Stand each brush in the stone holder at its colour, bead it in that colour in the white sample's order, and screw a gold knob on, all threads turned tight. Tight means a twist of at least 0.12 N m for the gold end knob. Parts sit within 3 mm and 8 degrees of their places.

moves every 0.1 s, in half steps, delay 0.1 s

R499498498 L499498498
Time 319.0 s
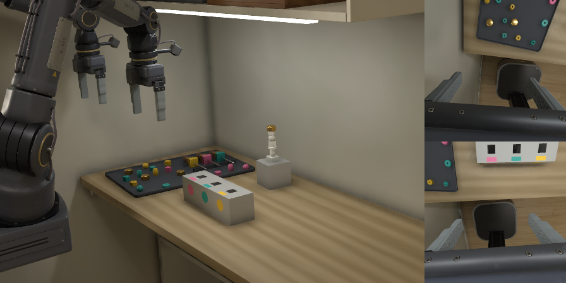C515 R460599677500600500556500417110e429511611 L414601746500600500556500417110e351512709

R500498482 L488512490
R500500460 L472532478
R501498428 L459544471
R502498403 L459544471
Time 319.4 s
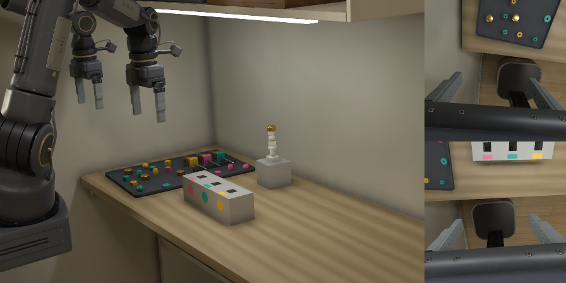C515 R460599672500600500556500417110e429510608 L411605743500600500556500417110e350512709

R502498390 L472532478
R502500390 L486512489
R503500405
R501500428 L499498498
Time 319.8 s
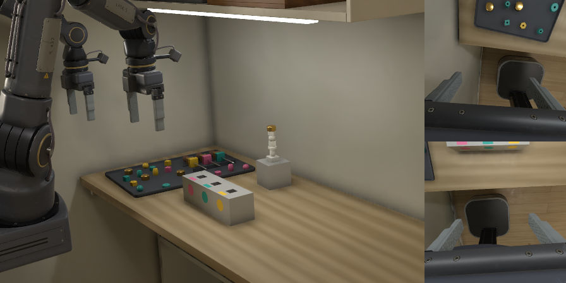C515 R461599650500600500556500417110e427507590 L406611740500600500556500417110e347511708

R499498458
hold
hold
hold
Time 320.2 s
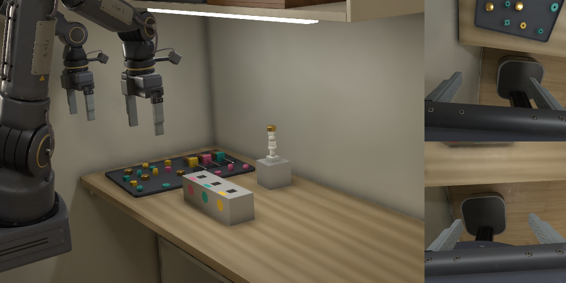C515 R461599643500600500556500417110e425507582 L406611740500600500556500417110e347511708

hold
hold
hold
R498498496 L498498496
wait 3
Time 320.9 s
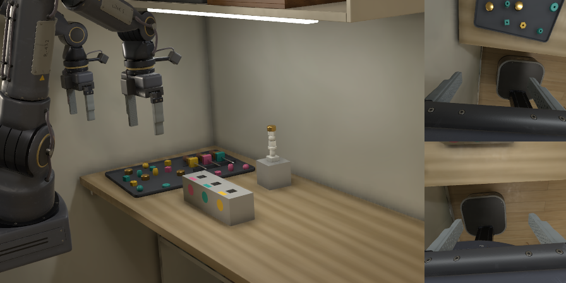C515 R461599643500600500556500417110e425507582 L406610740500600500556500417110e347511707

R497500499
R497510499e498512501 L497510499e500512500
R499528498e498528501 L497528499e500530500
R499544498e501542502 L499542498e501542502
R499548498e501544502 L499548498e504546503
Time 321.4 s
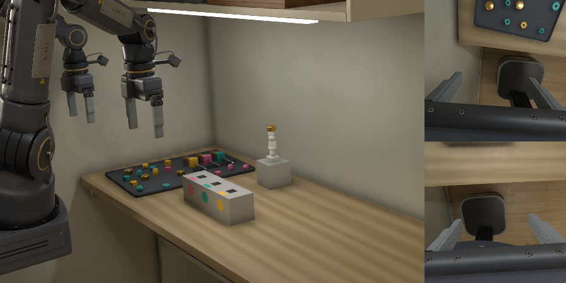C515 R461602643500600500556500417110e425509582 L406613740500600500556500417110e347514707

R499544498e501542502 L499544498e503542501
R497536499e499542498 L499536498e499542498
R499518498e498528496 L499518498e496528497
R499502498
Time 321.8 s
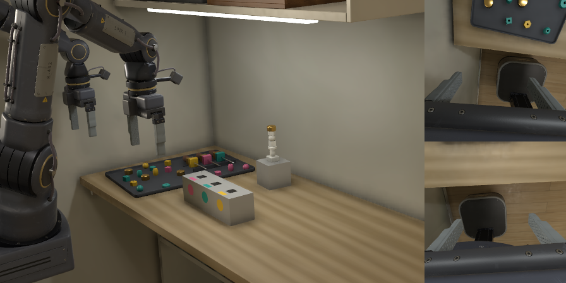C515 R461612643500600500556500417110e425518582 L406623740500600500556500417110e347523708

hold
hold
hold
hold
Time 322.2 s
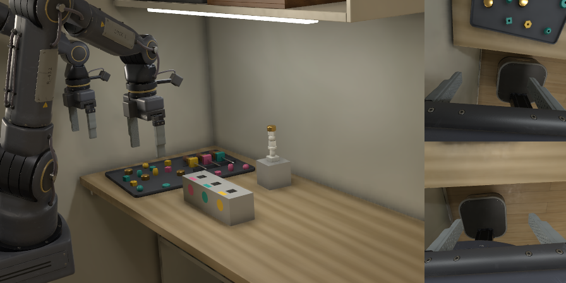C515 R461612643500600500556500417110e425520582 L406623740500600500556500417110e347524707

B503500494
B508499481
B515499464
B521498449
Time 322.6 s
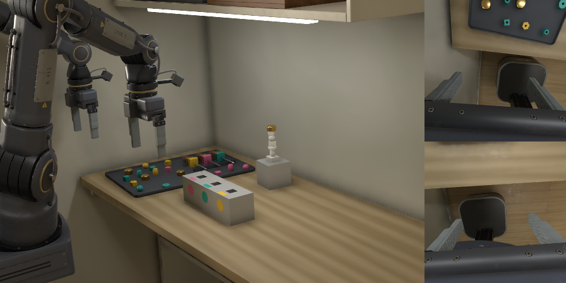C515 R462612641500600500554500416110e425520581 L409623739500600500554500416110e350524708

B527497438
B530496430
B531496427
L499498498 B530496427
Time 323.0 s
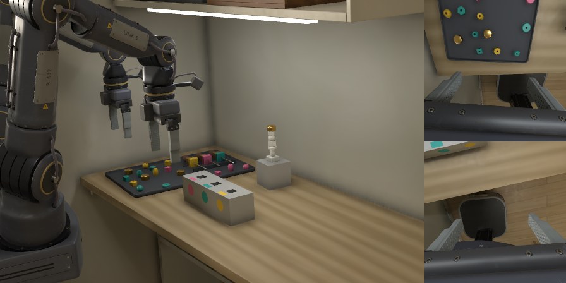C515 R473612629500600500539500408110e427520576 L438623735500600500539500408110e374524714

B528497433
B524498443
B519498455
B512499472
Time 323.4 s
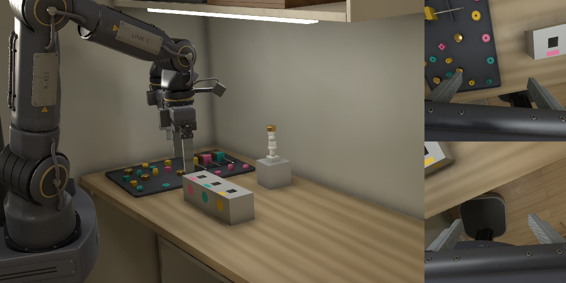C515 R483612612500600500521500402110e427520569 L469623723500600500521500402110e402524715

B505499487
hold
hold
hold
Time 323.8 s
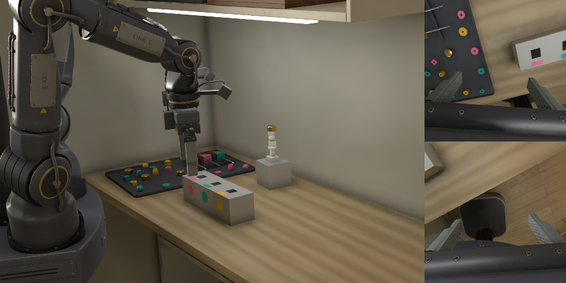C515 R485612608500600500516500401110e427520567 L476623719500600500516500401110e409524714

hold
hold
hold
L499510516504512507500
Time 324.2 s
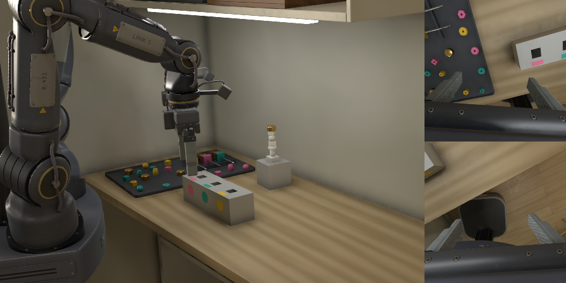C515 R485612608500600500516500401110e427520567 L476623719500600500516500401110e409524714

L502524535508524516460
L503538561512540525460
L506540580518550531460
L505542591519558535500
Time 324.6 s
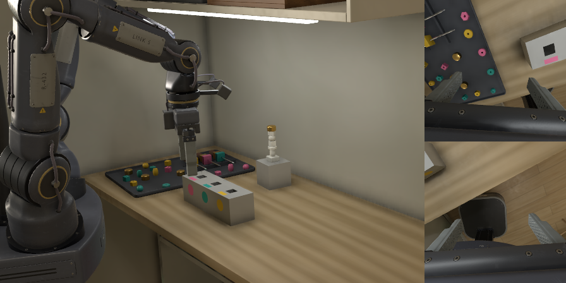C515 R485612608500600500516500401110e427520567 L477628726490599505500505400110e417527716

L505540593520558537460
L505538593520558537460
L507538592520558537460
L505538593519560535472
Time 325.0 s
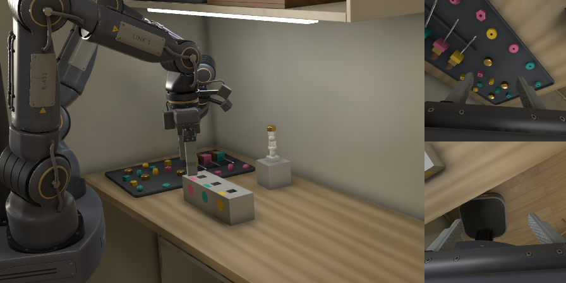C515 R485612608500600500516500401110e427520567 L478637745471592527457512411064e433536719

L505536593519560535500
L506532589519556533500
L506532581518550531500
L505530555515536522500
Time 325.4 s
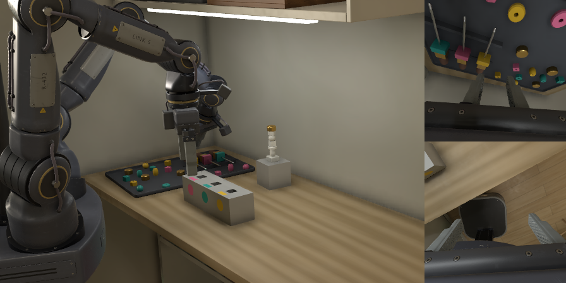C515 R485612608500600500516500401110e427520567 L480645765465578551422506438036e445545721

L503528530508522512500
L499516512
hold
hold
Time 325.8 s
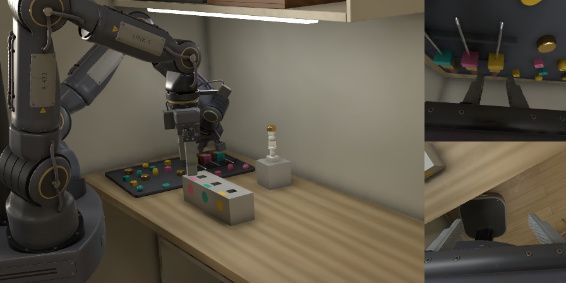C515 R485612608500600500516500401110e427520567 L481651773467571562412499453036e450551722

L499498498
L499502498
L501522497
L501542497
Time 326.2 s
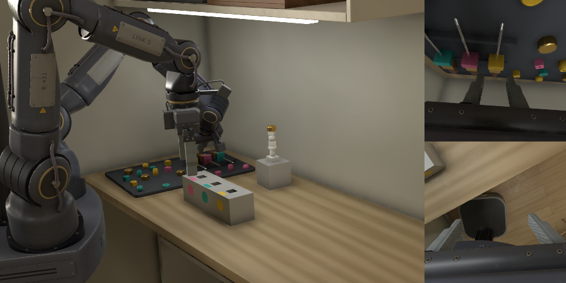C515 R485612608500600500516500401110e427520567 L481651773467571562412500453036e450551722

L501546497
L499536498
L497518499
hold
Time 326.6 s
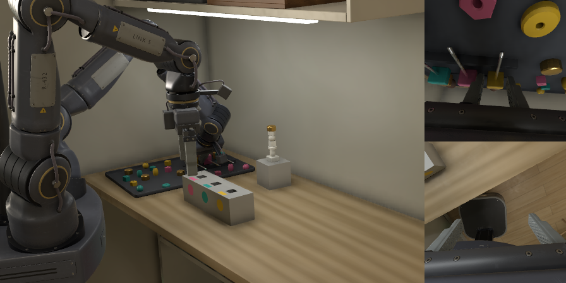C515 R485612608500600500516500401110e427520567 L481660773467571562412500453036e454556722

hold
L499498498502502499480
hold
L499498498500500500500
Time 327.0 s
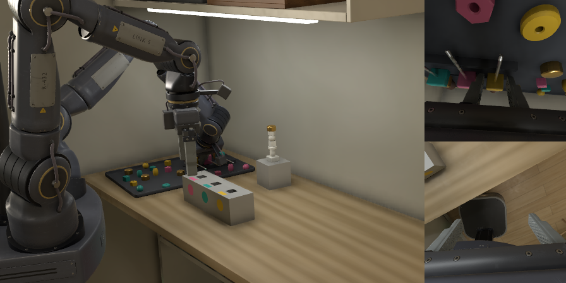C515 R485612608500600500516500401110e427520567 L481660773468571563411500454036e454556722

hold
hold
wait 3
L501474488497500499500
L505450473493500495500
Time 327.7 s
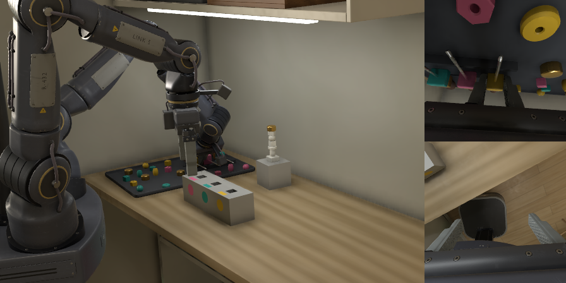C515 R485612608500600500516500401110e427520567 L481660773467571563411500454027e454556722

L514440438478500486500
L521442403463498480500
L527444382455498477500
L527444373453498476500
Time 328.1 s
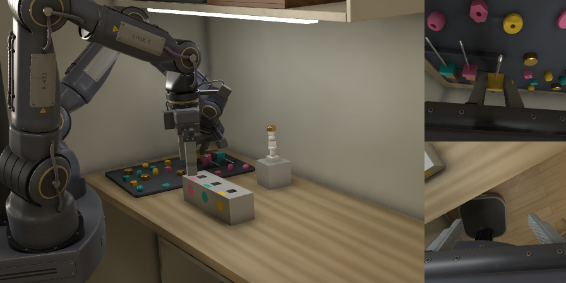C515 R485612608500600500516500401110e427520567 L484650761474581552412501453027e445546721

L528444371452500475500
L529446372452500475500
L531446371451498473500
L529448372452498475500
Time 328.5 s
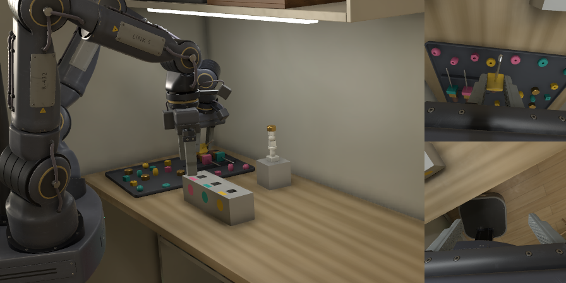C515 R485612608500600500516500401110e427520567 L490638735490597522412501453027e432536721

L530450370452498475500
L531454367450500475500
L532458364449498474500
L531464367451498473500
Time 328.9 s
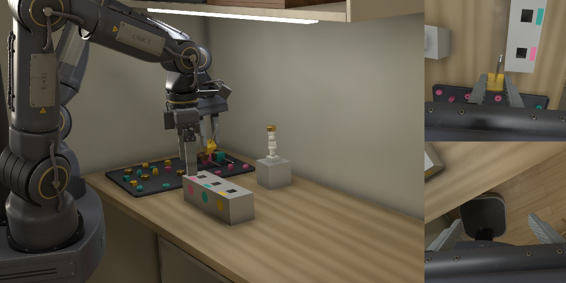C515 R485612608500600500516500401110e427520567 L497628708508599488412501452027e424532721

L530472365451498473500e497512521
L531480363451500473500
L529492372455500475500
L527500387458498478500
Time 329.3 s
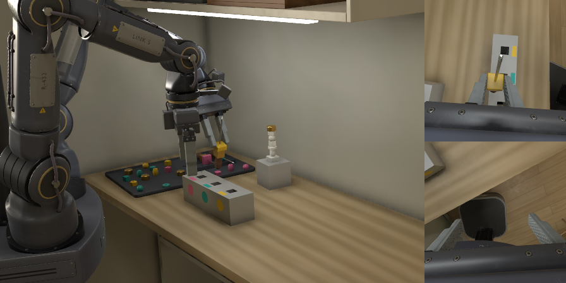C515 R485612608500600500516500401110e427520567 L503622681526586457413501451027e422533725

L519512421471498485500
L510518457483498493500
L502514481
L499506494496500497500
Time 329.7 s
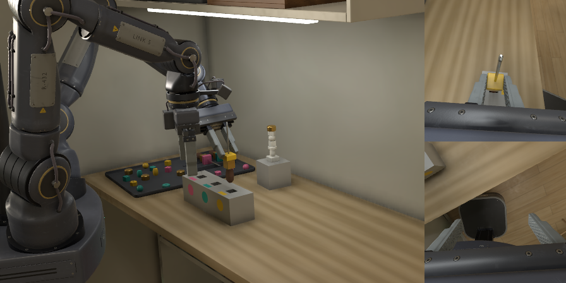C515 R485612608500600500516500401110e427520567 L508624664535572440414500450027e428540730

hold
L498500501500500500500
hold
hold
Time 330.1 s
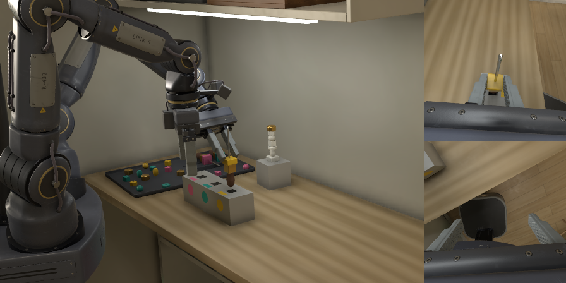C515 R485612608500600500516500401110e427520567 L508625663536571439414500450027e429541731

L499514498497500499500
L499530498
L499542498497500499500
L499544498
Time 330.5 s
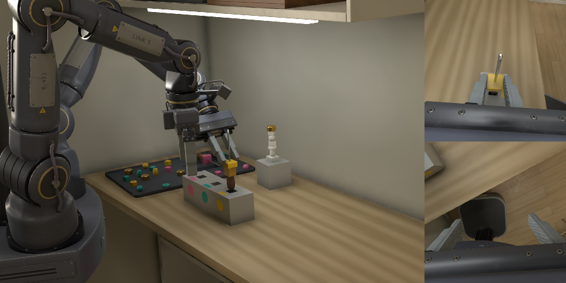C515 R485612608500600500516500401110e427520567 L508628663536570438414500450027e431544732

L497538499
L497532499
L497532499
L498532501
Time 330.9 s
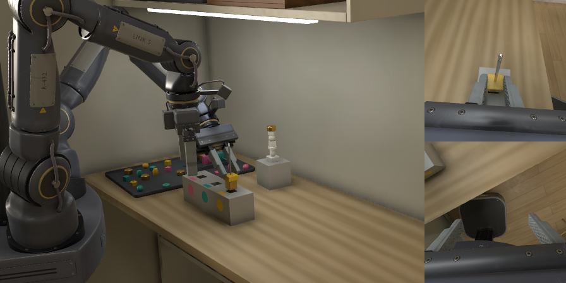C515 R485612608500600500516500401110e427520567 L508637663536569438414500450027e435549735

L497530499
L499522498
L497510499
hold
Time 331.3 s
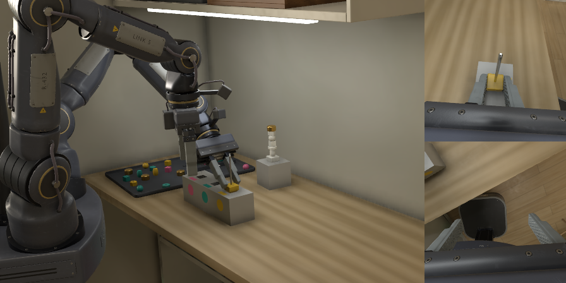C515 R485612608500600500516500401110e427520567 L508643663536570438414500450027e438553737

hold
L499500498500500500510
hold
hold
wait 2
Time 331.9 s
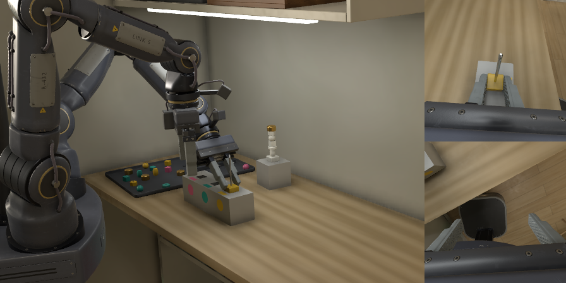C515 R485612608500600500516500401110e427520567 L508643663536569438414500450027e438554737

hold
L491488513
L480468537
L475464568509502505500
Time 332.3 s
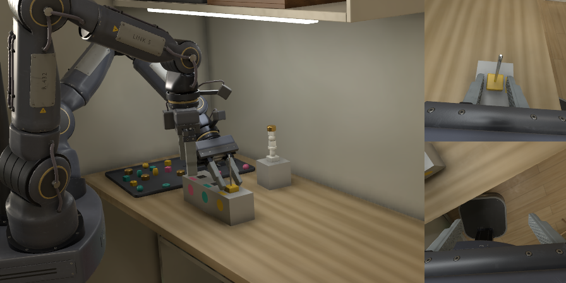C515 R485612608500600500516500401110e427520567 L508643663536569438414500450037e437553737

L478474600523502511500
L487488624538502519500
L494498634545502525500
L498504637549500527500
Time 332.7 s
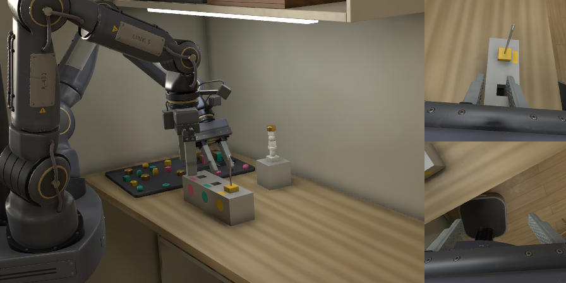C515 R485612608500600500516500401110e427520567 L503637683530580448413501451037e427543734

L498506641552500528500
L496506642551502526500
L497506644552502528500
L498508646553500527500
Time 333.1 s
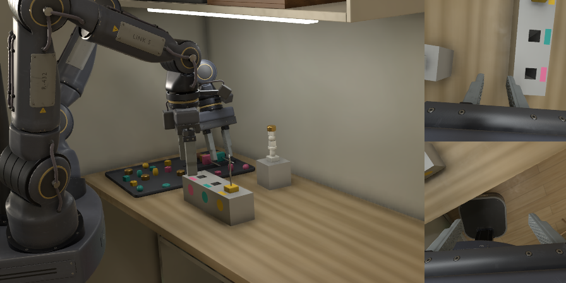C515 R485612608500600500516500401110e427520567 L503638711513597479412501452037e430539727

L500506640553500525500
L497508640551502526500
L497510640552502528500
L497514640553502527500
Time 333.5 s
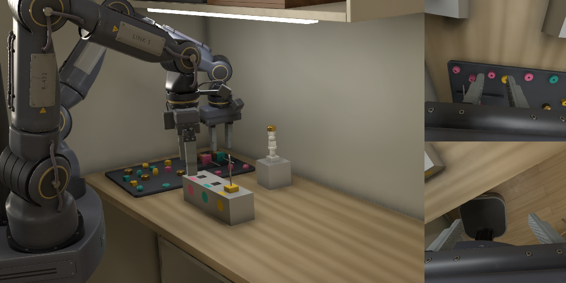C515 R485612608500600500516500401110e427520567 L502640741493599514412501453037e439543724

L499518639553502527500
L497522635551502526500
L499526621547502524500
L499530594538502519500
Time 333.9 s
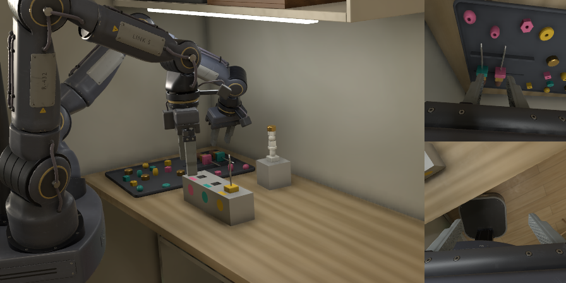C515 R485612608500600500516500401110e427520567 L502644770475584547412500453037e452554722

L500532555526502512500
L500526527
L499512507505502502500
hold
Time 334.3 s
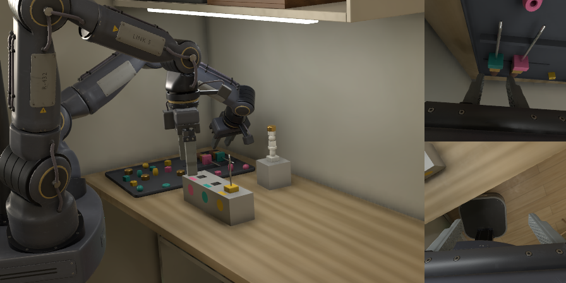C515 R485612608500600500516500401110e427520567 L502650783468571562411500454037e460565722

hold
hold
hold
L499522498
L499544498500498500500
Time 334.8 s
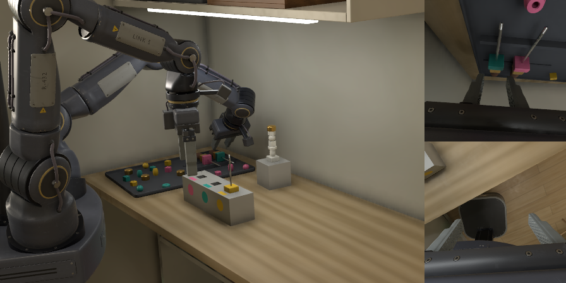C515 R485612608500600500516500401110e427520567 L502651784468571563411500455037e460565721

L499546498
L497534499
L497518499
hold
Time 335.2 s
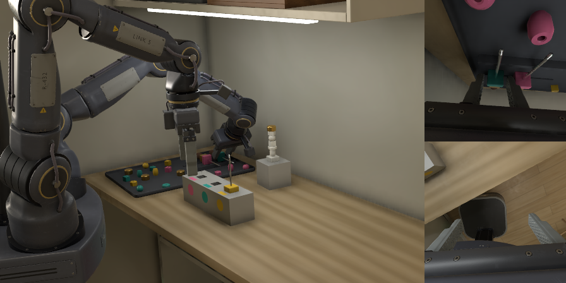C515 R485612608500600500516500401110e427520567 L502659783467571563411500454037e463571722

hold
L499498498500500500480
hold
hold
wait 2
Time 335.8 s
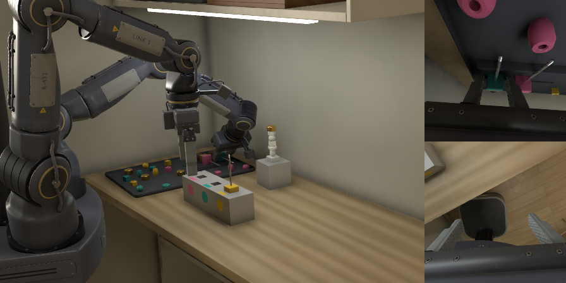C515 R485612608500600500516500401110e427520567 L502660783467571563411500454029e463572722

hold
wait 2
L493470495498500496500
L485442487493500495500
L468422467479498488500
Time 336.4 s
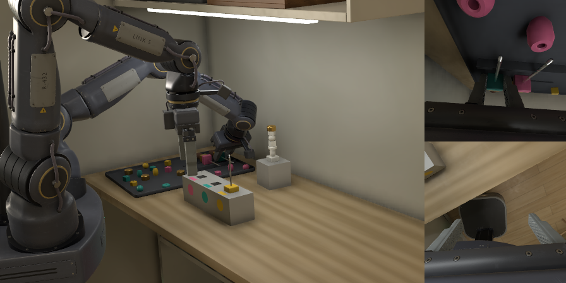C515 R485612608500600500516500401110e427520567 L501659783467571562411500454027e462570722

L454422442464498482500
L452420416457498476500
L460426395455500475500
L471436378452500475500
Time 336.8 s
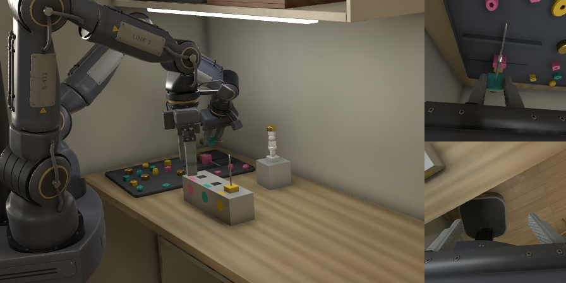C515 R485612608500600500516500401110e427520567 L493641770479588543412502453027e441544724

L483448370450498475500
L496460368450498475500
L503468365450500475500
L509474360450500475500
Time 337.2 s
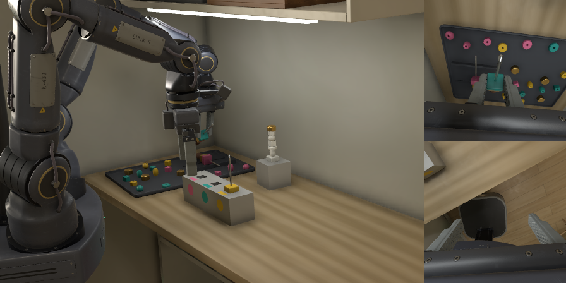C515 R485612608500600500516500401110e427520567 L490632747494599515412502452027e428535723

L514478360452498475500
L516482361451498473500
L516482361451500473500
L517482362450500475500
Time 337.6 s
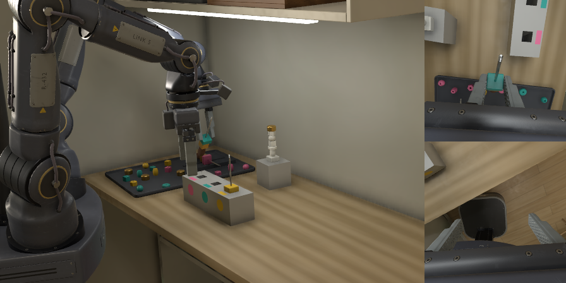C515 R485612608500600500516500401110e427520567 L493627719512597481413502451027e418531723

L517482362450500475500
L516484370455498475500
L514486378457498476500
L510498415470500484500
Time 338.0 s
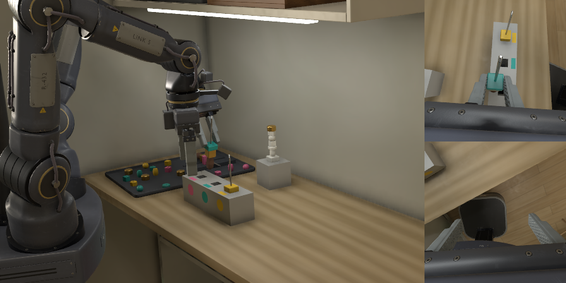C515 R485612608500600500516500401110e427520567 L497624691529582451413501450027e416532726

L506510453481500489500
L503510479
hold
hold
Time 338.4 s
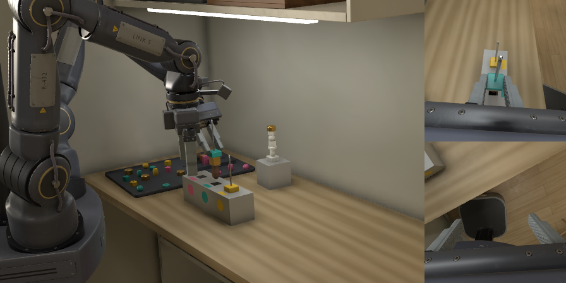C515 R485612608500600500516500401110e427520567 L499625679535571439413501450027e418535730

hold
L497514499
L497530499
L498542501
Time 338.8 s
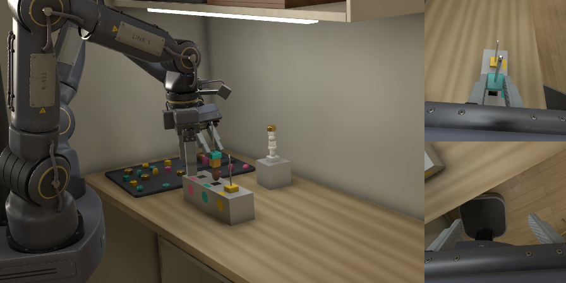C515 R485612608500600500516500401110e427520567 L498627679535571439413500450027e418536730

L498544501
L498542501500500500500
L499536498
L499534498
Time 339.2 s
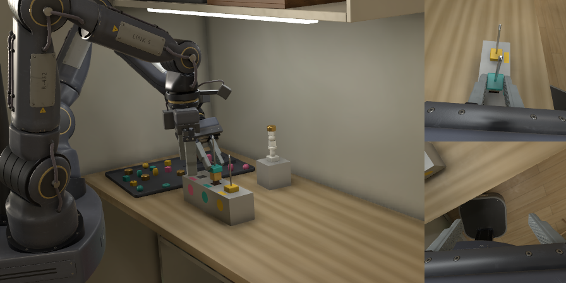C515 R485612608500600500516500401110e427520567 L499636679535571439413500450027e423541734

L499534498
L498530496
L499522498
L498510496
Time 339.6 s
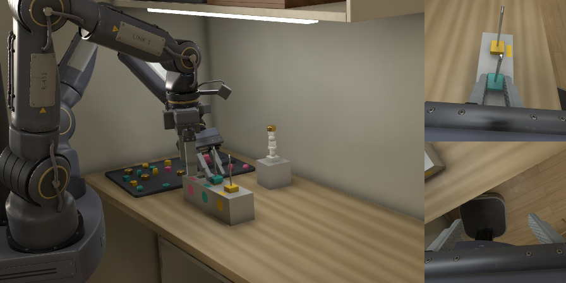C515 R485612608500600500516500401110e427520567 L499643679535571439413500450027e427546737

L498504496
hold
hold
L499498498
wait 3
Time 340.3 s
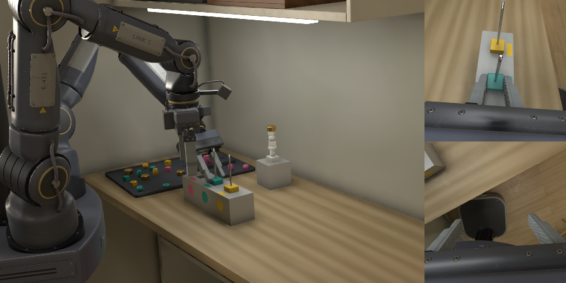C515 R485612608500600500516500401110e427520567 L499643679535571439413500450027e427547738

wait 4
L497498499500500500510
hold
hold
hold
L497496504
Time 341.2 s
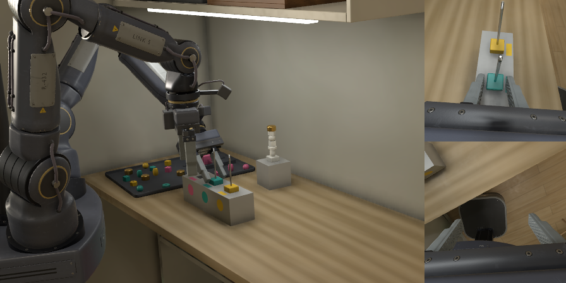C515 R485612608500600500516500401110e427520567 L498643679535571439413500450037e427546738

L486480522
L476468547503500501500
L474472579518500509500
L482484605534502519500
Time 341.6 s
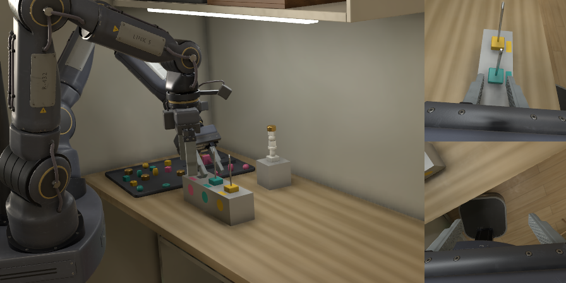C515 R485612608500600500516500401110e427520567 L496640684535572440413500450037e422543738

L491494622548502525500
L495504631554502529500
L495508636558502532500
L494508639561500533500
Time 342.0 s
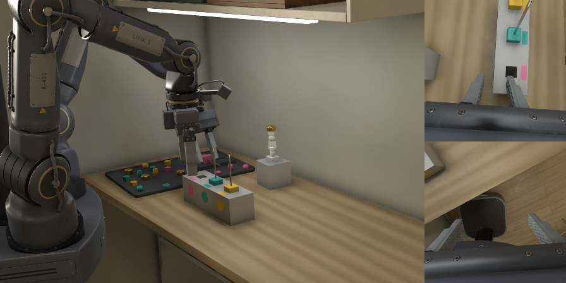C515 R485612608500600500516500401110e427520567 L493639707521590463413501451037e421535728

L495508636561500530500
L495508636562502532500
L496510633560502531500
L498512637561502533500
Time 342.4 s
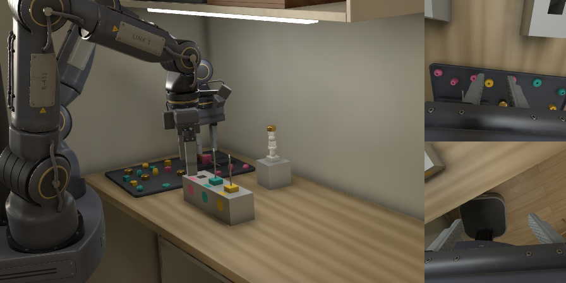C515 R485612608500600500516500401110e427520567 L492640736499600503412501452037e430536722

L495516636562502532500
L496520629560502531500
L497524617555502526500
L498528597547502524500
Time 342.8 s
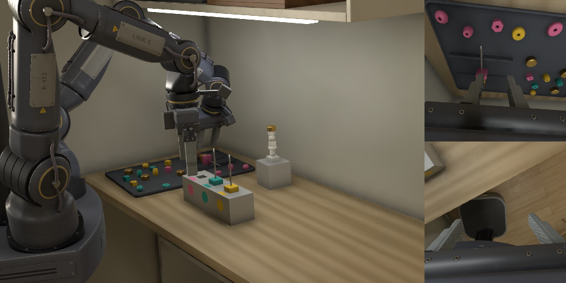C515 R485612608500600500516500401110e427520567 L491644764477587543412500453037e446544718

L499530563532502515500
L500528531518502509500
L500516509
L500506500
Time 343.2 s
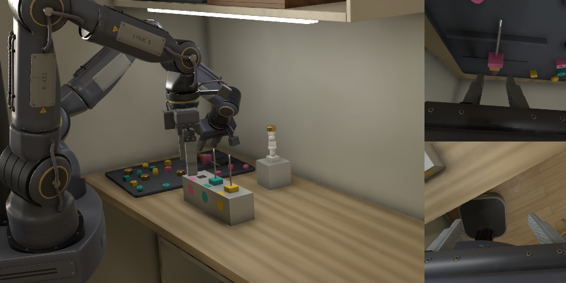C515 R485612608500600500516500401110e427520567 L491650778468572562411500454037e457555716

L499500498502500499500
hold
hold
L499522498
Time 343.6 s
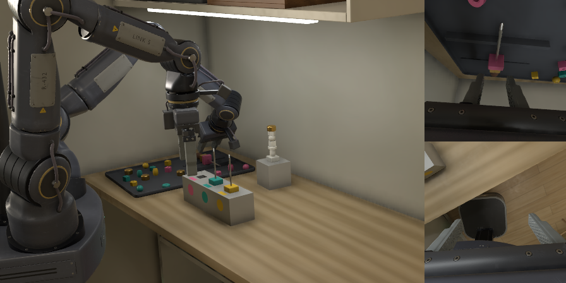C515 R485612608500600500516500401110e427520567 L491651778468571563411500454037e458556716

L499542498
L499548498
L499534498
L497518499
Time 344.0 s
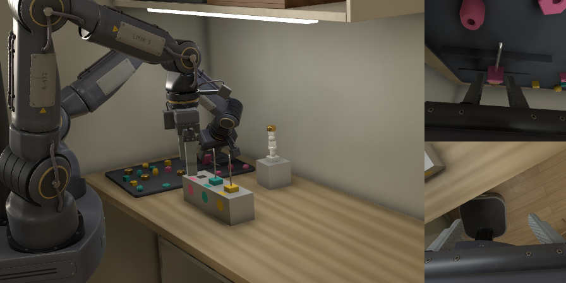C515 R485612608500600500516500401110e427520567 L491658778467571563411500454037e460561716

hold
hold
L499498498500500500480
hold
L499500498
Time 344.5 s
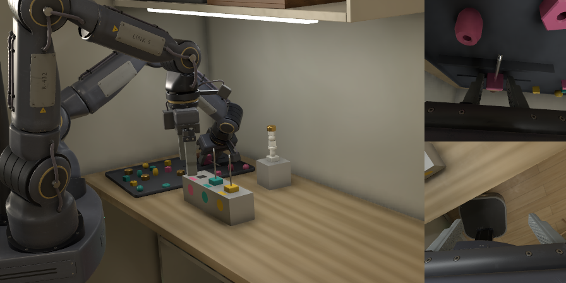C515 R485612608500600500516500401110e427520567 L491660778468571563411500454037e461562716

hold
hold
hold
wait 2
L497474490498496496500
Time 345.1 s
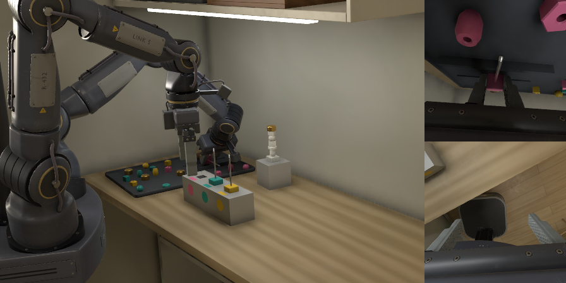C515 R485612608500600500516500401110e427520567 L491660778468571563411500454027e461562716

L498448474497490488500
L497436444491476469500
L495442413484462450500
L496444397482454440500
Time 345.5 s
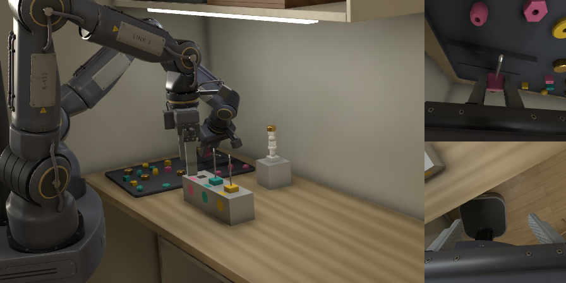C515 R485612608500600500516500401110e427520567 L491651770472578556418511444027e456554715

L496444393480452436500
L495444389481450434500
L495444389479450435500
L496448391480452436500
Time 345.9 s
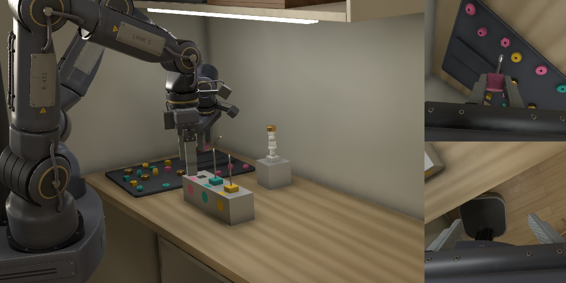C515 R485612608500600500516500401110e427520567 L490638745499593537458534416027e434532710

L496448391480452436500
L495452395482456440500
L496456402481458443500
L497462408483460448500
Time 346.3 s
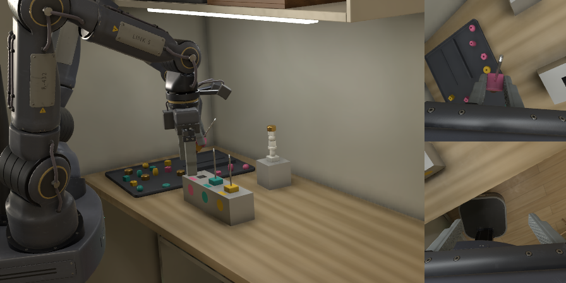C515 R485612608500600500516500401110e427520567 L490629726527591530498532405027e419524706

L497472421485466456500
L496476428487468460500
L497480430487468460500
L497486430488470461500
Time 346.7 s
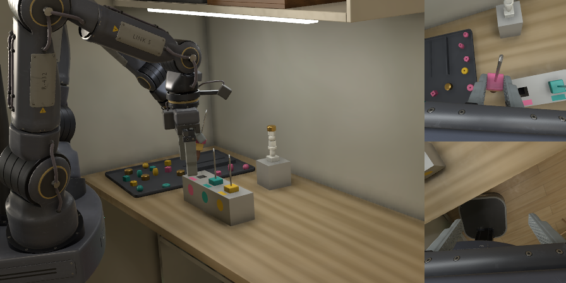C515 R485612608500600500516500401110e427520567 L490624709548582530529518406027e408520702

L497492435489472463500
L497502448490478470500e520496455
L498514468492486479500e529500455
L497516486496492491500e526502472
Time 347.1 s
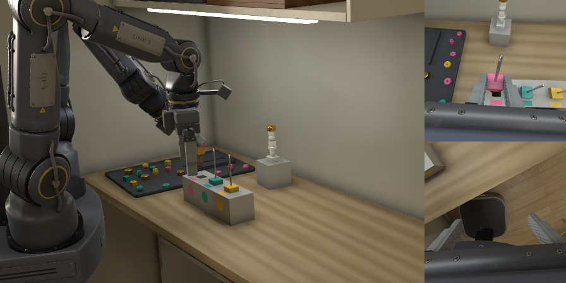C515 R485612608500600500516500401110e427519568 L489623697560572534547502412027e409519694

L498508496498496496500e513502491
hold
hold
hold
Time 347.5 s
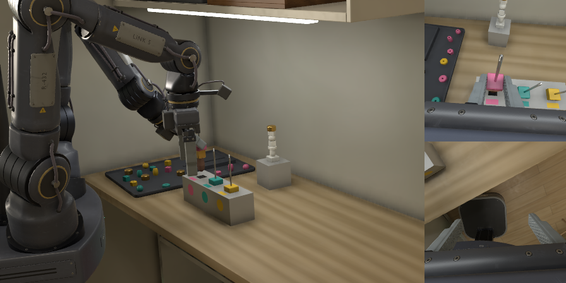C515 R485612608500600500516500401110e427519567 L489625696561571535549500413027e412519691

hold
hold
L499500503
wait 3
L497512499
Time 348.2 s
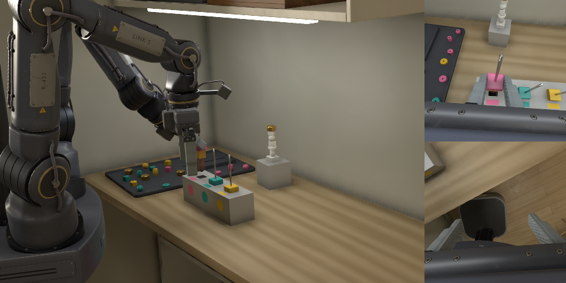C515 R485612608500600500516500401110e427519567 L490625697561571535550500413027e412519691

L497528499499498498500
L497542499
L499546498
L497542499
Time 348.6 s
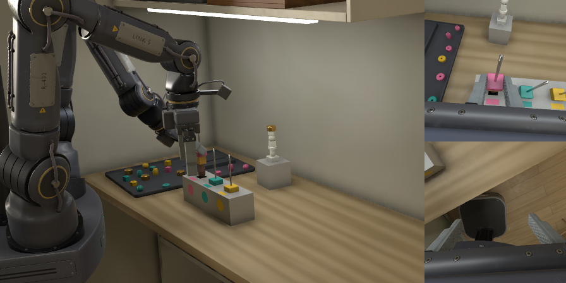C515 R485612608500600500516500401110e427519568 L490630696562570535550499414027e419520688

L498538501
L498536501
L498534501
L497530499
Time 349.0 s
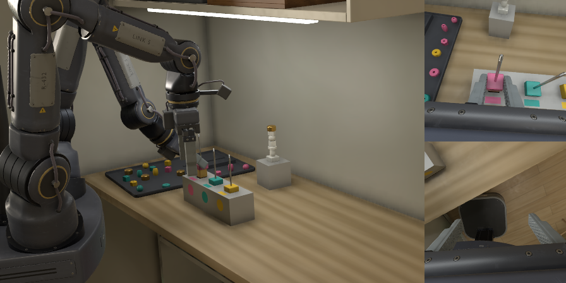C515 R485612608500600500516500401110e427519567 L490639696562570535550499414027e429524685

L498524501
L497510499
L497502499
hold
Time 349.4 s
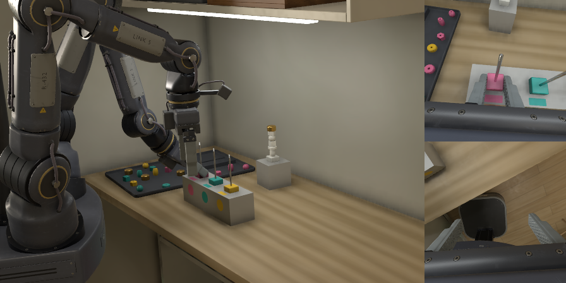C515 R485612608500600500516500401110e427519567 L489644696562570535550499414027e435527684

hold
L500500500498500501510
hold
L498500501
hold
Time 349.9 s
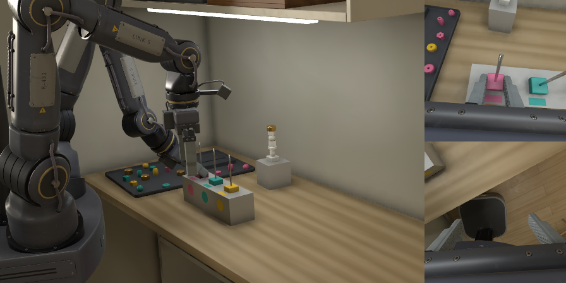C515 R485612608500600500516500401110e427519567 L490644696561571535550499414027e435527684

hold
hold
L488488495
L470472484
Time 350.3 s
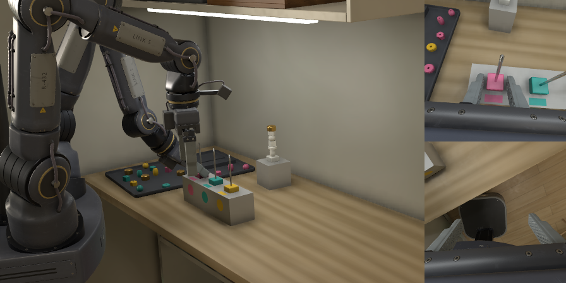C515 R485612608500600500516500401110e427519567 L490644696561571535550499414037e435527684

L455468491499500503500
L451476513496500506500
L452492548494500514488
L453508577488500521500
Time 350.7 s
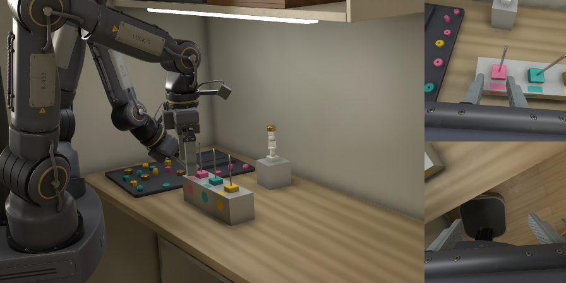C515 R485612608500600500516500401110e427519567 L482639696560573534550499414037e425522688

L454516592485500528500
L456518593485500528500e456496533
L463516578485500525500e483496493
L471512559490500520500e512496465
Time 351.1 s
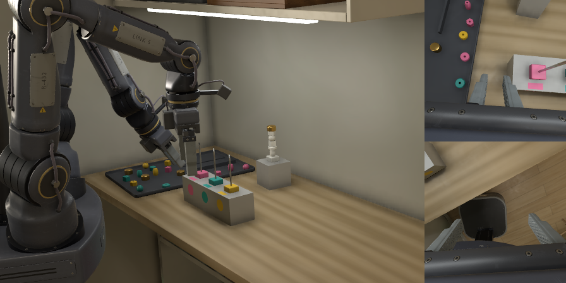C515 R485612608500600500516500401110e427520567 L473642713546585526550499414025e414521700

L479510544492500515500e549500423
L484506539496500511500e570510401
L483502537496500511500e567518418
L482502540494500510500e558522454
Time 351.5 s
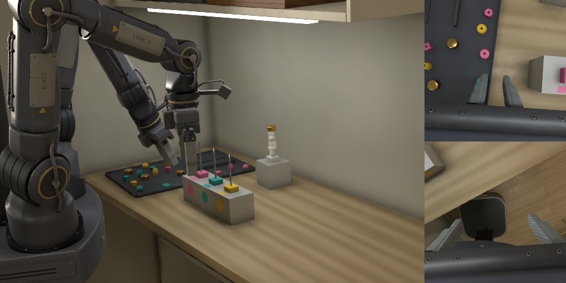C515 R485612608500600500516500401110e427520567 L468644723536591520550499414025e421521687

L472512561491500518500e571532485
L461518584487500524500
L455522595485500529500
L452522597484500530500
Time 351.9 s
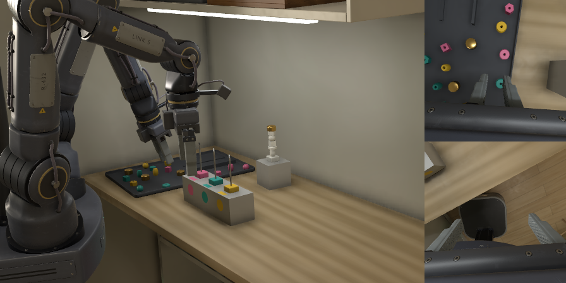C515 R485612608500600500516500401110e427520567 L463646736525596514550500413025e436527682

L455524591485500528500
L461524579485500525500
L472526556489500519500
L486526527495500509500
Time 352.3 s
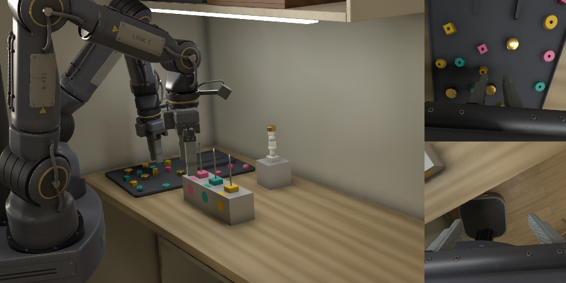C515 R485612608500600500516500401110e427520567 L454651755505600503550500413025e452540695

L495516507499500503500
L497504499
hold
hold
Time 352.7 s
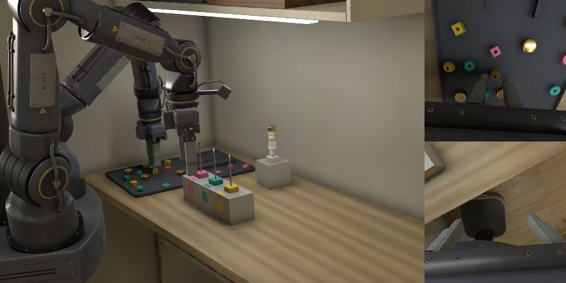C515 R485612608500600500516500401110e427520567 L452655758500600500550500413025e455545699

hold
hold
hold
L499498498
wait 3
L499516498
L499530498
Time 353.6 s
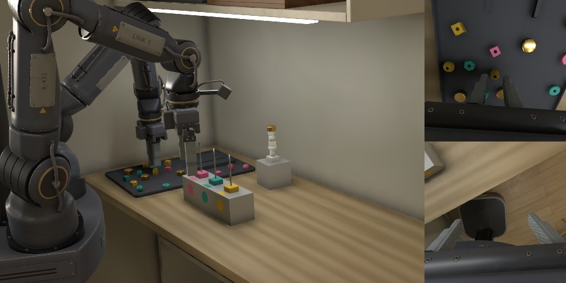C515 R485612608500600500516500401110e427520567 L452655758500600500550500413025e455545699

L497532499
L499522498
L497512499
hold
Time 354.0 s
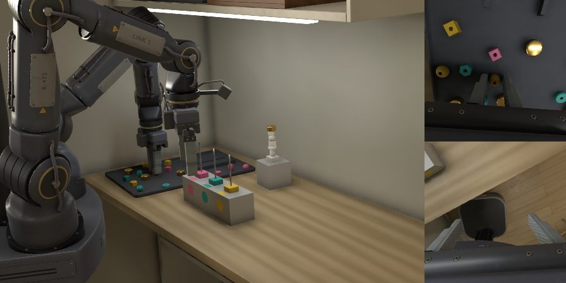C515 R485612608500600500516500401110e427520567 L452661758500600500550500413025e457548702

hold
L499498498500500500483
hold
hold
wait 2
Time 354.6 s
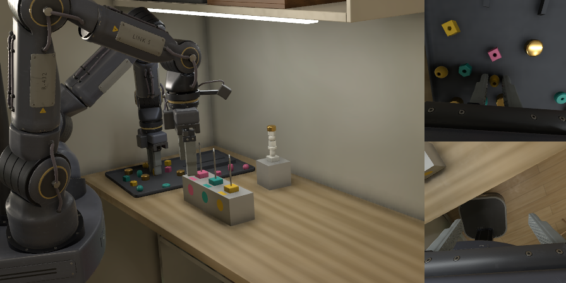C515 R485612608500600500516500401110e427520567 L452661758500600500550500413016e458548702

hold
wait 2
L502478490e491484487
L506458475e482470464
L514446446e481462434
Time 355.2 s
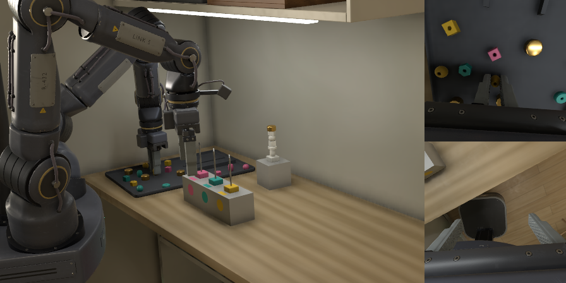C515 R485612608500600500516500401110e427520567 L453660758500600500550500413015e457547701

L522446422e478462410
L528446408e475464399
L528448406e470470397
L526448407e465476397
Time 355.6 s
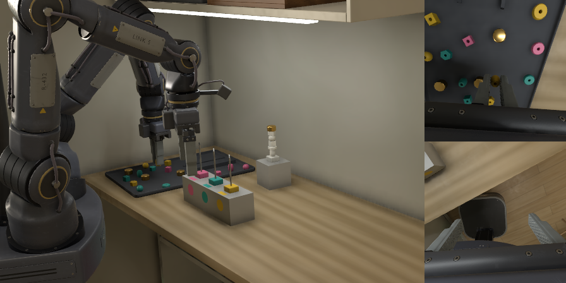C515 R485612608500600500516500401110e427520567 L457649743500600500550500413015e452539684

L528448406e461482397
L530450407e458490400
L532450406e455496404
L537452406e453502409
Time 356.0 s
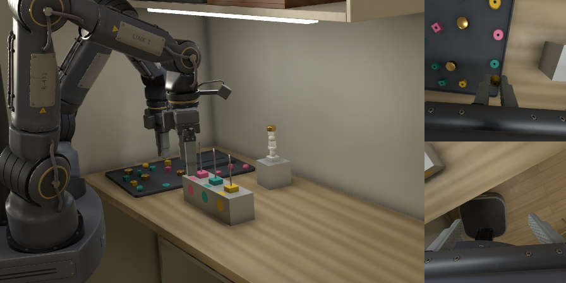C515 R485612608500600500516500401110e427519567 L463639724500600501550500413015e444535663

L540456409e457508421
L544460412e464516426
L550460411e477534420
L553464414e484538430
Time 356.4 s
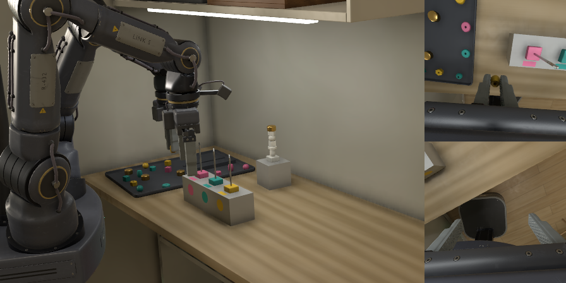C515 R485612608500600500516500401110e427520567 L472629705500600501550501413015e435537645

L556466415e488534444
L560470417e499542447
L566472416e505544455
L568478420
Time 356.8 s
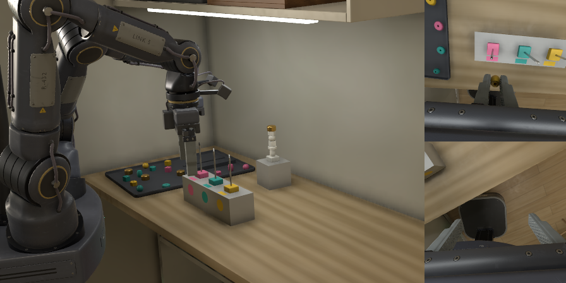C515 R485612608500600500516500401110e427519567 L484622687500600501550501413015e432545631

L570478425e518544473
L569482433499498498500e542588459
L567486441e565644450
L552496452e572662465
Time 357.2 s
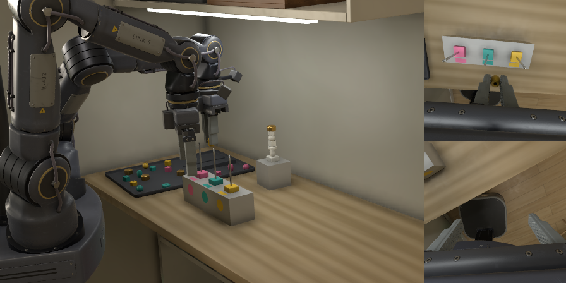C515 R485612608500600500516500401110e427520567 L499617671500600501551501414015e437557623

L535506467e568662489
L518508482497502499500e552622506
Le527560509
hold
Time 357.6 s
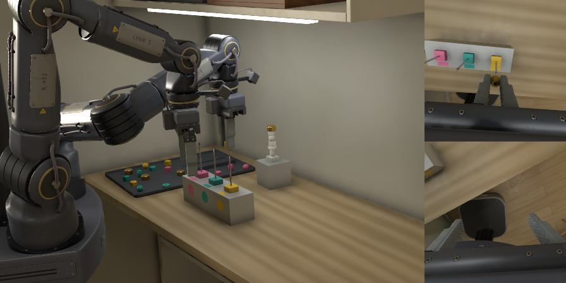C515 R485612607500600500516500401110e427520567 L507618663500600501550501414015e449588619

L497500504
hold
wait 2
L498498505
hold
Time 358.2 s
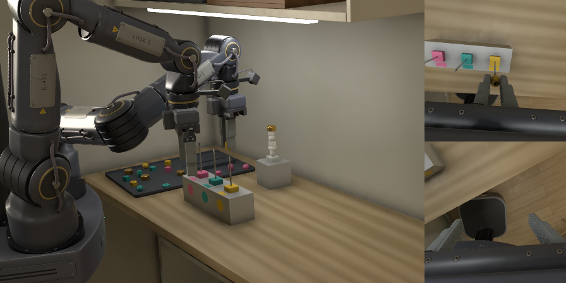C515 R485612607500600500516500401110e427520567 L507618663500600500550500414015e450590620

hold
hold
L498510501
L498522501e496502495
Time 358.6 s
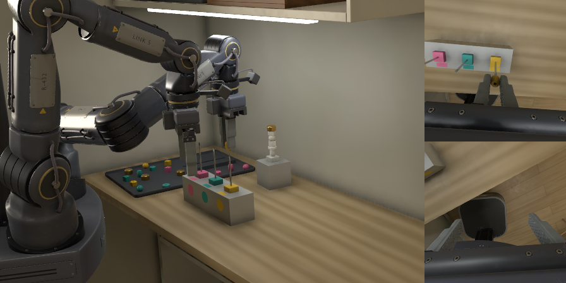C515 R485612607500600500516500401110e427520567 L507618664500600500550500414015e450590620

L497526499e492498493
L497524499e489494492
L498540501e487490491
L499558503e487490491
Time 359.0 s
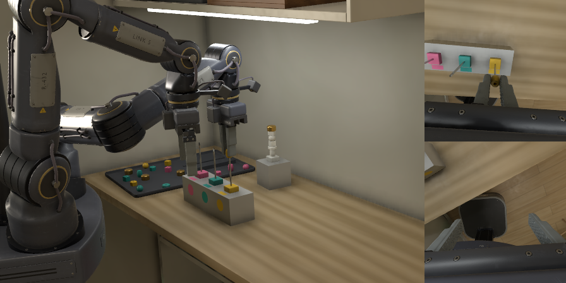C515 R485612607500600500516500401110e427520567 L508626663500600500550500414015e448589618

L498566501e488502490
L496568502e488504490
L498556501e493498495
L498534501500500500510e496500497
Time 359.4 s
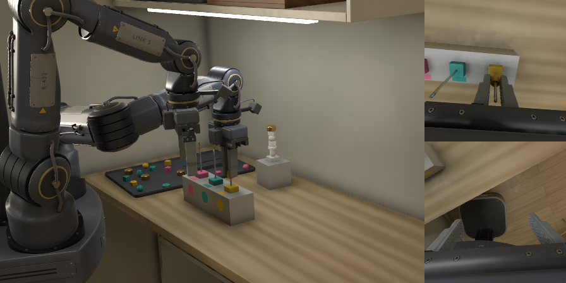C515 R485612607500600500516500401110e427519567 L507638663500600500550500414015e446590616

L498516501e500502500
L498506501
hold
hold
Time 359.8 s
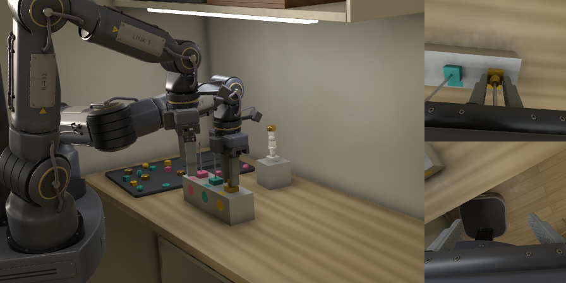C515 R485612607500600500516500401110e427520567 L508642663500600500550500414025e446590616

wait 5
L496468502e500500500
L496434502e507498505
L498406501e512496510
L498398505e520488519
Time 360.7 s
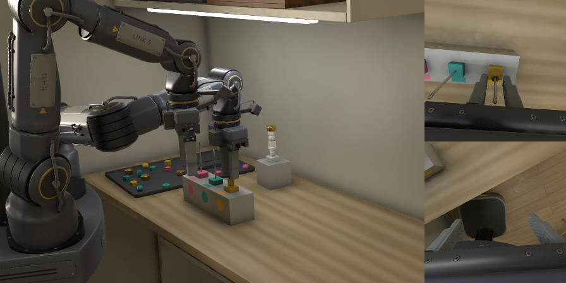C515 R485612607500600500516500401110e427519567 L507635663500600500550500414025e446589616

L493420521e513468518
L487452546500500500508e505442520
L481482576e506430526
L477502598e519450535
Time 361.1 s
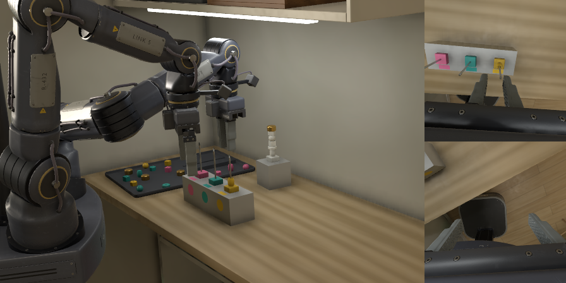C515 R485612607500600500516500401110e427520567 L506619668500600500550500414025e449583620

L475518608e534478541
L475528608e542498544
L474534606e546506549
L474542606
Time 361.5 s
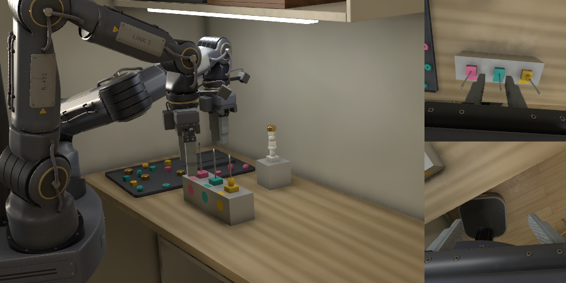C515 R485612608500600500516500401110e427520567 L502622689500600500550500413033e454576628

L475546604
L476548601
L477552598e545518565
L478556600e545524569
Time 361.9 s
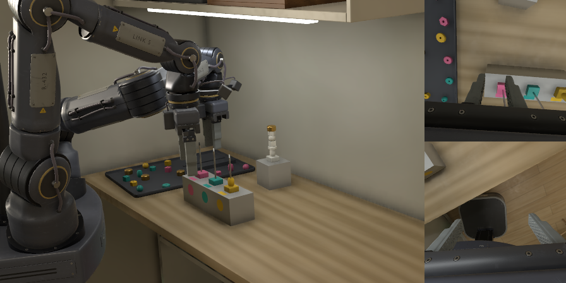C515 R485612608500600500516500401110e427519567 L497631710500600500550500413033e464577640

L477556598e542528573
L475556599
L477556598
L479554593
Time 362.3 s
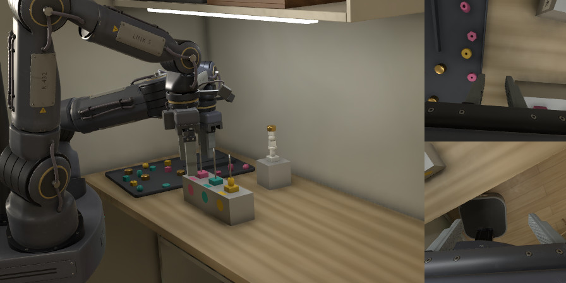C515 R485612608500600500516500401110e427519567 L492643731500600500550500413033e472582655

L482550569
L490538538e511528532
L496522515
hold
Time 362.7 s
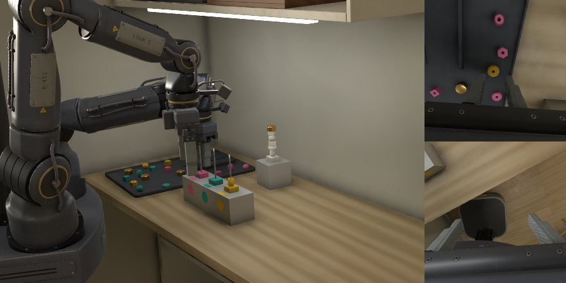C515 R485612608500600500516500401110e427519567 L489654745500600500550500414033e477587669

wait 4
L499498498
hold
hold
hold
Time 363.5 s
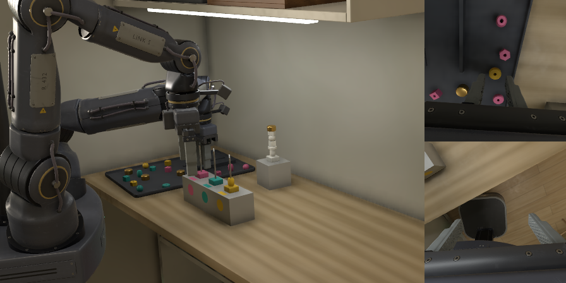C515 R485612608500600500516500401110e427520567 L489655746500600500550500414033e477588669

L497516499
L497532499
L497536499
L497526499
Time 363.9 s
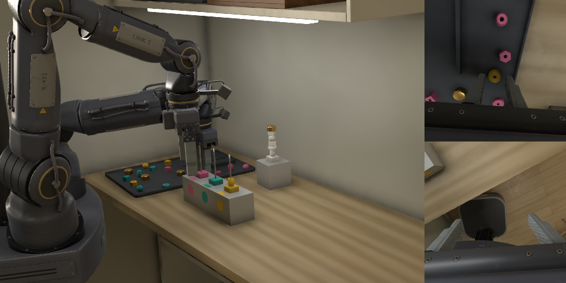C515 R485612608500600500516500401110e427520567 L489659746500600500550500414033e477590669

L497514499
hold
hold
L500498500500500500481
hold
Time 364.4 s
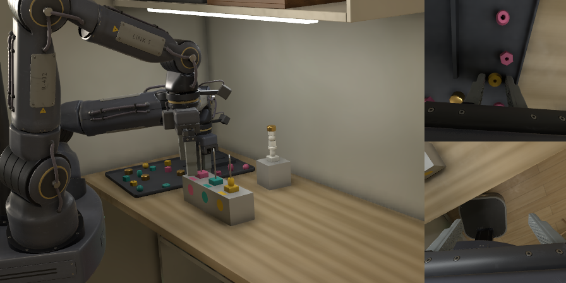C515 R485612608500600500516500401110e427520567 L489662746500600500550500414033e477591669

hold
hold
hold
hold
L501476488
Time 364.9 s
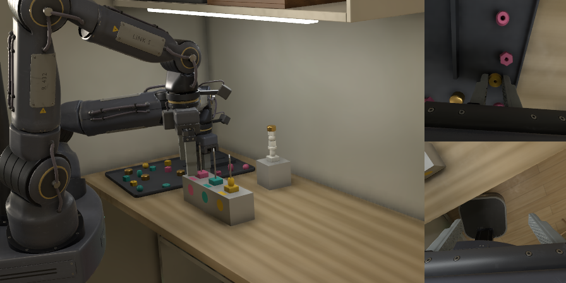C515 R485612608500600500516500401110e427520567 L489662746500600500550500414023e477591669

L503452474
L508438449e485470452
L513438427e479474435
L518436413e472472425
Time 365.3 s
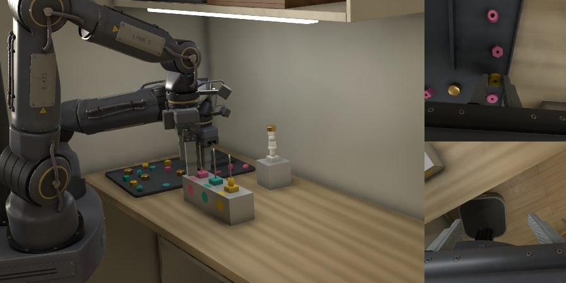C515 R485612608500600500516500401110e427520567 L490654740500600500550500414023e476587664

L519436411e468474425
L518436413e466476430
L518438413e464478435
L518438413e461478439
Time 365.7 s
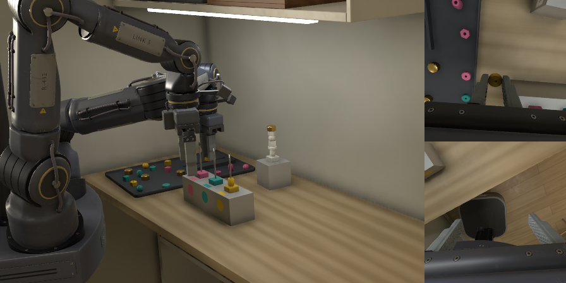C515 R485612608500600500516500401110e427520567 L494641722500600501550501414023e469582648

L519440411
L518442409
L518446409
L519448406e459490453
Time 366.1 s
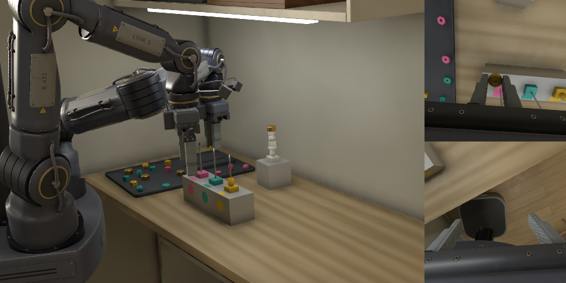C515 R485612608500600500516500401110e427519567 L498629704500600501550501414023e461577635

L520454404e461496457
L520462401e464498462
L520468401e463498465
L520480401e466504468
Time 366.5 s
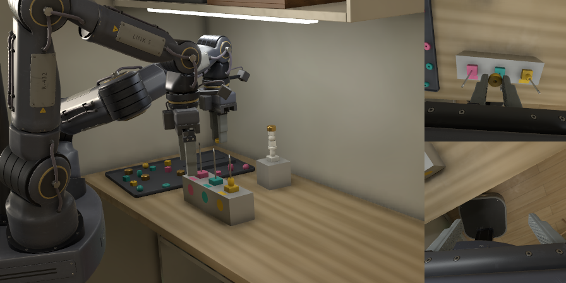C515 R485612608500600500516500401110e427519567 L503619683500600501550501414023e452575626

L518492409e479528470
L514504433e503568479
L507512465e523598493
L502514486e523578502
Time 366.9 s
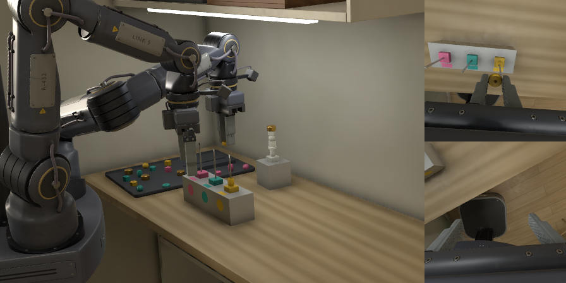C515 R485612607500600500516500401110e427520567 L507617665500600501550501414023e448582619

hold
hold
hold
hold
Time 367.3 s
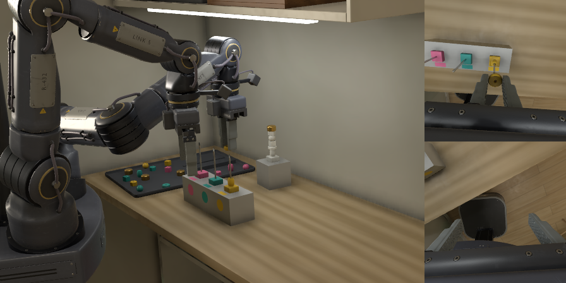C515 R485612607500600500516500401110e427520567 L507619663500600500550500414023e450591619

hold
L498498505
L496498506
hold
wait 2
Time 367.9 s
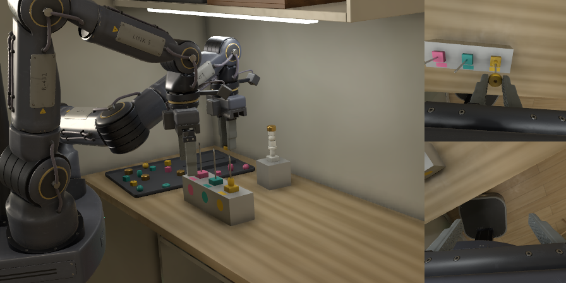C515 R485612607500600500516500401110e427520567 L507619663500600500550500414023e451591620

L498512501e493496495
L500524500e489494492
L500530500e489492492
L499530503e493496495
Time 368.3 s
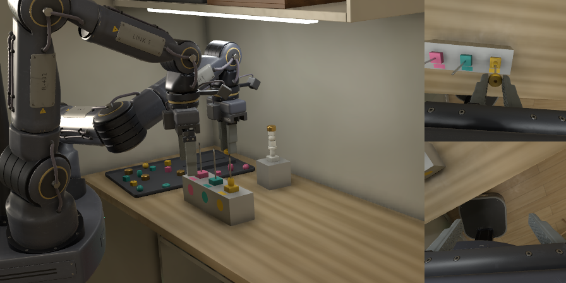C515 R485612607500600500516500401110e427520567 L508622663500600500550500413023e450590619

L497548504e489496492
L496564502e486496489
L497560499e487490491
L498542501500500500510e491488495
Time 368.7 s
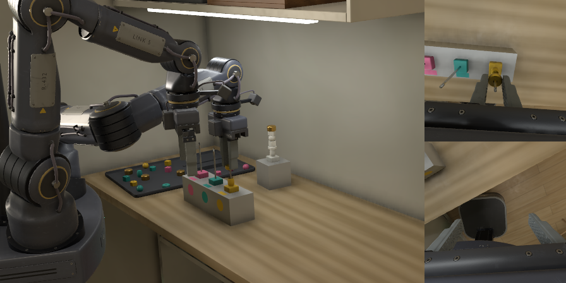C515 R485612607500600500516500401110e427520567 L507633663500600500550500414023e447589617

L498522501
hold
L498500501
hold
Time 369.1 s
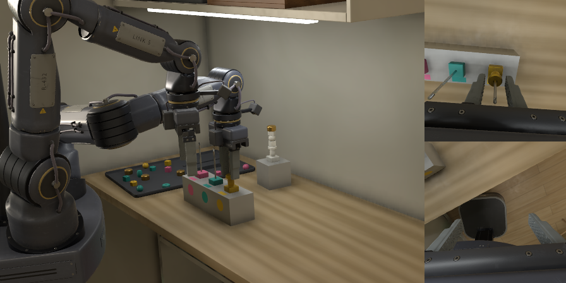C515 R485612607500600500516500401110e427520567 L507637663500600500550500413033e446588616

hold
hold
L498466501e504502503
L497434504e508496507
L495416507e505470511
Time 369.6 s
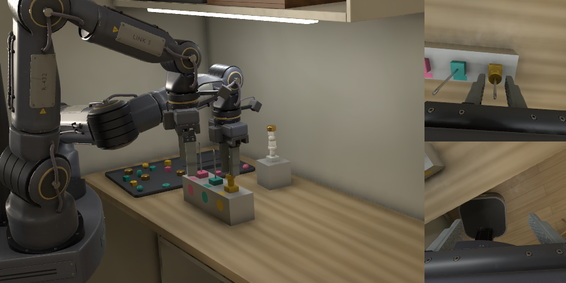C515 R485612607500600500516500401110e427520567 L508633663500600500550500414033e446588616

L491418518500500500491e501444515
L479438548500496500500e500428522
L467468578500492500500e508446525
L460488600500490500500
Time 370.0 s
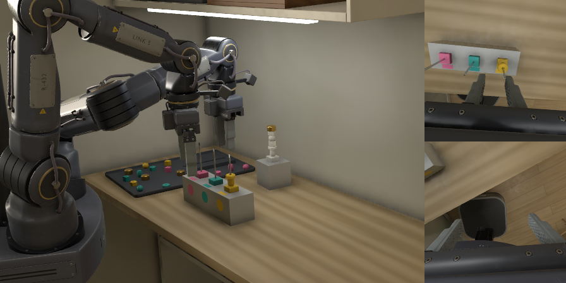C515 R485612607500600500516500401110e427520567 L505619670500600500552500414031e447579620

L458496605500490500500
L455502609500490500500
L455506609500490500500e538490546
L456510606502490499500e542498549
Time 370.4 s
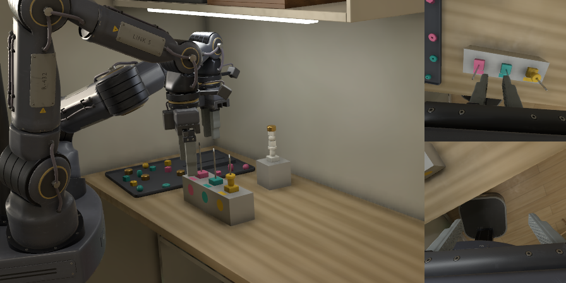C515 R485612608500600500516500401110e427519567 L496619692500600500558499418024e452572627

L458514605502488499500
L456518606500488500500
L456522606501490502500
L457526603501490502500
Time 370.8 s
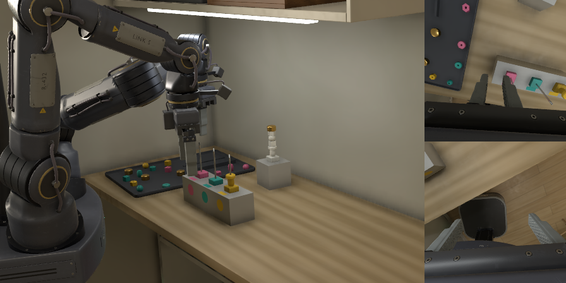C515 R485612608500600500516500401110e427520567 L488622713500600499564499423024e460571638

L459530603502490499500e542508577
L458534601502490499500
L458538601500488500500
L461542597500488500500
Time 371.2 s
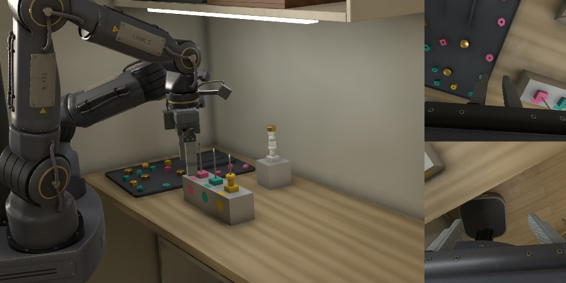C515 R485612608500600500516500401110e427520567 L479629735500600500570500428024e469571655

L460544595502490499500
L458548596502490499500e523526593
L462546594502490499500
L462548594500490500500
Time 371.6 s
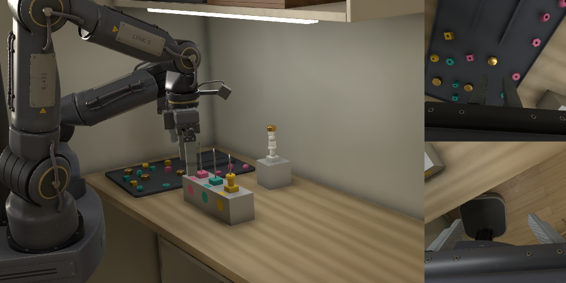C515 R485612608500600500516500401110e427520567 L471639755500600500575500434024e474574675

L462546594500490500500
L461548593500490500500
L464546586502490499500e495538589
L474542564502492499500
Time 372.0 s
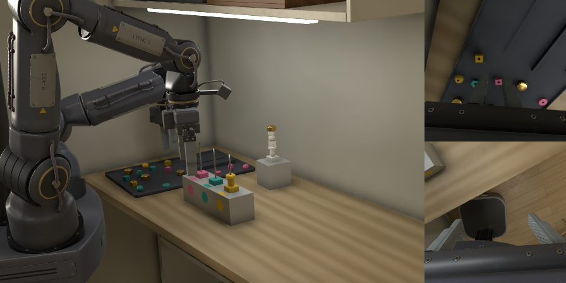C515 R485612608500600500516500401110e427520567 L463649775500600499580499439024e475579696

L484534537
L492518515502498499500
L497506504
hold
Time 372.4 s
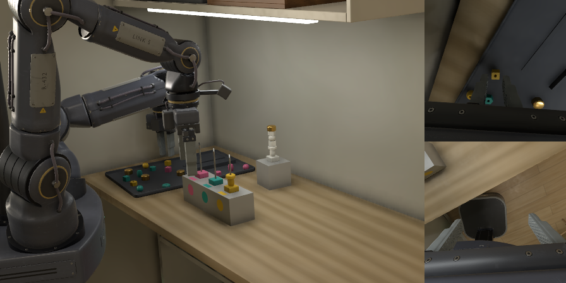C515 R485612608500600500516500401110e427520567 L460655782500600500581500442024e474585706

hold
hold
L497498499
L496498497
L497498495
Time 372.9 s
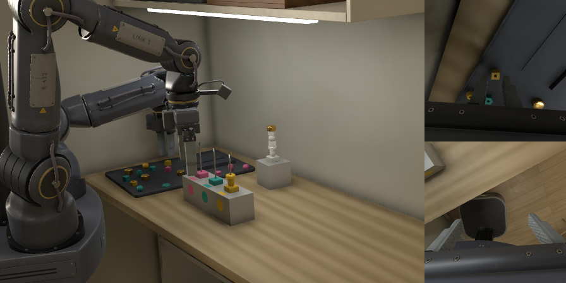C515 R485612608500600500516500401110e427520567 L460655782500600500581500442024e474585706

hold
hold
hold
L497514499500498500500
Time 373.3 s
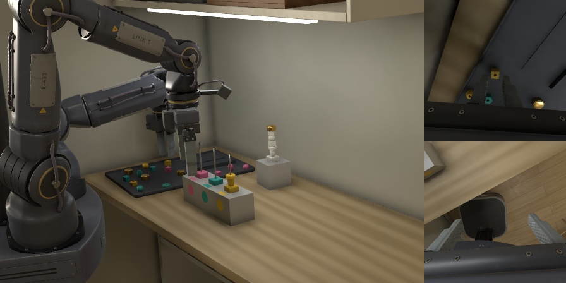C515 R485612608500600500516500401110e427520567 L460655781500600500581500442024e474585706

L499530498500496500500
L499532498
L499522498
L497510499
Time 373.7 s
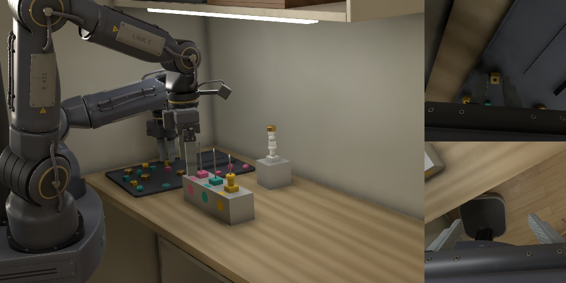C515 R485612608500600500516500401110e427520567 L460660781500600500582500443024e474587706

hold
hold
L500498500500500500484
L500500500
hold
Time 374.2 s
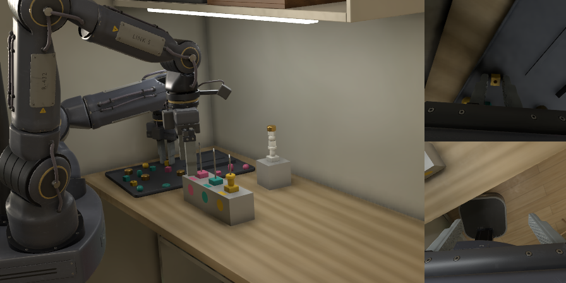C515 R485612608500600500516500401110e427520567 L460661782500600500582500443024e474588706

hold
hold
hold
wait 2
L503478488
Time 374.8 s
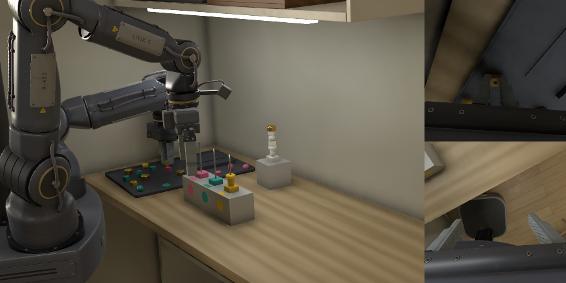C515 R485612608500600500516500401110e427520567 L460662782500600500583500443014e474588706

L508456471500502500500
L519446444500506500500e509472437
L531448418500510500500e511472412
L536450405500510500500e507472401
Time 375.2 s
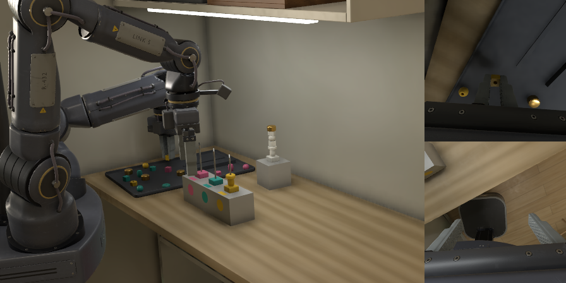C515 R485612608500600500516500401110e427520567 L462655776500600500581500442014e475584700

L536452405500510500500
L536452405498510501500
L537450402498512501500
L535450403500512500500e481480402
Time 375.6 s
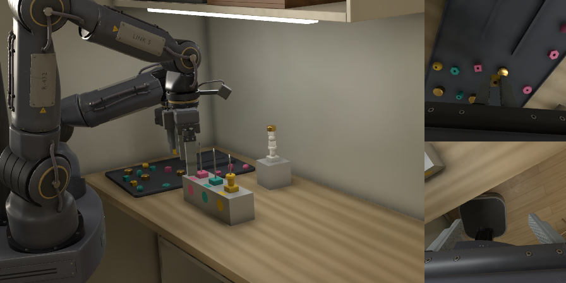C515 R485612608500600500516500401110e427520567 L470645757500600500577500436014e476577679

L536452405500510500500e478486404
L537452404500510500500e471486409
L536452405498510501500e467484414
L535452403498512501500e462488418
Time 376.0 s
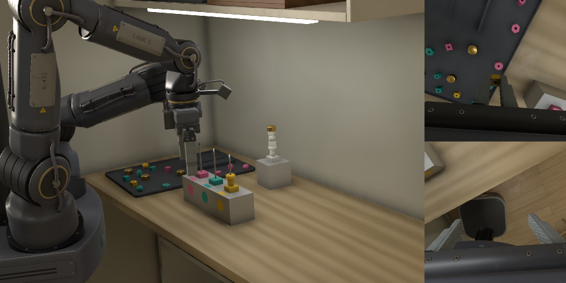C515 R485612608500600500516500401110e427519567 L478635736500600501572500430014e471573658

L536454405500512500500
L536458405500510500500
L537460404497510499500
L537464402497510499500
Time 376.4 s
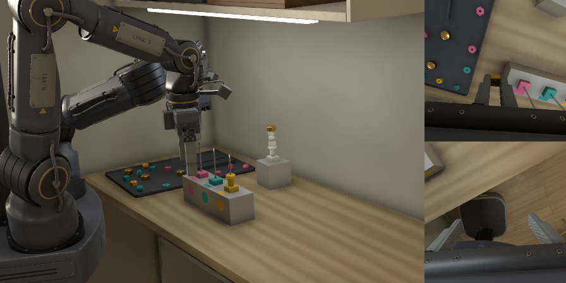C515 R485612608500600500516500401110e427520567 L486625716500600501566501425014e462571641

L538466401500510500500e462508445
L538472399500512500500
L539478398500512500500
L538482397497510499500
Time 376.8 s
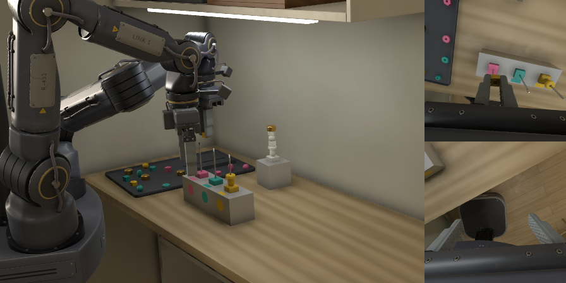C515 R485612608500600500516500401110e427520567 L494618695500600501560501420014e454572629

L540488396497510499500
L538494399499510498500e474514470
L537500406500510500500e494548474
L526508434500508500500e516582483
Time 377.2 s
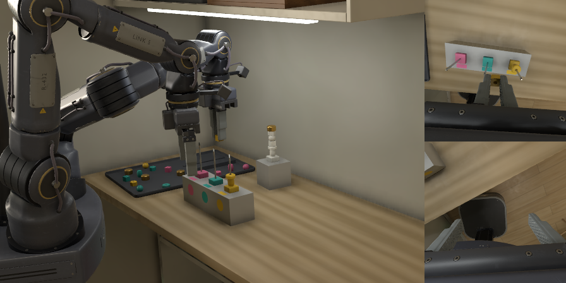C515 R485612608500600500516500401110e427520567 L503616673500600501554501416014e446573622

L516516459e530608494
L505512482497502499500e523574502
Le511530504
hold
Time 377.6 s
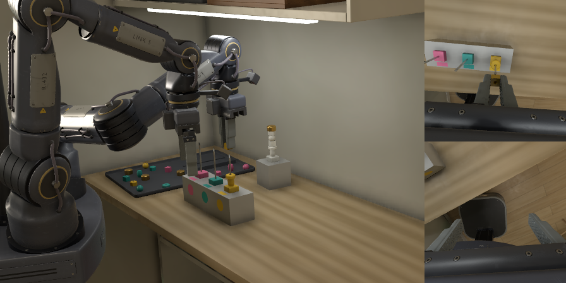C515 R485612607500600500516500401110e427520567 L507618663500600501550501414014e450590619

hold
hold
hold
L500500504
L498500505
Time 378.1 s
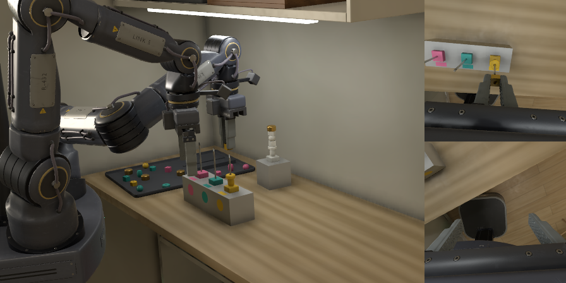C515 R485612607500600500516500401110e427520567 L507618663500600500550500413014e450591619

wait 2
L498498501
hold
L498504501
L498516501e496502495
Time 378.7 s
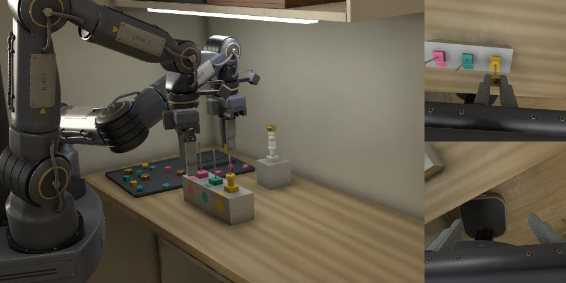C515 R485612607500600500516500401110e427520567 L507618663500600500550500413014e451591620

L498524501e492502493
L498524501e493498495
L499532503e489496492
L499550503e487488491
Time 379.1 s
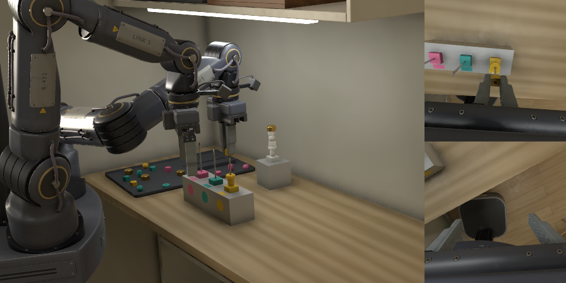C515 R485612607500600500516500401110e427520567 L507623663500600500550500413014e449591619

L498556501e483488488
L498546501e490492494
L498524501500500500510
L498512501
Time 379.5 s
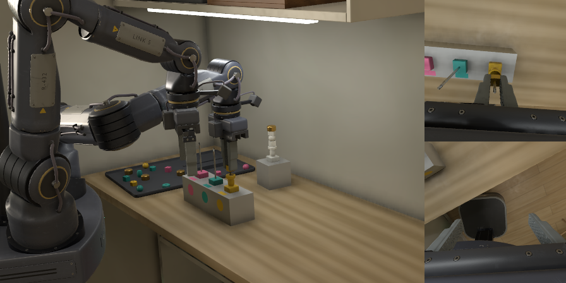C515 R485612607500600500516500401110e427520567 L508633663500600500550500414014e447589617

hold
hold
hold
hold
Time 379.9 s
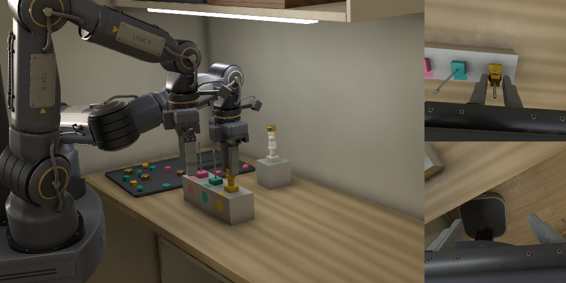C515 R485612607500600500516500401110e427520567 L508635663500600500550500413024e447589617

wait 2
L496466502e504494505
L496434502e509490509
L493422512499508498500e503460512
L485432525500518500504e494428514
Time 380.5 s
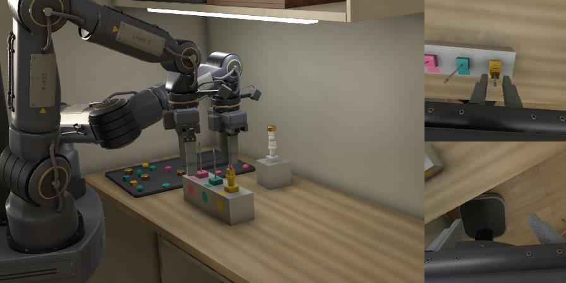C515 R485612607500600500516500401110e427520567 L507626664500600500550500413024e447588617

L475454544500542500500e484408517
L466480559500566500500e486428518
L460494569500580500500
L457496572500582500500
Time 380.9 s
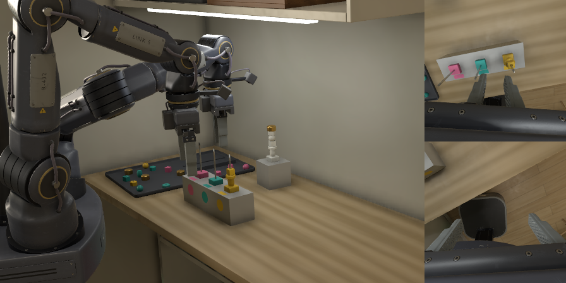C515 R485612607500600500516500401110e427520567 L502618673500600500517500401028e445573621

L459496571500582500500
L457498572502584499500
L459502571502584499500e505464529
L459504571503584501500
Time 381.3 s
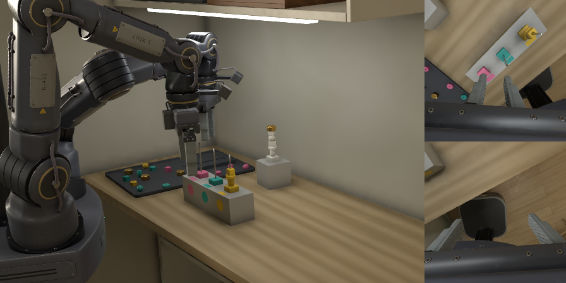C515 R485612608500600500516500401110e427520567 L494618688501600500459500409028e445564626

L460506573503584501500
L459506571500584500500
L458508569500582500500
L460512569503582501500
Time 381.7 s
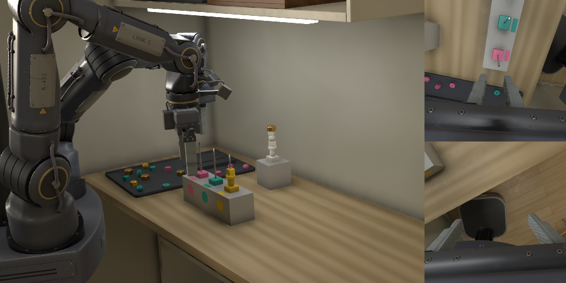C515 R485612608500600500516500401110e427520567 L486620702500600499415500448028e446554634

L460514569503582501500e506460553
L460516569500584500500e511470555
L460518569500584500500e508468561
L461518566500582500500e499464567
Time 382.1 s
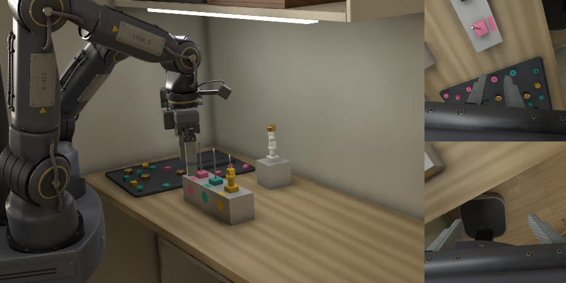C515 R485612608500600500516500401110e427519567 L478623717500600500400500505028e447545646

L461520566502582499500
L461522566502582499500
L461524566500582500500
L463526565500582500500
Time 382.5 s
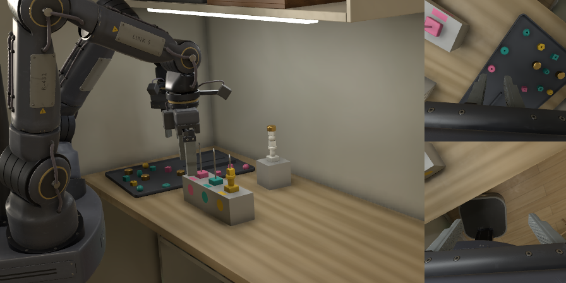C515 R485612608500600500516500401110e427520567 L470628731500600500420500560028e446537662

L463530565502582499500
L463530565502584499500
L462530563502584499500e493492581
L464530562500584500500e509508569
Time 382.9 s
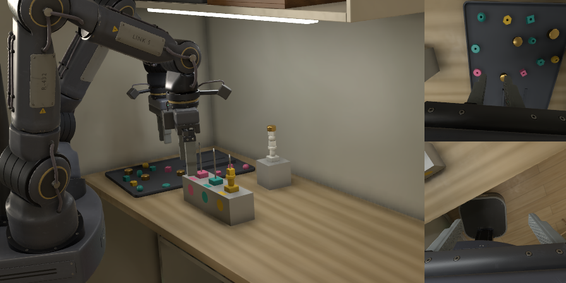C515 R485612608500600500516500401110e427520567 L462634744500600500468500595028e443532681

L466532561501582502500e514514565
L463534565502584499500e509516569
L464532562502582499500e509520564
L463532561500582500500e501520566
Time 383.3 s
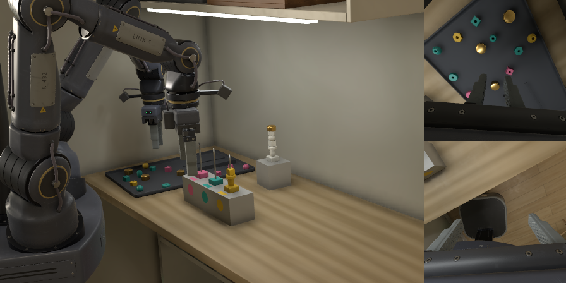C515 R485612608500600500516500401110e427519567 L455641758500600500526500597028e444534695

L464532562500584500500e497520571
L462530563500582500500e496522569
L463530561502582499500e491522567
L466532557502576499500e483520566
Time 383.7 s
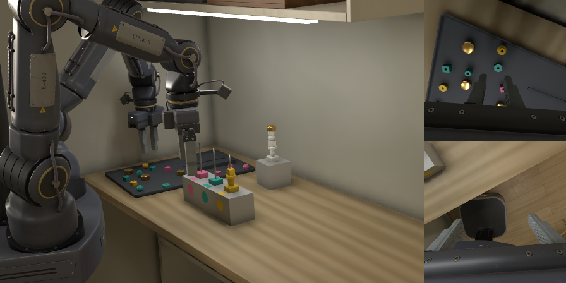C515 R485612608500600500516500401110e427520567 L447648771500600500575500566028e444538710

L476530541500556500500
L485528523500534500500
L493518508500516500500
hold
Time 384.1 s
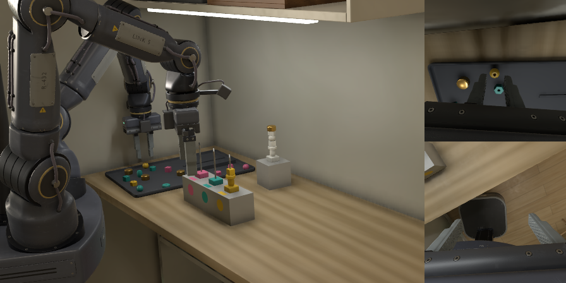C515 R485612608500600500516500401110e427519567 L443655778500600500594500535028e441542721

hold
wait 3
L500496496
hold
hold
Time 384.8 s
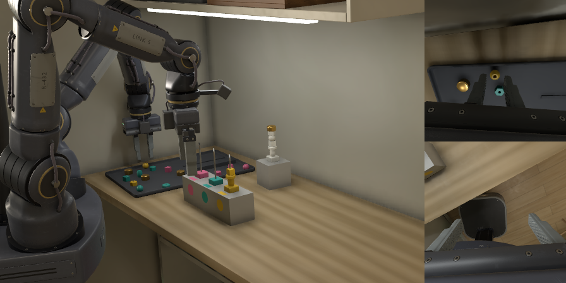C515 R485612608500600500516500401110e427519567 L443655778500600500594500534028e441543721

hold
L498516496
L498532496
L496534497
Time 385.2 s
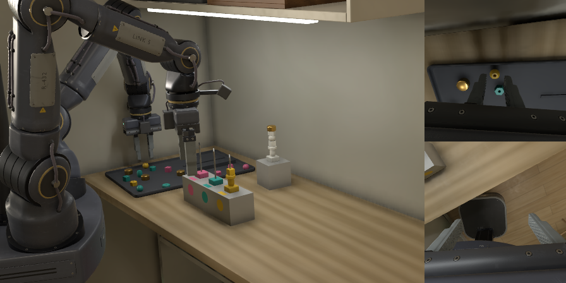C515 R485612608500600500516500401110e427519567 L443656778500600500594500534028e442543722

L499524498
L499512498
hold
hold
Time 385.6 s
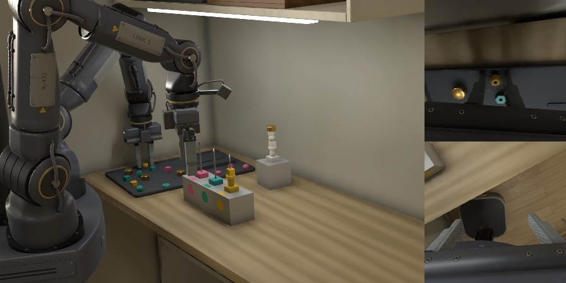C515 R485612608500600500516500401110e427519567 L443662778500600500594500534028e443546724

L497498499502500499481
hold
L499500498
hold
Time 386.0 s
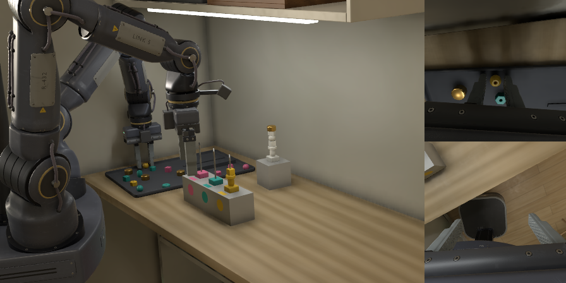C515 R485612608500600500516500401110e427519567 L443662778500600500594500535028e443546724

L499498498
hold
hold
hold
L503478492500492500500
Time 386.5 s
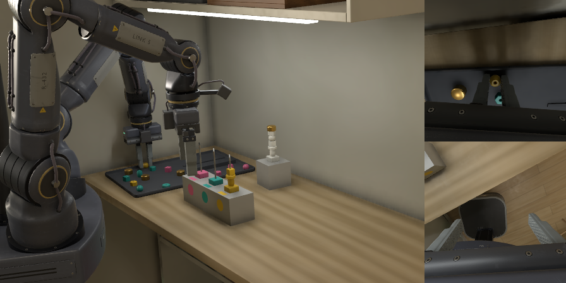C515 R485612608500600500516500401110e427519567 L443662778500600500594500534018e443546724

L508458480500480500500
L519450462500456500500
L526456445500434500500
L534458437500420500500
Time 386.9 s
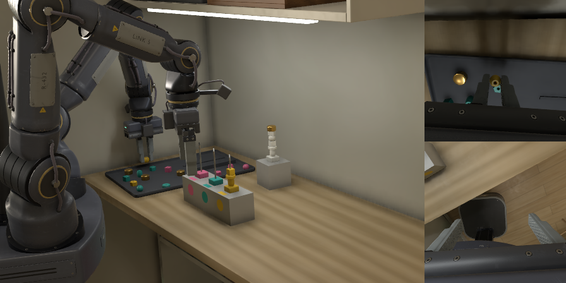C515 R485612608500600500516500401110e427519567 L445656774500600500587499549018e443542718

L534460437500418500500
L534460437498418501500
L532460438498418501500e528500411
L534458437500418500500e526504407
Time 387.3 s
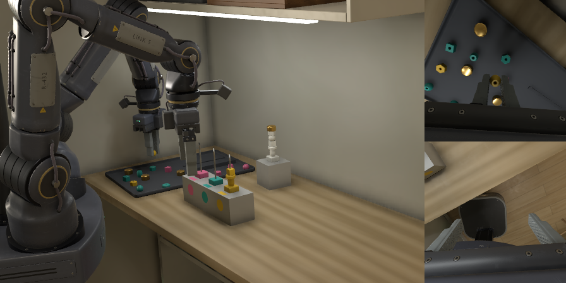C515 R485612608500600500516500401110e427519567 L452647761500600500547500589018e448538701

L534458437500418500500e521508407
L533458435499418498500e519512406
L530462439499420498500e516518410
L532460438500418500500e511522410
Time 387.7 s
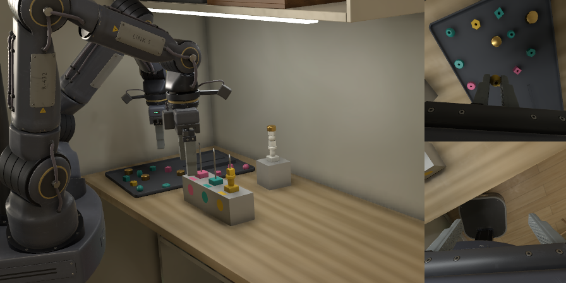C515 R485612608500600500516500401110e427520567 L460639748500600500489500599016e453540681

L534460437500416500500e510528411
L534462437500418500500
L534464437500418500500
L534466437500420500500
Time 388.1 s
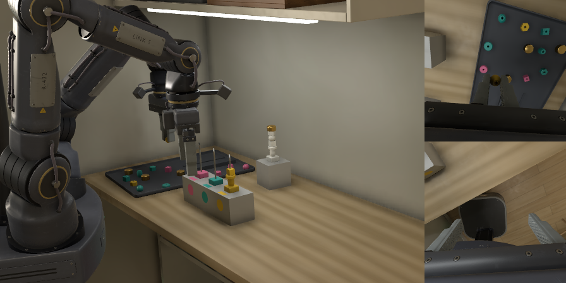C515 R485612608500600500516500401110e427520567 L467630735500600501435500576017e455545662

L535468434499418498500
L536470433497416499500
L535474434497418499500e500546440
L536476433500418500500
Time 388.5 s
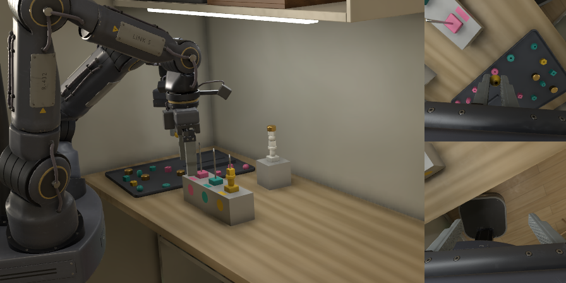C515 R485612608500600500516500401110e427520567 L475624721500600501404500528017e454552647

L535478431500418500500
L535480431499416498500
L537482431499416498500e493546454
L535484431497420499500e494546461
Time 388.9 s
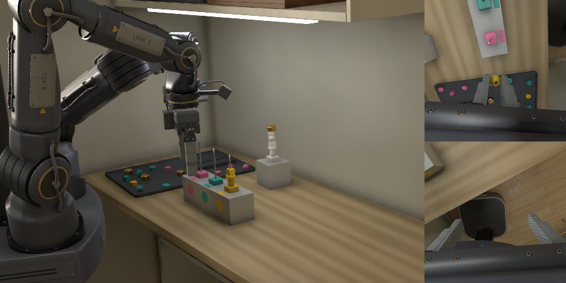C515 R485612608500600500516500401110e427520567 L483619705500600501407501462017e452564632

L537486431498418501500e485526465
L537490431498416501500e477508471
L537492431499418498500e471492477
L537496431499418498500e475502477
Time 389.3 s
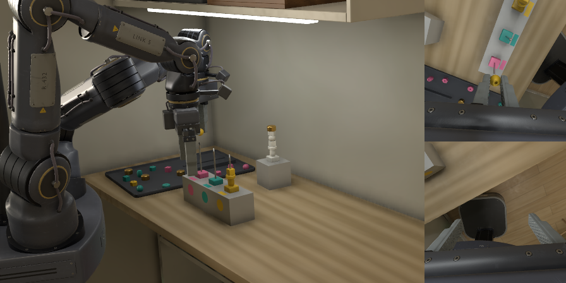C515 R485612608500600500516500401110e427519567 L491616693499600501438500421017e449568627

L537496431499418498500e478498482
L537500431499416498500e488510484
L537500431499416498500
L535502431499418498500
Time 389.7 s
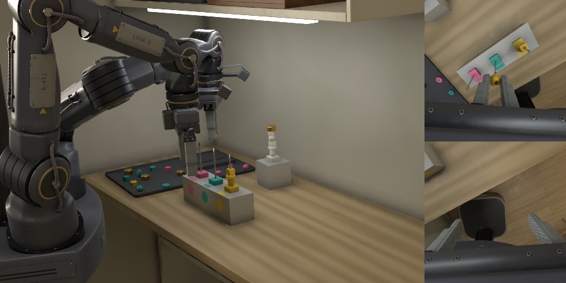C515 R485612608500600500516500401110e427520567 L499616678500600501492501400017e445569622

L534504437499424498500
L525508455497444499500e510534493
L515508477497462499500e534588497
L507510488498480501500e549630505
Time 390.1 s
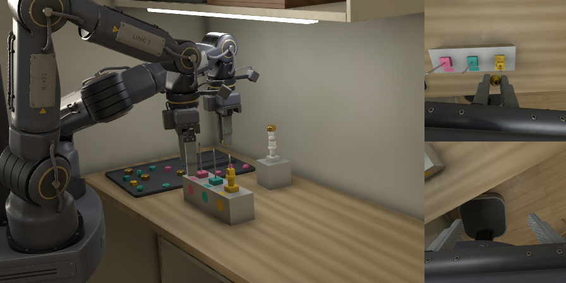C515 R485612607500600500516500401110e427520567 L506617665500600501542500409017e445575619

L502508490e536594509
L498504496e514538506
L496498502499500498500
hold
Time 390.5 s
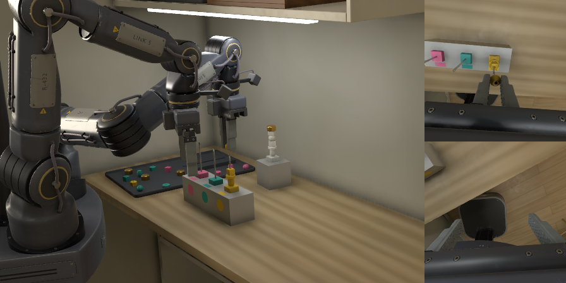C515 R485612607500600500516500401110e427520567 L508619663500600500550500413017e451593620

hold
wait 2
L497500504
L495500504
hold
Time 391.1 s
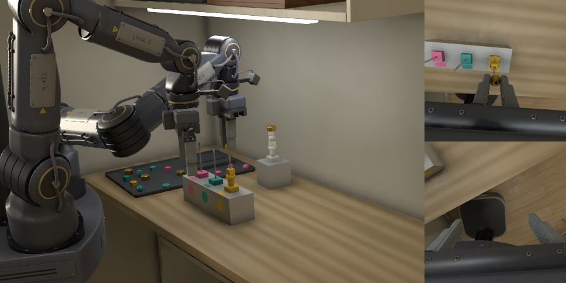C515 R485612607500600500516500401110e427520567 L507619663500600500550500413017e451593620

hold
hold
L501508502
L501518502e496496497
L499522503e493494495
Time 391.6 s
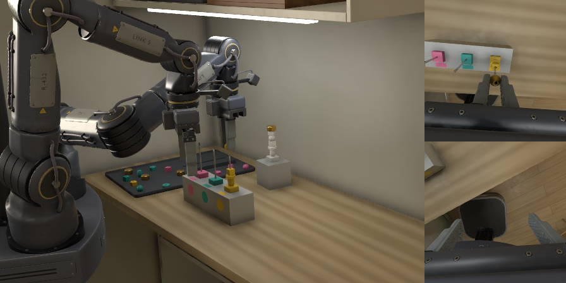C515 R485612607500600500516500401110e427520567 L507619663500600500550500413017e451593620

L496520502e489492492
L498528501e489492492
L498538501e489492492
L496540502e489496492
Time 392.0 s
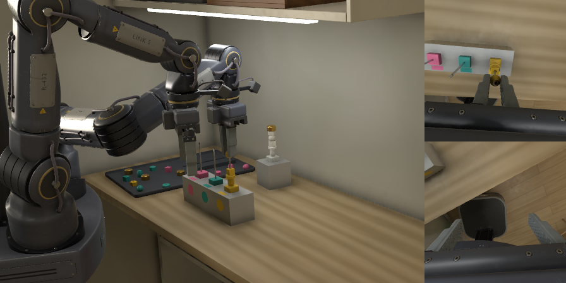C515 R485612607500600500516500401110e427520567 L508624663500600500550500413017e449592618

L498536501501500502511e493500495
L498518501e496498497
Le497490499
hold
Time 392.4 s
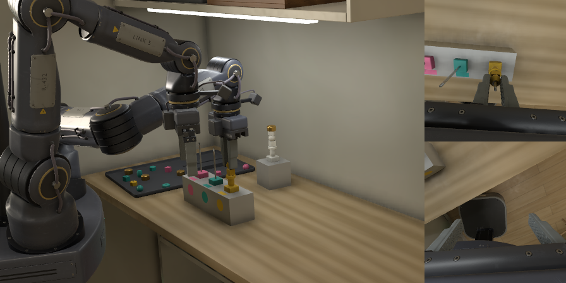C515 R485612607500600500516500401110e427520567 L508631663500600500550501413017e447591617

hold
hold
hold
hold
L498470501e504494505
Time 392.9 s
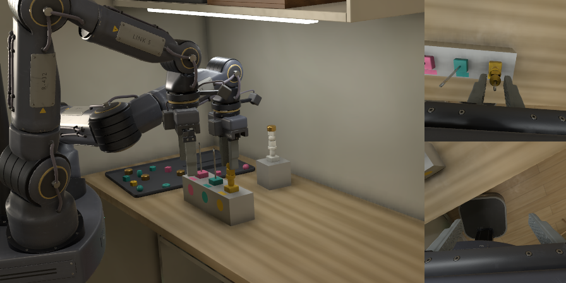C515 R485612607500600500516500401110e427519567 L508631663500600500550500413028e447590617

L495442503e509490509
L486436513e503464510
L476448528499502498500e487436506
L456468546499504498500e478426504
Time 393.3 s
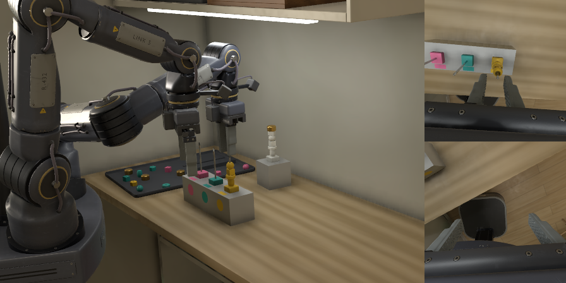C515 R485612607500600500516500401110e427520567 L506621665500600500550500413028e448587618

L437488567500506500500e481448503
L428506575501506502500
L427514578500506500500
L425520579500506500500
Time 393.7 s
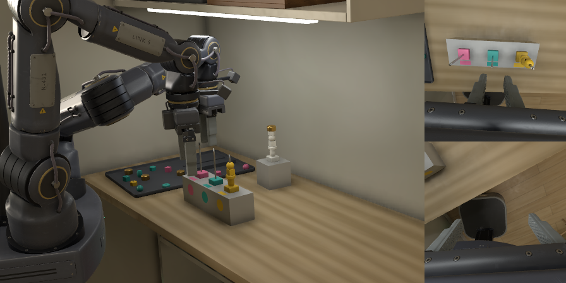C515 R485612608500600500516500401110e427520567 L494619678500600500546500411028e444576619

L424526582501506502500
L427532578503506501500e523500520
L427536578502506499500e528500526
L428538575500506500500e534496532
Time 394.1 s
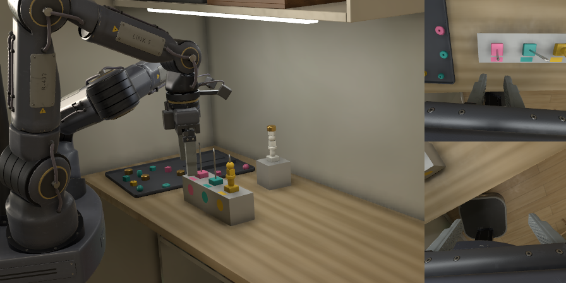C515 R485612608500600500516500401110e427520567 L478625694500600500542500409028e447573622

L430540575501506502500
L430544575501506502500
L431544572502506499500
L431546574502506499500e550496569
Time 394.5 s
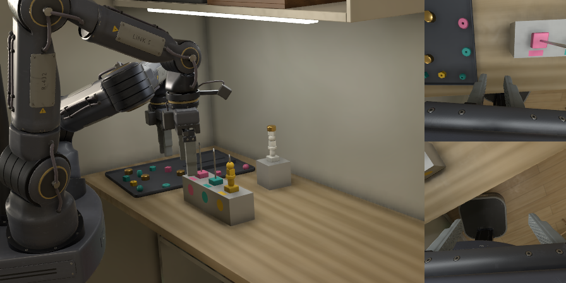C515 R485612608500600500516500401110e427520567 L464634709500600500538500408028e455571631

L431548574501508502500e553498581
L433546573501508502500e551498591
L431546572500506500500e549500601
L432544571502506499500
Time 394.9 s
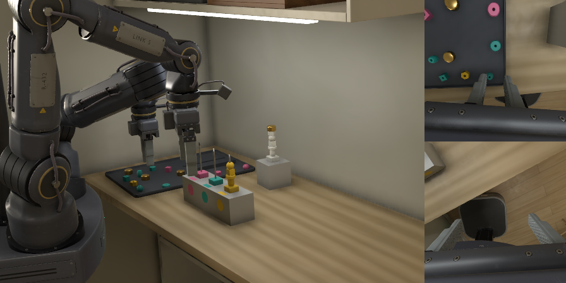C515 R485612608500600500516500401110e427519567 L450644724500600500534500406028e465570647

L435544567502506499500
L454540547
L473534527501502502500
L487520511
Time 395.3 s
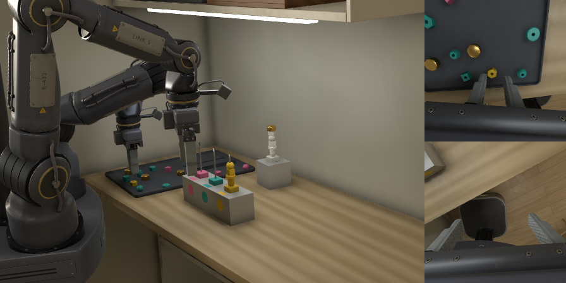C515 R485612608500600500516500401110e427520567 L438654737500600500530500405028e473571671

hold
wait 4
L499500498
hold
hold
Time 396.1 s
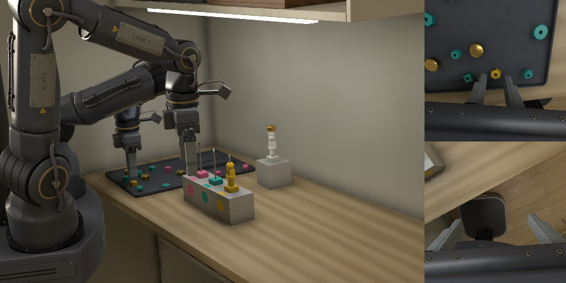C515 R485612608500600500516500401110e427520567 L438655737500600500530500405028e473572672

L499498498
hold
L499502498
L497516499499504498500e506514508
L497532499499506498500
L497534499500504500500
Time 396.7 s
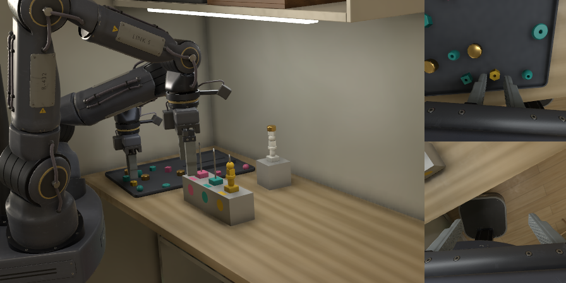C515 R485612608500600500516500401110e427520567 L438657737500600500529500404028e473573672

L499526498
L498512501
hold
hold
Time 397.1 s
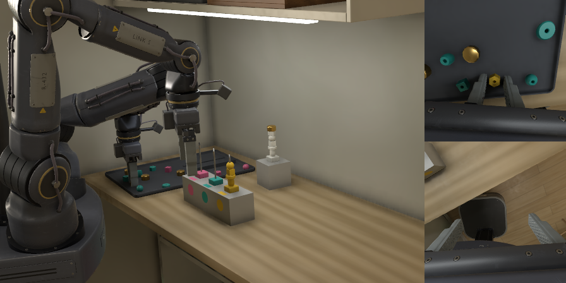C515 R485612608500600500516500401110e427520567 L438662737500600500528500404028e475576674

L499498498500500500481
hold
hold
L498500501
hold
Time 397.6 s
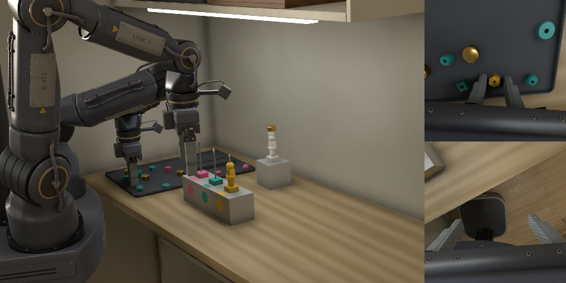C515 R485612608500600500516500401110e427520567 L438662737500600500528500404027e475576674

hold
hold
hold
L507478492
L517456480
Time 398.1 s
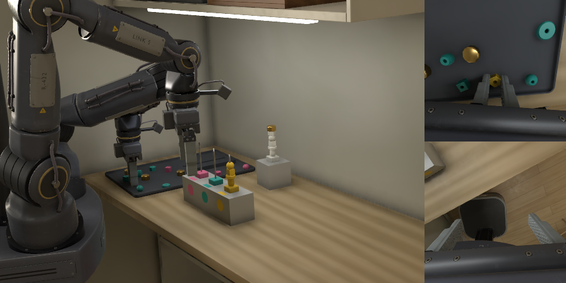C515 R485612608500600500516500401110e427520567 L438662737500600500528500404017e475576674

L537444457500496500500e475476417
L553442441500494500500e465484392
L563442429500492500500e455490382
L563442429499492498500e450492393
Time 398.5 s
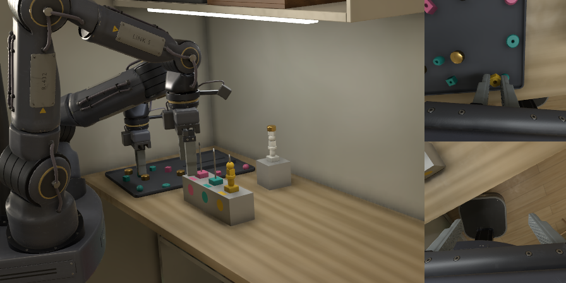C515 R485612608500600500516500401110e427520567 L447650727500600500530500405017e470571658

L564444431499494498500
L564444431499494498500
L566444430500492500500
L564444431498492501500e454506438
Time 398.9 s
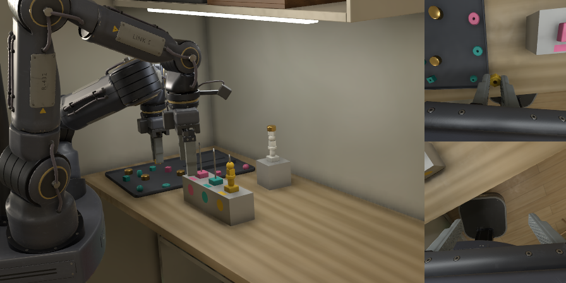C515 R485612608500600500516500401110e427520567 L461638712500600501535501406017e458570637

L566446430497492499500e459508449
L567446427499492498500
L567450427499494498500
L567454427499494498500
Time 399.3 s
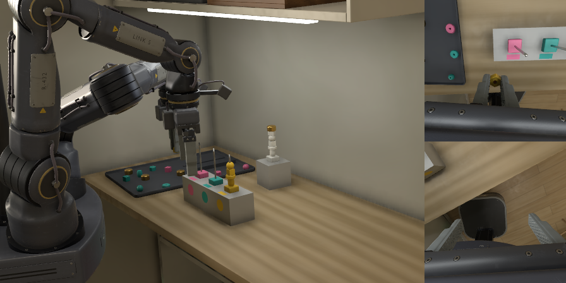C515 R485612608500600500516500401110e427520567 L475627697500600501540501409017e449571625

L569460426497492499500
L571464423498492501500e488510486
L573470422500492500500e495514489
L575476421499494498500e496510493
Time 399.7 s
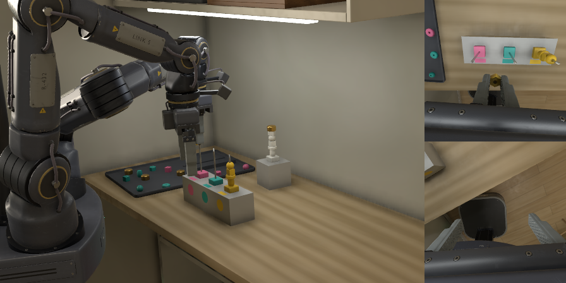C515 R485612608500600500516500401110e427519567 L490619682499600501545501411017e444572620

L573486422499494498500e504510498
L569496428499492498500e512518501
L551508449e527558500
L528514471e541606502
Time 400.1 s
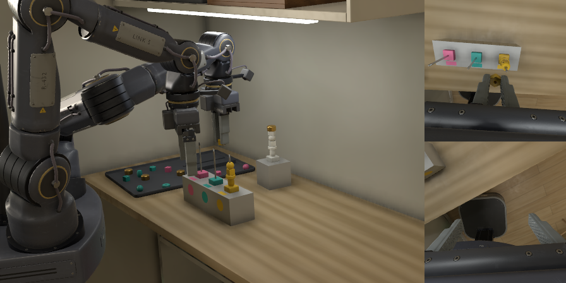C515 R485612607500600500516500401110e427519567 L505616666499600501550501413017e444575619

L510514488e537592507
L501506497497500499500e519544506
Le506508504
hold
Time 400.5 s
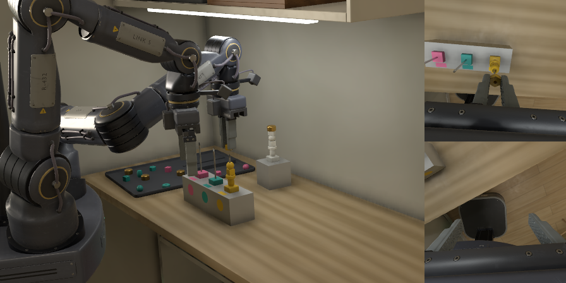C515 R485612607500600500516500401110e427520567 L508618663500600500550500413017e450591619

L499500503
hold
L500500504
L498498505
hold
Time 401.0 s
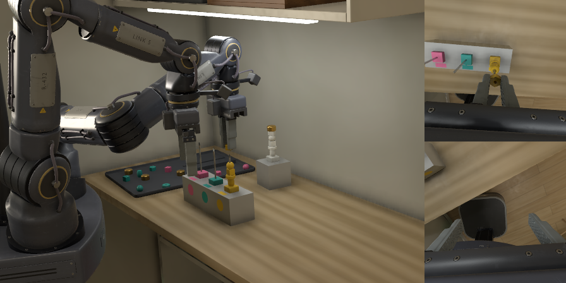C515 R485612607500600500516500401110e427519567 L508619663500600500550500413017e451591620

hold
hold
L498512501
L498522501e493498495
L498526501e489496492
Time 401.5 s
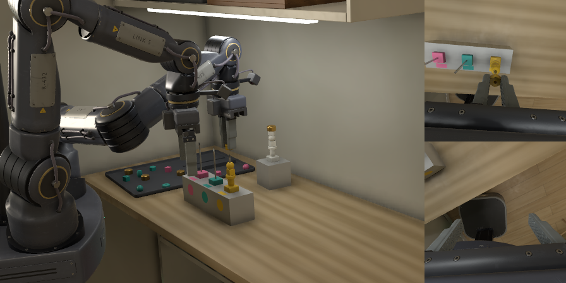C515 R485612607500600500516500401110e427519567 L508619664500600500550500413017e451591620

L498520501e493494495
L498522501e493496495
L498524501500500500510e493498495
L498518501e496498497
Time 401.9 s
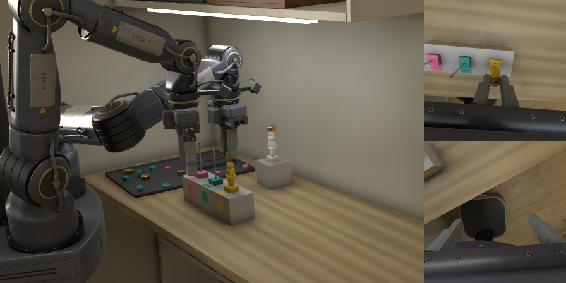C515 R485612608500600500516500401110e427519567 L508625664500600500550500413017e449590618

Le497494499
L498500501
hold
hold
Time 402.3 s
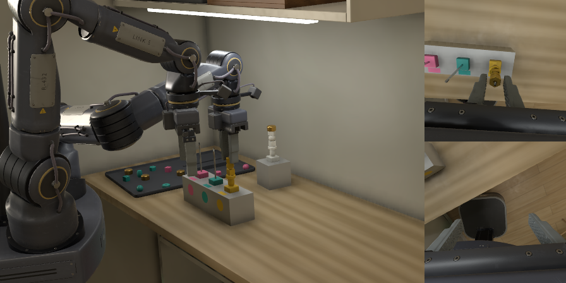C515 R485612607500600500516500401110e427520567 L508627663500600500550500413027e448589618

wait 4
L496498500
hold
hold
hold
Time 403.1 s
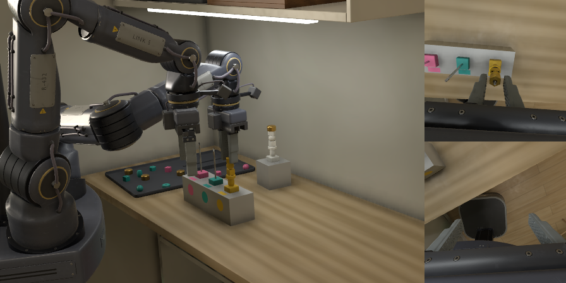C515 R485612607500600500516500401110e427520567 L508627663500600500550500413027e448589617

L499472503e508496507
L494448505e509490509
L477446518500506500500e498468505
L459466534500512500500e481448498
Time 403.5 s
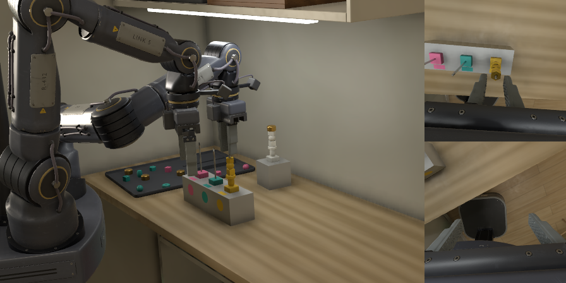C515 R485612608500600500516500401110e427520567 L507620664500600500550500413027e449588618

L439482552500520500500e467426496
L423496566500526500500e468432498
L418506574500530500500
L419512575500532500500
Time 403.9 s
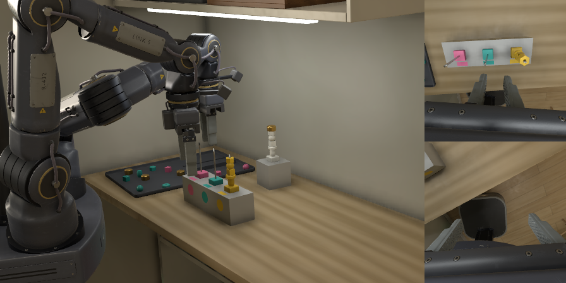C515 R485612608500600500516500401110e427519567 L494618675500600500535500406027e443575618

L423516575503530501500
L422520578503530501500
L427526578501530502500
L428530580500530500500e526478534
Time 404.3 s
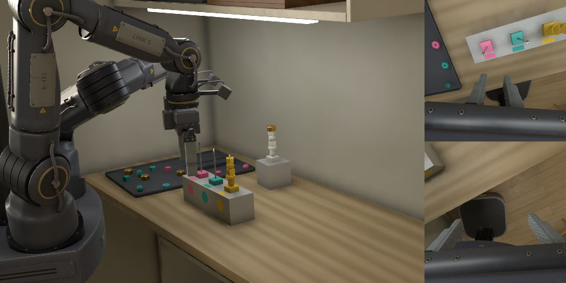C515 R485612607500600500516500401110e427519567 L478621690501600500514500401027e443569620

L431534578502530499500
L432540580503530501500
L435542576501530502500
L439542576501530502500
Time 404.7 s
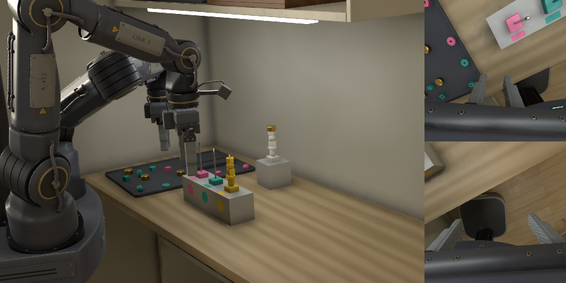C515 R485612608500600500516500401110e427520567 L464629706500600500493500400027e448564629

L448534566500526500500e540480563
L459526549502518499500
L478514524502510499500
L491504509
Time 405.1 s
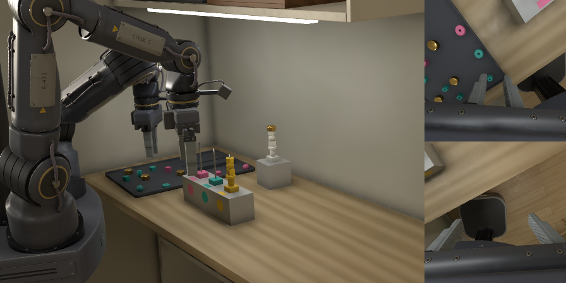C515 R485612608500600500516500401110e427520567 L454636718501600500476500403027e456559643

L498498501
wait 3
L500500500
hold
L500500500
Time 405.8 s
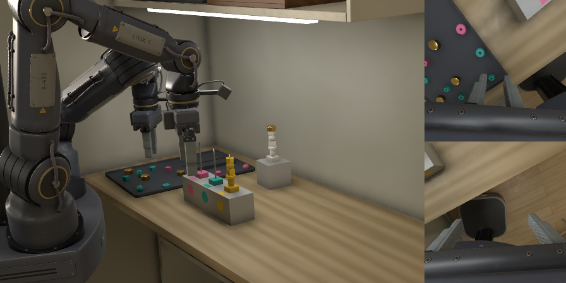C515 R485612608500600500516500401110e427520567 L454636719500600500476500403027e456559643

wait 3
L499500503
L503500510503500496500
L509504522506498490500
L512506534511498486500
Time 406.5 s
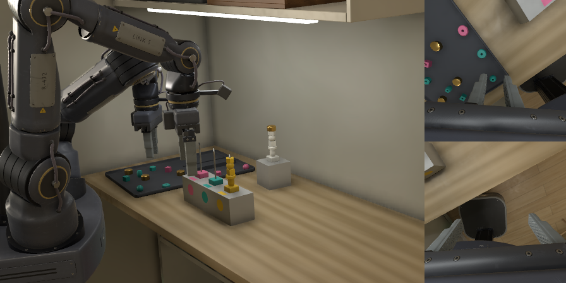C515 R485612608500600500516500401110e427520567 L455636720502600501476502403027e457559643

L514508547514496482500e506488526
L514506560517494480500e509484531
L511504573523492480500e508482539
L506502586530488479500e508482543
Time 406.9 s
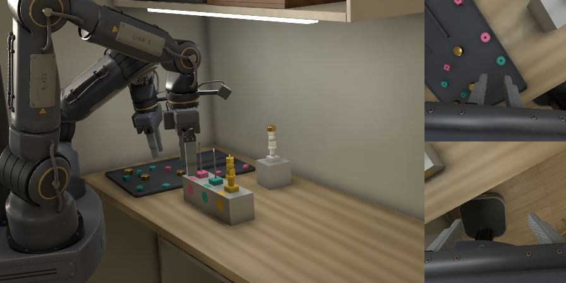C515 R485612608500600500516500401110e427520567 L458638730514598512480515403027e458557649

L493498599533482477500e509480551
L475492608537474480500e508480558
L453488614540468487500e505478560
L425486615541460493500e501478566
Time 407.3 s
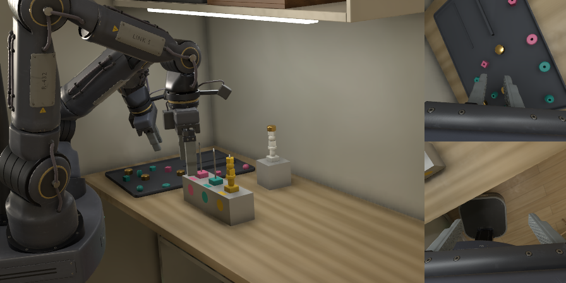C515 R485612608500600500516500401110e427519567 L456638751524589538498540408027e460552659

L397484608540454500500e496476569
L383482593536452509500e489472568
L385480579530456516500e479466566
L393480564523462524500e469460564
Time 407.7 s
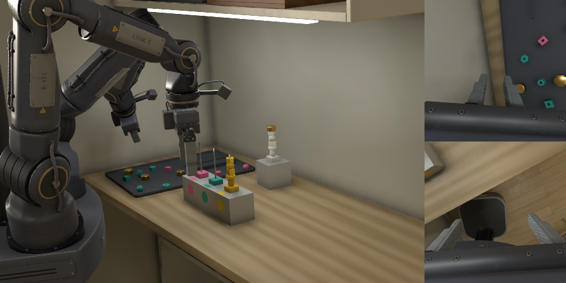C515 R485612608500600500516500401110e427520567 L435635772505576565523563426027e459547674

L399484545511466528500e458456560
L404492522502466530500e451454560
L426504503490476529500e448458557
L463516492478490524500e448462552
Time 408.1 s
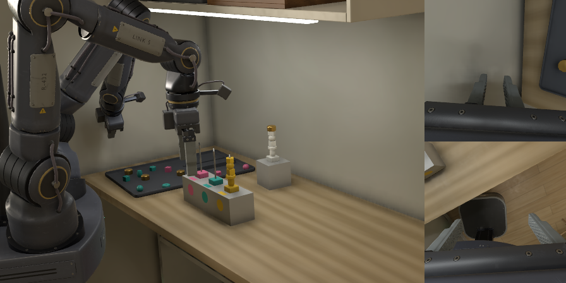C515 R485612608500600500516500401110e427520567 L416632780475570567526572436027e451538687

L493528481469502518500e450468547
L515530475464510513500e450474543
L523528471461514508500e450476538
L529524468462518503500e450478534
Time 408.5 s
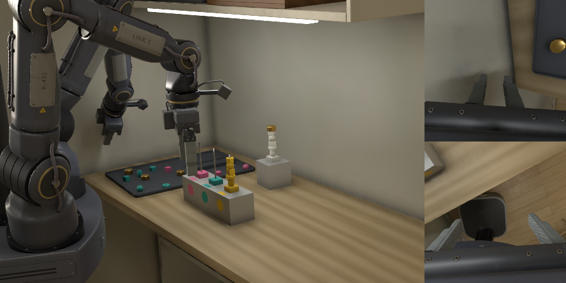C515 R485612608500600500516500401110e427519567 L415638776467579551517558420027e440531697

L535520463460520500500e449480532
L541516460460522495500e450482529
L546510457462524490500e451484526
L547504459463524489500e452486521
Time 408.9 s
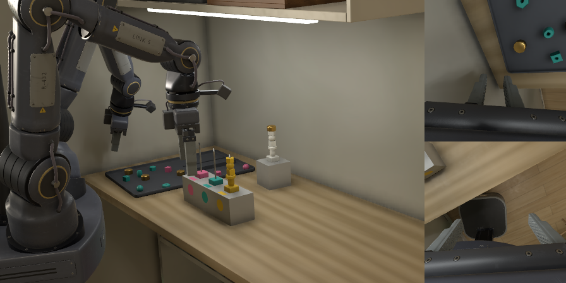C515 R485612608500600500516500401110e427520567 L423642769474592531504533406027e430527703

L548496461467524487500e458490518
L549492463470524484500e459490516
L543490465476522483500e464490513
L539488470479522484500e468494511
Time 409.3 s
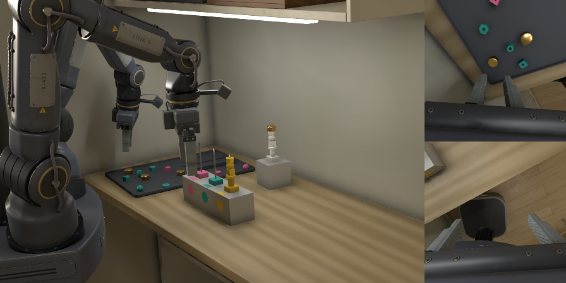C515 R485612608500600500516500401110e427520567 L433642761488598513490511401027e421525707

L534486474482518486500e473496509
L528486480486514489500e478496506
L521488483490512489500e485496505
L510492488494508492500
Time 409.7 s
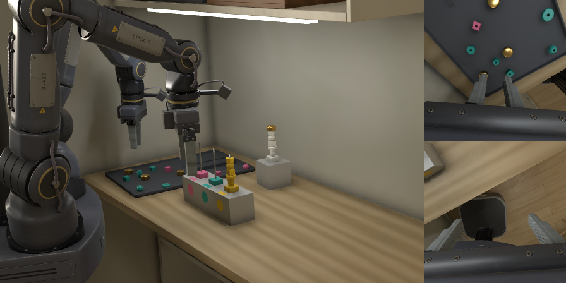C515 R485612608500600500516500401110e427520567 L440639756497600502478501402027e415524709

L504496494
hold
hold
hold
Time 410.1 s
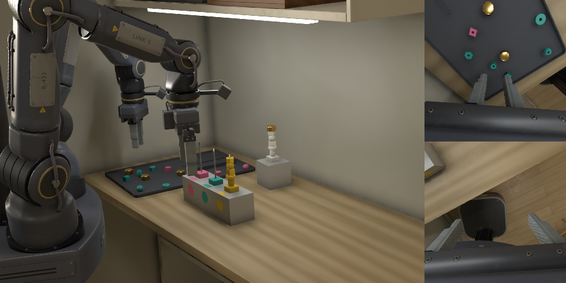C515 R485612608500600500516500401110e427519568 L441639755500600500476500403027e414523709

hold
hold
L496498497
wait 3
L498520501500500500497
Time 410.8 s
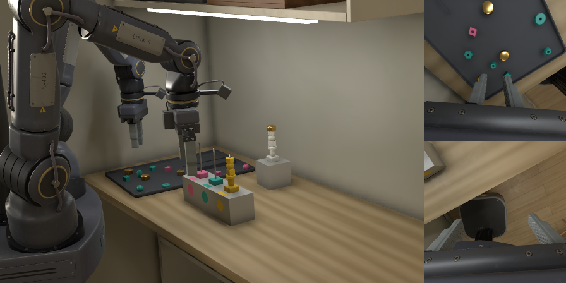C515 R485612608500600500516500401110e427519567 L441639755500600500476500403027e413523709

L496542502
L495560503
L495562504
L497552504
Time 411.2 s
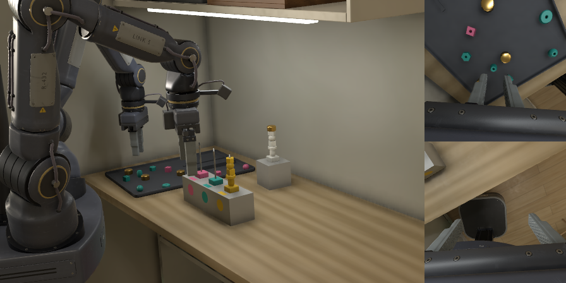C515 R485612608500600500516500401110e427519568 L441646756500600500476500403024e420526712

L498538501
L499518498
L497504499
hold
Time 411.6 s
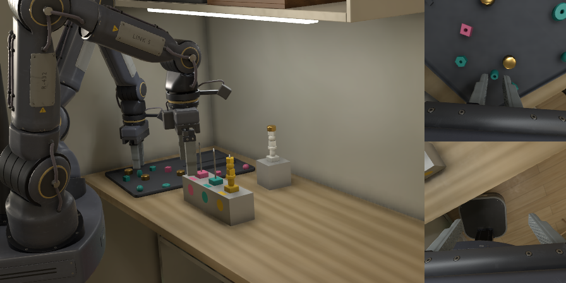C515 R485612608500600500516500401110e427519567 L441655756500600500476500403024e426530717

hold
L499514498
L500530500
L498532501
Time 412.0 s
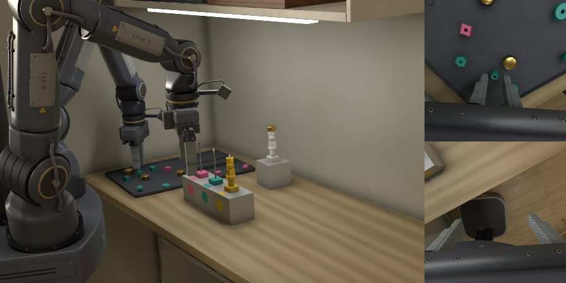C515 R485612608500600500516500401110e427519567 L440656756500600500476500403024e426531717

L498522501
hold
hold
L499498498
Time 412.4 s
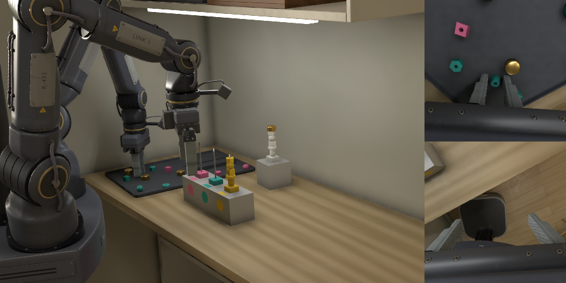C515 R485612608500600500516500401110e427519567 L440661756500600500476500403024e429534721

L499498498500500500484
L499500498
hold
hold
hold
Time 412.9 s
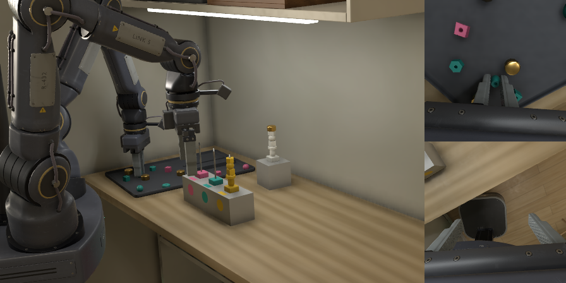C515 R485612608500600500516500401110e427519567 L440661756500600500476500403015e429534721

hold
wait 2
L505478491500498500500
L514454478500496500500
L530442456502488499500e487464437
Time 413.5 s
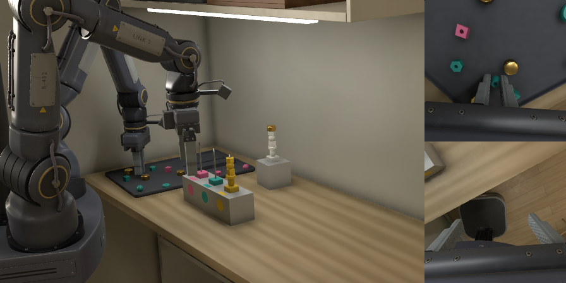C515 R485612608500600500516500401110e427519567 L441659755500600500477500403015e429533719

L543442437500482500500
L552442425500478500500
L554442424500478500500
L554442424500478500500
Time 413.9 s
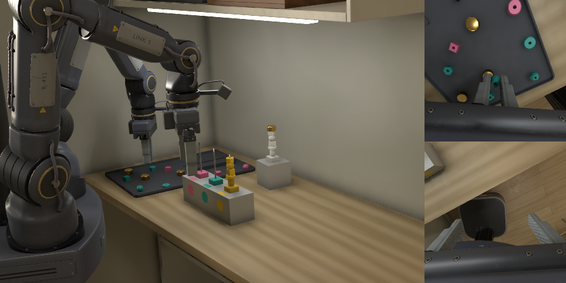C515 R485612608500600500516500401110e427519568 L450647743500600500490500401015e425526706

L553442423500478500500e484482427
L555442422500476500500
L556442424500476500500
L556444424500478500500
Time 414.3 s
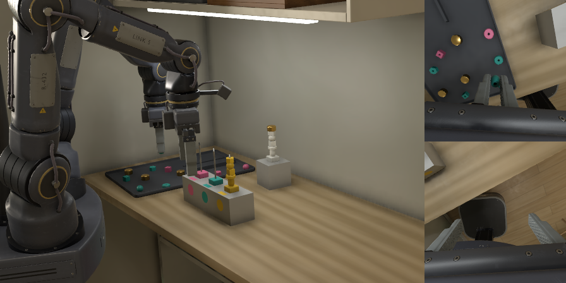C515 R485612608500600500516500401110e427520567 L462635727500600501507501400015e422521691

L554448424499478498500
L555450422497478499500
L556454419497478499500e507506437
L560458417500478500500
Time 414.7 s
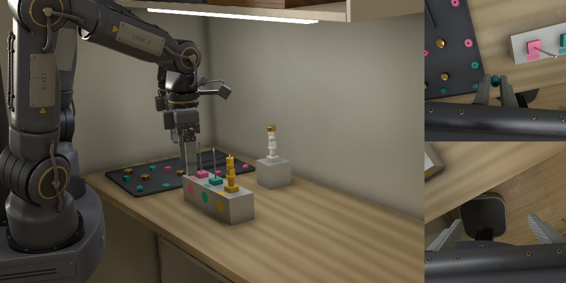C515 R485612608500600500516500401110e427520567 L474624711500600500522500403015e420520678

L560464417500478500500
L560470417500478500500
L561476415499478498500
L560486417499478498500
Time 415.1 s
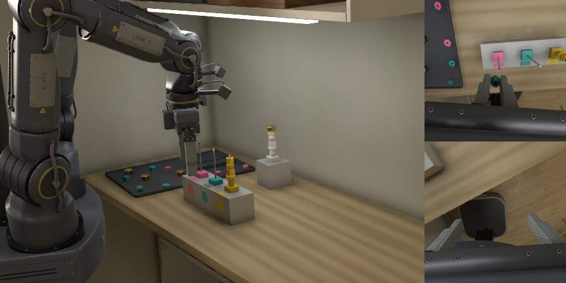C515 R485612608500600500516500401110e427520567 L487617694499600501538501407015e423523665

L555496422499480498500
L538508446500486500500e528526462
L523514469500490500500e523520473
L508510489e513510489
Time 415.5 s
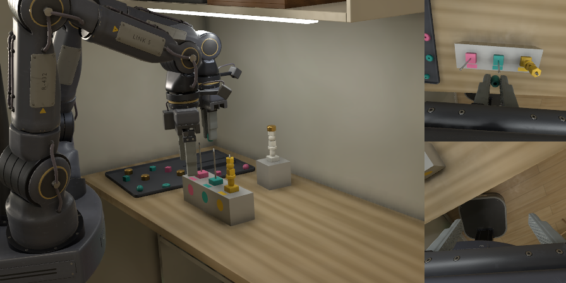C515 R485612608500600500516500401110e427520567 L497617680500600501549501413015e429529655

Le504502498
hold
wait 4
L497500504
hold
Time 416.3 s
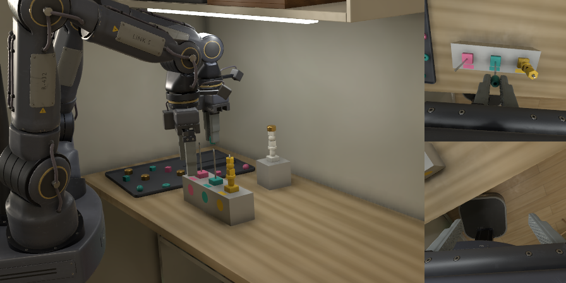C515 R485612608500600500516500401110e427520567 L498618679500600501550501414015e430530653

hold
hold
L500508500
L500520500499500498500
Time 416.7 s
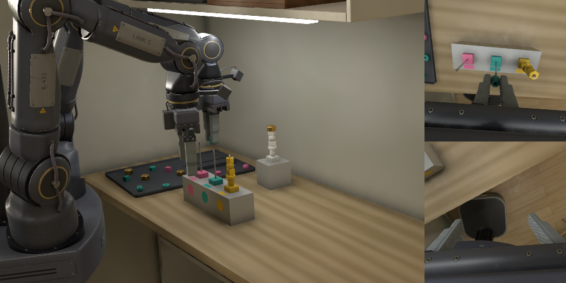C515 R485612608500600500516500401110e427520567 L498618680500600501550501414015e430530654

L500524500
L497526499
L497540499
L498558501
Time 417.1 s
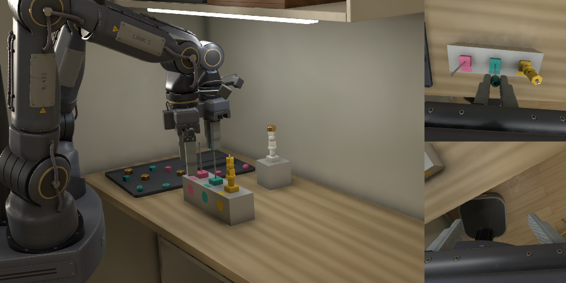C515 R485612608500600500516500401110e427519567 L498625679500600501550500413015e433531653

L498568501e536526491
L498568501e536526491
L497554499e529522495
L498534501500500500510e520514499
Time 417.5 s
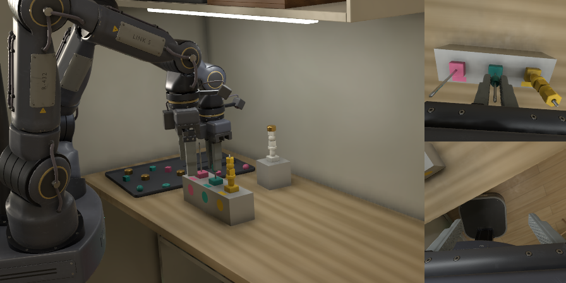C515 R485612608500600500516500401110e427520567 L498638680500600501550500414015e438535652

L497518499e511508499
Le504504500
L498500501
hold
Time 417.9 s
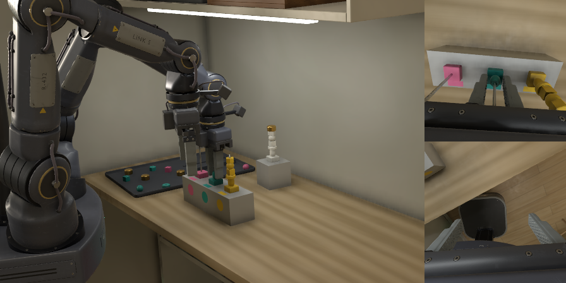C515 R485612608500600500516500401110e427520567 L498642679500600501550501413025e441537652

hold
L498468501
L498436501
L498404501e456470506
L494394501e452468506
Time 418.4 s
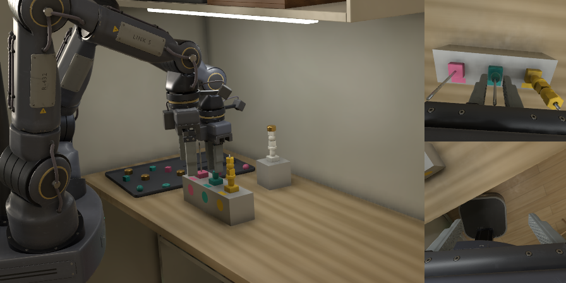C515 R485612608500600500516500401110e427520567 L498636680500600501550501414025e438535652

L477418502500492500500e453472503
L456454510500480500508e455478500
L428488531500464500500e453480499
L409512551500450500500e456482501
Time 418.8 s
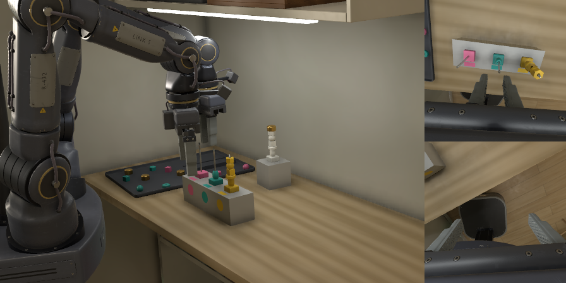C515 R485612608500600500516500401110e427520567 L494619680500600500555500417025e427529653

L409538569498442501500e478490506
L421554583500440500500e508498512
L435566594500440500500e537506522
L445570596500440500500e558514532
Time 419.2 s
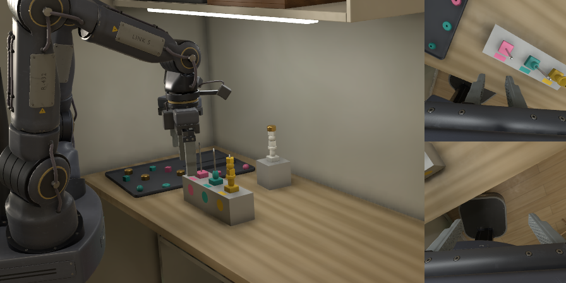C515 R485612608500600500516500401110e427520567 L477626693500600500583500444033e422526654

L454572596501442502500
L458574596501442502500
L464576595500442500500
L468572589502446499500
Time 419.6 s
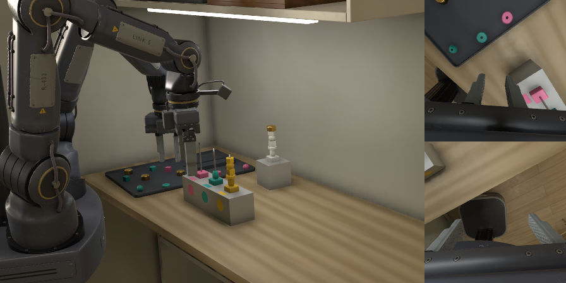C515 R485612608500600500516500401110e427520567 L467641713500600500599500483033e436530664

L476556561502462499500
L485542534502478499500
L495522512
L499506503500498500500
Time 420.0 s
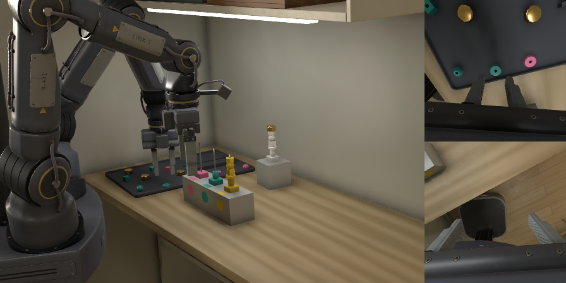C515 R485612608500600500516500401110e427520567 L462654727500600500599500513033e448536677

hold
hold
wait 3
L499498498
hold
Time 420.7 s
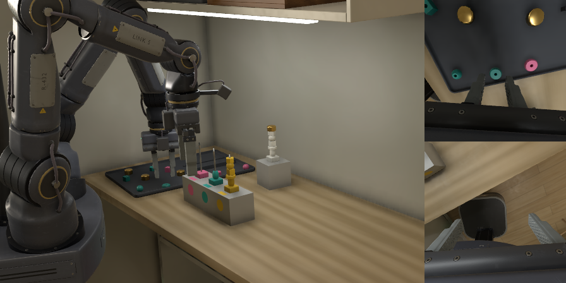C515 R485612608500600500516500401110e427520567 L462655727500600500599500514033e449537678

L499500498
hold
hold
L499504498500490500500
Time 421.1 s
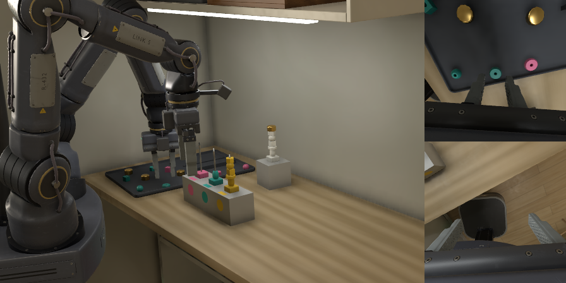C515 R485612608500600500516500401110e427520567 L462655727500600500599500514033e449537678

L499510498500482500500e516514492
L500516500500476500500
L500522500500476500500
L499526498
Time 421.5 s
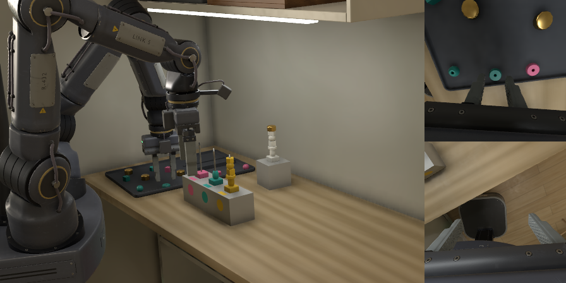C515 R485612608500600500516500401110e427520567 L462658727500600500596500527033e452539677

L497524499
L497514499
L498506501
hold
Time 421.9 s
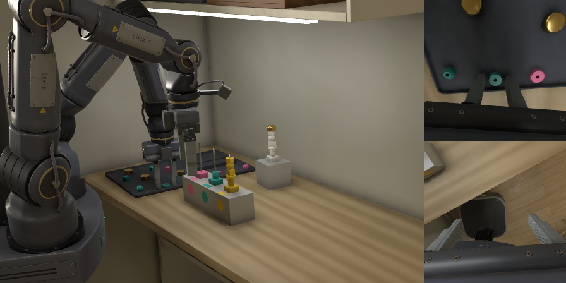C515 R485612608500600500516500401110e427520567 L462662727500600500595501530033e455542679

L500498500502498499480
hold
L497500499
hold
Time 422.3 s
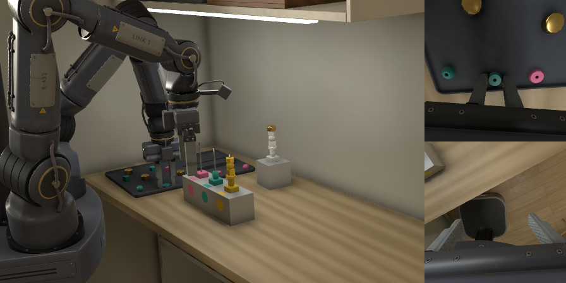C515 R485612608500600500516500401110e427520567 L462662727500600501595500531023e455542679

hold
hold
L501476488498508501500
L505450473498518501500
L514430442500538500500
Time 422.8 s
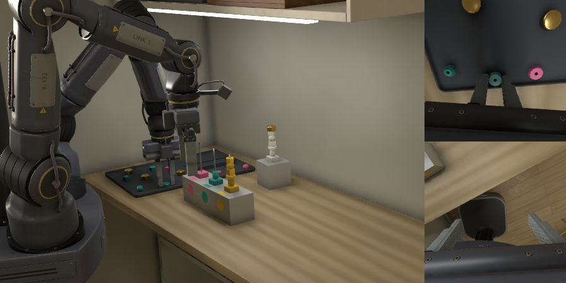C515 R485612608500600500516500401110e427520567 L463657725500600500597500526022e451539675

L522424413500556500500e426456416
L531418400500568500500e416460414
L538418401500572500500e414468429
L549418405500572500500e423474447
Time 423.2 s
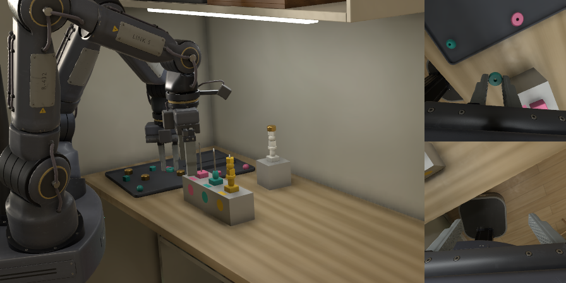C515 R485612608500600500516500401110e427520567 L468643708500600500599500487022e439532662

L557422407500570500500e439482466
L570422412498572501500e460488482
L578428419498572501500
L586436431500568500500
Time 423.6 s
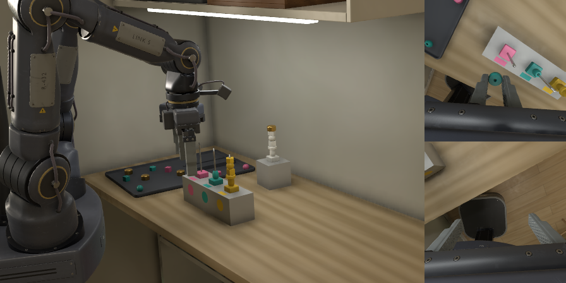C515 R485612608500600500516500401110e427520568 L481627690500600500580500440022e425528654

L585446443499560498500
L563470465497542499500
L538492482497526499500
hold
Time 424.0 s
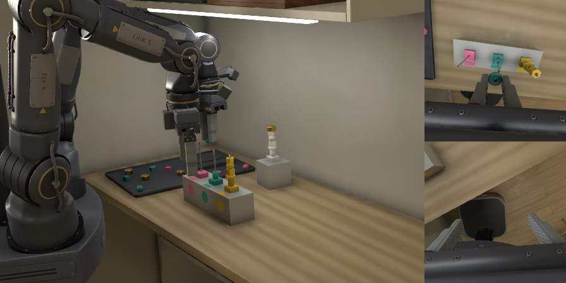C515 R485612608500600500516500401110e427520567 L497618680500600500552500415022e428528655

L502502499
L498500501
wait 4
L496500502
hold
hold
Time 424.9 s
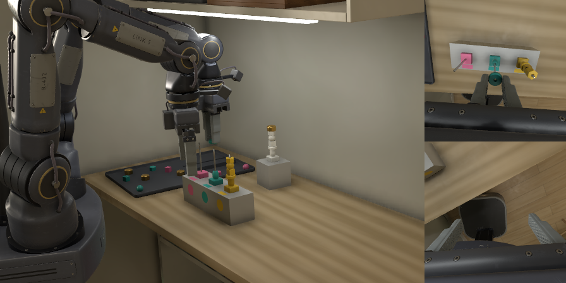C515 R485612608500600500516500401110e427520567 L498619679500600500550500414022e430529656

L498498501
hold
L498504501
L498516501
L498526501
L498530501
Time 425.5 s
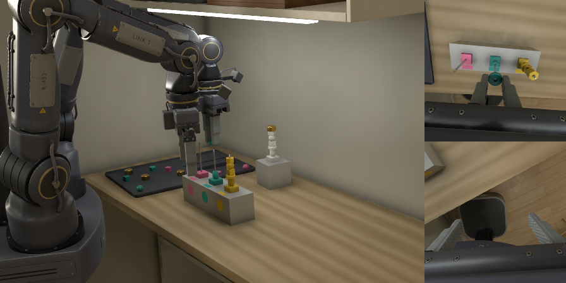C515 R485612608500600500516500401110e427520567 L498620679500600500550500414022e430529656

L498540501e519514489
L497558499
L498564501
L498550501
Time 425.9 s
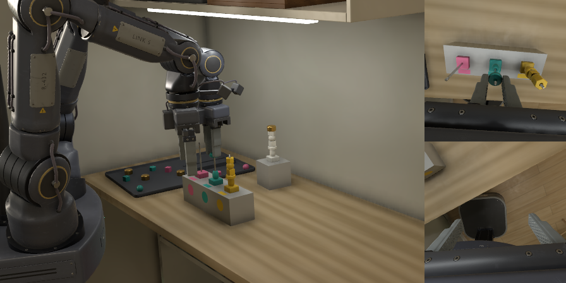C515 R485612608500600500516500401110e427520567 L498631679500600500550500414022e436533654

L498532501500500500511
hold
L498502501
hold
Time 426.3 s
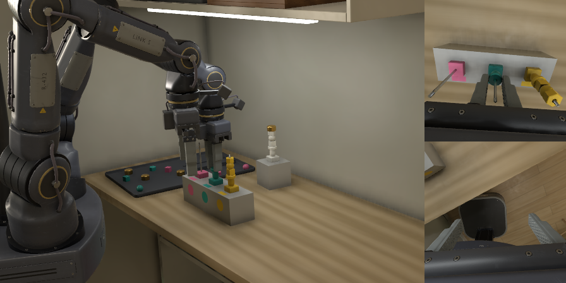C515 R485612608500600500516500401110e427520567 L498637679500600500550500414022e438534654

hold
hold
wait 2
L498470501
L498438501
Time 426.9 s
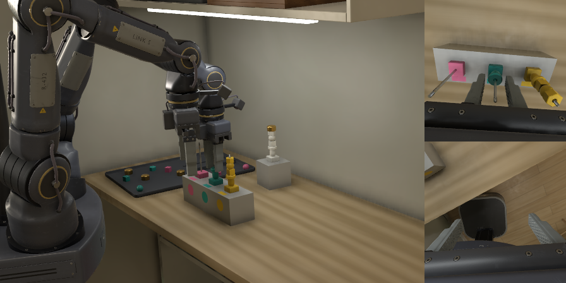C515 R485612608500600500516500401110e427520567 L498637679500600500550500414033e438534654

L495414503e460476504
L489414510500500500491
L475440526500498500500
L456470546500496500500
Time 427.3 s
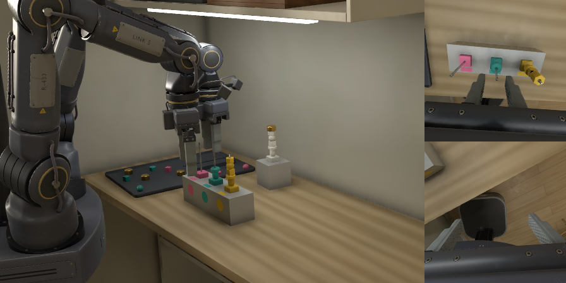C515 R485612608500600500516500401110e427520567 L497622680500600500550500414033e431530655

L436496565500494500500
L425506575500492500500
L422516578500492500500e472480534
L424524577501494502500
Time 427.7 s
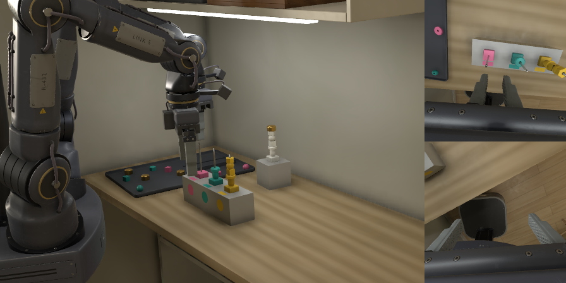C515 R485612608500600500516500401110e427520567 L486619692500600499554499416024e423524662

L428530575503494501500
L426534576503492501500
L426538576500492500500
L428540575500492500500
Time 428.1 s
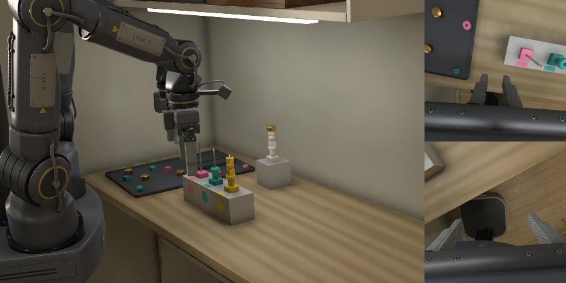C515 R485612608500600500516500401110e427520567 L470625708500600500558500418024e419521670

L429544573500492500500
L428546571501492502500
L431548569503492501500
L431548569502492499500
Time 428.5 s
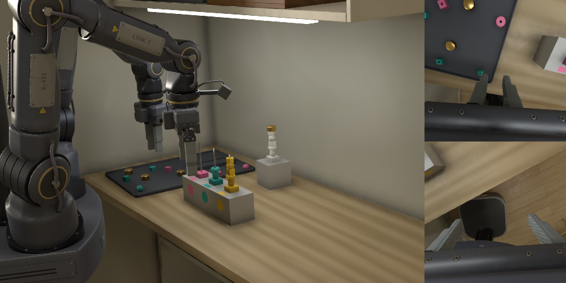C515 R485612608500600500516500401110e427520567 L456635723500600499563499422024e419520683

L432548571500492500500e516512570
L432546571500494500500e519516571
L432548571500494500500
L434546566502492499500
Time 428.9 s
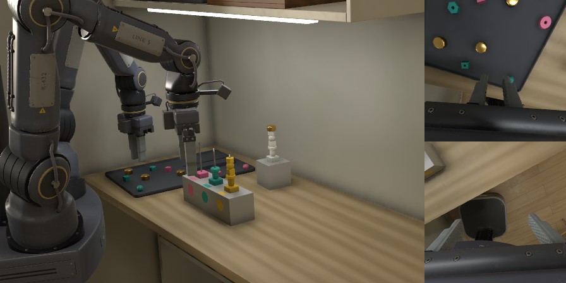C515 R485612608500600500516500401110e427520567 L442645738500600500566500425024e422522697

L452542548
L471536527501496502500
L486522512
hold
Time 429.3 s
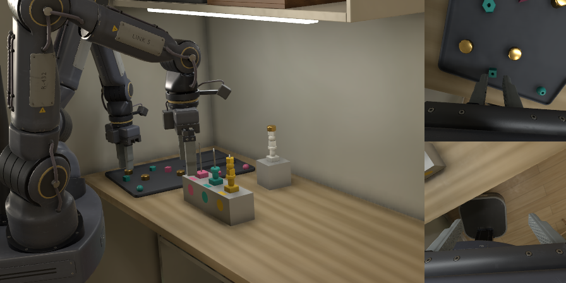C515 R485612608500600500516500401110e427519567 L432654748500600500569500428024e425527710

hold
hold
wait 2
L498498496
hold
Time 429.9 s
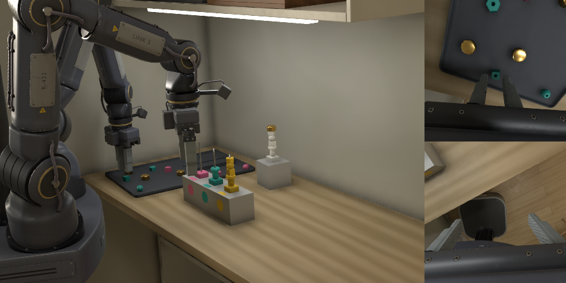C515 R485612608500600500516500401110e427519567 L431655749500600500570500428024e425528711

hold
hold
L499516498500502500500
L501532497
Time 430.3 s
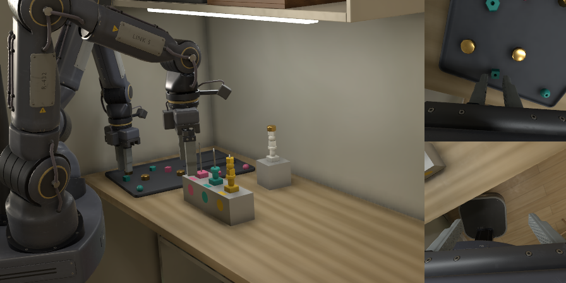C515 R485612608500600500516500401110e427519567 L431655748500600500569500428024e425528711

L499534498500502500500
L498522501
L497510499
hold
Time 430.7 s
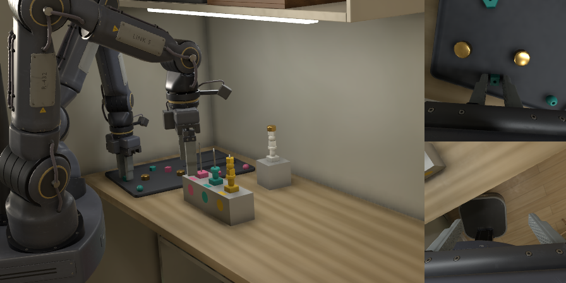C515 R485612608500600500516500401110e427519567 L431661748499600500569500427024e428531716

hold
L500498500502500499483
hold
L499500498
hold
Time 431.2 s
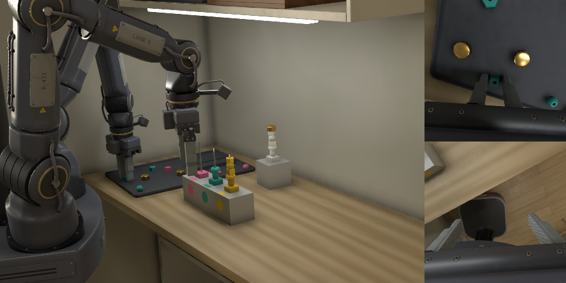C515 R485612608500600500516500401110e427519567 L432662748500600501569501427024e428531716

L497500499
hold
hold
hold
L505478493
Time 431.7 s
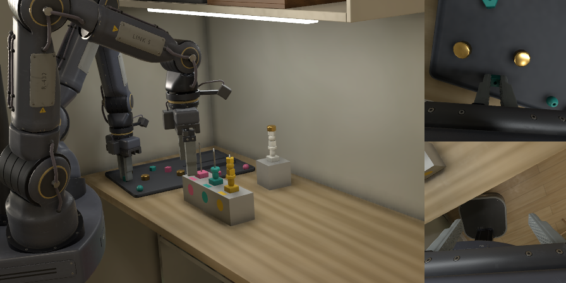C515 R485612608500600500516500401110e427519567 L431662748500600501569500427014e428531716

L515454481500502500500
L536442460500504500500
L552442443500506500500
L560444435500506500500e488472417
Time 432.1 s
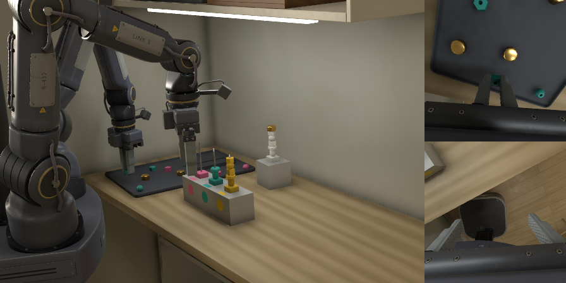C515 R485612608500600500516500401110e427519567 L435654744500600500568500426014e426527708

L562442432500508500500e485476416
L564442431500508500500e483482419
L564440431499508498500e479486426
L563442433497506499500e480490432
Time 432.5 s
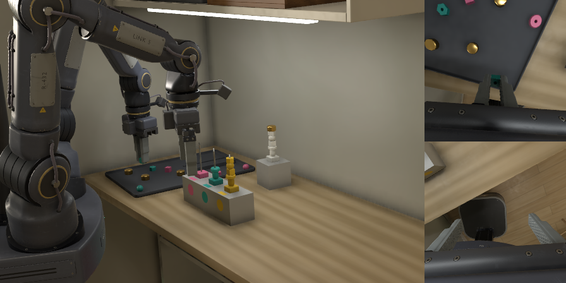C515 R485612608500600500516500401110e427519568 L448642731500600501564501423014e423522691

L563442433497506499500
L564446431500508500500
L564448431500508500500
L564452431500506500500
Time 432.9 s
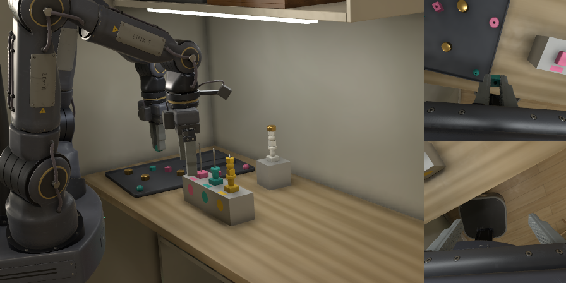C515 R485612608500600500516500401110e427520567 L462631717500600500560500420014e419520677

L566454430499506498500
L569458426499508498500
L569462426498508501500
L569470426498506501500e526518458
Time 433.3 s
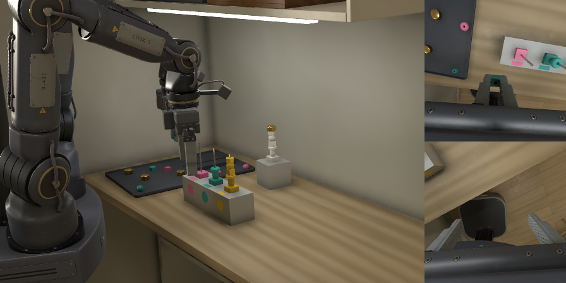C515 R485612608500600500516500401110e427520567 L476621702500600501556500417014e419521667

L570478425499506498500e533522457
L570486425499506498500
L564496431499506498500
L543508452
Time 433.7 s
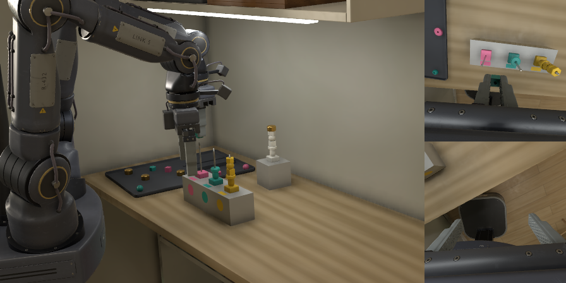C515 R485612608500600500516500401110e427520567 L491616687500600500552500415014e425526659

L524514472499504498500
L509510491
hold
L498498501
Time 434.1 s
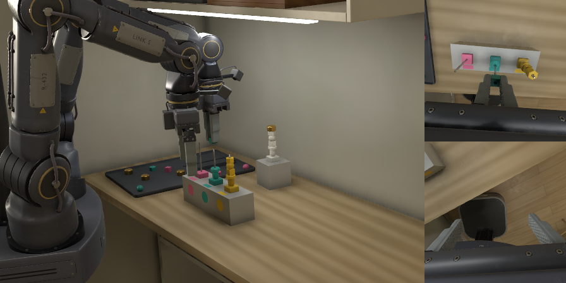C515 R485612608500600500516500401110e427520567 L498618679500600500550500413014e430529656

hold
L498500501
L498510501
L498522501
L498526501
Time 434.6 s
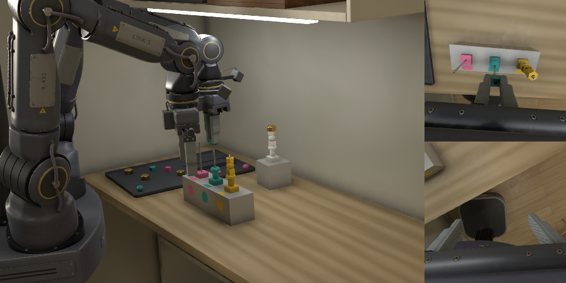C515 R485612608500600500516500401110e427520567 L498620679500600500550500413014e430529656

L498526501
L498540501500500500500
L498556501e528520489
L497554499
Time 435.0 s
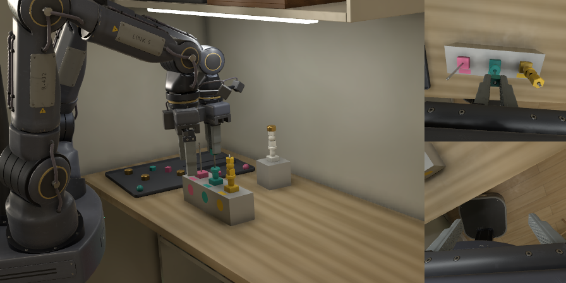C515 R485612608500600500516500401110e427520567 L498627679500600500550500413014e433531655

L499536498500500500510
L498518501
hold
hold
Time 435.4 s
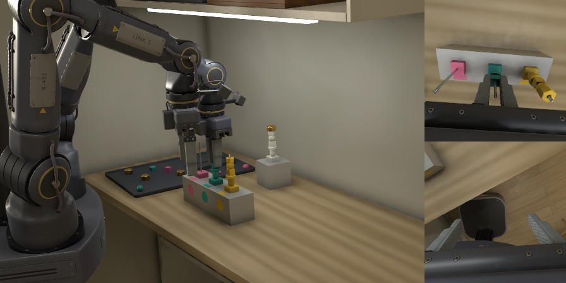C515 R485612608500600500516500401110e427520567 L498634679500600500550500413018e437534654

hold
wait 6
L496500502
hold
hold
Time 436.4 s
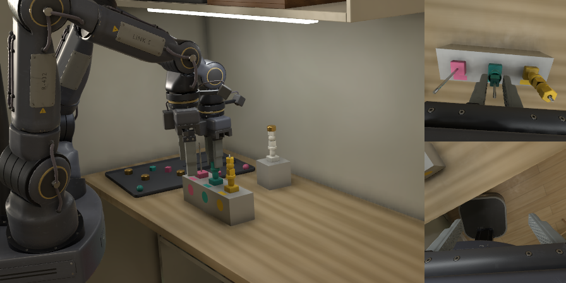C515 R485612608500600500516500401110e427520567 L498635680500600500550500413024e437534654

hold
L498470501
L498440501
L495424503
L487426509500500500504
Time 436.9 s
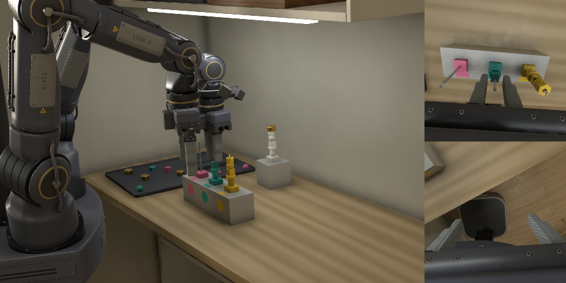C515 R485612608500600500516500401110e427520567 L498629680500600500550500413024e434532655

L468450525e462478514
L447482542e464478518
L430508557
L422524563
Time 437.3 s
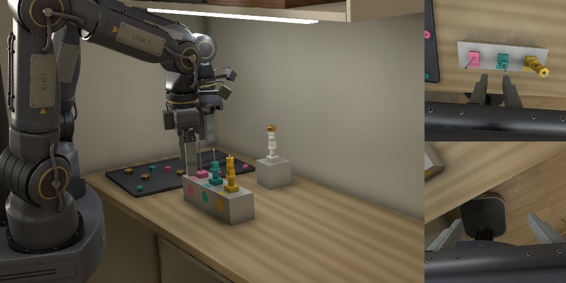C515 R485612608500600500516500401110e427520567 L492619684500600500550500413027e426527658

L420536564
L422542563
L422548563
L426550558
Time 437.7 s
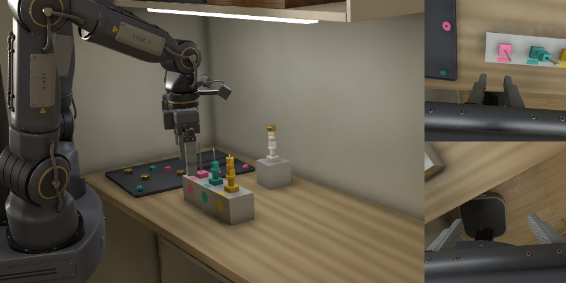C515 R485612608500600500516500401110e427520567 L476625697500600500550500413028e420522666

L427554556e505496538
L429556555
L429558555
L431560554
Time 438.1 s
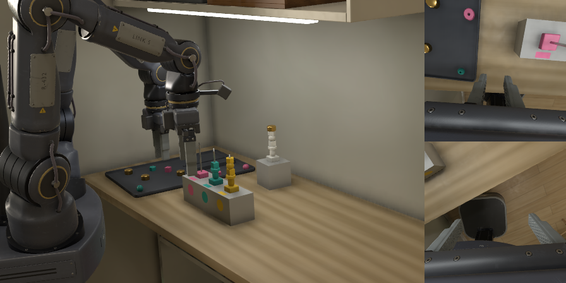C515 R485612608500600500516500401110e427520567 L461637709500600500550500413028e420521676

L432558553
L438556550
L453548536
L470540521
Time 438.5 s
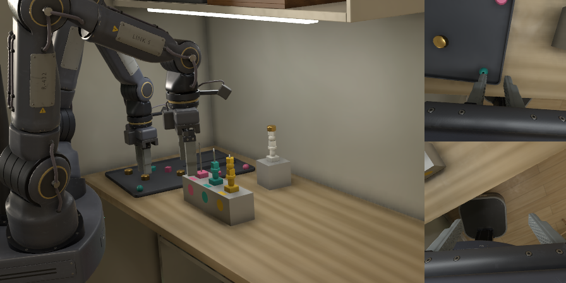C515 R485612608500600500516500401110e427520567 L446651721500600500550500413028e426523694

L488520508
hold
hold
hold
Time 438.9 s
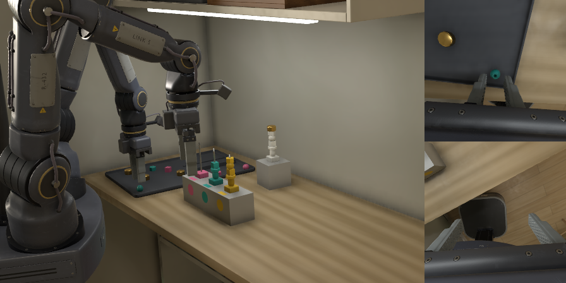C515 R485612608500600500516500401110e427520567 L444655723500600500550500413028e427524697

L497500499
L497510499
L497526499
L500532500
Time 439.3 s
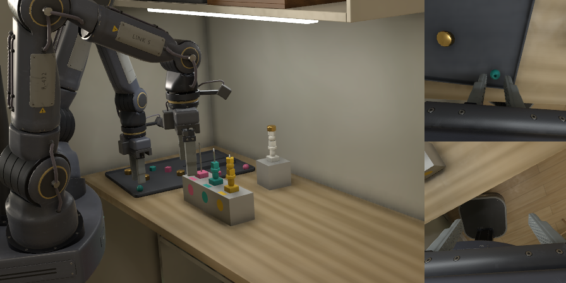C515 R485612608500600500516500401110e427520567 L444656723500600500550500413028e428525697

L498528501
L497518499
L497508499
hold
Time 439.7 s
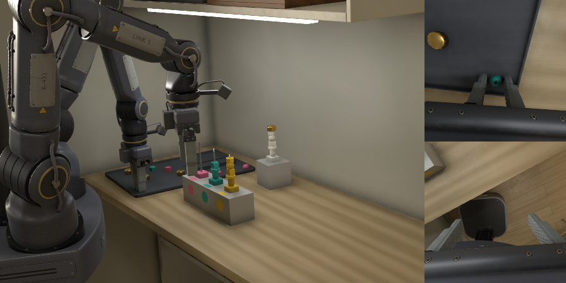C515 R485612608500600500516500401110e427520567 L444662723500600500550500413028e433528702

hold
L500498500500500500481
hold
L499500498
hold
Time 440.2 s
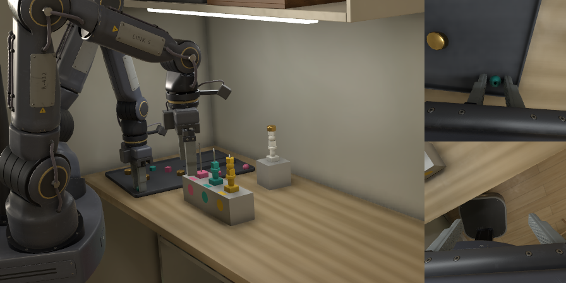C515 R485612608500600500516500401110e427520567 L444662723500600500550500413028e433528702

L497500499
hold
hold
hold
L505478493
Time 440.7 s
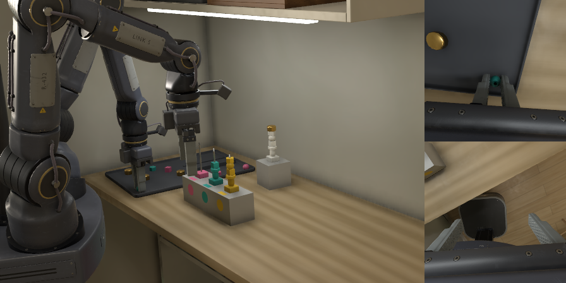C515 R485612608500600500516500401110e427520567 L444662723500600500550500413018e433529702

L515454486
L536440469
L555436453e477478411
L565436446e478484410
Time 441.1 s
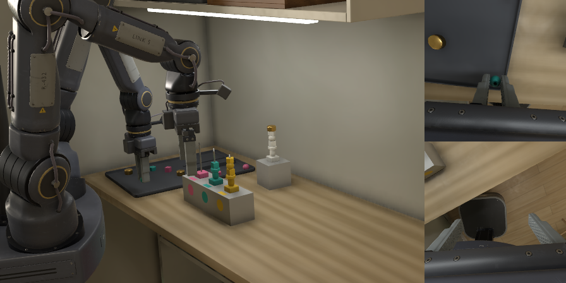C515 R485612608500600500516500401110e427520567 L449653719500600500550500413018e429525693

L567438445e477490422
L565438446e476494434
L567436445
L568436444
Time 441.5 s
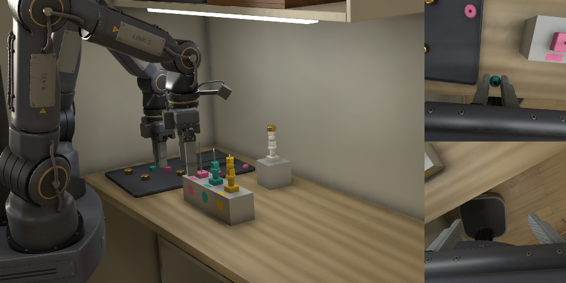C515 R485612608500600500516500401110e427520567 L463640707500600500550500413018e424522676

L568438444
L567440445
L567442445
L568446444
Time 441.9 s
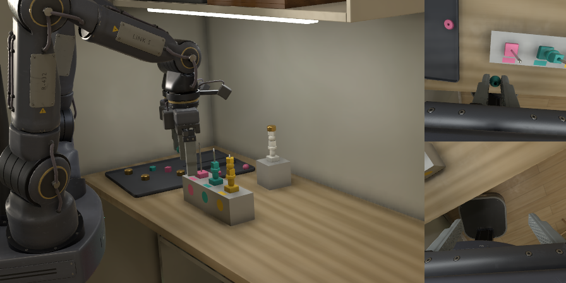C515 R485612608500600500516500401110e427520567 L478627696499600500550501413018e421522667

L571450441499500498500e519516462
L571460441
L567474445
L549492463
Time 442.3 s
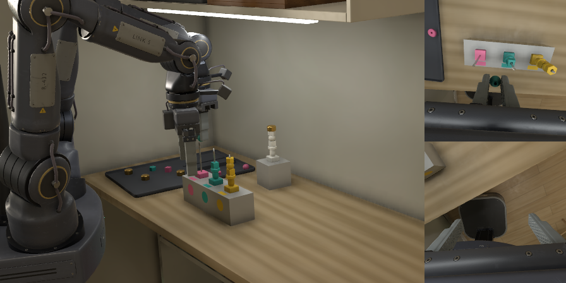C515 R485612608500600500516500401110e427520567 L493617684500600500550500413018e425526659

L525508479
L507512492
hold
L498500501
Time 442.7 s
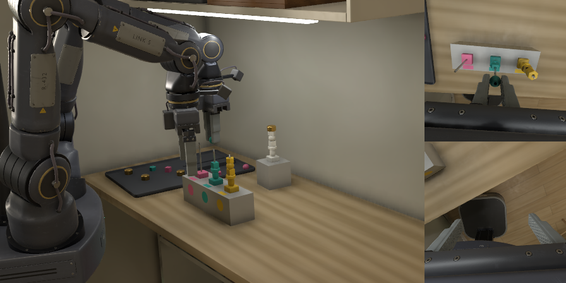C515 R485612608500600500516500401110e427520567 L498618679500600500550500413018e430529656

hold
L498500501
L498510501
L498518501
L498522501
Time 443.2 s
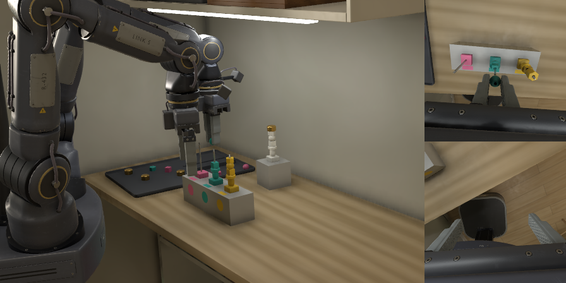C515 R485612608500600500516500401110e427520567 L498620680500600500550500413018e430529656

L498520501
L498528501
L498538501
L498538501
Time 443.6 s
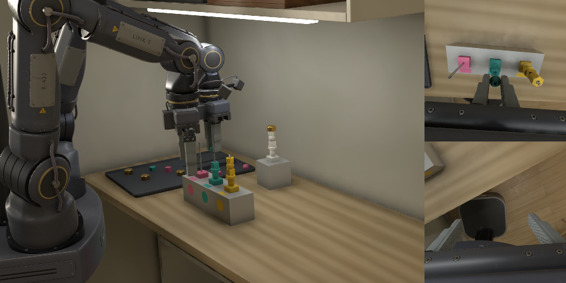C515 R485612608500600500516500401110e427520567 L498626680500600500550500413018e432530656

L498528501500500500510
L498514501
L497504499
L497500499
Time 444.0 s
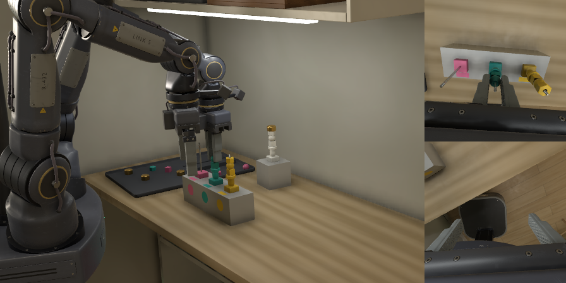C515 R485612608500600500516500401110e427520567 L498631680500600500550500413018e435532656

hold
hold
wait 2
L498468501e489496496
L497442504
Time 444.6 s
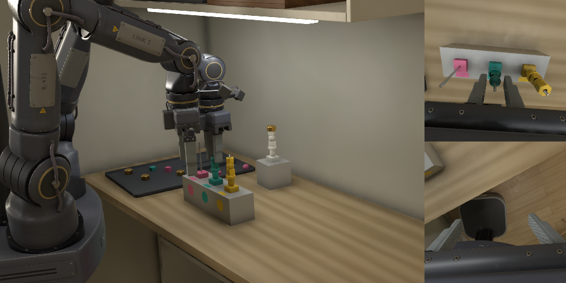C515 R485612608500600500516500401110e427520567 L498631679500600500550500413028e435532656

L489434519
L477450540500502500500
L464470567
L451488586500504500500
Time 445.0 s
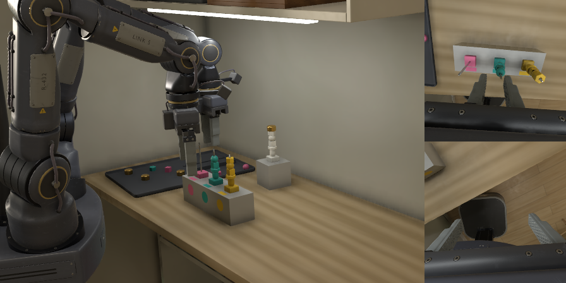C515 R485612608500600500516500401110e427520567 L496620683500600500550500413028e430528658

L446500595500504500500e484480548
L447506597500504500500e487484546
L448512594500504500500
L448518594502506499500
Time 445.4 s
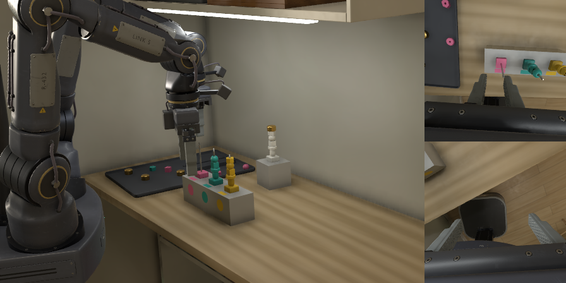C515 R485612608500600500516500401110e427519567 L486619702500600500547499412028e426523669

L446524593
L446528595501504502500
L449532592501504502500e512504552
L451536591500506500500e517508552
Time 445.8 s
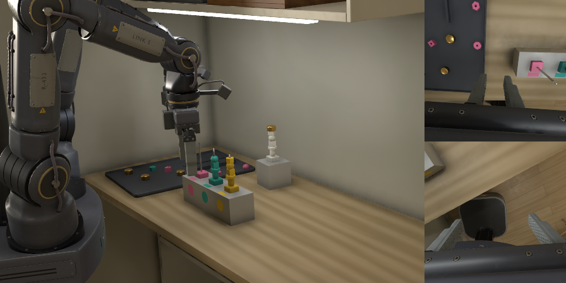C515 R485612608500600500516500401110e427520567 L475624722500600500544500410028e424522681

L451540586
L451544586502504499500
L451550586502504499500
L454552583500504500500
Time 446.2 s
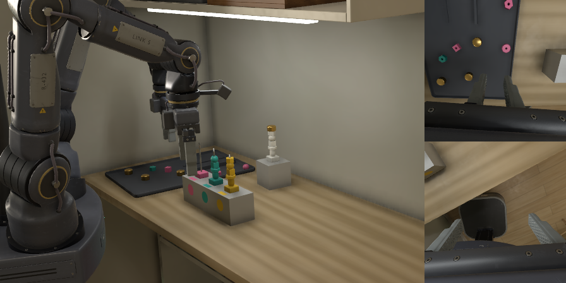C515 R485612608500600500516500401110e427520567 L465633740500600500541500409028e428524693

L454552583500504500500
L454554583502504499500
L455554580502504499500
L456552575502504499500e526542563
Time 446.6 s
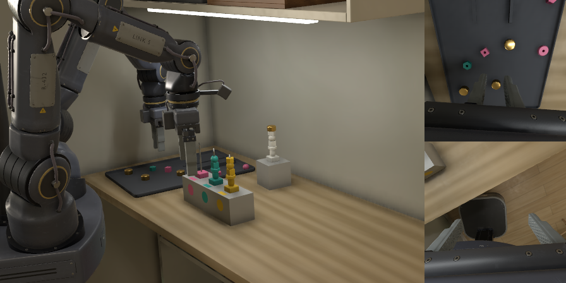C515 R485612608500600500516500401110e427520567 L456644758500600499538499408028e433530707

L466546557e523538551
L480536532500502500500e515528535
L493520512
L496506502
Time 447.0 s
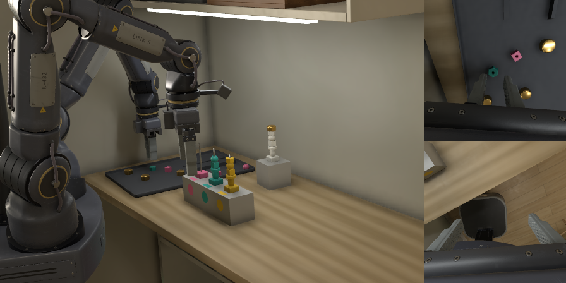C515 R485612608500600500516500401110e427520567 L449654770500600499536499407028e437538718

hold
hold
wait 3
L501498497
hold
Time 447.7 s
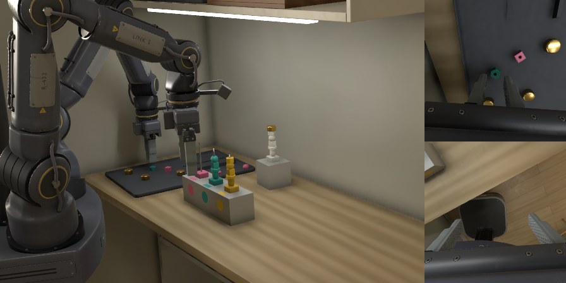C515 R485612608500600500516500401110e427520567 L449655770500600500536499407028e437538719

hold
hold
L499514498
L499532498
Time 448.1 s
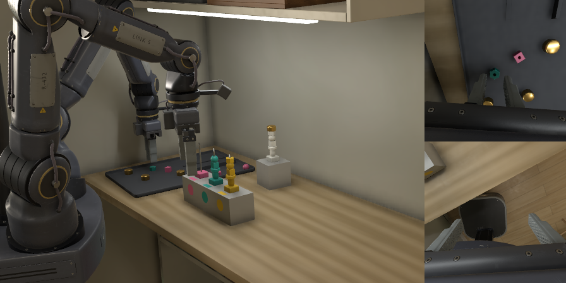C515 R485612608500600500516500401110e427520567 L449655770500600500536499407028e437538719

L498536501
L498524501
L497510499
L498502496502502499500
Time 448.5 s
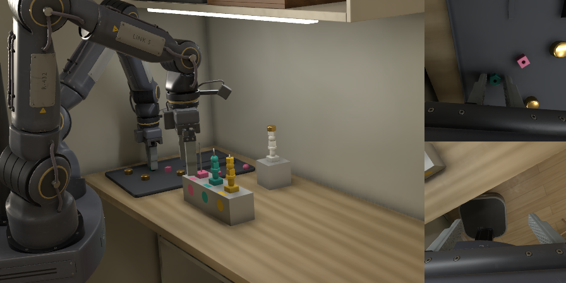C515 R485612608500600500516500401110e427520567 L449661771500600500536500407028e440542722

L499498498
L499498498500500500481
hold
L500500500
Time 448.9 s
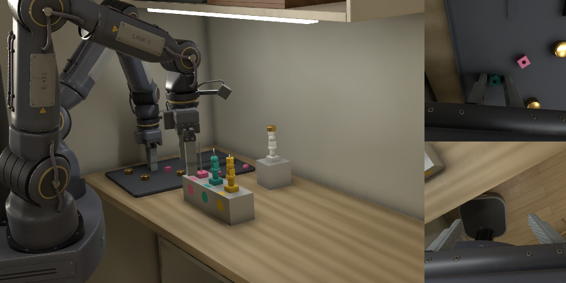C515 R485612608500600500516500401110e427520567 L449662770500600500535500406028e440542722

hold
hold
hold
hold
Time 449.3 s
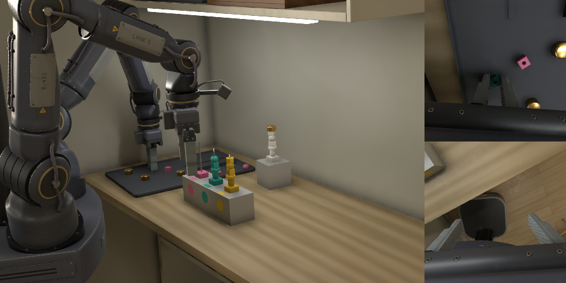C515 R485612608500600500516500401110e427520567 L449662770500600500536500407017e440542722

hold
L503476488
L511454472
L525440446500498500500
L539440425500496500500
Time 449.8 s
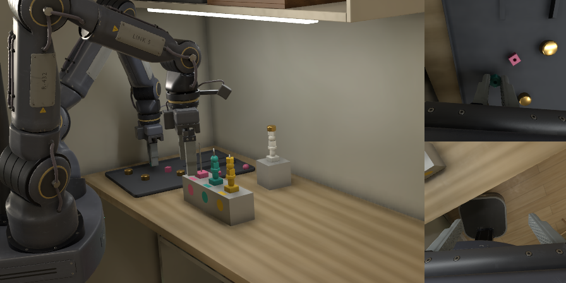C515 R485612608500600500516500401110e427520567 L451656767500600500536500407017e438539719

L545442414500494500500e489458419
L545442411
L545442411500496500500
L545442411500494500500
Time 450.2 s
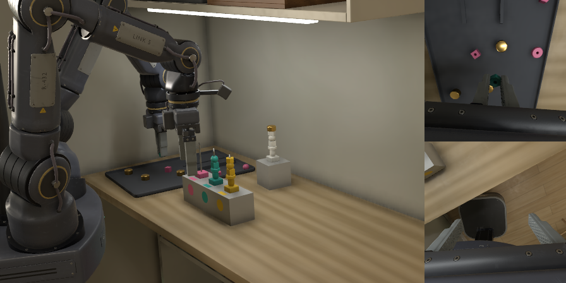C515 R485612608500600500516500401110e427520567 L461644749501600500539500408017e435530703

L544442412
L545442411498496501500
L545446411498496501500e481486434
L547448410500496500500e484492432
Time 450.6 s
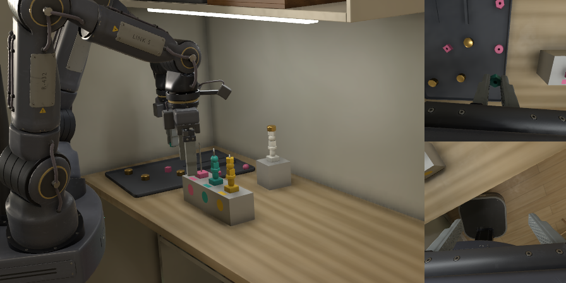C515 R485612608500600500516500401110e427520567 L470632731500600500542500409017e429524689

L548448407500496500500e484494435
L546454408500494500500e488498444
L549458405e494502443
L547464406498496501500e500508446
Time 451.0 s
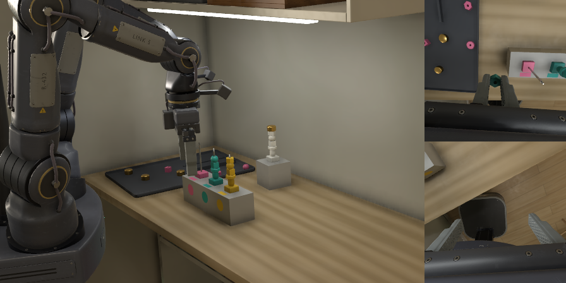C515 R485612608500600500516500401110e427520567 L481622712500600501546501411017e426523675

L550470402497496499500e505512446
L550478402499494498500
L552486401
L547496410500496500500
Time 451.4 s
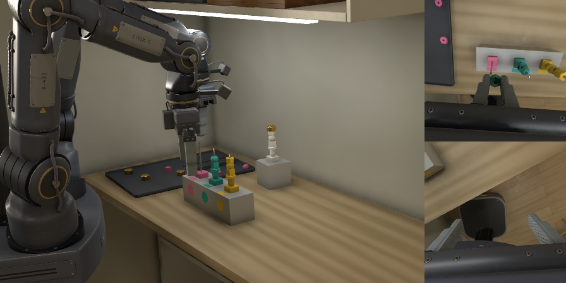C515 R485612608500600500516500401110e427520567 L491617692500600501549501413017e426525663

L535508434
L519514462
L505510484
hold
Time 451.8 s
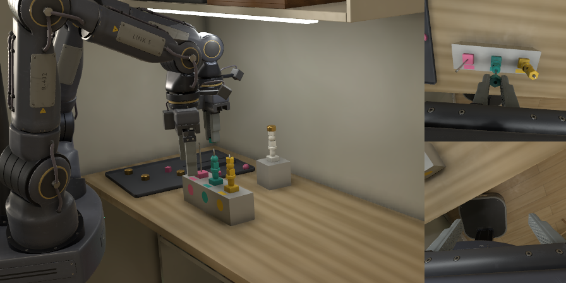C515 R485612608500600500516500401110e427520567 L498618679500600501550501413017e430529656

L498500501
hold
hold
L498510501
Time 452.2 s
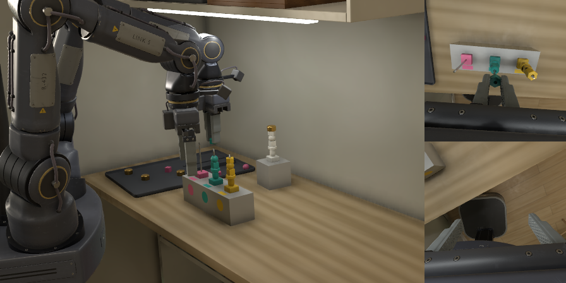C515 R485612608500600500516500401110e427520567 L498619679500600500550500413017e430529656

L498520501
L498526501
L498524501
L498524501
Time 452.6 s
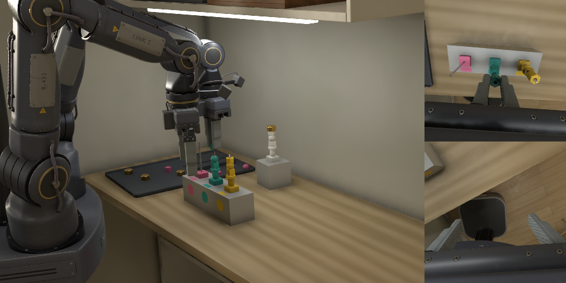C515 R485612608500600500516500401110e427520567 L498623679500600500550500413017e432530656

L498522501500498500510
L498516501e510508493
Le505506493
hold
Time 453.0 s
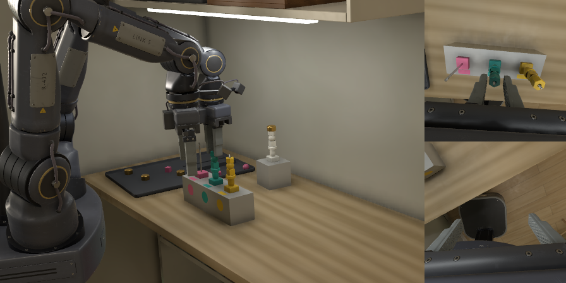C515 R485612608500600500516500401110e427520567 L499627679500600500551501414027e434531655

hold
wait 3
L497500504
hold
hold
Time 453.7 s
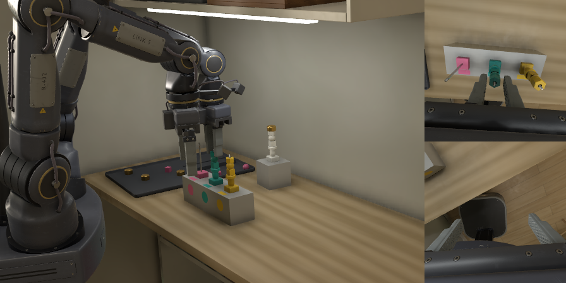C515 R485612608500600500516500401110e427520567 L498627680500600500551501414027e434532655

hold
L498472501
L498450505
L499450521
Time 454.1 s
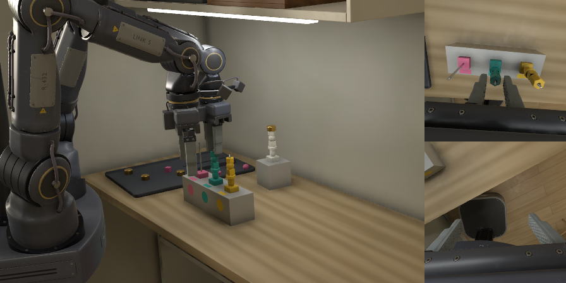C515 R485612608500600500516500401110e427520567 L498622680500600500550500414027e432530656

L502472541500500500497
L509498569
L513516590e539510539
L511530599e548516543
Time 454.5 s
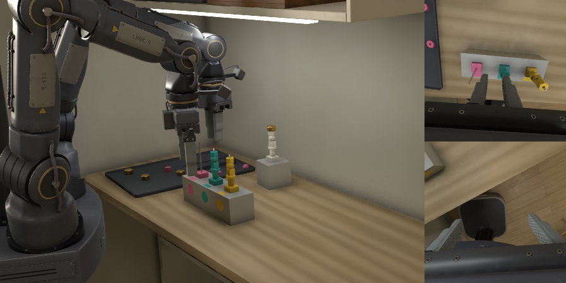C515 R485612608500600500516500401110e427520567 L500620690500600500550500414024e433529660

L511538599e551520549
L512542597e550524551
L512544597e551528553
L511546595e551532555
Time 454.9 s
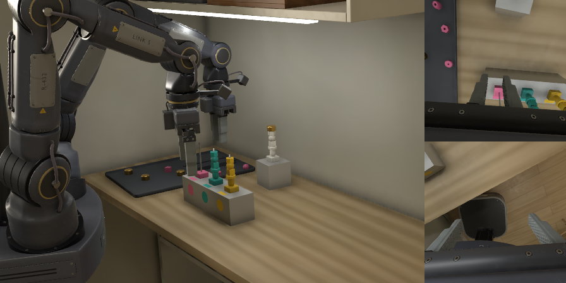C515 R485612608500600500516500401110e427520567 L503628711499600500551500414024e444533670

L511548595e551536558
L511548595e547542559
L512548592e543546561
L512548592e542550564
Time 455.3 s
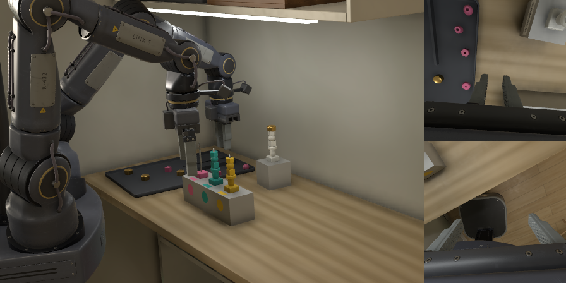C515 R485612608500600500516500401110e427520567 L505638731499600500551500414024e454541682

L512548592e539552566
L511548590e534556566
L509548587e529560564
L507544564
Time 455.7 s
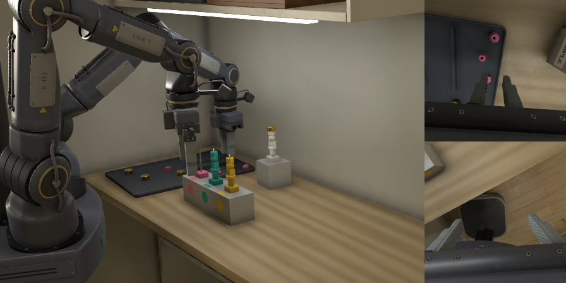C515 R485612608500600500516500401110e427519567 L508649750499600500550500414024e462552696

L504534536
L502518513
hold
hold
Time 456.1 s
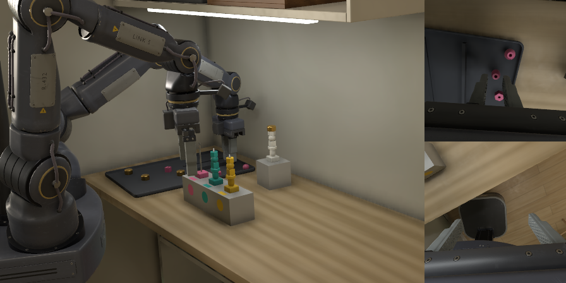C515 R485612608500600500516500401110e427520567 L509655757500600500550500414024e465559703

hold
hold
L499498498
hold
L498496496
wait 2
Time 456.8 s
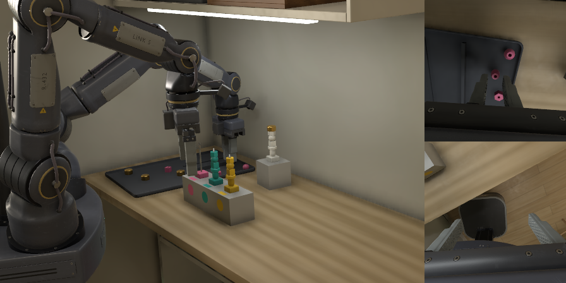C515 R485612608500600500516500401110e427520567 L509655757500600500550500414024e465559703

hold
L500516500
L500530500
L497532499
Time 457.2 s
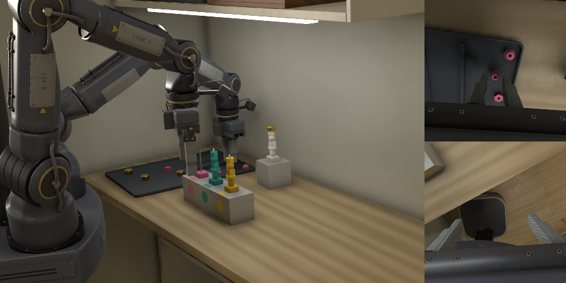C515 R485612608500600500516500401110e427520567 L509657757500600500551501414024e465560703

L499522498
L499512498
hold
hold
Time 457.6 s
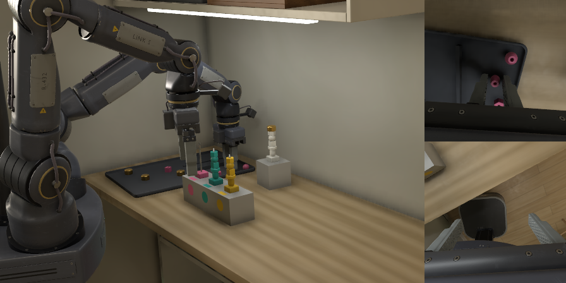C515 R485612608500600500516500401110e427520567 L509661757500600500550500414024e466562704

L497498499499500498484
hold
hold
hold
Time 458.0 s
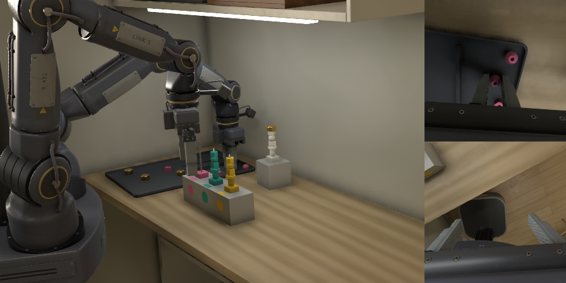C515 R485612608500600500516500401110e427520567 L509661757500600500551500414015e466562705

hold
hold
L499498498500500500494
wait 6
L495474489
L489448474
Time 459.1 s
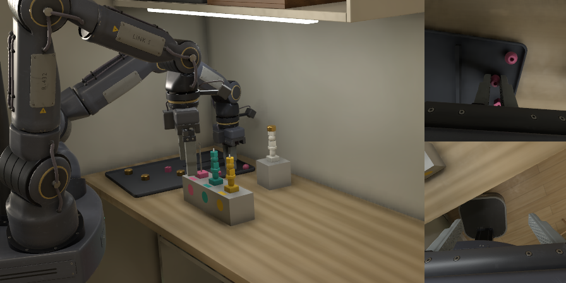C515 R485612608500600500516500401110e427520567 L509661757500600500551500414014e466562705

L481430447e476440452
L473428426e468432435
L469426415
L469428413
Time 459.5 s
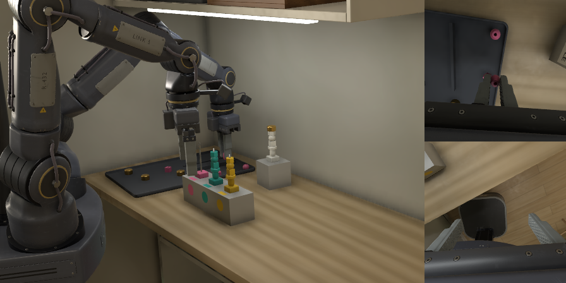C515 R485612608500600500516500401110e427519567 L505647745501600500551500414014e461551696

L469428413
L469428413
L469430413
L469432413e437456440
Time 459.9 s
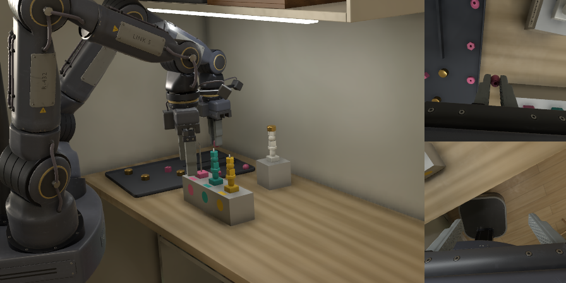C515 R485612608500600500516500401110e427519567 L499633727501600500551500414014e449536683

L468434411
L466438408
L467448405
L467462409
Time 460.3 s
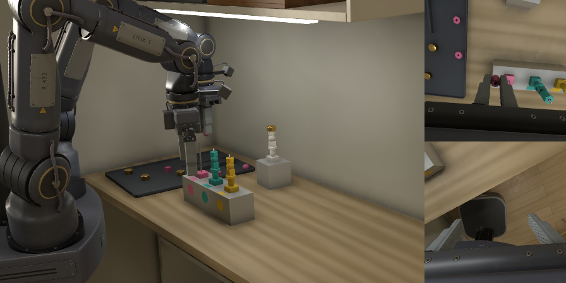C515 R485612608500600500516500401110e427520567 L492619708501600500550500414014e435527671

L476486432
L485506461
L493512486
L498504496
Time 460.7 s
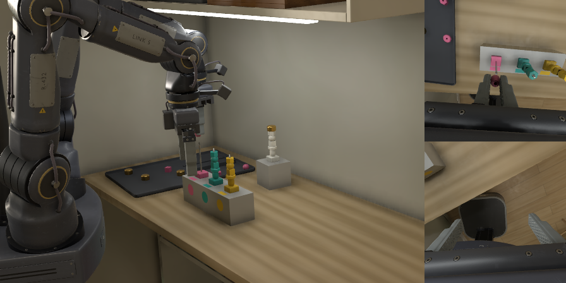C515 R485612608500600500516500401110e427520567 L488618696500600500551500414014e425524665

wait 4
L498500501
hold
hold
hold
L498510501e510506493
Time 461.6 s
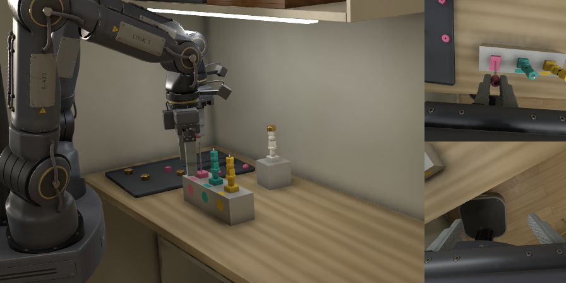C515 R485612608500600500516500401110e427520567 L488618696500600500550500414014e425524665

L500522500
L500526500
L500526500
L498538501
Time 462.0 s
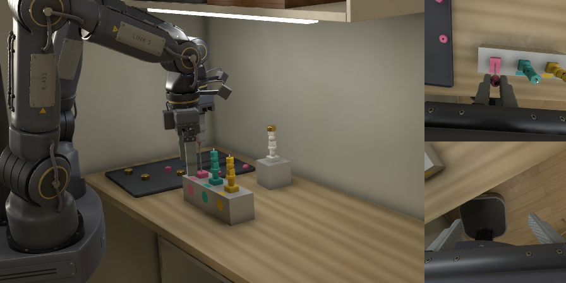C515 R485612608500600500516500401110e427520567 L489623696500600500550500414014e428526664

L498556501
L497568499
L497570499
L497554499
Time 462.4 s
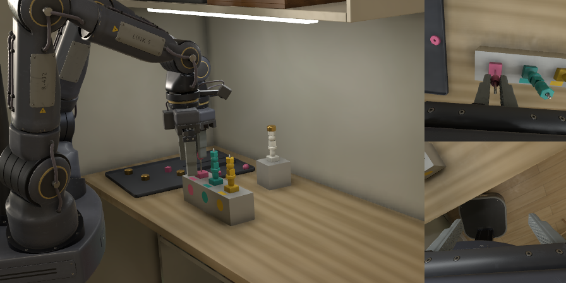C515 R485612608500600500516500401110e427520567 L489634696500600500550500414014e434528664

L498536501500500500510
L498518501
L500506500
hold
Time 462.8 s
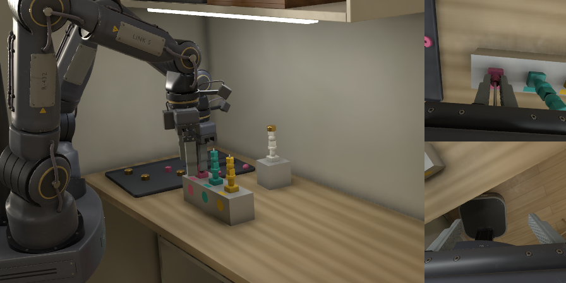C515 R485612608500600500516500401110e427520567 L489641696500600500550500414016e439531664

hold
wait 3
L497468499e482492491
L497436499e464482491
L497406499e449472496
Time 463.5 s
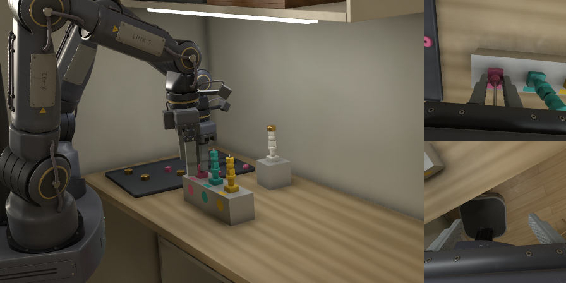C515 R485612608500600500516500401110e427520567 L489639696500600500551500414024e438531664

L496396506e446470504
L491418522500488500500
L486454545500472500509
L479492575500452500500
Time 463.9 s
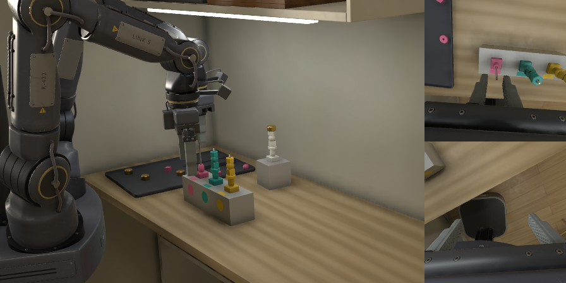C515 R485612608500600500516500401110e427519567 L488621697500600500553500415024e428525664

L471520596500436500500
L468546603500424500500e556524519
L471566595500422500500
L473584582500424500500
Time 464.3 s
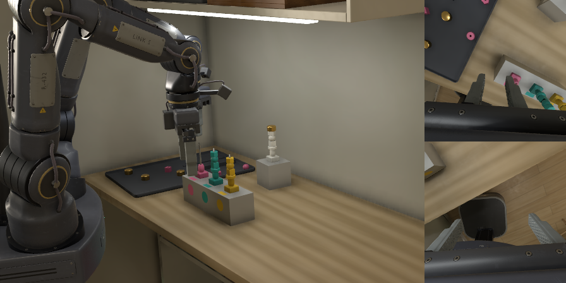C515 R485612608500600500516500401110e427519567 L483624715500600500583500445033e433527668

L478596573500424500500
L481600561502426499500
L483596551502430499500e575564530
L487576533502450499500
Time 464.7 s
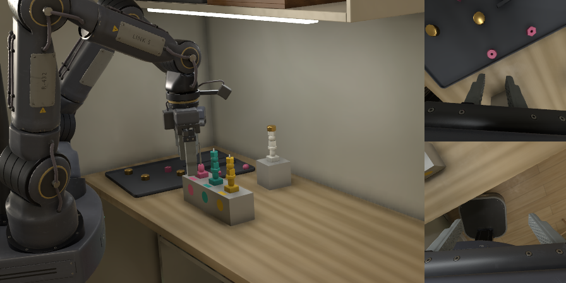C515 R485612608500600500516500401110e427519567 L479643731500600500600500496033e449537676

L493552517500472500500
L497524504
hold
hold
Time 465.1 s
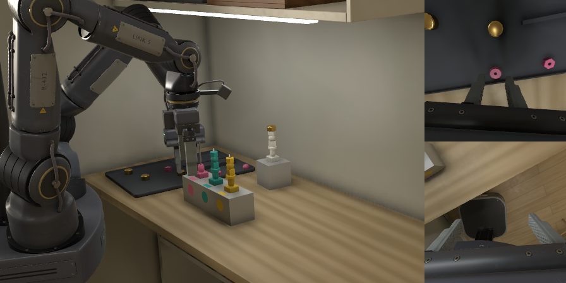C515 R485612608500600500516500401110e427520567 L477655735500600500598500521033e458545680

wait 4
L499498498
hold
hold
hold
L498512501500492500500
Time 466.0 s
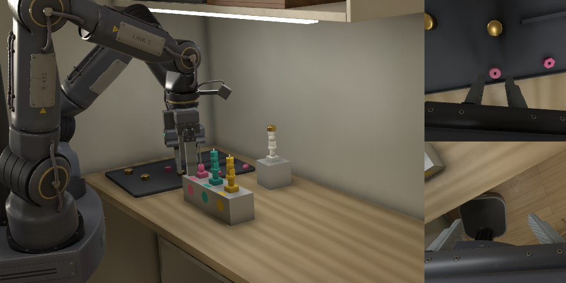C515 R485612608500600500516500401110e427520567 L477655735500600500598500521033e458545679

L498526501500486500500
L498534501500488500500
L498530501
L497520499
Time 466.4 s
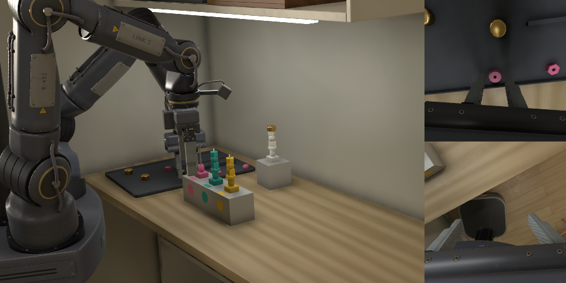C515 R485612608500600500516500401110e427520567 L477659735500600500596500527033e460548681

hold
hold
L500498500502500499480
hold
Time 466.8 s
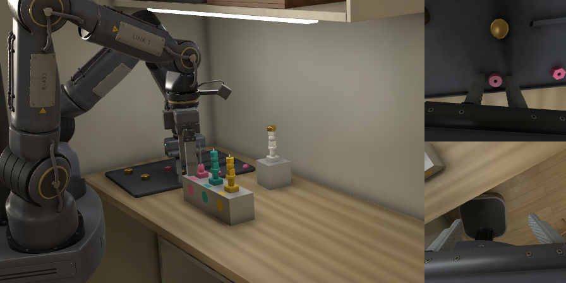C515 R485612608500600500516500401110e427520567 L477662735500600500596500528033e461549682

hold
hold
hold
hold
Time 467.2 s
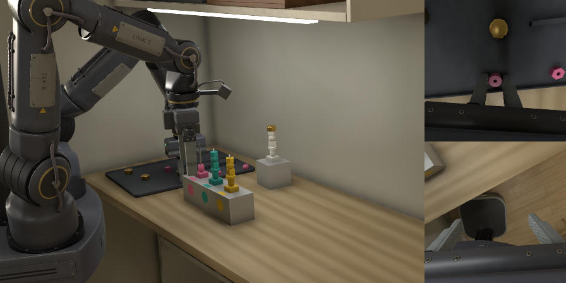C515 R485612608500600500516500401110e427520567 L477662735500600501596500528023e461549681

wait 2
L501470488500510500500
L504438476500524500500
L511408454500548500500e445444456
L516398437498570501500e431440449
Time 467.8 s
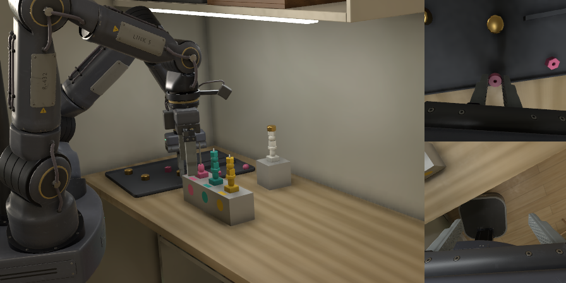C515 R485612608500600500516500401110e427520567 L478656733500600501598500520023e457545678

L519394426498580501500e421440452
L520394423500584500500e416442461
L520398419500584500500e416450470
L522404413500584500500
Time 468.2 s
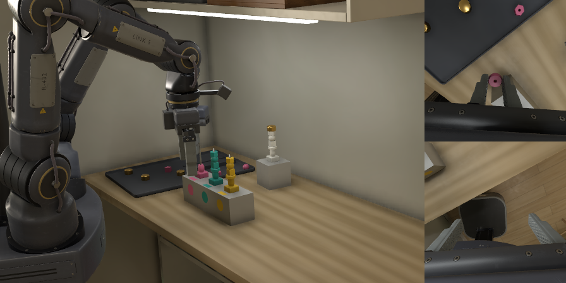C515 R485612608500600500516500401110e427520567 L482635719501600500594500467023e441532669

L525422410501578502500
L525440410501572502500
L518474433500552500500
L509502460498530501500
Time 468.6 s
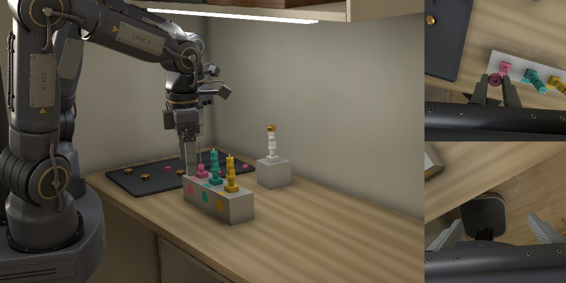C515 R485612608500600500516500401110e427520567 L487618701500600501562501421023e427525665

L504510485498512501500
hold
L498500501
hold
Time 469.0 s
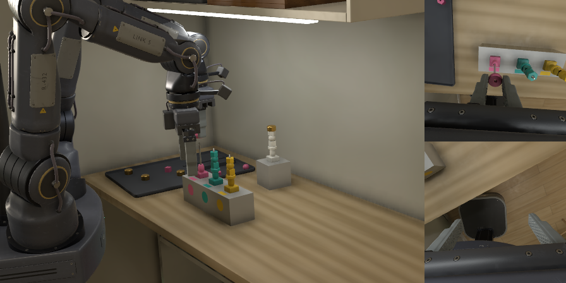C515 R485612608500600500516500401110e427520567 L489619696500600500550500413023e426525664

hold
hold
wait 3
L498512501
L496524502
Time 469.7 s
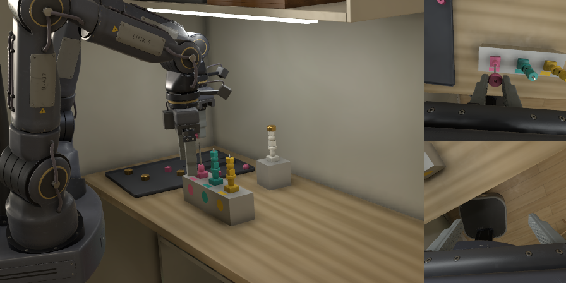C515 R485612608500600500516500401110e427520567 L489619696500600500550500413023e426525665

L496530502
L498530501
L499548498e527514491
L497564499e538520490
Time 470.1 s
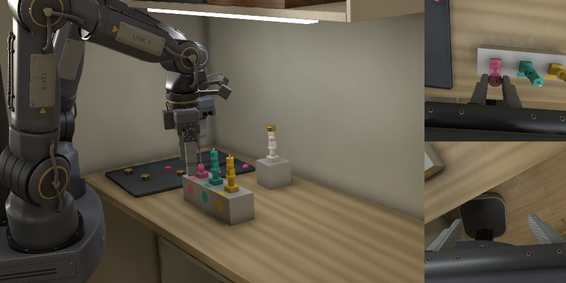C515 R485612608500600500516500401110e427520567 L489626696500600500550500413023e429526665

L498560501
L498542501499500498510
L498522501
hold
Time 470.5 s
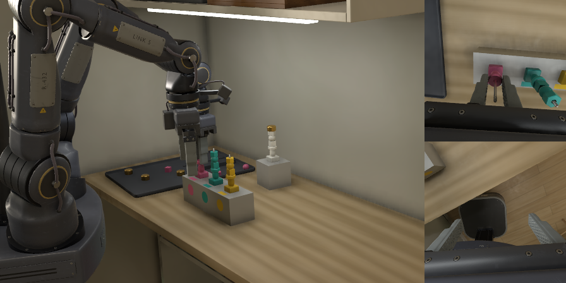C515 R485612608500600500516500401110e427519567 L489637696500600500550500413023e436530664

hold
hold
hold
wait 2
L497468499
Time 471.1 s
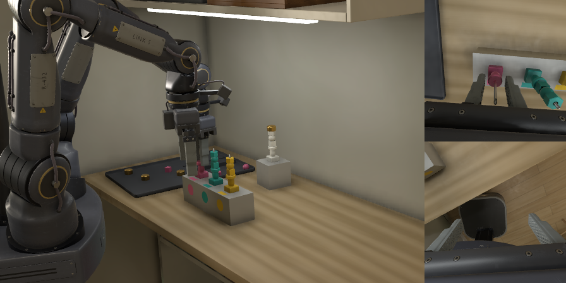C515 R485612608500600500516500401110e427519567 L489637696500600500550500413033e436530664

L497434499
L498410501
L495414507500498500491e460482500
L487444529500492500500e475488508
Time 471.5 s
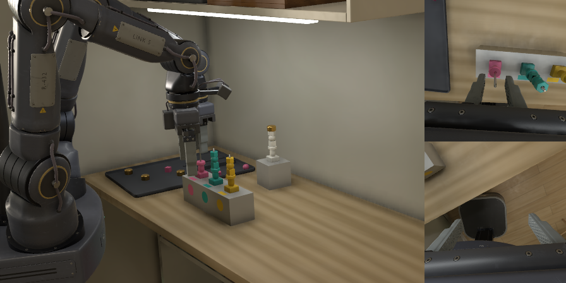C515 R485612608500600500516500401110e427519567 L489626696500600500550500413033e430526665

L477480553501488502500
L468510580501482502500
L462528594500480500500
L459540598500478500500
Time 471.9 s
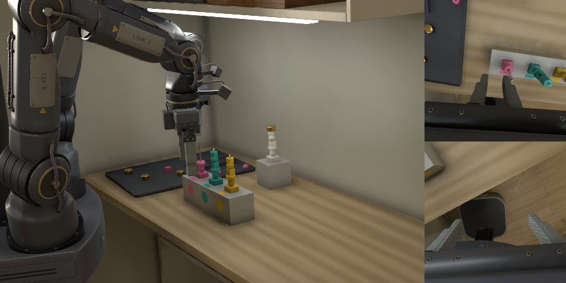C515 R485612608500600500516500401110e427520567 L485620706500600500557500418024e427524668

L460544595500480500500e534510546
L460550595502478499500e541516547
L462552594502478499500e542520553
L461552593500478500500e542524559
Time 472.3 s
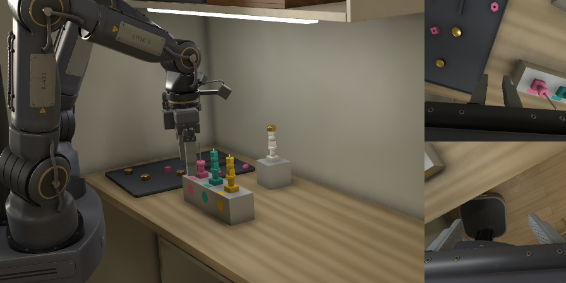C515 R485612608500600500516500401110e427519567 L477629726500600500569500428024e433526679

L460554595500478500500
L463554592502478499500
L463554589502478499500
L463552587500480500500
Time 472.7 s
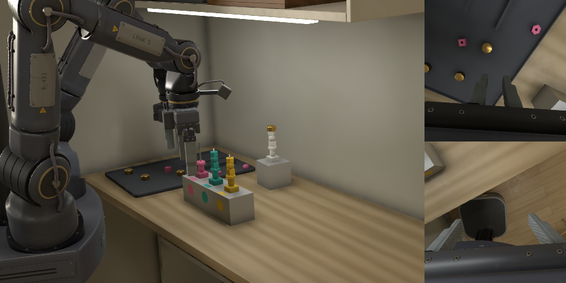C515 R485612608500600500516500401110e427519567 L469641746500600500580500440024e442532693

L464552586500480500500
L474546564502484499500
L483540537502490499500
L492520515e513518514
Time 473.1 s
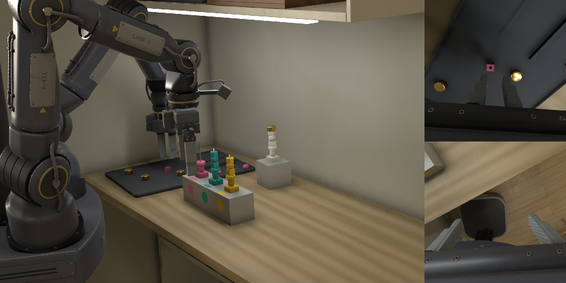C515 R485612608500600500516500401110e427520567 L462652763500600500587500451024e448540707

hold
L499498498
hold
L499502498
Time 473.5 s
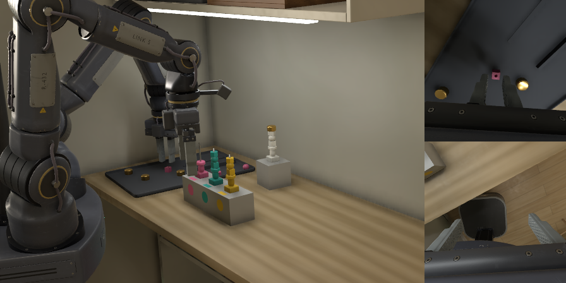C515 R485612608500600500516500401110e427520567 L461655765500600500588500453024e449542709

L499514498500502500500
L499528498
L499530498
L499524498
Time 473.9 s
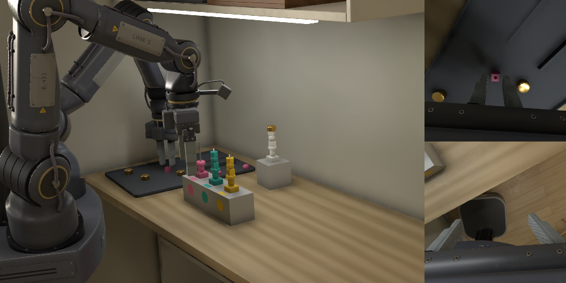C515 R485612608500600500516500401110e427520567 L461658765500600500588500452024e450544711

hold
L497502499
hold
L499500498500500500484
hold
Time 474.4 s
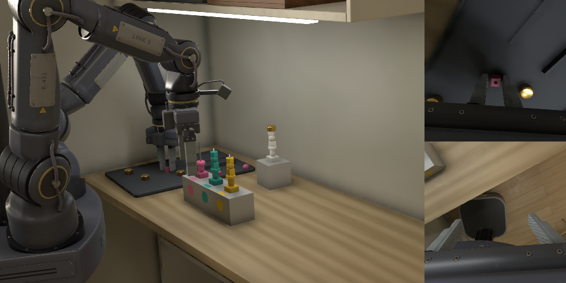C515 R485612608500600500516500401110e427520567 L461662765500600500588500452024e451546712

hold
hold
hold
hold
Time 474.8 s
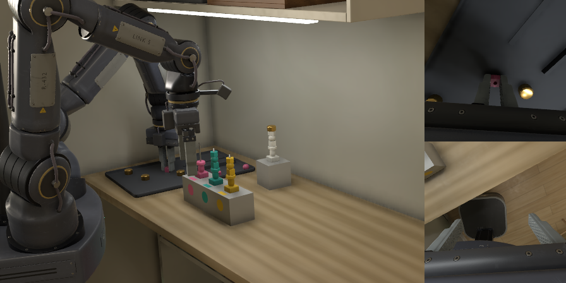C515 R485612608500600500516500401110e427520567 L461662765500600500588500452014e451546712

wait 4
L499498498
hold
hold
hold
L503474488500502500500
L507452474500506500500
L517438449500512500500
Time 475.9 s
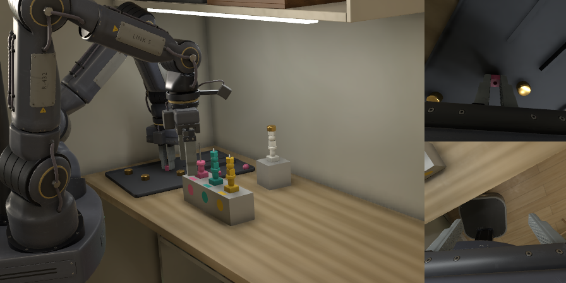C515 R485612608500600500516500401110e427520567 L462659763500600500587500451014e451545711

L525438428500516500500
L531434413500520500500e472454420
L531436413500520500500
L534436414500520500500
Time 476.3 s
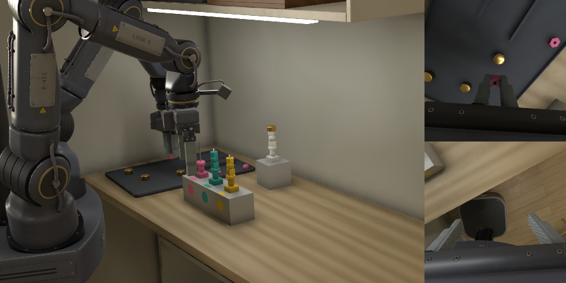C515 R485612608500600500516500401110e427520567 L468646748500600500580500441015e445535698

L534436414500520500500
L532438415500520500500
L533438413498520501500
L531442413498520501500e464482444
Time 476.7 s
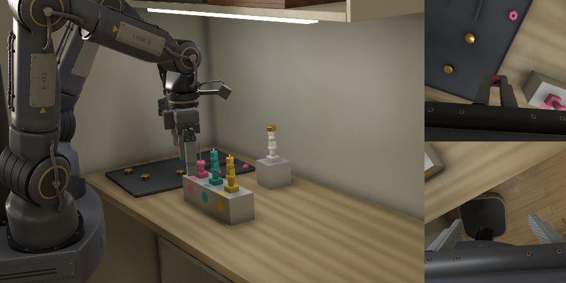C515 R485612608500600500516500401110e427520567 L475633731500600501571500430014e436527683

L533444413500520500500e466486445
L534446410500520500500e467490451
L535448407500520500500e469494455
L534460410500518500500e481498460
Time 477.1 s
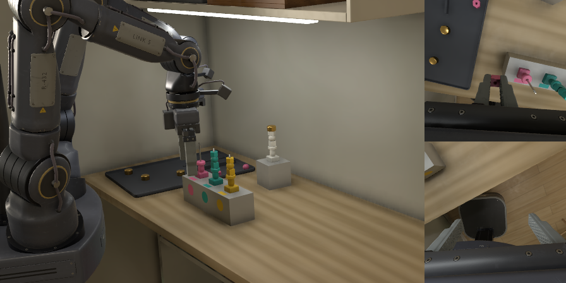C515 R485612608500600500516500401110e427519567 L482621712500600501560500420014e428524672

L533472413498518501500e489502463
L523494438498514501500
L513510463499508498500
L505510487
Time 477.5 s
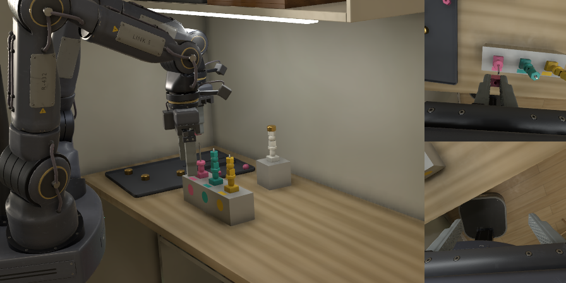C515 R485612608500600500516500401110e427520567 L488617697500600501551501414014e426524665

hold
hold
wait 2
L496500502
L497500504
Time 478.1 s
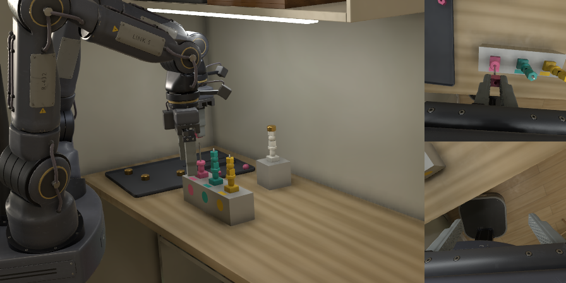C515 R485612608500600500516500401110e427520567 L489618696500600500550500414014e426525664

hold
hold
hold
L497510499
L497522499
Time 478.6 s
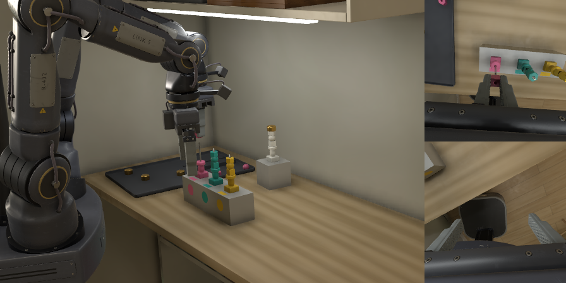C515 R485612608500600500516500401110e427520567 L489619696501600500550500414014e426525664

L497526499
L500526500
L500540500
L498556501
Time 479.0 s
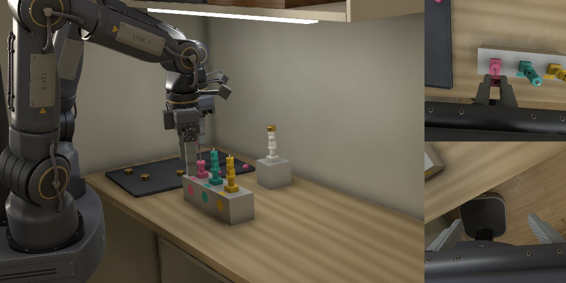C515 R485612608500600500516500401110e427520567 L489624696500600500551500414014e428526664

L497554499
L498536501500500500510
L497518499
hold
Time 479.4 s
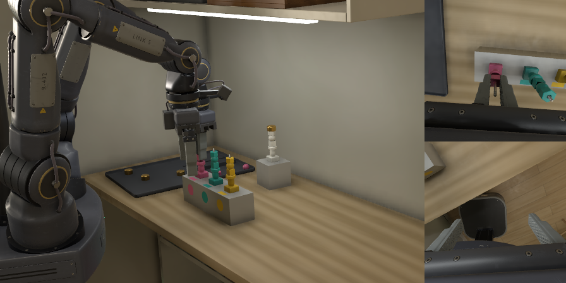C515 R485612608500600500516500401110e427520567 L489634696500600500550500414014e434529664

hold
L498498501
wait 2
L498470501e487494495
L498442501e471486496
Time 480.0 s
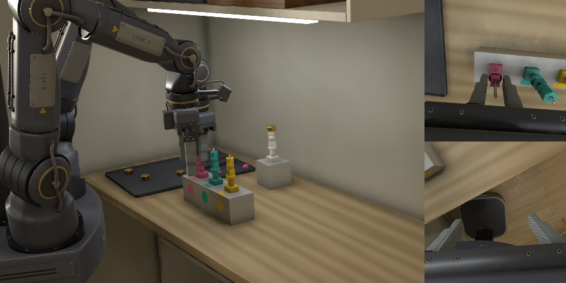C515 R485612608500600500516500401110e427520567 L489635696500600500550500414024e435529664

L498424501500502500500e462480501
L501430506500504500500e472484507
L513458527500510500500e498496519
L524494548500518500500e529508532
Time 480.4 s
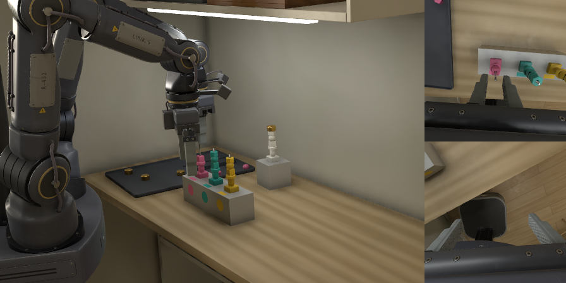C515 R485612608500600500516500401110e427519567 L489621696500600500549500413024e428525664

L533524571500526500500e553518545
L538536582500530500500
L540544587500534500500
L541546584500534500500
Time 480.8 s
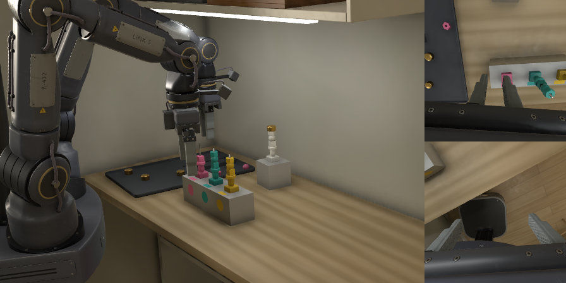C515 R485612608500600500516500401110e427519567 L496624710500600500534500406024e437528673

L540546585500532500500
L540548587499532498500
L541548584501534497500
L540548581501534497500e552560557
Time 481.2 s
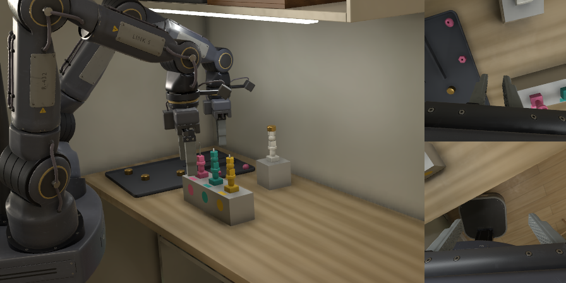C515 R485612608500600500516500401110e427519567 L505634728499600500510500401024e450537687

L540550583502534499500
L540550583500532500500
L540548581499532498500
L536548578501532497500
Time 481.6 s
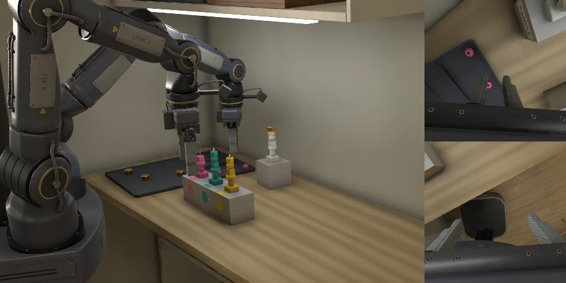C515 R485612608500600500516500401110e427520567 L513645745499600500486500401024e460551700

L527544556502522499500
L515534531502512499500
L505518511
L501504502
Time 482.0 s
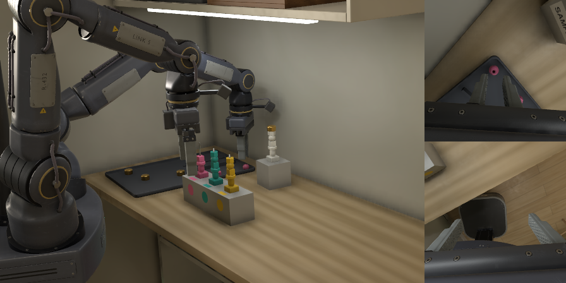C515 R485612608500600500516500401110e427520567 L519654757499600500470500405024e465564710

hold
hold
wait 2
L498496496
L500496496
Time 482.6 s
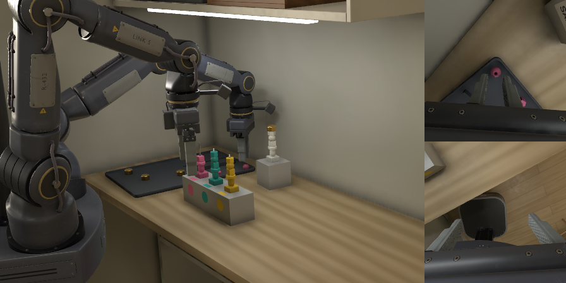C515 R485612608500600500516500401110e427520567 L519655758500600500470500405024e465564711

L499496498500502500500
hold
hold
L499516498
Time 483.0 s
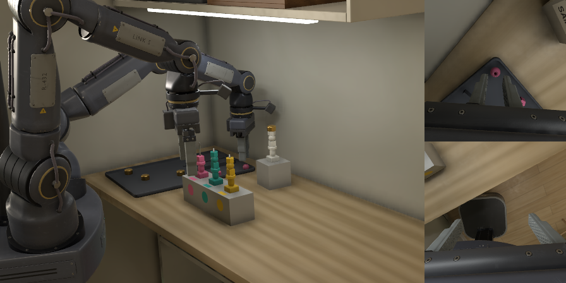C515 R485612608500600500516500401110e427520567 L519655757500600500469500405024e465564710

L499532498
L497536499
L497524499
L497512499
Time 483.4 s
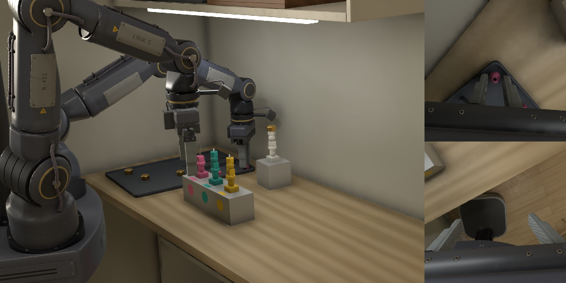C515 R485612608500600500516500401110e427520567 L519661757500600500469500405024e466567711

hold
hold
L497504499500500500485
hold
hold
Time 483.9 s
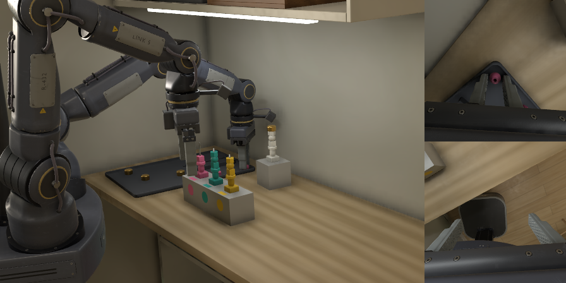C515 R485612608500600500516500401110e427520567 L519661757500600500469500405024e466567712

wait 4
L498504501
hold
hold
L494482492502496499500
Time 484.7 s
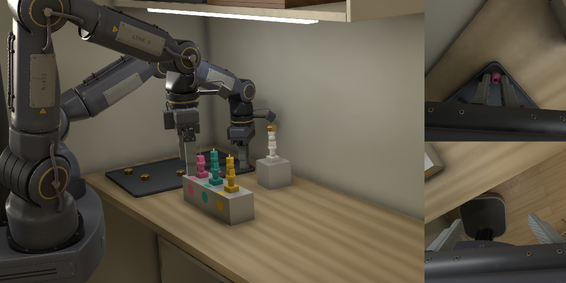C515 R485612608500600500516500401110e427520567 L519661757500600500469500405017e466567712

L488460479502492499500
L476440456500482500500e484440454
L463436434500474500500
L459436422500470500500
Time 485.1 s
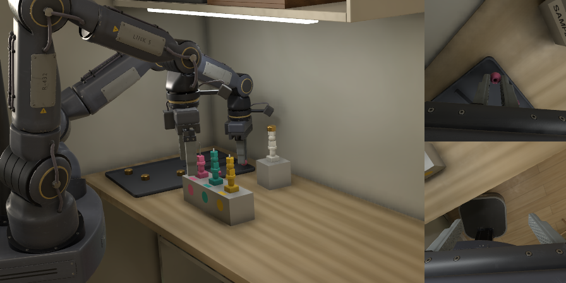C515 R485612608500600500516500401110e427520567 L517655753501600500475500403017e464560707

L458436418501468502500
L457438421499468503500
L456438419498468501500
L457438421498468501500
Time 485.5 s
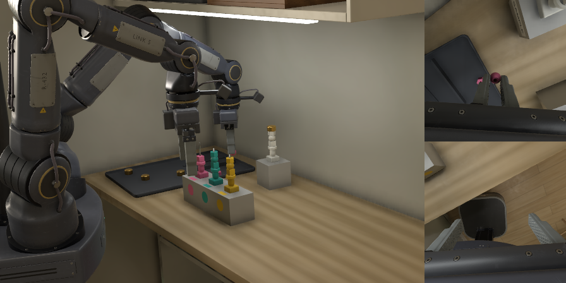C515 R485612608500600500516500401110e427520567 L509642737501600501497501400017e456544693

L459440420498468501500e450452438
L459442420501470502500
L458440418501468502500
L456444419500468500500
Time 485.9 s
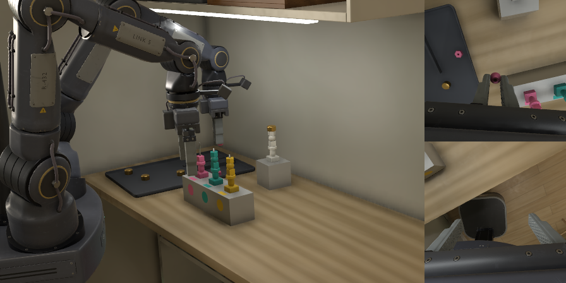C515 R485612608500600500516500401110e427519567 L500629720501600500520500402017e444532680

L455446417498468501500
L459454420498472501500
L461464425500474500500e443482452
L471484445500480500500
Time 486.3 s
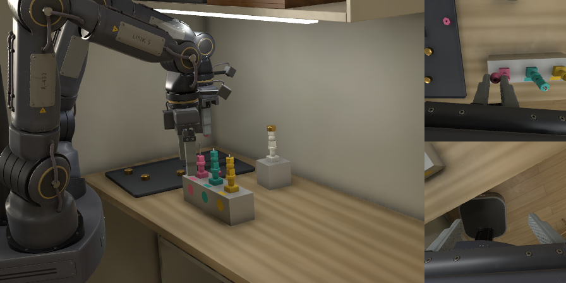C515 R485612608500600500516500401110e427519567 L492619703500600500541500409017e430525670

L483502470501488502500
L493506490
hold
hold
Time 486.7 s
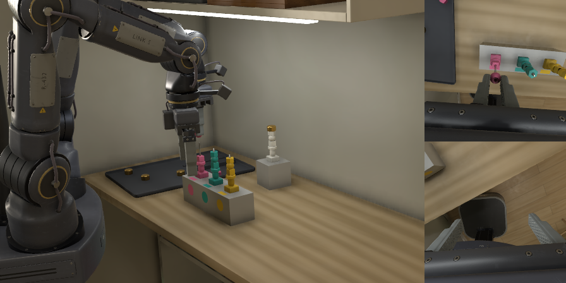C515 R485612608500600500516500401110e427519567 L488617695500600501550501414017e425524664

hold
hold
L498500501
L498502501
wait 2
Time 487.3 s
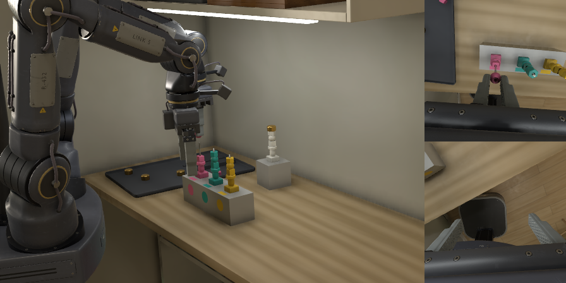C515 R485612608500600500516500401110e427519567 L488618695500600501550501413017e425524664

hold
L498508501
L498518501
L497522499
L499520498499500498500
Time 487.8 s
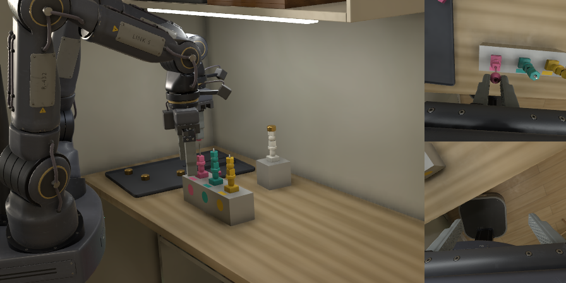C515 R485612608500600500516500401110e427519567 L488620696500600501550501413017e426524664

L499530498
L498540501
L498538501
L498526501500500500511
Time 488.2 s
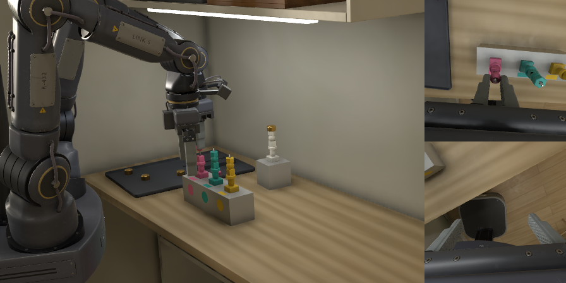C515 R485612608500600500516500401110e427519567 L488627695500600500550500413017e429526664

L497514499
L497504499
hold
hold
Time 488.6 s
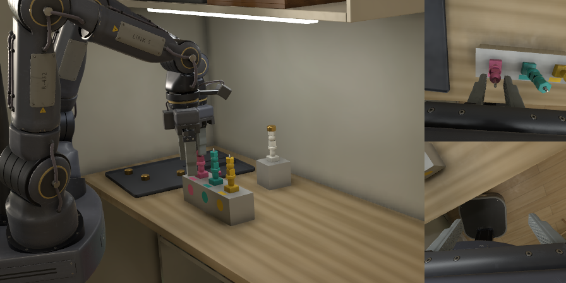C515 R485612608500600500516500401110e427519567 L488630695500600500550500413028e431527664

hold
L498466501
L499438503500498500500e472488498
L501438515500490500500e479492499
L505464533500478500500
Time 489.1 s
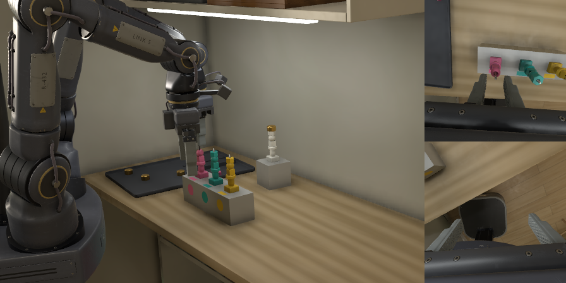C515 R485612608500600500516500401110e427519567 L488622696500600500551500414028e428525664

L513502567500456500500
L521538597500438500500
L523564611500428500500
L521574612500424500500e601562538
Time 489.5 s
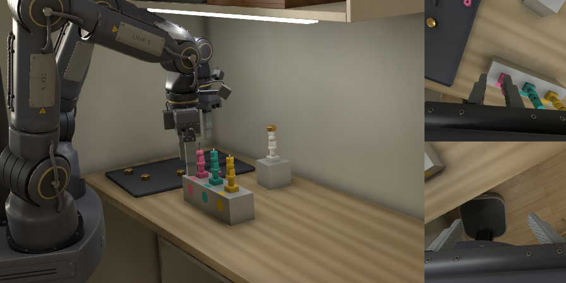C515 R485612608500600500516500401110e427520567 L492625711500600500577500437028e435528667

L521580612500422500500e600572545
L522582609501422497500e593578554
L521582606501424497500e583582560
L520580599502428499500
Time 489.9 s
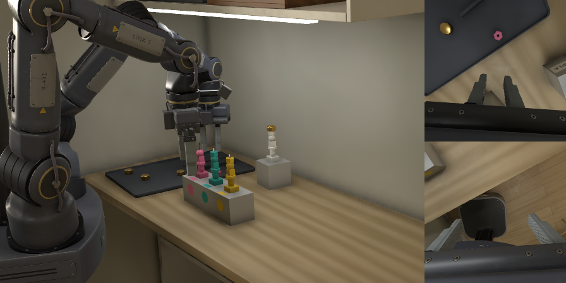C515 R485612608500600500516500401110e427520567 L496642734500600500599500488028e455542677

L515566571502448499500
L509550540501468497500
L503526514
hold
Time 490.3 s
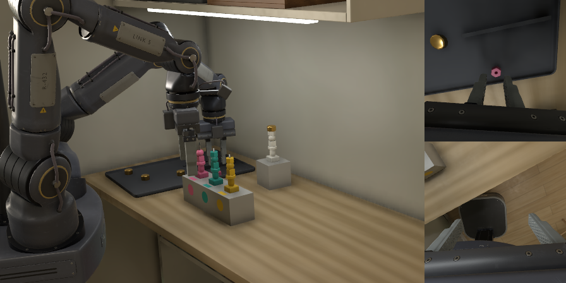C515 R485612608500600500516500401110e427520567 L499655747500600500598500521028e466557687

L500498500500500500500
hold
hold
L497516499
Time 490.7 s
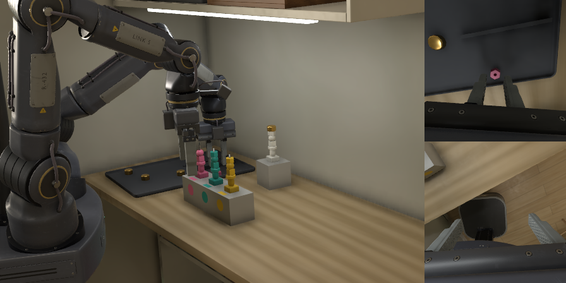C515 R485612608500600500516500401110e427520567 L499655748500600500598500521028e467557688

L497532499500502500500
L498534501
L500524500
hold
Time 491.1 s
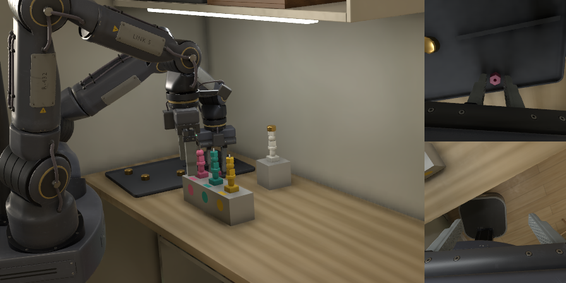C515 R485612608500600500516500401110e427520567 L499661748500600500598500521028e468560689

L499504498
L497498499
L497498499502500499481
hold
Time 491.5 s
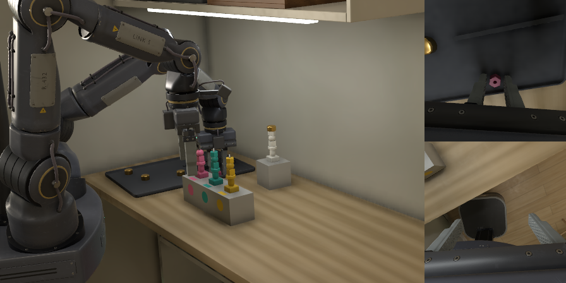C515 R485612608500600500516500401110e427520567 L499662748500600500598500521028e469561690

L499500498500500500500
hold
hold
hold
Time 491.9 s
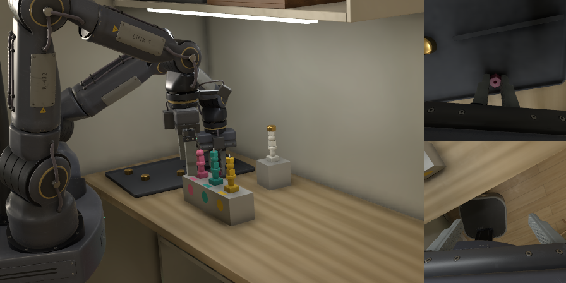C515 R485612608500600500516500401110e427520567 L499662748500600500598500521017e469561689

hold
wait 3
L496474491500506500500
L494448478500514500500e483468475
L490428452500534500500e468444458
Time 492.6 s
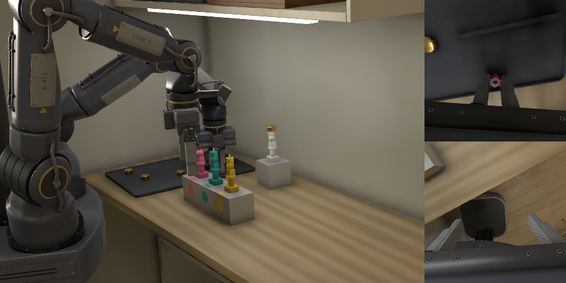C515 R485612608500600500516500401110e427520567 L499659747500600500598500518017e468560689

L484420427500552500500e452430448
L480414414500564500500e436422442
L479414412500564500500e429426446
L481414411500566500500e424430450
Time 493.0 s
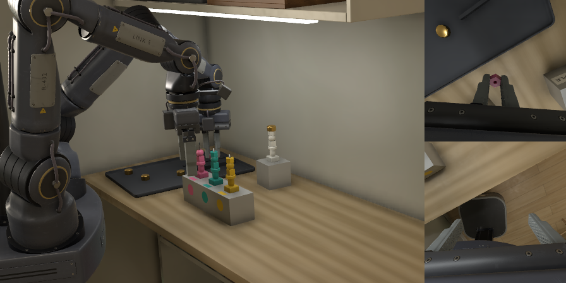C515 R485612608500600500516500401110e427520567 L496643732501600500598499480017e458546678

L480416409501566502500
L478418406499566503500
L478424406499564503500
L478434406500562500500
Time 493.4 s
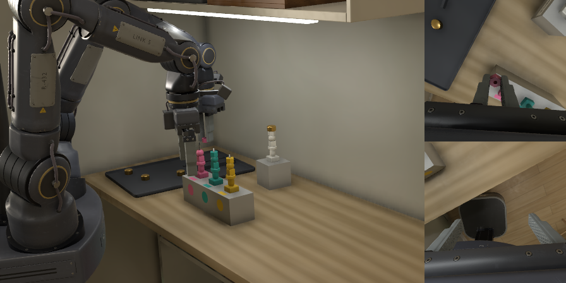C515 R485612608500600500516500401110e427519567 L492625713500600500578500437017e441532669

L479450412500554500500
L484478436500540500500
L492506466498522501500
L497512488
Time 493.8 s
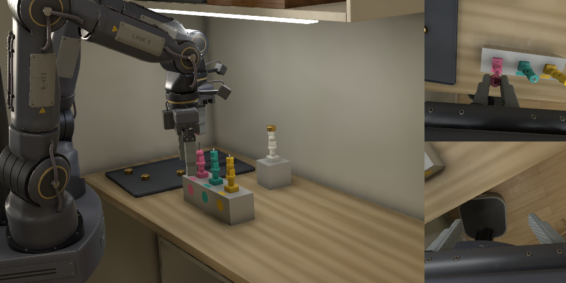C515 R485612608500600500516500401110e427519567 L489618697500600501552500415017e426524665

L498504496500502500500
hold
hold
L498510501e510506493
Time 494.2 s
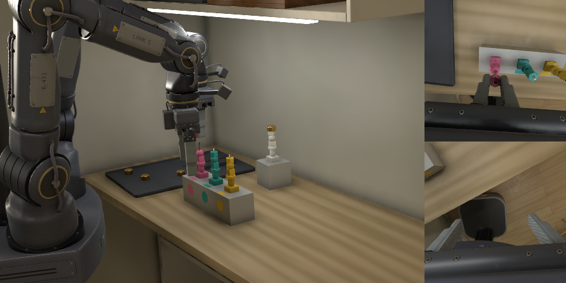C515 R485612608500600500516500401110e427519567 L489619696500600500550500413017e426524665

L498522501
L498526501
L499524498
L497522499
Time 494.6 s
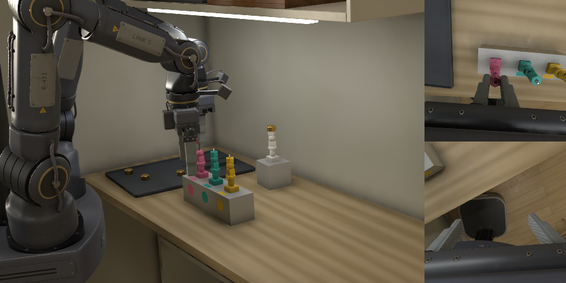C515 R485612608500600500516500401110e427519567 L489623696500600500550500414017e428525664

L498524501500500500510
L498518501
hold
hold
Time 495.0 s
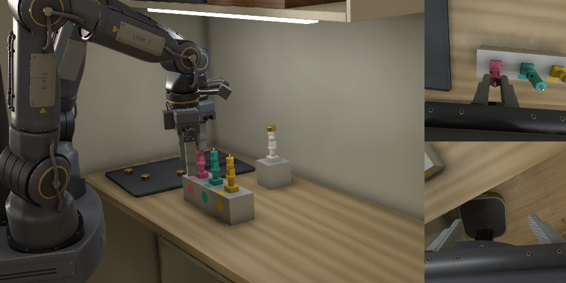C515 R485612608500600500516500401110e427519567 L489627696500600500550500414019e431527664

hold
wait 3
L498470501
L496444506500498500506
L491450522500490500500
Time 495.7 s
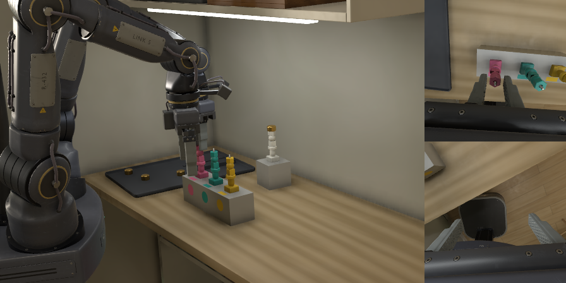C515 R485612608500600500516500401110e427519567 L489626696500600500550500414027e430526664

L486474540500480500500
L481498561500470500500e510502511
L476512574500464500500e520506514
L473524578500460500500e530510521
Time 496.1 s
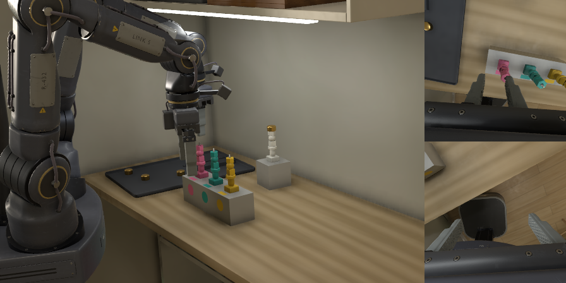C515 R485612608500600500516500401110e427519567 L487619703500600500561500421033e427525667

L476532579500460500500e535512525
L476540574500460500500e540516527
L477544571500462500500e543520528
L477546571502460499500
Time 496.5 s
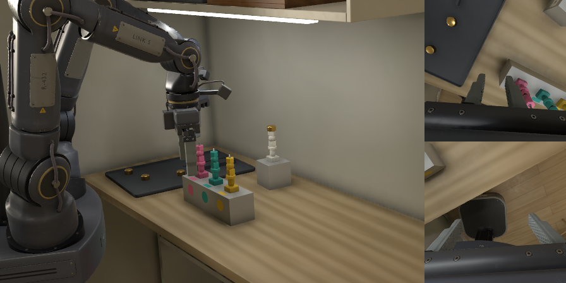C515 R485612608500600500516500401110e427520567 L482626719500600500581500441033e434527672

L478546569502460499500
L477548567500460500500
L479550566500462500500
L481552565500462500500
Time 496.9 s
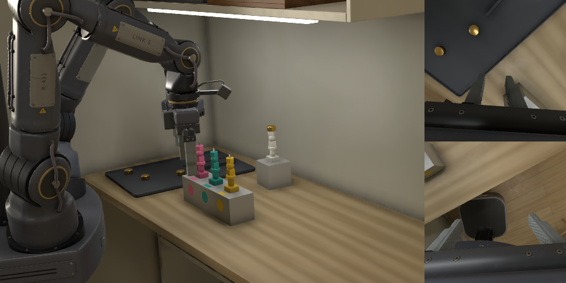C515 R485612608500600500516500401110e427520567 L477636734500600500594500467033e443532679

L479554566502460499500
L480552563502460499500
L480550559502464499500e540544545
L485546543499472498500e534540537
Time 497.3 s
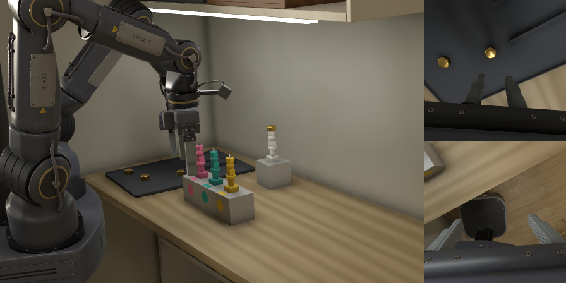C515 R485612608500600500516500401110e427520567 L473647748500600500600500495033e452540690

L492536524499484498500e522528527
L495520512
L497506504
hold
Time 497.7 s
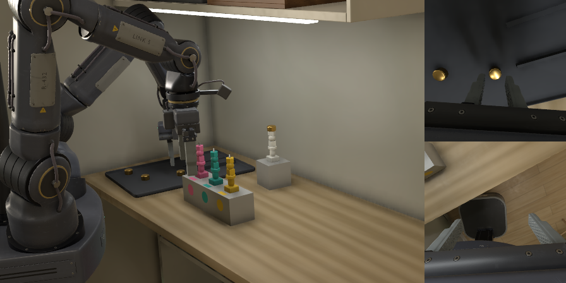C515 R485612608500600500516500401110e427519567 L471655754500600500600500509033e457546696

hold
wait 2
L498498496
hold
hold
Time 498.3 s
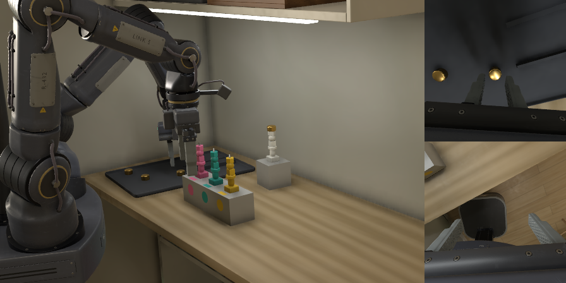C515 R485612608500600500516500401110e427519567 L471655754500600500600500508033e457546696

hold
L498514501
L498530501
L498534501
L499526498
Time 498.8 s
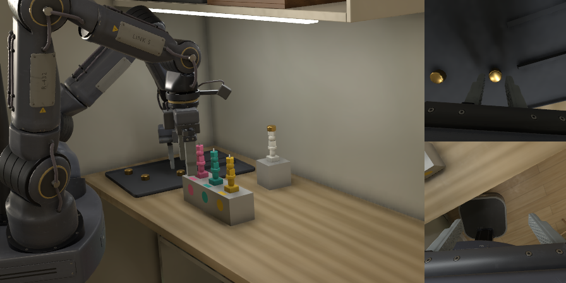C515 R485612608500600500516500401110e427519567 L471658754500600500600500508033e458548697

L497512499
hold
hold
L499498498500498500481
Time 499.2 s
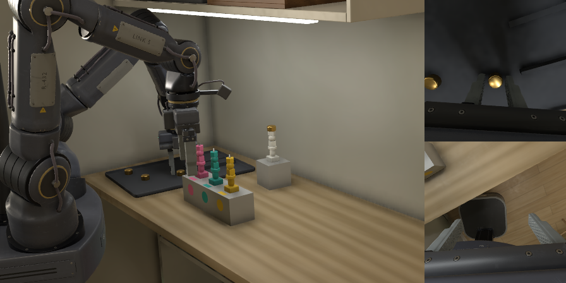C515 R485612608500600500516500401110e427519567 L471662754500600500600500508033e459549699

hold
hold
hold
hold
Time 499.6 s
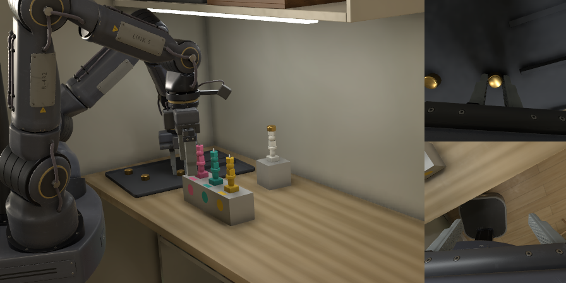C515 R485612608500600500516500401110e427519567 L471662754500600500600500509023e460549698

hold
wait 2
L505478491500498500500
L514456478500492500500
L529442455502480499500
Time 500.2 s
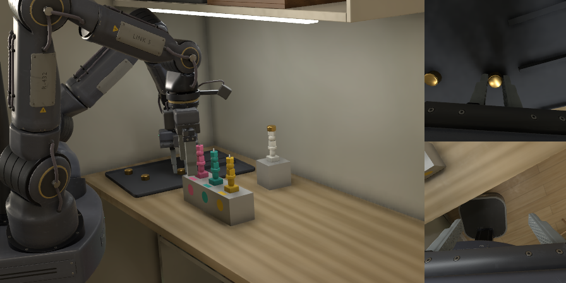C515 R485612608500600500516500401110e427519567 L472659753500600500599500510023e459549697

L544442436500468500500
L554442424500464500500e497492408
L555442422500464500500e497498408
L554442420500462500500
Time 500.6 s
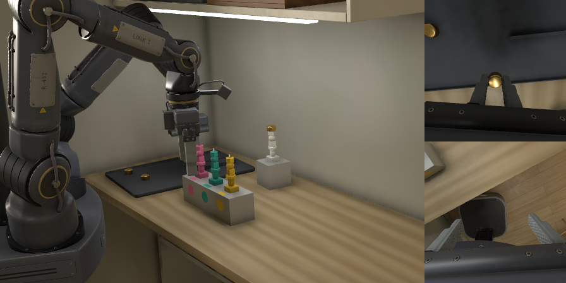C515 R485612608500600500516500401110e427519567 L482647740500600500595500532023e457544682

L553444421500462500500
L549446418500462500500
L545448415500462500500
L542452413500462500500e481510429
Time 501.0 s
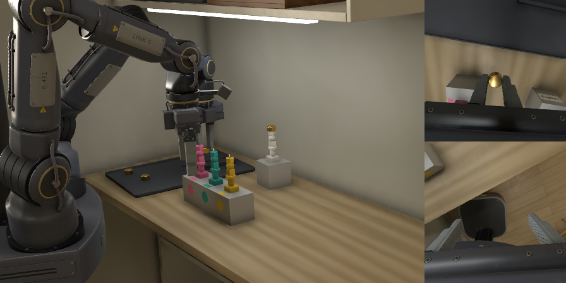C515 R485612608500600500516500401110e427519567 L493636723500600501583500556023e455544665

L540454409500462500500e482514431
L537458406497464499500e479514435
L530460403497464499500
L527464400500462500500
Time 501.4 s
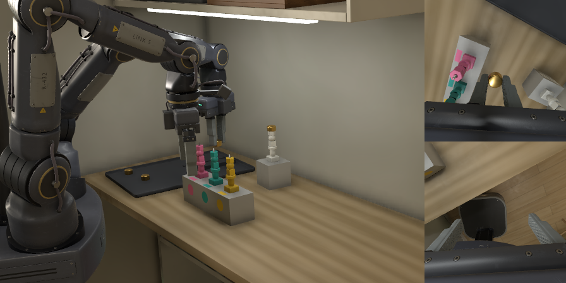C515 R485612608500600500516500401110e427519567 L501626704500600500565500576023e450546650

L524466399500462500500
L517470398500462500500e473520444
L513474395499462498500e473522444
L510478397499464498500e473522449
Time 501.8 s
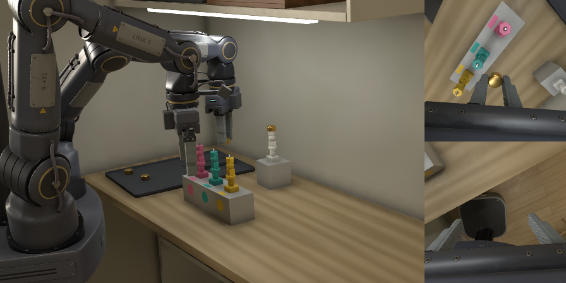C515 R485612608500600500516500401110e427520567 L506620682500600501542500591023e444549638

L506482403498466501500e474520457
L502494423498474501500
L499506453500484500500
L497506481
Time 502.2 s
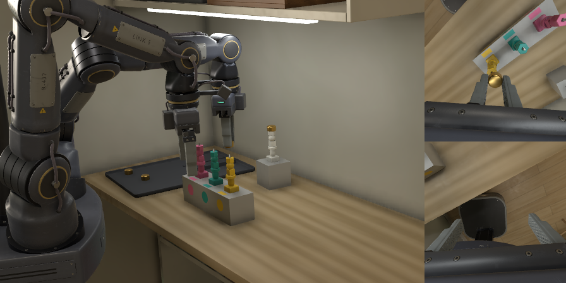C515 R485612607500600500516500401110e427519567 L508618664500600500522500598023e439554628

L497502495499498498500
hold
hold
hold
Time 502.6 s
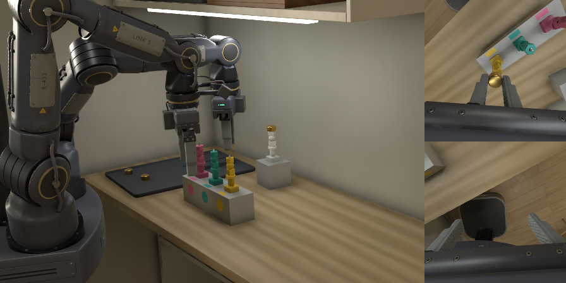C515 R485612607500600500516500401110e427519567 L508618663500600500520500598023e438554627

hold
L498498505
L498500505
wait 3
L496508502
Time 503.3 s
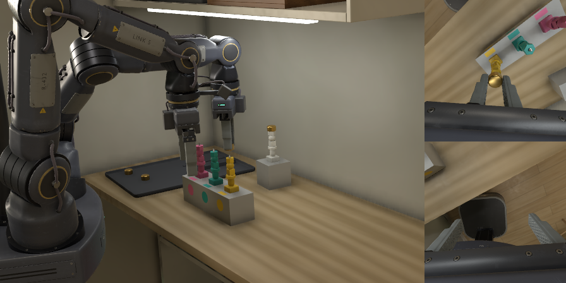C515 R485612607500600500516500401110e427519567 L508618663500600500520500598023e438554627

L497516504
L497518504
L498514501
L498510501
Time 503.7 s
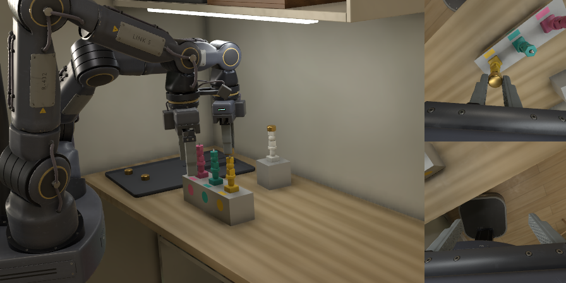C515 R485612608500600500516500401110e427520567 L508622663500600500520500598023e439555626

L498508501
hold
L498502501
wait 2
L498500501500520500500
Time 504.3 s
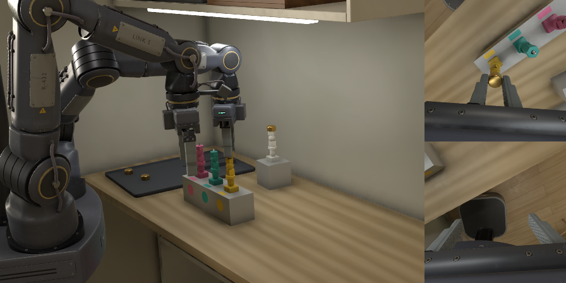C515 R485612607500600500516500401110e427519567 L508623663500600500520500598023e439556626

L498500501500558500500
L496500502500586500500
L496500502500594500500
L498500501500596500500
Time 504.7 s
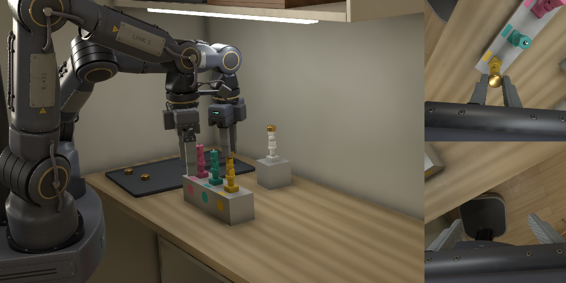C515 R485612607500600500516500401110e427519567 L508623663500600500553500585023e438552629

L498500501500596500500
L498500501500598500500
L496500502500596500500
L496500502500598500500
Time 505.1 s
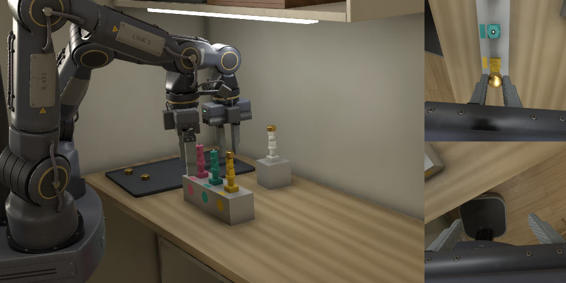C515 R485612608500600500516500401110e427519567 L508623663500600500595499532023e437545635

L498500501500596500500
L498500501501598502500
L498500501501596502500
L496500502498596501500
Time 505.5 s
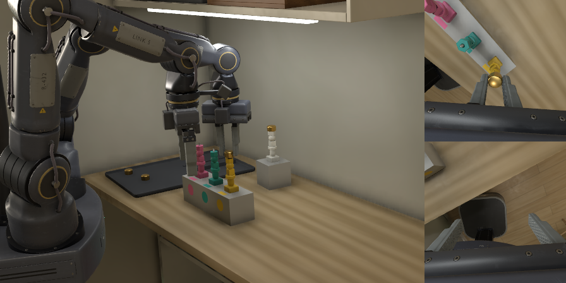C515 R485612608500600500516500401110e427520567 L508623663500600501593500463023e436539642

L496500502498596501500
L498498501500596500500
L498500501500596500500
L498500501500596500500
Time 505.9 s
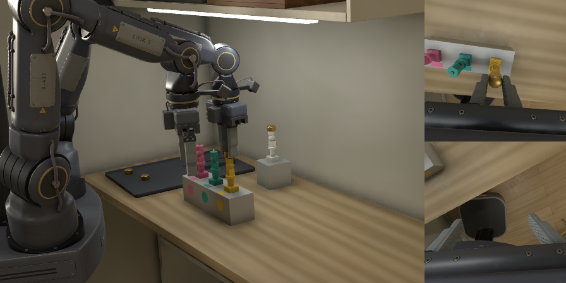C515 R485612608500600500516500401110e427520567 L507623663500600500547500412023e436534651

L498500501500598500500
L498500501500596500500
L498500501500596500500
L498500501500596500500
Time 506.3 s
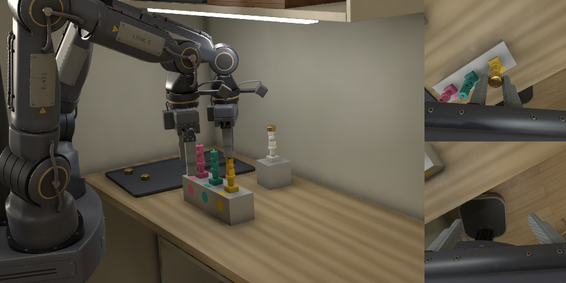C515 R485612608500600500516500401110e427519567 L507623663500600500479500402023e437531660

L498500501500596500500
L498500501498596501500
L498500501498598501500
L498500501500596500500
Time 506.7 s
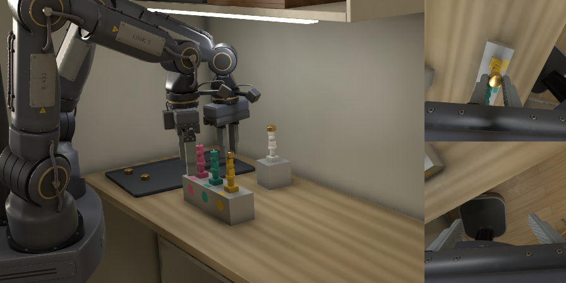C515 R485612608500600500516500401110e427519567 L507623663500600500421500439023e438529669

L498500501500598500500
L498500501500596500500
L498500501500596500500
L497500499500596500500
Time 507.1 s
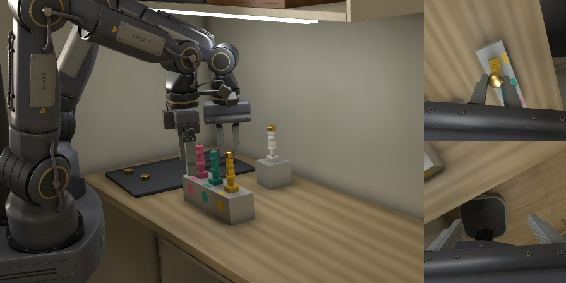C515 R485612608500600500516500401110e427520567 L508623664500600500400500504023e439529677

L497500499500598500500
L497500499500572500500
L498500501498536501500
hold
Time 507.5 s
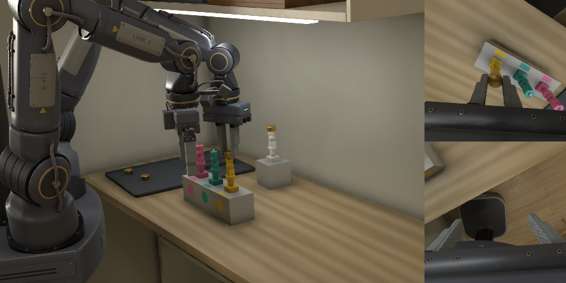C515 R485612608500600500516500401110e427519567 L508623663500600501422500563023e440530683

L498500501500500500500
L497500499
L497500499500500500510
L498500501500500500509
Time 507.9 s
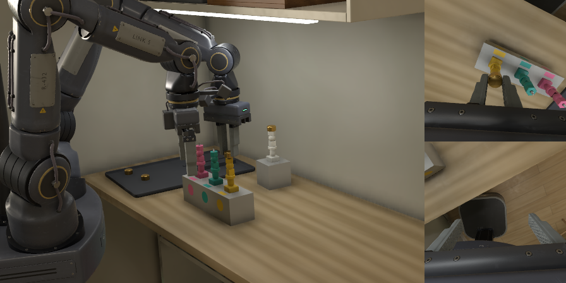C515 R485612608500600500516500401110e427519567 L508623664500600500425500566023e440530683

hold
hold
hold
hold
hold
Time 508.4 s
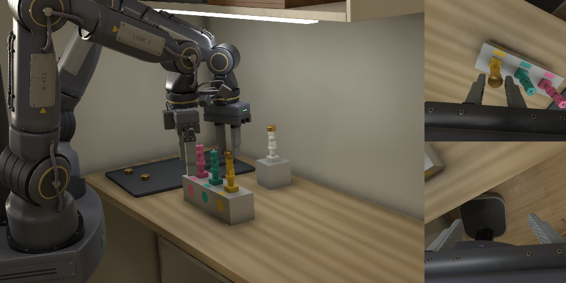C515 R485612608500600500516500401110e427520567 L508624664500600500425500566032e440530683

L497498499500468500500
L497498499500420500500e495498471
L497498499500388500500
L497498499500378500500
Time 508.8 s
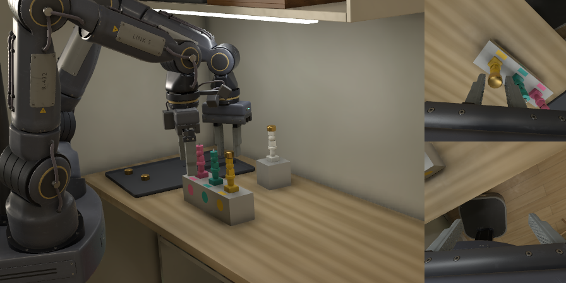C515 R485612608500600500516500401110e427520567 L508623663500600500406500534032e440530681

L498500501500378500500
L498500501500374500500e493500454
L498498501502376499500
L497498499502374499500
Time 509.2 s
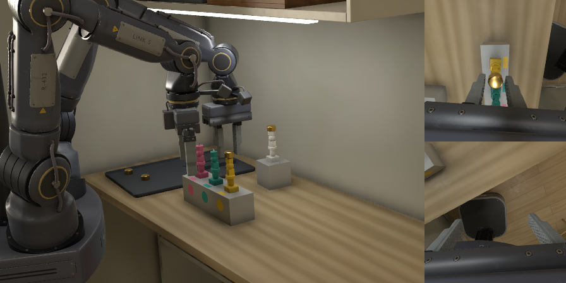C515 R485612608500600500516500401110e427520567 L508624664500600500414500449032e438529673

L498498501500376500500
L498500501500376500500e497510453
L498500501499376498500
L497498499500376500500
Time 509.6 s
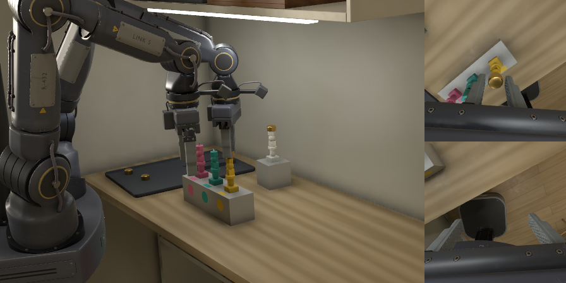C515 R485612608500600500516500401110e427520567 L508624663500600500487500401032e437530664

L498498501500376500500e499518447
L500498500500378500500
L497500499500374500500
L496500500500376500500
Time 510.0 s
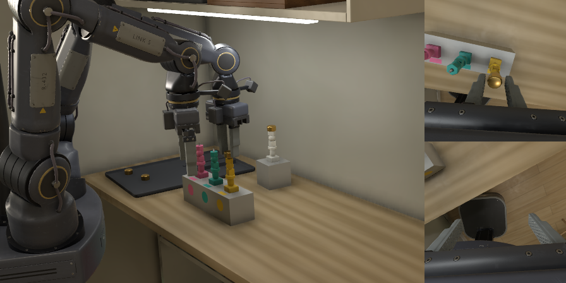C515 R485612608500600500516500401110e427520567 L508623663500600500569500428032e436534653

L498500501500376500500e500528449
L498498501500376500468
L498498501502406499500
L498498501500454500500
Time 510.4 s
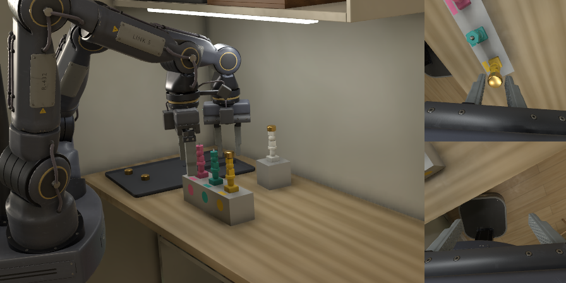C515 R485612607500600500516500401110e427520567 L508623663500600500600500507032e436539643

hold
hold
L496500502500532500500
L496500502500578500500
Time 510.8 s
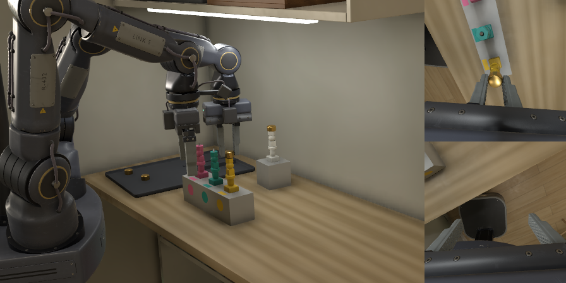C515 R485612608500600500516500401110e427520567 L508623663500600500599500516023e437540641

L496500502500612500500e499476538
L498500501500622500500
L498500501500626500500
L498500501500624500500e503480547
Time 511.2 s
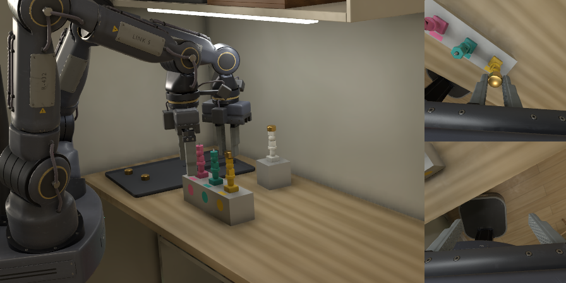C515 R485612608500600500516500401110e427520567 L507623663500600500574500433023e436534651

L498500501500626500500
L498500501500624500500
L498500501498624501500e505488547
L498500501498624501500
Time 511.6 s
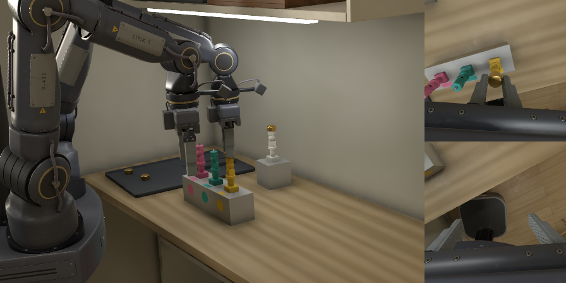C515 R485612608500600500516500401110e427520567 L507623663500600501505501400023e436531659

L498500501500626500500
L497500499500624500500
L498500501500626500500e508496543
L498500501498624501500
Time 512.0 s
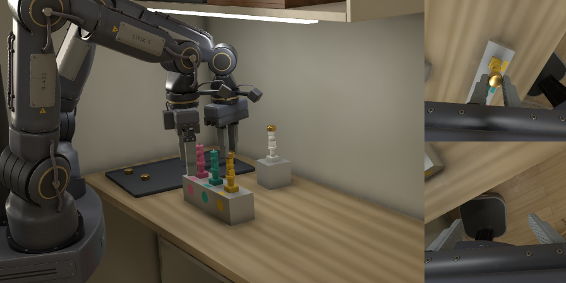C515 R485612608500600500516500401110e427520567 L507623663500600501417500444023e438529671

L497500499498622501500
L497500499500624500500
L497500499500626500500e508504534
L498500501500626500500
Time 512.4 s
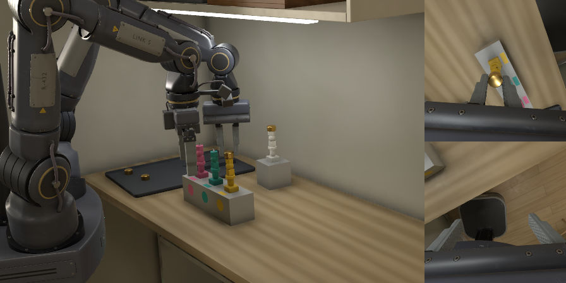C515 R485612608500600500516500401110e427520567 L507623663500600500402500518023e439529678

L498500501500624500500
L498502501500624500500
L498500501498624501500e509506531
L497500499498622501500
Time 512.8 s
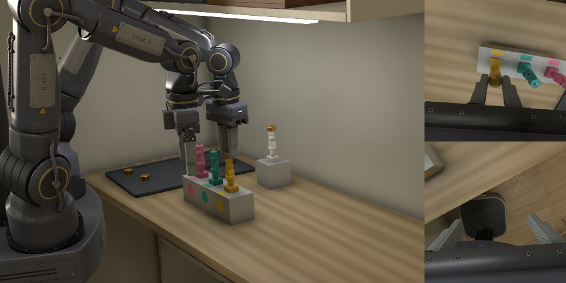C515 R485612608500600500516500401110e427520567 L508623663500600501452500588023e441530685

L497500499500592500500
L497500499500546500500
hold
hold
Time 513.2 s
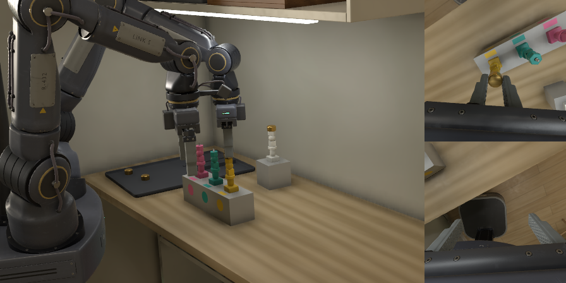C515 R485612608500600500516500401110e427520567 L508623663500600500504500600023e442531690

L498500501500500500510
L497500499500500500509
hold
hold
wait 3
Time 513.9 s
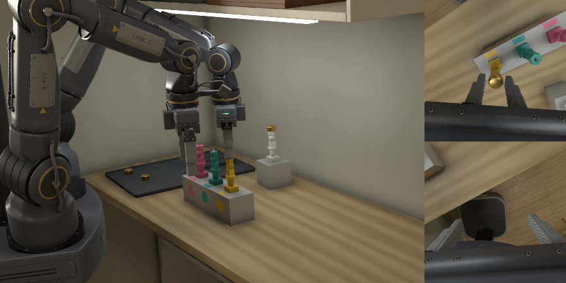C515 R485612608500600500516500401110e427520567 L507624663500600501504499600032e442531690

L498498501499468498500
L498498501499420498500
L498498501500386500500
L498500501500378500500e495494462
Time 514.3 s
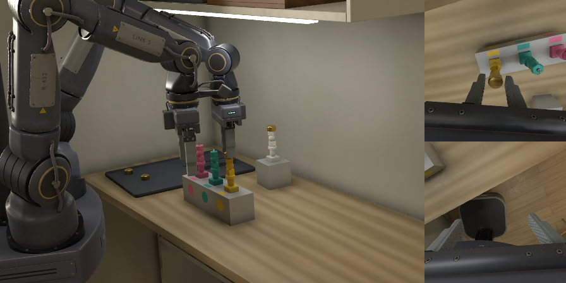C515 R485612608500600500516500401110e427520567 L507624663500600500468500595032e441531688

L498500501500374500500
L497498499500376500500
L498498501500376500500
L498498501500378500500e492498457
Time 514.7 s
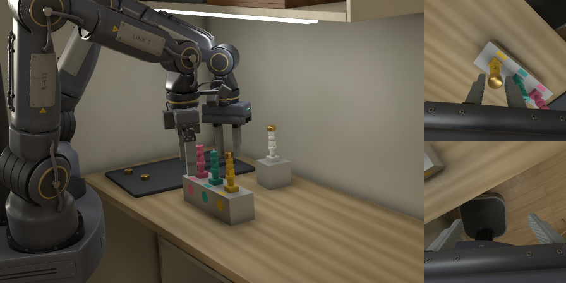C515 R485612608500600500516500401110e427519567 L507624663500600500406500534032e440529681

L498500501500376500500
L497498499500374500500
L498498501500376500500
L498498501500374500500e495506453
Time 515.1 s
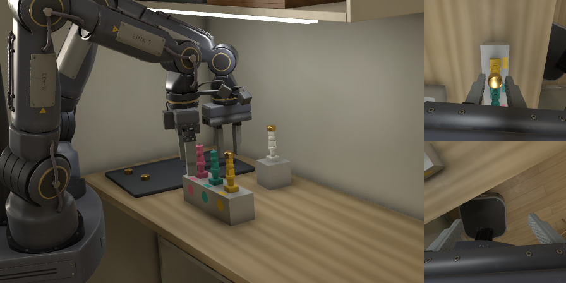C515 R485612608500600500516500401110e427520567 L507624663500600500415500447032e438529673

L498500501500378500500
L497500499500374500500
L498498501500376500500
L498498501500376500500e497514448
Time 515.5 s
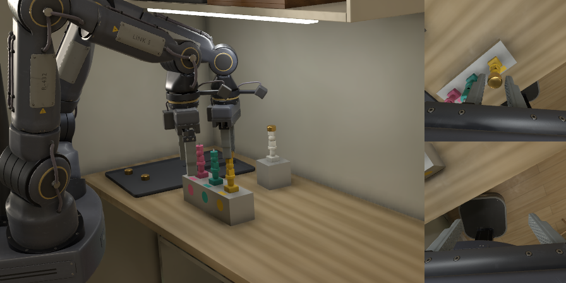C515 R485612608500600500516500401110e427520567 L507624663500600500488500401032e437530664

L498498501500378500500
L497500499500376500500
L498500501500374500500
L498500501500376500500e501526448
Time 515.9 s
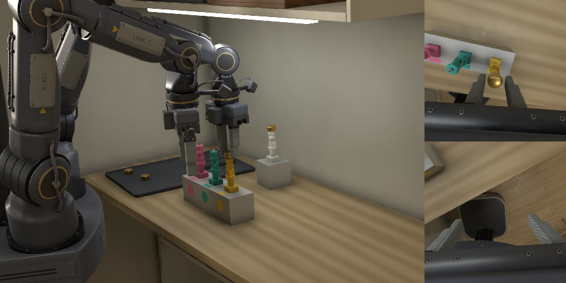C515 R485612608500600500516500401110e427520567 L508624663500600500570500428032e436533653

L498498501500378500500
L497498499500376500468
L498498501500404500500
L498500501500456500500
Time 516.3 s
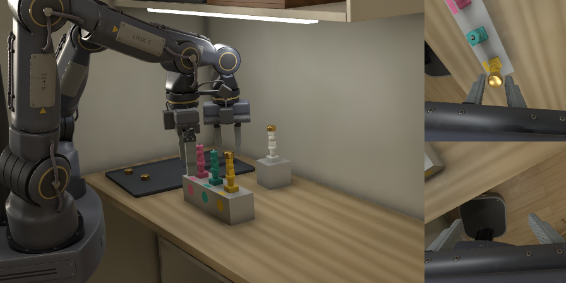C515 R485612608500600500516500401110e427520567 L507624663500600500600500507032e436539643

L498500501500490500500
hold
hold
hold
L496500502500532500500e501496506
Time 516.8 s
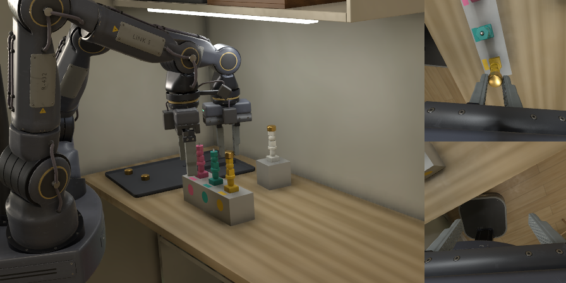C515 R485612608500600500516500401110e427520567 L508623663500600500598500518023e436540642

L496500502500580500500
L499500503500612500500
L499500503500622500500
L498500501500622500500e501480544
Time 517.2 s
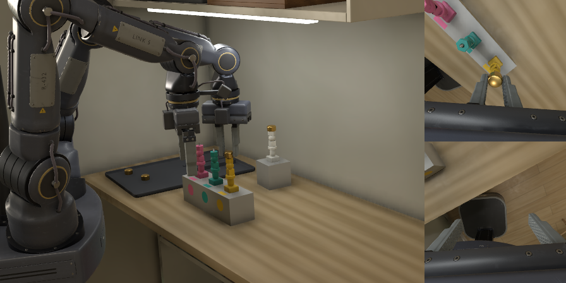C515 R485612608500600500516500401110e427519567 L507623663500600500592500461023e436537646

L498500501500626500500
L498500501500624500500
L498500501498624501500
L498500501498626501500e505488547
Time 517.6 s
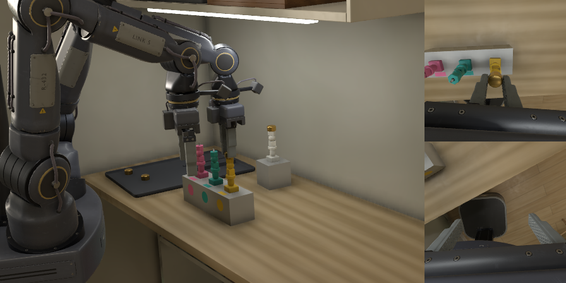C515 R485612608500600500516500401110e427520567 L507623663500600501527501404023e436532656

L498500501500624500500
L497500499500626500500
L498500501500624500500
L498500501498624501500e507496541
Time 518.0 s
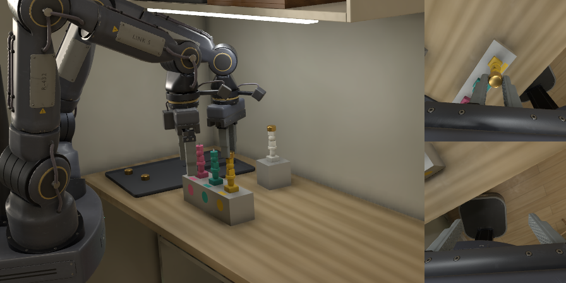C515 R485612608500600500516500401110e427520567 L507624663500600501442500419023e437530666

L498500501498624501500
L497500499500624500500
L497500499500626500500
L497500499500626500500
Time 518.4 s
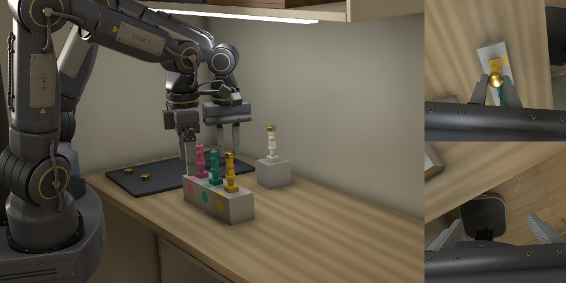C515 R485612608500600500516500401110e427520567 L507624663500600501400500494023e439529675

L498500501498626501500e509504536
L498500501498626501500
L498500501500624500500
L497500499500626500500
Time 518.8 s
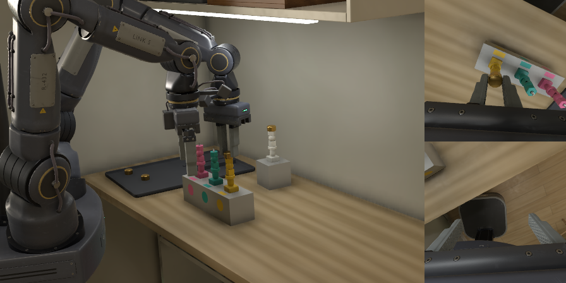C515 R485612608500600500516500401110e427520567 L508624663500600500433500574023e440530683

L497500499500626500500
L498500501498594501500e506506522
L498500501498544501500
hold
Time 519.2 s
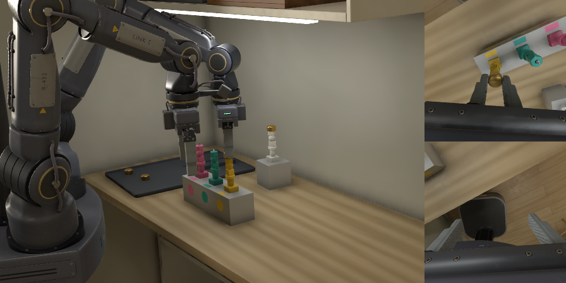C515 R485612608500600500516500401110e427520567 L508624663500600500501500600023e442531690

hold
L497500499499500498510
L497500499499500498508
hold
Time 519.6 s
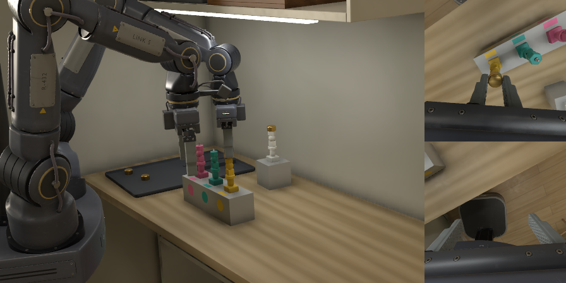C515 R485612608500600500516500401110e427520567 L507624663500600500504500600023e442531690

hold
L498498501500498500500
L498498501500468500500
L498498501500420500500
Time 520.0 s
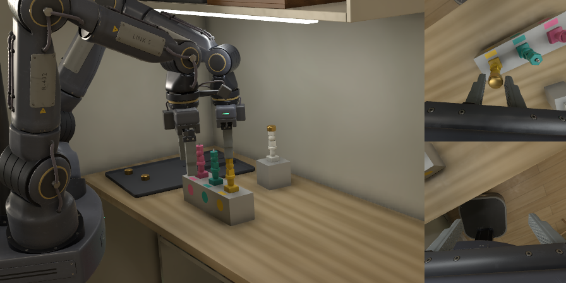C515 R485612608500600500516500401110e427520567 L507624663500600500501500600031e442531690

L498498501500388500500
L499498498500376500500
L499500498500374500500e493494459
L498500501500374500500
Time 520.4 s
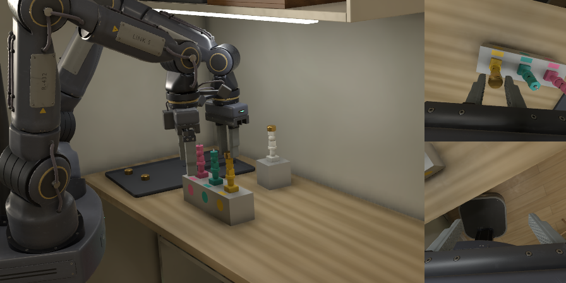C515 R485612608500600500516500401110e427520567 L508624663500600500430500571031e441530685

L498498501500378500500
L498498501500378500500
L497498499500376500500e494500456
L497498499500374500500
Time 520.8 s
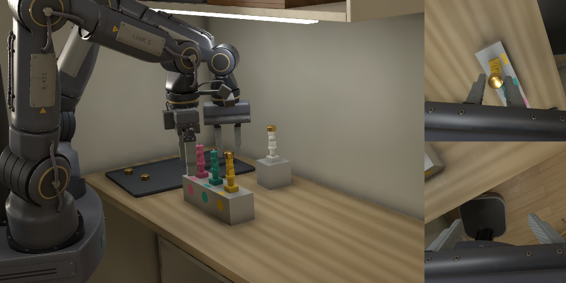C515 R485612608500600500516500401110e427520567 L508624663500600500400500491031e439529677

L497498499500374500500
L498500501500376500500
L496500502500376500500e496508451
L496500502500374500500
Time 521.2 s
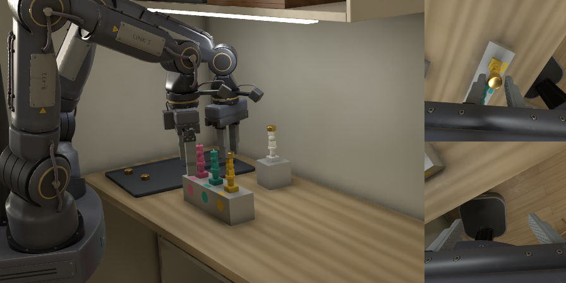C515 R485612608500600500516500401110e427520567 L508624663500600500446500416031e438529669

L498498501500376500500
L498498501500376500500
L498498501500374500500e499518447
L497498499500376500500
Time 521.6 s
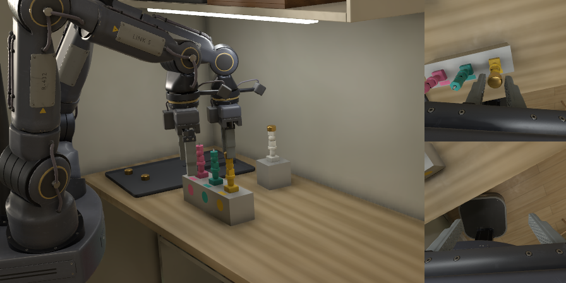C515 R485612608500600500516500401110e427520567 L507624663500600500532500405031e436532659

L500500500500376500500
L498500501500376500500
L498500501500376500500e502528450
L497498499500376500469
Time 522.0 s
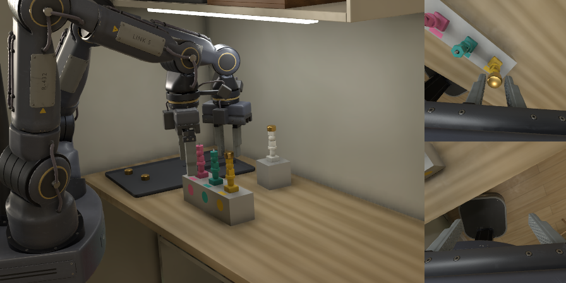C515 R485612608500600500516500401110e427520567 L508624663500600500594500466031e436536648

L498498501500408500500
L498498501500456500500
L497500504
hold
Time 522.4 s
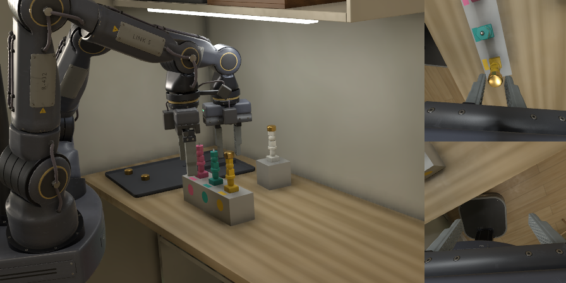C515 R485612608500600500516500401110e427519567 L508624663500600500598500519026e437540641

hold
hold
L498500501500530500500
L498500501500578500500
L498500501500612500500e499478538
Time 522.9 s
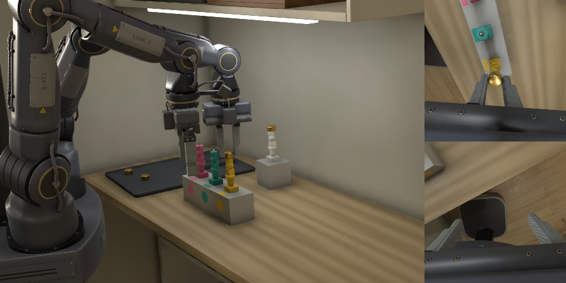C515 R485612607500600500516500401110e427519567 L508624663500600500599500511024e436539642

L498500501500622500500
L498500501500624500500
L498500501500626500500e503478547
L498500501498626501500
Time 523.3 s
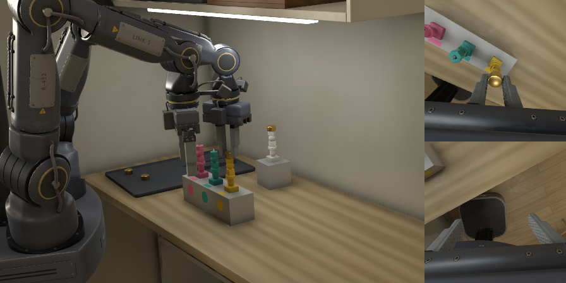C515 R485612608500600500516500401110e427520567 L507624663500600501575501434024e436534651

L498500501498622501500
L498500501497622499500e505488547
L498500501499626498500
L497500499500626500500
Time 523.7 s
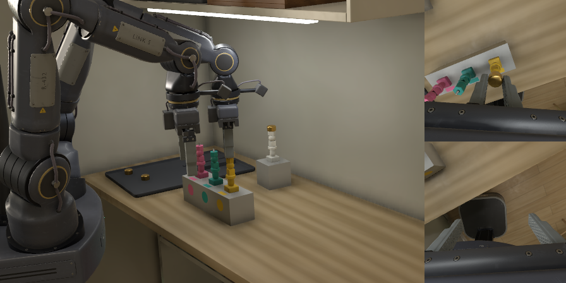C515 R485612608500600500516500401110e427519567 L507624663500600500495500400024e437531661

L499500498500626500500
L499500498498626501500
L498500501498622501500e509498540
L498500501500624500500
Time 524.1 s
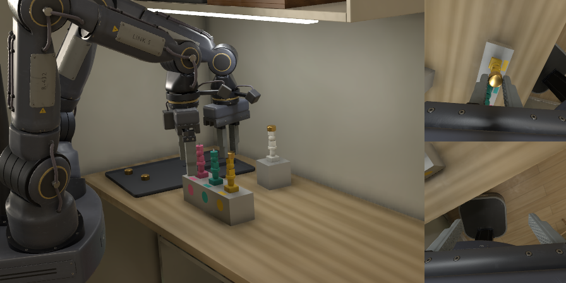C515 R485612608500600500516500401110e427520567 L508624663500600500419500442024e438529671

L497500499500622500500
L497500499500624500500
L498500501500626500500e509504536
L498500501500626500500
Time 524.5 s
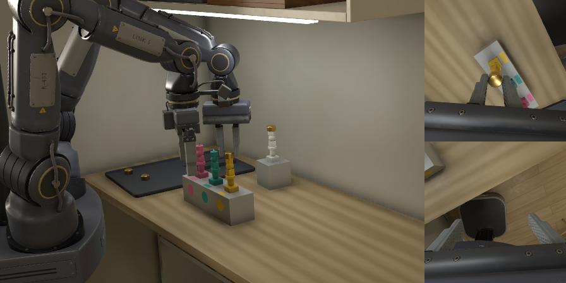C515 R485612608500600500516500401110e427519567 L508624663500600501404500527024e440529680

L498500501500624500500
L498500501498624501500
L498500501498622501500e508508530
L497500499500592500500
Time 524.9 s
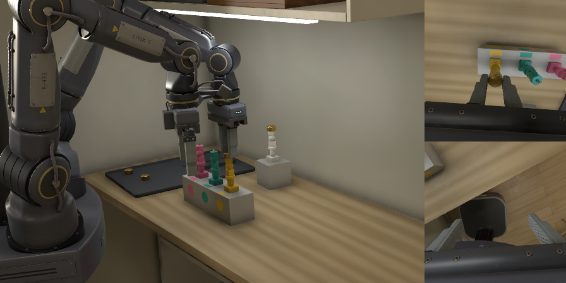C515 R485612608500600500516500401110e427519567 L508624663500600501461499592024e441531687

L497500499499546498500
hold
hold
L497500499500500500510
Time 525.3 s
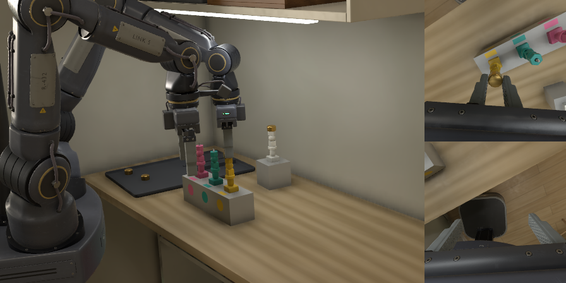C515 R485612608500600500516500401110e427519567 L508624663500600500502500600024e442531690

L497500499500500500508
hold
hold
hold
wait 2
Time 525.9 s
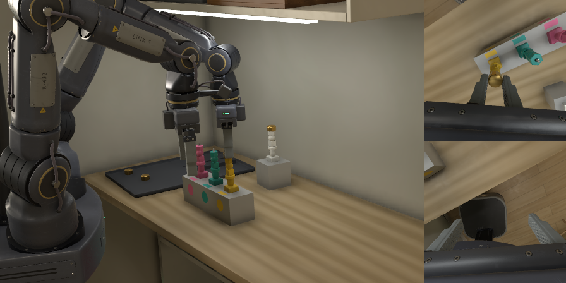C515 R485612608500600500516500401110e427519567 L508624663500600500502500600024e442531690

hold
hold
L498498501500472500500
L498498501500426500500
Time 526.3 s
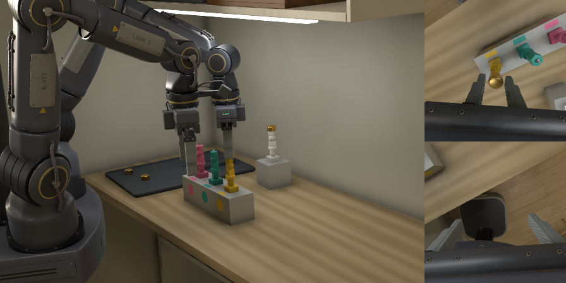C515 R485612608500600500516500401110e427520567 L507624663500600500501500600032e442531690

L500498500500392500500
L499498498500380500500
L498500501500382500500e493494463
L498500501500384500500
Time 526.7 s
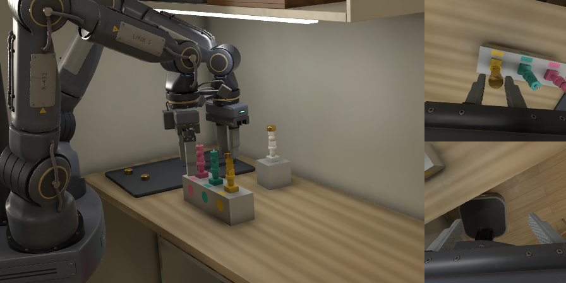C515 R485612608500600500516500401110e427519567 L508624663500600500432500573032e441530685

L498498501500382500500
L498498501500380500500
L498498501502384499500e491500460
L496500500502382499500
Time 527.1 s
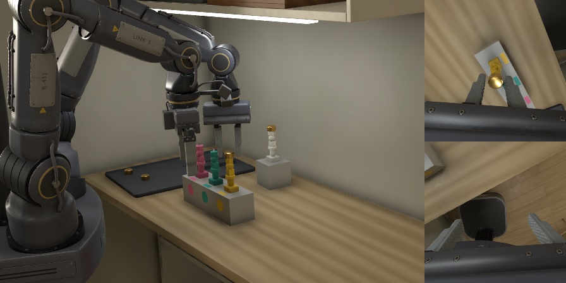C515 R485612608500600500516500401110e427519567 L508624663500600500400500498032e439529678

L497498499500382500500
L498498501500380500500e497502457
L498498501500382500500
L497500499500384500500
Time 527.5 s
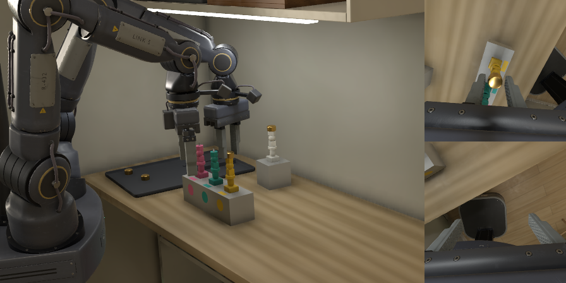C515 R485612608500600500516500401110e427520567 L508624663500600500436500423032e438530669

L498500501500384500500e496510455
L498500501500382500500
L498498501499382498500
L498498501500384500500e497516453
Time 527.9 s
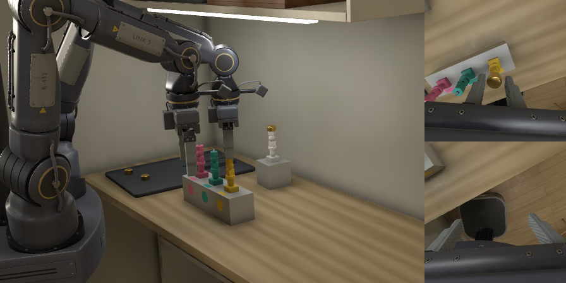C515 R485612608500600500516500401110e427519567 L508624663500600500515500401032e437531660

L498498501500382500500
L497500499500380500500
L496500502500384500500
L498500501500382500500e501528453
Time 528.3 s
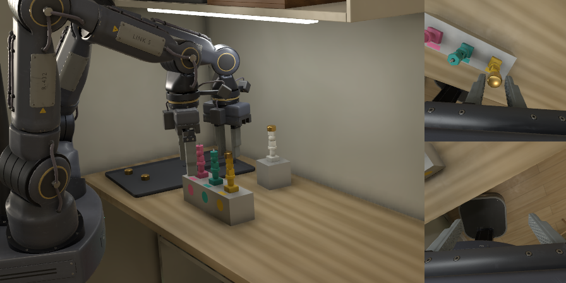C515 R485612608500600500516500401110e427519567 L507624663500600500584500446032e436534651

L498498501500384500500
L498498501500382500500
L498498501500384500500e503530456
L498500501500384500468
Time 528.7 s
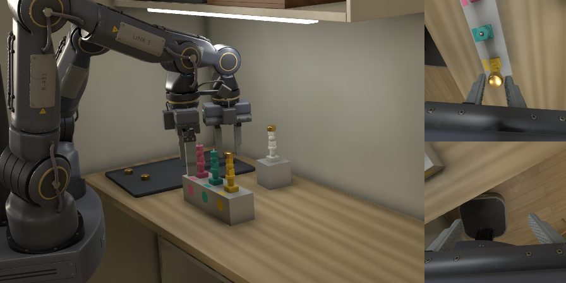C515 R485612608500600500516500401110e427520567 L508624663500600500596500527032e436540642

L498500501500414500500
L498500501500458500500
hold
hold
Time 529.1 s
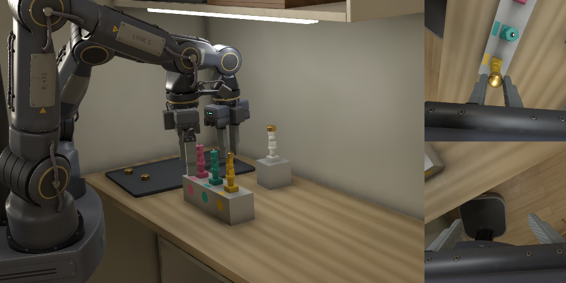C515 R485612608500600500516500401110e427519567 L508624663500600500571500570024e437545636

hold
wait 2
L496498502500546500500
L496498502500592500500e495478527
L498498501500612500500
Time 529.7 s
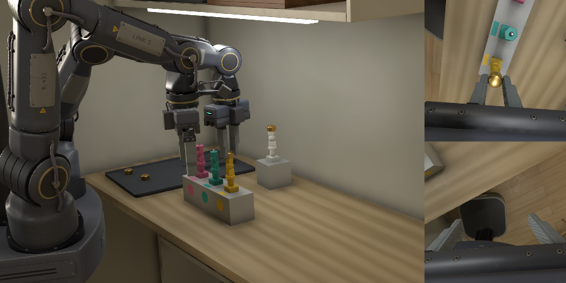C515 R485612607500600500516500401110e427519567 L508624663500600500579500561024e437544637

L498498501500612500500
L498498501499614498500
L498498501499608498500e499476538
L498498501499584498500
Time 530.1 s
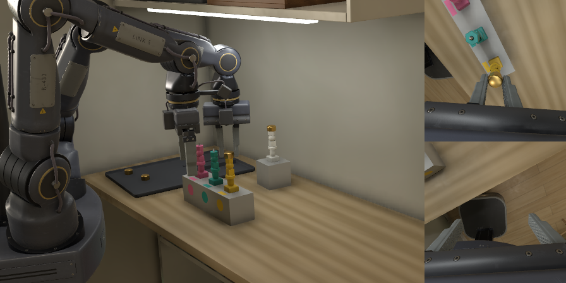C515 R485612608500600500516500401110e427520567 L507624663500600500599500484024e436538645

L500498500500556500500
L498498501500540500500
L498498501499536498500
L498498501499538498500
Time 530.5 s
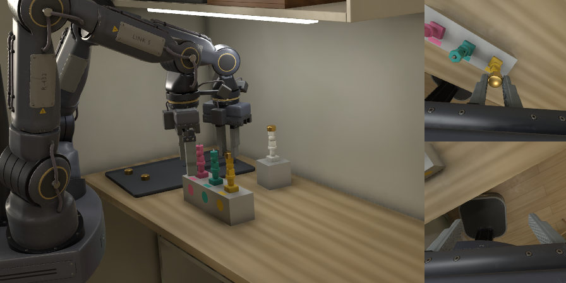C515 R485612608500600500516500401110e427520567 L507624663499600501580501441024e436535650

L500498500500544500500
L500498500500568500500
L498500501499596498500e503486534
L498500501497612499500
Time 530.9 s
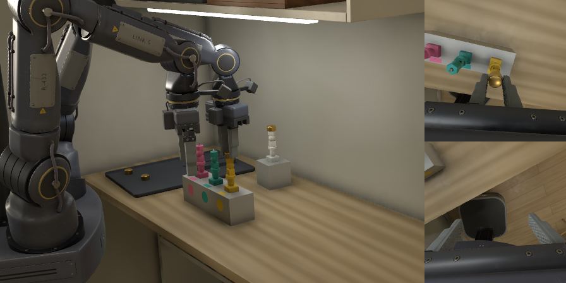C515 R485612608500600500516500401110e427520567 L508624663500600501555501416024e437533654

L497500499498614501500
L497500499500616500500
L497500499500612500500e504494540
L498500501498586501500
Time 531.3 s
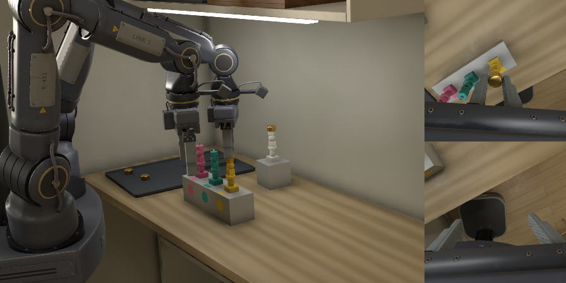C515 R485612608500600500516500401110e427519567 L507624663500600501477501403024e437530663

L498500501498556501500
L498500501500542500500
L497500499500538500500
L497500499500538500500
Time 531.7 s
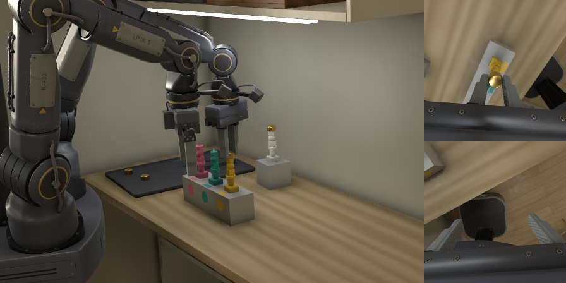C515 R485612608500600500516500401110e427520567 L508624663500600500434500425024e438530669

L497500499498542501500
L497500499498568501500e505498520
L498500501500596500500
L498500501500612500500
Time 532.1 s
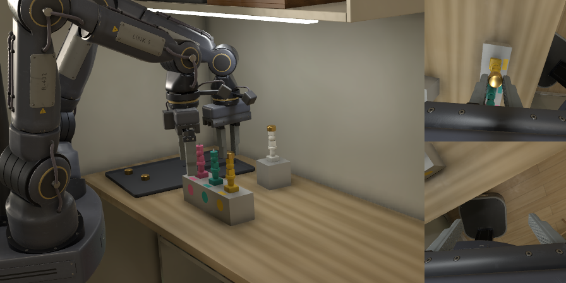C515 R485612608500600500516500401110e427520567 L508624663500600500412500452024e438529672

L498500501500616500500
L498500501500614500500
L497500499500608500500e505504529
L498500501498570501500
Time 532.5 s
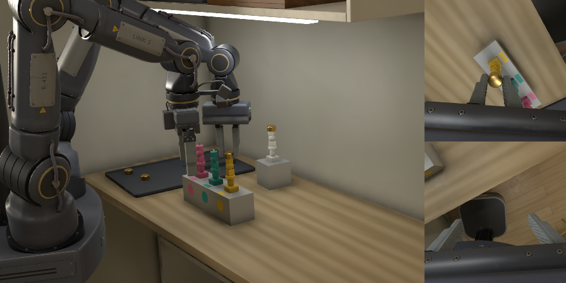C515 R485612608500600500516500401110e427519567 L507624663500600501405500531024e440529680

hold
L497500499499504498500
hold
hold
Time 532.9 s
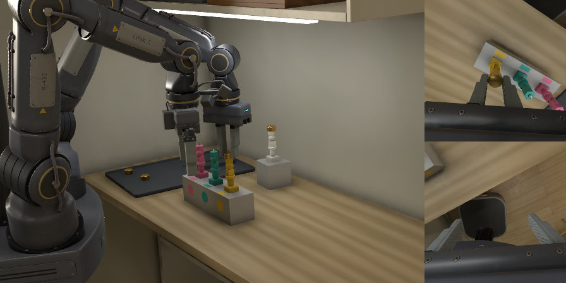C515 R485612608500600500516500401110e427520567 L507624663500600500419500558024e440530682

L500500500500520500500
L500500500500542500500
L498500501498550501500
L497500499498550501500
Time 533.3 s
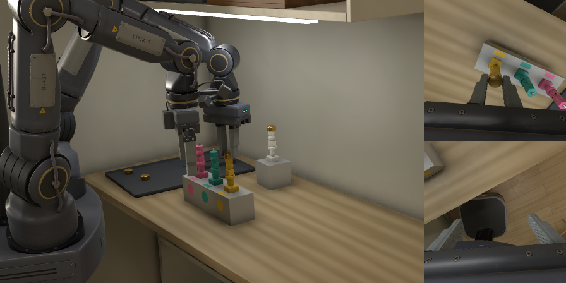C515 R485612608500600500516500401110e427520567 L508624663500600501428499569024e440530683

L497500499500550500500
L497500499499552498500
L498500501499552498500
L498500501500552500500e504502509
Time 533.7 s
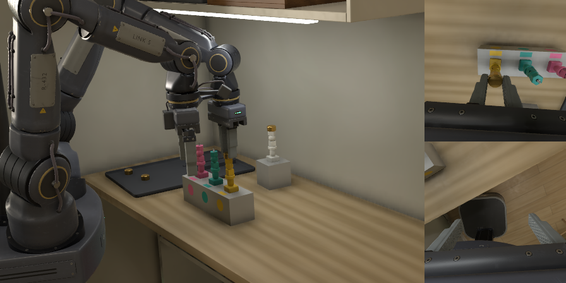C515 R485612608500600500516500401110e427520567 L507624663500600500458500591024e441531687

L500500500500552500500
L497500499500548500500
L497500499500530500500
L497498499500512500500
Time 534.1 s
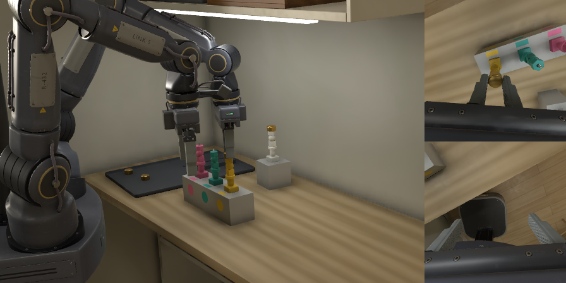C515 R485612608500600500516500401110e427519567 L508624663500600500493500600024e442531689

hold
hold
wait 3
L498498496
hold
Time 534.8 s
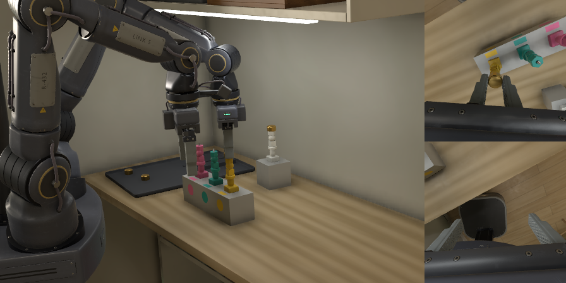C515 R485612608500600500516500401110e427519567 L508624663500600501497499600024e442531689

hold
L497498499
L497498499497504499500
L497498499498514501500
L497498499498526501500
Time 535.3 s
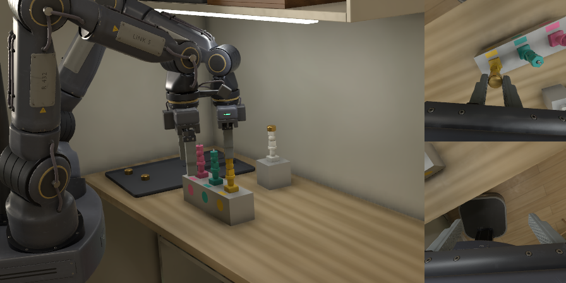C515 R485612608500600500516500401110e427519567 L507624663500600501498499600024e442531690

L498498501500532500500
L498498501500532500500
L498498501500522500500
hold
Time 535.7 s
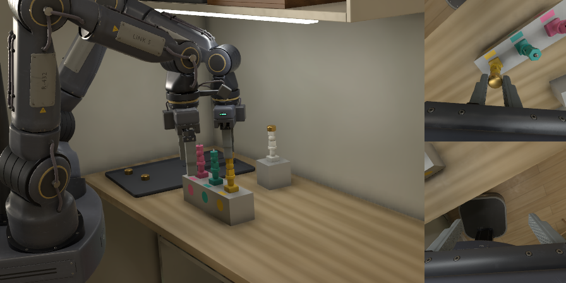C515 R485612608500600500516500401110e427519567 L507624663500600500518500598023e442532691

hold
L497500499500500500510
L497500499500500500509
hold
hold
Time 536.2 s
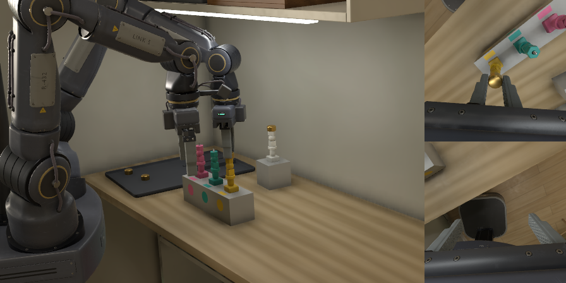C515 R485612608500600500516500401110e427519567 L507624663500600500522500598023e442532692

hold
hold
L498498501499494498500
L498498501499456498500
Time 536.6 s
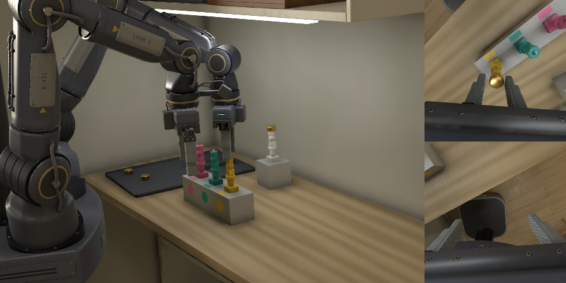C515 R485612608500600500516500401110e427519567 L507624663500600500522500598032e443532692

L498498501500414500500e493494472
L500498500500392500500
L500498500500386500500
L498498501500388500500
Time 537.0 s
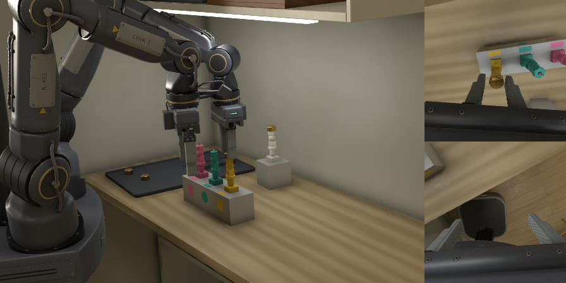C515 R485612608500600500516500401110e427520567 L508624663500600500462500593032e441531687

L498498501500394500468
L498498501502430499500
hold
L497500499500496500500
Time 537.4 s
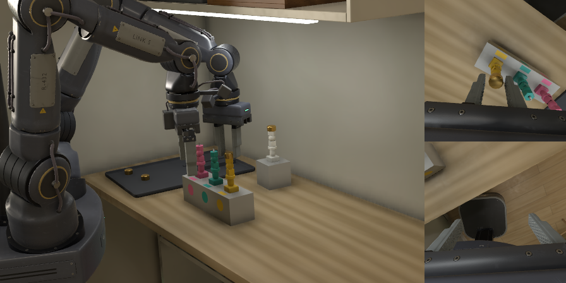C515 R485612608500600500516500401110e427520567 L508624663500600500416500554032e440530683

hold
hold
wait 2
L498500501500520500500
L498500501500538500500e503502505
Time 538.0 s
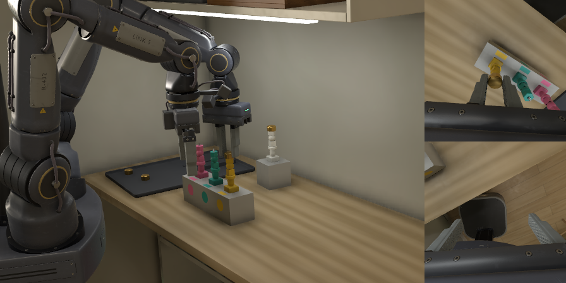C515 R485612608500600500516500401110e427520567 L508624663500600500416500554024e440530682

L498500501500548500500
L498500501500546500500
L498498501500530500500
hold
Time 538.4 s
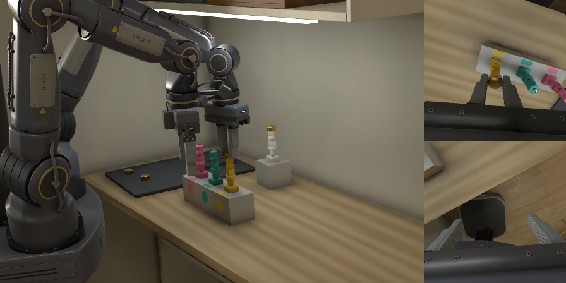C515 R485612608500600500516500401110e427520567 L507624663500600500436500577024e441530684

hold
L497498499500520500500
L497498499500540500500
L499498498500550500500
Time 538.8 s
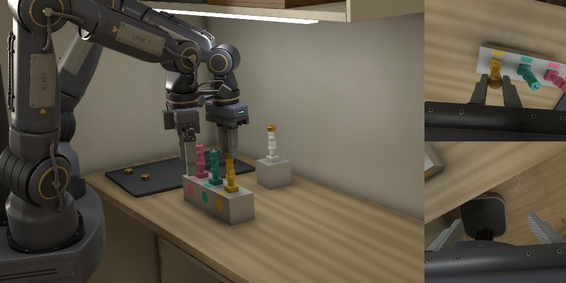C515 R485612608500600500516500401110e427520567 L507624663500600500443499582023e441530685

L500498500499546498500
L500498500499530498500
hold
L497498499
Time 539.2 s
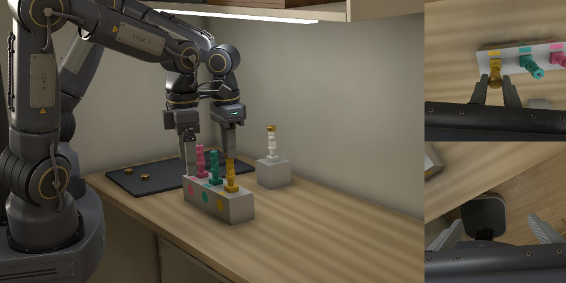C515 R485612608500600500516500401110e427520567 L508624663500600500469500595023e441531688

hold
L497498499500502500510
hold
hold
hold
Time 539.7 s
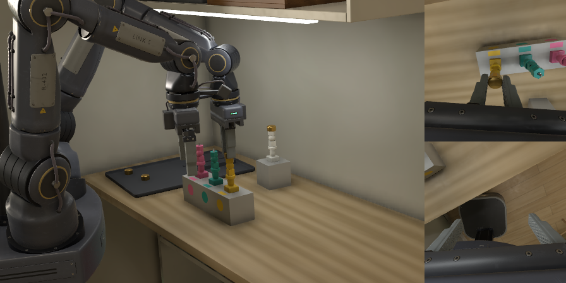C515 R485612608500600500516500401110e427520567 L507624663500600501470500595024e441531688

L498496501
L495478507498498501500
L487462515500492500500
L471464536500470500500
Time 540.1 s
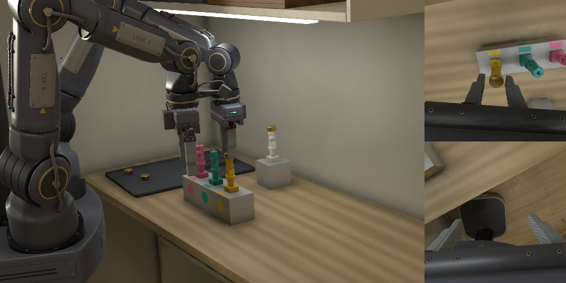C515 R485612608500600500516500401110e427520567 L507622663500600500470500595033e441530688

L457478557500446500500e451474517
L447490573500432500500e443474521
L441492580500424500500e442474526
L438494582500422500500e441478529
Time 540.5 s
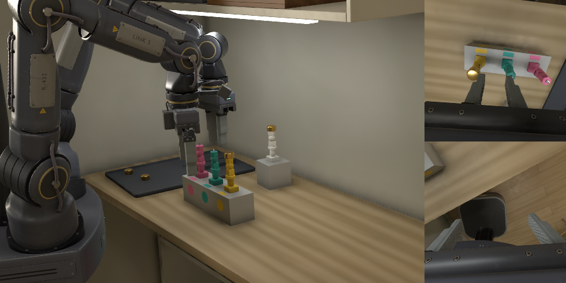C515 R485612608500600500516500401110e427520567 L500617674500600500441500581033e431525692

L439498581500424500500
L439502581500424500500
L441506580501424502500
L443512579501424502500
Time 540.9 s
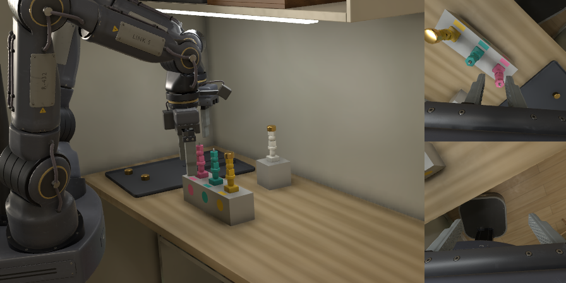C515 R485612608500600500516500401110e427519567 L487617691501600500407501537033e418521699

L441516580501422502500
L442520577500422500500
L443526575500424500500
L444532576502424499500
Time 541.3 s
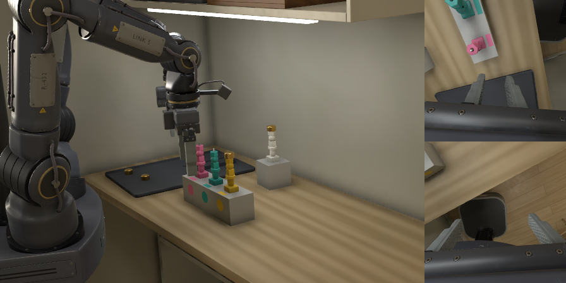C515 R485612608500600500516500401110e427519567 L475620707500600499402500481033e409520704

L445536574503424501500
L446542571501422502500
L448546568500424500500
L448552568500424500500e522504500
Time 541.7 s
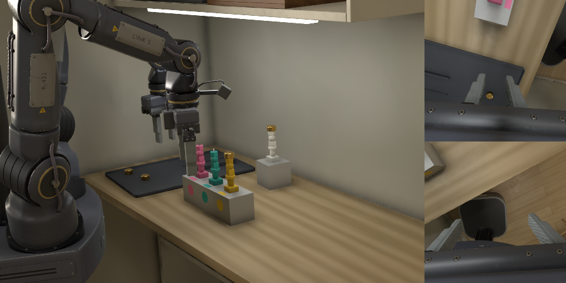C515 R485612608500600500516500401110e427519567 L464628723500600500427500432033e405521707

L450554567500424500500e538506499
L453558563500422500500
L455560562502424499500
L456562560502426499500
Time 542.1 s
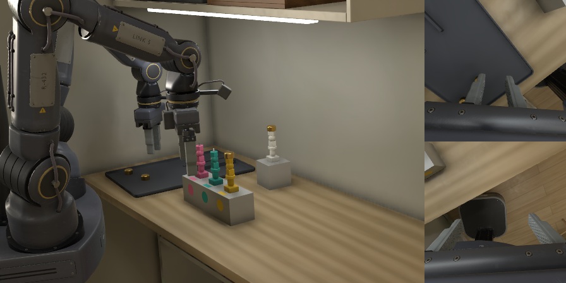C515 R485612608500600500516500401110e427519567 L454640737500600499474499403033e412522707

L458560554500430500500
L471550536500450500500
L485538519501472502500
L495520507
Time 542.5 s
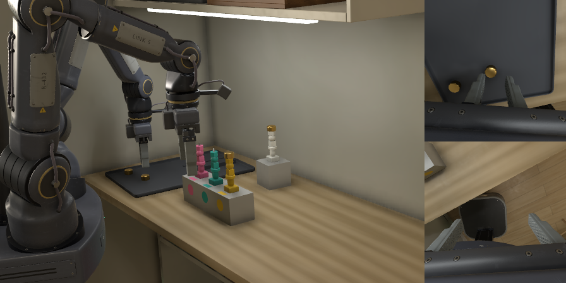C515 R485612608500600500516500401110e427519567 L446652748500600499521499402033e423527713

L498506501502498499500
hold
hold
L498516501
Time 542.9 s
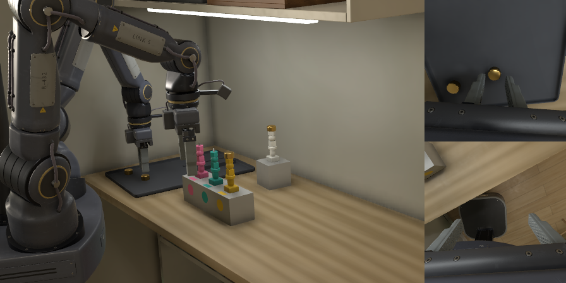C515 R485612608500600500516500401110e427519567 L445655748500600500526500403033e425529714

L498532501
L498534501
L499522498
L499510498
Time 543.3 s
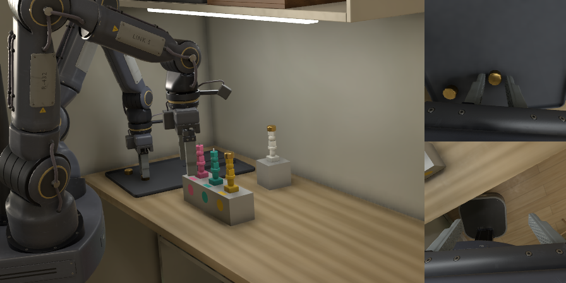C515 R485612608500600500516500401110e427519567 L445660749500600500526500403033e429532717

hold
hold
L497498499500500500481
L497500499
hold
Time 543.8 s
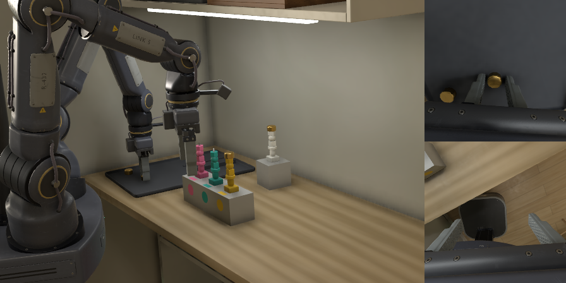C515 R485612608500600500516500401110e427519567 L445662749500600500526500403030e429533718

hold
hold
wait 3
L505474493500490500500
L514450482500478500500
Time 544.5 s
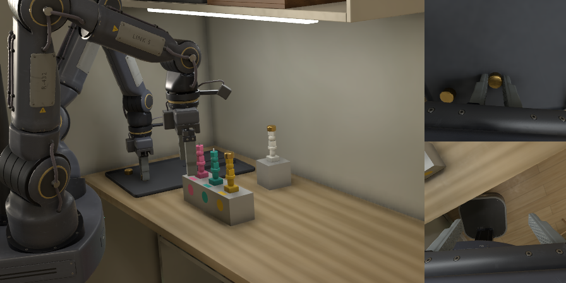C515 R485612608500600500516500401110e427519567 L445662749500600500526500403023e430533718

L527436460500454500500
L538436446500432500500e495468418
L543434439500422500500e498472410
L546434435500418500500e495476407
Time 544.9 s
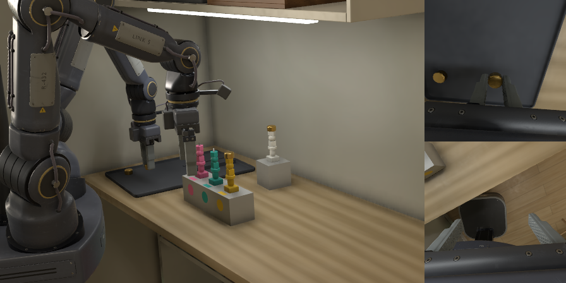C515 R485612608500600500516500401110e427519567 L450651742500600500554500416023e427527706

L546434435500418500500e495482407
L546436435500416500500e499490402
L546440435499418498500e503498403
L550442433499418498500
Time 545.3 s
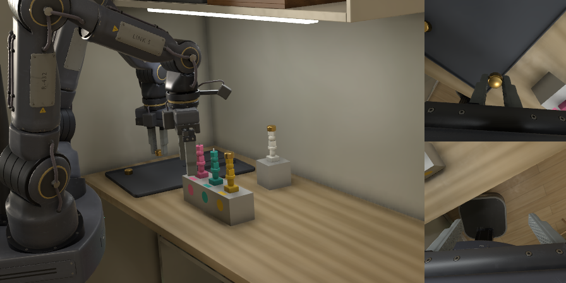C515 R485612608500600500516500401110e427519568 L460637729500600500592500460023e426523686

L551446431500420500500
L552450430500418500500
L552454428500418500500
L553460427497418499500
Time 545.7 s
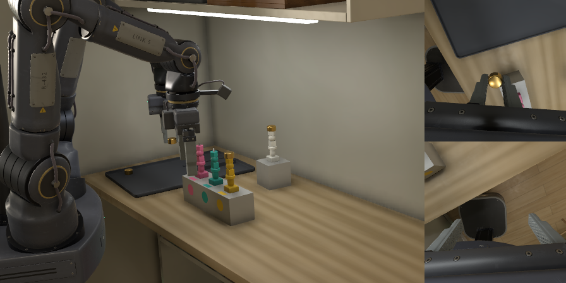C515 R485612608500600500516500401110e427519568 L471626715500600501598500518023e428525664

L556466424499418498500
L556472424499418498500
L558478423500418500500
L558486423498418501500e525560432
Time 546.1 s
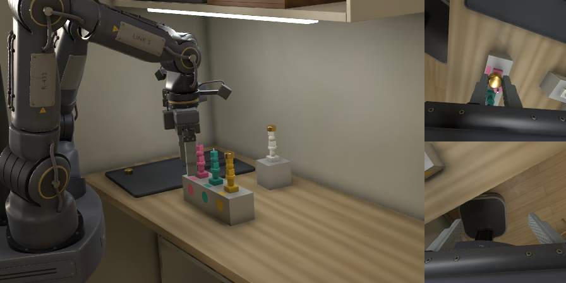C515 R485612608500600500516500401110e427519567 L483618699500600501572499570023e431534646

L556494424499420498500e524560439
L552498428499426498500e520554450
L537506448499446498500
L523514469499464498500
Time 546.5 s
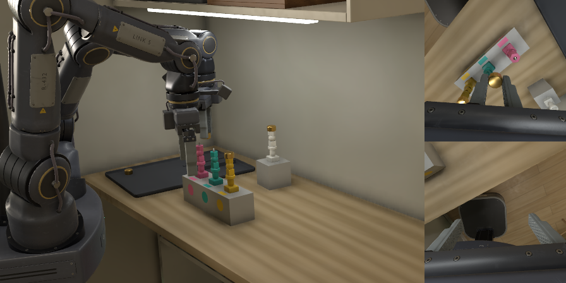C515 R485612608500600500516500401110e427519567 L495616683500600501524499597023e436546633

L509512487
L501504497500494500500
hold
hold
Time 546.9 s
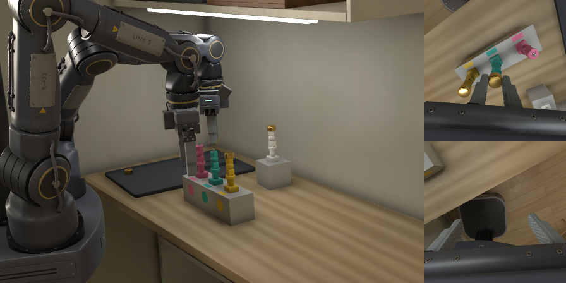C515 R485612608500600500516500401110e427520567 L498619679500600500507500600023e437550631

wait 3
L497498504
hold
hold
L498500501
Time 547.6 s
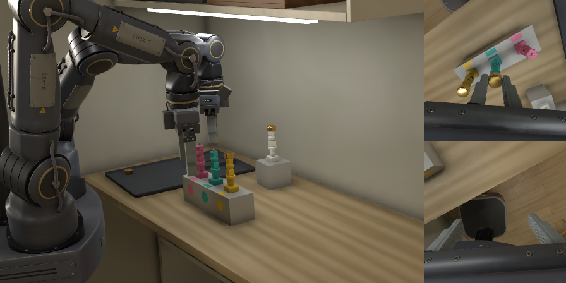C515 R485612608500600500516500401110e427520567 L498618679500600500507500600023e438549631

hold
L498504501
L496514502
L496518502
L496516502
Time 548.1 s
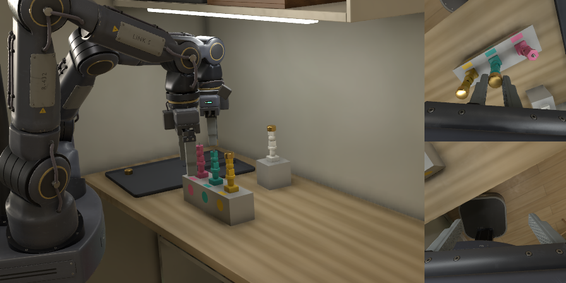C515 R485612608500600500516500401110e427520567 L498621679500600500507500600023e438550631

L498512501
L498510501
L498508501
hold
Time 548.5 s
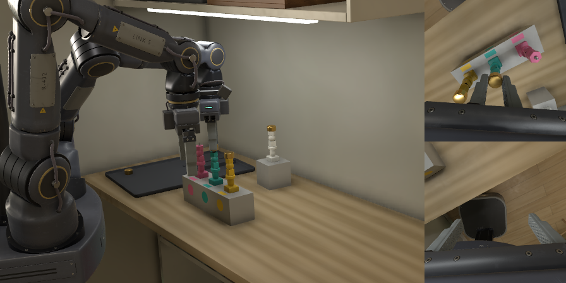C515 R485612608500600500516500401110e427520567 L498623680500600500507500600023e439551630

hold
L498500501500506500500
L498500501500538500500
L498500501500574500500
L496500502498594501500
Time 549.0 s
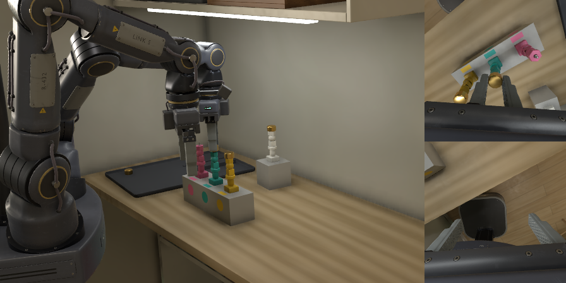C515 R485612607500600500516500401110e427519567 L498623680500600500517500599023e438550631

L496500500498596501500
L497500499500596500500
L497500499500598500500
L498500501498596501500
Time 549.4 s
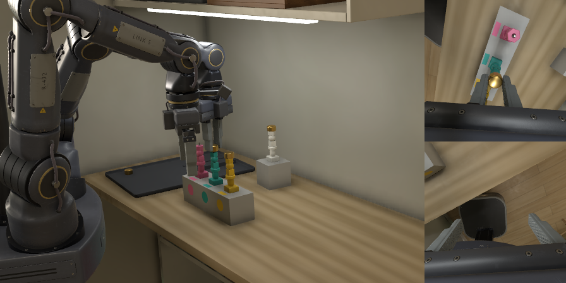C515 R485612608500600500516500401110e427519567 L498623679500600500575500566023e436542638

L498500501498594501500
L498500501500594500500
L498500501500596500500
L498500501500598500500
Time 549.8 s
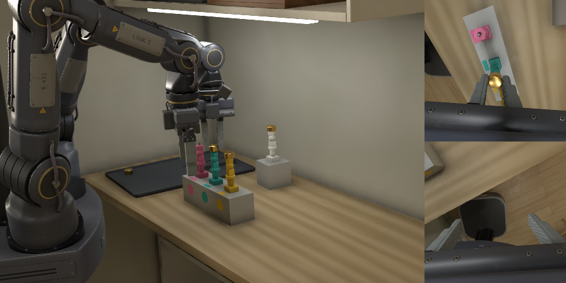C515 R485612608500600500516500401110e427520567 L498623679500600500600500503023e433535647

L498500501500596500500
L497500499498594501500
L498500501498594501500
L498500501500598500500
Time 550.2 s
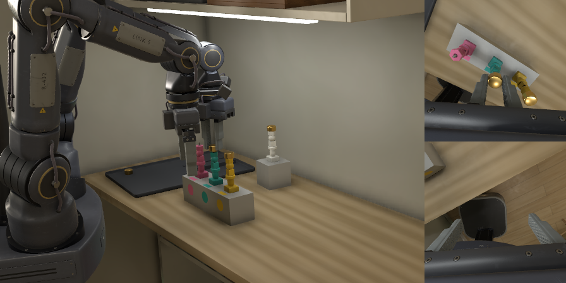C515 R485612608500600500516500401110e427520567 L498623679500600500579500439023e432530657

L498500501499598498500
L498500501499596498500
L498500501500594500500
L497500499500596500500
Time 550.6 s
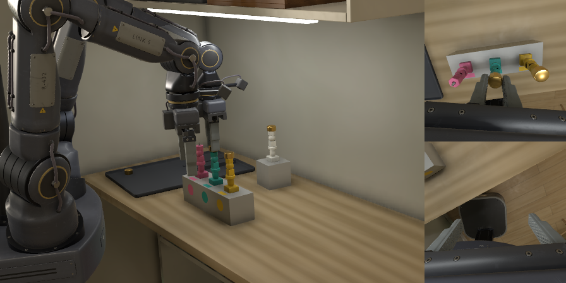C515 R485612608500600500516500401110e427520567 L498623680500600500521500402023e431526667

L498500501500598500500
L498500501498594501500
L498500501498596501500
L497500499500594500500
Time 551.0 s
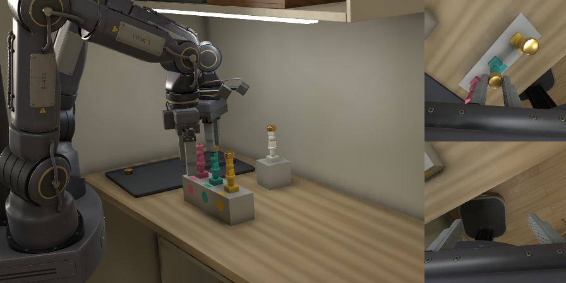C515 R485612608500600500516500401110e427520567 L498623680500600500454500411023e431525676

L497500499500596500500
L497500499500598500500
L498500501500596500500
L498500501500596500500
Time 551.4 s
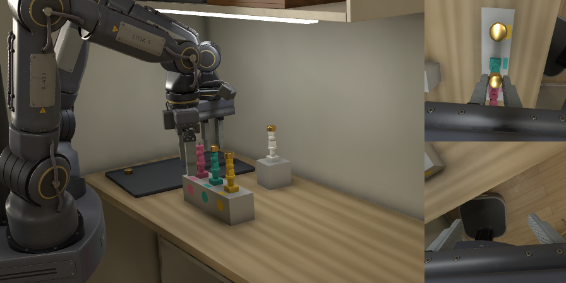C515 R485612608500600500516500401110e427520567 L498623680500600500408500461023e431525684

L498500501500596500500
L497500499500594500500
L497500499500586500500
L497500499500554500500
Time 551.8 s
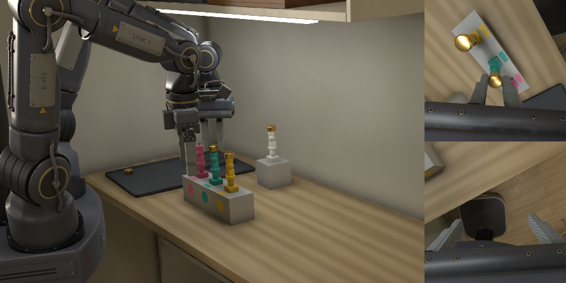C515 R485612608500600500516500401110e427520567 L498623680500600500404500528023e431525690

L498500501498520501500
hold
L497500499500500500500
hold
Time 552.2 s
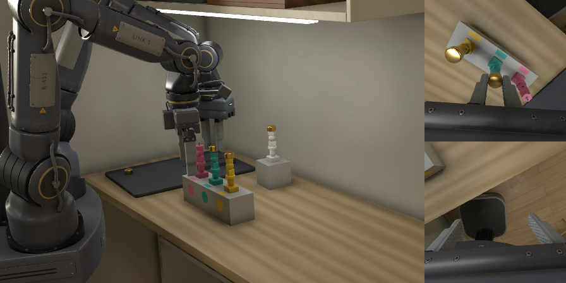C515 R485612608500600500516500401110e427520567 L498624680500600500414500551023e431526693

hold
L498500501500500500510
L498500501500500500509
hold
hold
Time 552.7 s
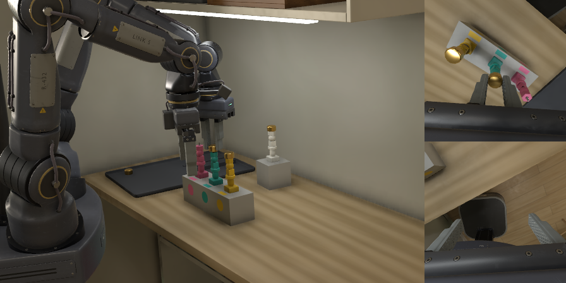C515 R485612608500600500516500401110e427520567 L498624680500600500414500551023e431526693

hold
hold
L497500499500490500500
L497500499500448500500
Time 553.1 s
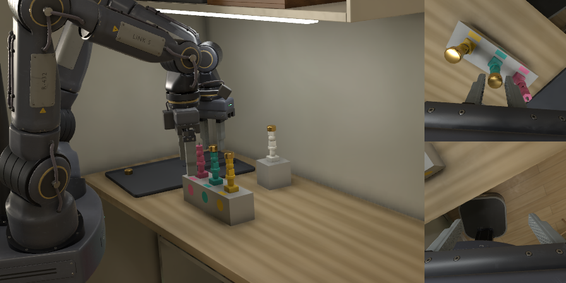C515 R485612608500600500516500401110e427520567 L498624680500600500413500550032e431526693

L497498499500404500500e498496470
L499498498500384500500
L499498498500380500500
L498498501500380500500
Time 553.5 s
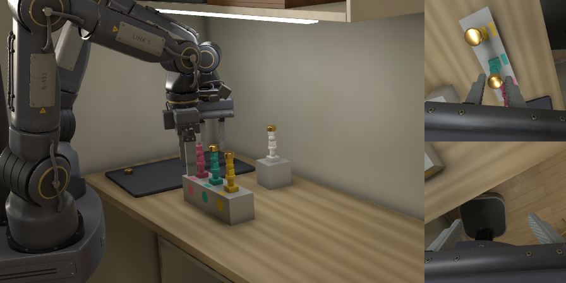C515 R485612608500600500516500401110e427520567 L498624679500600500403500476032e431525686

L498498501500380500500e499498458
L498500501500380500500
L497500499500378500500
L497500499500380500500
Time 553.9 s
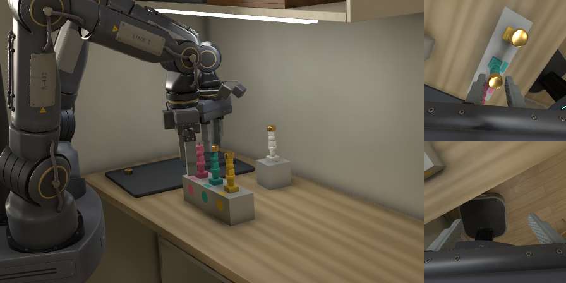C515 R485612608500600500516500401110e427519567 L498624680500600500446500416032e431525680

L497498499500380500500e500506451
L498498501500382500500
L498498501500382500500
L498500501500380500500
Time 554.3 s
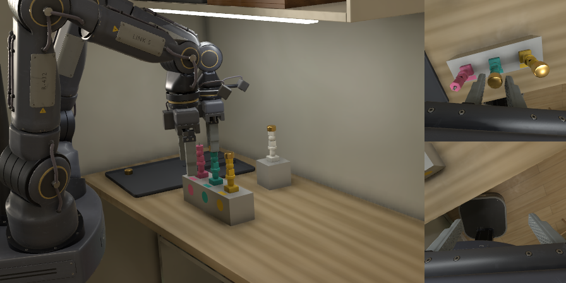C515 R485612608500600500516500401110e427520567 L498624680500600500529500404032e431526670

L497500499500392500468e505514446
L497498499500430500500
hold
hold
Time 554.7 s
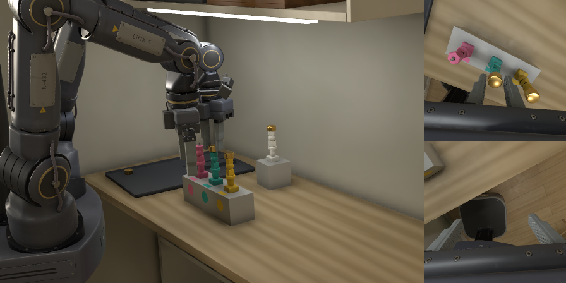C515 R485612608500600500516500401110e427519567 L498624679500600500580500439024e431528661

hold
hold
L498500501502512499500
L498500501502552499500
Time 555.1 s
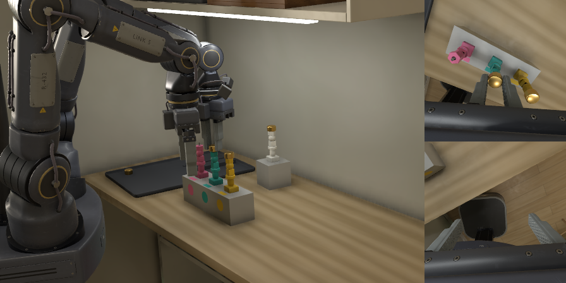C515 R485612608500600500516500401110e427519567 L498624679500600500579500439023e431528661

L498500501500594500500
L498500501500618500500
L498500501500620500500
L498500501500622500500e501496547
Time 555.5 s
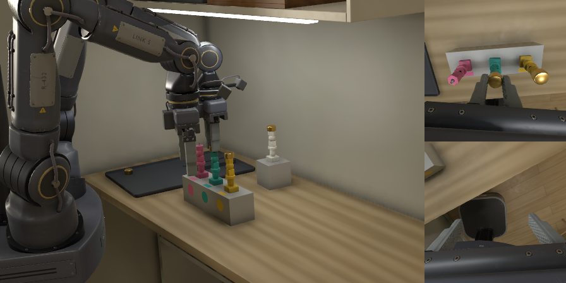C515 R485612608500600500516500401110e427519567 L498624679500600500524500403023e431526669

L498500501500620500500
L498500501500622500500
L500500500500620500500
L500500500500618500500e504500536
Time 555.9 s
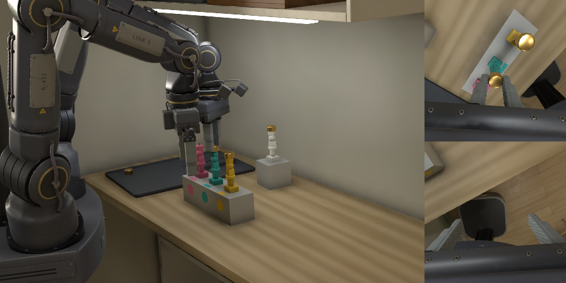C515 R485612608500600500516500401110e427520567 L498624680500600500441500419023e431525679

L497500499500618500500
L497500499499622498500
L497500499500620500500
L497500499500620500500
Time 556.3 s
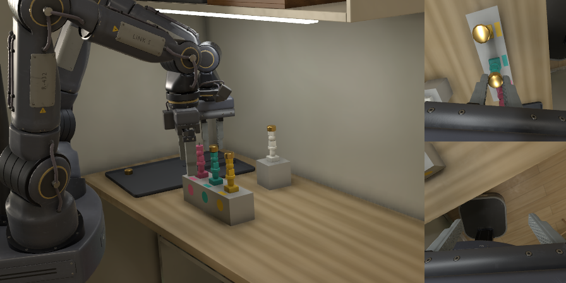C515 R485612608500600500516500401110e427519567 L498624680500600500400500492023e431525687

L498500501500618500500e504506527
L498500501498620501500
L497500499500622500500
L497500499500622500500
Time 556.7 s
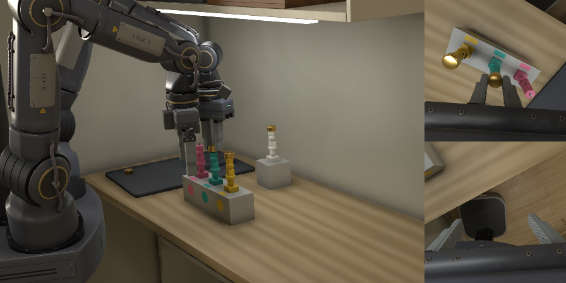C515 R485612608500600500516500401110e427520567 L498624680500600500437500578023e432526695

L497500499500610500500
L500500500498570501500
hold
L497500499
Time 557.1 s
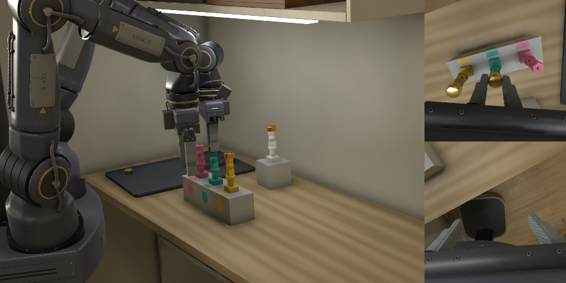C515 R485612608500600500516500401110e427520567 L498624680500600500484500599023e432527699

L497500499499500498500
hold
hold
L497500499500500500510
L497500499500500500508
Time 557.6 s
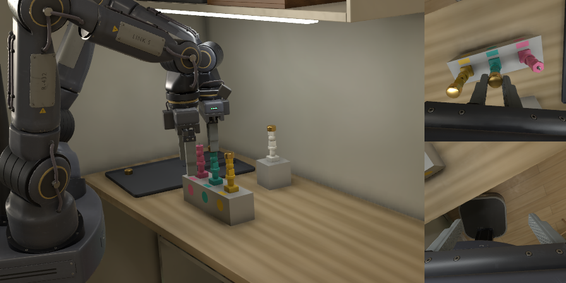C515 R485612608500600500516500401110e427520567 L498624680500600500484500599023e432527699

hold
hold
L498498501500490500500
L498498501500448500500e500496482
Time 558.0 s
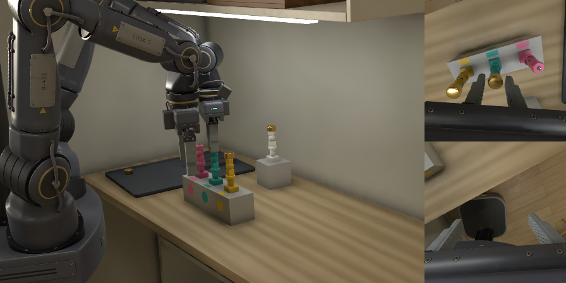C515 R485612608500600500516500401110e427520567 L498624680500600500484500599031e432527699

L499498498500408500500
L499498498499388498500
L500498500499382498500
L498498501500382500500e499494467
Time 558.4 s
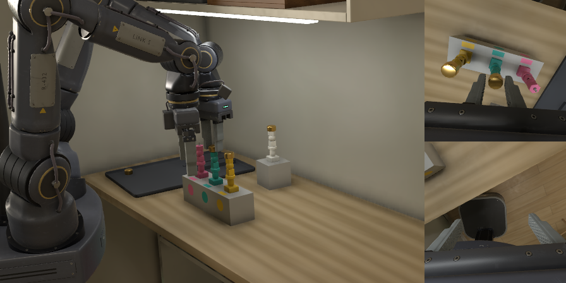C515 R485612608500600500516500401110e427520567 L498624680500600500427500568031e432526695

L497500499500384500500
L497500499500382500500
L498500501500382500500
L498498501500382500500e500498460
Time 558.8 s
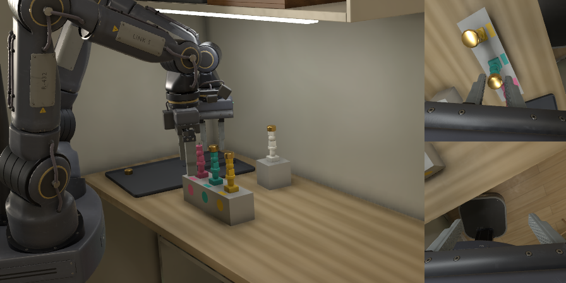C515 R485612608500600500516500401110e427519567 L498624679500600500400500491031e431525689

L497498499500384500500
L497498499500380500500
L498498501500384500500
L498498501500384500500
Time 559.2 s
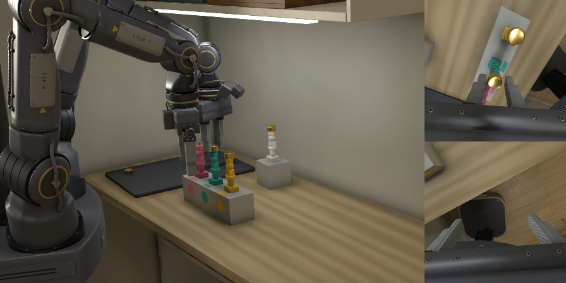C515 R485612608500600500516500401110e427519567 L498624679500600500441500419031e431524681

L497500499500382500500e502506450
L497500499500384500500
L497500499500382500500
L498498501500384500500
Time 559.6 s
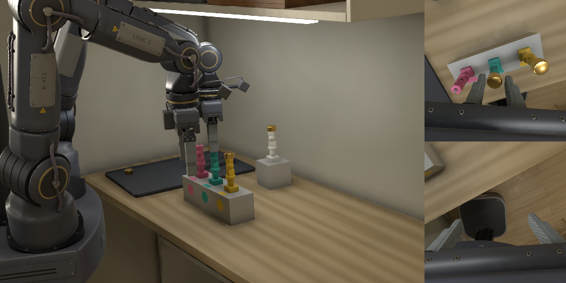C515 R485612608500600500516500401110e427519567 L498624679500600500531500405031e431526669

L498498501500394500469e505514451
L500498500500434500500
L498500501500476500500
hold
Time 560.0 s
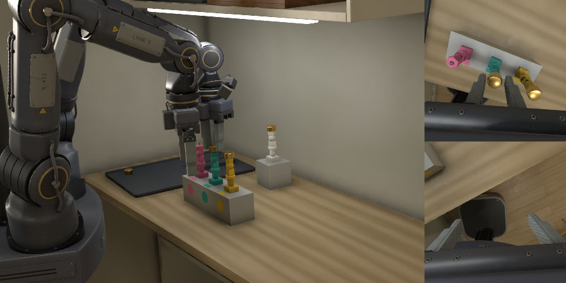C515 R485612608500600500516500401110e427520567 L498624679500600500573500432031e431528663

hold
hold
L497498499500512500500
L497498499500554500500
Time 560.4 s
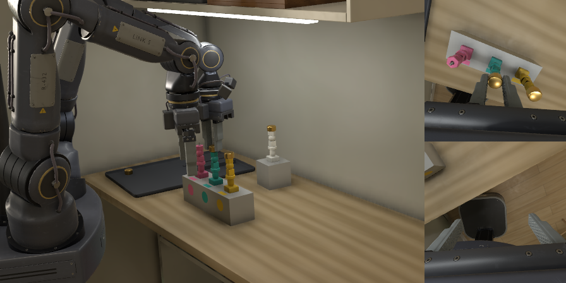C515 R485612608500600500516500401110e427520567 L498624679500600500573500431023e431528663

L498498501500594500500
L498498501500616500500
L498498501500622500500e500492549
L498498501500622500500
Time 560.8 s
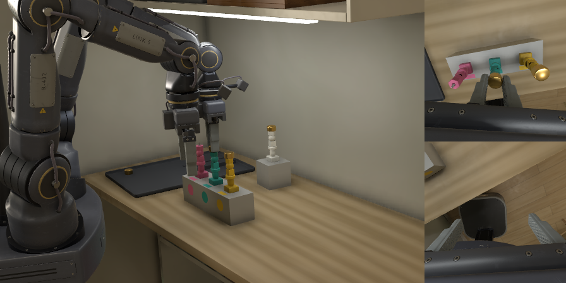C515 R485612608500600500516500401110e427520567 L498624679500600500514500401023e431526670

L498498501500620500500
L498498501500622500500
L498498501500622500500e503500538
L499498498500620500500
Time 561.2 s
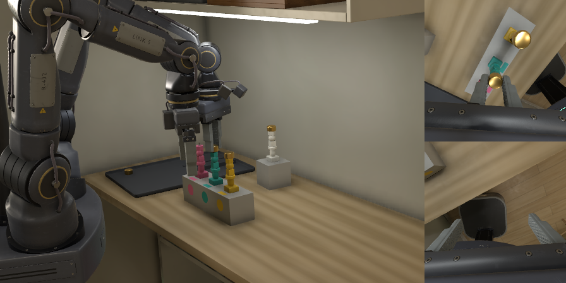C515 R485612608500600500516500401110e427520567 L498624680500600500433500425023e431525680

L499498498499618498500
L497498499497618499500
L498500501498620501500e504504531
L498500501500620500500
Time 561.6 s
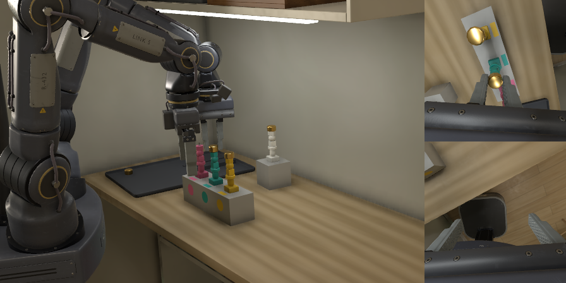C515 R485612608500600500516500401110e427520567 L498624679500600500400500501023e431525688

L497498499500622500500
L497498499499620498500
L497498499500622500500
L498500501500622500500e503508525
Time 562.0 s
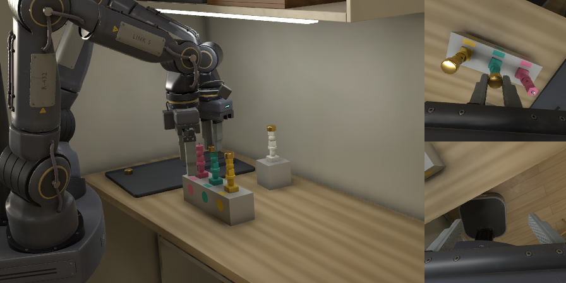C515 R485612608500600500516500401110e427519567 L498624680500600500437500578023e432526695

L500498500500608500500
L500498500497568499500
hold
L497498499500504500500
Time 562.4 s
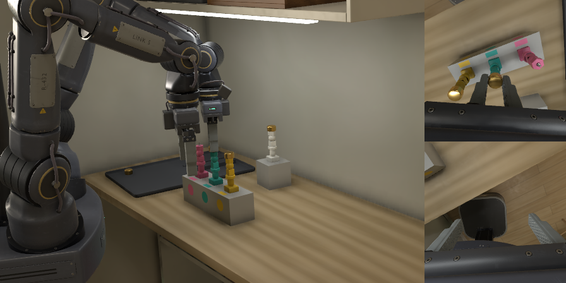C515 R485612608500600500516500401110e427520567 L498624680500600500494500600023e432527699

hold
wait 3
L497500499
L496500497
hold
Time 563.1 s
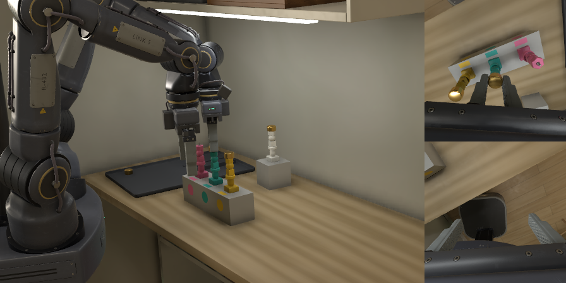C515 R485612608500600500516500401110e427520567 L498624680500600500494500600023e432527699

hold
L497498499498500501510
L497498499498500501509
hold
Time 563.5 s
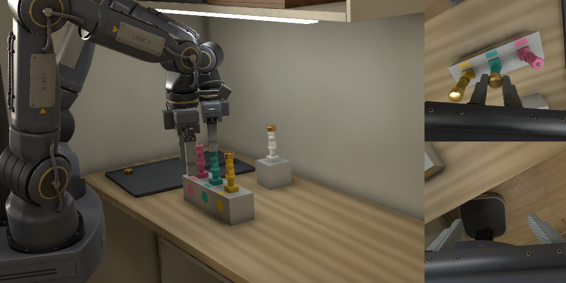C515 R485612608500600500516500401110e427520567 L498624679500600500494500600023e432527699

hold
hold
hold
hold
L498500501499470498500
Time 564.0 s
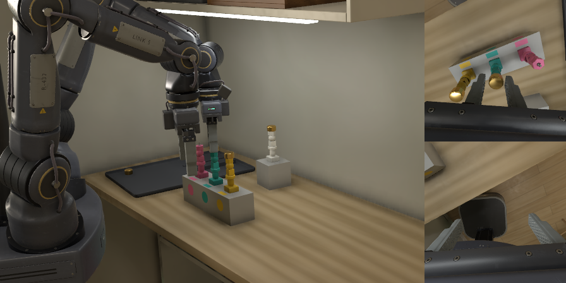C515 R485612608500600500516500401110e427520567 L498624679500600500494500600032e432527699

L498500501500424500500
L497498499500392500500
L499498498500382500500e498492465
L499498498502380499500
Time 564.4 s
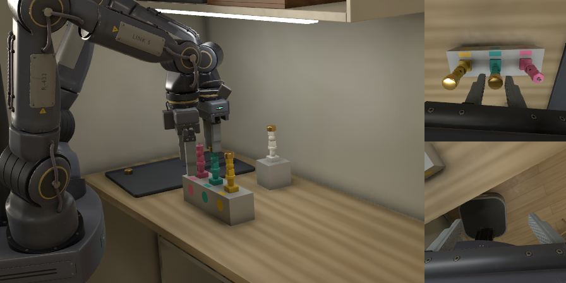C515 R485612608500600500516500401110e427520567 L498624679500600500451500587032e432527697

L499498498502380499500
L498500501500380500500
L496500502500378500500
L498498501500380500500e499496462
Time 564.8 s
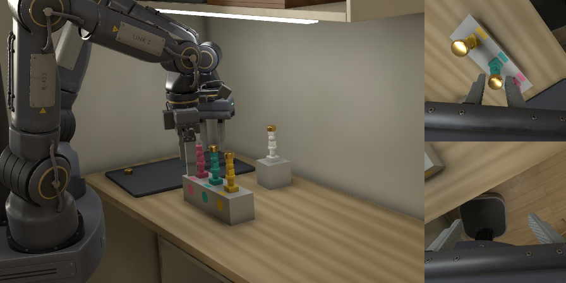C515 R485612608500600500516500401110e427520567 L498624679500600500402500519032e431525690

L497498499500380500500
L497498499500378500500
L498500501500380500500
L498500501500380500500e500502455
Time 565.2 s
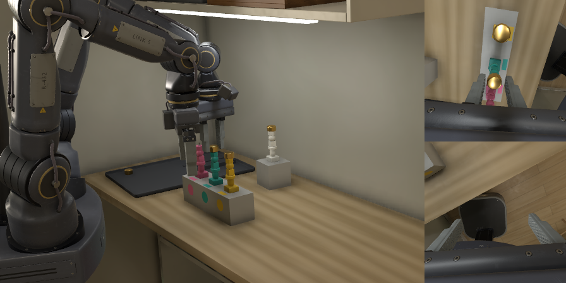C515 R485612608500600500516500401110e427519567 L498624679500600500422500437032e431525682

L498498501500380500500
L497498499500382500500
L498498501500380500500
L497500499500378500500e504510445
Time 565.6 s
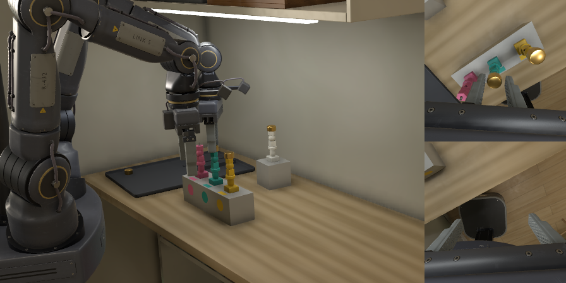C515 R485612608500600500516500401110e427519567 L498624679500600500496500400032e431525674

L497500499500380500468
L499498498500410500500
L498498501500454500500
hold
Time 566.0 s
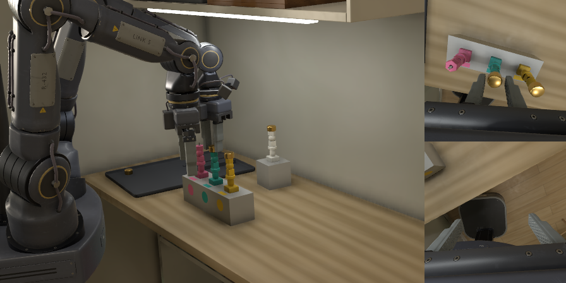C515 R485612608500600500516500401110e427519567 L498624679500600500569500428032e431527664

L498500501
hold
hold
L498500501500532500500
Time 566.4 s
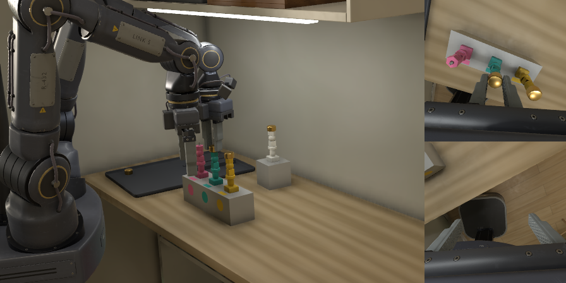C515 R485612608500600500516500401110e427519567 L498624679500600500573500431024e431527663

L498500501500578500500
L498500501500608500500e497492544
L498500501499620498500
L498500501499620498500
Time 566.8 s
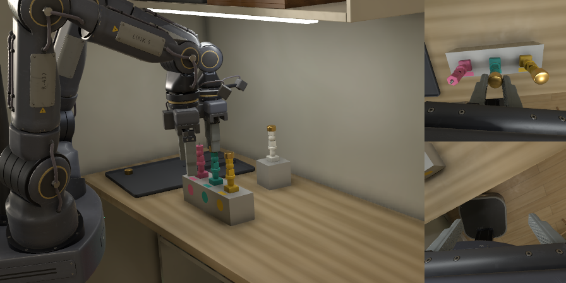C515 R485612608500600500516500401110e427520567 L498624679500600500525500403024e431526669

L498500501500622500500
L497500499500620500500e504498540
L497500499500620500500
L497500499500620500500
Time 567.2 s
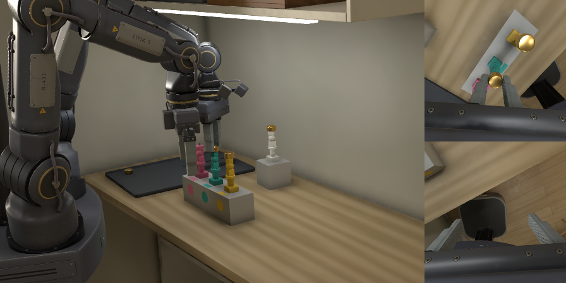C515 R485612608500600500516500401110e427520567 L498624679500600500442500419024e431525679

L497500499498620501500
L500500500498618501500e505504533
L498500501500620500500
L497500499500620500500
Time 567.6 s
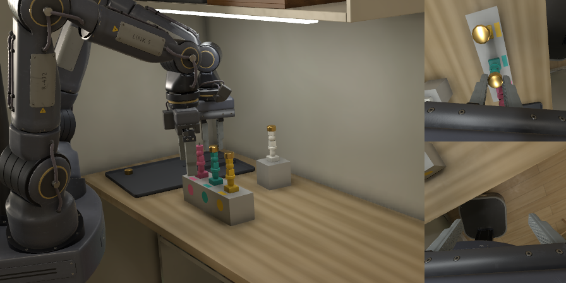C515 R485612608500600500516500401110e427520567 L498624679500600500400500491024e431525687

L497500499499622498500
L499500498500622500500
L500500500500620500500
L500500500498620501500e505506524
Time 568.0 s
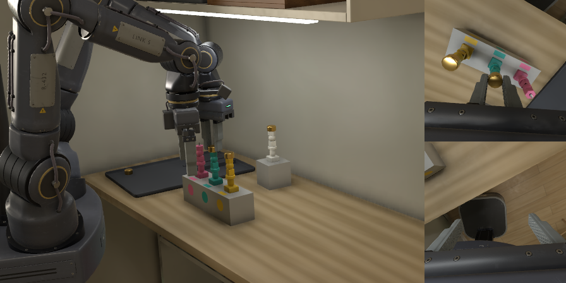C515 R485612608500600500516500401110e427520567 L498624679500600501429499570024e432526694

L498500501497622499500
L497500499499592498500
L497500499499544498500
hold
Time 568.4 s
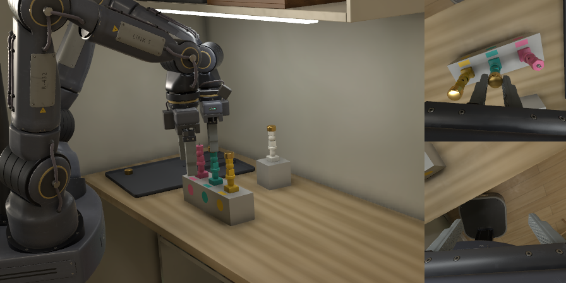C515 R485612608500600500516500401110e427519567 L498624679500600501494499600024e432527699

hold
L499500498498500501510
L499500498498500501508
hold
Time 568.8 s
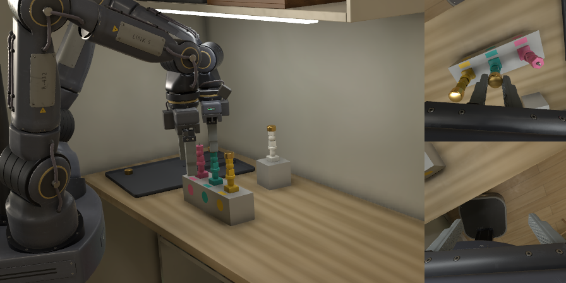C515 R485612608500600500516500401110e427519567 L498624679500600500495500600024e432527699

hold
hold
L498498501500470500500
L497498499500422500500
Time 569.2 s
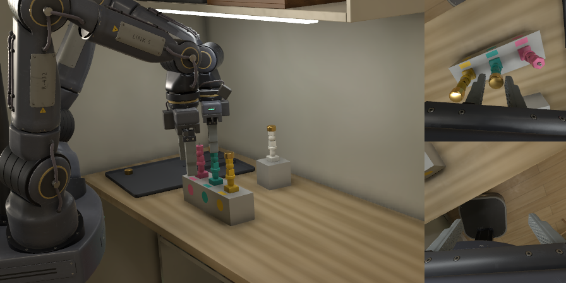C515 R485612608500600500516500401110e427519567 L498624679500600500488500599032e432527699

L497498499500390500500
L497498499500378500500e497492466
L498500501502378499500
L497498499502380499500
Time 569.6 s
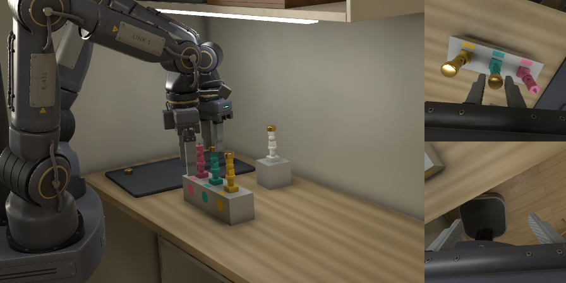C515 R485612608500600500516500401110e427519567 L498624679500600500419500558032e432526693

L497498499500382500500
L498498501500378500500
L498500501500380500500e501498462
L498500501500382500500
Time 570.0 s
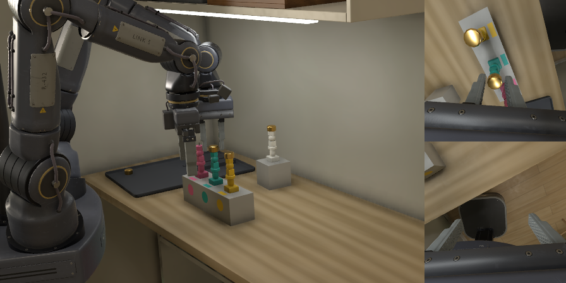C515 R485612608500600500516500401110e427519567 L498624679500600500401500486032e431525689

L497498499500380500500
L498498501500380500500
L500498500500380500500e500502455
L500500500500378500500
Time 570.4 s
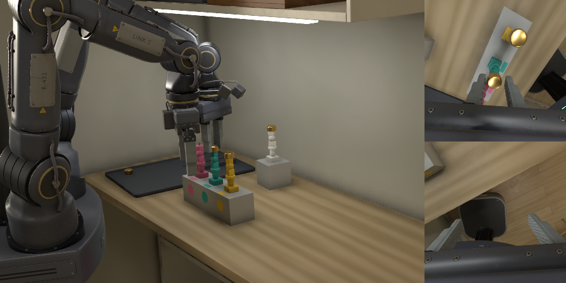C515 R485612608500600500516500401110e427519567 L498624679500600500446500416032e431525681

L497500499500380500500
L497498499500382500500
L497498499500378500500e502510445
L498500501500378500468
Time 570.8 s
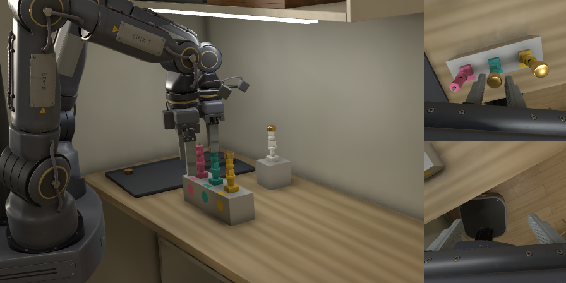C515 R485612608500600500516500401110e427520567 L498624679500600500529500404032e431525672

L498500501500412500500
L498498501500458500500
hold
hold
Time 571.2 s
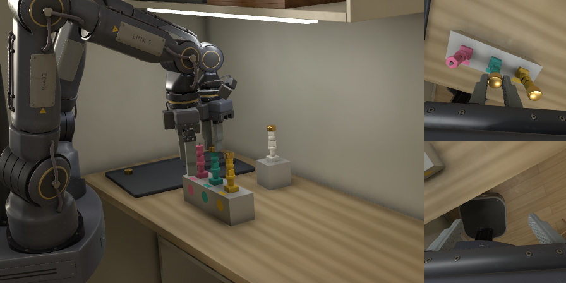C515 R485612608500600500516500401110e427520567 L498624679500600500573500431024e431527663

L497500499500530500500
L497500499500576500500
L498498501500610500500e500490545
L498498501500622500500
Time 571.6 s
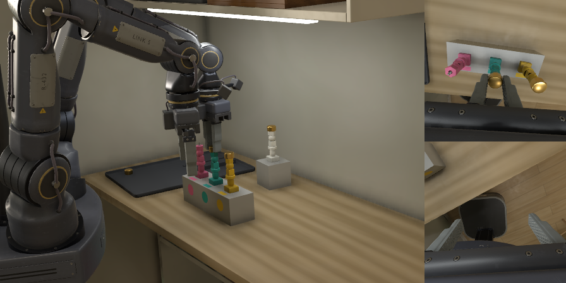C515 R485612608500600500516500401110e427520567 L498624679500600500545501411023e431526667

L498498501499620498500
L498498501497620499500
L498498501498620501500e502498541
L499498498500622500500
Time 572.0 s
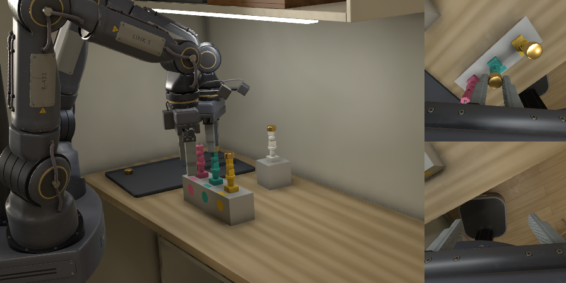C515 R485612608500600500516500401110e427520567 L498624679500600500461500408023e431525677

L499498498500620500500
L498498501500622500500
L498500501500620500500
L498500501499622498500e502504532
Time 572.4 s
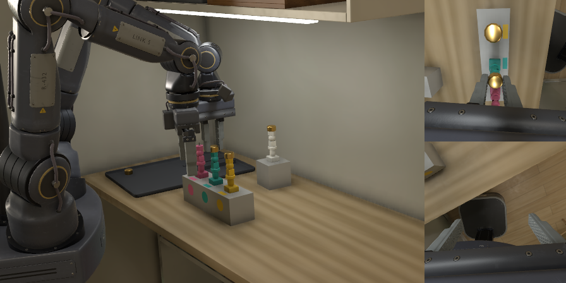C515 R485612608500600500516500401110e427520567 L498624679499600500404500471023e431525685

L497498499499618498500
L497498499499618498500
L497498499500622500500
L500500500500620500500
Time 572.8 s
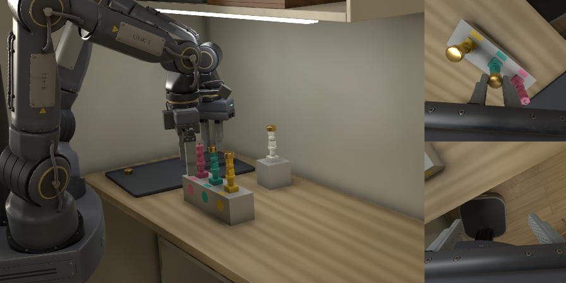C515 R485612608500600500516500401110e427520567 L498624679500600500416500554023e432526692

L500500500499618498500
L498498501497620499500e502506523
L497498499498590501500
L497498499500546500500
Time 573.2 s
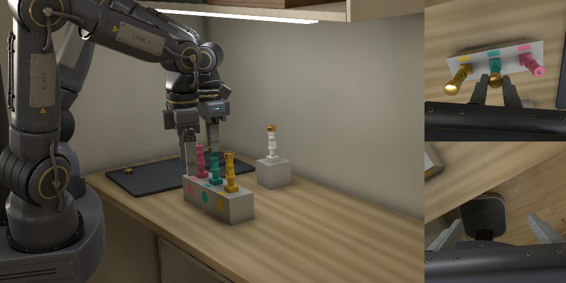C515 R485612608500600500516500401110e427520567 L498624680500600500484500599023e432527698

hold
hold
L497498499500500500510
L497498499500500500508
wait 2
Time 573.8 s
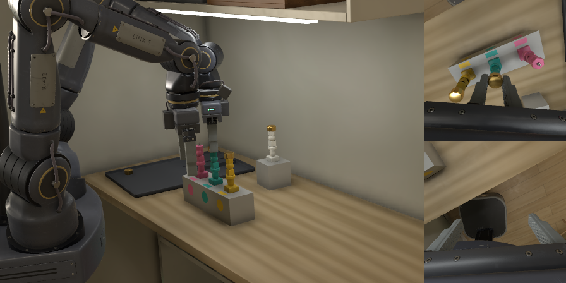C515 R485612608500600500516500401110e427520567 L498624679500600501495499600023e432527699

hold
hold
hold
L500500500500468500500
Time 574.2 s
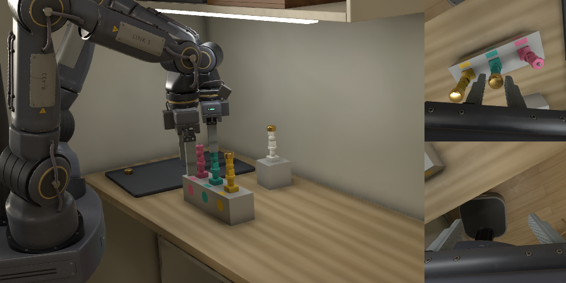C515 R485612608500600500516500401110e427520567 L498624679500600500495500600031e432527699

L499500498500420500500
L497498499500388500500
L497498499499378498500
L498500501499374498500
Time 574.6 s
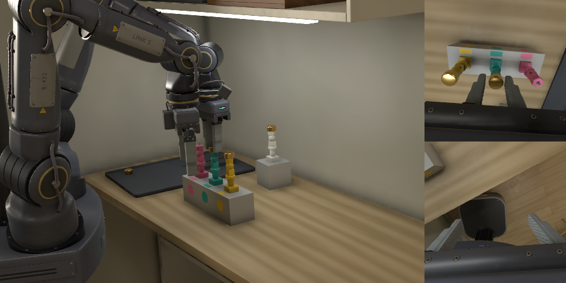C515 R485612608500600500516500401110e427520567 L498624679500600500440500580031e432527696

L498500501500376500500e498494465
L498498501500376500500
L499498498500378500500
L497500499500376500500
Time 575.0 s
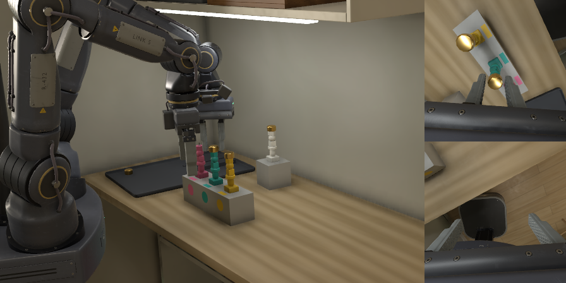C515 R485612608500600500516500401110e427520567 L498624679500600500400500504031e431525690

L498498501500374500500e499498458
L498498501500376500500
L497498499500376500500
L498500501500374500500
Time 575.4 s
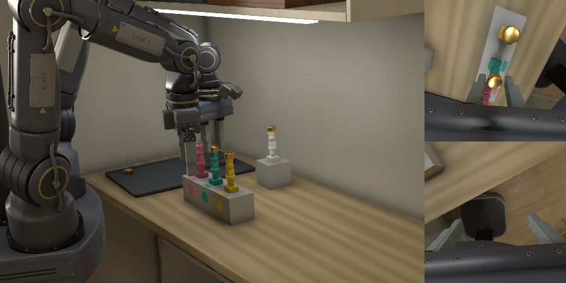C515 R485612608500600500516500401110e427520567 L498624679500600500435500424031e431525682

L498500501500374500500e502504450
L498498501500376500500
L497498499500374500500
L497498499500376500500
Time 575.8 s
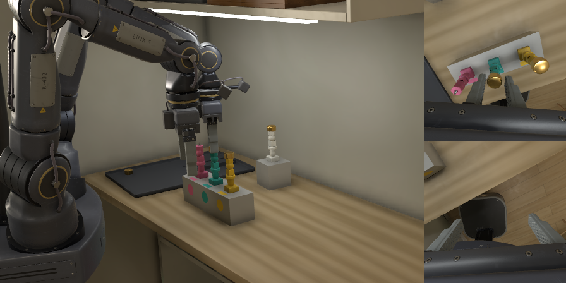C515 R485612608500600500516500401110e427519567 L498624679500600500519500402031e431525672

L497500499500376500500e505516442
L498500501500378500500
L498498501500378500500
L498498501500376500500
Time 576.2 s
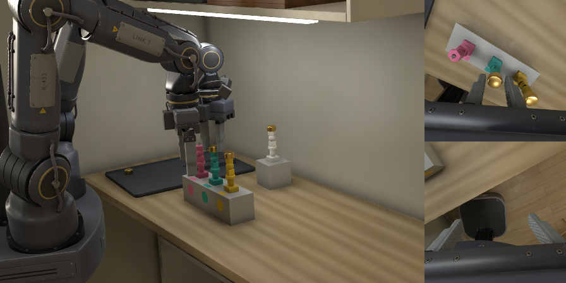C515 R485612608500600500516500401110e427520567 L498624679500600500588500453031e432528661

L498500501500374500500e509528437
L498500501500374500500
L497498499500376500468
L498498501500408500500
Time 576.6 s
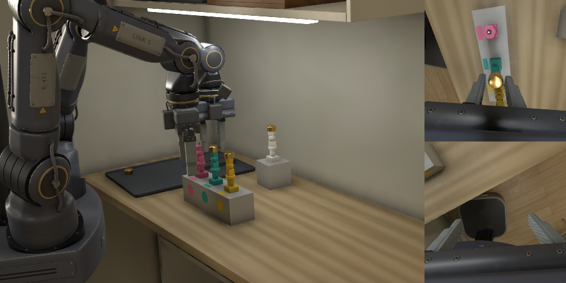C515 R485612608500600500516500401110e427519567 L498624679500600500591500541031e433533649

L498500501500458500500
L498500501500488500500
hold
hold
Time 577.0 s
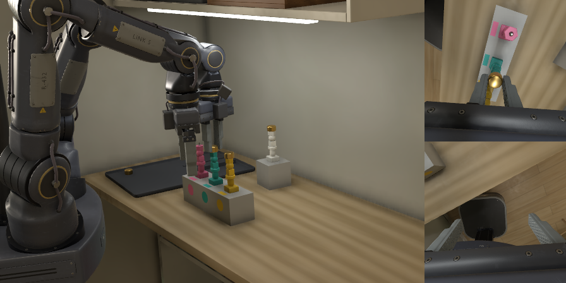C515 R485612608500600500516500401110e427519567 L498624679500600500575500566024e434536644

hold
L498500501499532498500
L498500501499578498500e493480530
L498500501500610500500
L498500501500622500500
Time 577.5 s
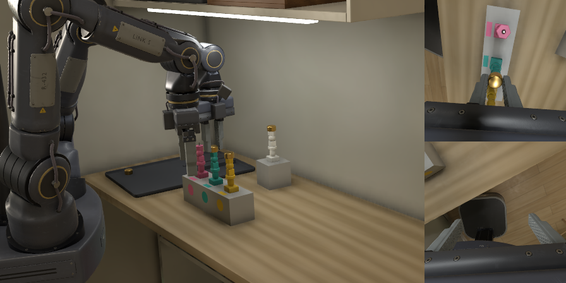C515 R485612608500600500516500401110e427519567 L498624679500600500589500546024e434534647

L498500501500624500500
L498500501499622498500
L498500501499620498500e494480552
L498500501499620498500
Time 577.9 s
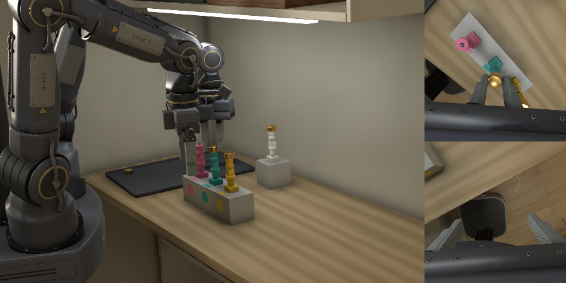C515 R485612608500600500516500401110e427520567 L498624679500600500592500460024e432529659

L499500498500622500500
L499500498500622500500
L499500498498622501500e500492549
L497500499498622501500
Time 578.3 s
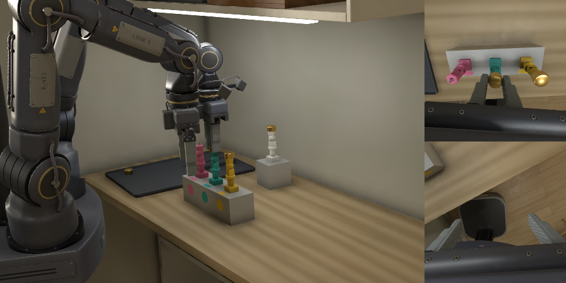C515 R485612608500600500516500401110e427519567 L498624679500600501528501404024e431526670

L497500499498624501500
L497500499497624499500
L497500499498624501500e502500541
L497500499500622500500
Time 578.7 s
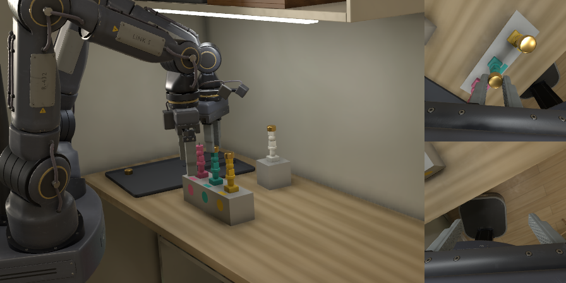C515 R485612608500600500516500401110e427520567 L498624679500600500444500417024e431525680

L497500499500620500500
L498500501498620501500
L498500501498622501500e504504531
L498500501500624500500
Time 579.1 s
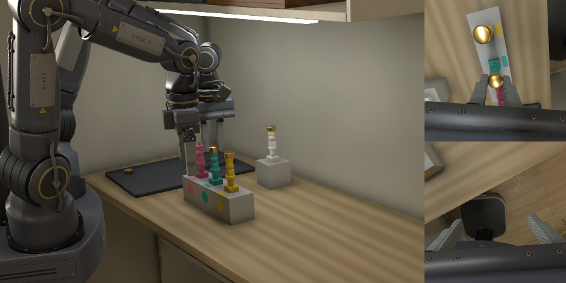C515 R485612608500600500516500401110e427520567 L498624679500600500401500490024e431525688

L497500499499594498500
L499500498499544498500
hold
L497500499500502500500
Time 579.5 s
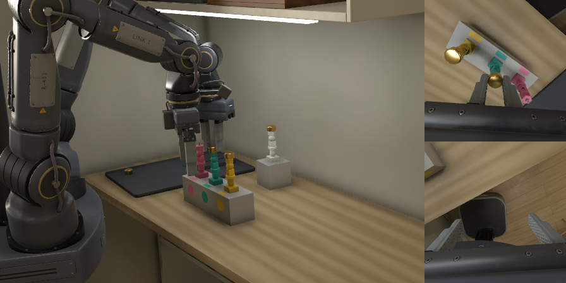C515 R485612608500600500516500401110e427519567 L498624679500600500414500550024e432526693

hold
L497500499500508500500
L497500499500520500500
L497500499500530500500
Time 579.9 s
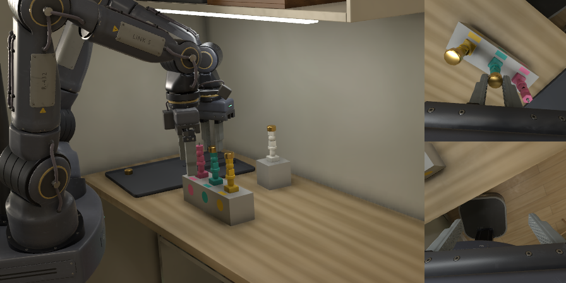C515 R485612608500600500516500401110e427519567 L498624679500600500415500552024e432526693

L498500501500532500500
L498500501500524500500
hold
hold
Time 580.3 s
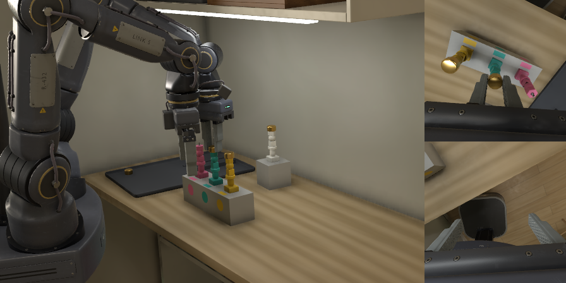C515 R485612608500600500516500401110e427519567 L498624679500600500427500568024e432526695

L499498498500504500500
L499498498500514500500
L499498498500526500500
L498498501499530498500
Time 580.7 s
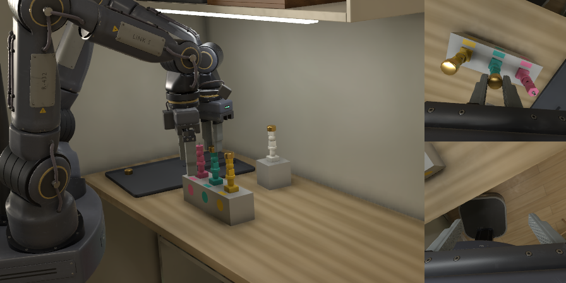C515 R485612608500600500516500401110e427520567 L498624679500600500430499572024e432526695

L498498501499530498500
L498498501500520500500
hold
hold
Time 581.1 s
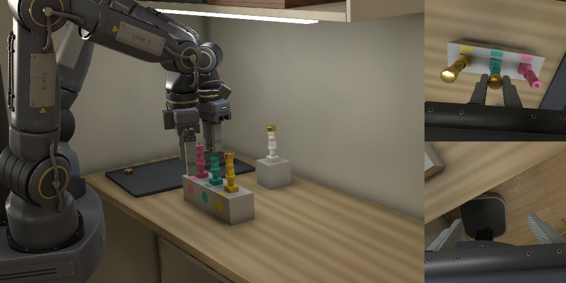C515 R485612608500600500516500401110e427520567 L498624679500600500445500583023e432527696

L497500499500514500500
L497500499500528500500
L500500500500534500500
L500498500499532498500
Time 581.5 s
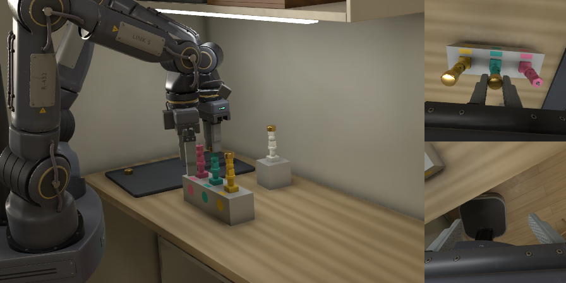C515 R485612608500600500516500401110e427519567 L498624679500600500453500588023e432527697

L499498498499522498500
hold
hold
L497498499500500500510
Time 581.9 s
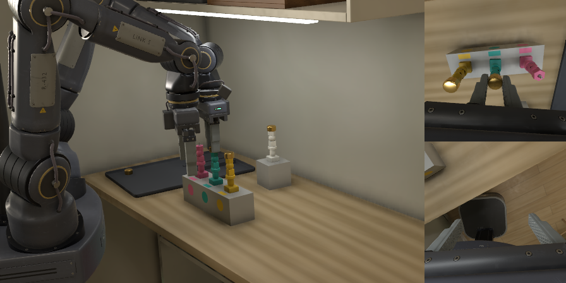C515 R485612608500600500516500401110e427520567 L498624679500600500467500594023e432527698

hold
hold
hold
hold
L498500501
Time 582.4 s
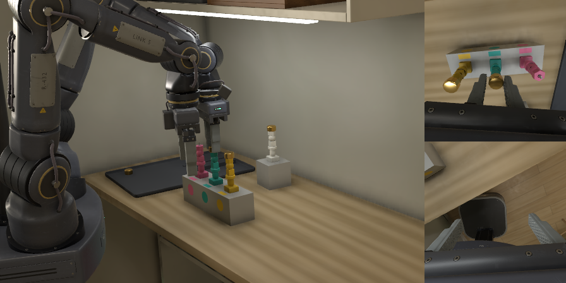C515 R485612608500600500516500401110e427519567 L498624679500600500467500594033e432527698

L498496501
L495478504500498500500
L490458512500492500500
L476462528500474500500
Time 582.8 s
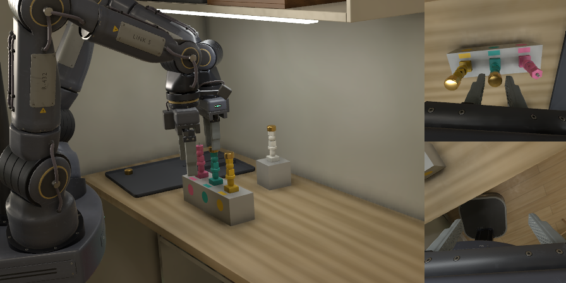C515 R485612608500600500516500401110e427520567 L498621680500600500466500594033e431527699

L463480547500456500500
L449496565500438500500e449484514
L441502576500428500500
L436508578500424500500
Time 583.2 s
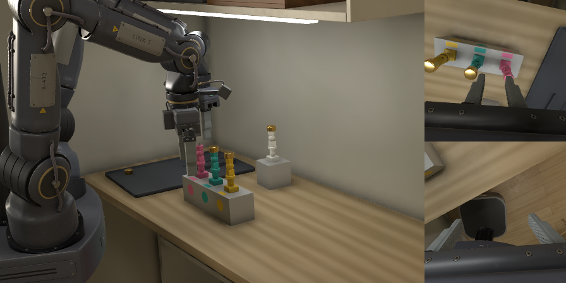C515 R485612608500600500516500401110e427520567 L490618690500600500436500576033e422523701

L435514581500420500500
L437520580500420500500
L439522579500420500500
L439526575501424502500
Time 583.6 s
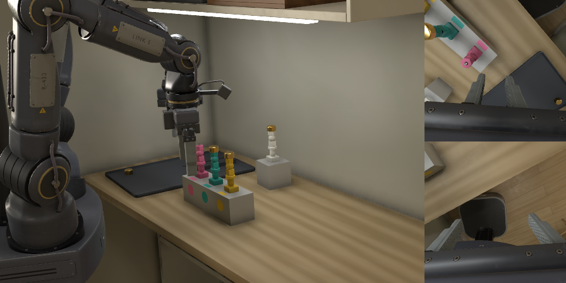C515 R485612608500600500516500401110e427520567 L476621707500600500404501529033e411522706

L440530574501424502500
L442534573500424500500
L442534573500424500500
L441536571501424502500
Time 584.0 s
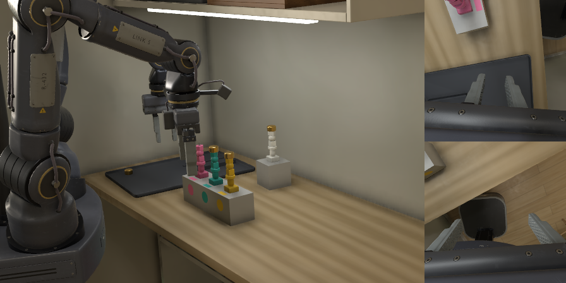C515 R485612608500600500516500401110e427520567 L464628723500600499404500474033e404521709

L441538571501422502500
L442540573502422499500
L442542573502422499500
L444542572500424500500e535508507
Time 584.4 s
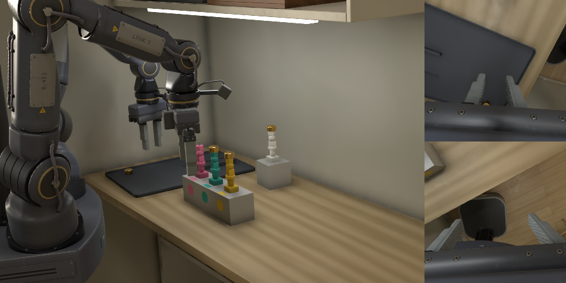C515 R485612608500600500516500401110e427520567 L452637738500600500432500426033e404522711

L442542573501422502500
L442540573501422502500
L441540571500424500500
L443540570502424499500
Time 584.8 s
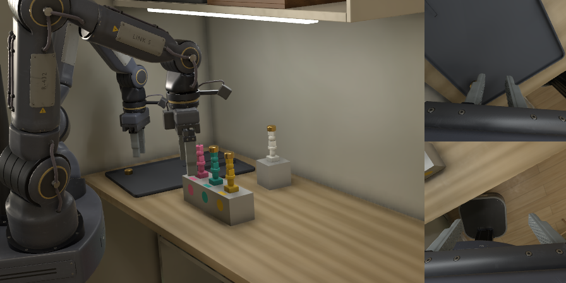C515 R485612608500600500516500401110e427520567 L440646753500600499483499401033e412524714

L448538563502432499500
L463534547502452499500
L477530527500472500500
L491518509500488500500
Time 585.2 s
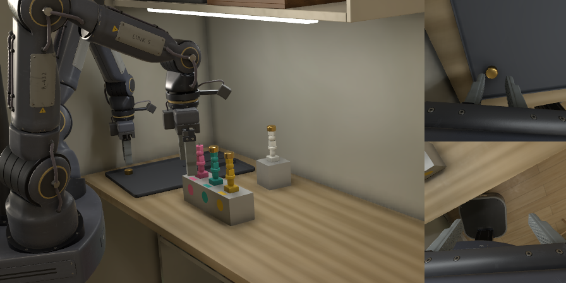C515 R485612608500600500516500401110e427520567 L431654765500600500525500403033e419530721

hold
hold
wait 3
L501498497
L503498496
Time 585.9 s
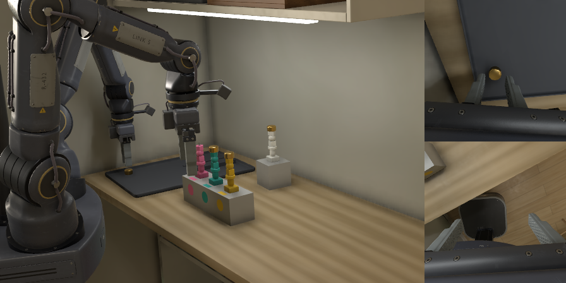C515 R485612608500600500516500401110e427520567 L431655766500600500528500404033e420532723

L501498497
hold
hold
L497516499
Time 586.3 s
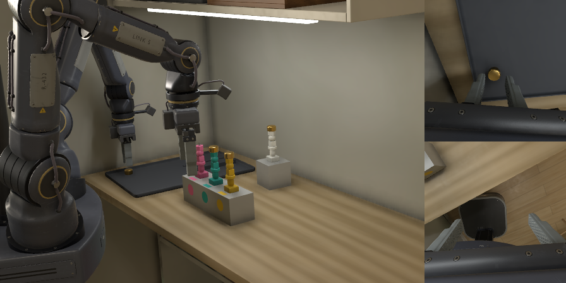C515 R485612608500600500516500401110e427520567 L431655765500600500528499404033e421532723

L498530501
L498534501
L499524498
hold
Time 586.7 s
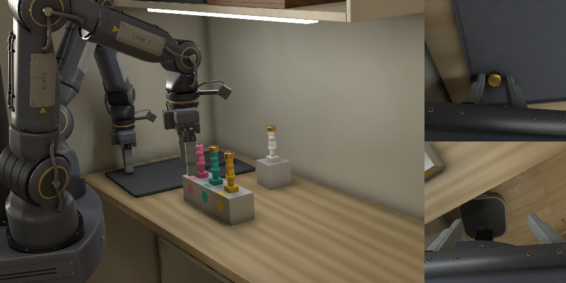C515 R485612608500600500516500401110e427520567 L431661766500600499528499404033e423535726

L499502498
hold
L499498498500500500481
L499498498
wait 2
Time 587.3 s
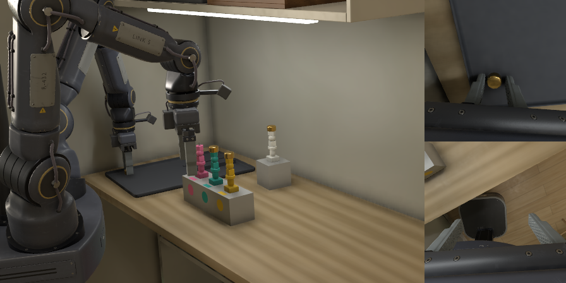C515 R485612608500600500516500401110e427520567 L431662765500600499528499404033e424536727

hold
hold
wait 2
L505478491500494500500
L513458480500482500500
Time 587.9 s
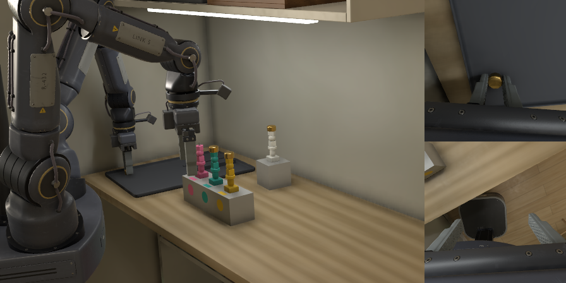C515 R485612608500600500516500401110e427520567 L431662766500600499528499404023e424536727

L526450463503460501500
L541452447501436502500e513470431
L550452438500424500500e519472424
L552452434500420500500
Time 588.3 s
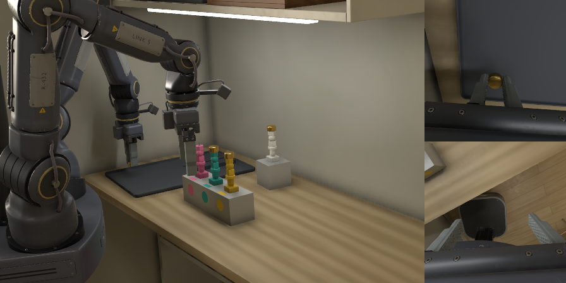C515 R485612608500600500516500401110e427520567 L437653759500600500552500415023e424530717

L552452432500420500500
L552452434500420500500
L551454435499422498500
L552454434499422498500e522496404
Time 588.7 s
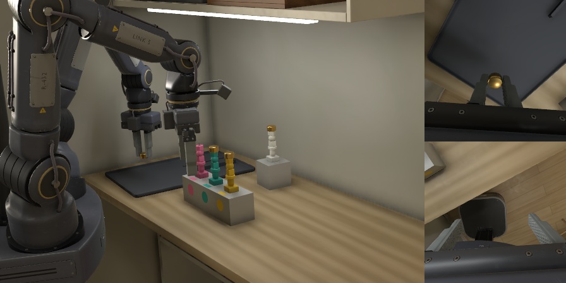C515 R485612608500600500516500401110e427520567 L448643746499600500590501457023e427525700

L552452434500420500500
L554452433500420500500
L552454432500420500500
L551456435499420498500
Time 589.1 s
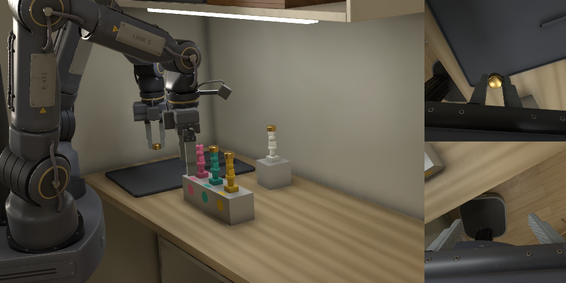C515 R485612608500600500516500401110e427520567 L459634732500600500599500512023e431525679

L552456434499420498500
L552458434500420500500
L552460434500422500500
L554462433499420498500
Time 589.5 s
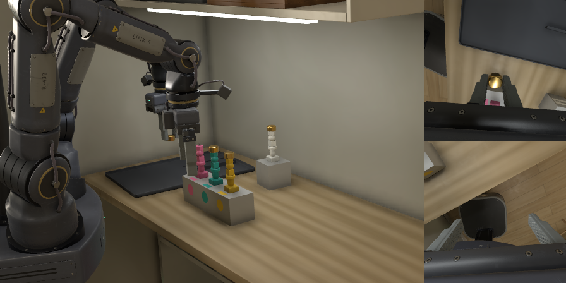C515 R485612608500600500516500401110e427520567 L470625719500600500577500564023e435531658

L553466432499420498500
L553470432500420500500
L551480435500426500500
L547492441497434499500e519550453
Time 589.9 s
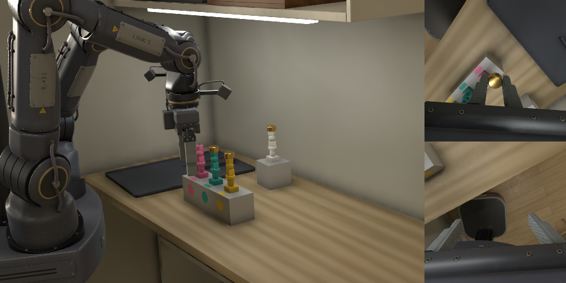C515 R485612608500600500516500401110e427520567 L481618705500600501530499595023e438540642

L532506460497454499500
L515514481500472500500
L504510494
hold
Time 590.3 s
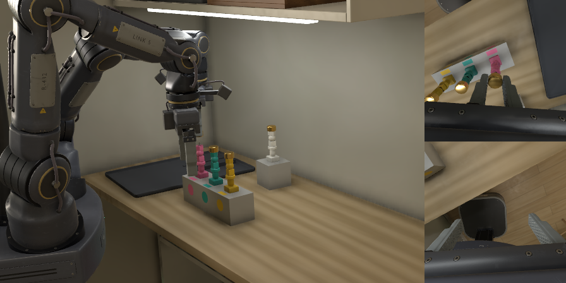C515 R485612608500600500516500401110e427520567 L489618696499600500495500600023e441549635

L498500501499500498500
hold
hold
hold
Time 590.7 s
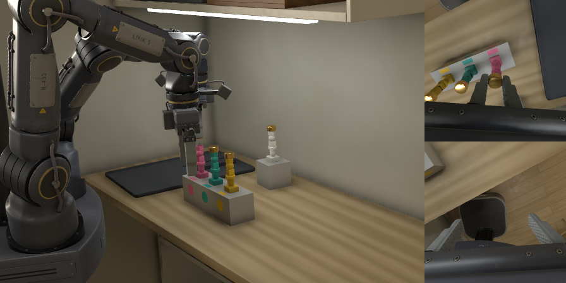C515 R485612608500600500516500401110e427520567 L489619695500600500494500600023e441549635

hold
L496498502
hold
L497498504
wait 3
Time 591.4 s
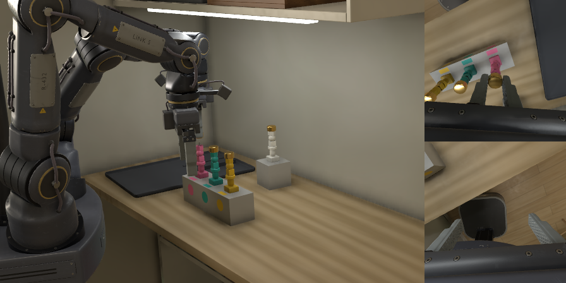C515 R485612608500600500516500401110e427520567 L489619696500600500494500600023e441549635

L497510499
L496518500
L496518502
L498514501
L498512501
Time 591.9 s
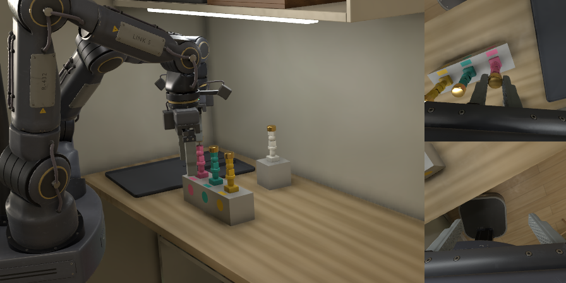C515 R485612608500600500516500401110e427520567 L489621696500600500494500600023e442549635

L498510501
hold
hold
hold
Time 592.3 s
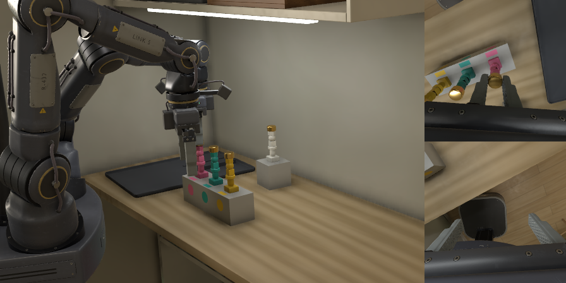C515 R485612608500600500516500401110e427520567 L489623696500600500494500600023e442550634

hold
L498500501500522500500
L498500501500558500500
L498500501500586500500
L498500501498596501500
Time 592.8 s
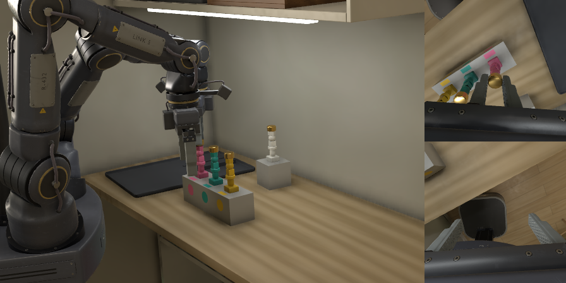C515 R485612608500600500516500401110e427520567 L489623696500600500520500598023e441548636

L498500501498598501500
L498500501500600500500
L497500499500598500500
L498500501500600500500
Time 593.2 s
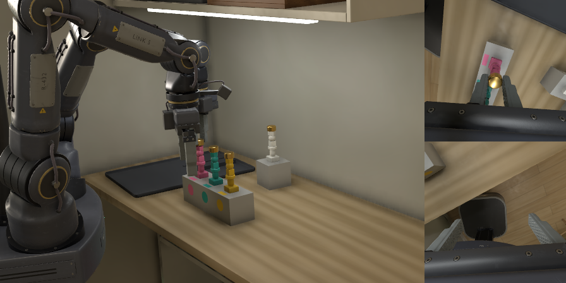C515 R485612608500600500516500401110e427520567 L489623696500600501579500561023e437539643

L498500501498598501500
L498500501498600501500
L498500501500598500500
L498500501500600500500
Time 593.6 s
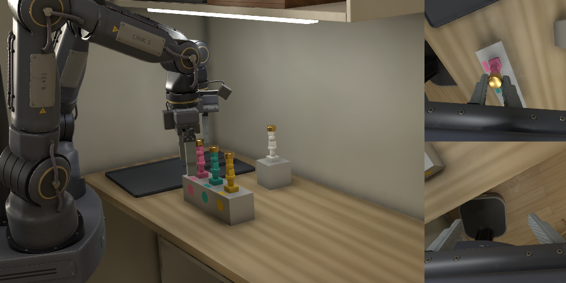C515 R485612608500600500516500401110e427520567 L489623696500600500600500495023e432531653

L498500501500598500500
L498500501498596501500
L497500499498600501500
L497500499500600500500
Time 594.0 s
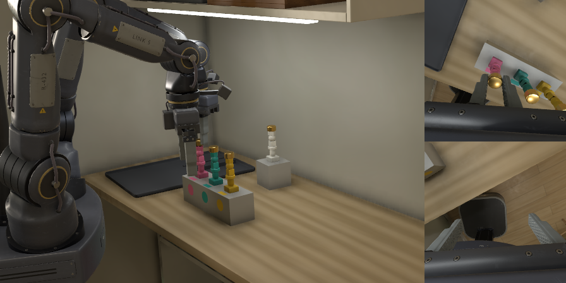C515 R485612608500600500516500401110e427520567 L489623696500600500572500431023e429526664

L497500499499596498500
L498500501500596500500
L500500500500598500500
L499500498500598500500
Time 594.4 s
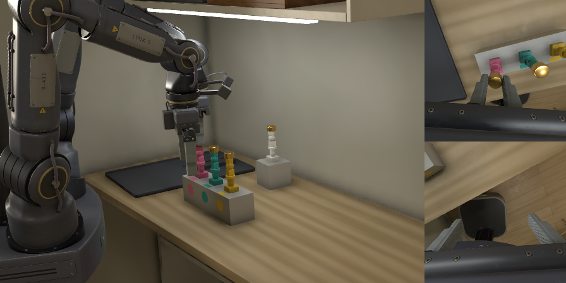C515 R485612608500600500516500401110e427520567 L489623696500600501510501400023e426523675

L497502499498598501500
L497502499498598501500
L497500499498598501500
L497500499500596500500
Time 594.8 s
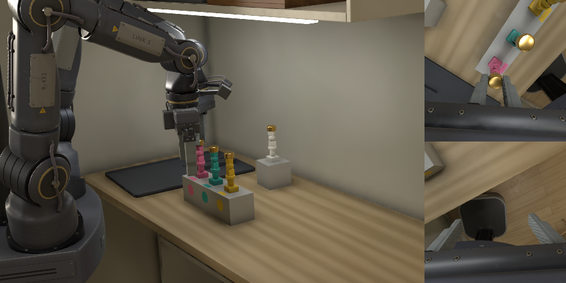C515 R485612608500600500516500401110e427520567 L489623696500600500443500418023e424522685

L497500499499598498500
L497500499499598498500
L497502499500598500500
L497502499500600500500
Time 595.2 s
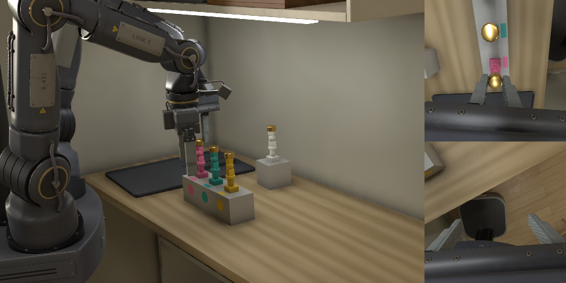C515 R485612608500600500516500401110e427520567 L489623696500600500403500475023e423522692

L497500499500594500500
L497500499500564500500
hold
hold
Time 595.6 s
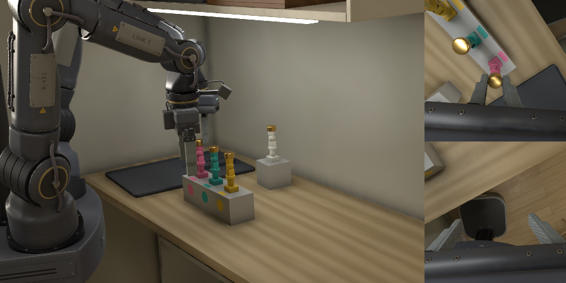C515 R485612608500600500516500401110e427520567 L489623696500600500404500529023e422523697

hold
L498500501500500500510
L498500501498500501509
hold
L497500499500500500500
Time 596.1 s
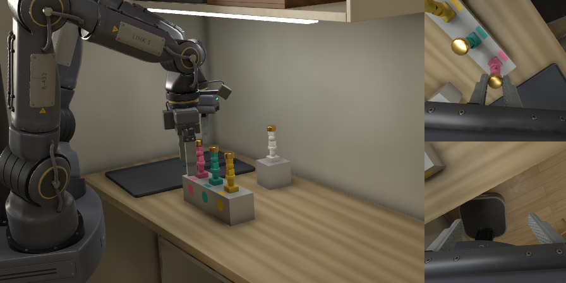C515 R485612608500600500516500401110e427520567 L489624696500600500404500529031e422523697

hold
hold
L498498501500478500500
L500498500500436500500
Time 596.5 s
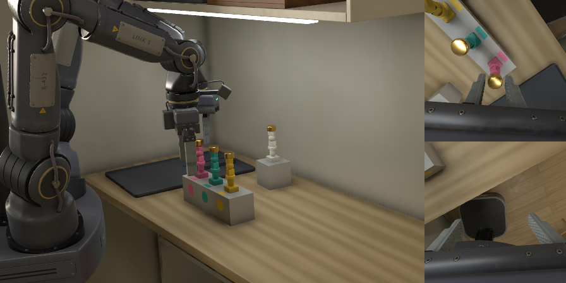C515 R485612608500600500516500401110e427520567 L489624696500600500404500528032e422523697

L499500498500400500500e506496471
L499500498500388500500
L497498499500386500500
L498498501500386500500
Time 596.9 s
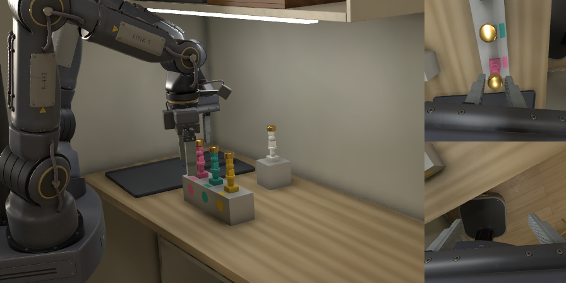C515 R485612608500600500516500401110e427519567 L489624696500600500408500460032e423522693

L498498501500382500500e505500460
L498500501502382499500
L499498498502384499500
L497498499500388500500
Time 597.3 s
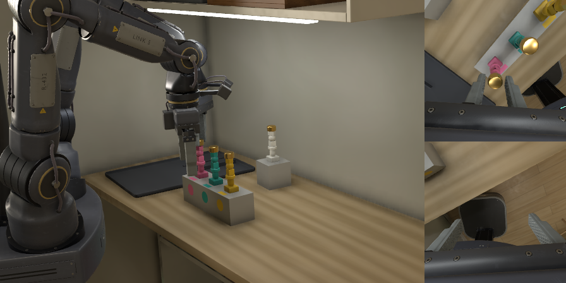C515 R485612608500600500516500401110e427520567 L489624696500600500469500405032e424522685

L498500501500386500500e512504452
L498500501500384500500
L497498499500386500500
L498498501500386500500e514514446
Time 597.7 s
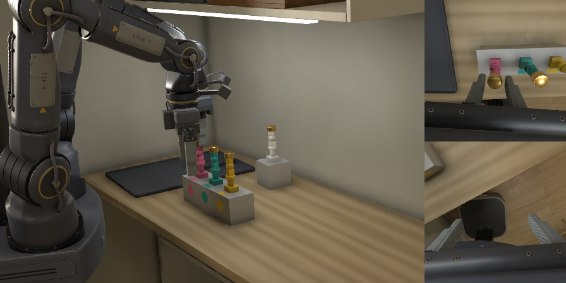C515 R485612608500600500516500401110e427519567 L489624696500600500549500413032e426523676

L498500501500406500468
L499500498500448500500
L497498499
hold
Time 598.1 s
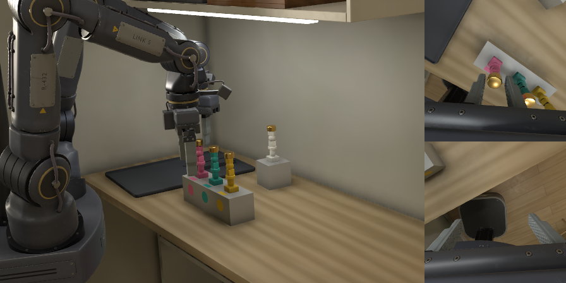C515 R485612608500600500516500401110e427520567 L489624696500600500587500450029e428525667

hold
hold
L498500501500522500500
L498500501500566500500
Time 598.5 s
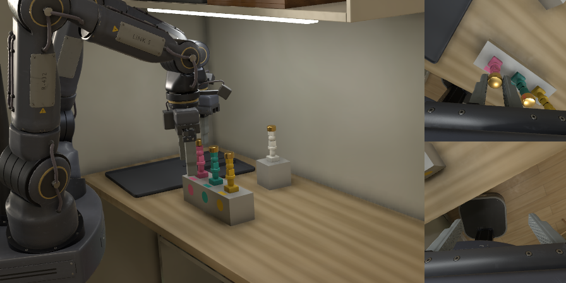C515 R485612608500600500516500401110e427520567 L489624696500600500586500449024e428525667

L498498501500604500500
L498498501500620500500e490490552
L498498501500618500500
L498498501500620500500
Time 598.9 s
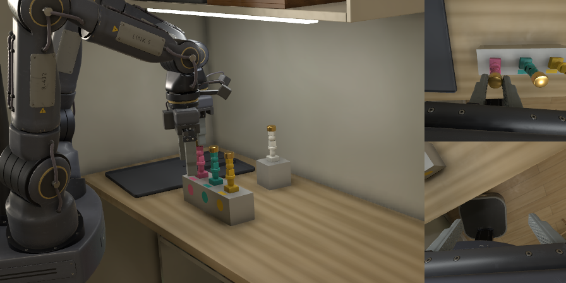C515 R485612608500600500516500401110e427520567 L489624696500600500531500405024e426523676

L498498501499618498500
L498500501499620498500e493498541
L497500499500618500500
L499498498500618500500
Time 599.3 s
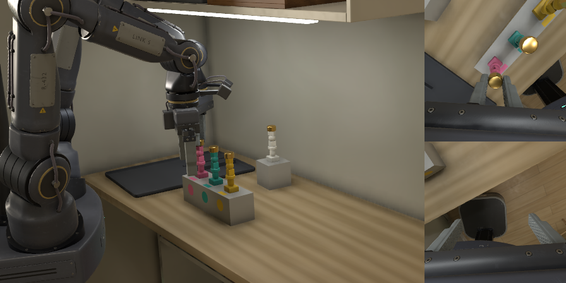C515 R485612608500600500516500401110e427520567 L489624696500600500448500415024e424522686

L499498498500618500500
L498498501499620498500
L498500501499618498500e497502526
L497498499500618500500
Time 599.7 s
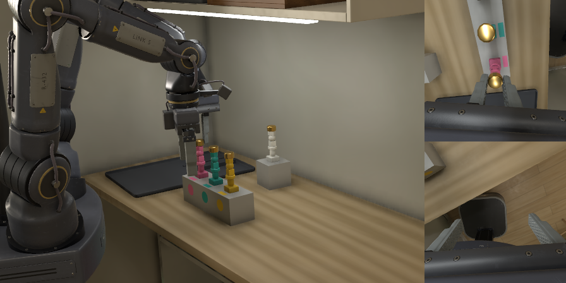C515 R485612608500600500516500401110e427520567 L489624696500600500402500482024e423522694

L499498498500622500500
L497498499500622500500
L498500501499620498500
L497500499499620498500
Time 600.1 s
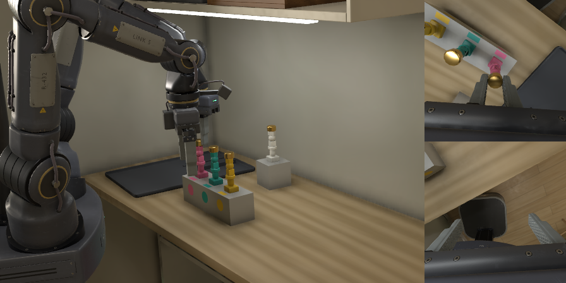C515 R485612608500600500516500401110e427519567 L489624696500600500423500563024e423523699

L497498499500598500500
L497498499500552500500e501502502
hold
L499498498500502500500
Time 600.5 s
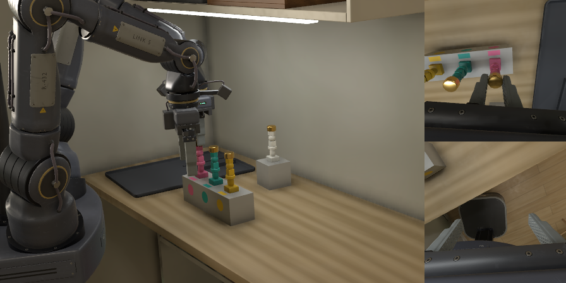C515 R485612608500600500516500401110e427520567 L489624696500600500467500595024e422524703

hold
hold
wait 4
L499498498500500500510
L499498498500500500508
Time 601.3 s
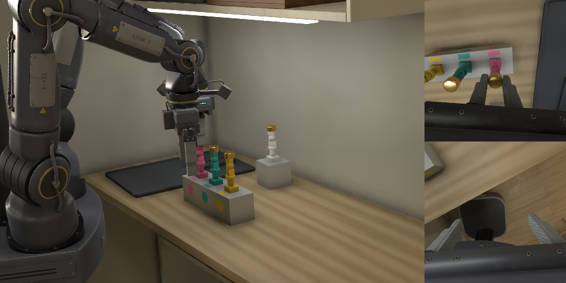C515 R485612608500600500516500401110e427520567 L489624696500600500468500595024e422524702

hold
hold
L497500499499478498500
L497500499499434498500
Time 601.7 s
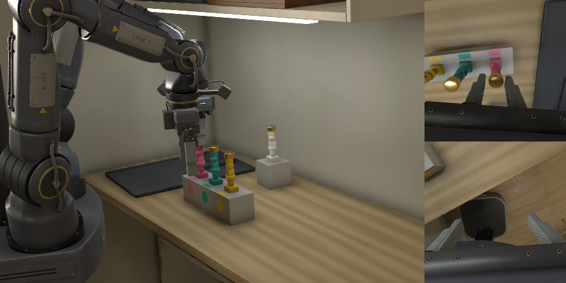C515 R485612608500600500516500401110e427520567 L489624696500600500467500594032e423524702

L497498499500398500500
L498498501500384500500
L498498501500382500500
L497500499500382500500e504496471
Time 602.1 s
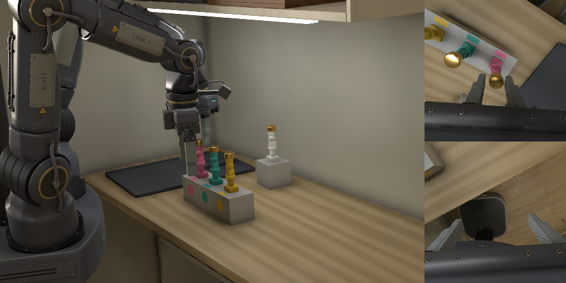C515 R485612608500600500516500401110e427520567 L489624696500600500413500550032e422523699

L497500499500384500500
L497498499500384500500
L498498501500384500500e505496469
L498498501500382500500
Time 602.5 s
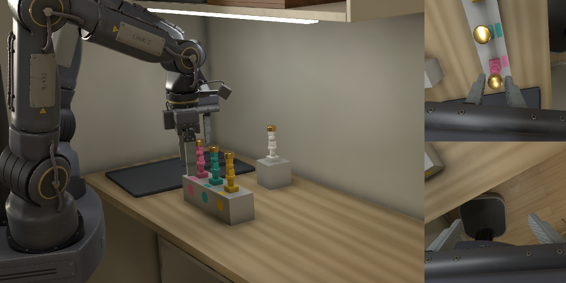C515 R485612608500600500516500401110e427520567 L489624696500600500409500460032e423522692

L499498498500382500500
L497500499500382500500e507500459
L498500501500384500500
L498500501500382500500
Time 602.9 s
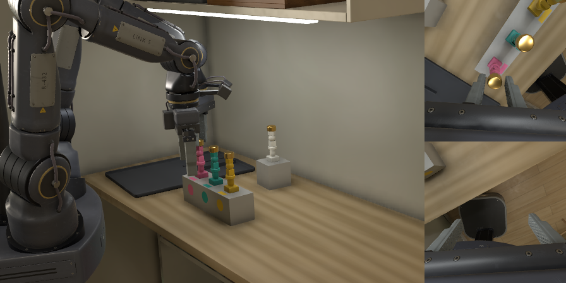C515 R485612608500600500516500401110e427519567 L489624696500600500460500409032e424522687

L497498499500382500500
L497498499500384500500e510506448
L497498499500386500500
L500498500500384500500
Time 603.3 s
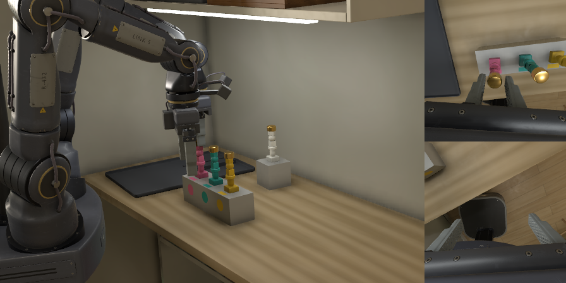C515 R485612608500600500516500401110e427519567 L489624696500600500542500409032e425522677

L498500501500406500468
L498500501500448500500
hold
hold
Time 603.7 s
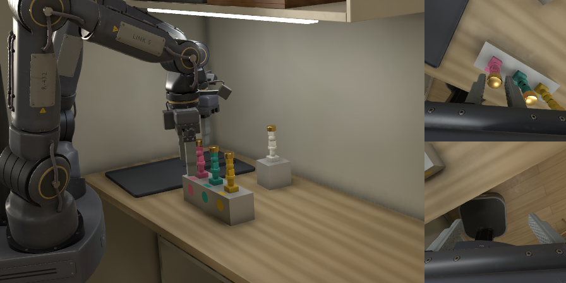C515 R485612608500600500516500401110e427519567 L489624696500600500583500444031e427524669

L497498499500500500500
hold
L497498499500522500500
L498498501500566500500
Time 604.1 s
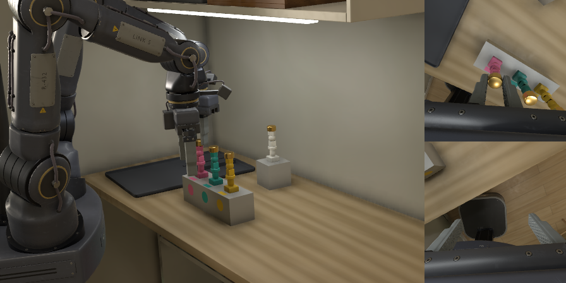C515 R485612608500600500516500401110e427519567 L489624696500600500582500443024e427524669

L498500501500604500500e491492545
L498498501500618500500
L498498501500618500500
L498498501500618500500
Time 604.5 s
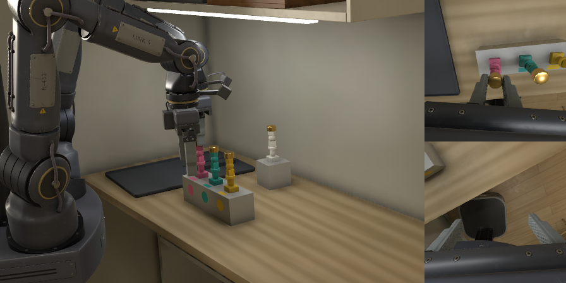C515 R485612608500600500516500401110e427520567 L489624696500600500523500403024e425523677

L498498501500618500500e494496543
L499498498499620498500
L499500498499618498500
L497498499500618500500
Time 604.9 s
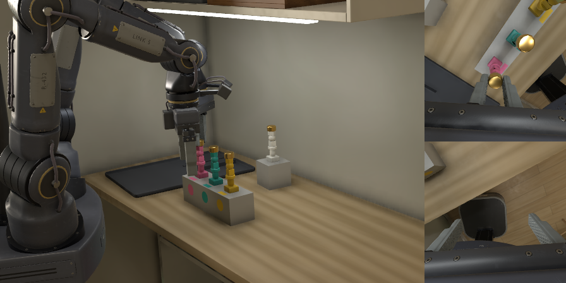C515 R485612608500600500516500401110e427519567 L489624696500600500442500419024e424522687

L498498501500618500500e499504530
L498500501500618500500
L498500501500622500500
L499498498500622500500
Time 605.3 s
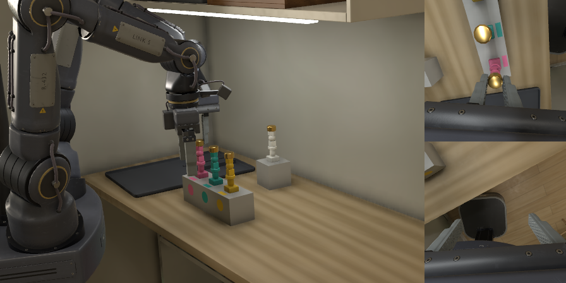C515 R485612608500600500516500401110e427520567 L489624696500600500401500489024e423522694

L499498498500620500500
L499498498499618498500e499504521
L498498501497618499500
L500498500499620498500
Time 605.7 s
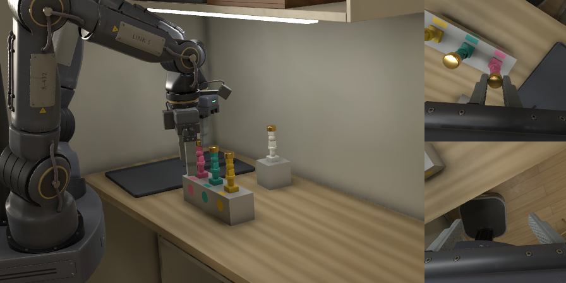C515 R485612608500600500516500401110e427520567 L489624696499600500427499568024e423523699

L499498498499598498500
L497498499499552498500
hold
L497500499500502500500
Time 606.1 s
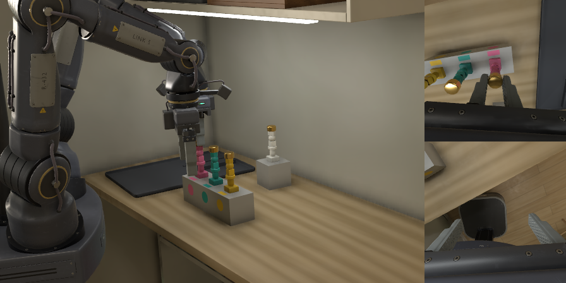C515 R485612608500600500516500401110e427520567 L489624696500600500474500597024e422524703

hold
hold
hold
L499498498498500501510
L499498498498500501508
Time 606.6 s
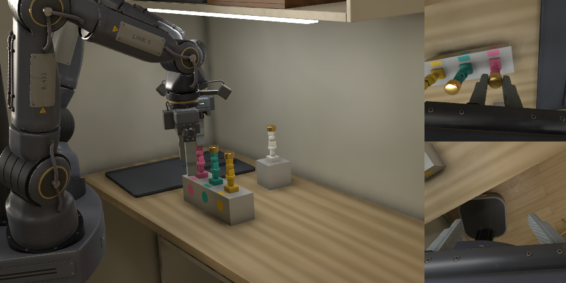C515 R485612608500600500516500401110e427520567 L489624696500600501474500597024e422524703

hold
hold
hold
hold
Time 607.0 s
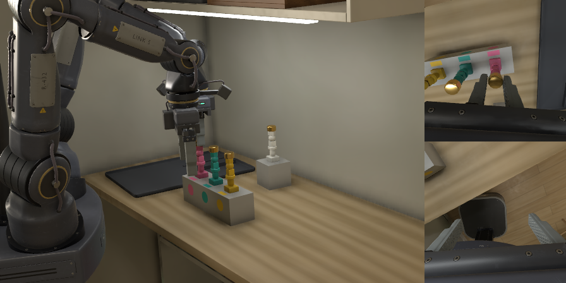C515 R485612608500600500516500401110e427520567 L489624696500600500474500597032e423524703

L498500501500478500500
L498500501500434500500
L497498499502398499500e501494475
L497498499502382499500
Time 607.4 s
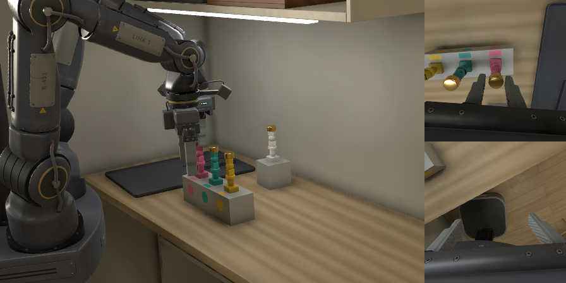C515 R485612608500600500516500401110e427520567 L489624696500600500456500590032e423524702

L497498499500380500500
L498500501500382500500
L498498501500382500500
L497498499500382500500e504496467
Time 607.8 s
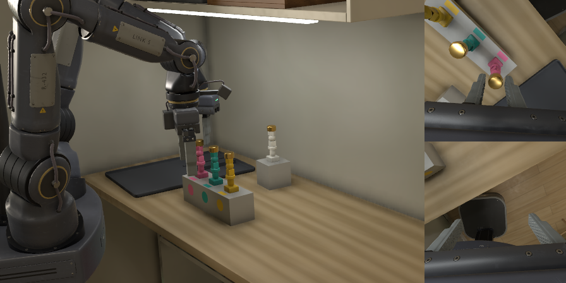C515 R485612608500600500516500401110e427520567 L489624696500600500404500526032e423523697

L497498499500380500500
L499500498500380500500
L498500501500382500500
L498498501500384500500e506500462
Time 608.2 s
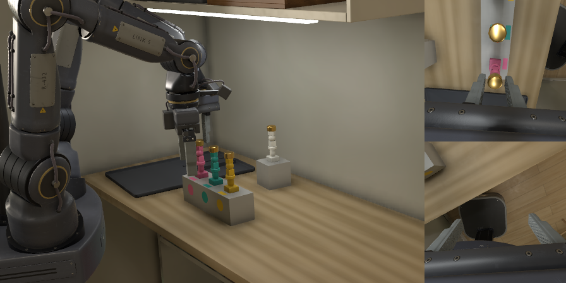C515 R485612608500600500516500401110e427519567 L489624696500600500417500444032e423522691

L497498499500380500500
L499498498502382499500
L498500501500384500500
L497500499500382500500e513506449
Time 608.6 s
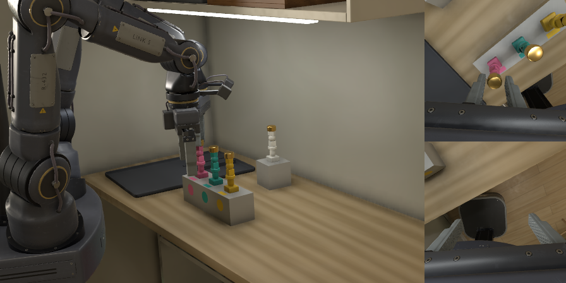C515 R485612608500600500516500401110e427520567 L489624696500600500487500401032e424522683

L497498499500380500500
L497498499500382500500
L498498501500404500468
L498500501500448500500
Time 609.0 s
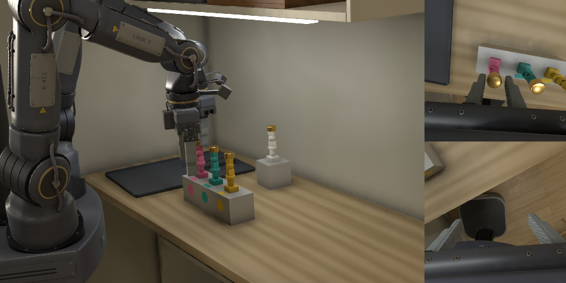C515 R485612608500600500516500401110e427519567 L489624695500600500566500425032e426523673

hold
hold
hold
hold
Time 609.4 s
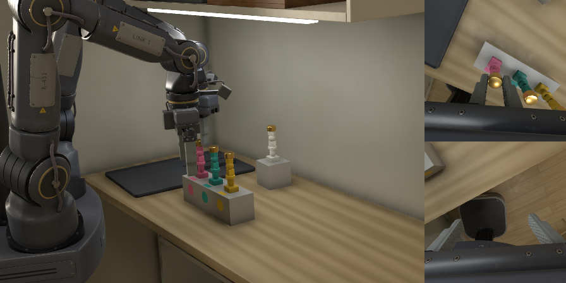C515 R485612608500600500516500401110e427519567 L489624696500600500582500442024e427524670

L498498501500522500500
L498500501500566500500e497496526
L498500501500604500500
L497500499500618500500
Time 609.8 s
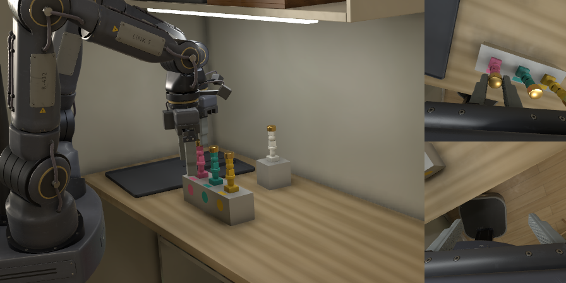C515 R485612608500600500516500401110e427519567 L489624696500600500561500420024e427523672

L497500499500618500500
L497500499500618500500
L498500501500618500500e495498540
L498500501500618500500
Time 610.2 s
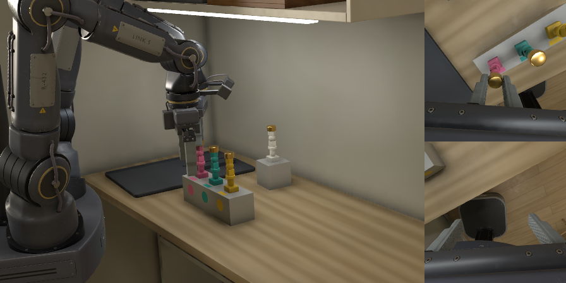C515 R485612608500600500516500401110e427520567 L489624696500600500480500402024e424522683

L499498498500622500500
L499498498500622500500
L497500499498620501500
L498500501498616501500e499504525
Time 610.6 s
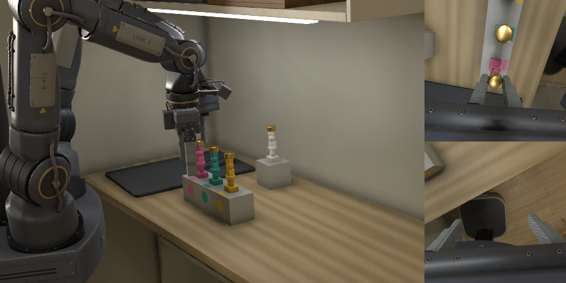C515 R485612608500600500516500401110e427519567 L489624696500600500412500452023e423522691

L497500499500618500500
L497498499500618500500
L497500499499620498500
L498500501499618498500
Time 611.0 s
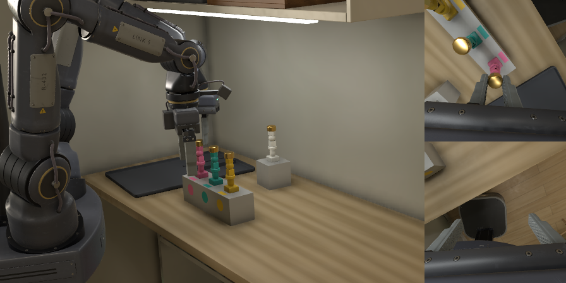C515 R485612608500600500516500401110e427520567 L489624696500600500406499534023e423523697

L500500500500620500500
L499498498500618500500e502504517
L499498498500596500500
L497498499499552498500
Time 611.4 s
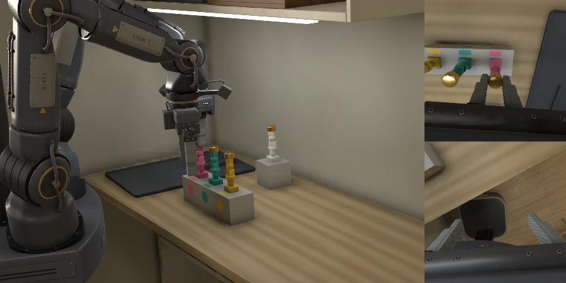C515 R485612608500600500516500401110e427520567 L489624696500600500463499593023e423524702

hold
hold
hold
L499500498500500500510
L499500498500500500508
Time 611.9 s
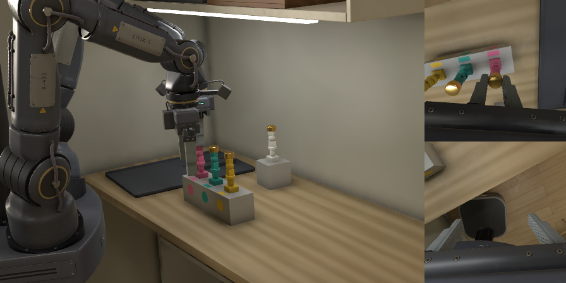C515 R485612608500600500516500401110e427520567 L489624696500600500476500597023e422524703

hold
hold
hold
L498498501
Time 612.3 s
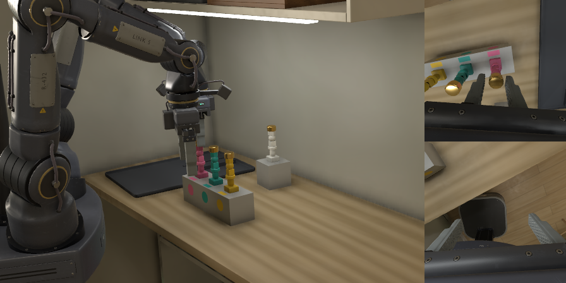C515 R485612608500600500516500401110e427520567 L489624695500600500476500597031e422524703

L498498501500478500500
L498498501500434500500
L497498499500398500500
L497498499500384500500
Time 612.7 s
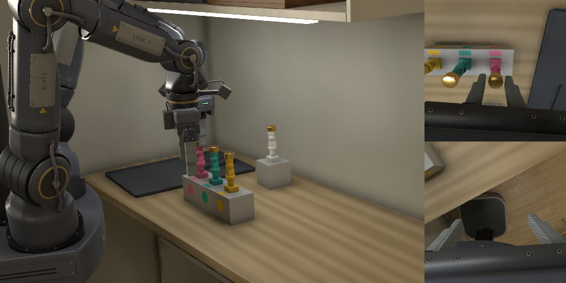C515 R485612608500600500516500401110e427520567 L489624696500600500449500586031e423524702

L497498499500380500500e504494471
L499500498500382500500
L499498498500380500500
L498500501500380500500
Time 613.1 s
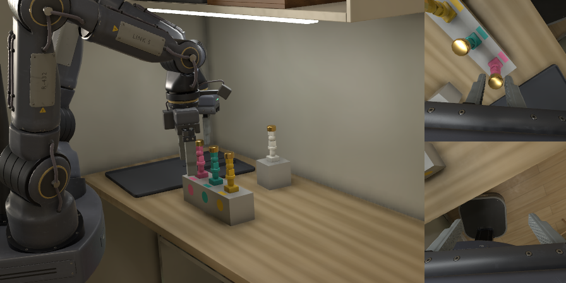C515 R485612608500600500516500401110e427519567 L489624695500600500402500518031e423523697

L498498501502380499500e504498467
L497498499500380500500
L499498498500380500500
L498500501500380500500
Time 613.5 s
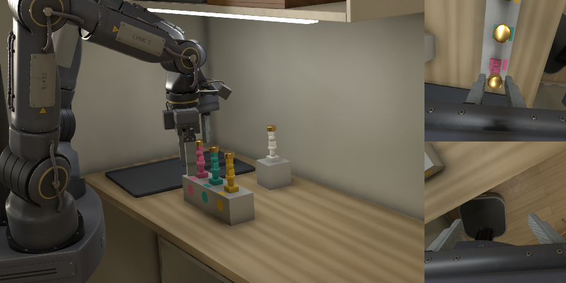C515 R485612608500600500516500401110e427520567 L489624696500600500422500438031e423522691

L498500501500380500500e508500456
L497498499500380500500
L497498499500380500500
L498498501500380500500
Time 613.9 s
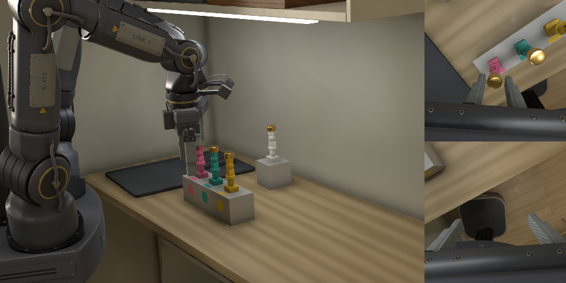C515 R485612608500600500516500401110e427520567 L489624696500600500497500400031e424522683

L498500501500382500500e513508445
L499500498500382500500
L497498499500402500469
L498498501500448500500
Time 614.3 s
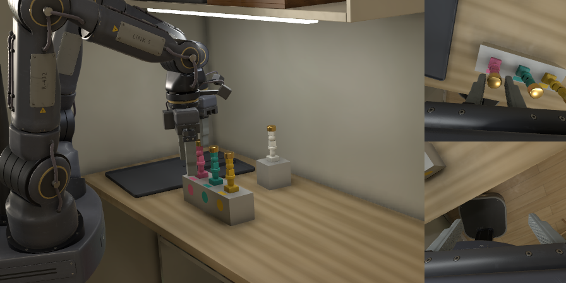C515 R485612608500600500516500401110e427519567 L489624695500600500573500431031e427523672

hold
hold
hold
hold
L497500499500522500500
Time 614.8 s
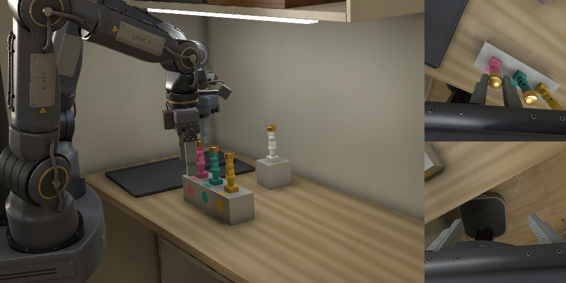C515 R485612608500600500516500401110e427519567 L489624696500600500582500442023e427524670

L497500499500566500500
L497500499500604500500
L498500501500618500500e492492551
L498500501500616500500
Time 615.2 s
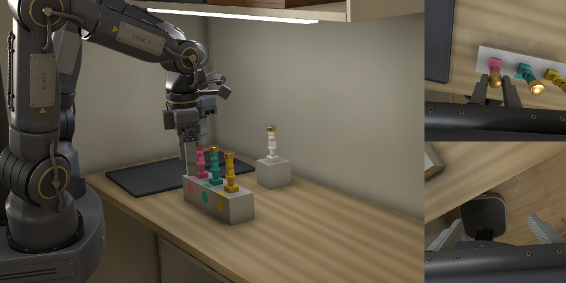C515 R485612608500600500516500401110e427519567 L489624695500600500551500414023e426523676

L498500501500618500500
L498500501500620500500
L498500501500620500500e496500538
L497500499500620500500
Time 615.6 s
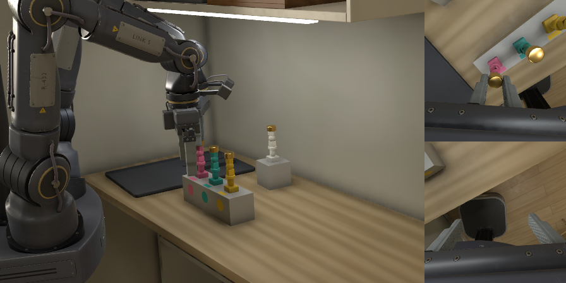C515 R485612608500600500516500401110e427519567 L489624696500600500469500405023e424522686

L497500499500618500500
L497500499500620500500
L500500500500620500500
L500500500499618498500e498504523
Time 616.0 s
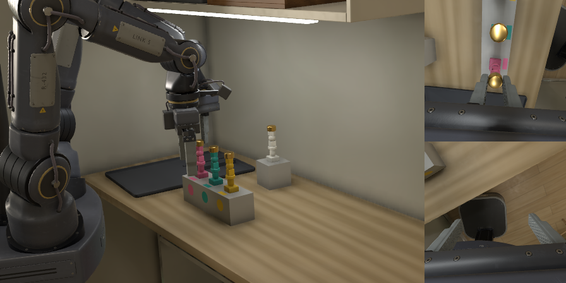C515 R485612608500600500516500401110e427519567 L489624696500600500408500461023e423522693

L500500500497620499500
L497500499500620500500
L497500499500618500500
L497500499499620498500
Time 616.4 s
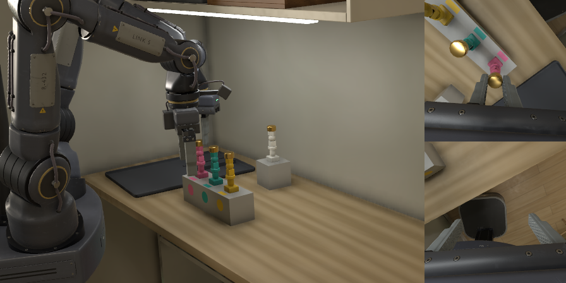C515 R485612608500600500516500401110e427520567 L489624696499600500410499544023e423523699

L497500499497618499500
L499500498500596500500
L499500498500554500500
hold
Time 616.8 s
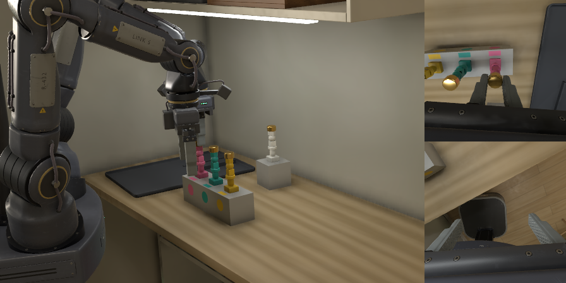C515 R485612608500600500516500401110e427520567 L489624696500600500469500595023e422524704

hold
L497500499499500498510
L497500499500500500508
hold
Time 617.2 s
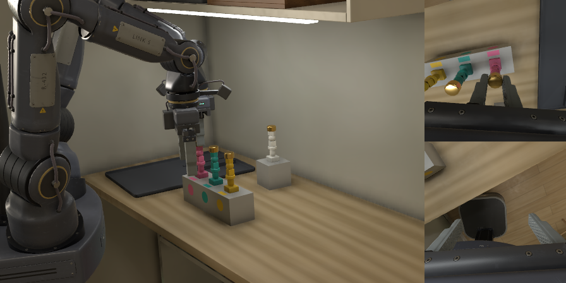C515 R485612608500600500516500401110e427520567 L489624696500600500476500597023e422524704

hold
hold
hold
L500498500499494498500
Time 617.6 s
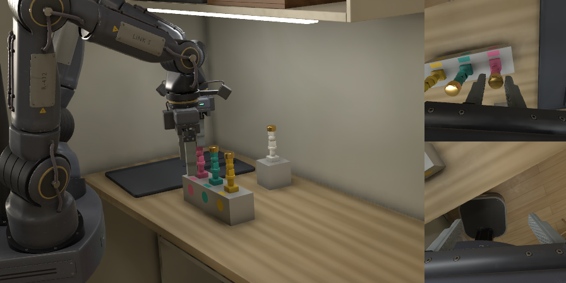C515 R485612608500600500516500401110e427520567 L489624696500600500476499597031e423524704

L500498500499456498500e502496486
L497498499500410500500
L497498499500382500500
L497498499500376500500
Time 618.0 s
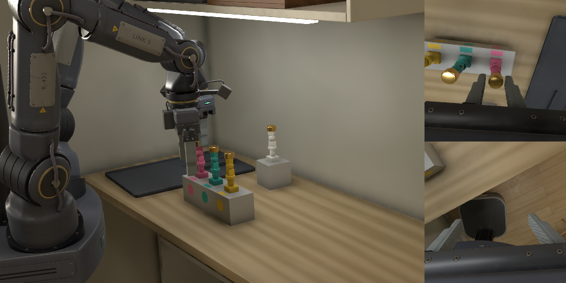C515 R485612608500600500516500401110e427519567 L489624696500600500438500579031e423524702

L497498499500376500500
L499500498500374500500e504496467
L500500500500374500500
L500498500500376500500
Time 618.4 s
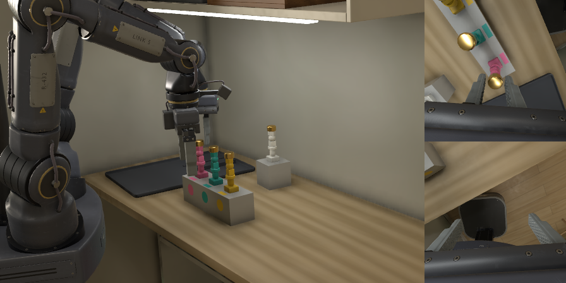C515 R485612608500600500516500401110e427519567 L489624696500600500400500501031e423523697

L498498501500378500500
L497498499500374500500e506498462
L497500499500376500500
L497498499500378500500
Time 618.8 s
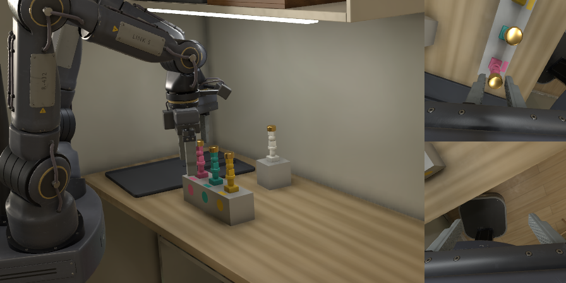C515 R485612608500600500516500401110e427520567 L489624696500600500437500422031e424522690

L497498499500378500500
L497498499500374500500e511504450
L498500501500378500500
L498500501500374500500
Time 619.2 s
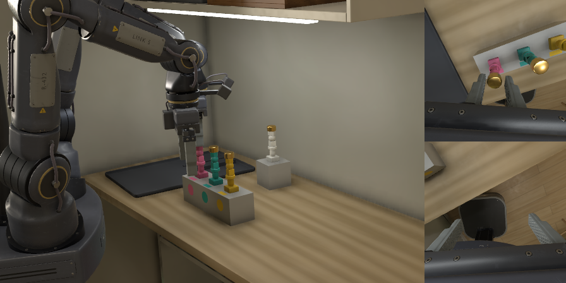C515 R485612608500600500516500401110e427520567 L489624696500600500521500402031e425522681

L498500501500376500500
L497498499500374500500e516516437
L497498499500374500500
L499498498500378500500
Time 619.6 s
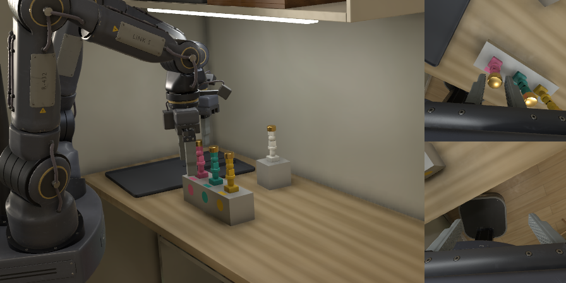C515 R485612608500600500516500401110e427520567 L489624696500600500590500455031e427524669

L498500501500378500500
L498500501500376500500e524532435
L498500501500374500500
L497498499500384500468
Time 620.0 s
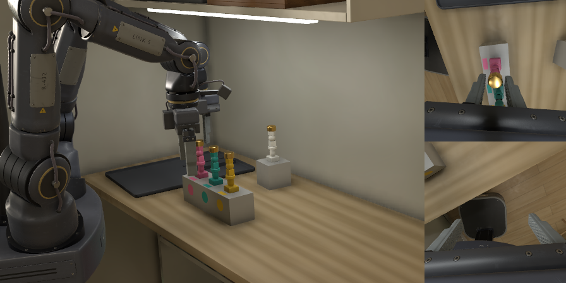C515 R485612608500600500516500401110e427520567 L489624696500600500591500542031e431529656

L498498501500424500500
L498500501500466500500
hold
L498500501500506500500
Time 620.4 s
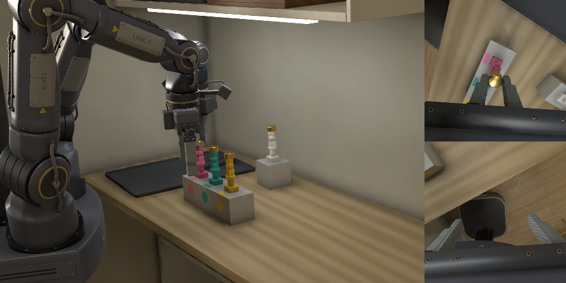C515 R485612608500600500516500401110e427520567 L489624696500600500563500578024e434534649

L498500501500544500500
L498500501500590500500
L498500501499618498500e479468553
L498500501499620498500
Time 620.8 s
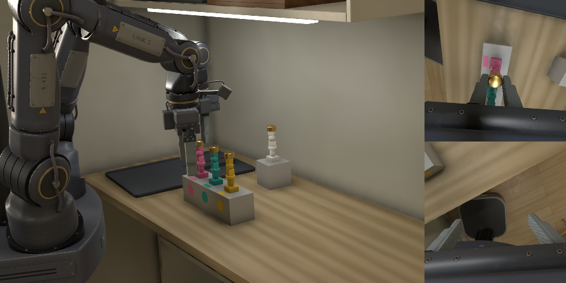C515 R485612608500600500516500401110e427520567 L489624696499600500589501545023e433531653

L498500501500622500500
L498500501500622500500
L498500501500624500500
L497500499499622498500e486484558
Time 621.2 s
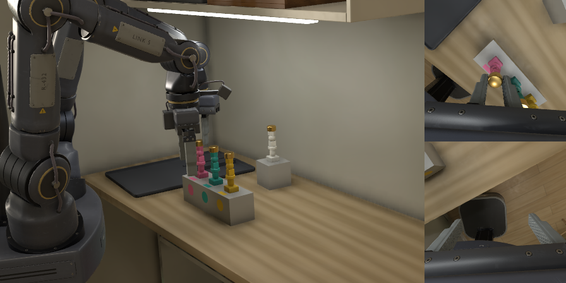C515 R485612608500600500516500401110e427520567 L489624696500600500592501460023e429526665

L497500499497622499500
L499500498498620501500
L500500500500622500500
L499500498499622498500
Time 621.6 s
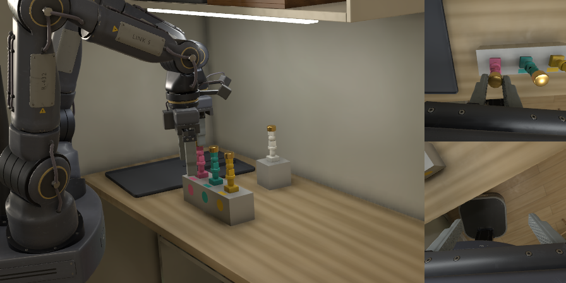C515 R485612608500600500516500401110e427520567 L489624696499600500527501404023e426523678

L497500499497622499500e494498543
L497500499498622501500
L497500499500622500500
L497500499500624500500
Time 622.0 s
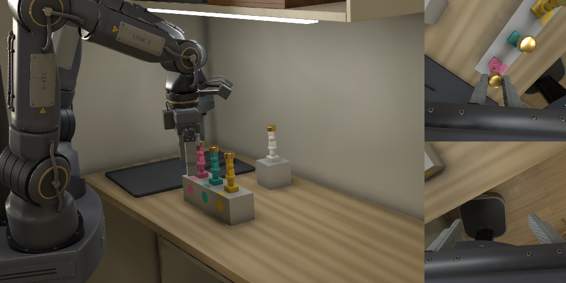C515 R485612608500600500516500401110e427520567 L489624696500600500443500418023e424522687

L497500499500620500500
L498500501500620500500
L498500501500622500500e501504524
L498500501500618500500
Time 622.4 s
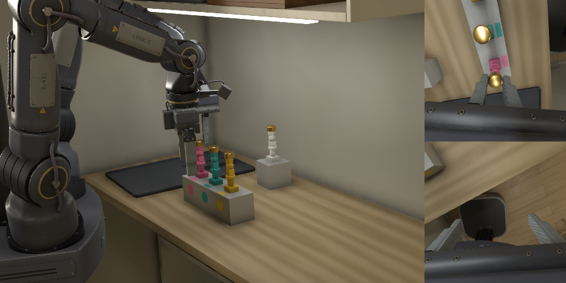C515 R485612608500600500516500401110e427520567 L489624696500600500400500490023e423523695

L499500498500580500500
hold
hold
L497500499499500498500
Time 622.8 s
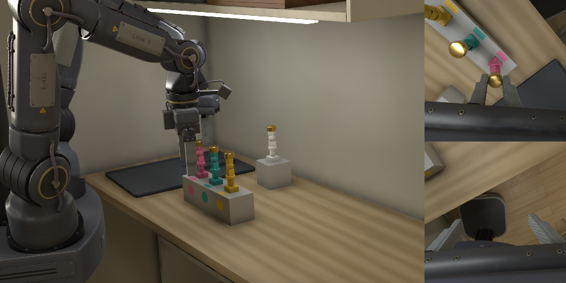C515 R485612608500600500516500401110e427520567 L489624696499600500407499536023e423523698

hold
L497500499499502498500
L499500498500516500500
L499500498500534500500
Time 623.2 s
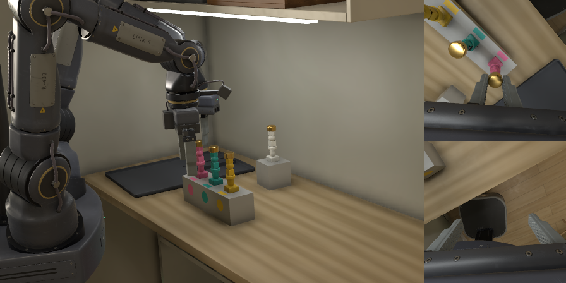C515 R485612608500600500516500401110e427520567 L489624696500600500407500537023e423523698

L499500498500546500500
L498500501499548498500
L497500499497548499500
L497500499498544501500
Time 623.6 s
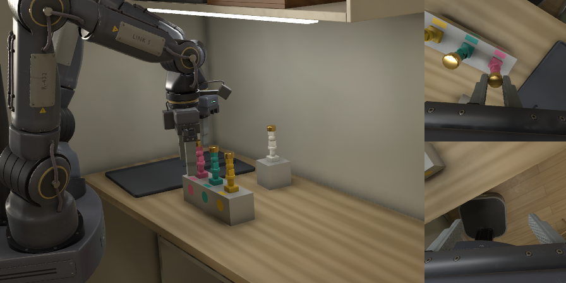C515 R485612608500600500516500401110e427520567 L489624696500600500423500564023e423523700

L499500498500530500500
hold
hold
L497500499500500500510
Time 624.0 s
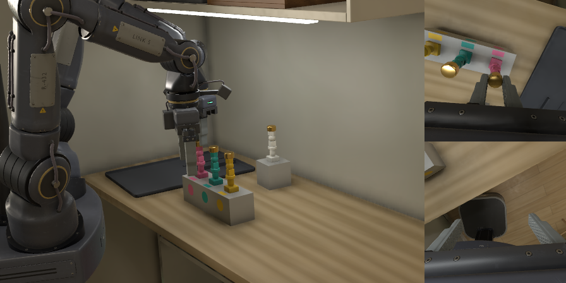C515 R485612608500600500516500401110e427520567 L489624696500600500436500576023e423524701

hold
hold
hold
L498496501
L496480500
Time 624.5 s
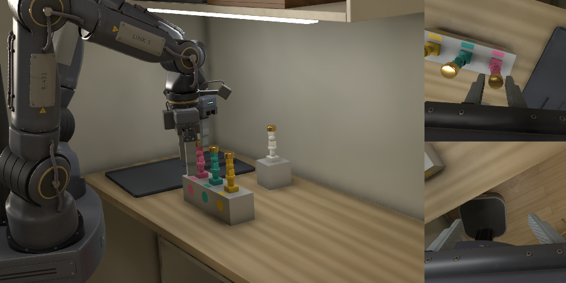C515 R485612608500600500516500401110e427520567 L489624696500600500436500576033e423524701

L490460498
L471464496
L449480492
L421494490
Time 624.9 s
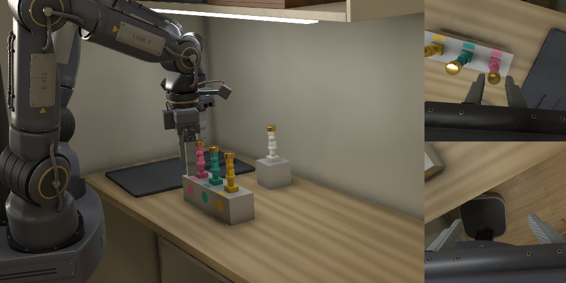C515 R485612608500600500516500401110e427520567 L486619695500600500436500577033e418522702

L404496487500500500526
L395494485
L396494484
L413496487
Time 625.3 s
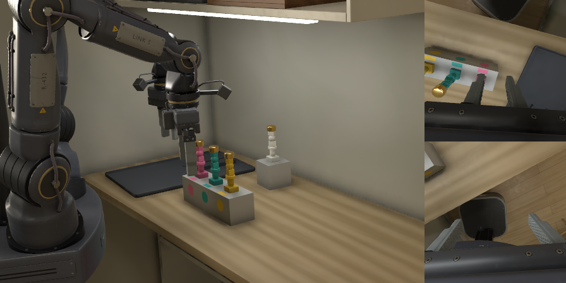C515 R485612608500600500516500401110e427520567 L468618693500600500436500576041e401520707

L433496491
L462498494
hold
hold
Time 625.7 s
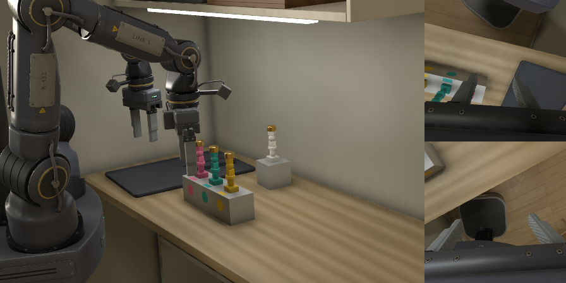C515 R485612608500600500516500401110e427520568 L454617691500600500435500576059e388522711

hold
hold
hold
L497498499
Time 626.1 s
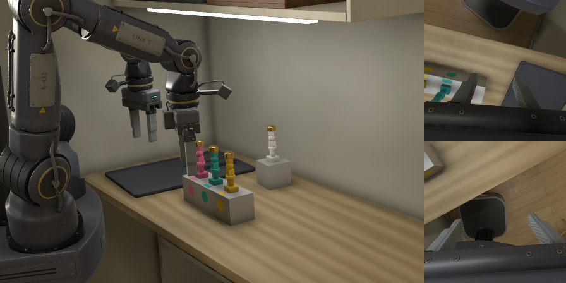C515 R485612608500600500516500401110e427520568 L454617691500600500436500576059e388522711

hold
hold
hold
hold
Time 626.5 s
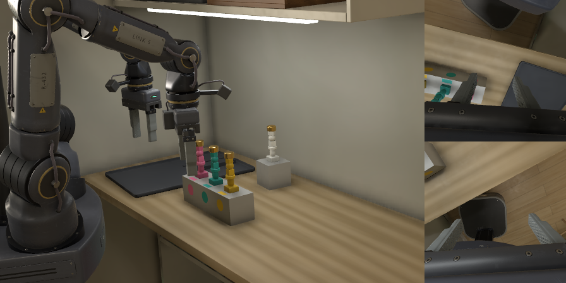C515 R485612608500600500516500401110e427520568 L454617691500600500435500576059e388522711

hold
hold
hold
hold
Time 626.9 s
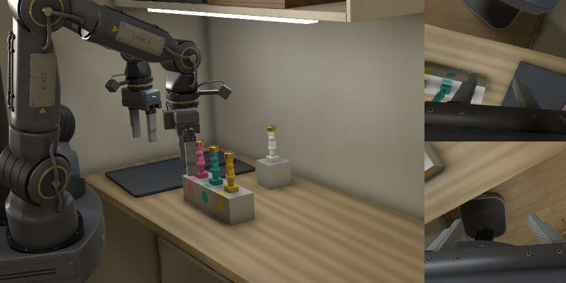C515 R485612608500600500516500401110e427520568 L454617691500600500435500576059e388522711

done
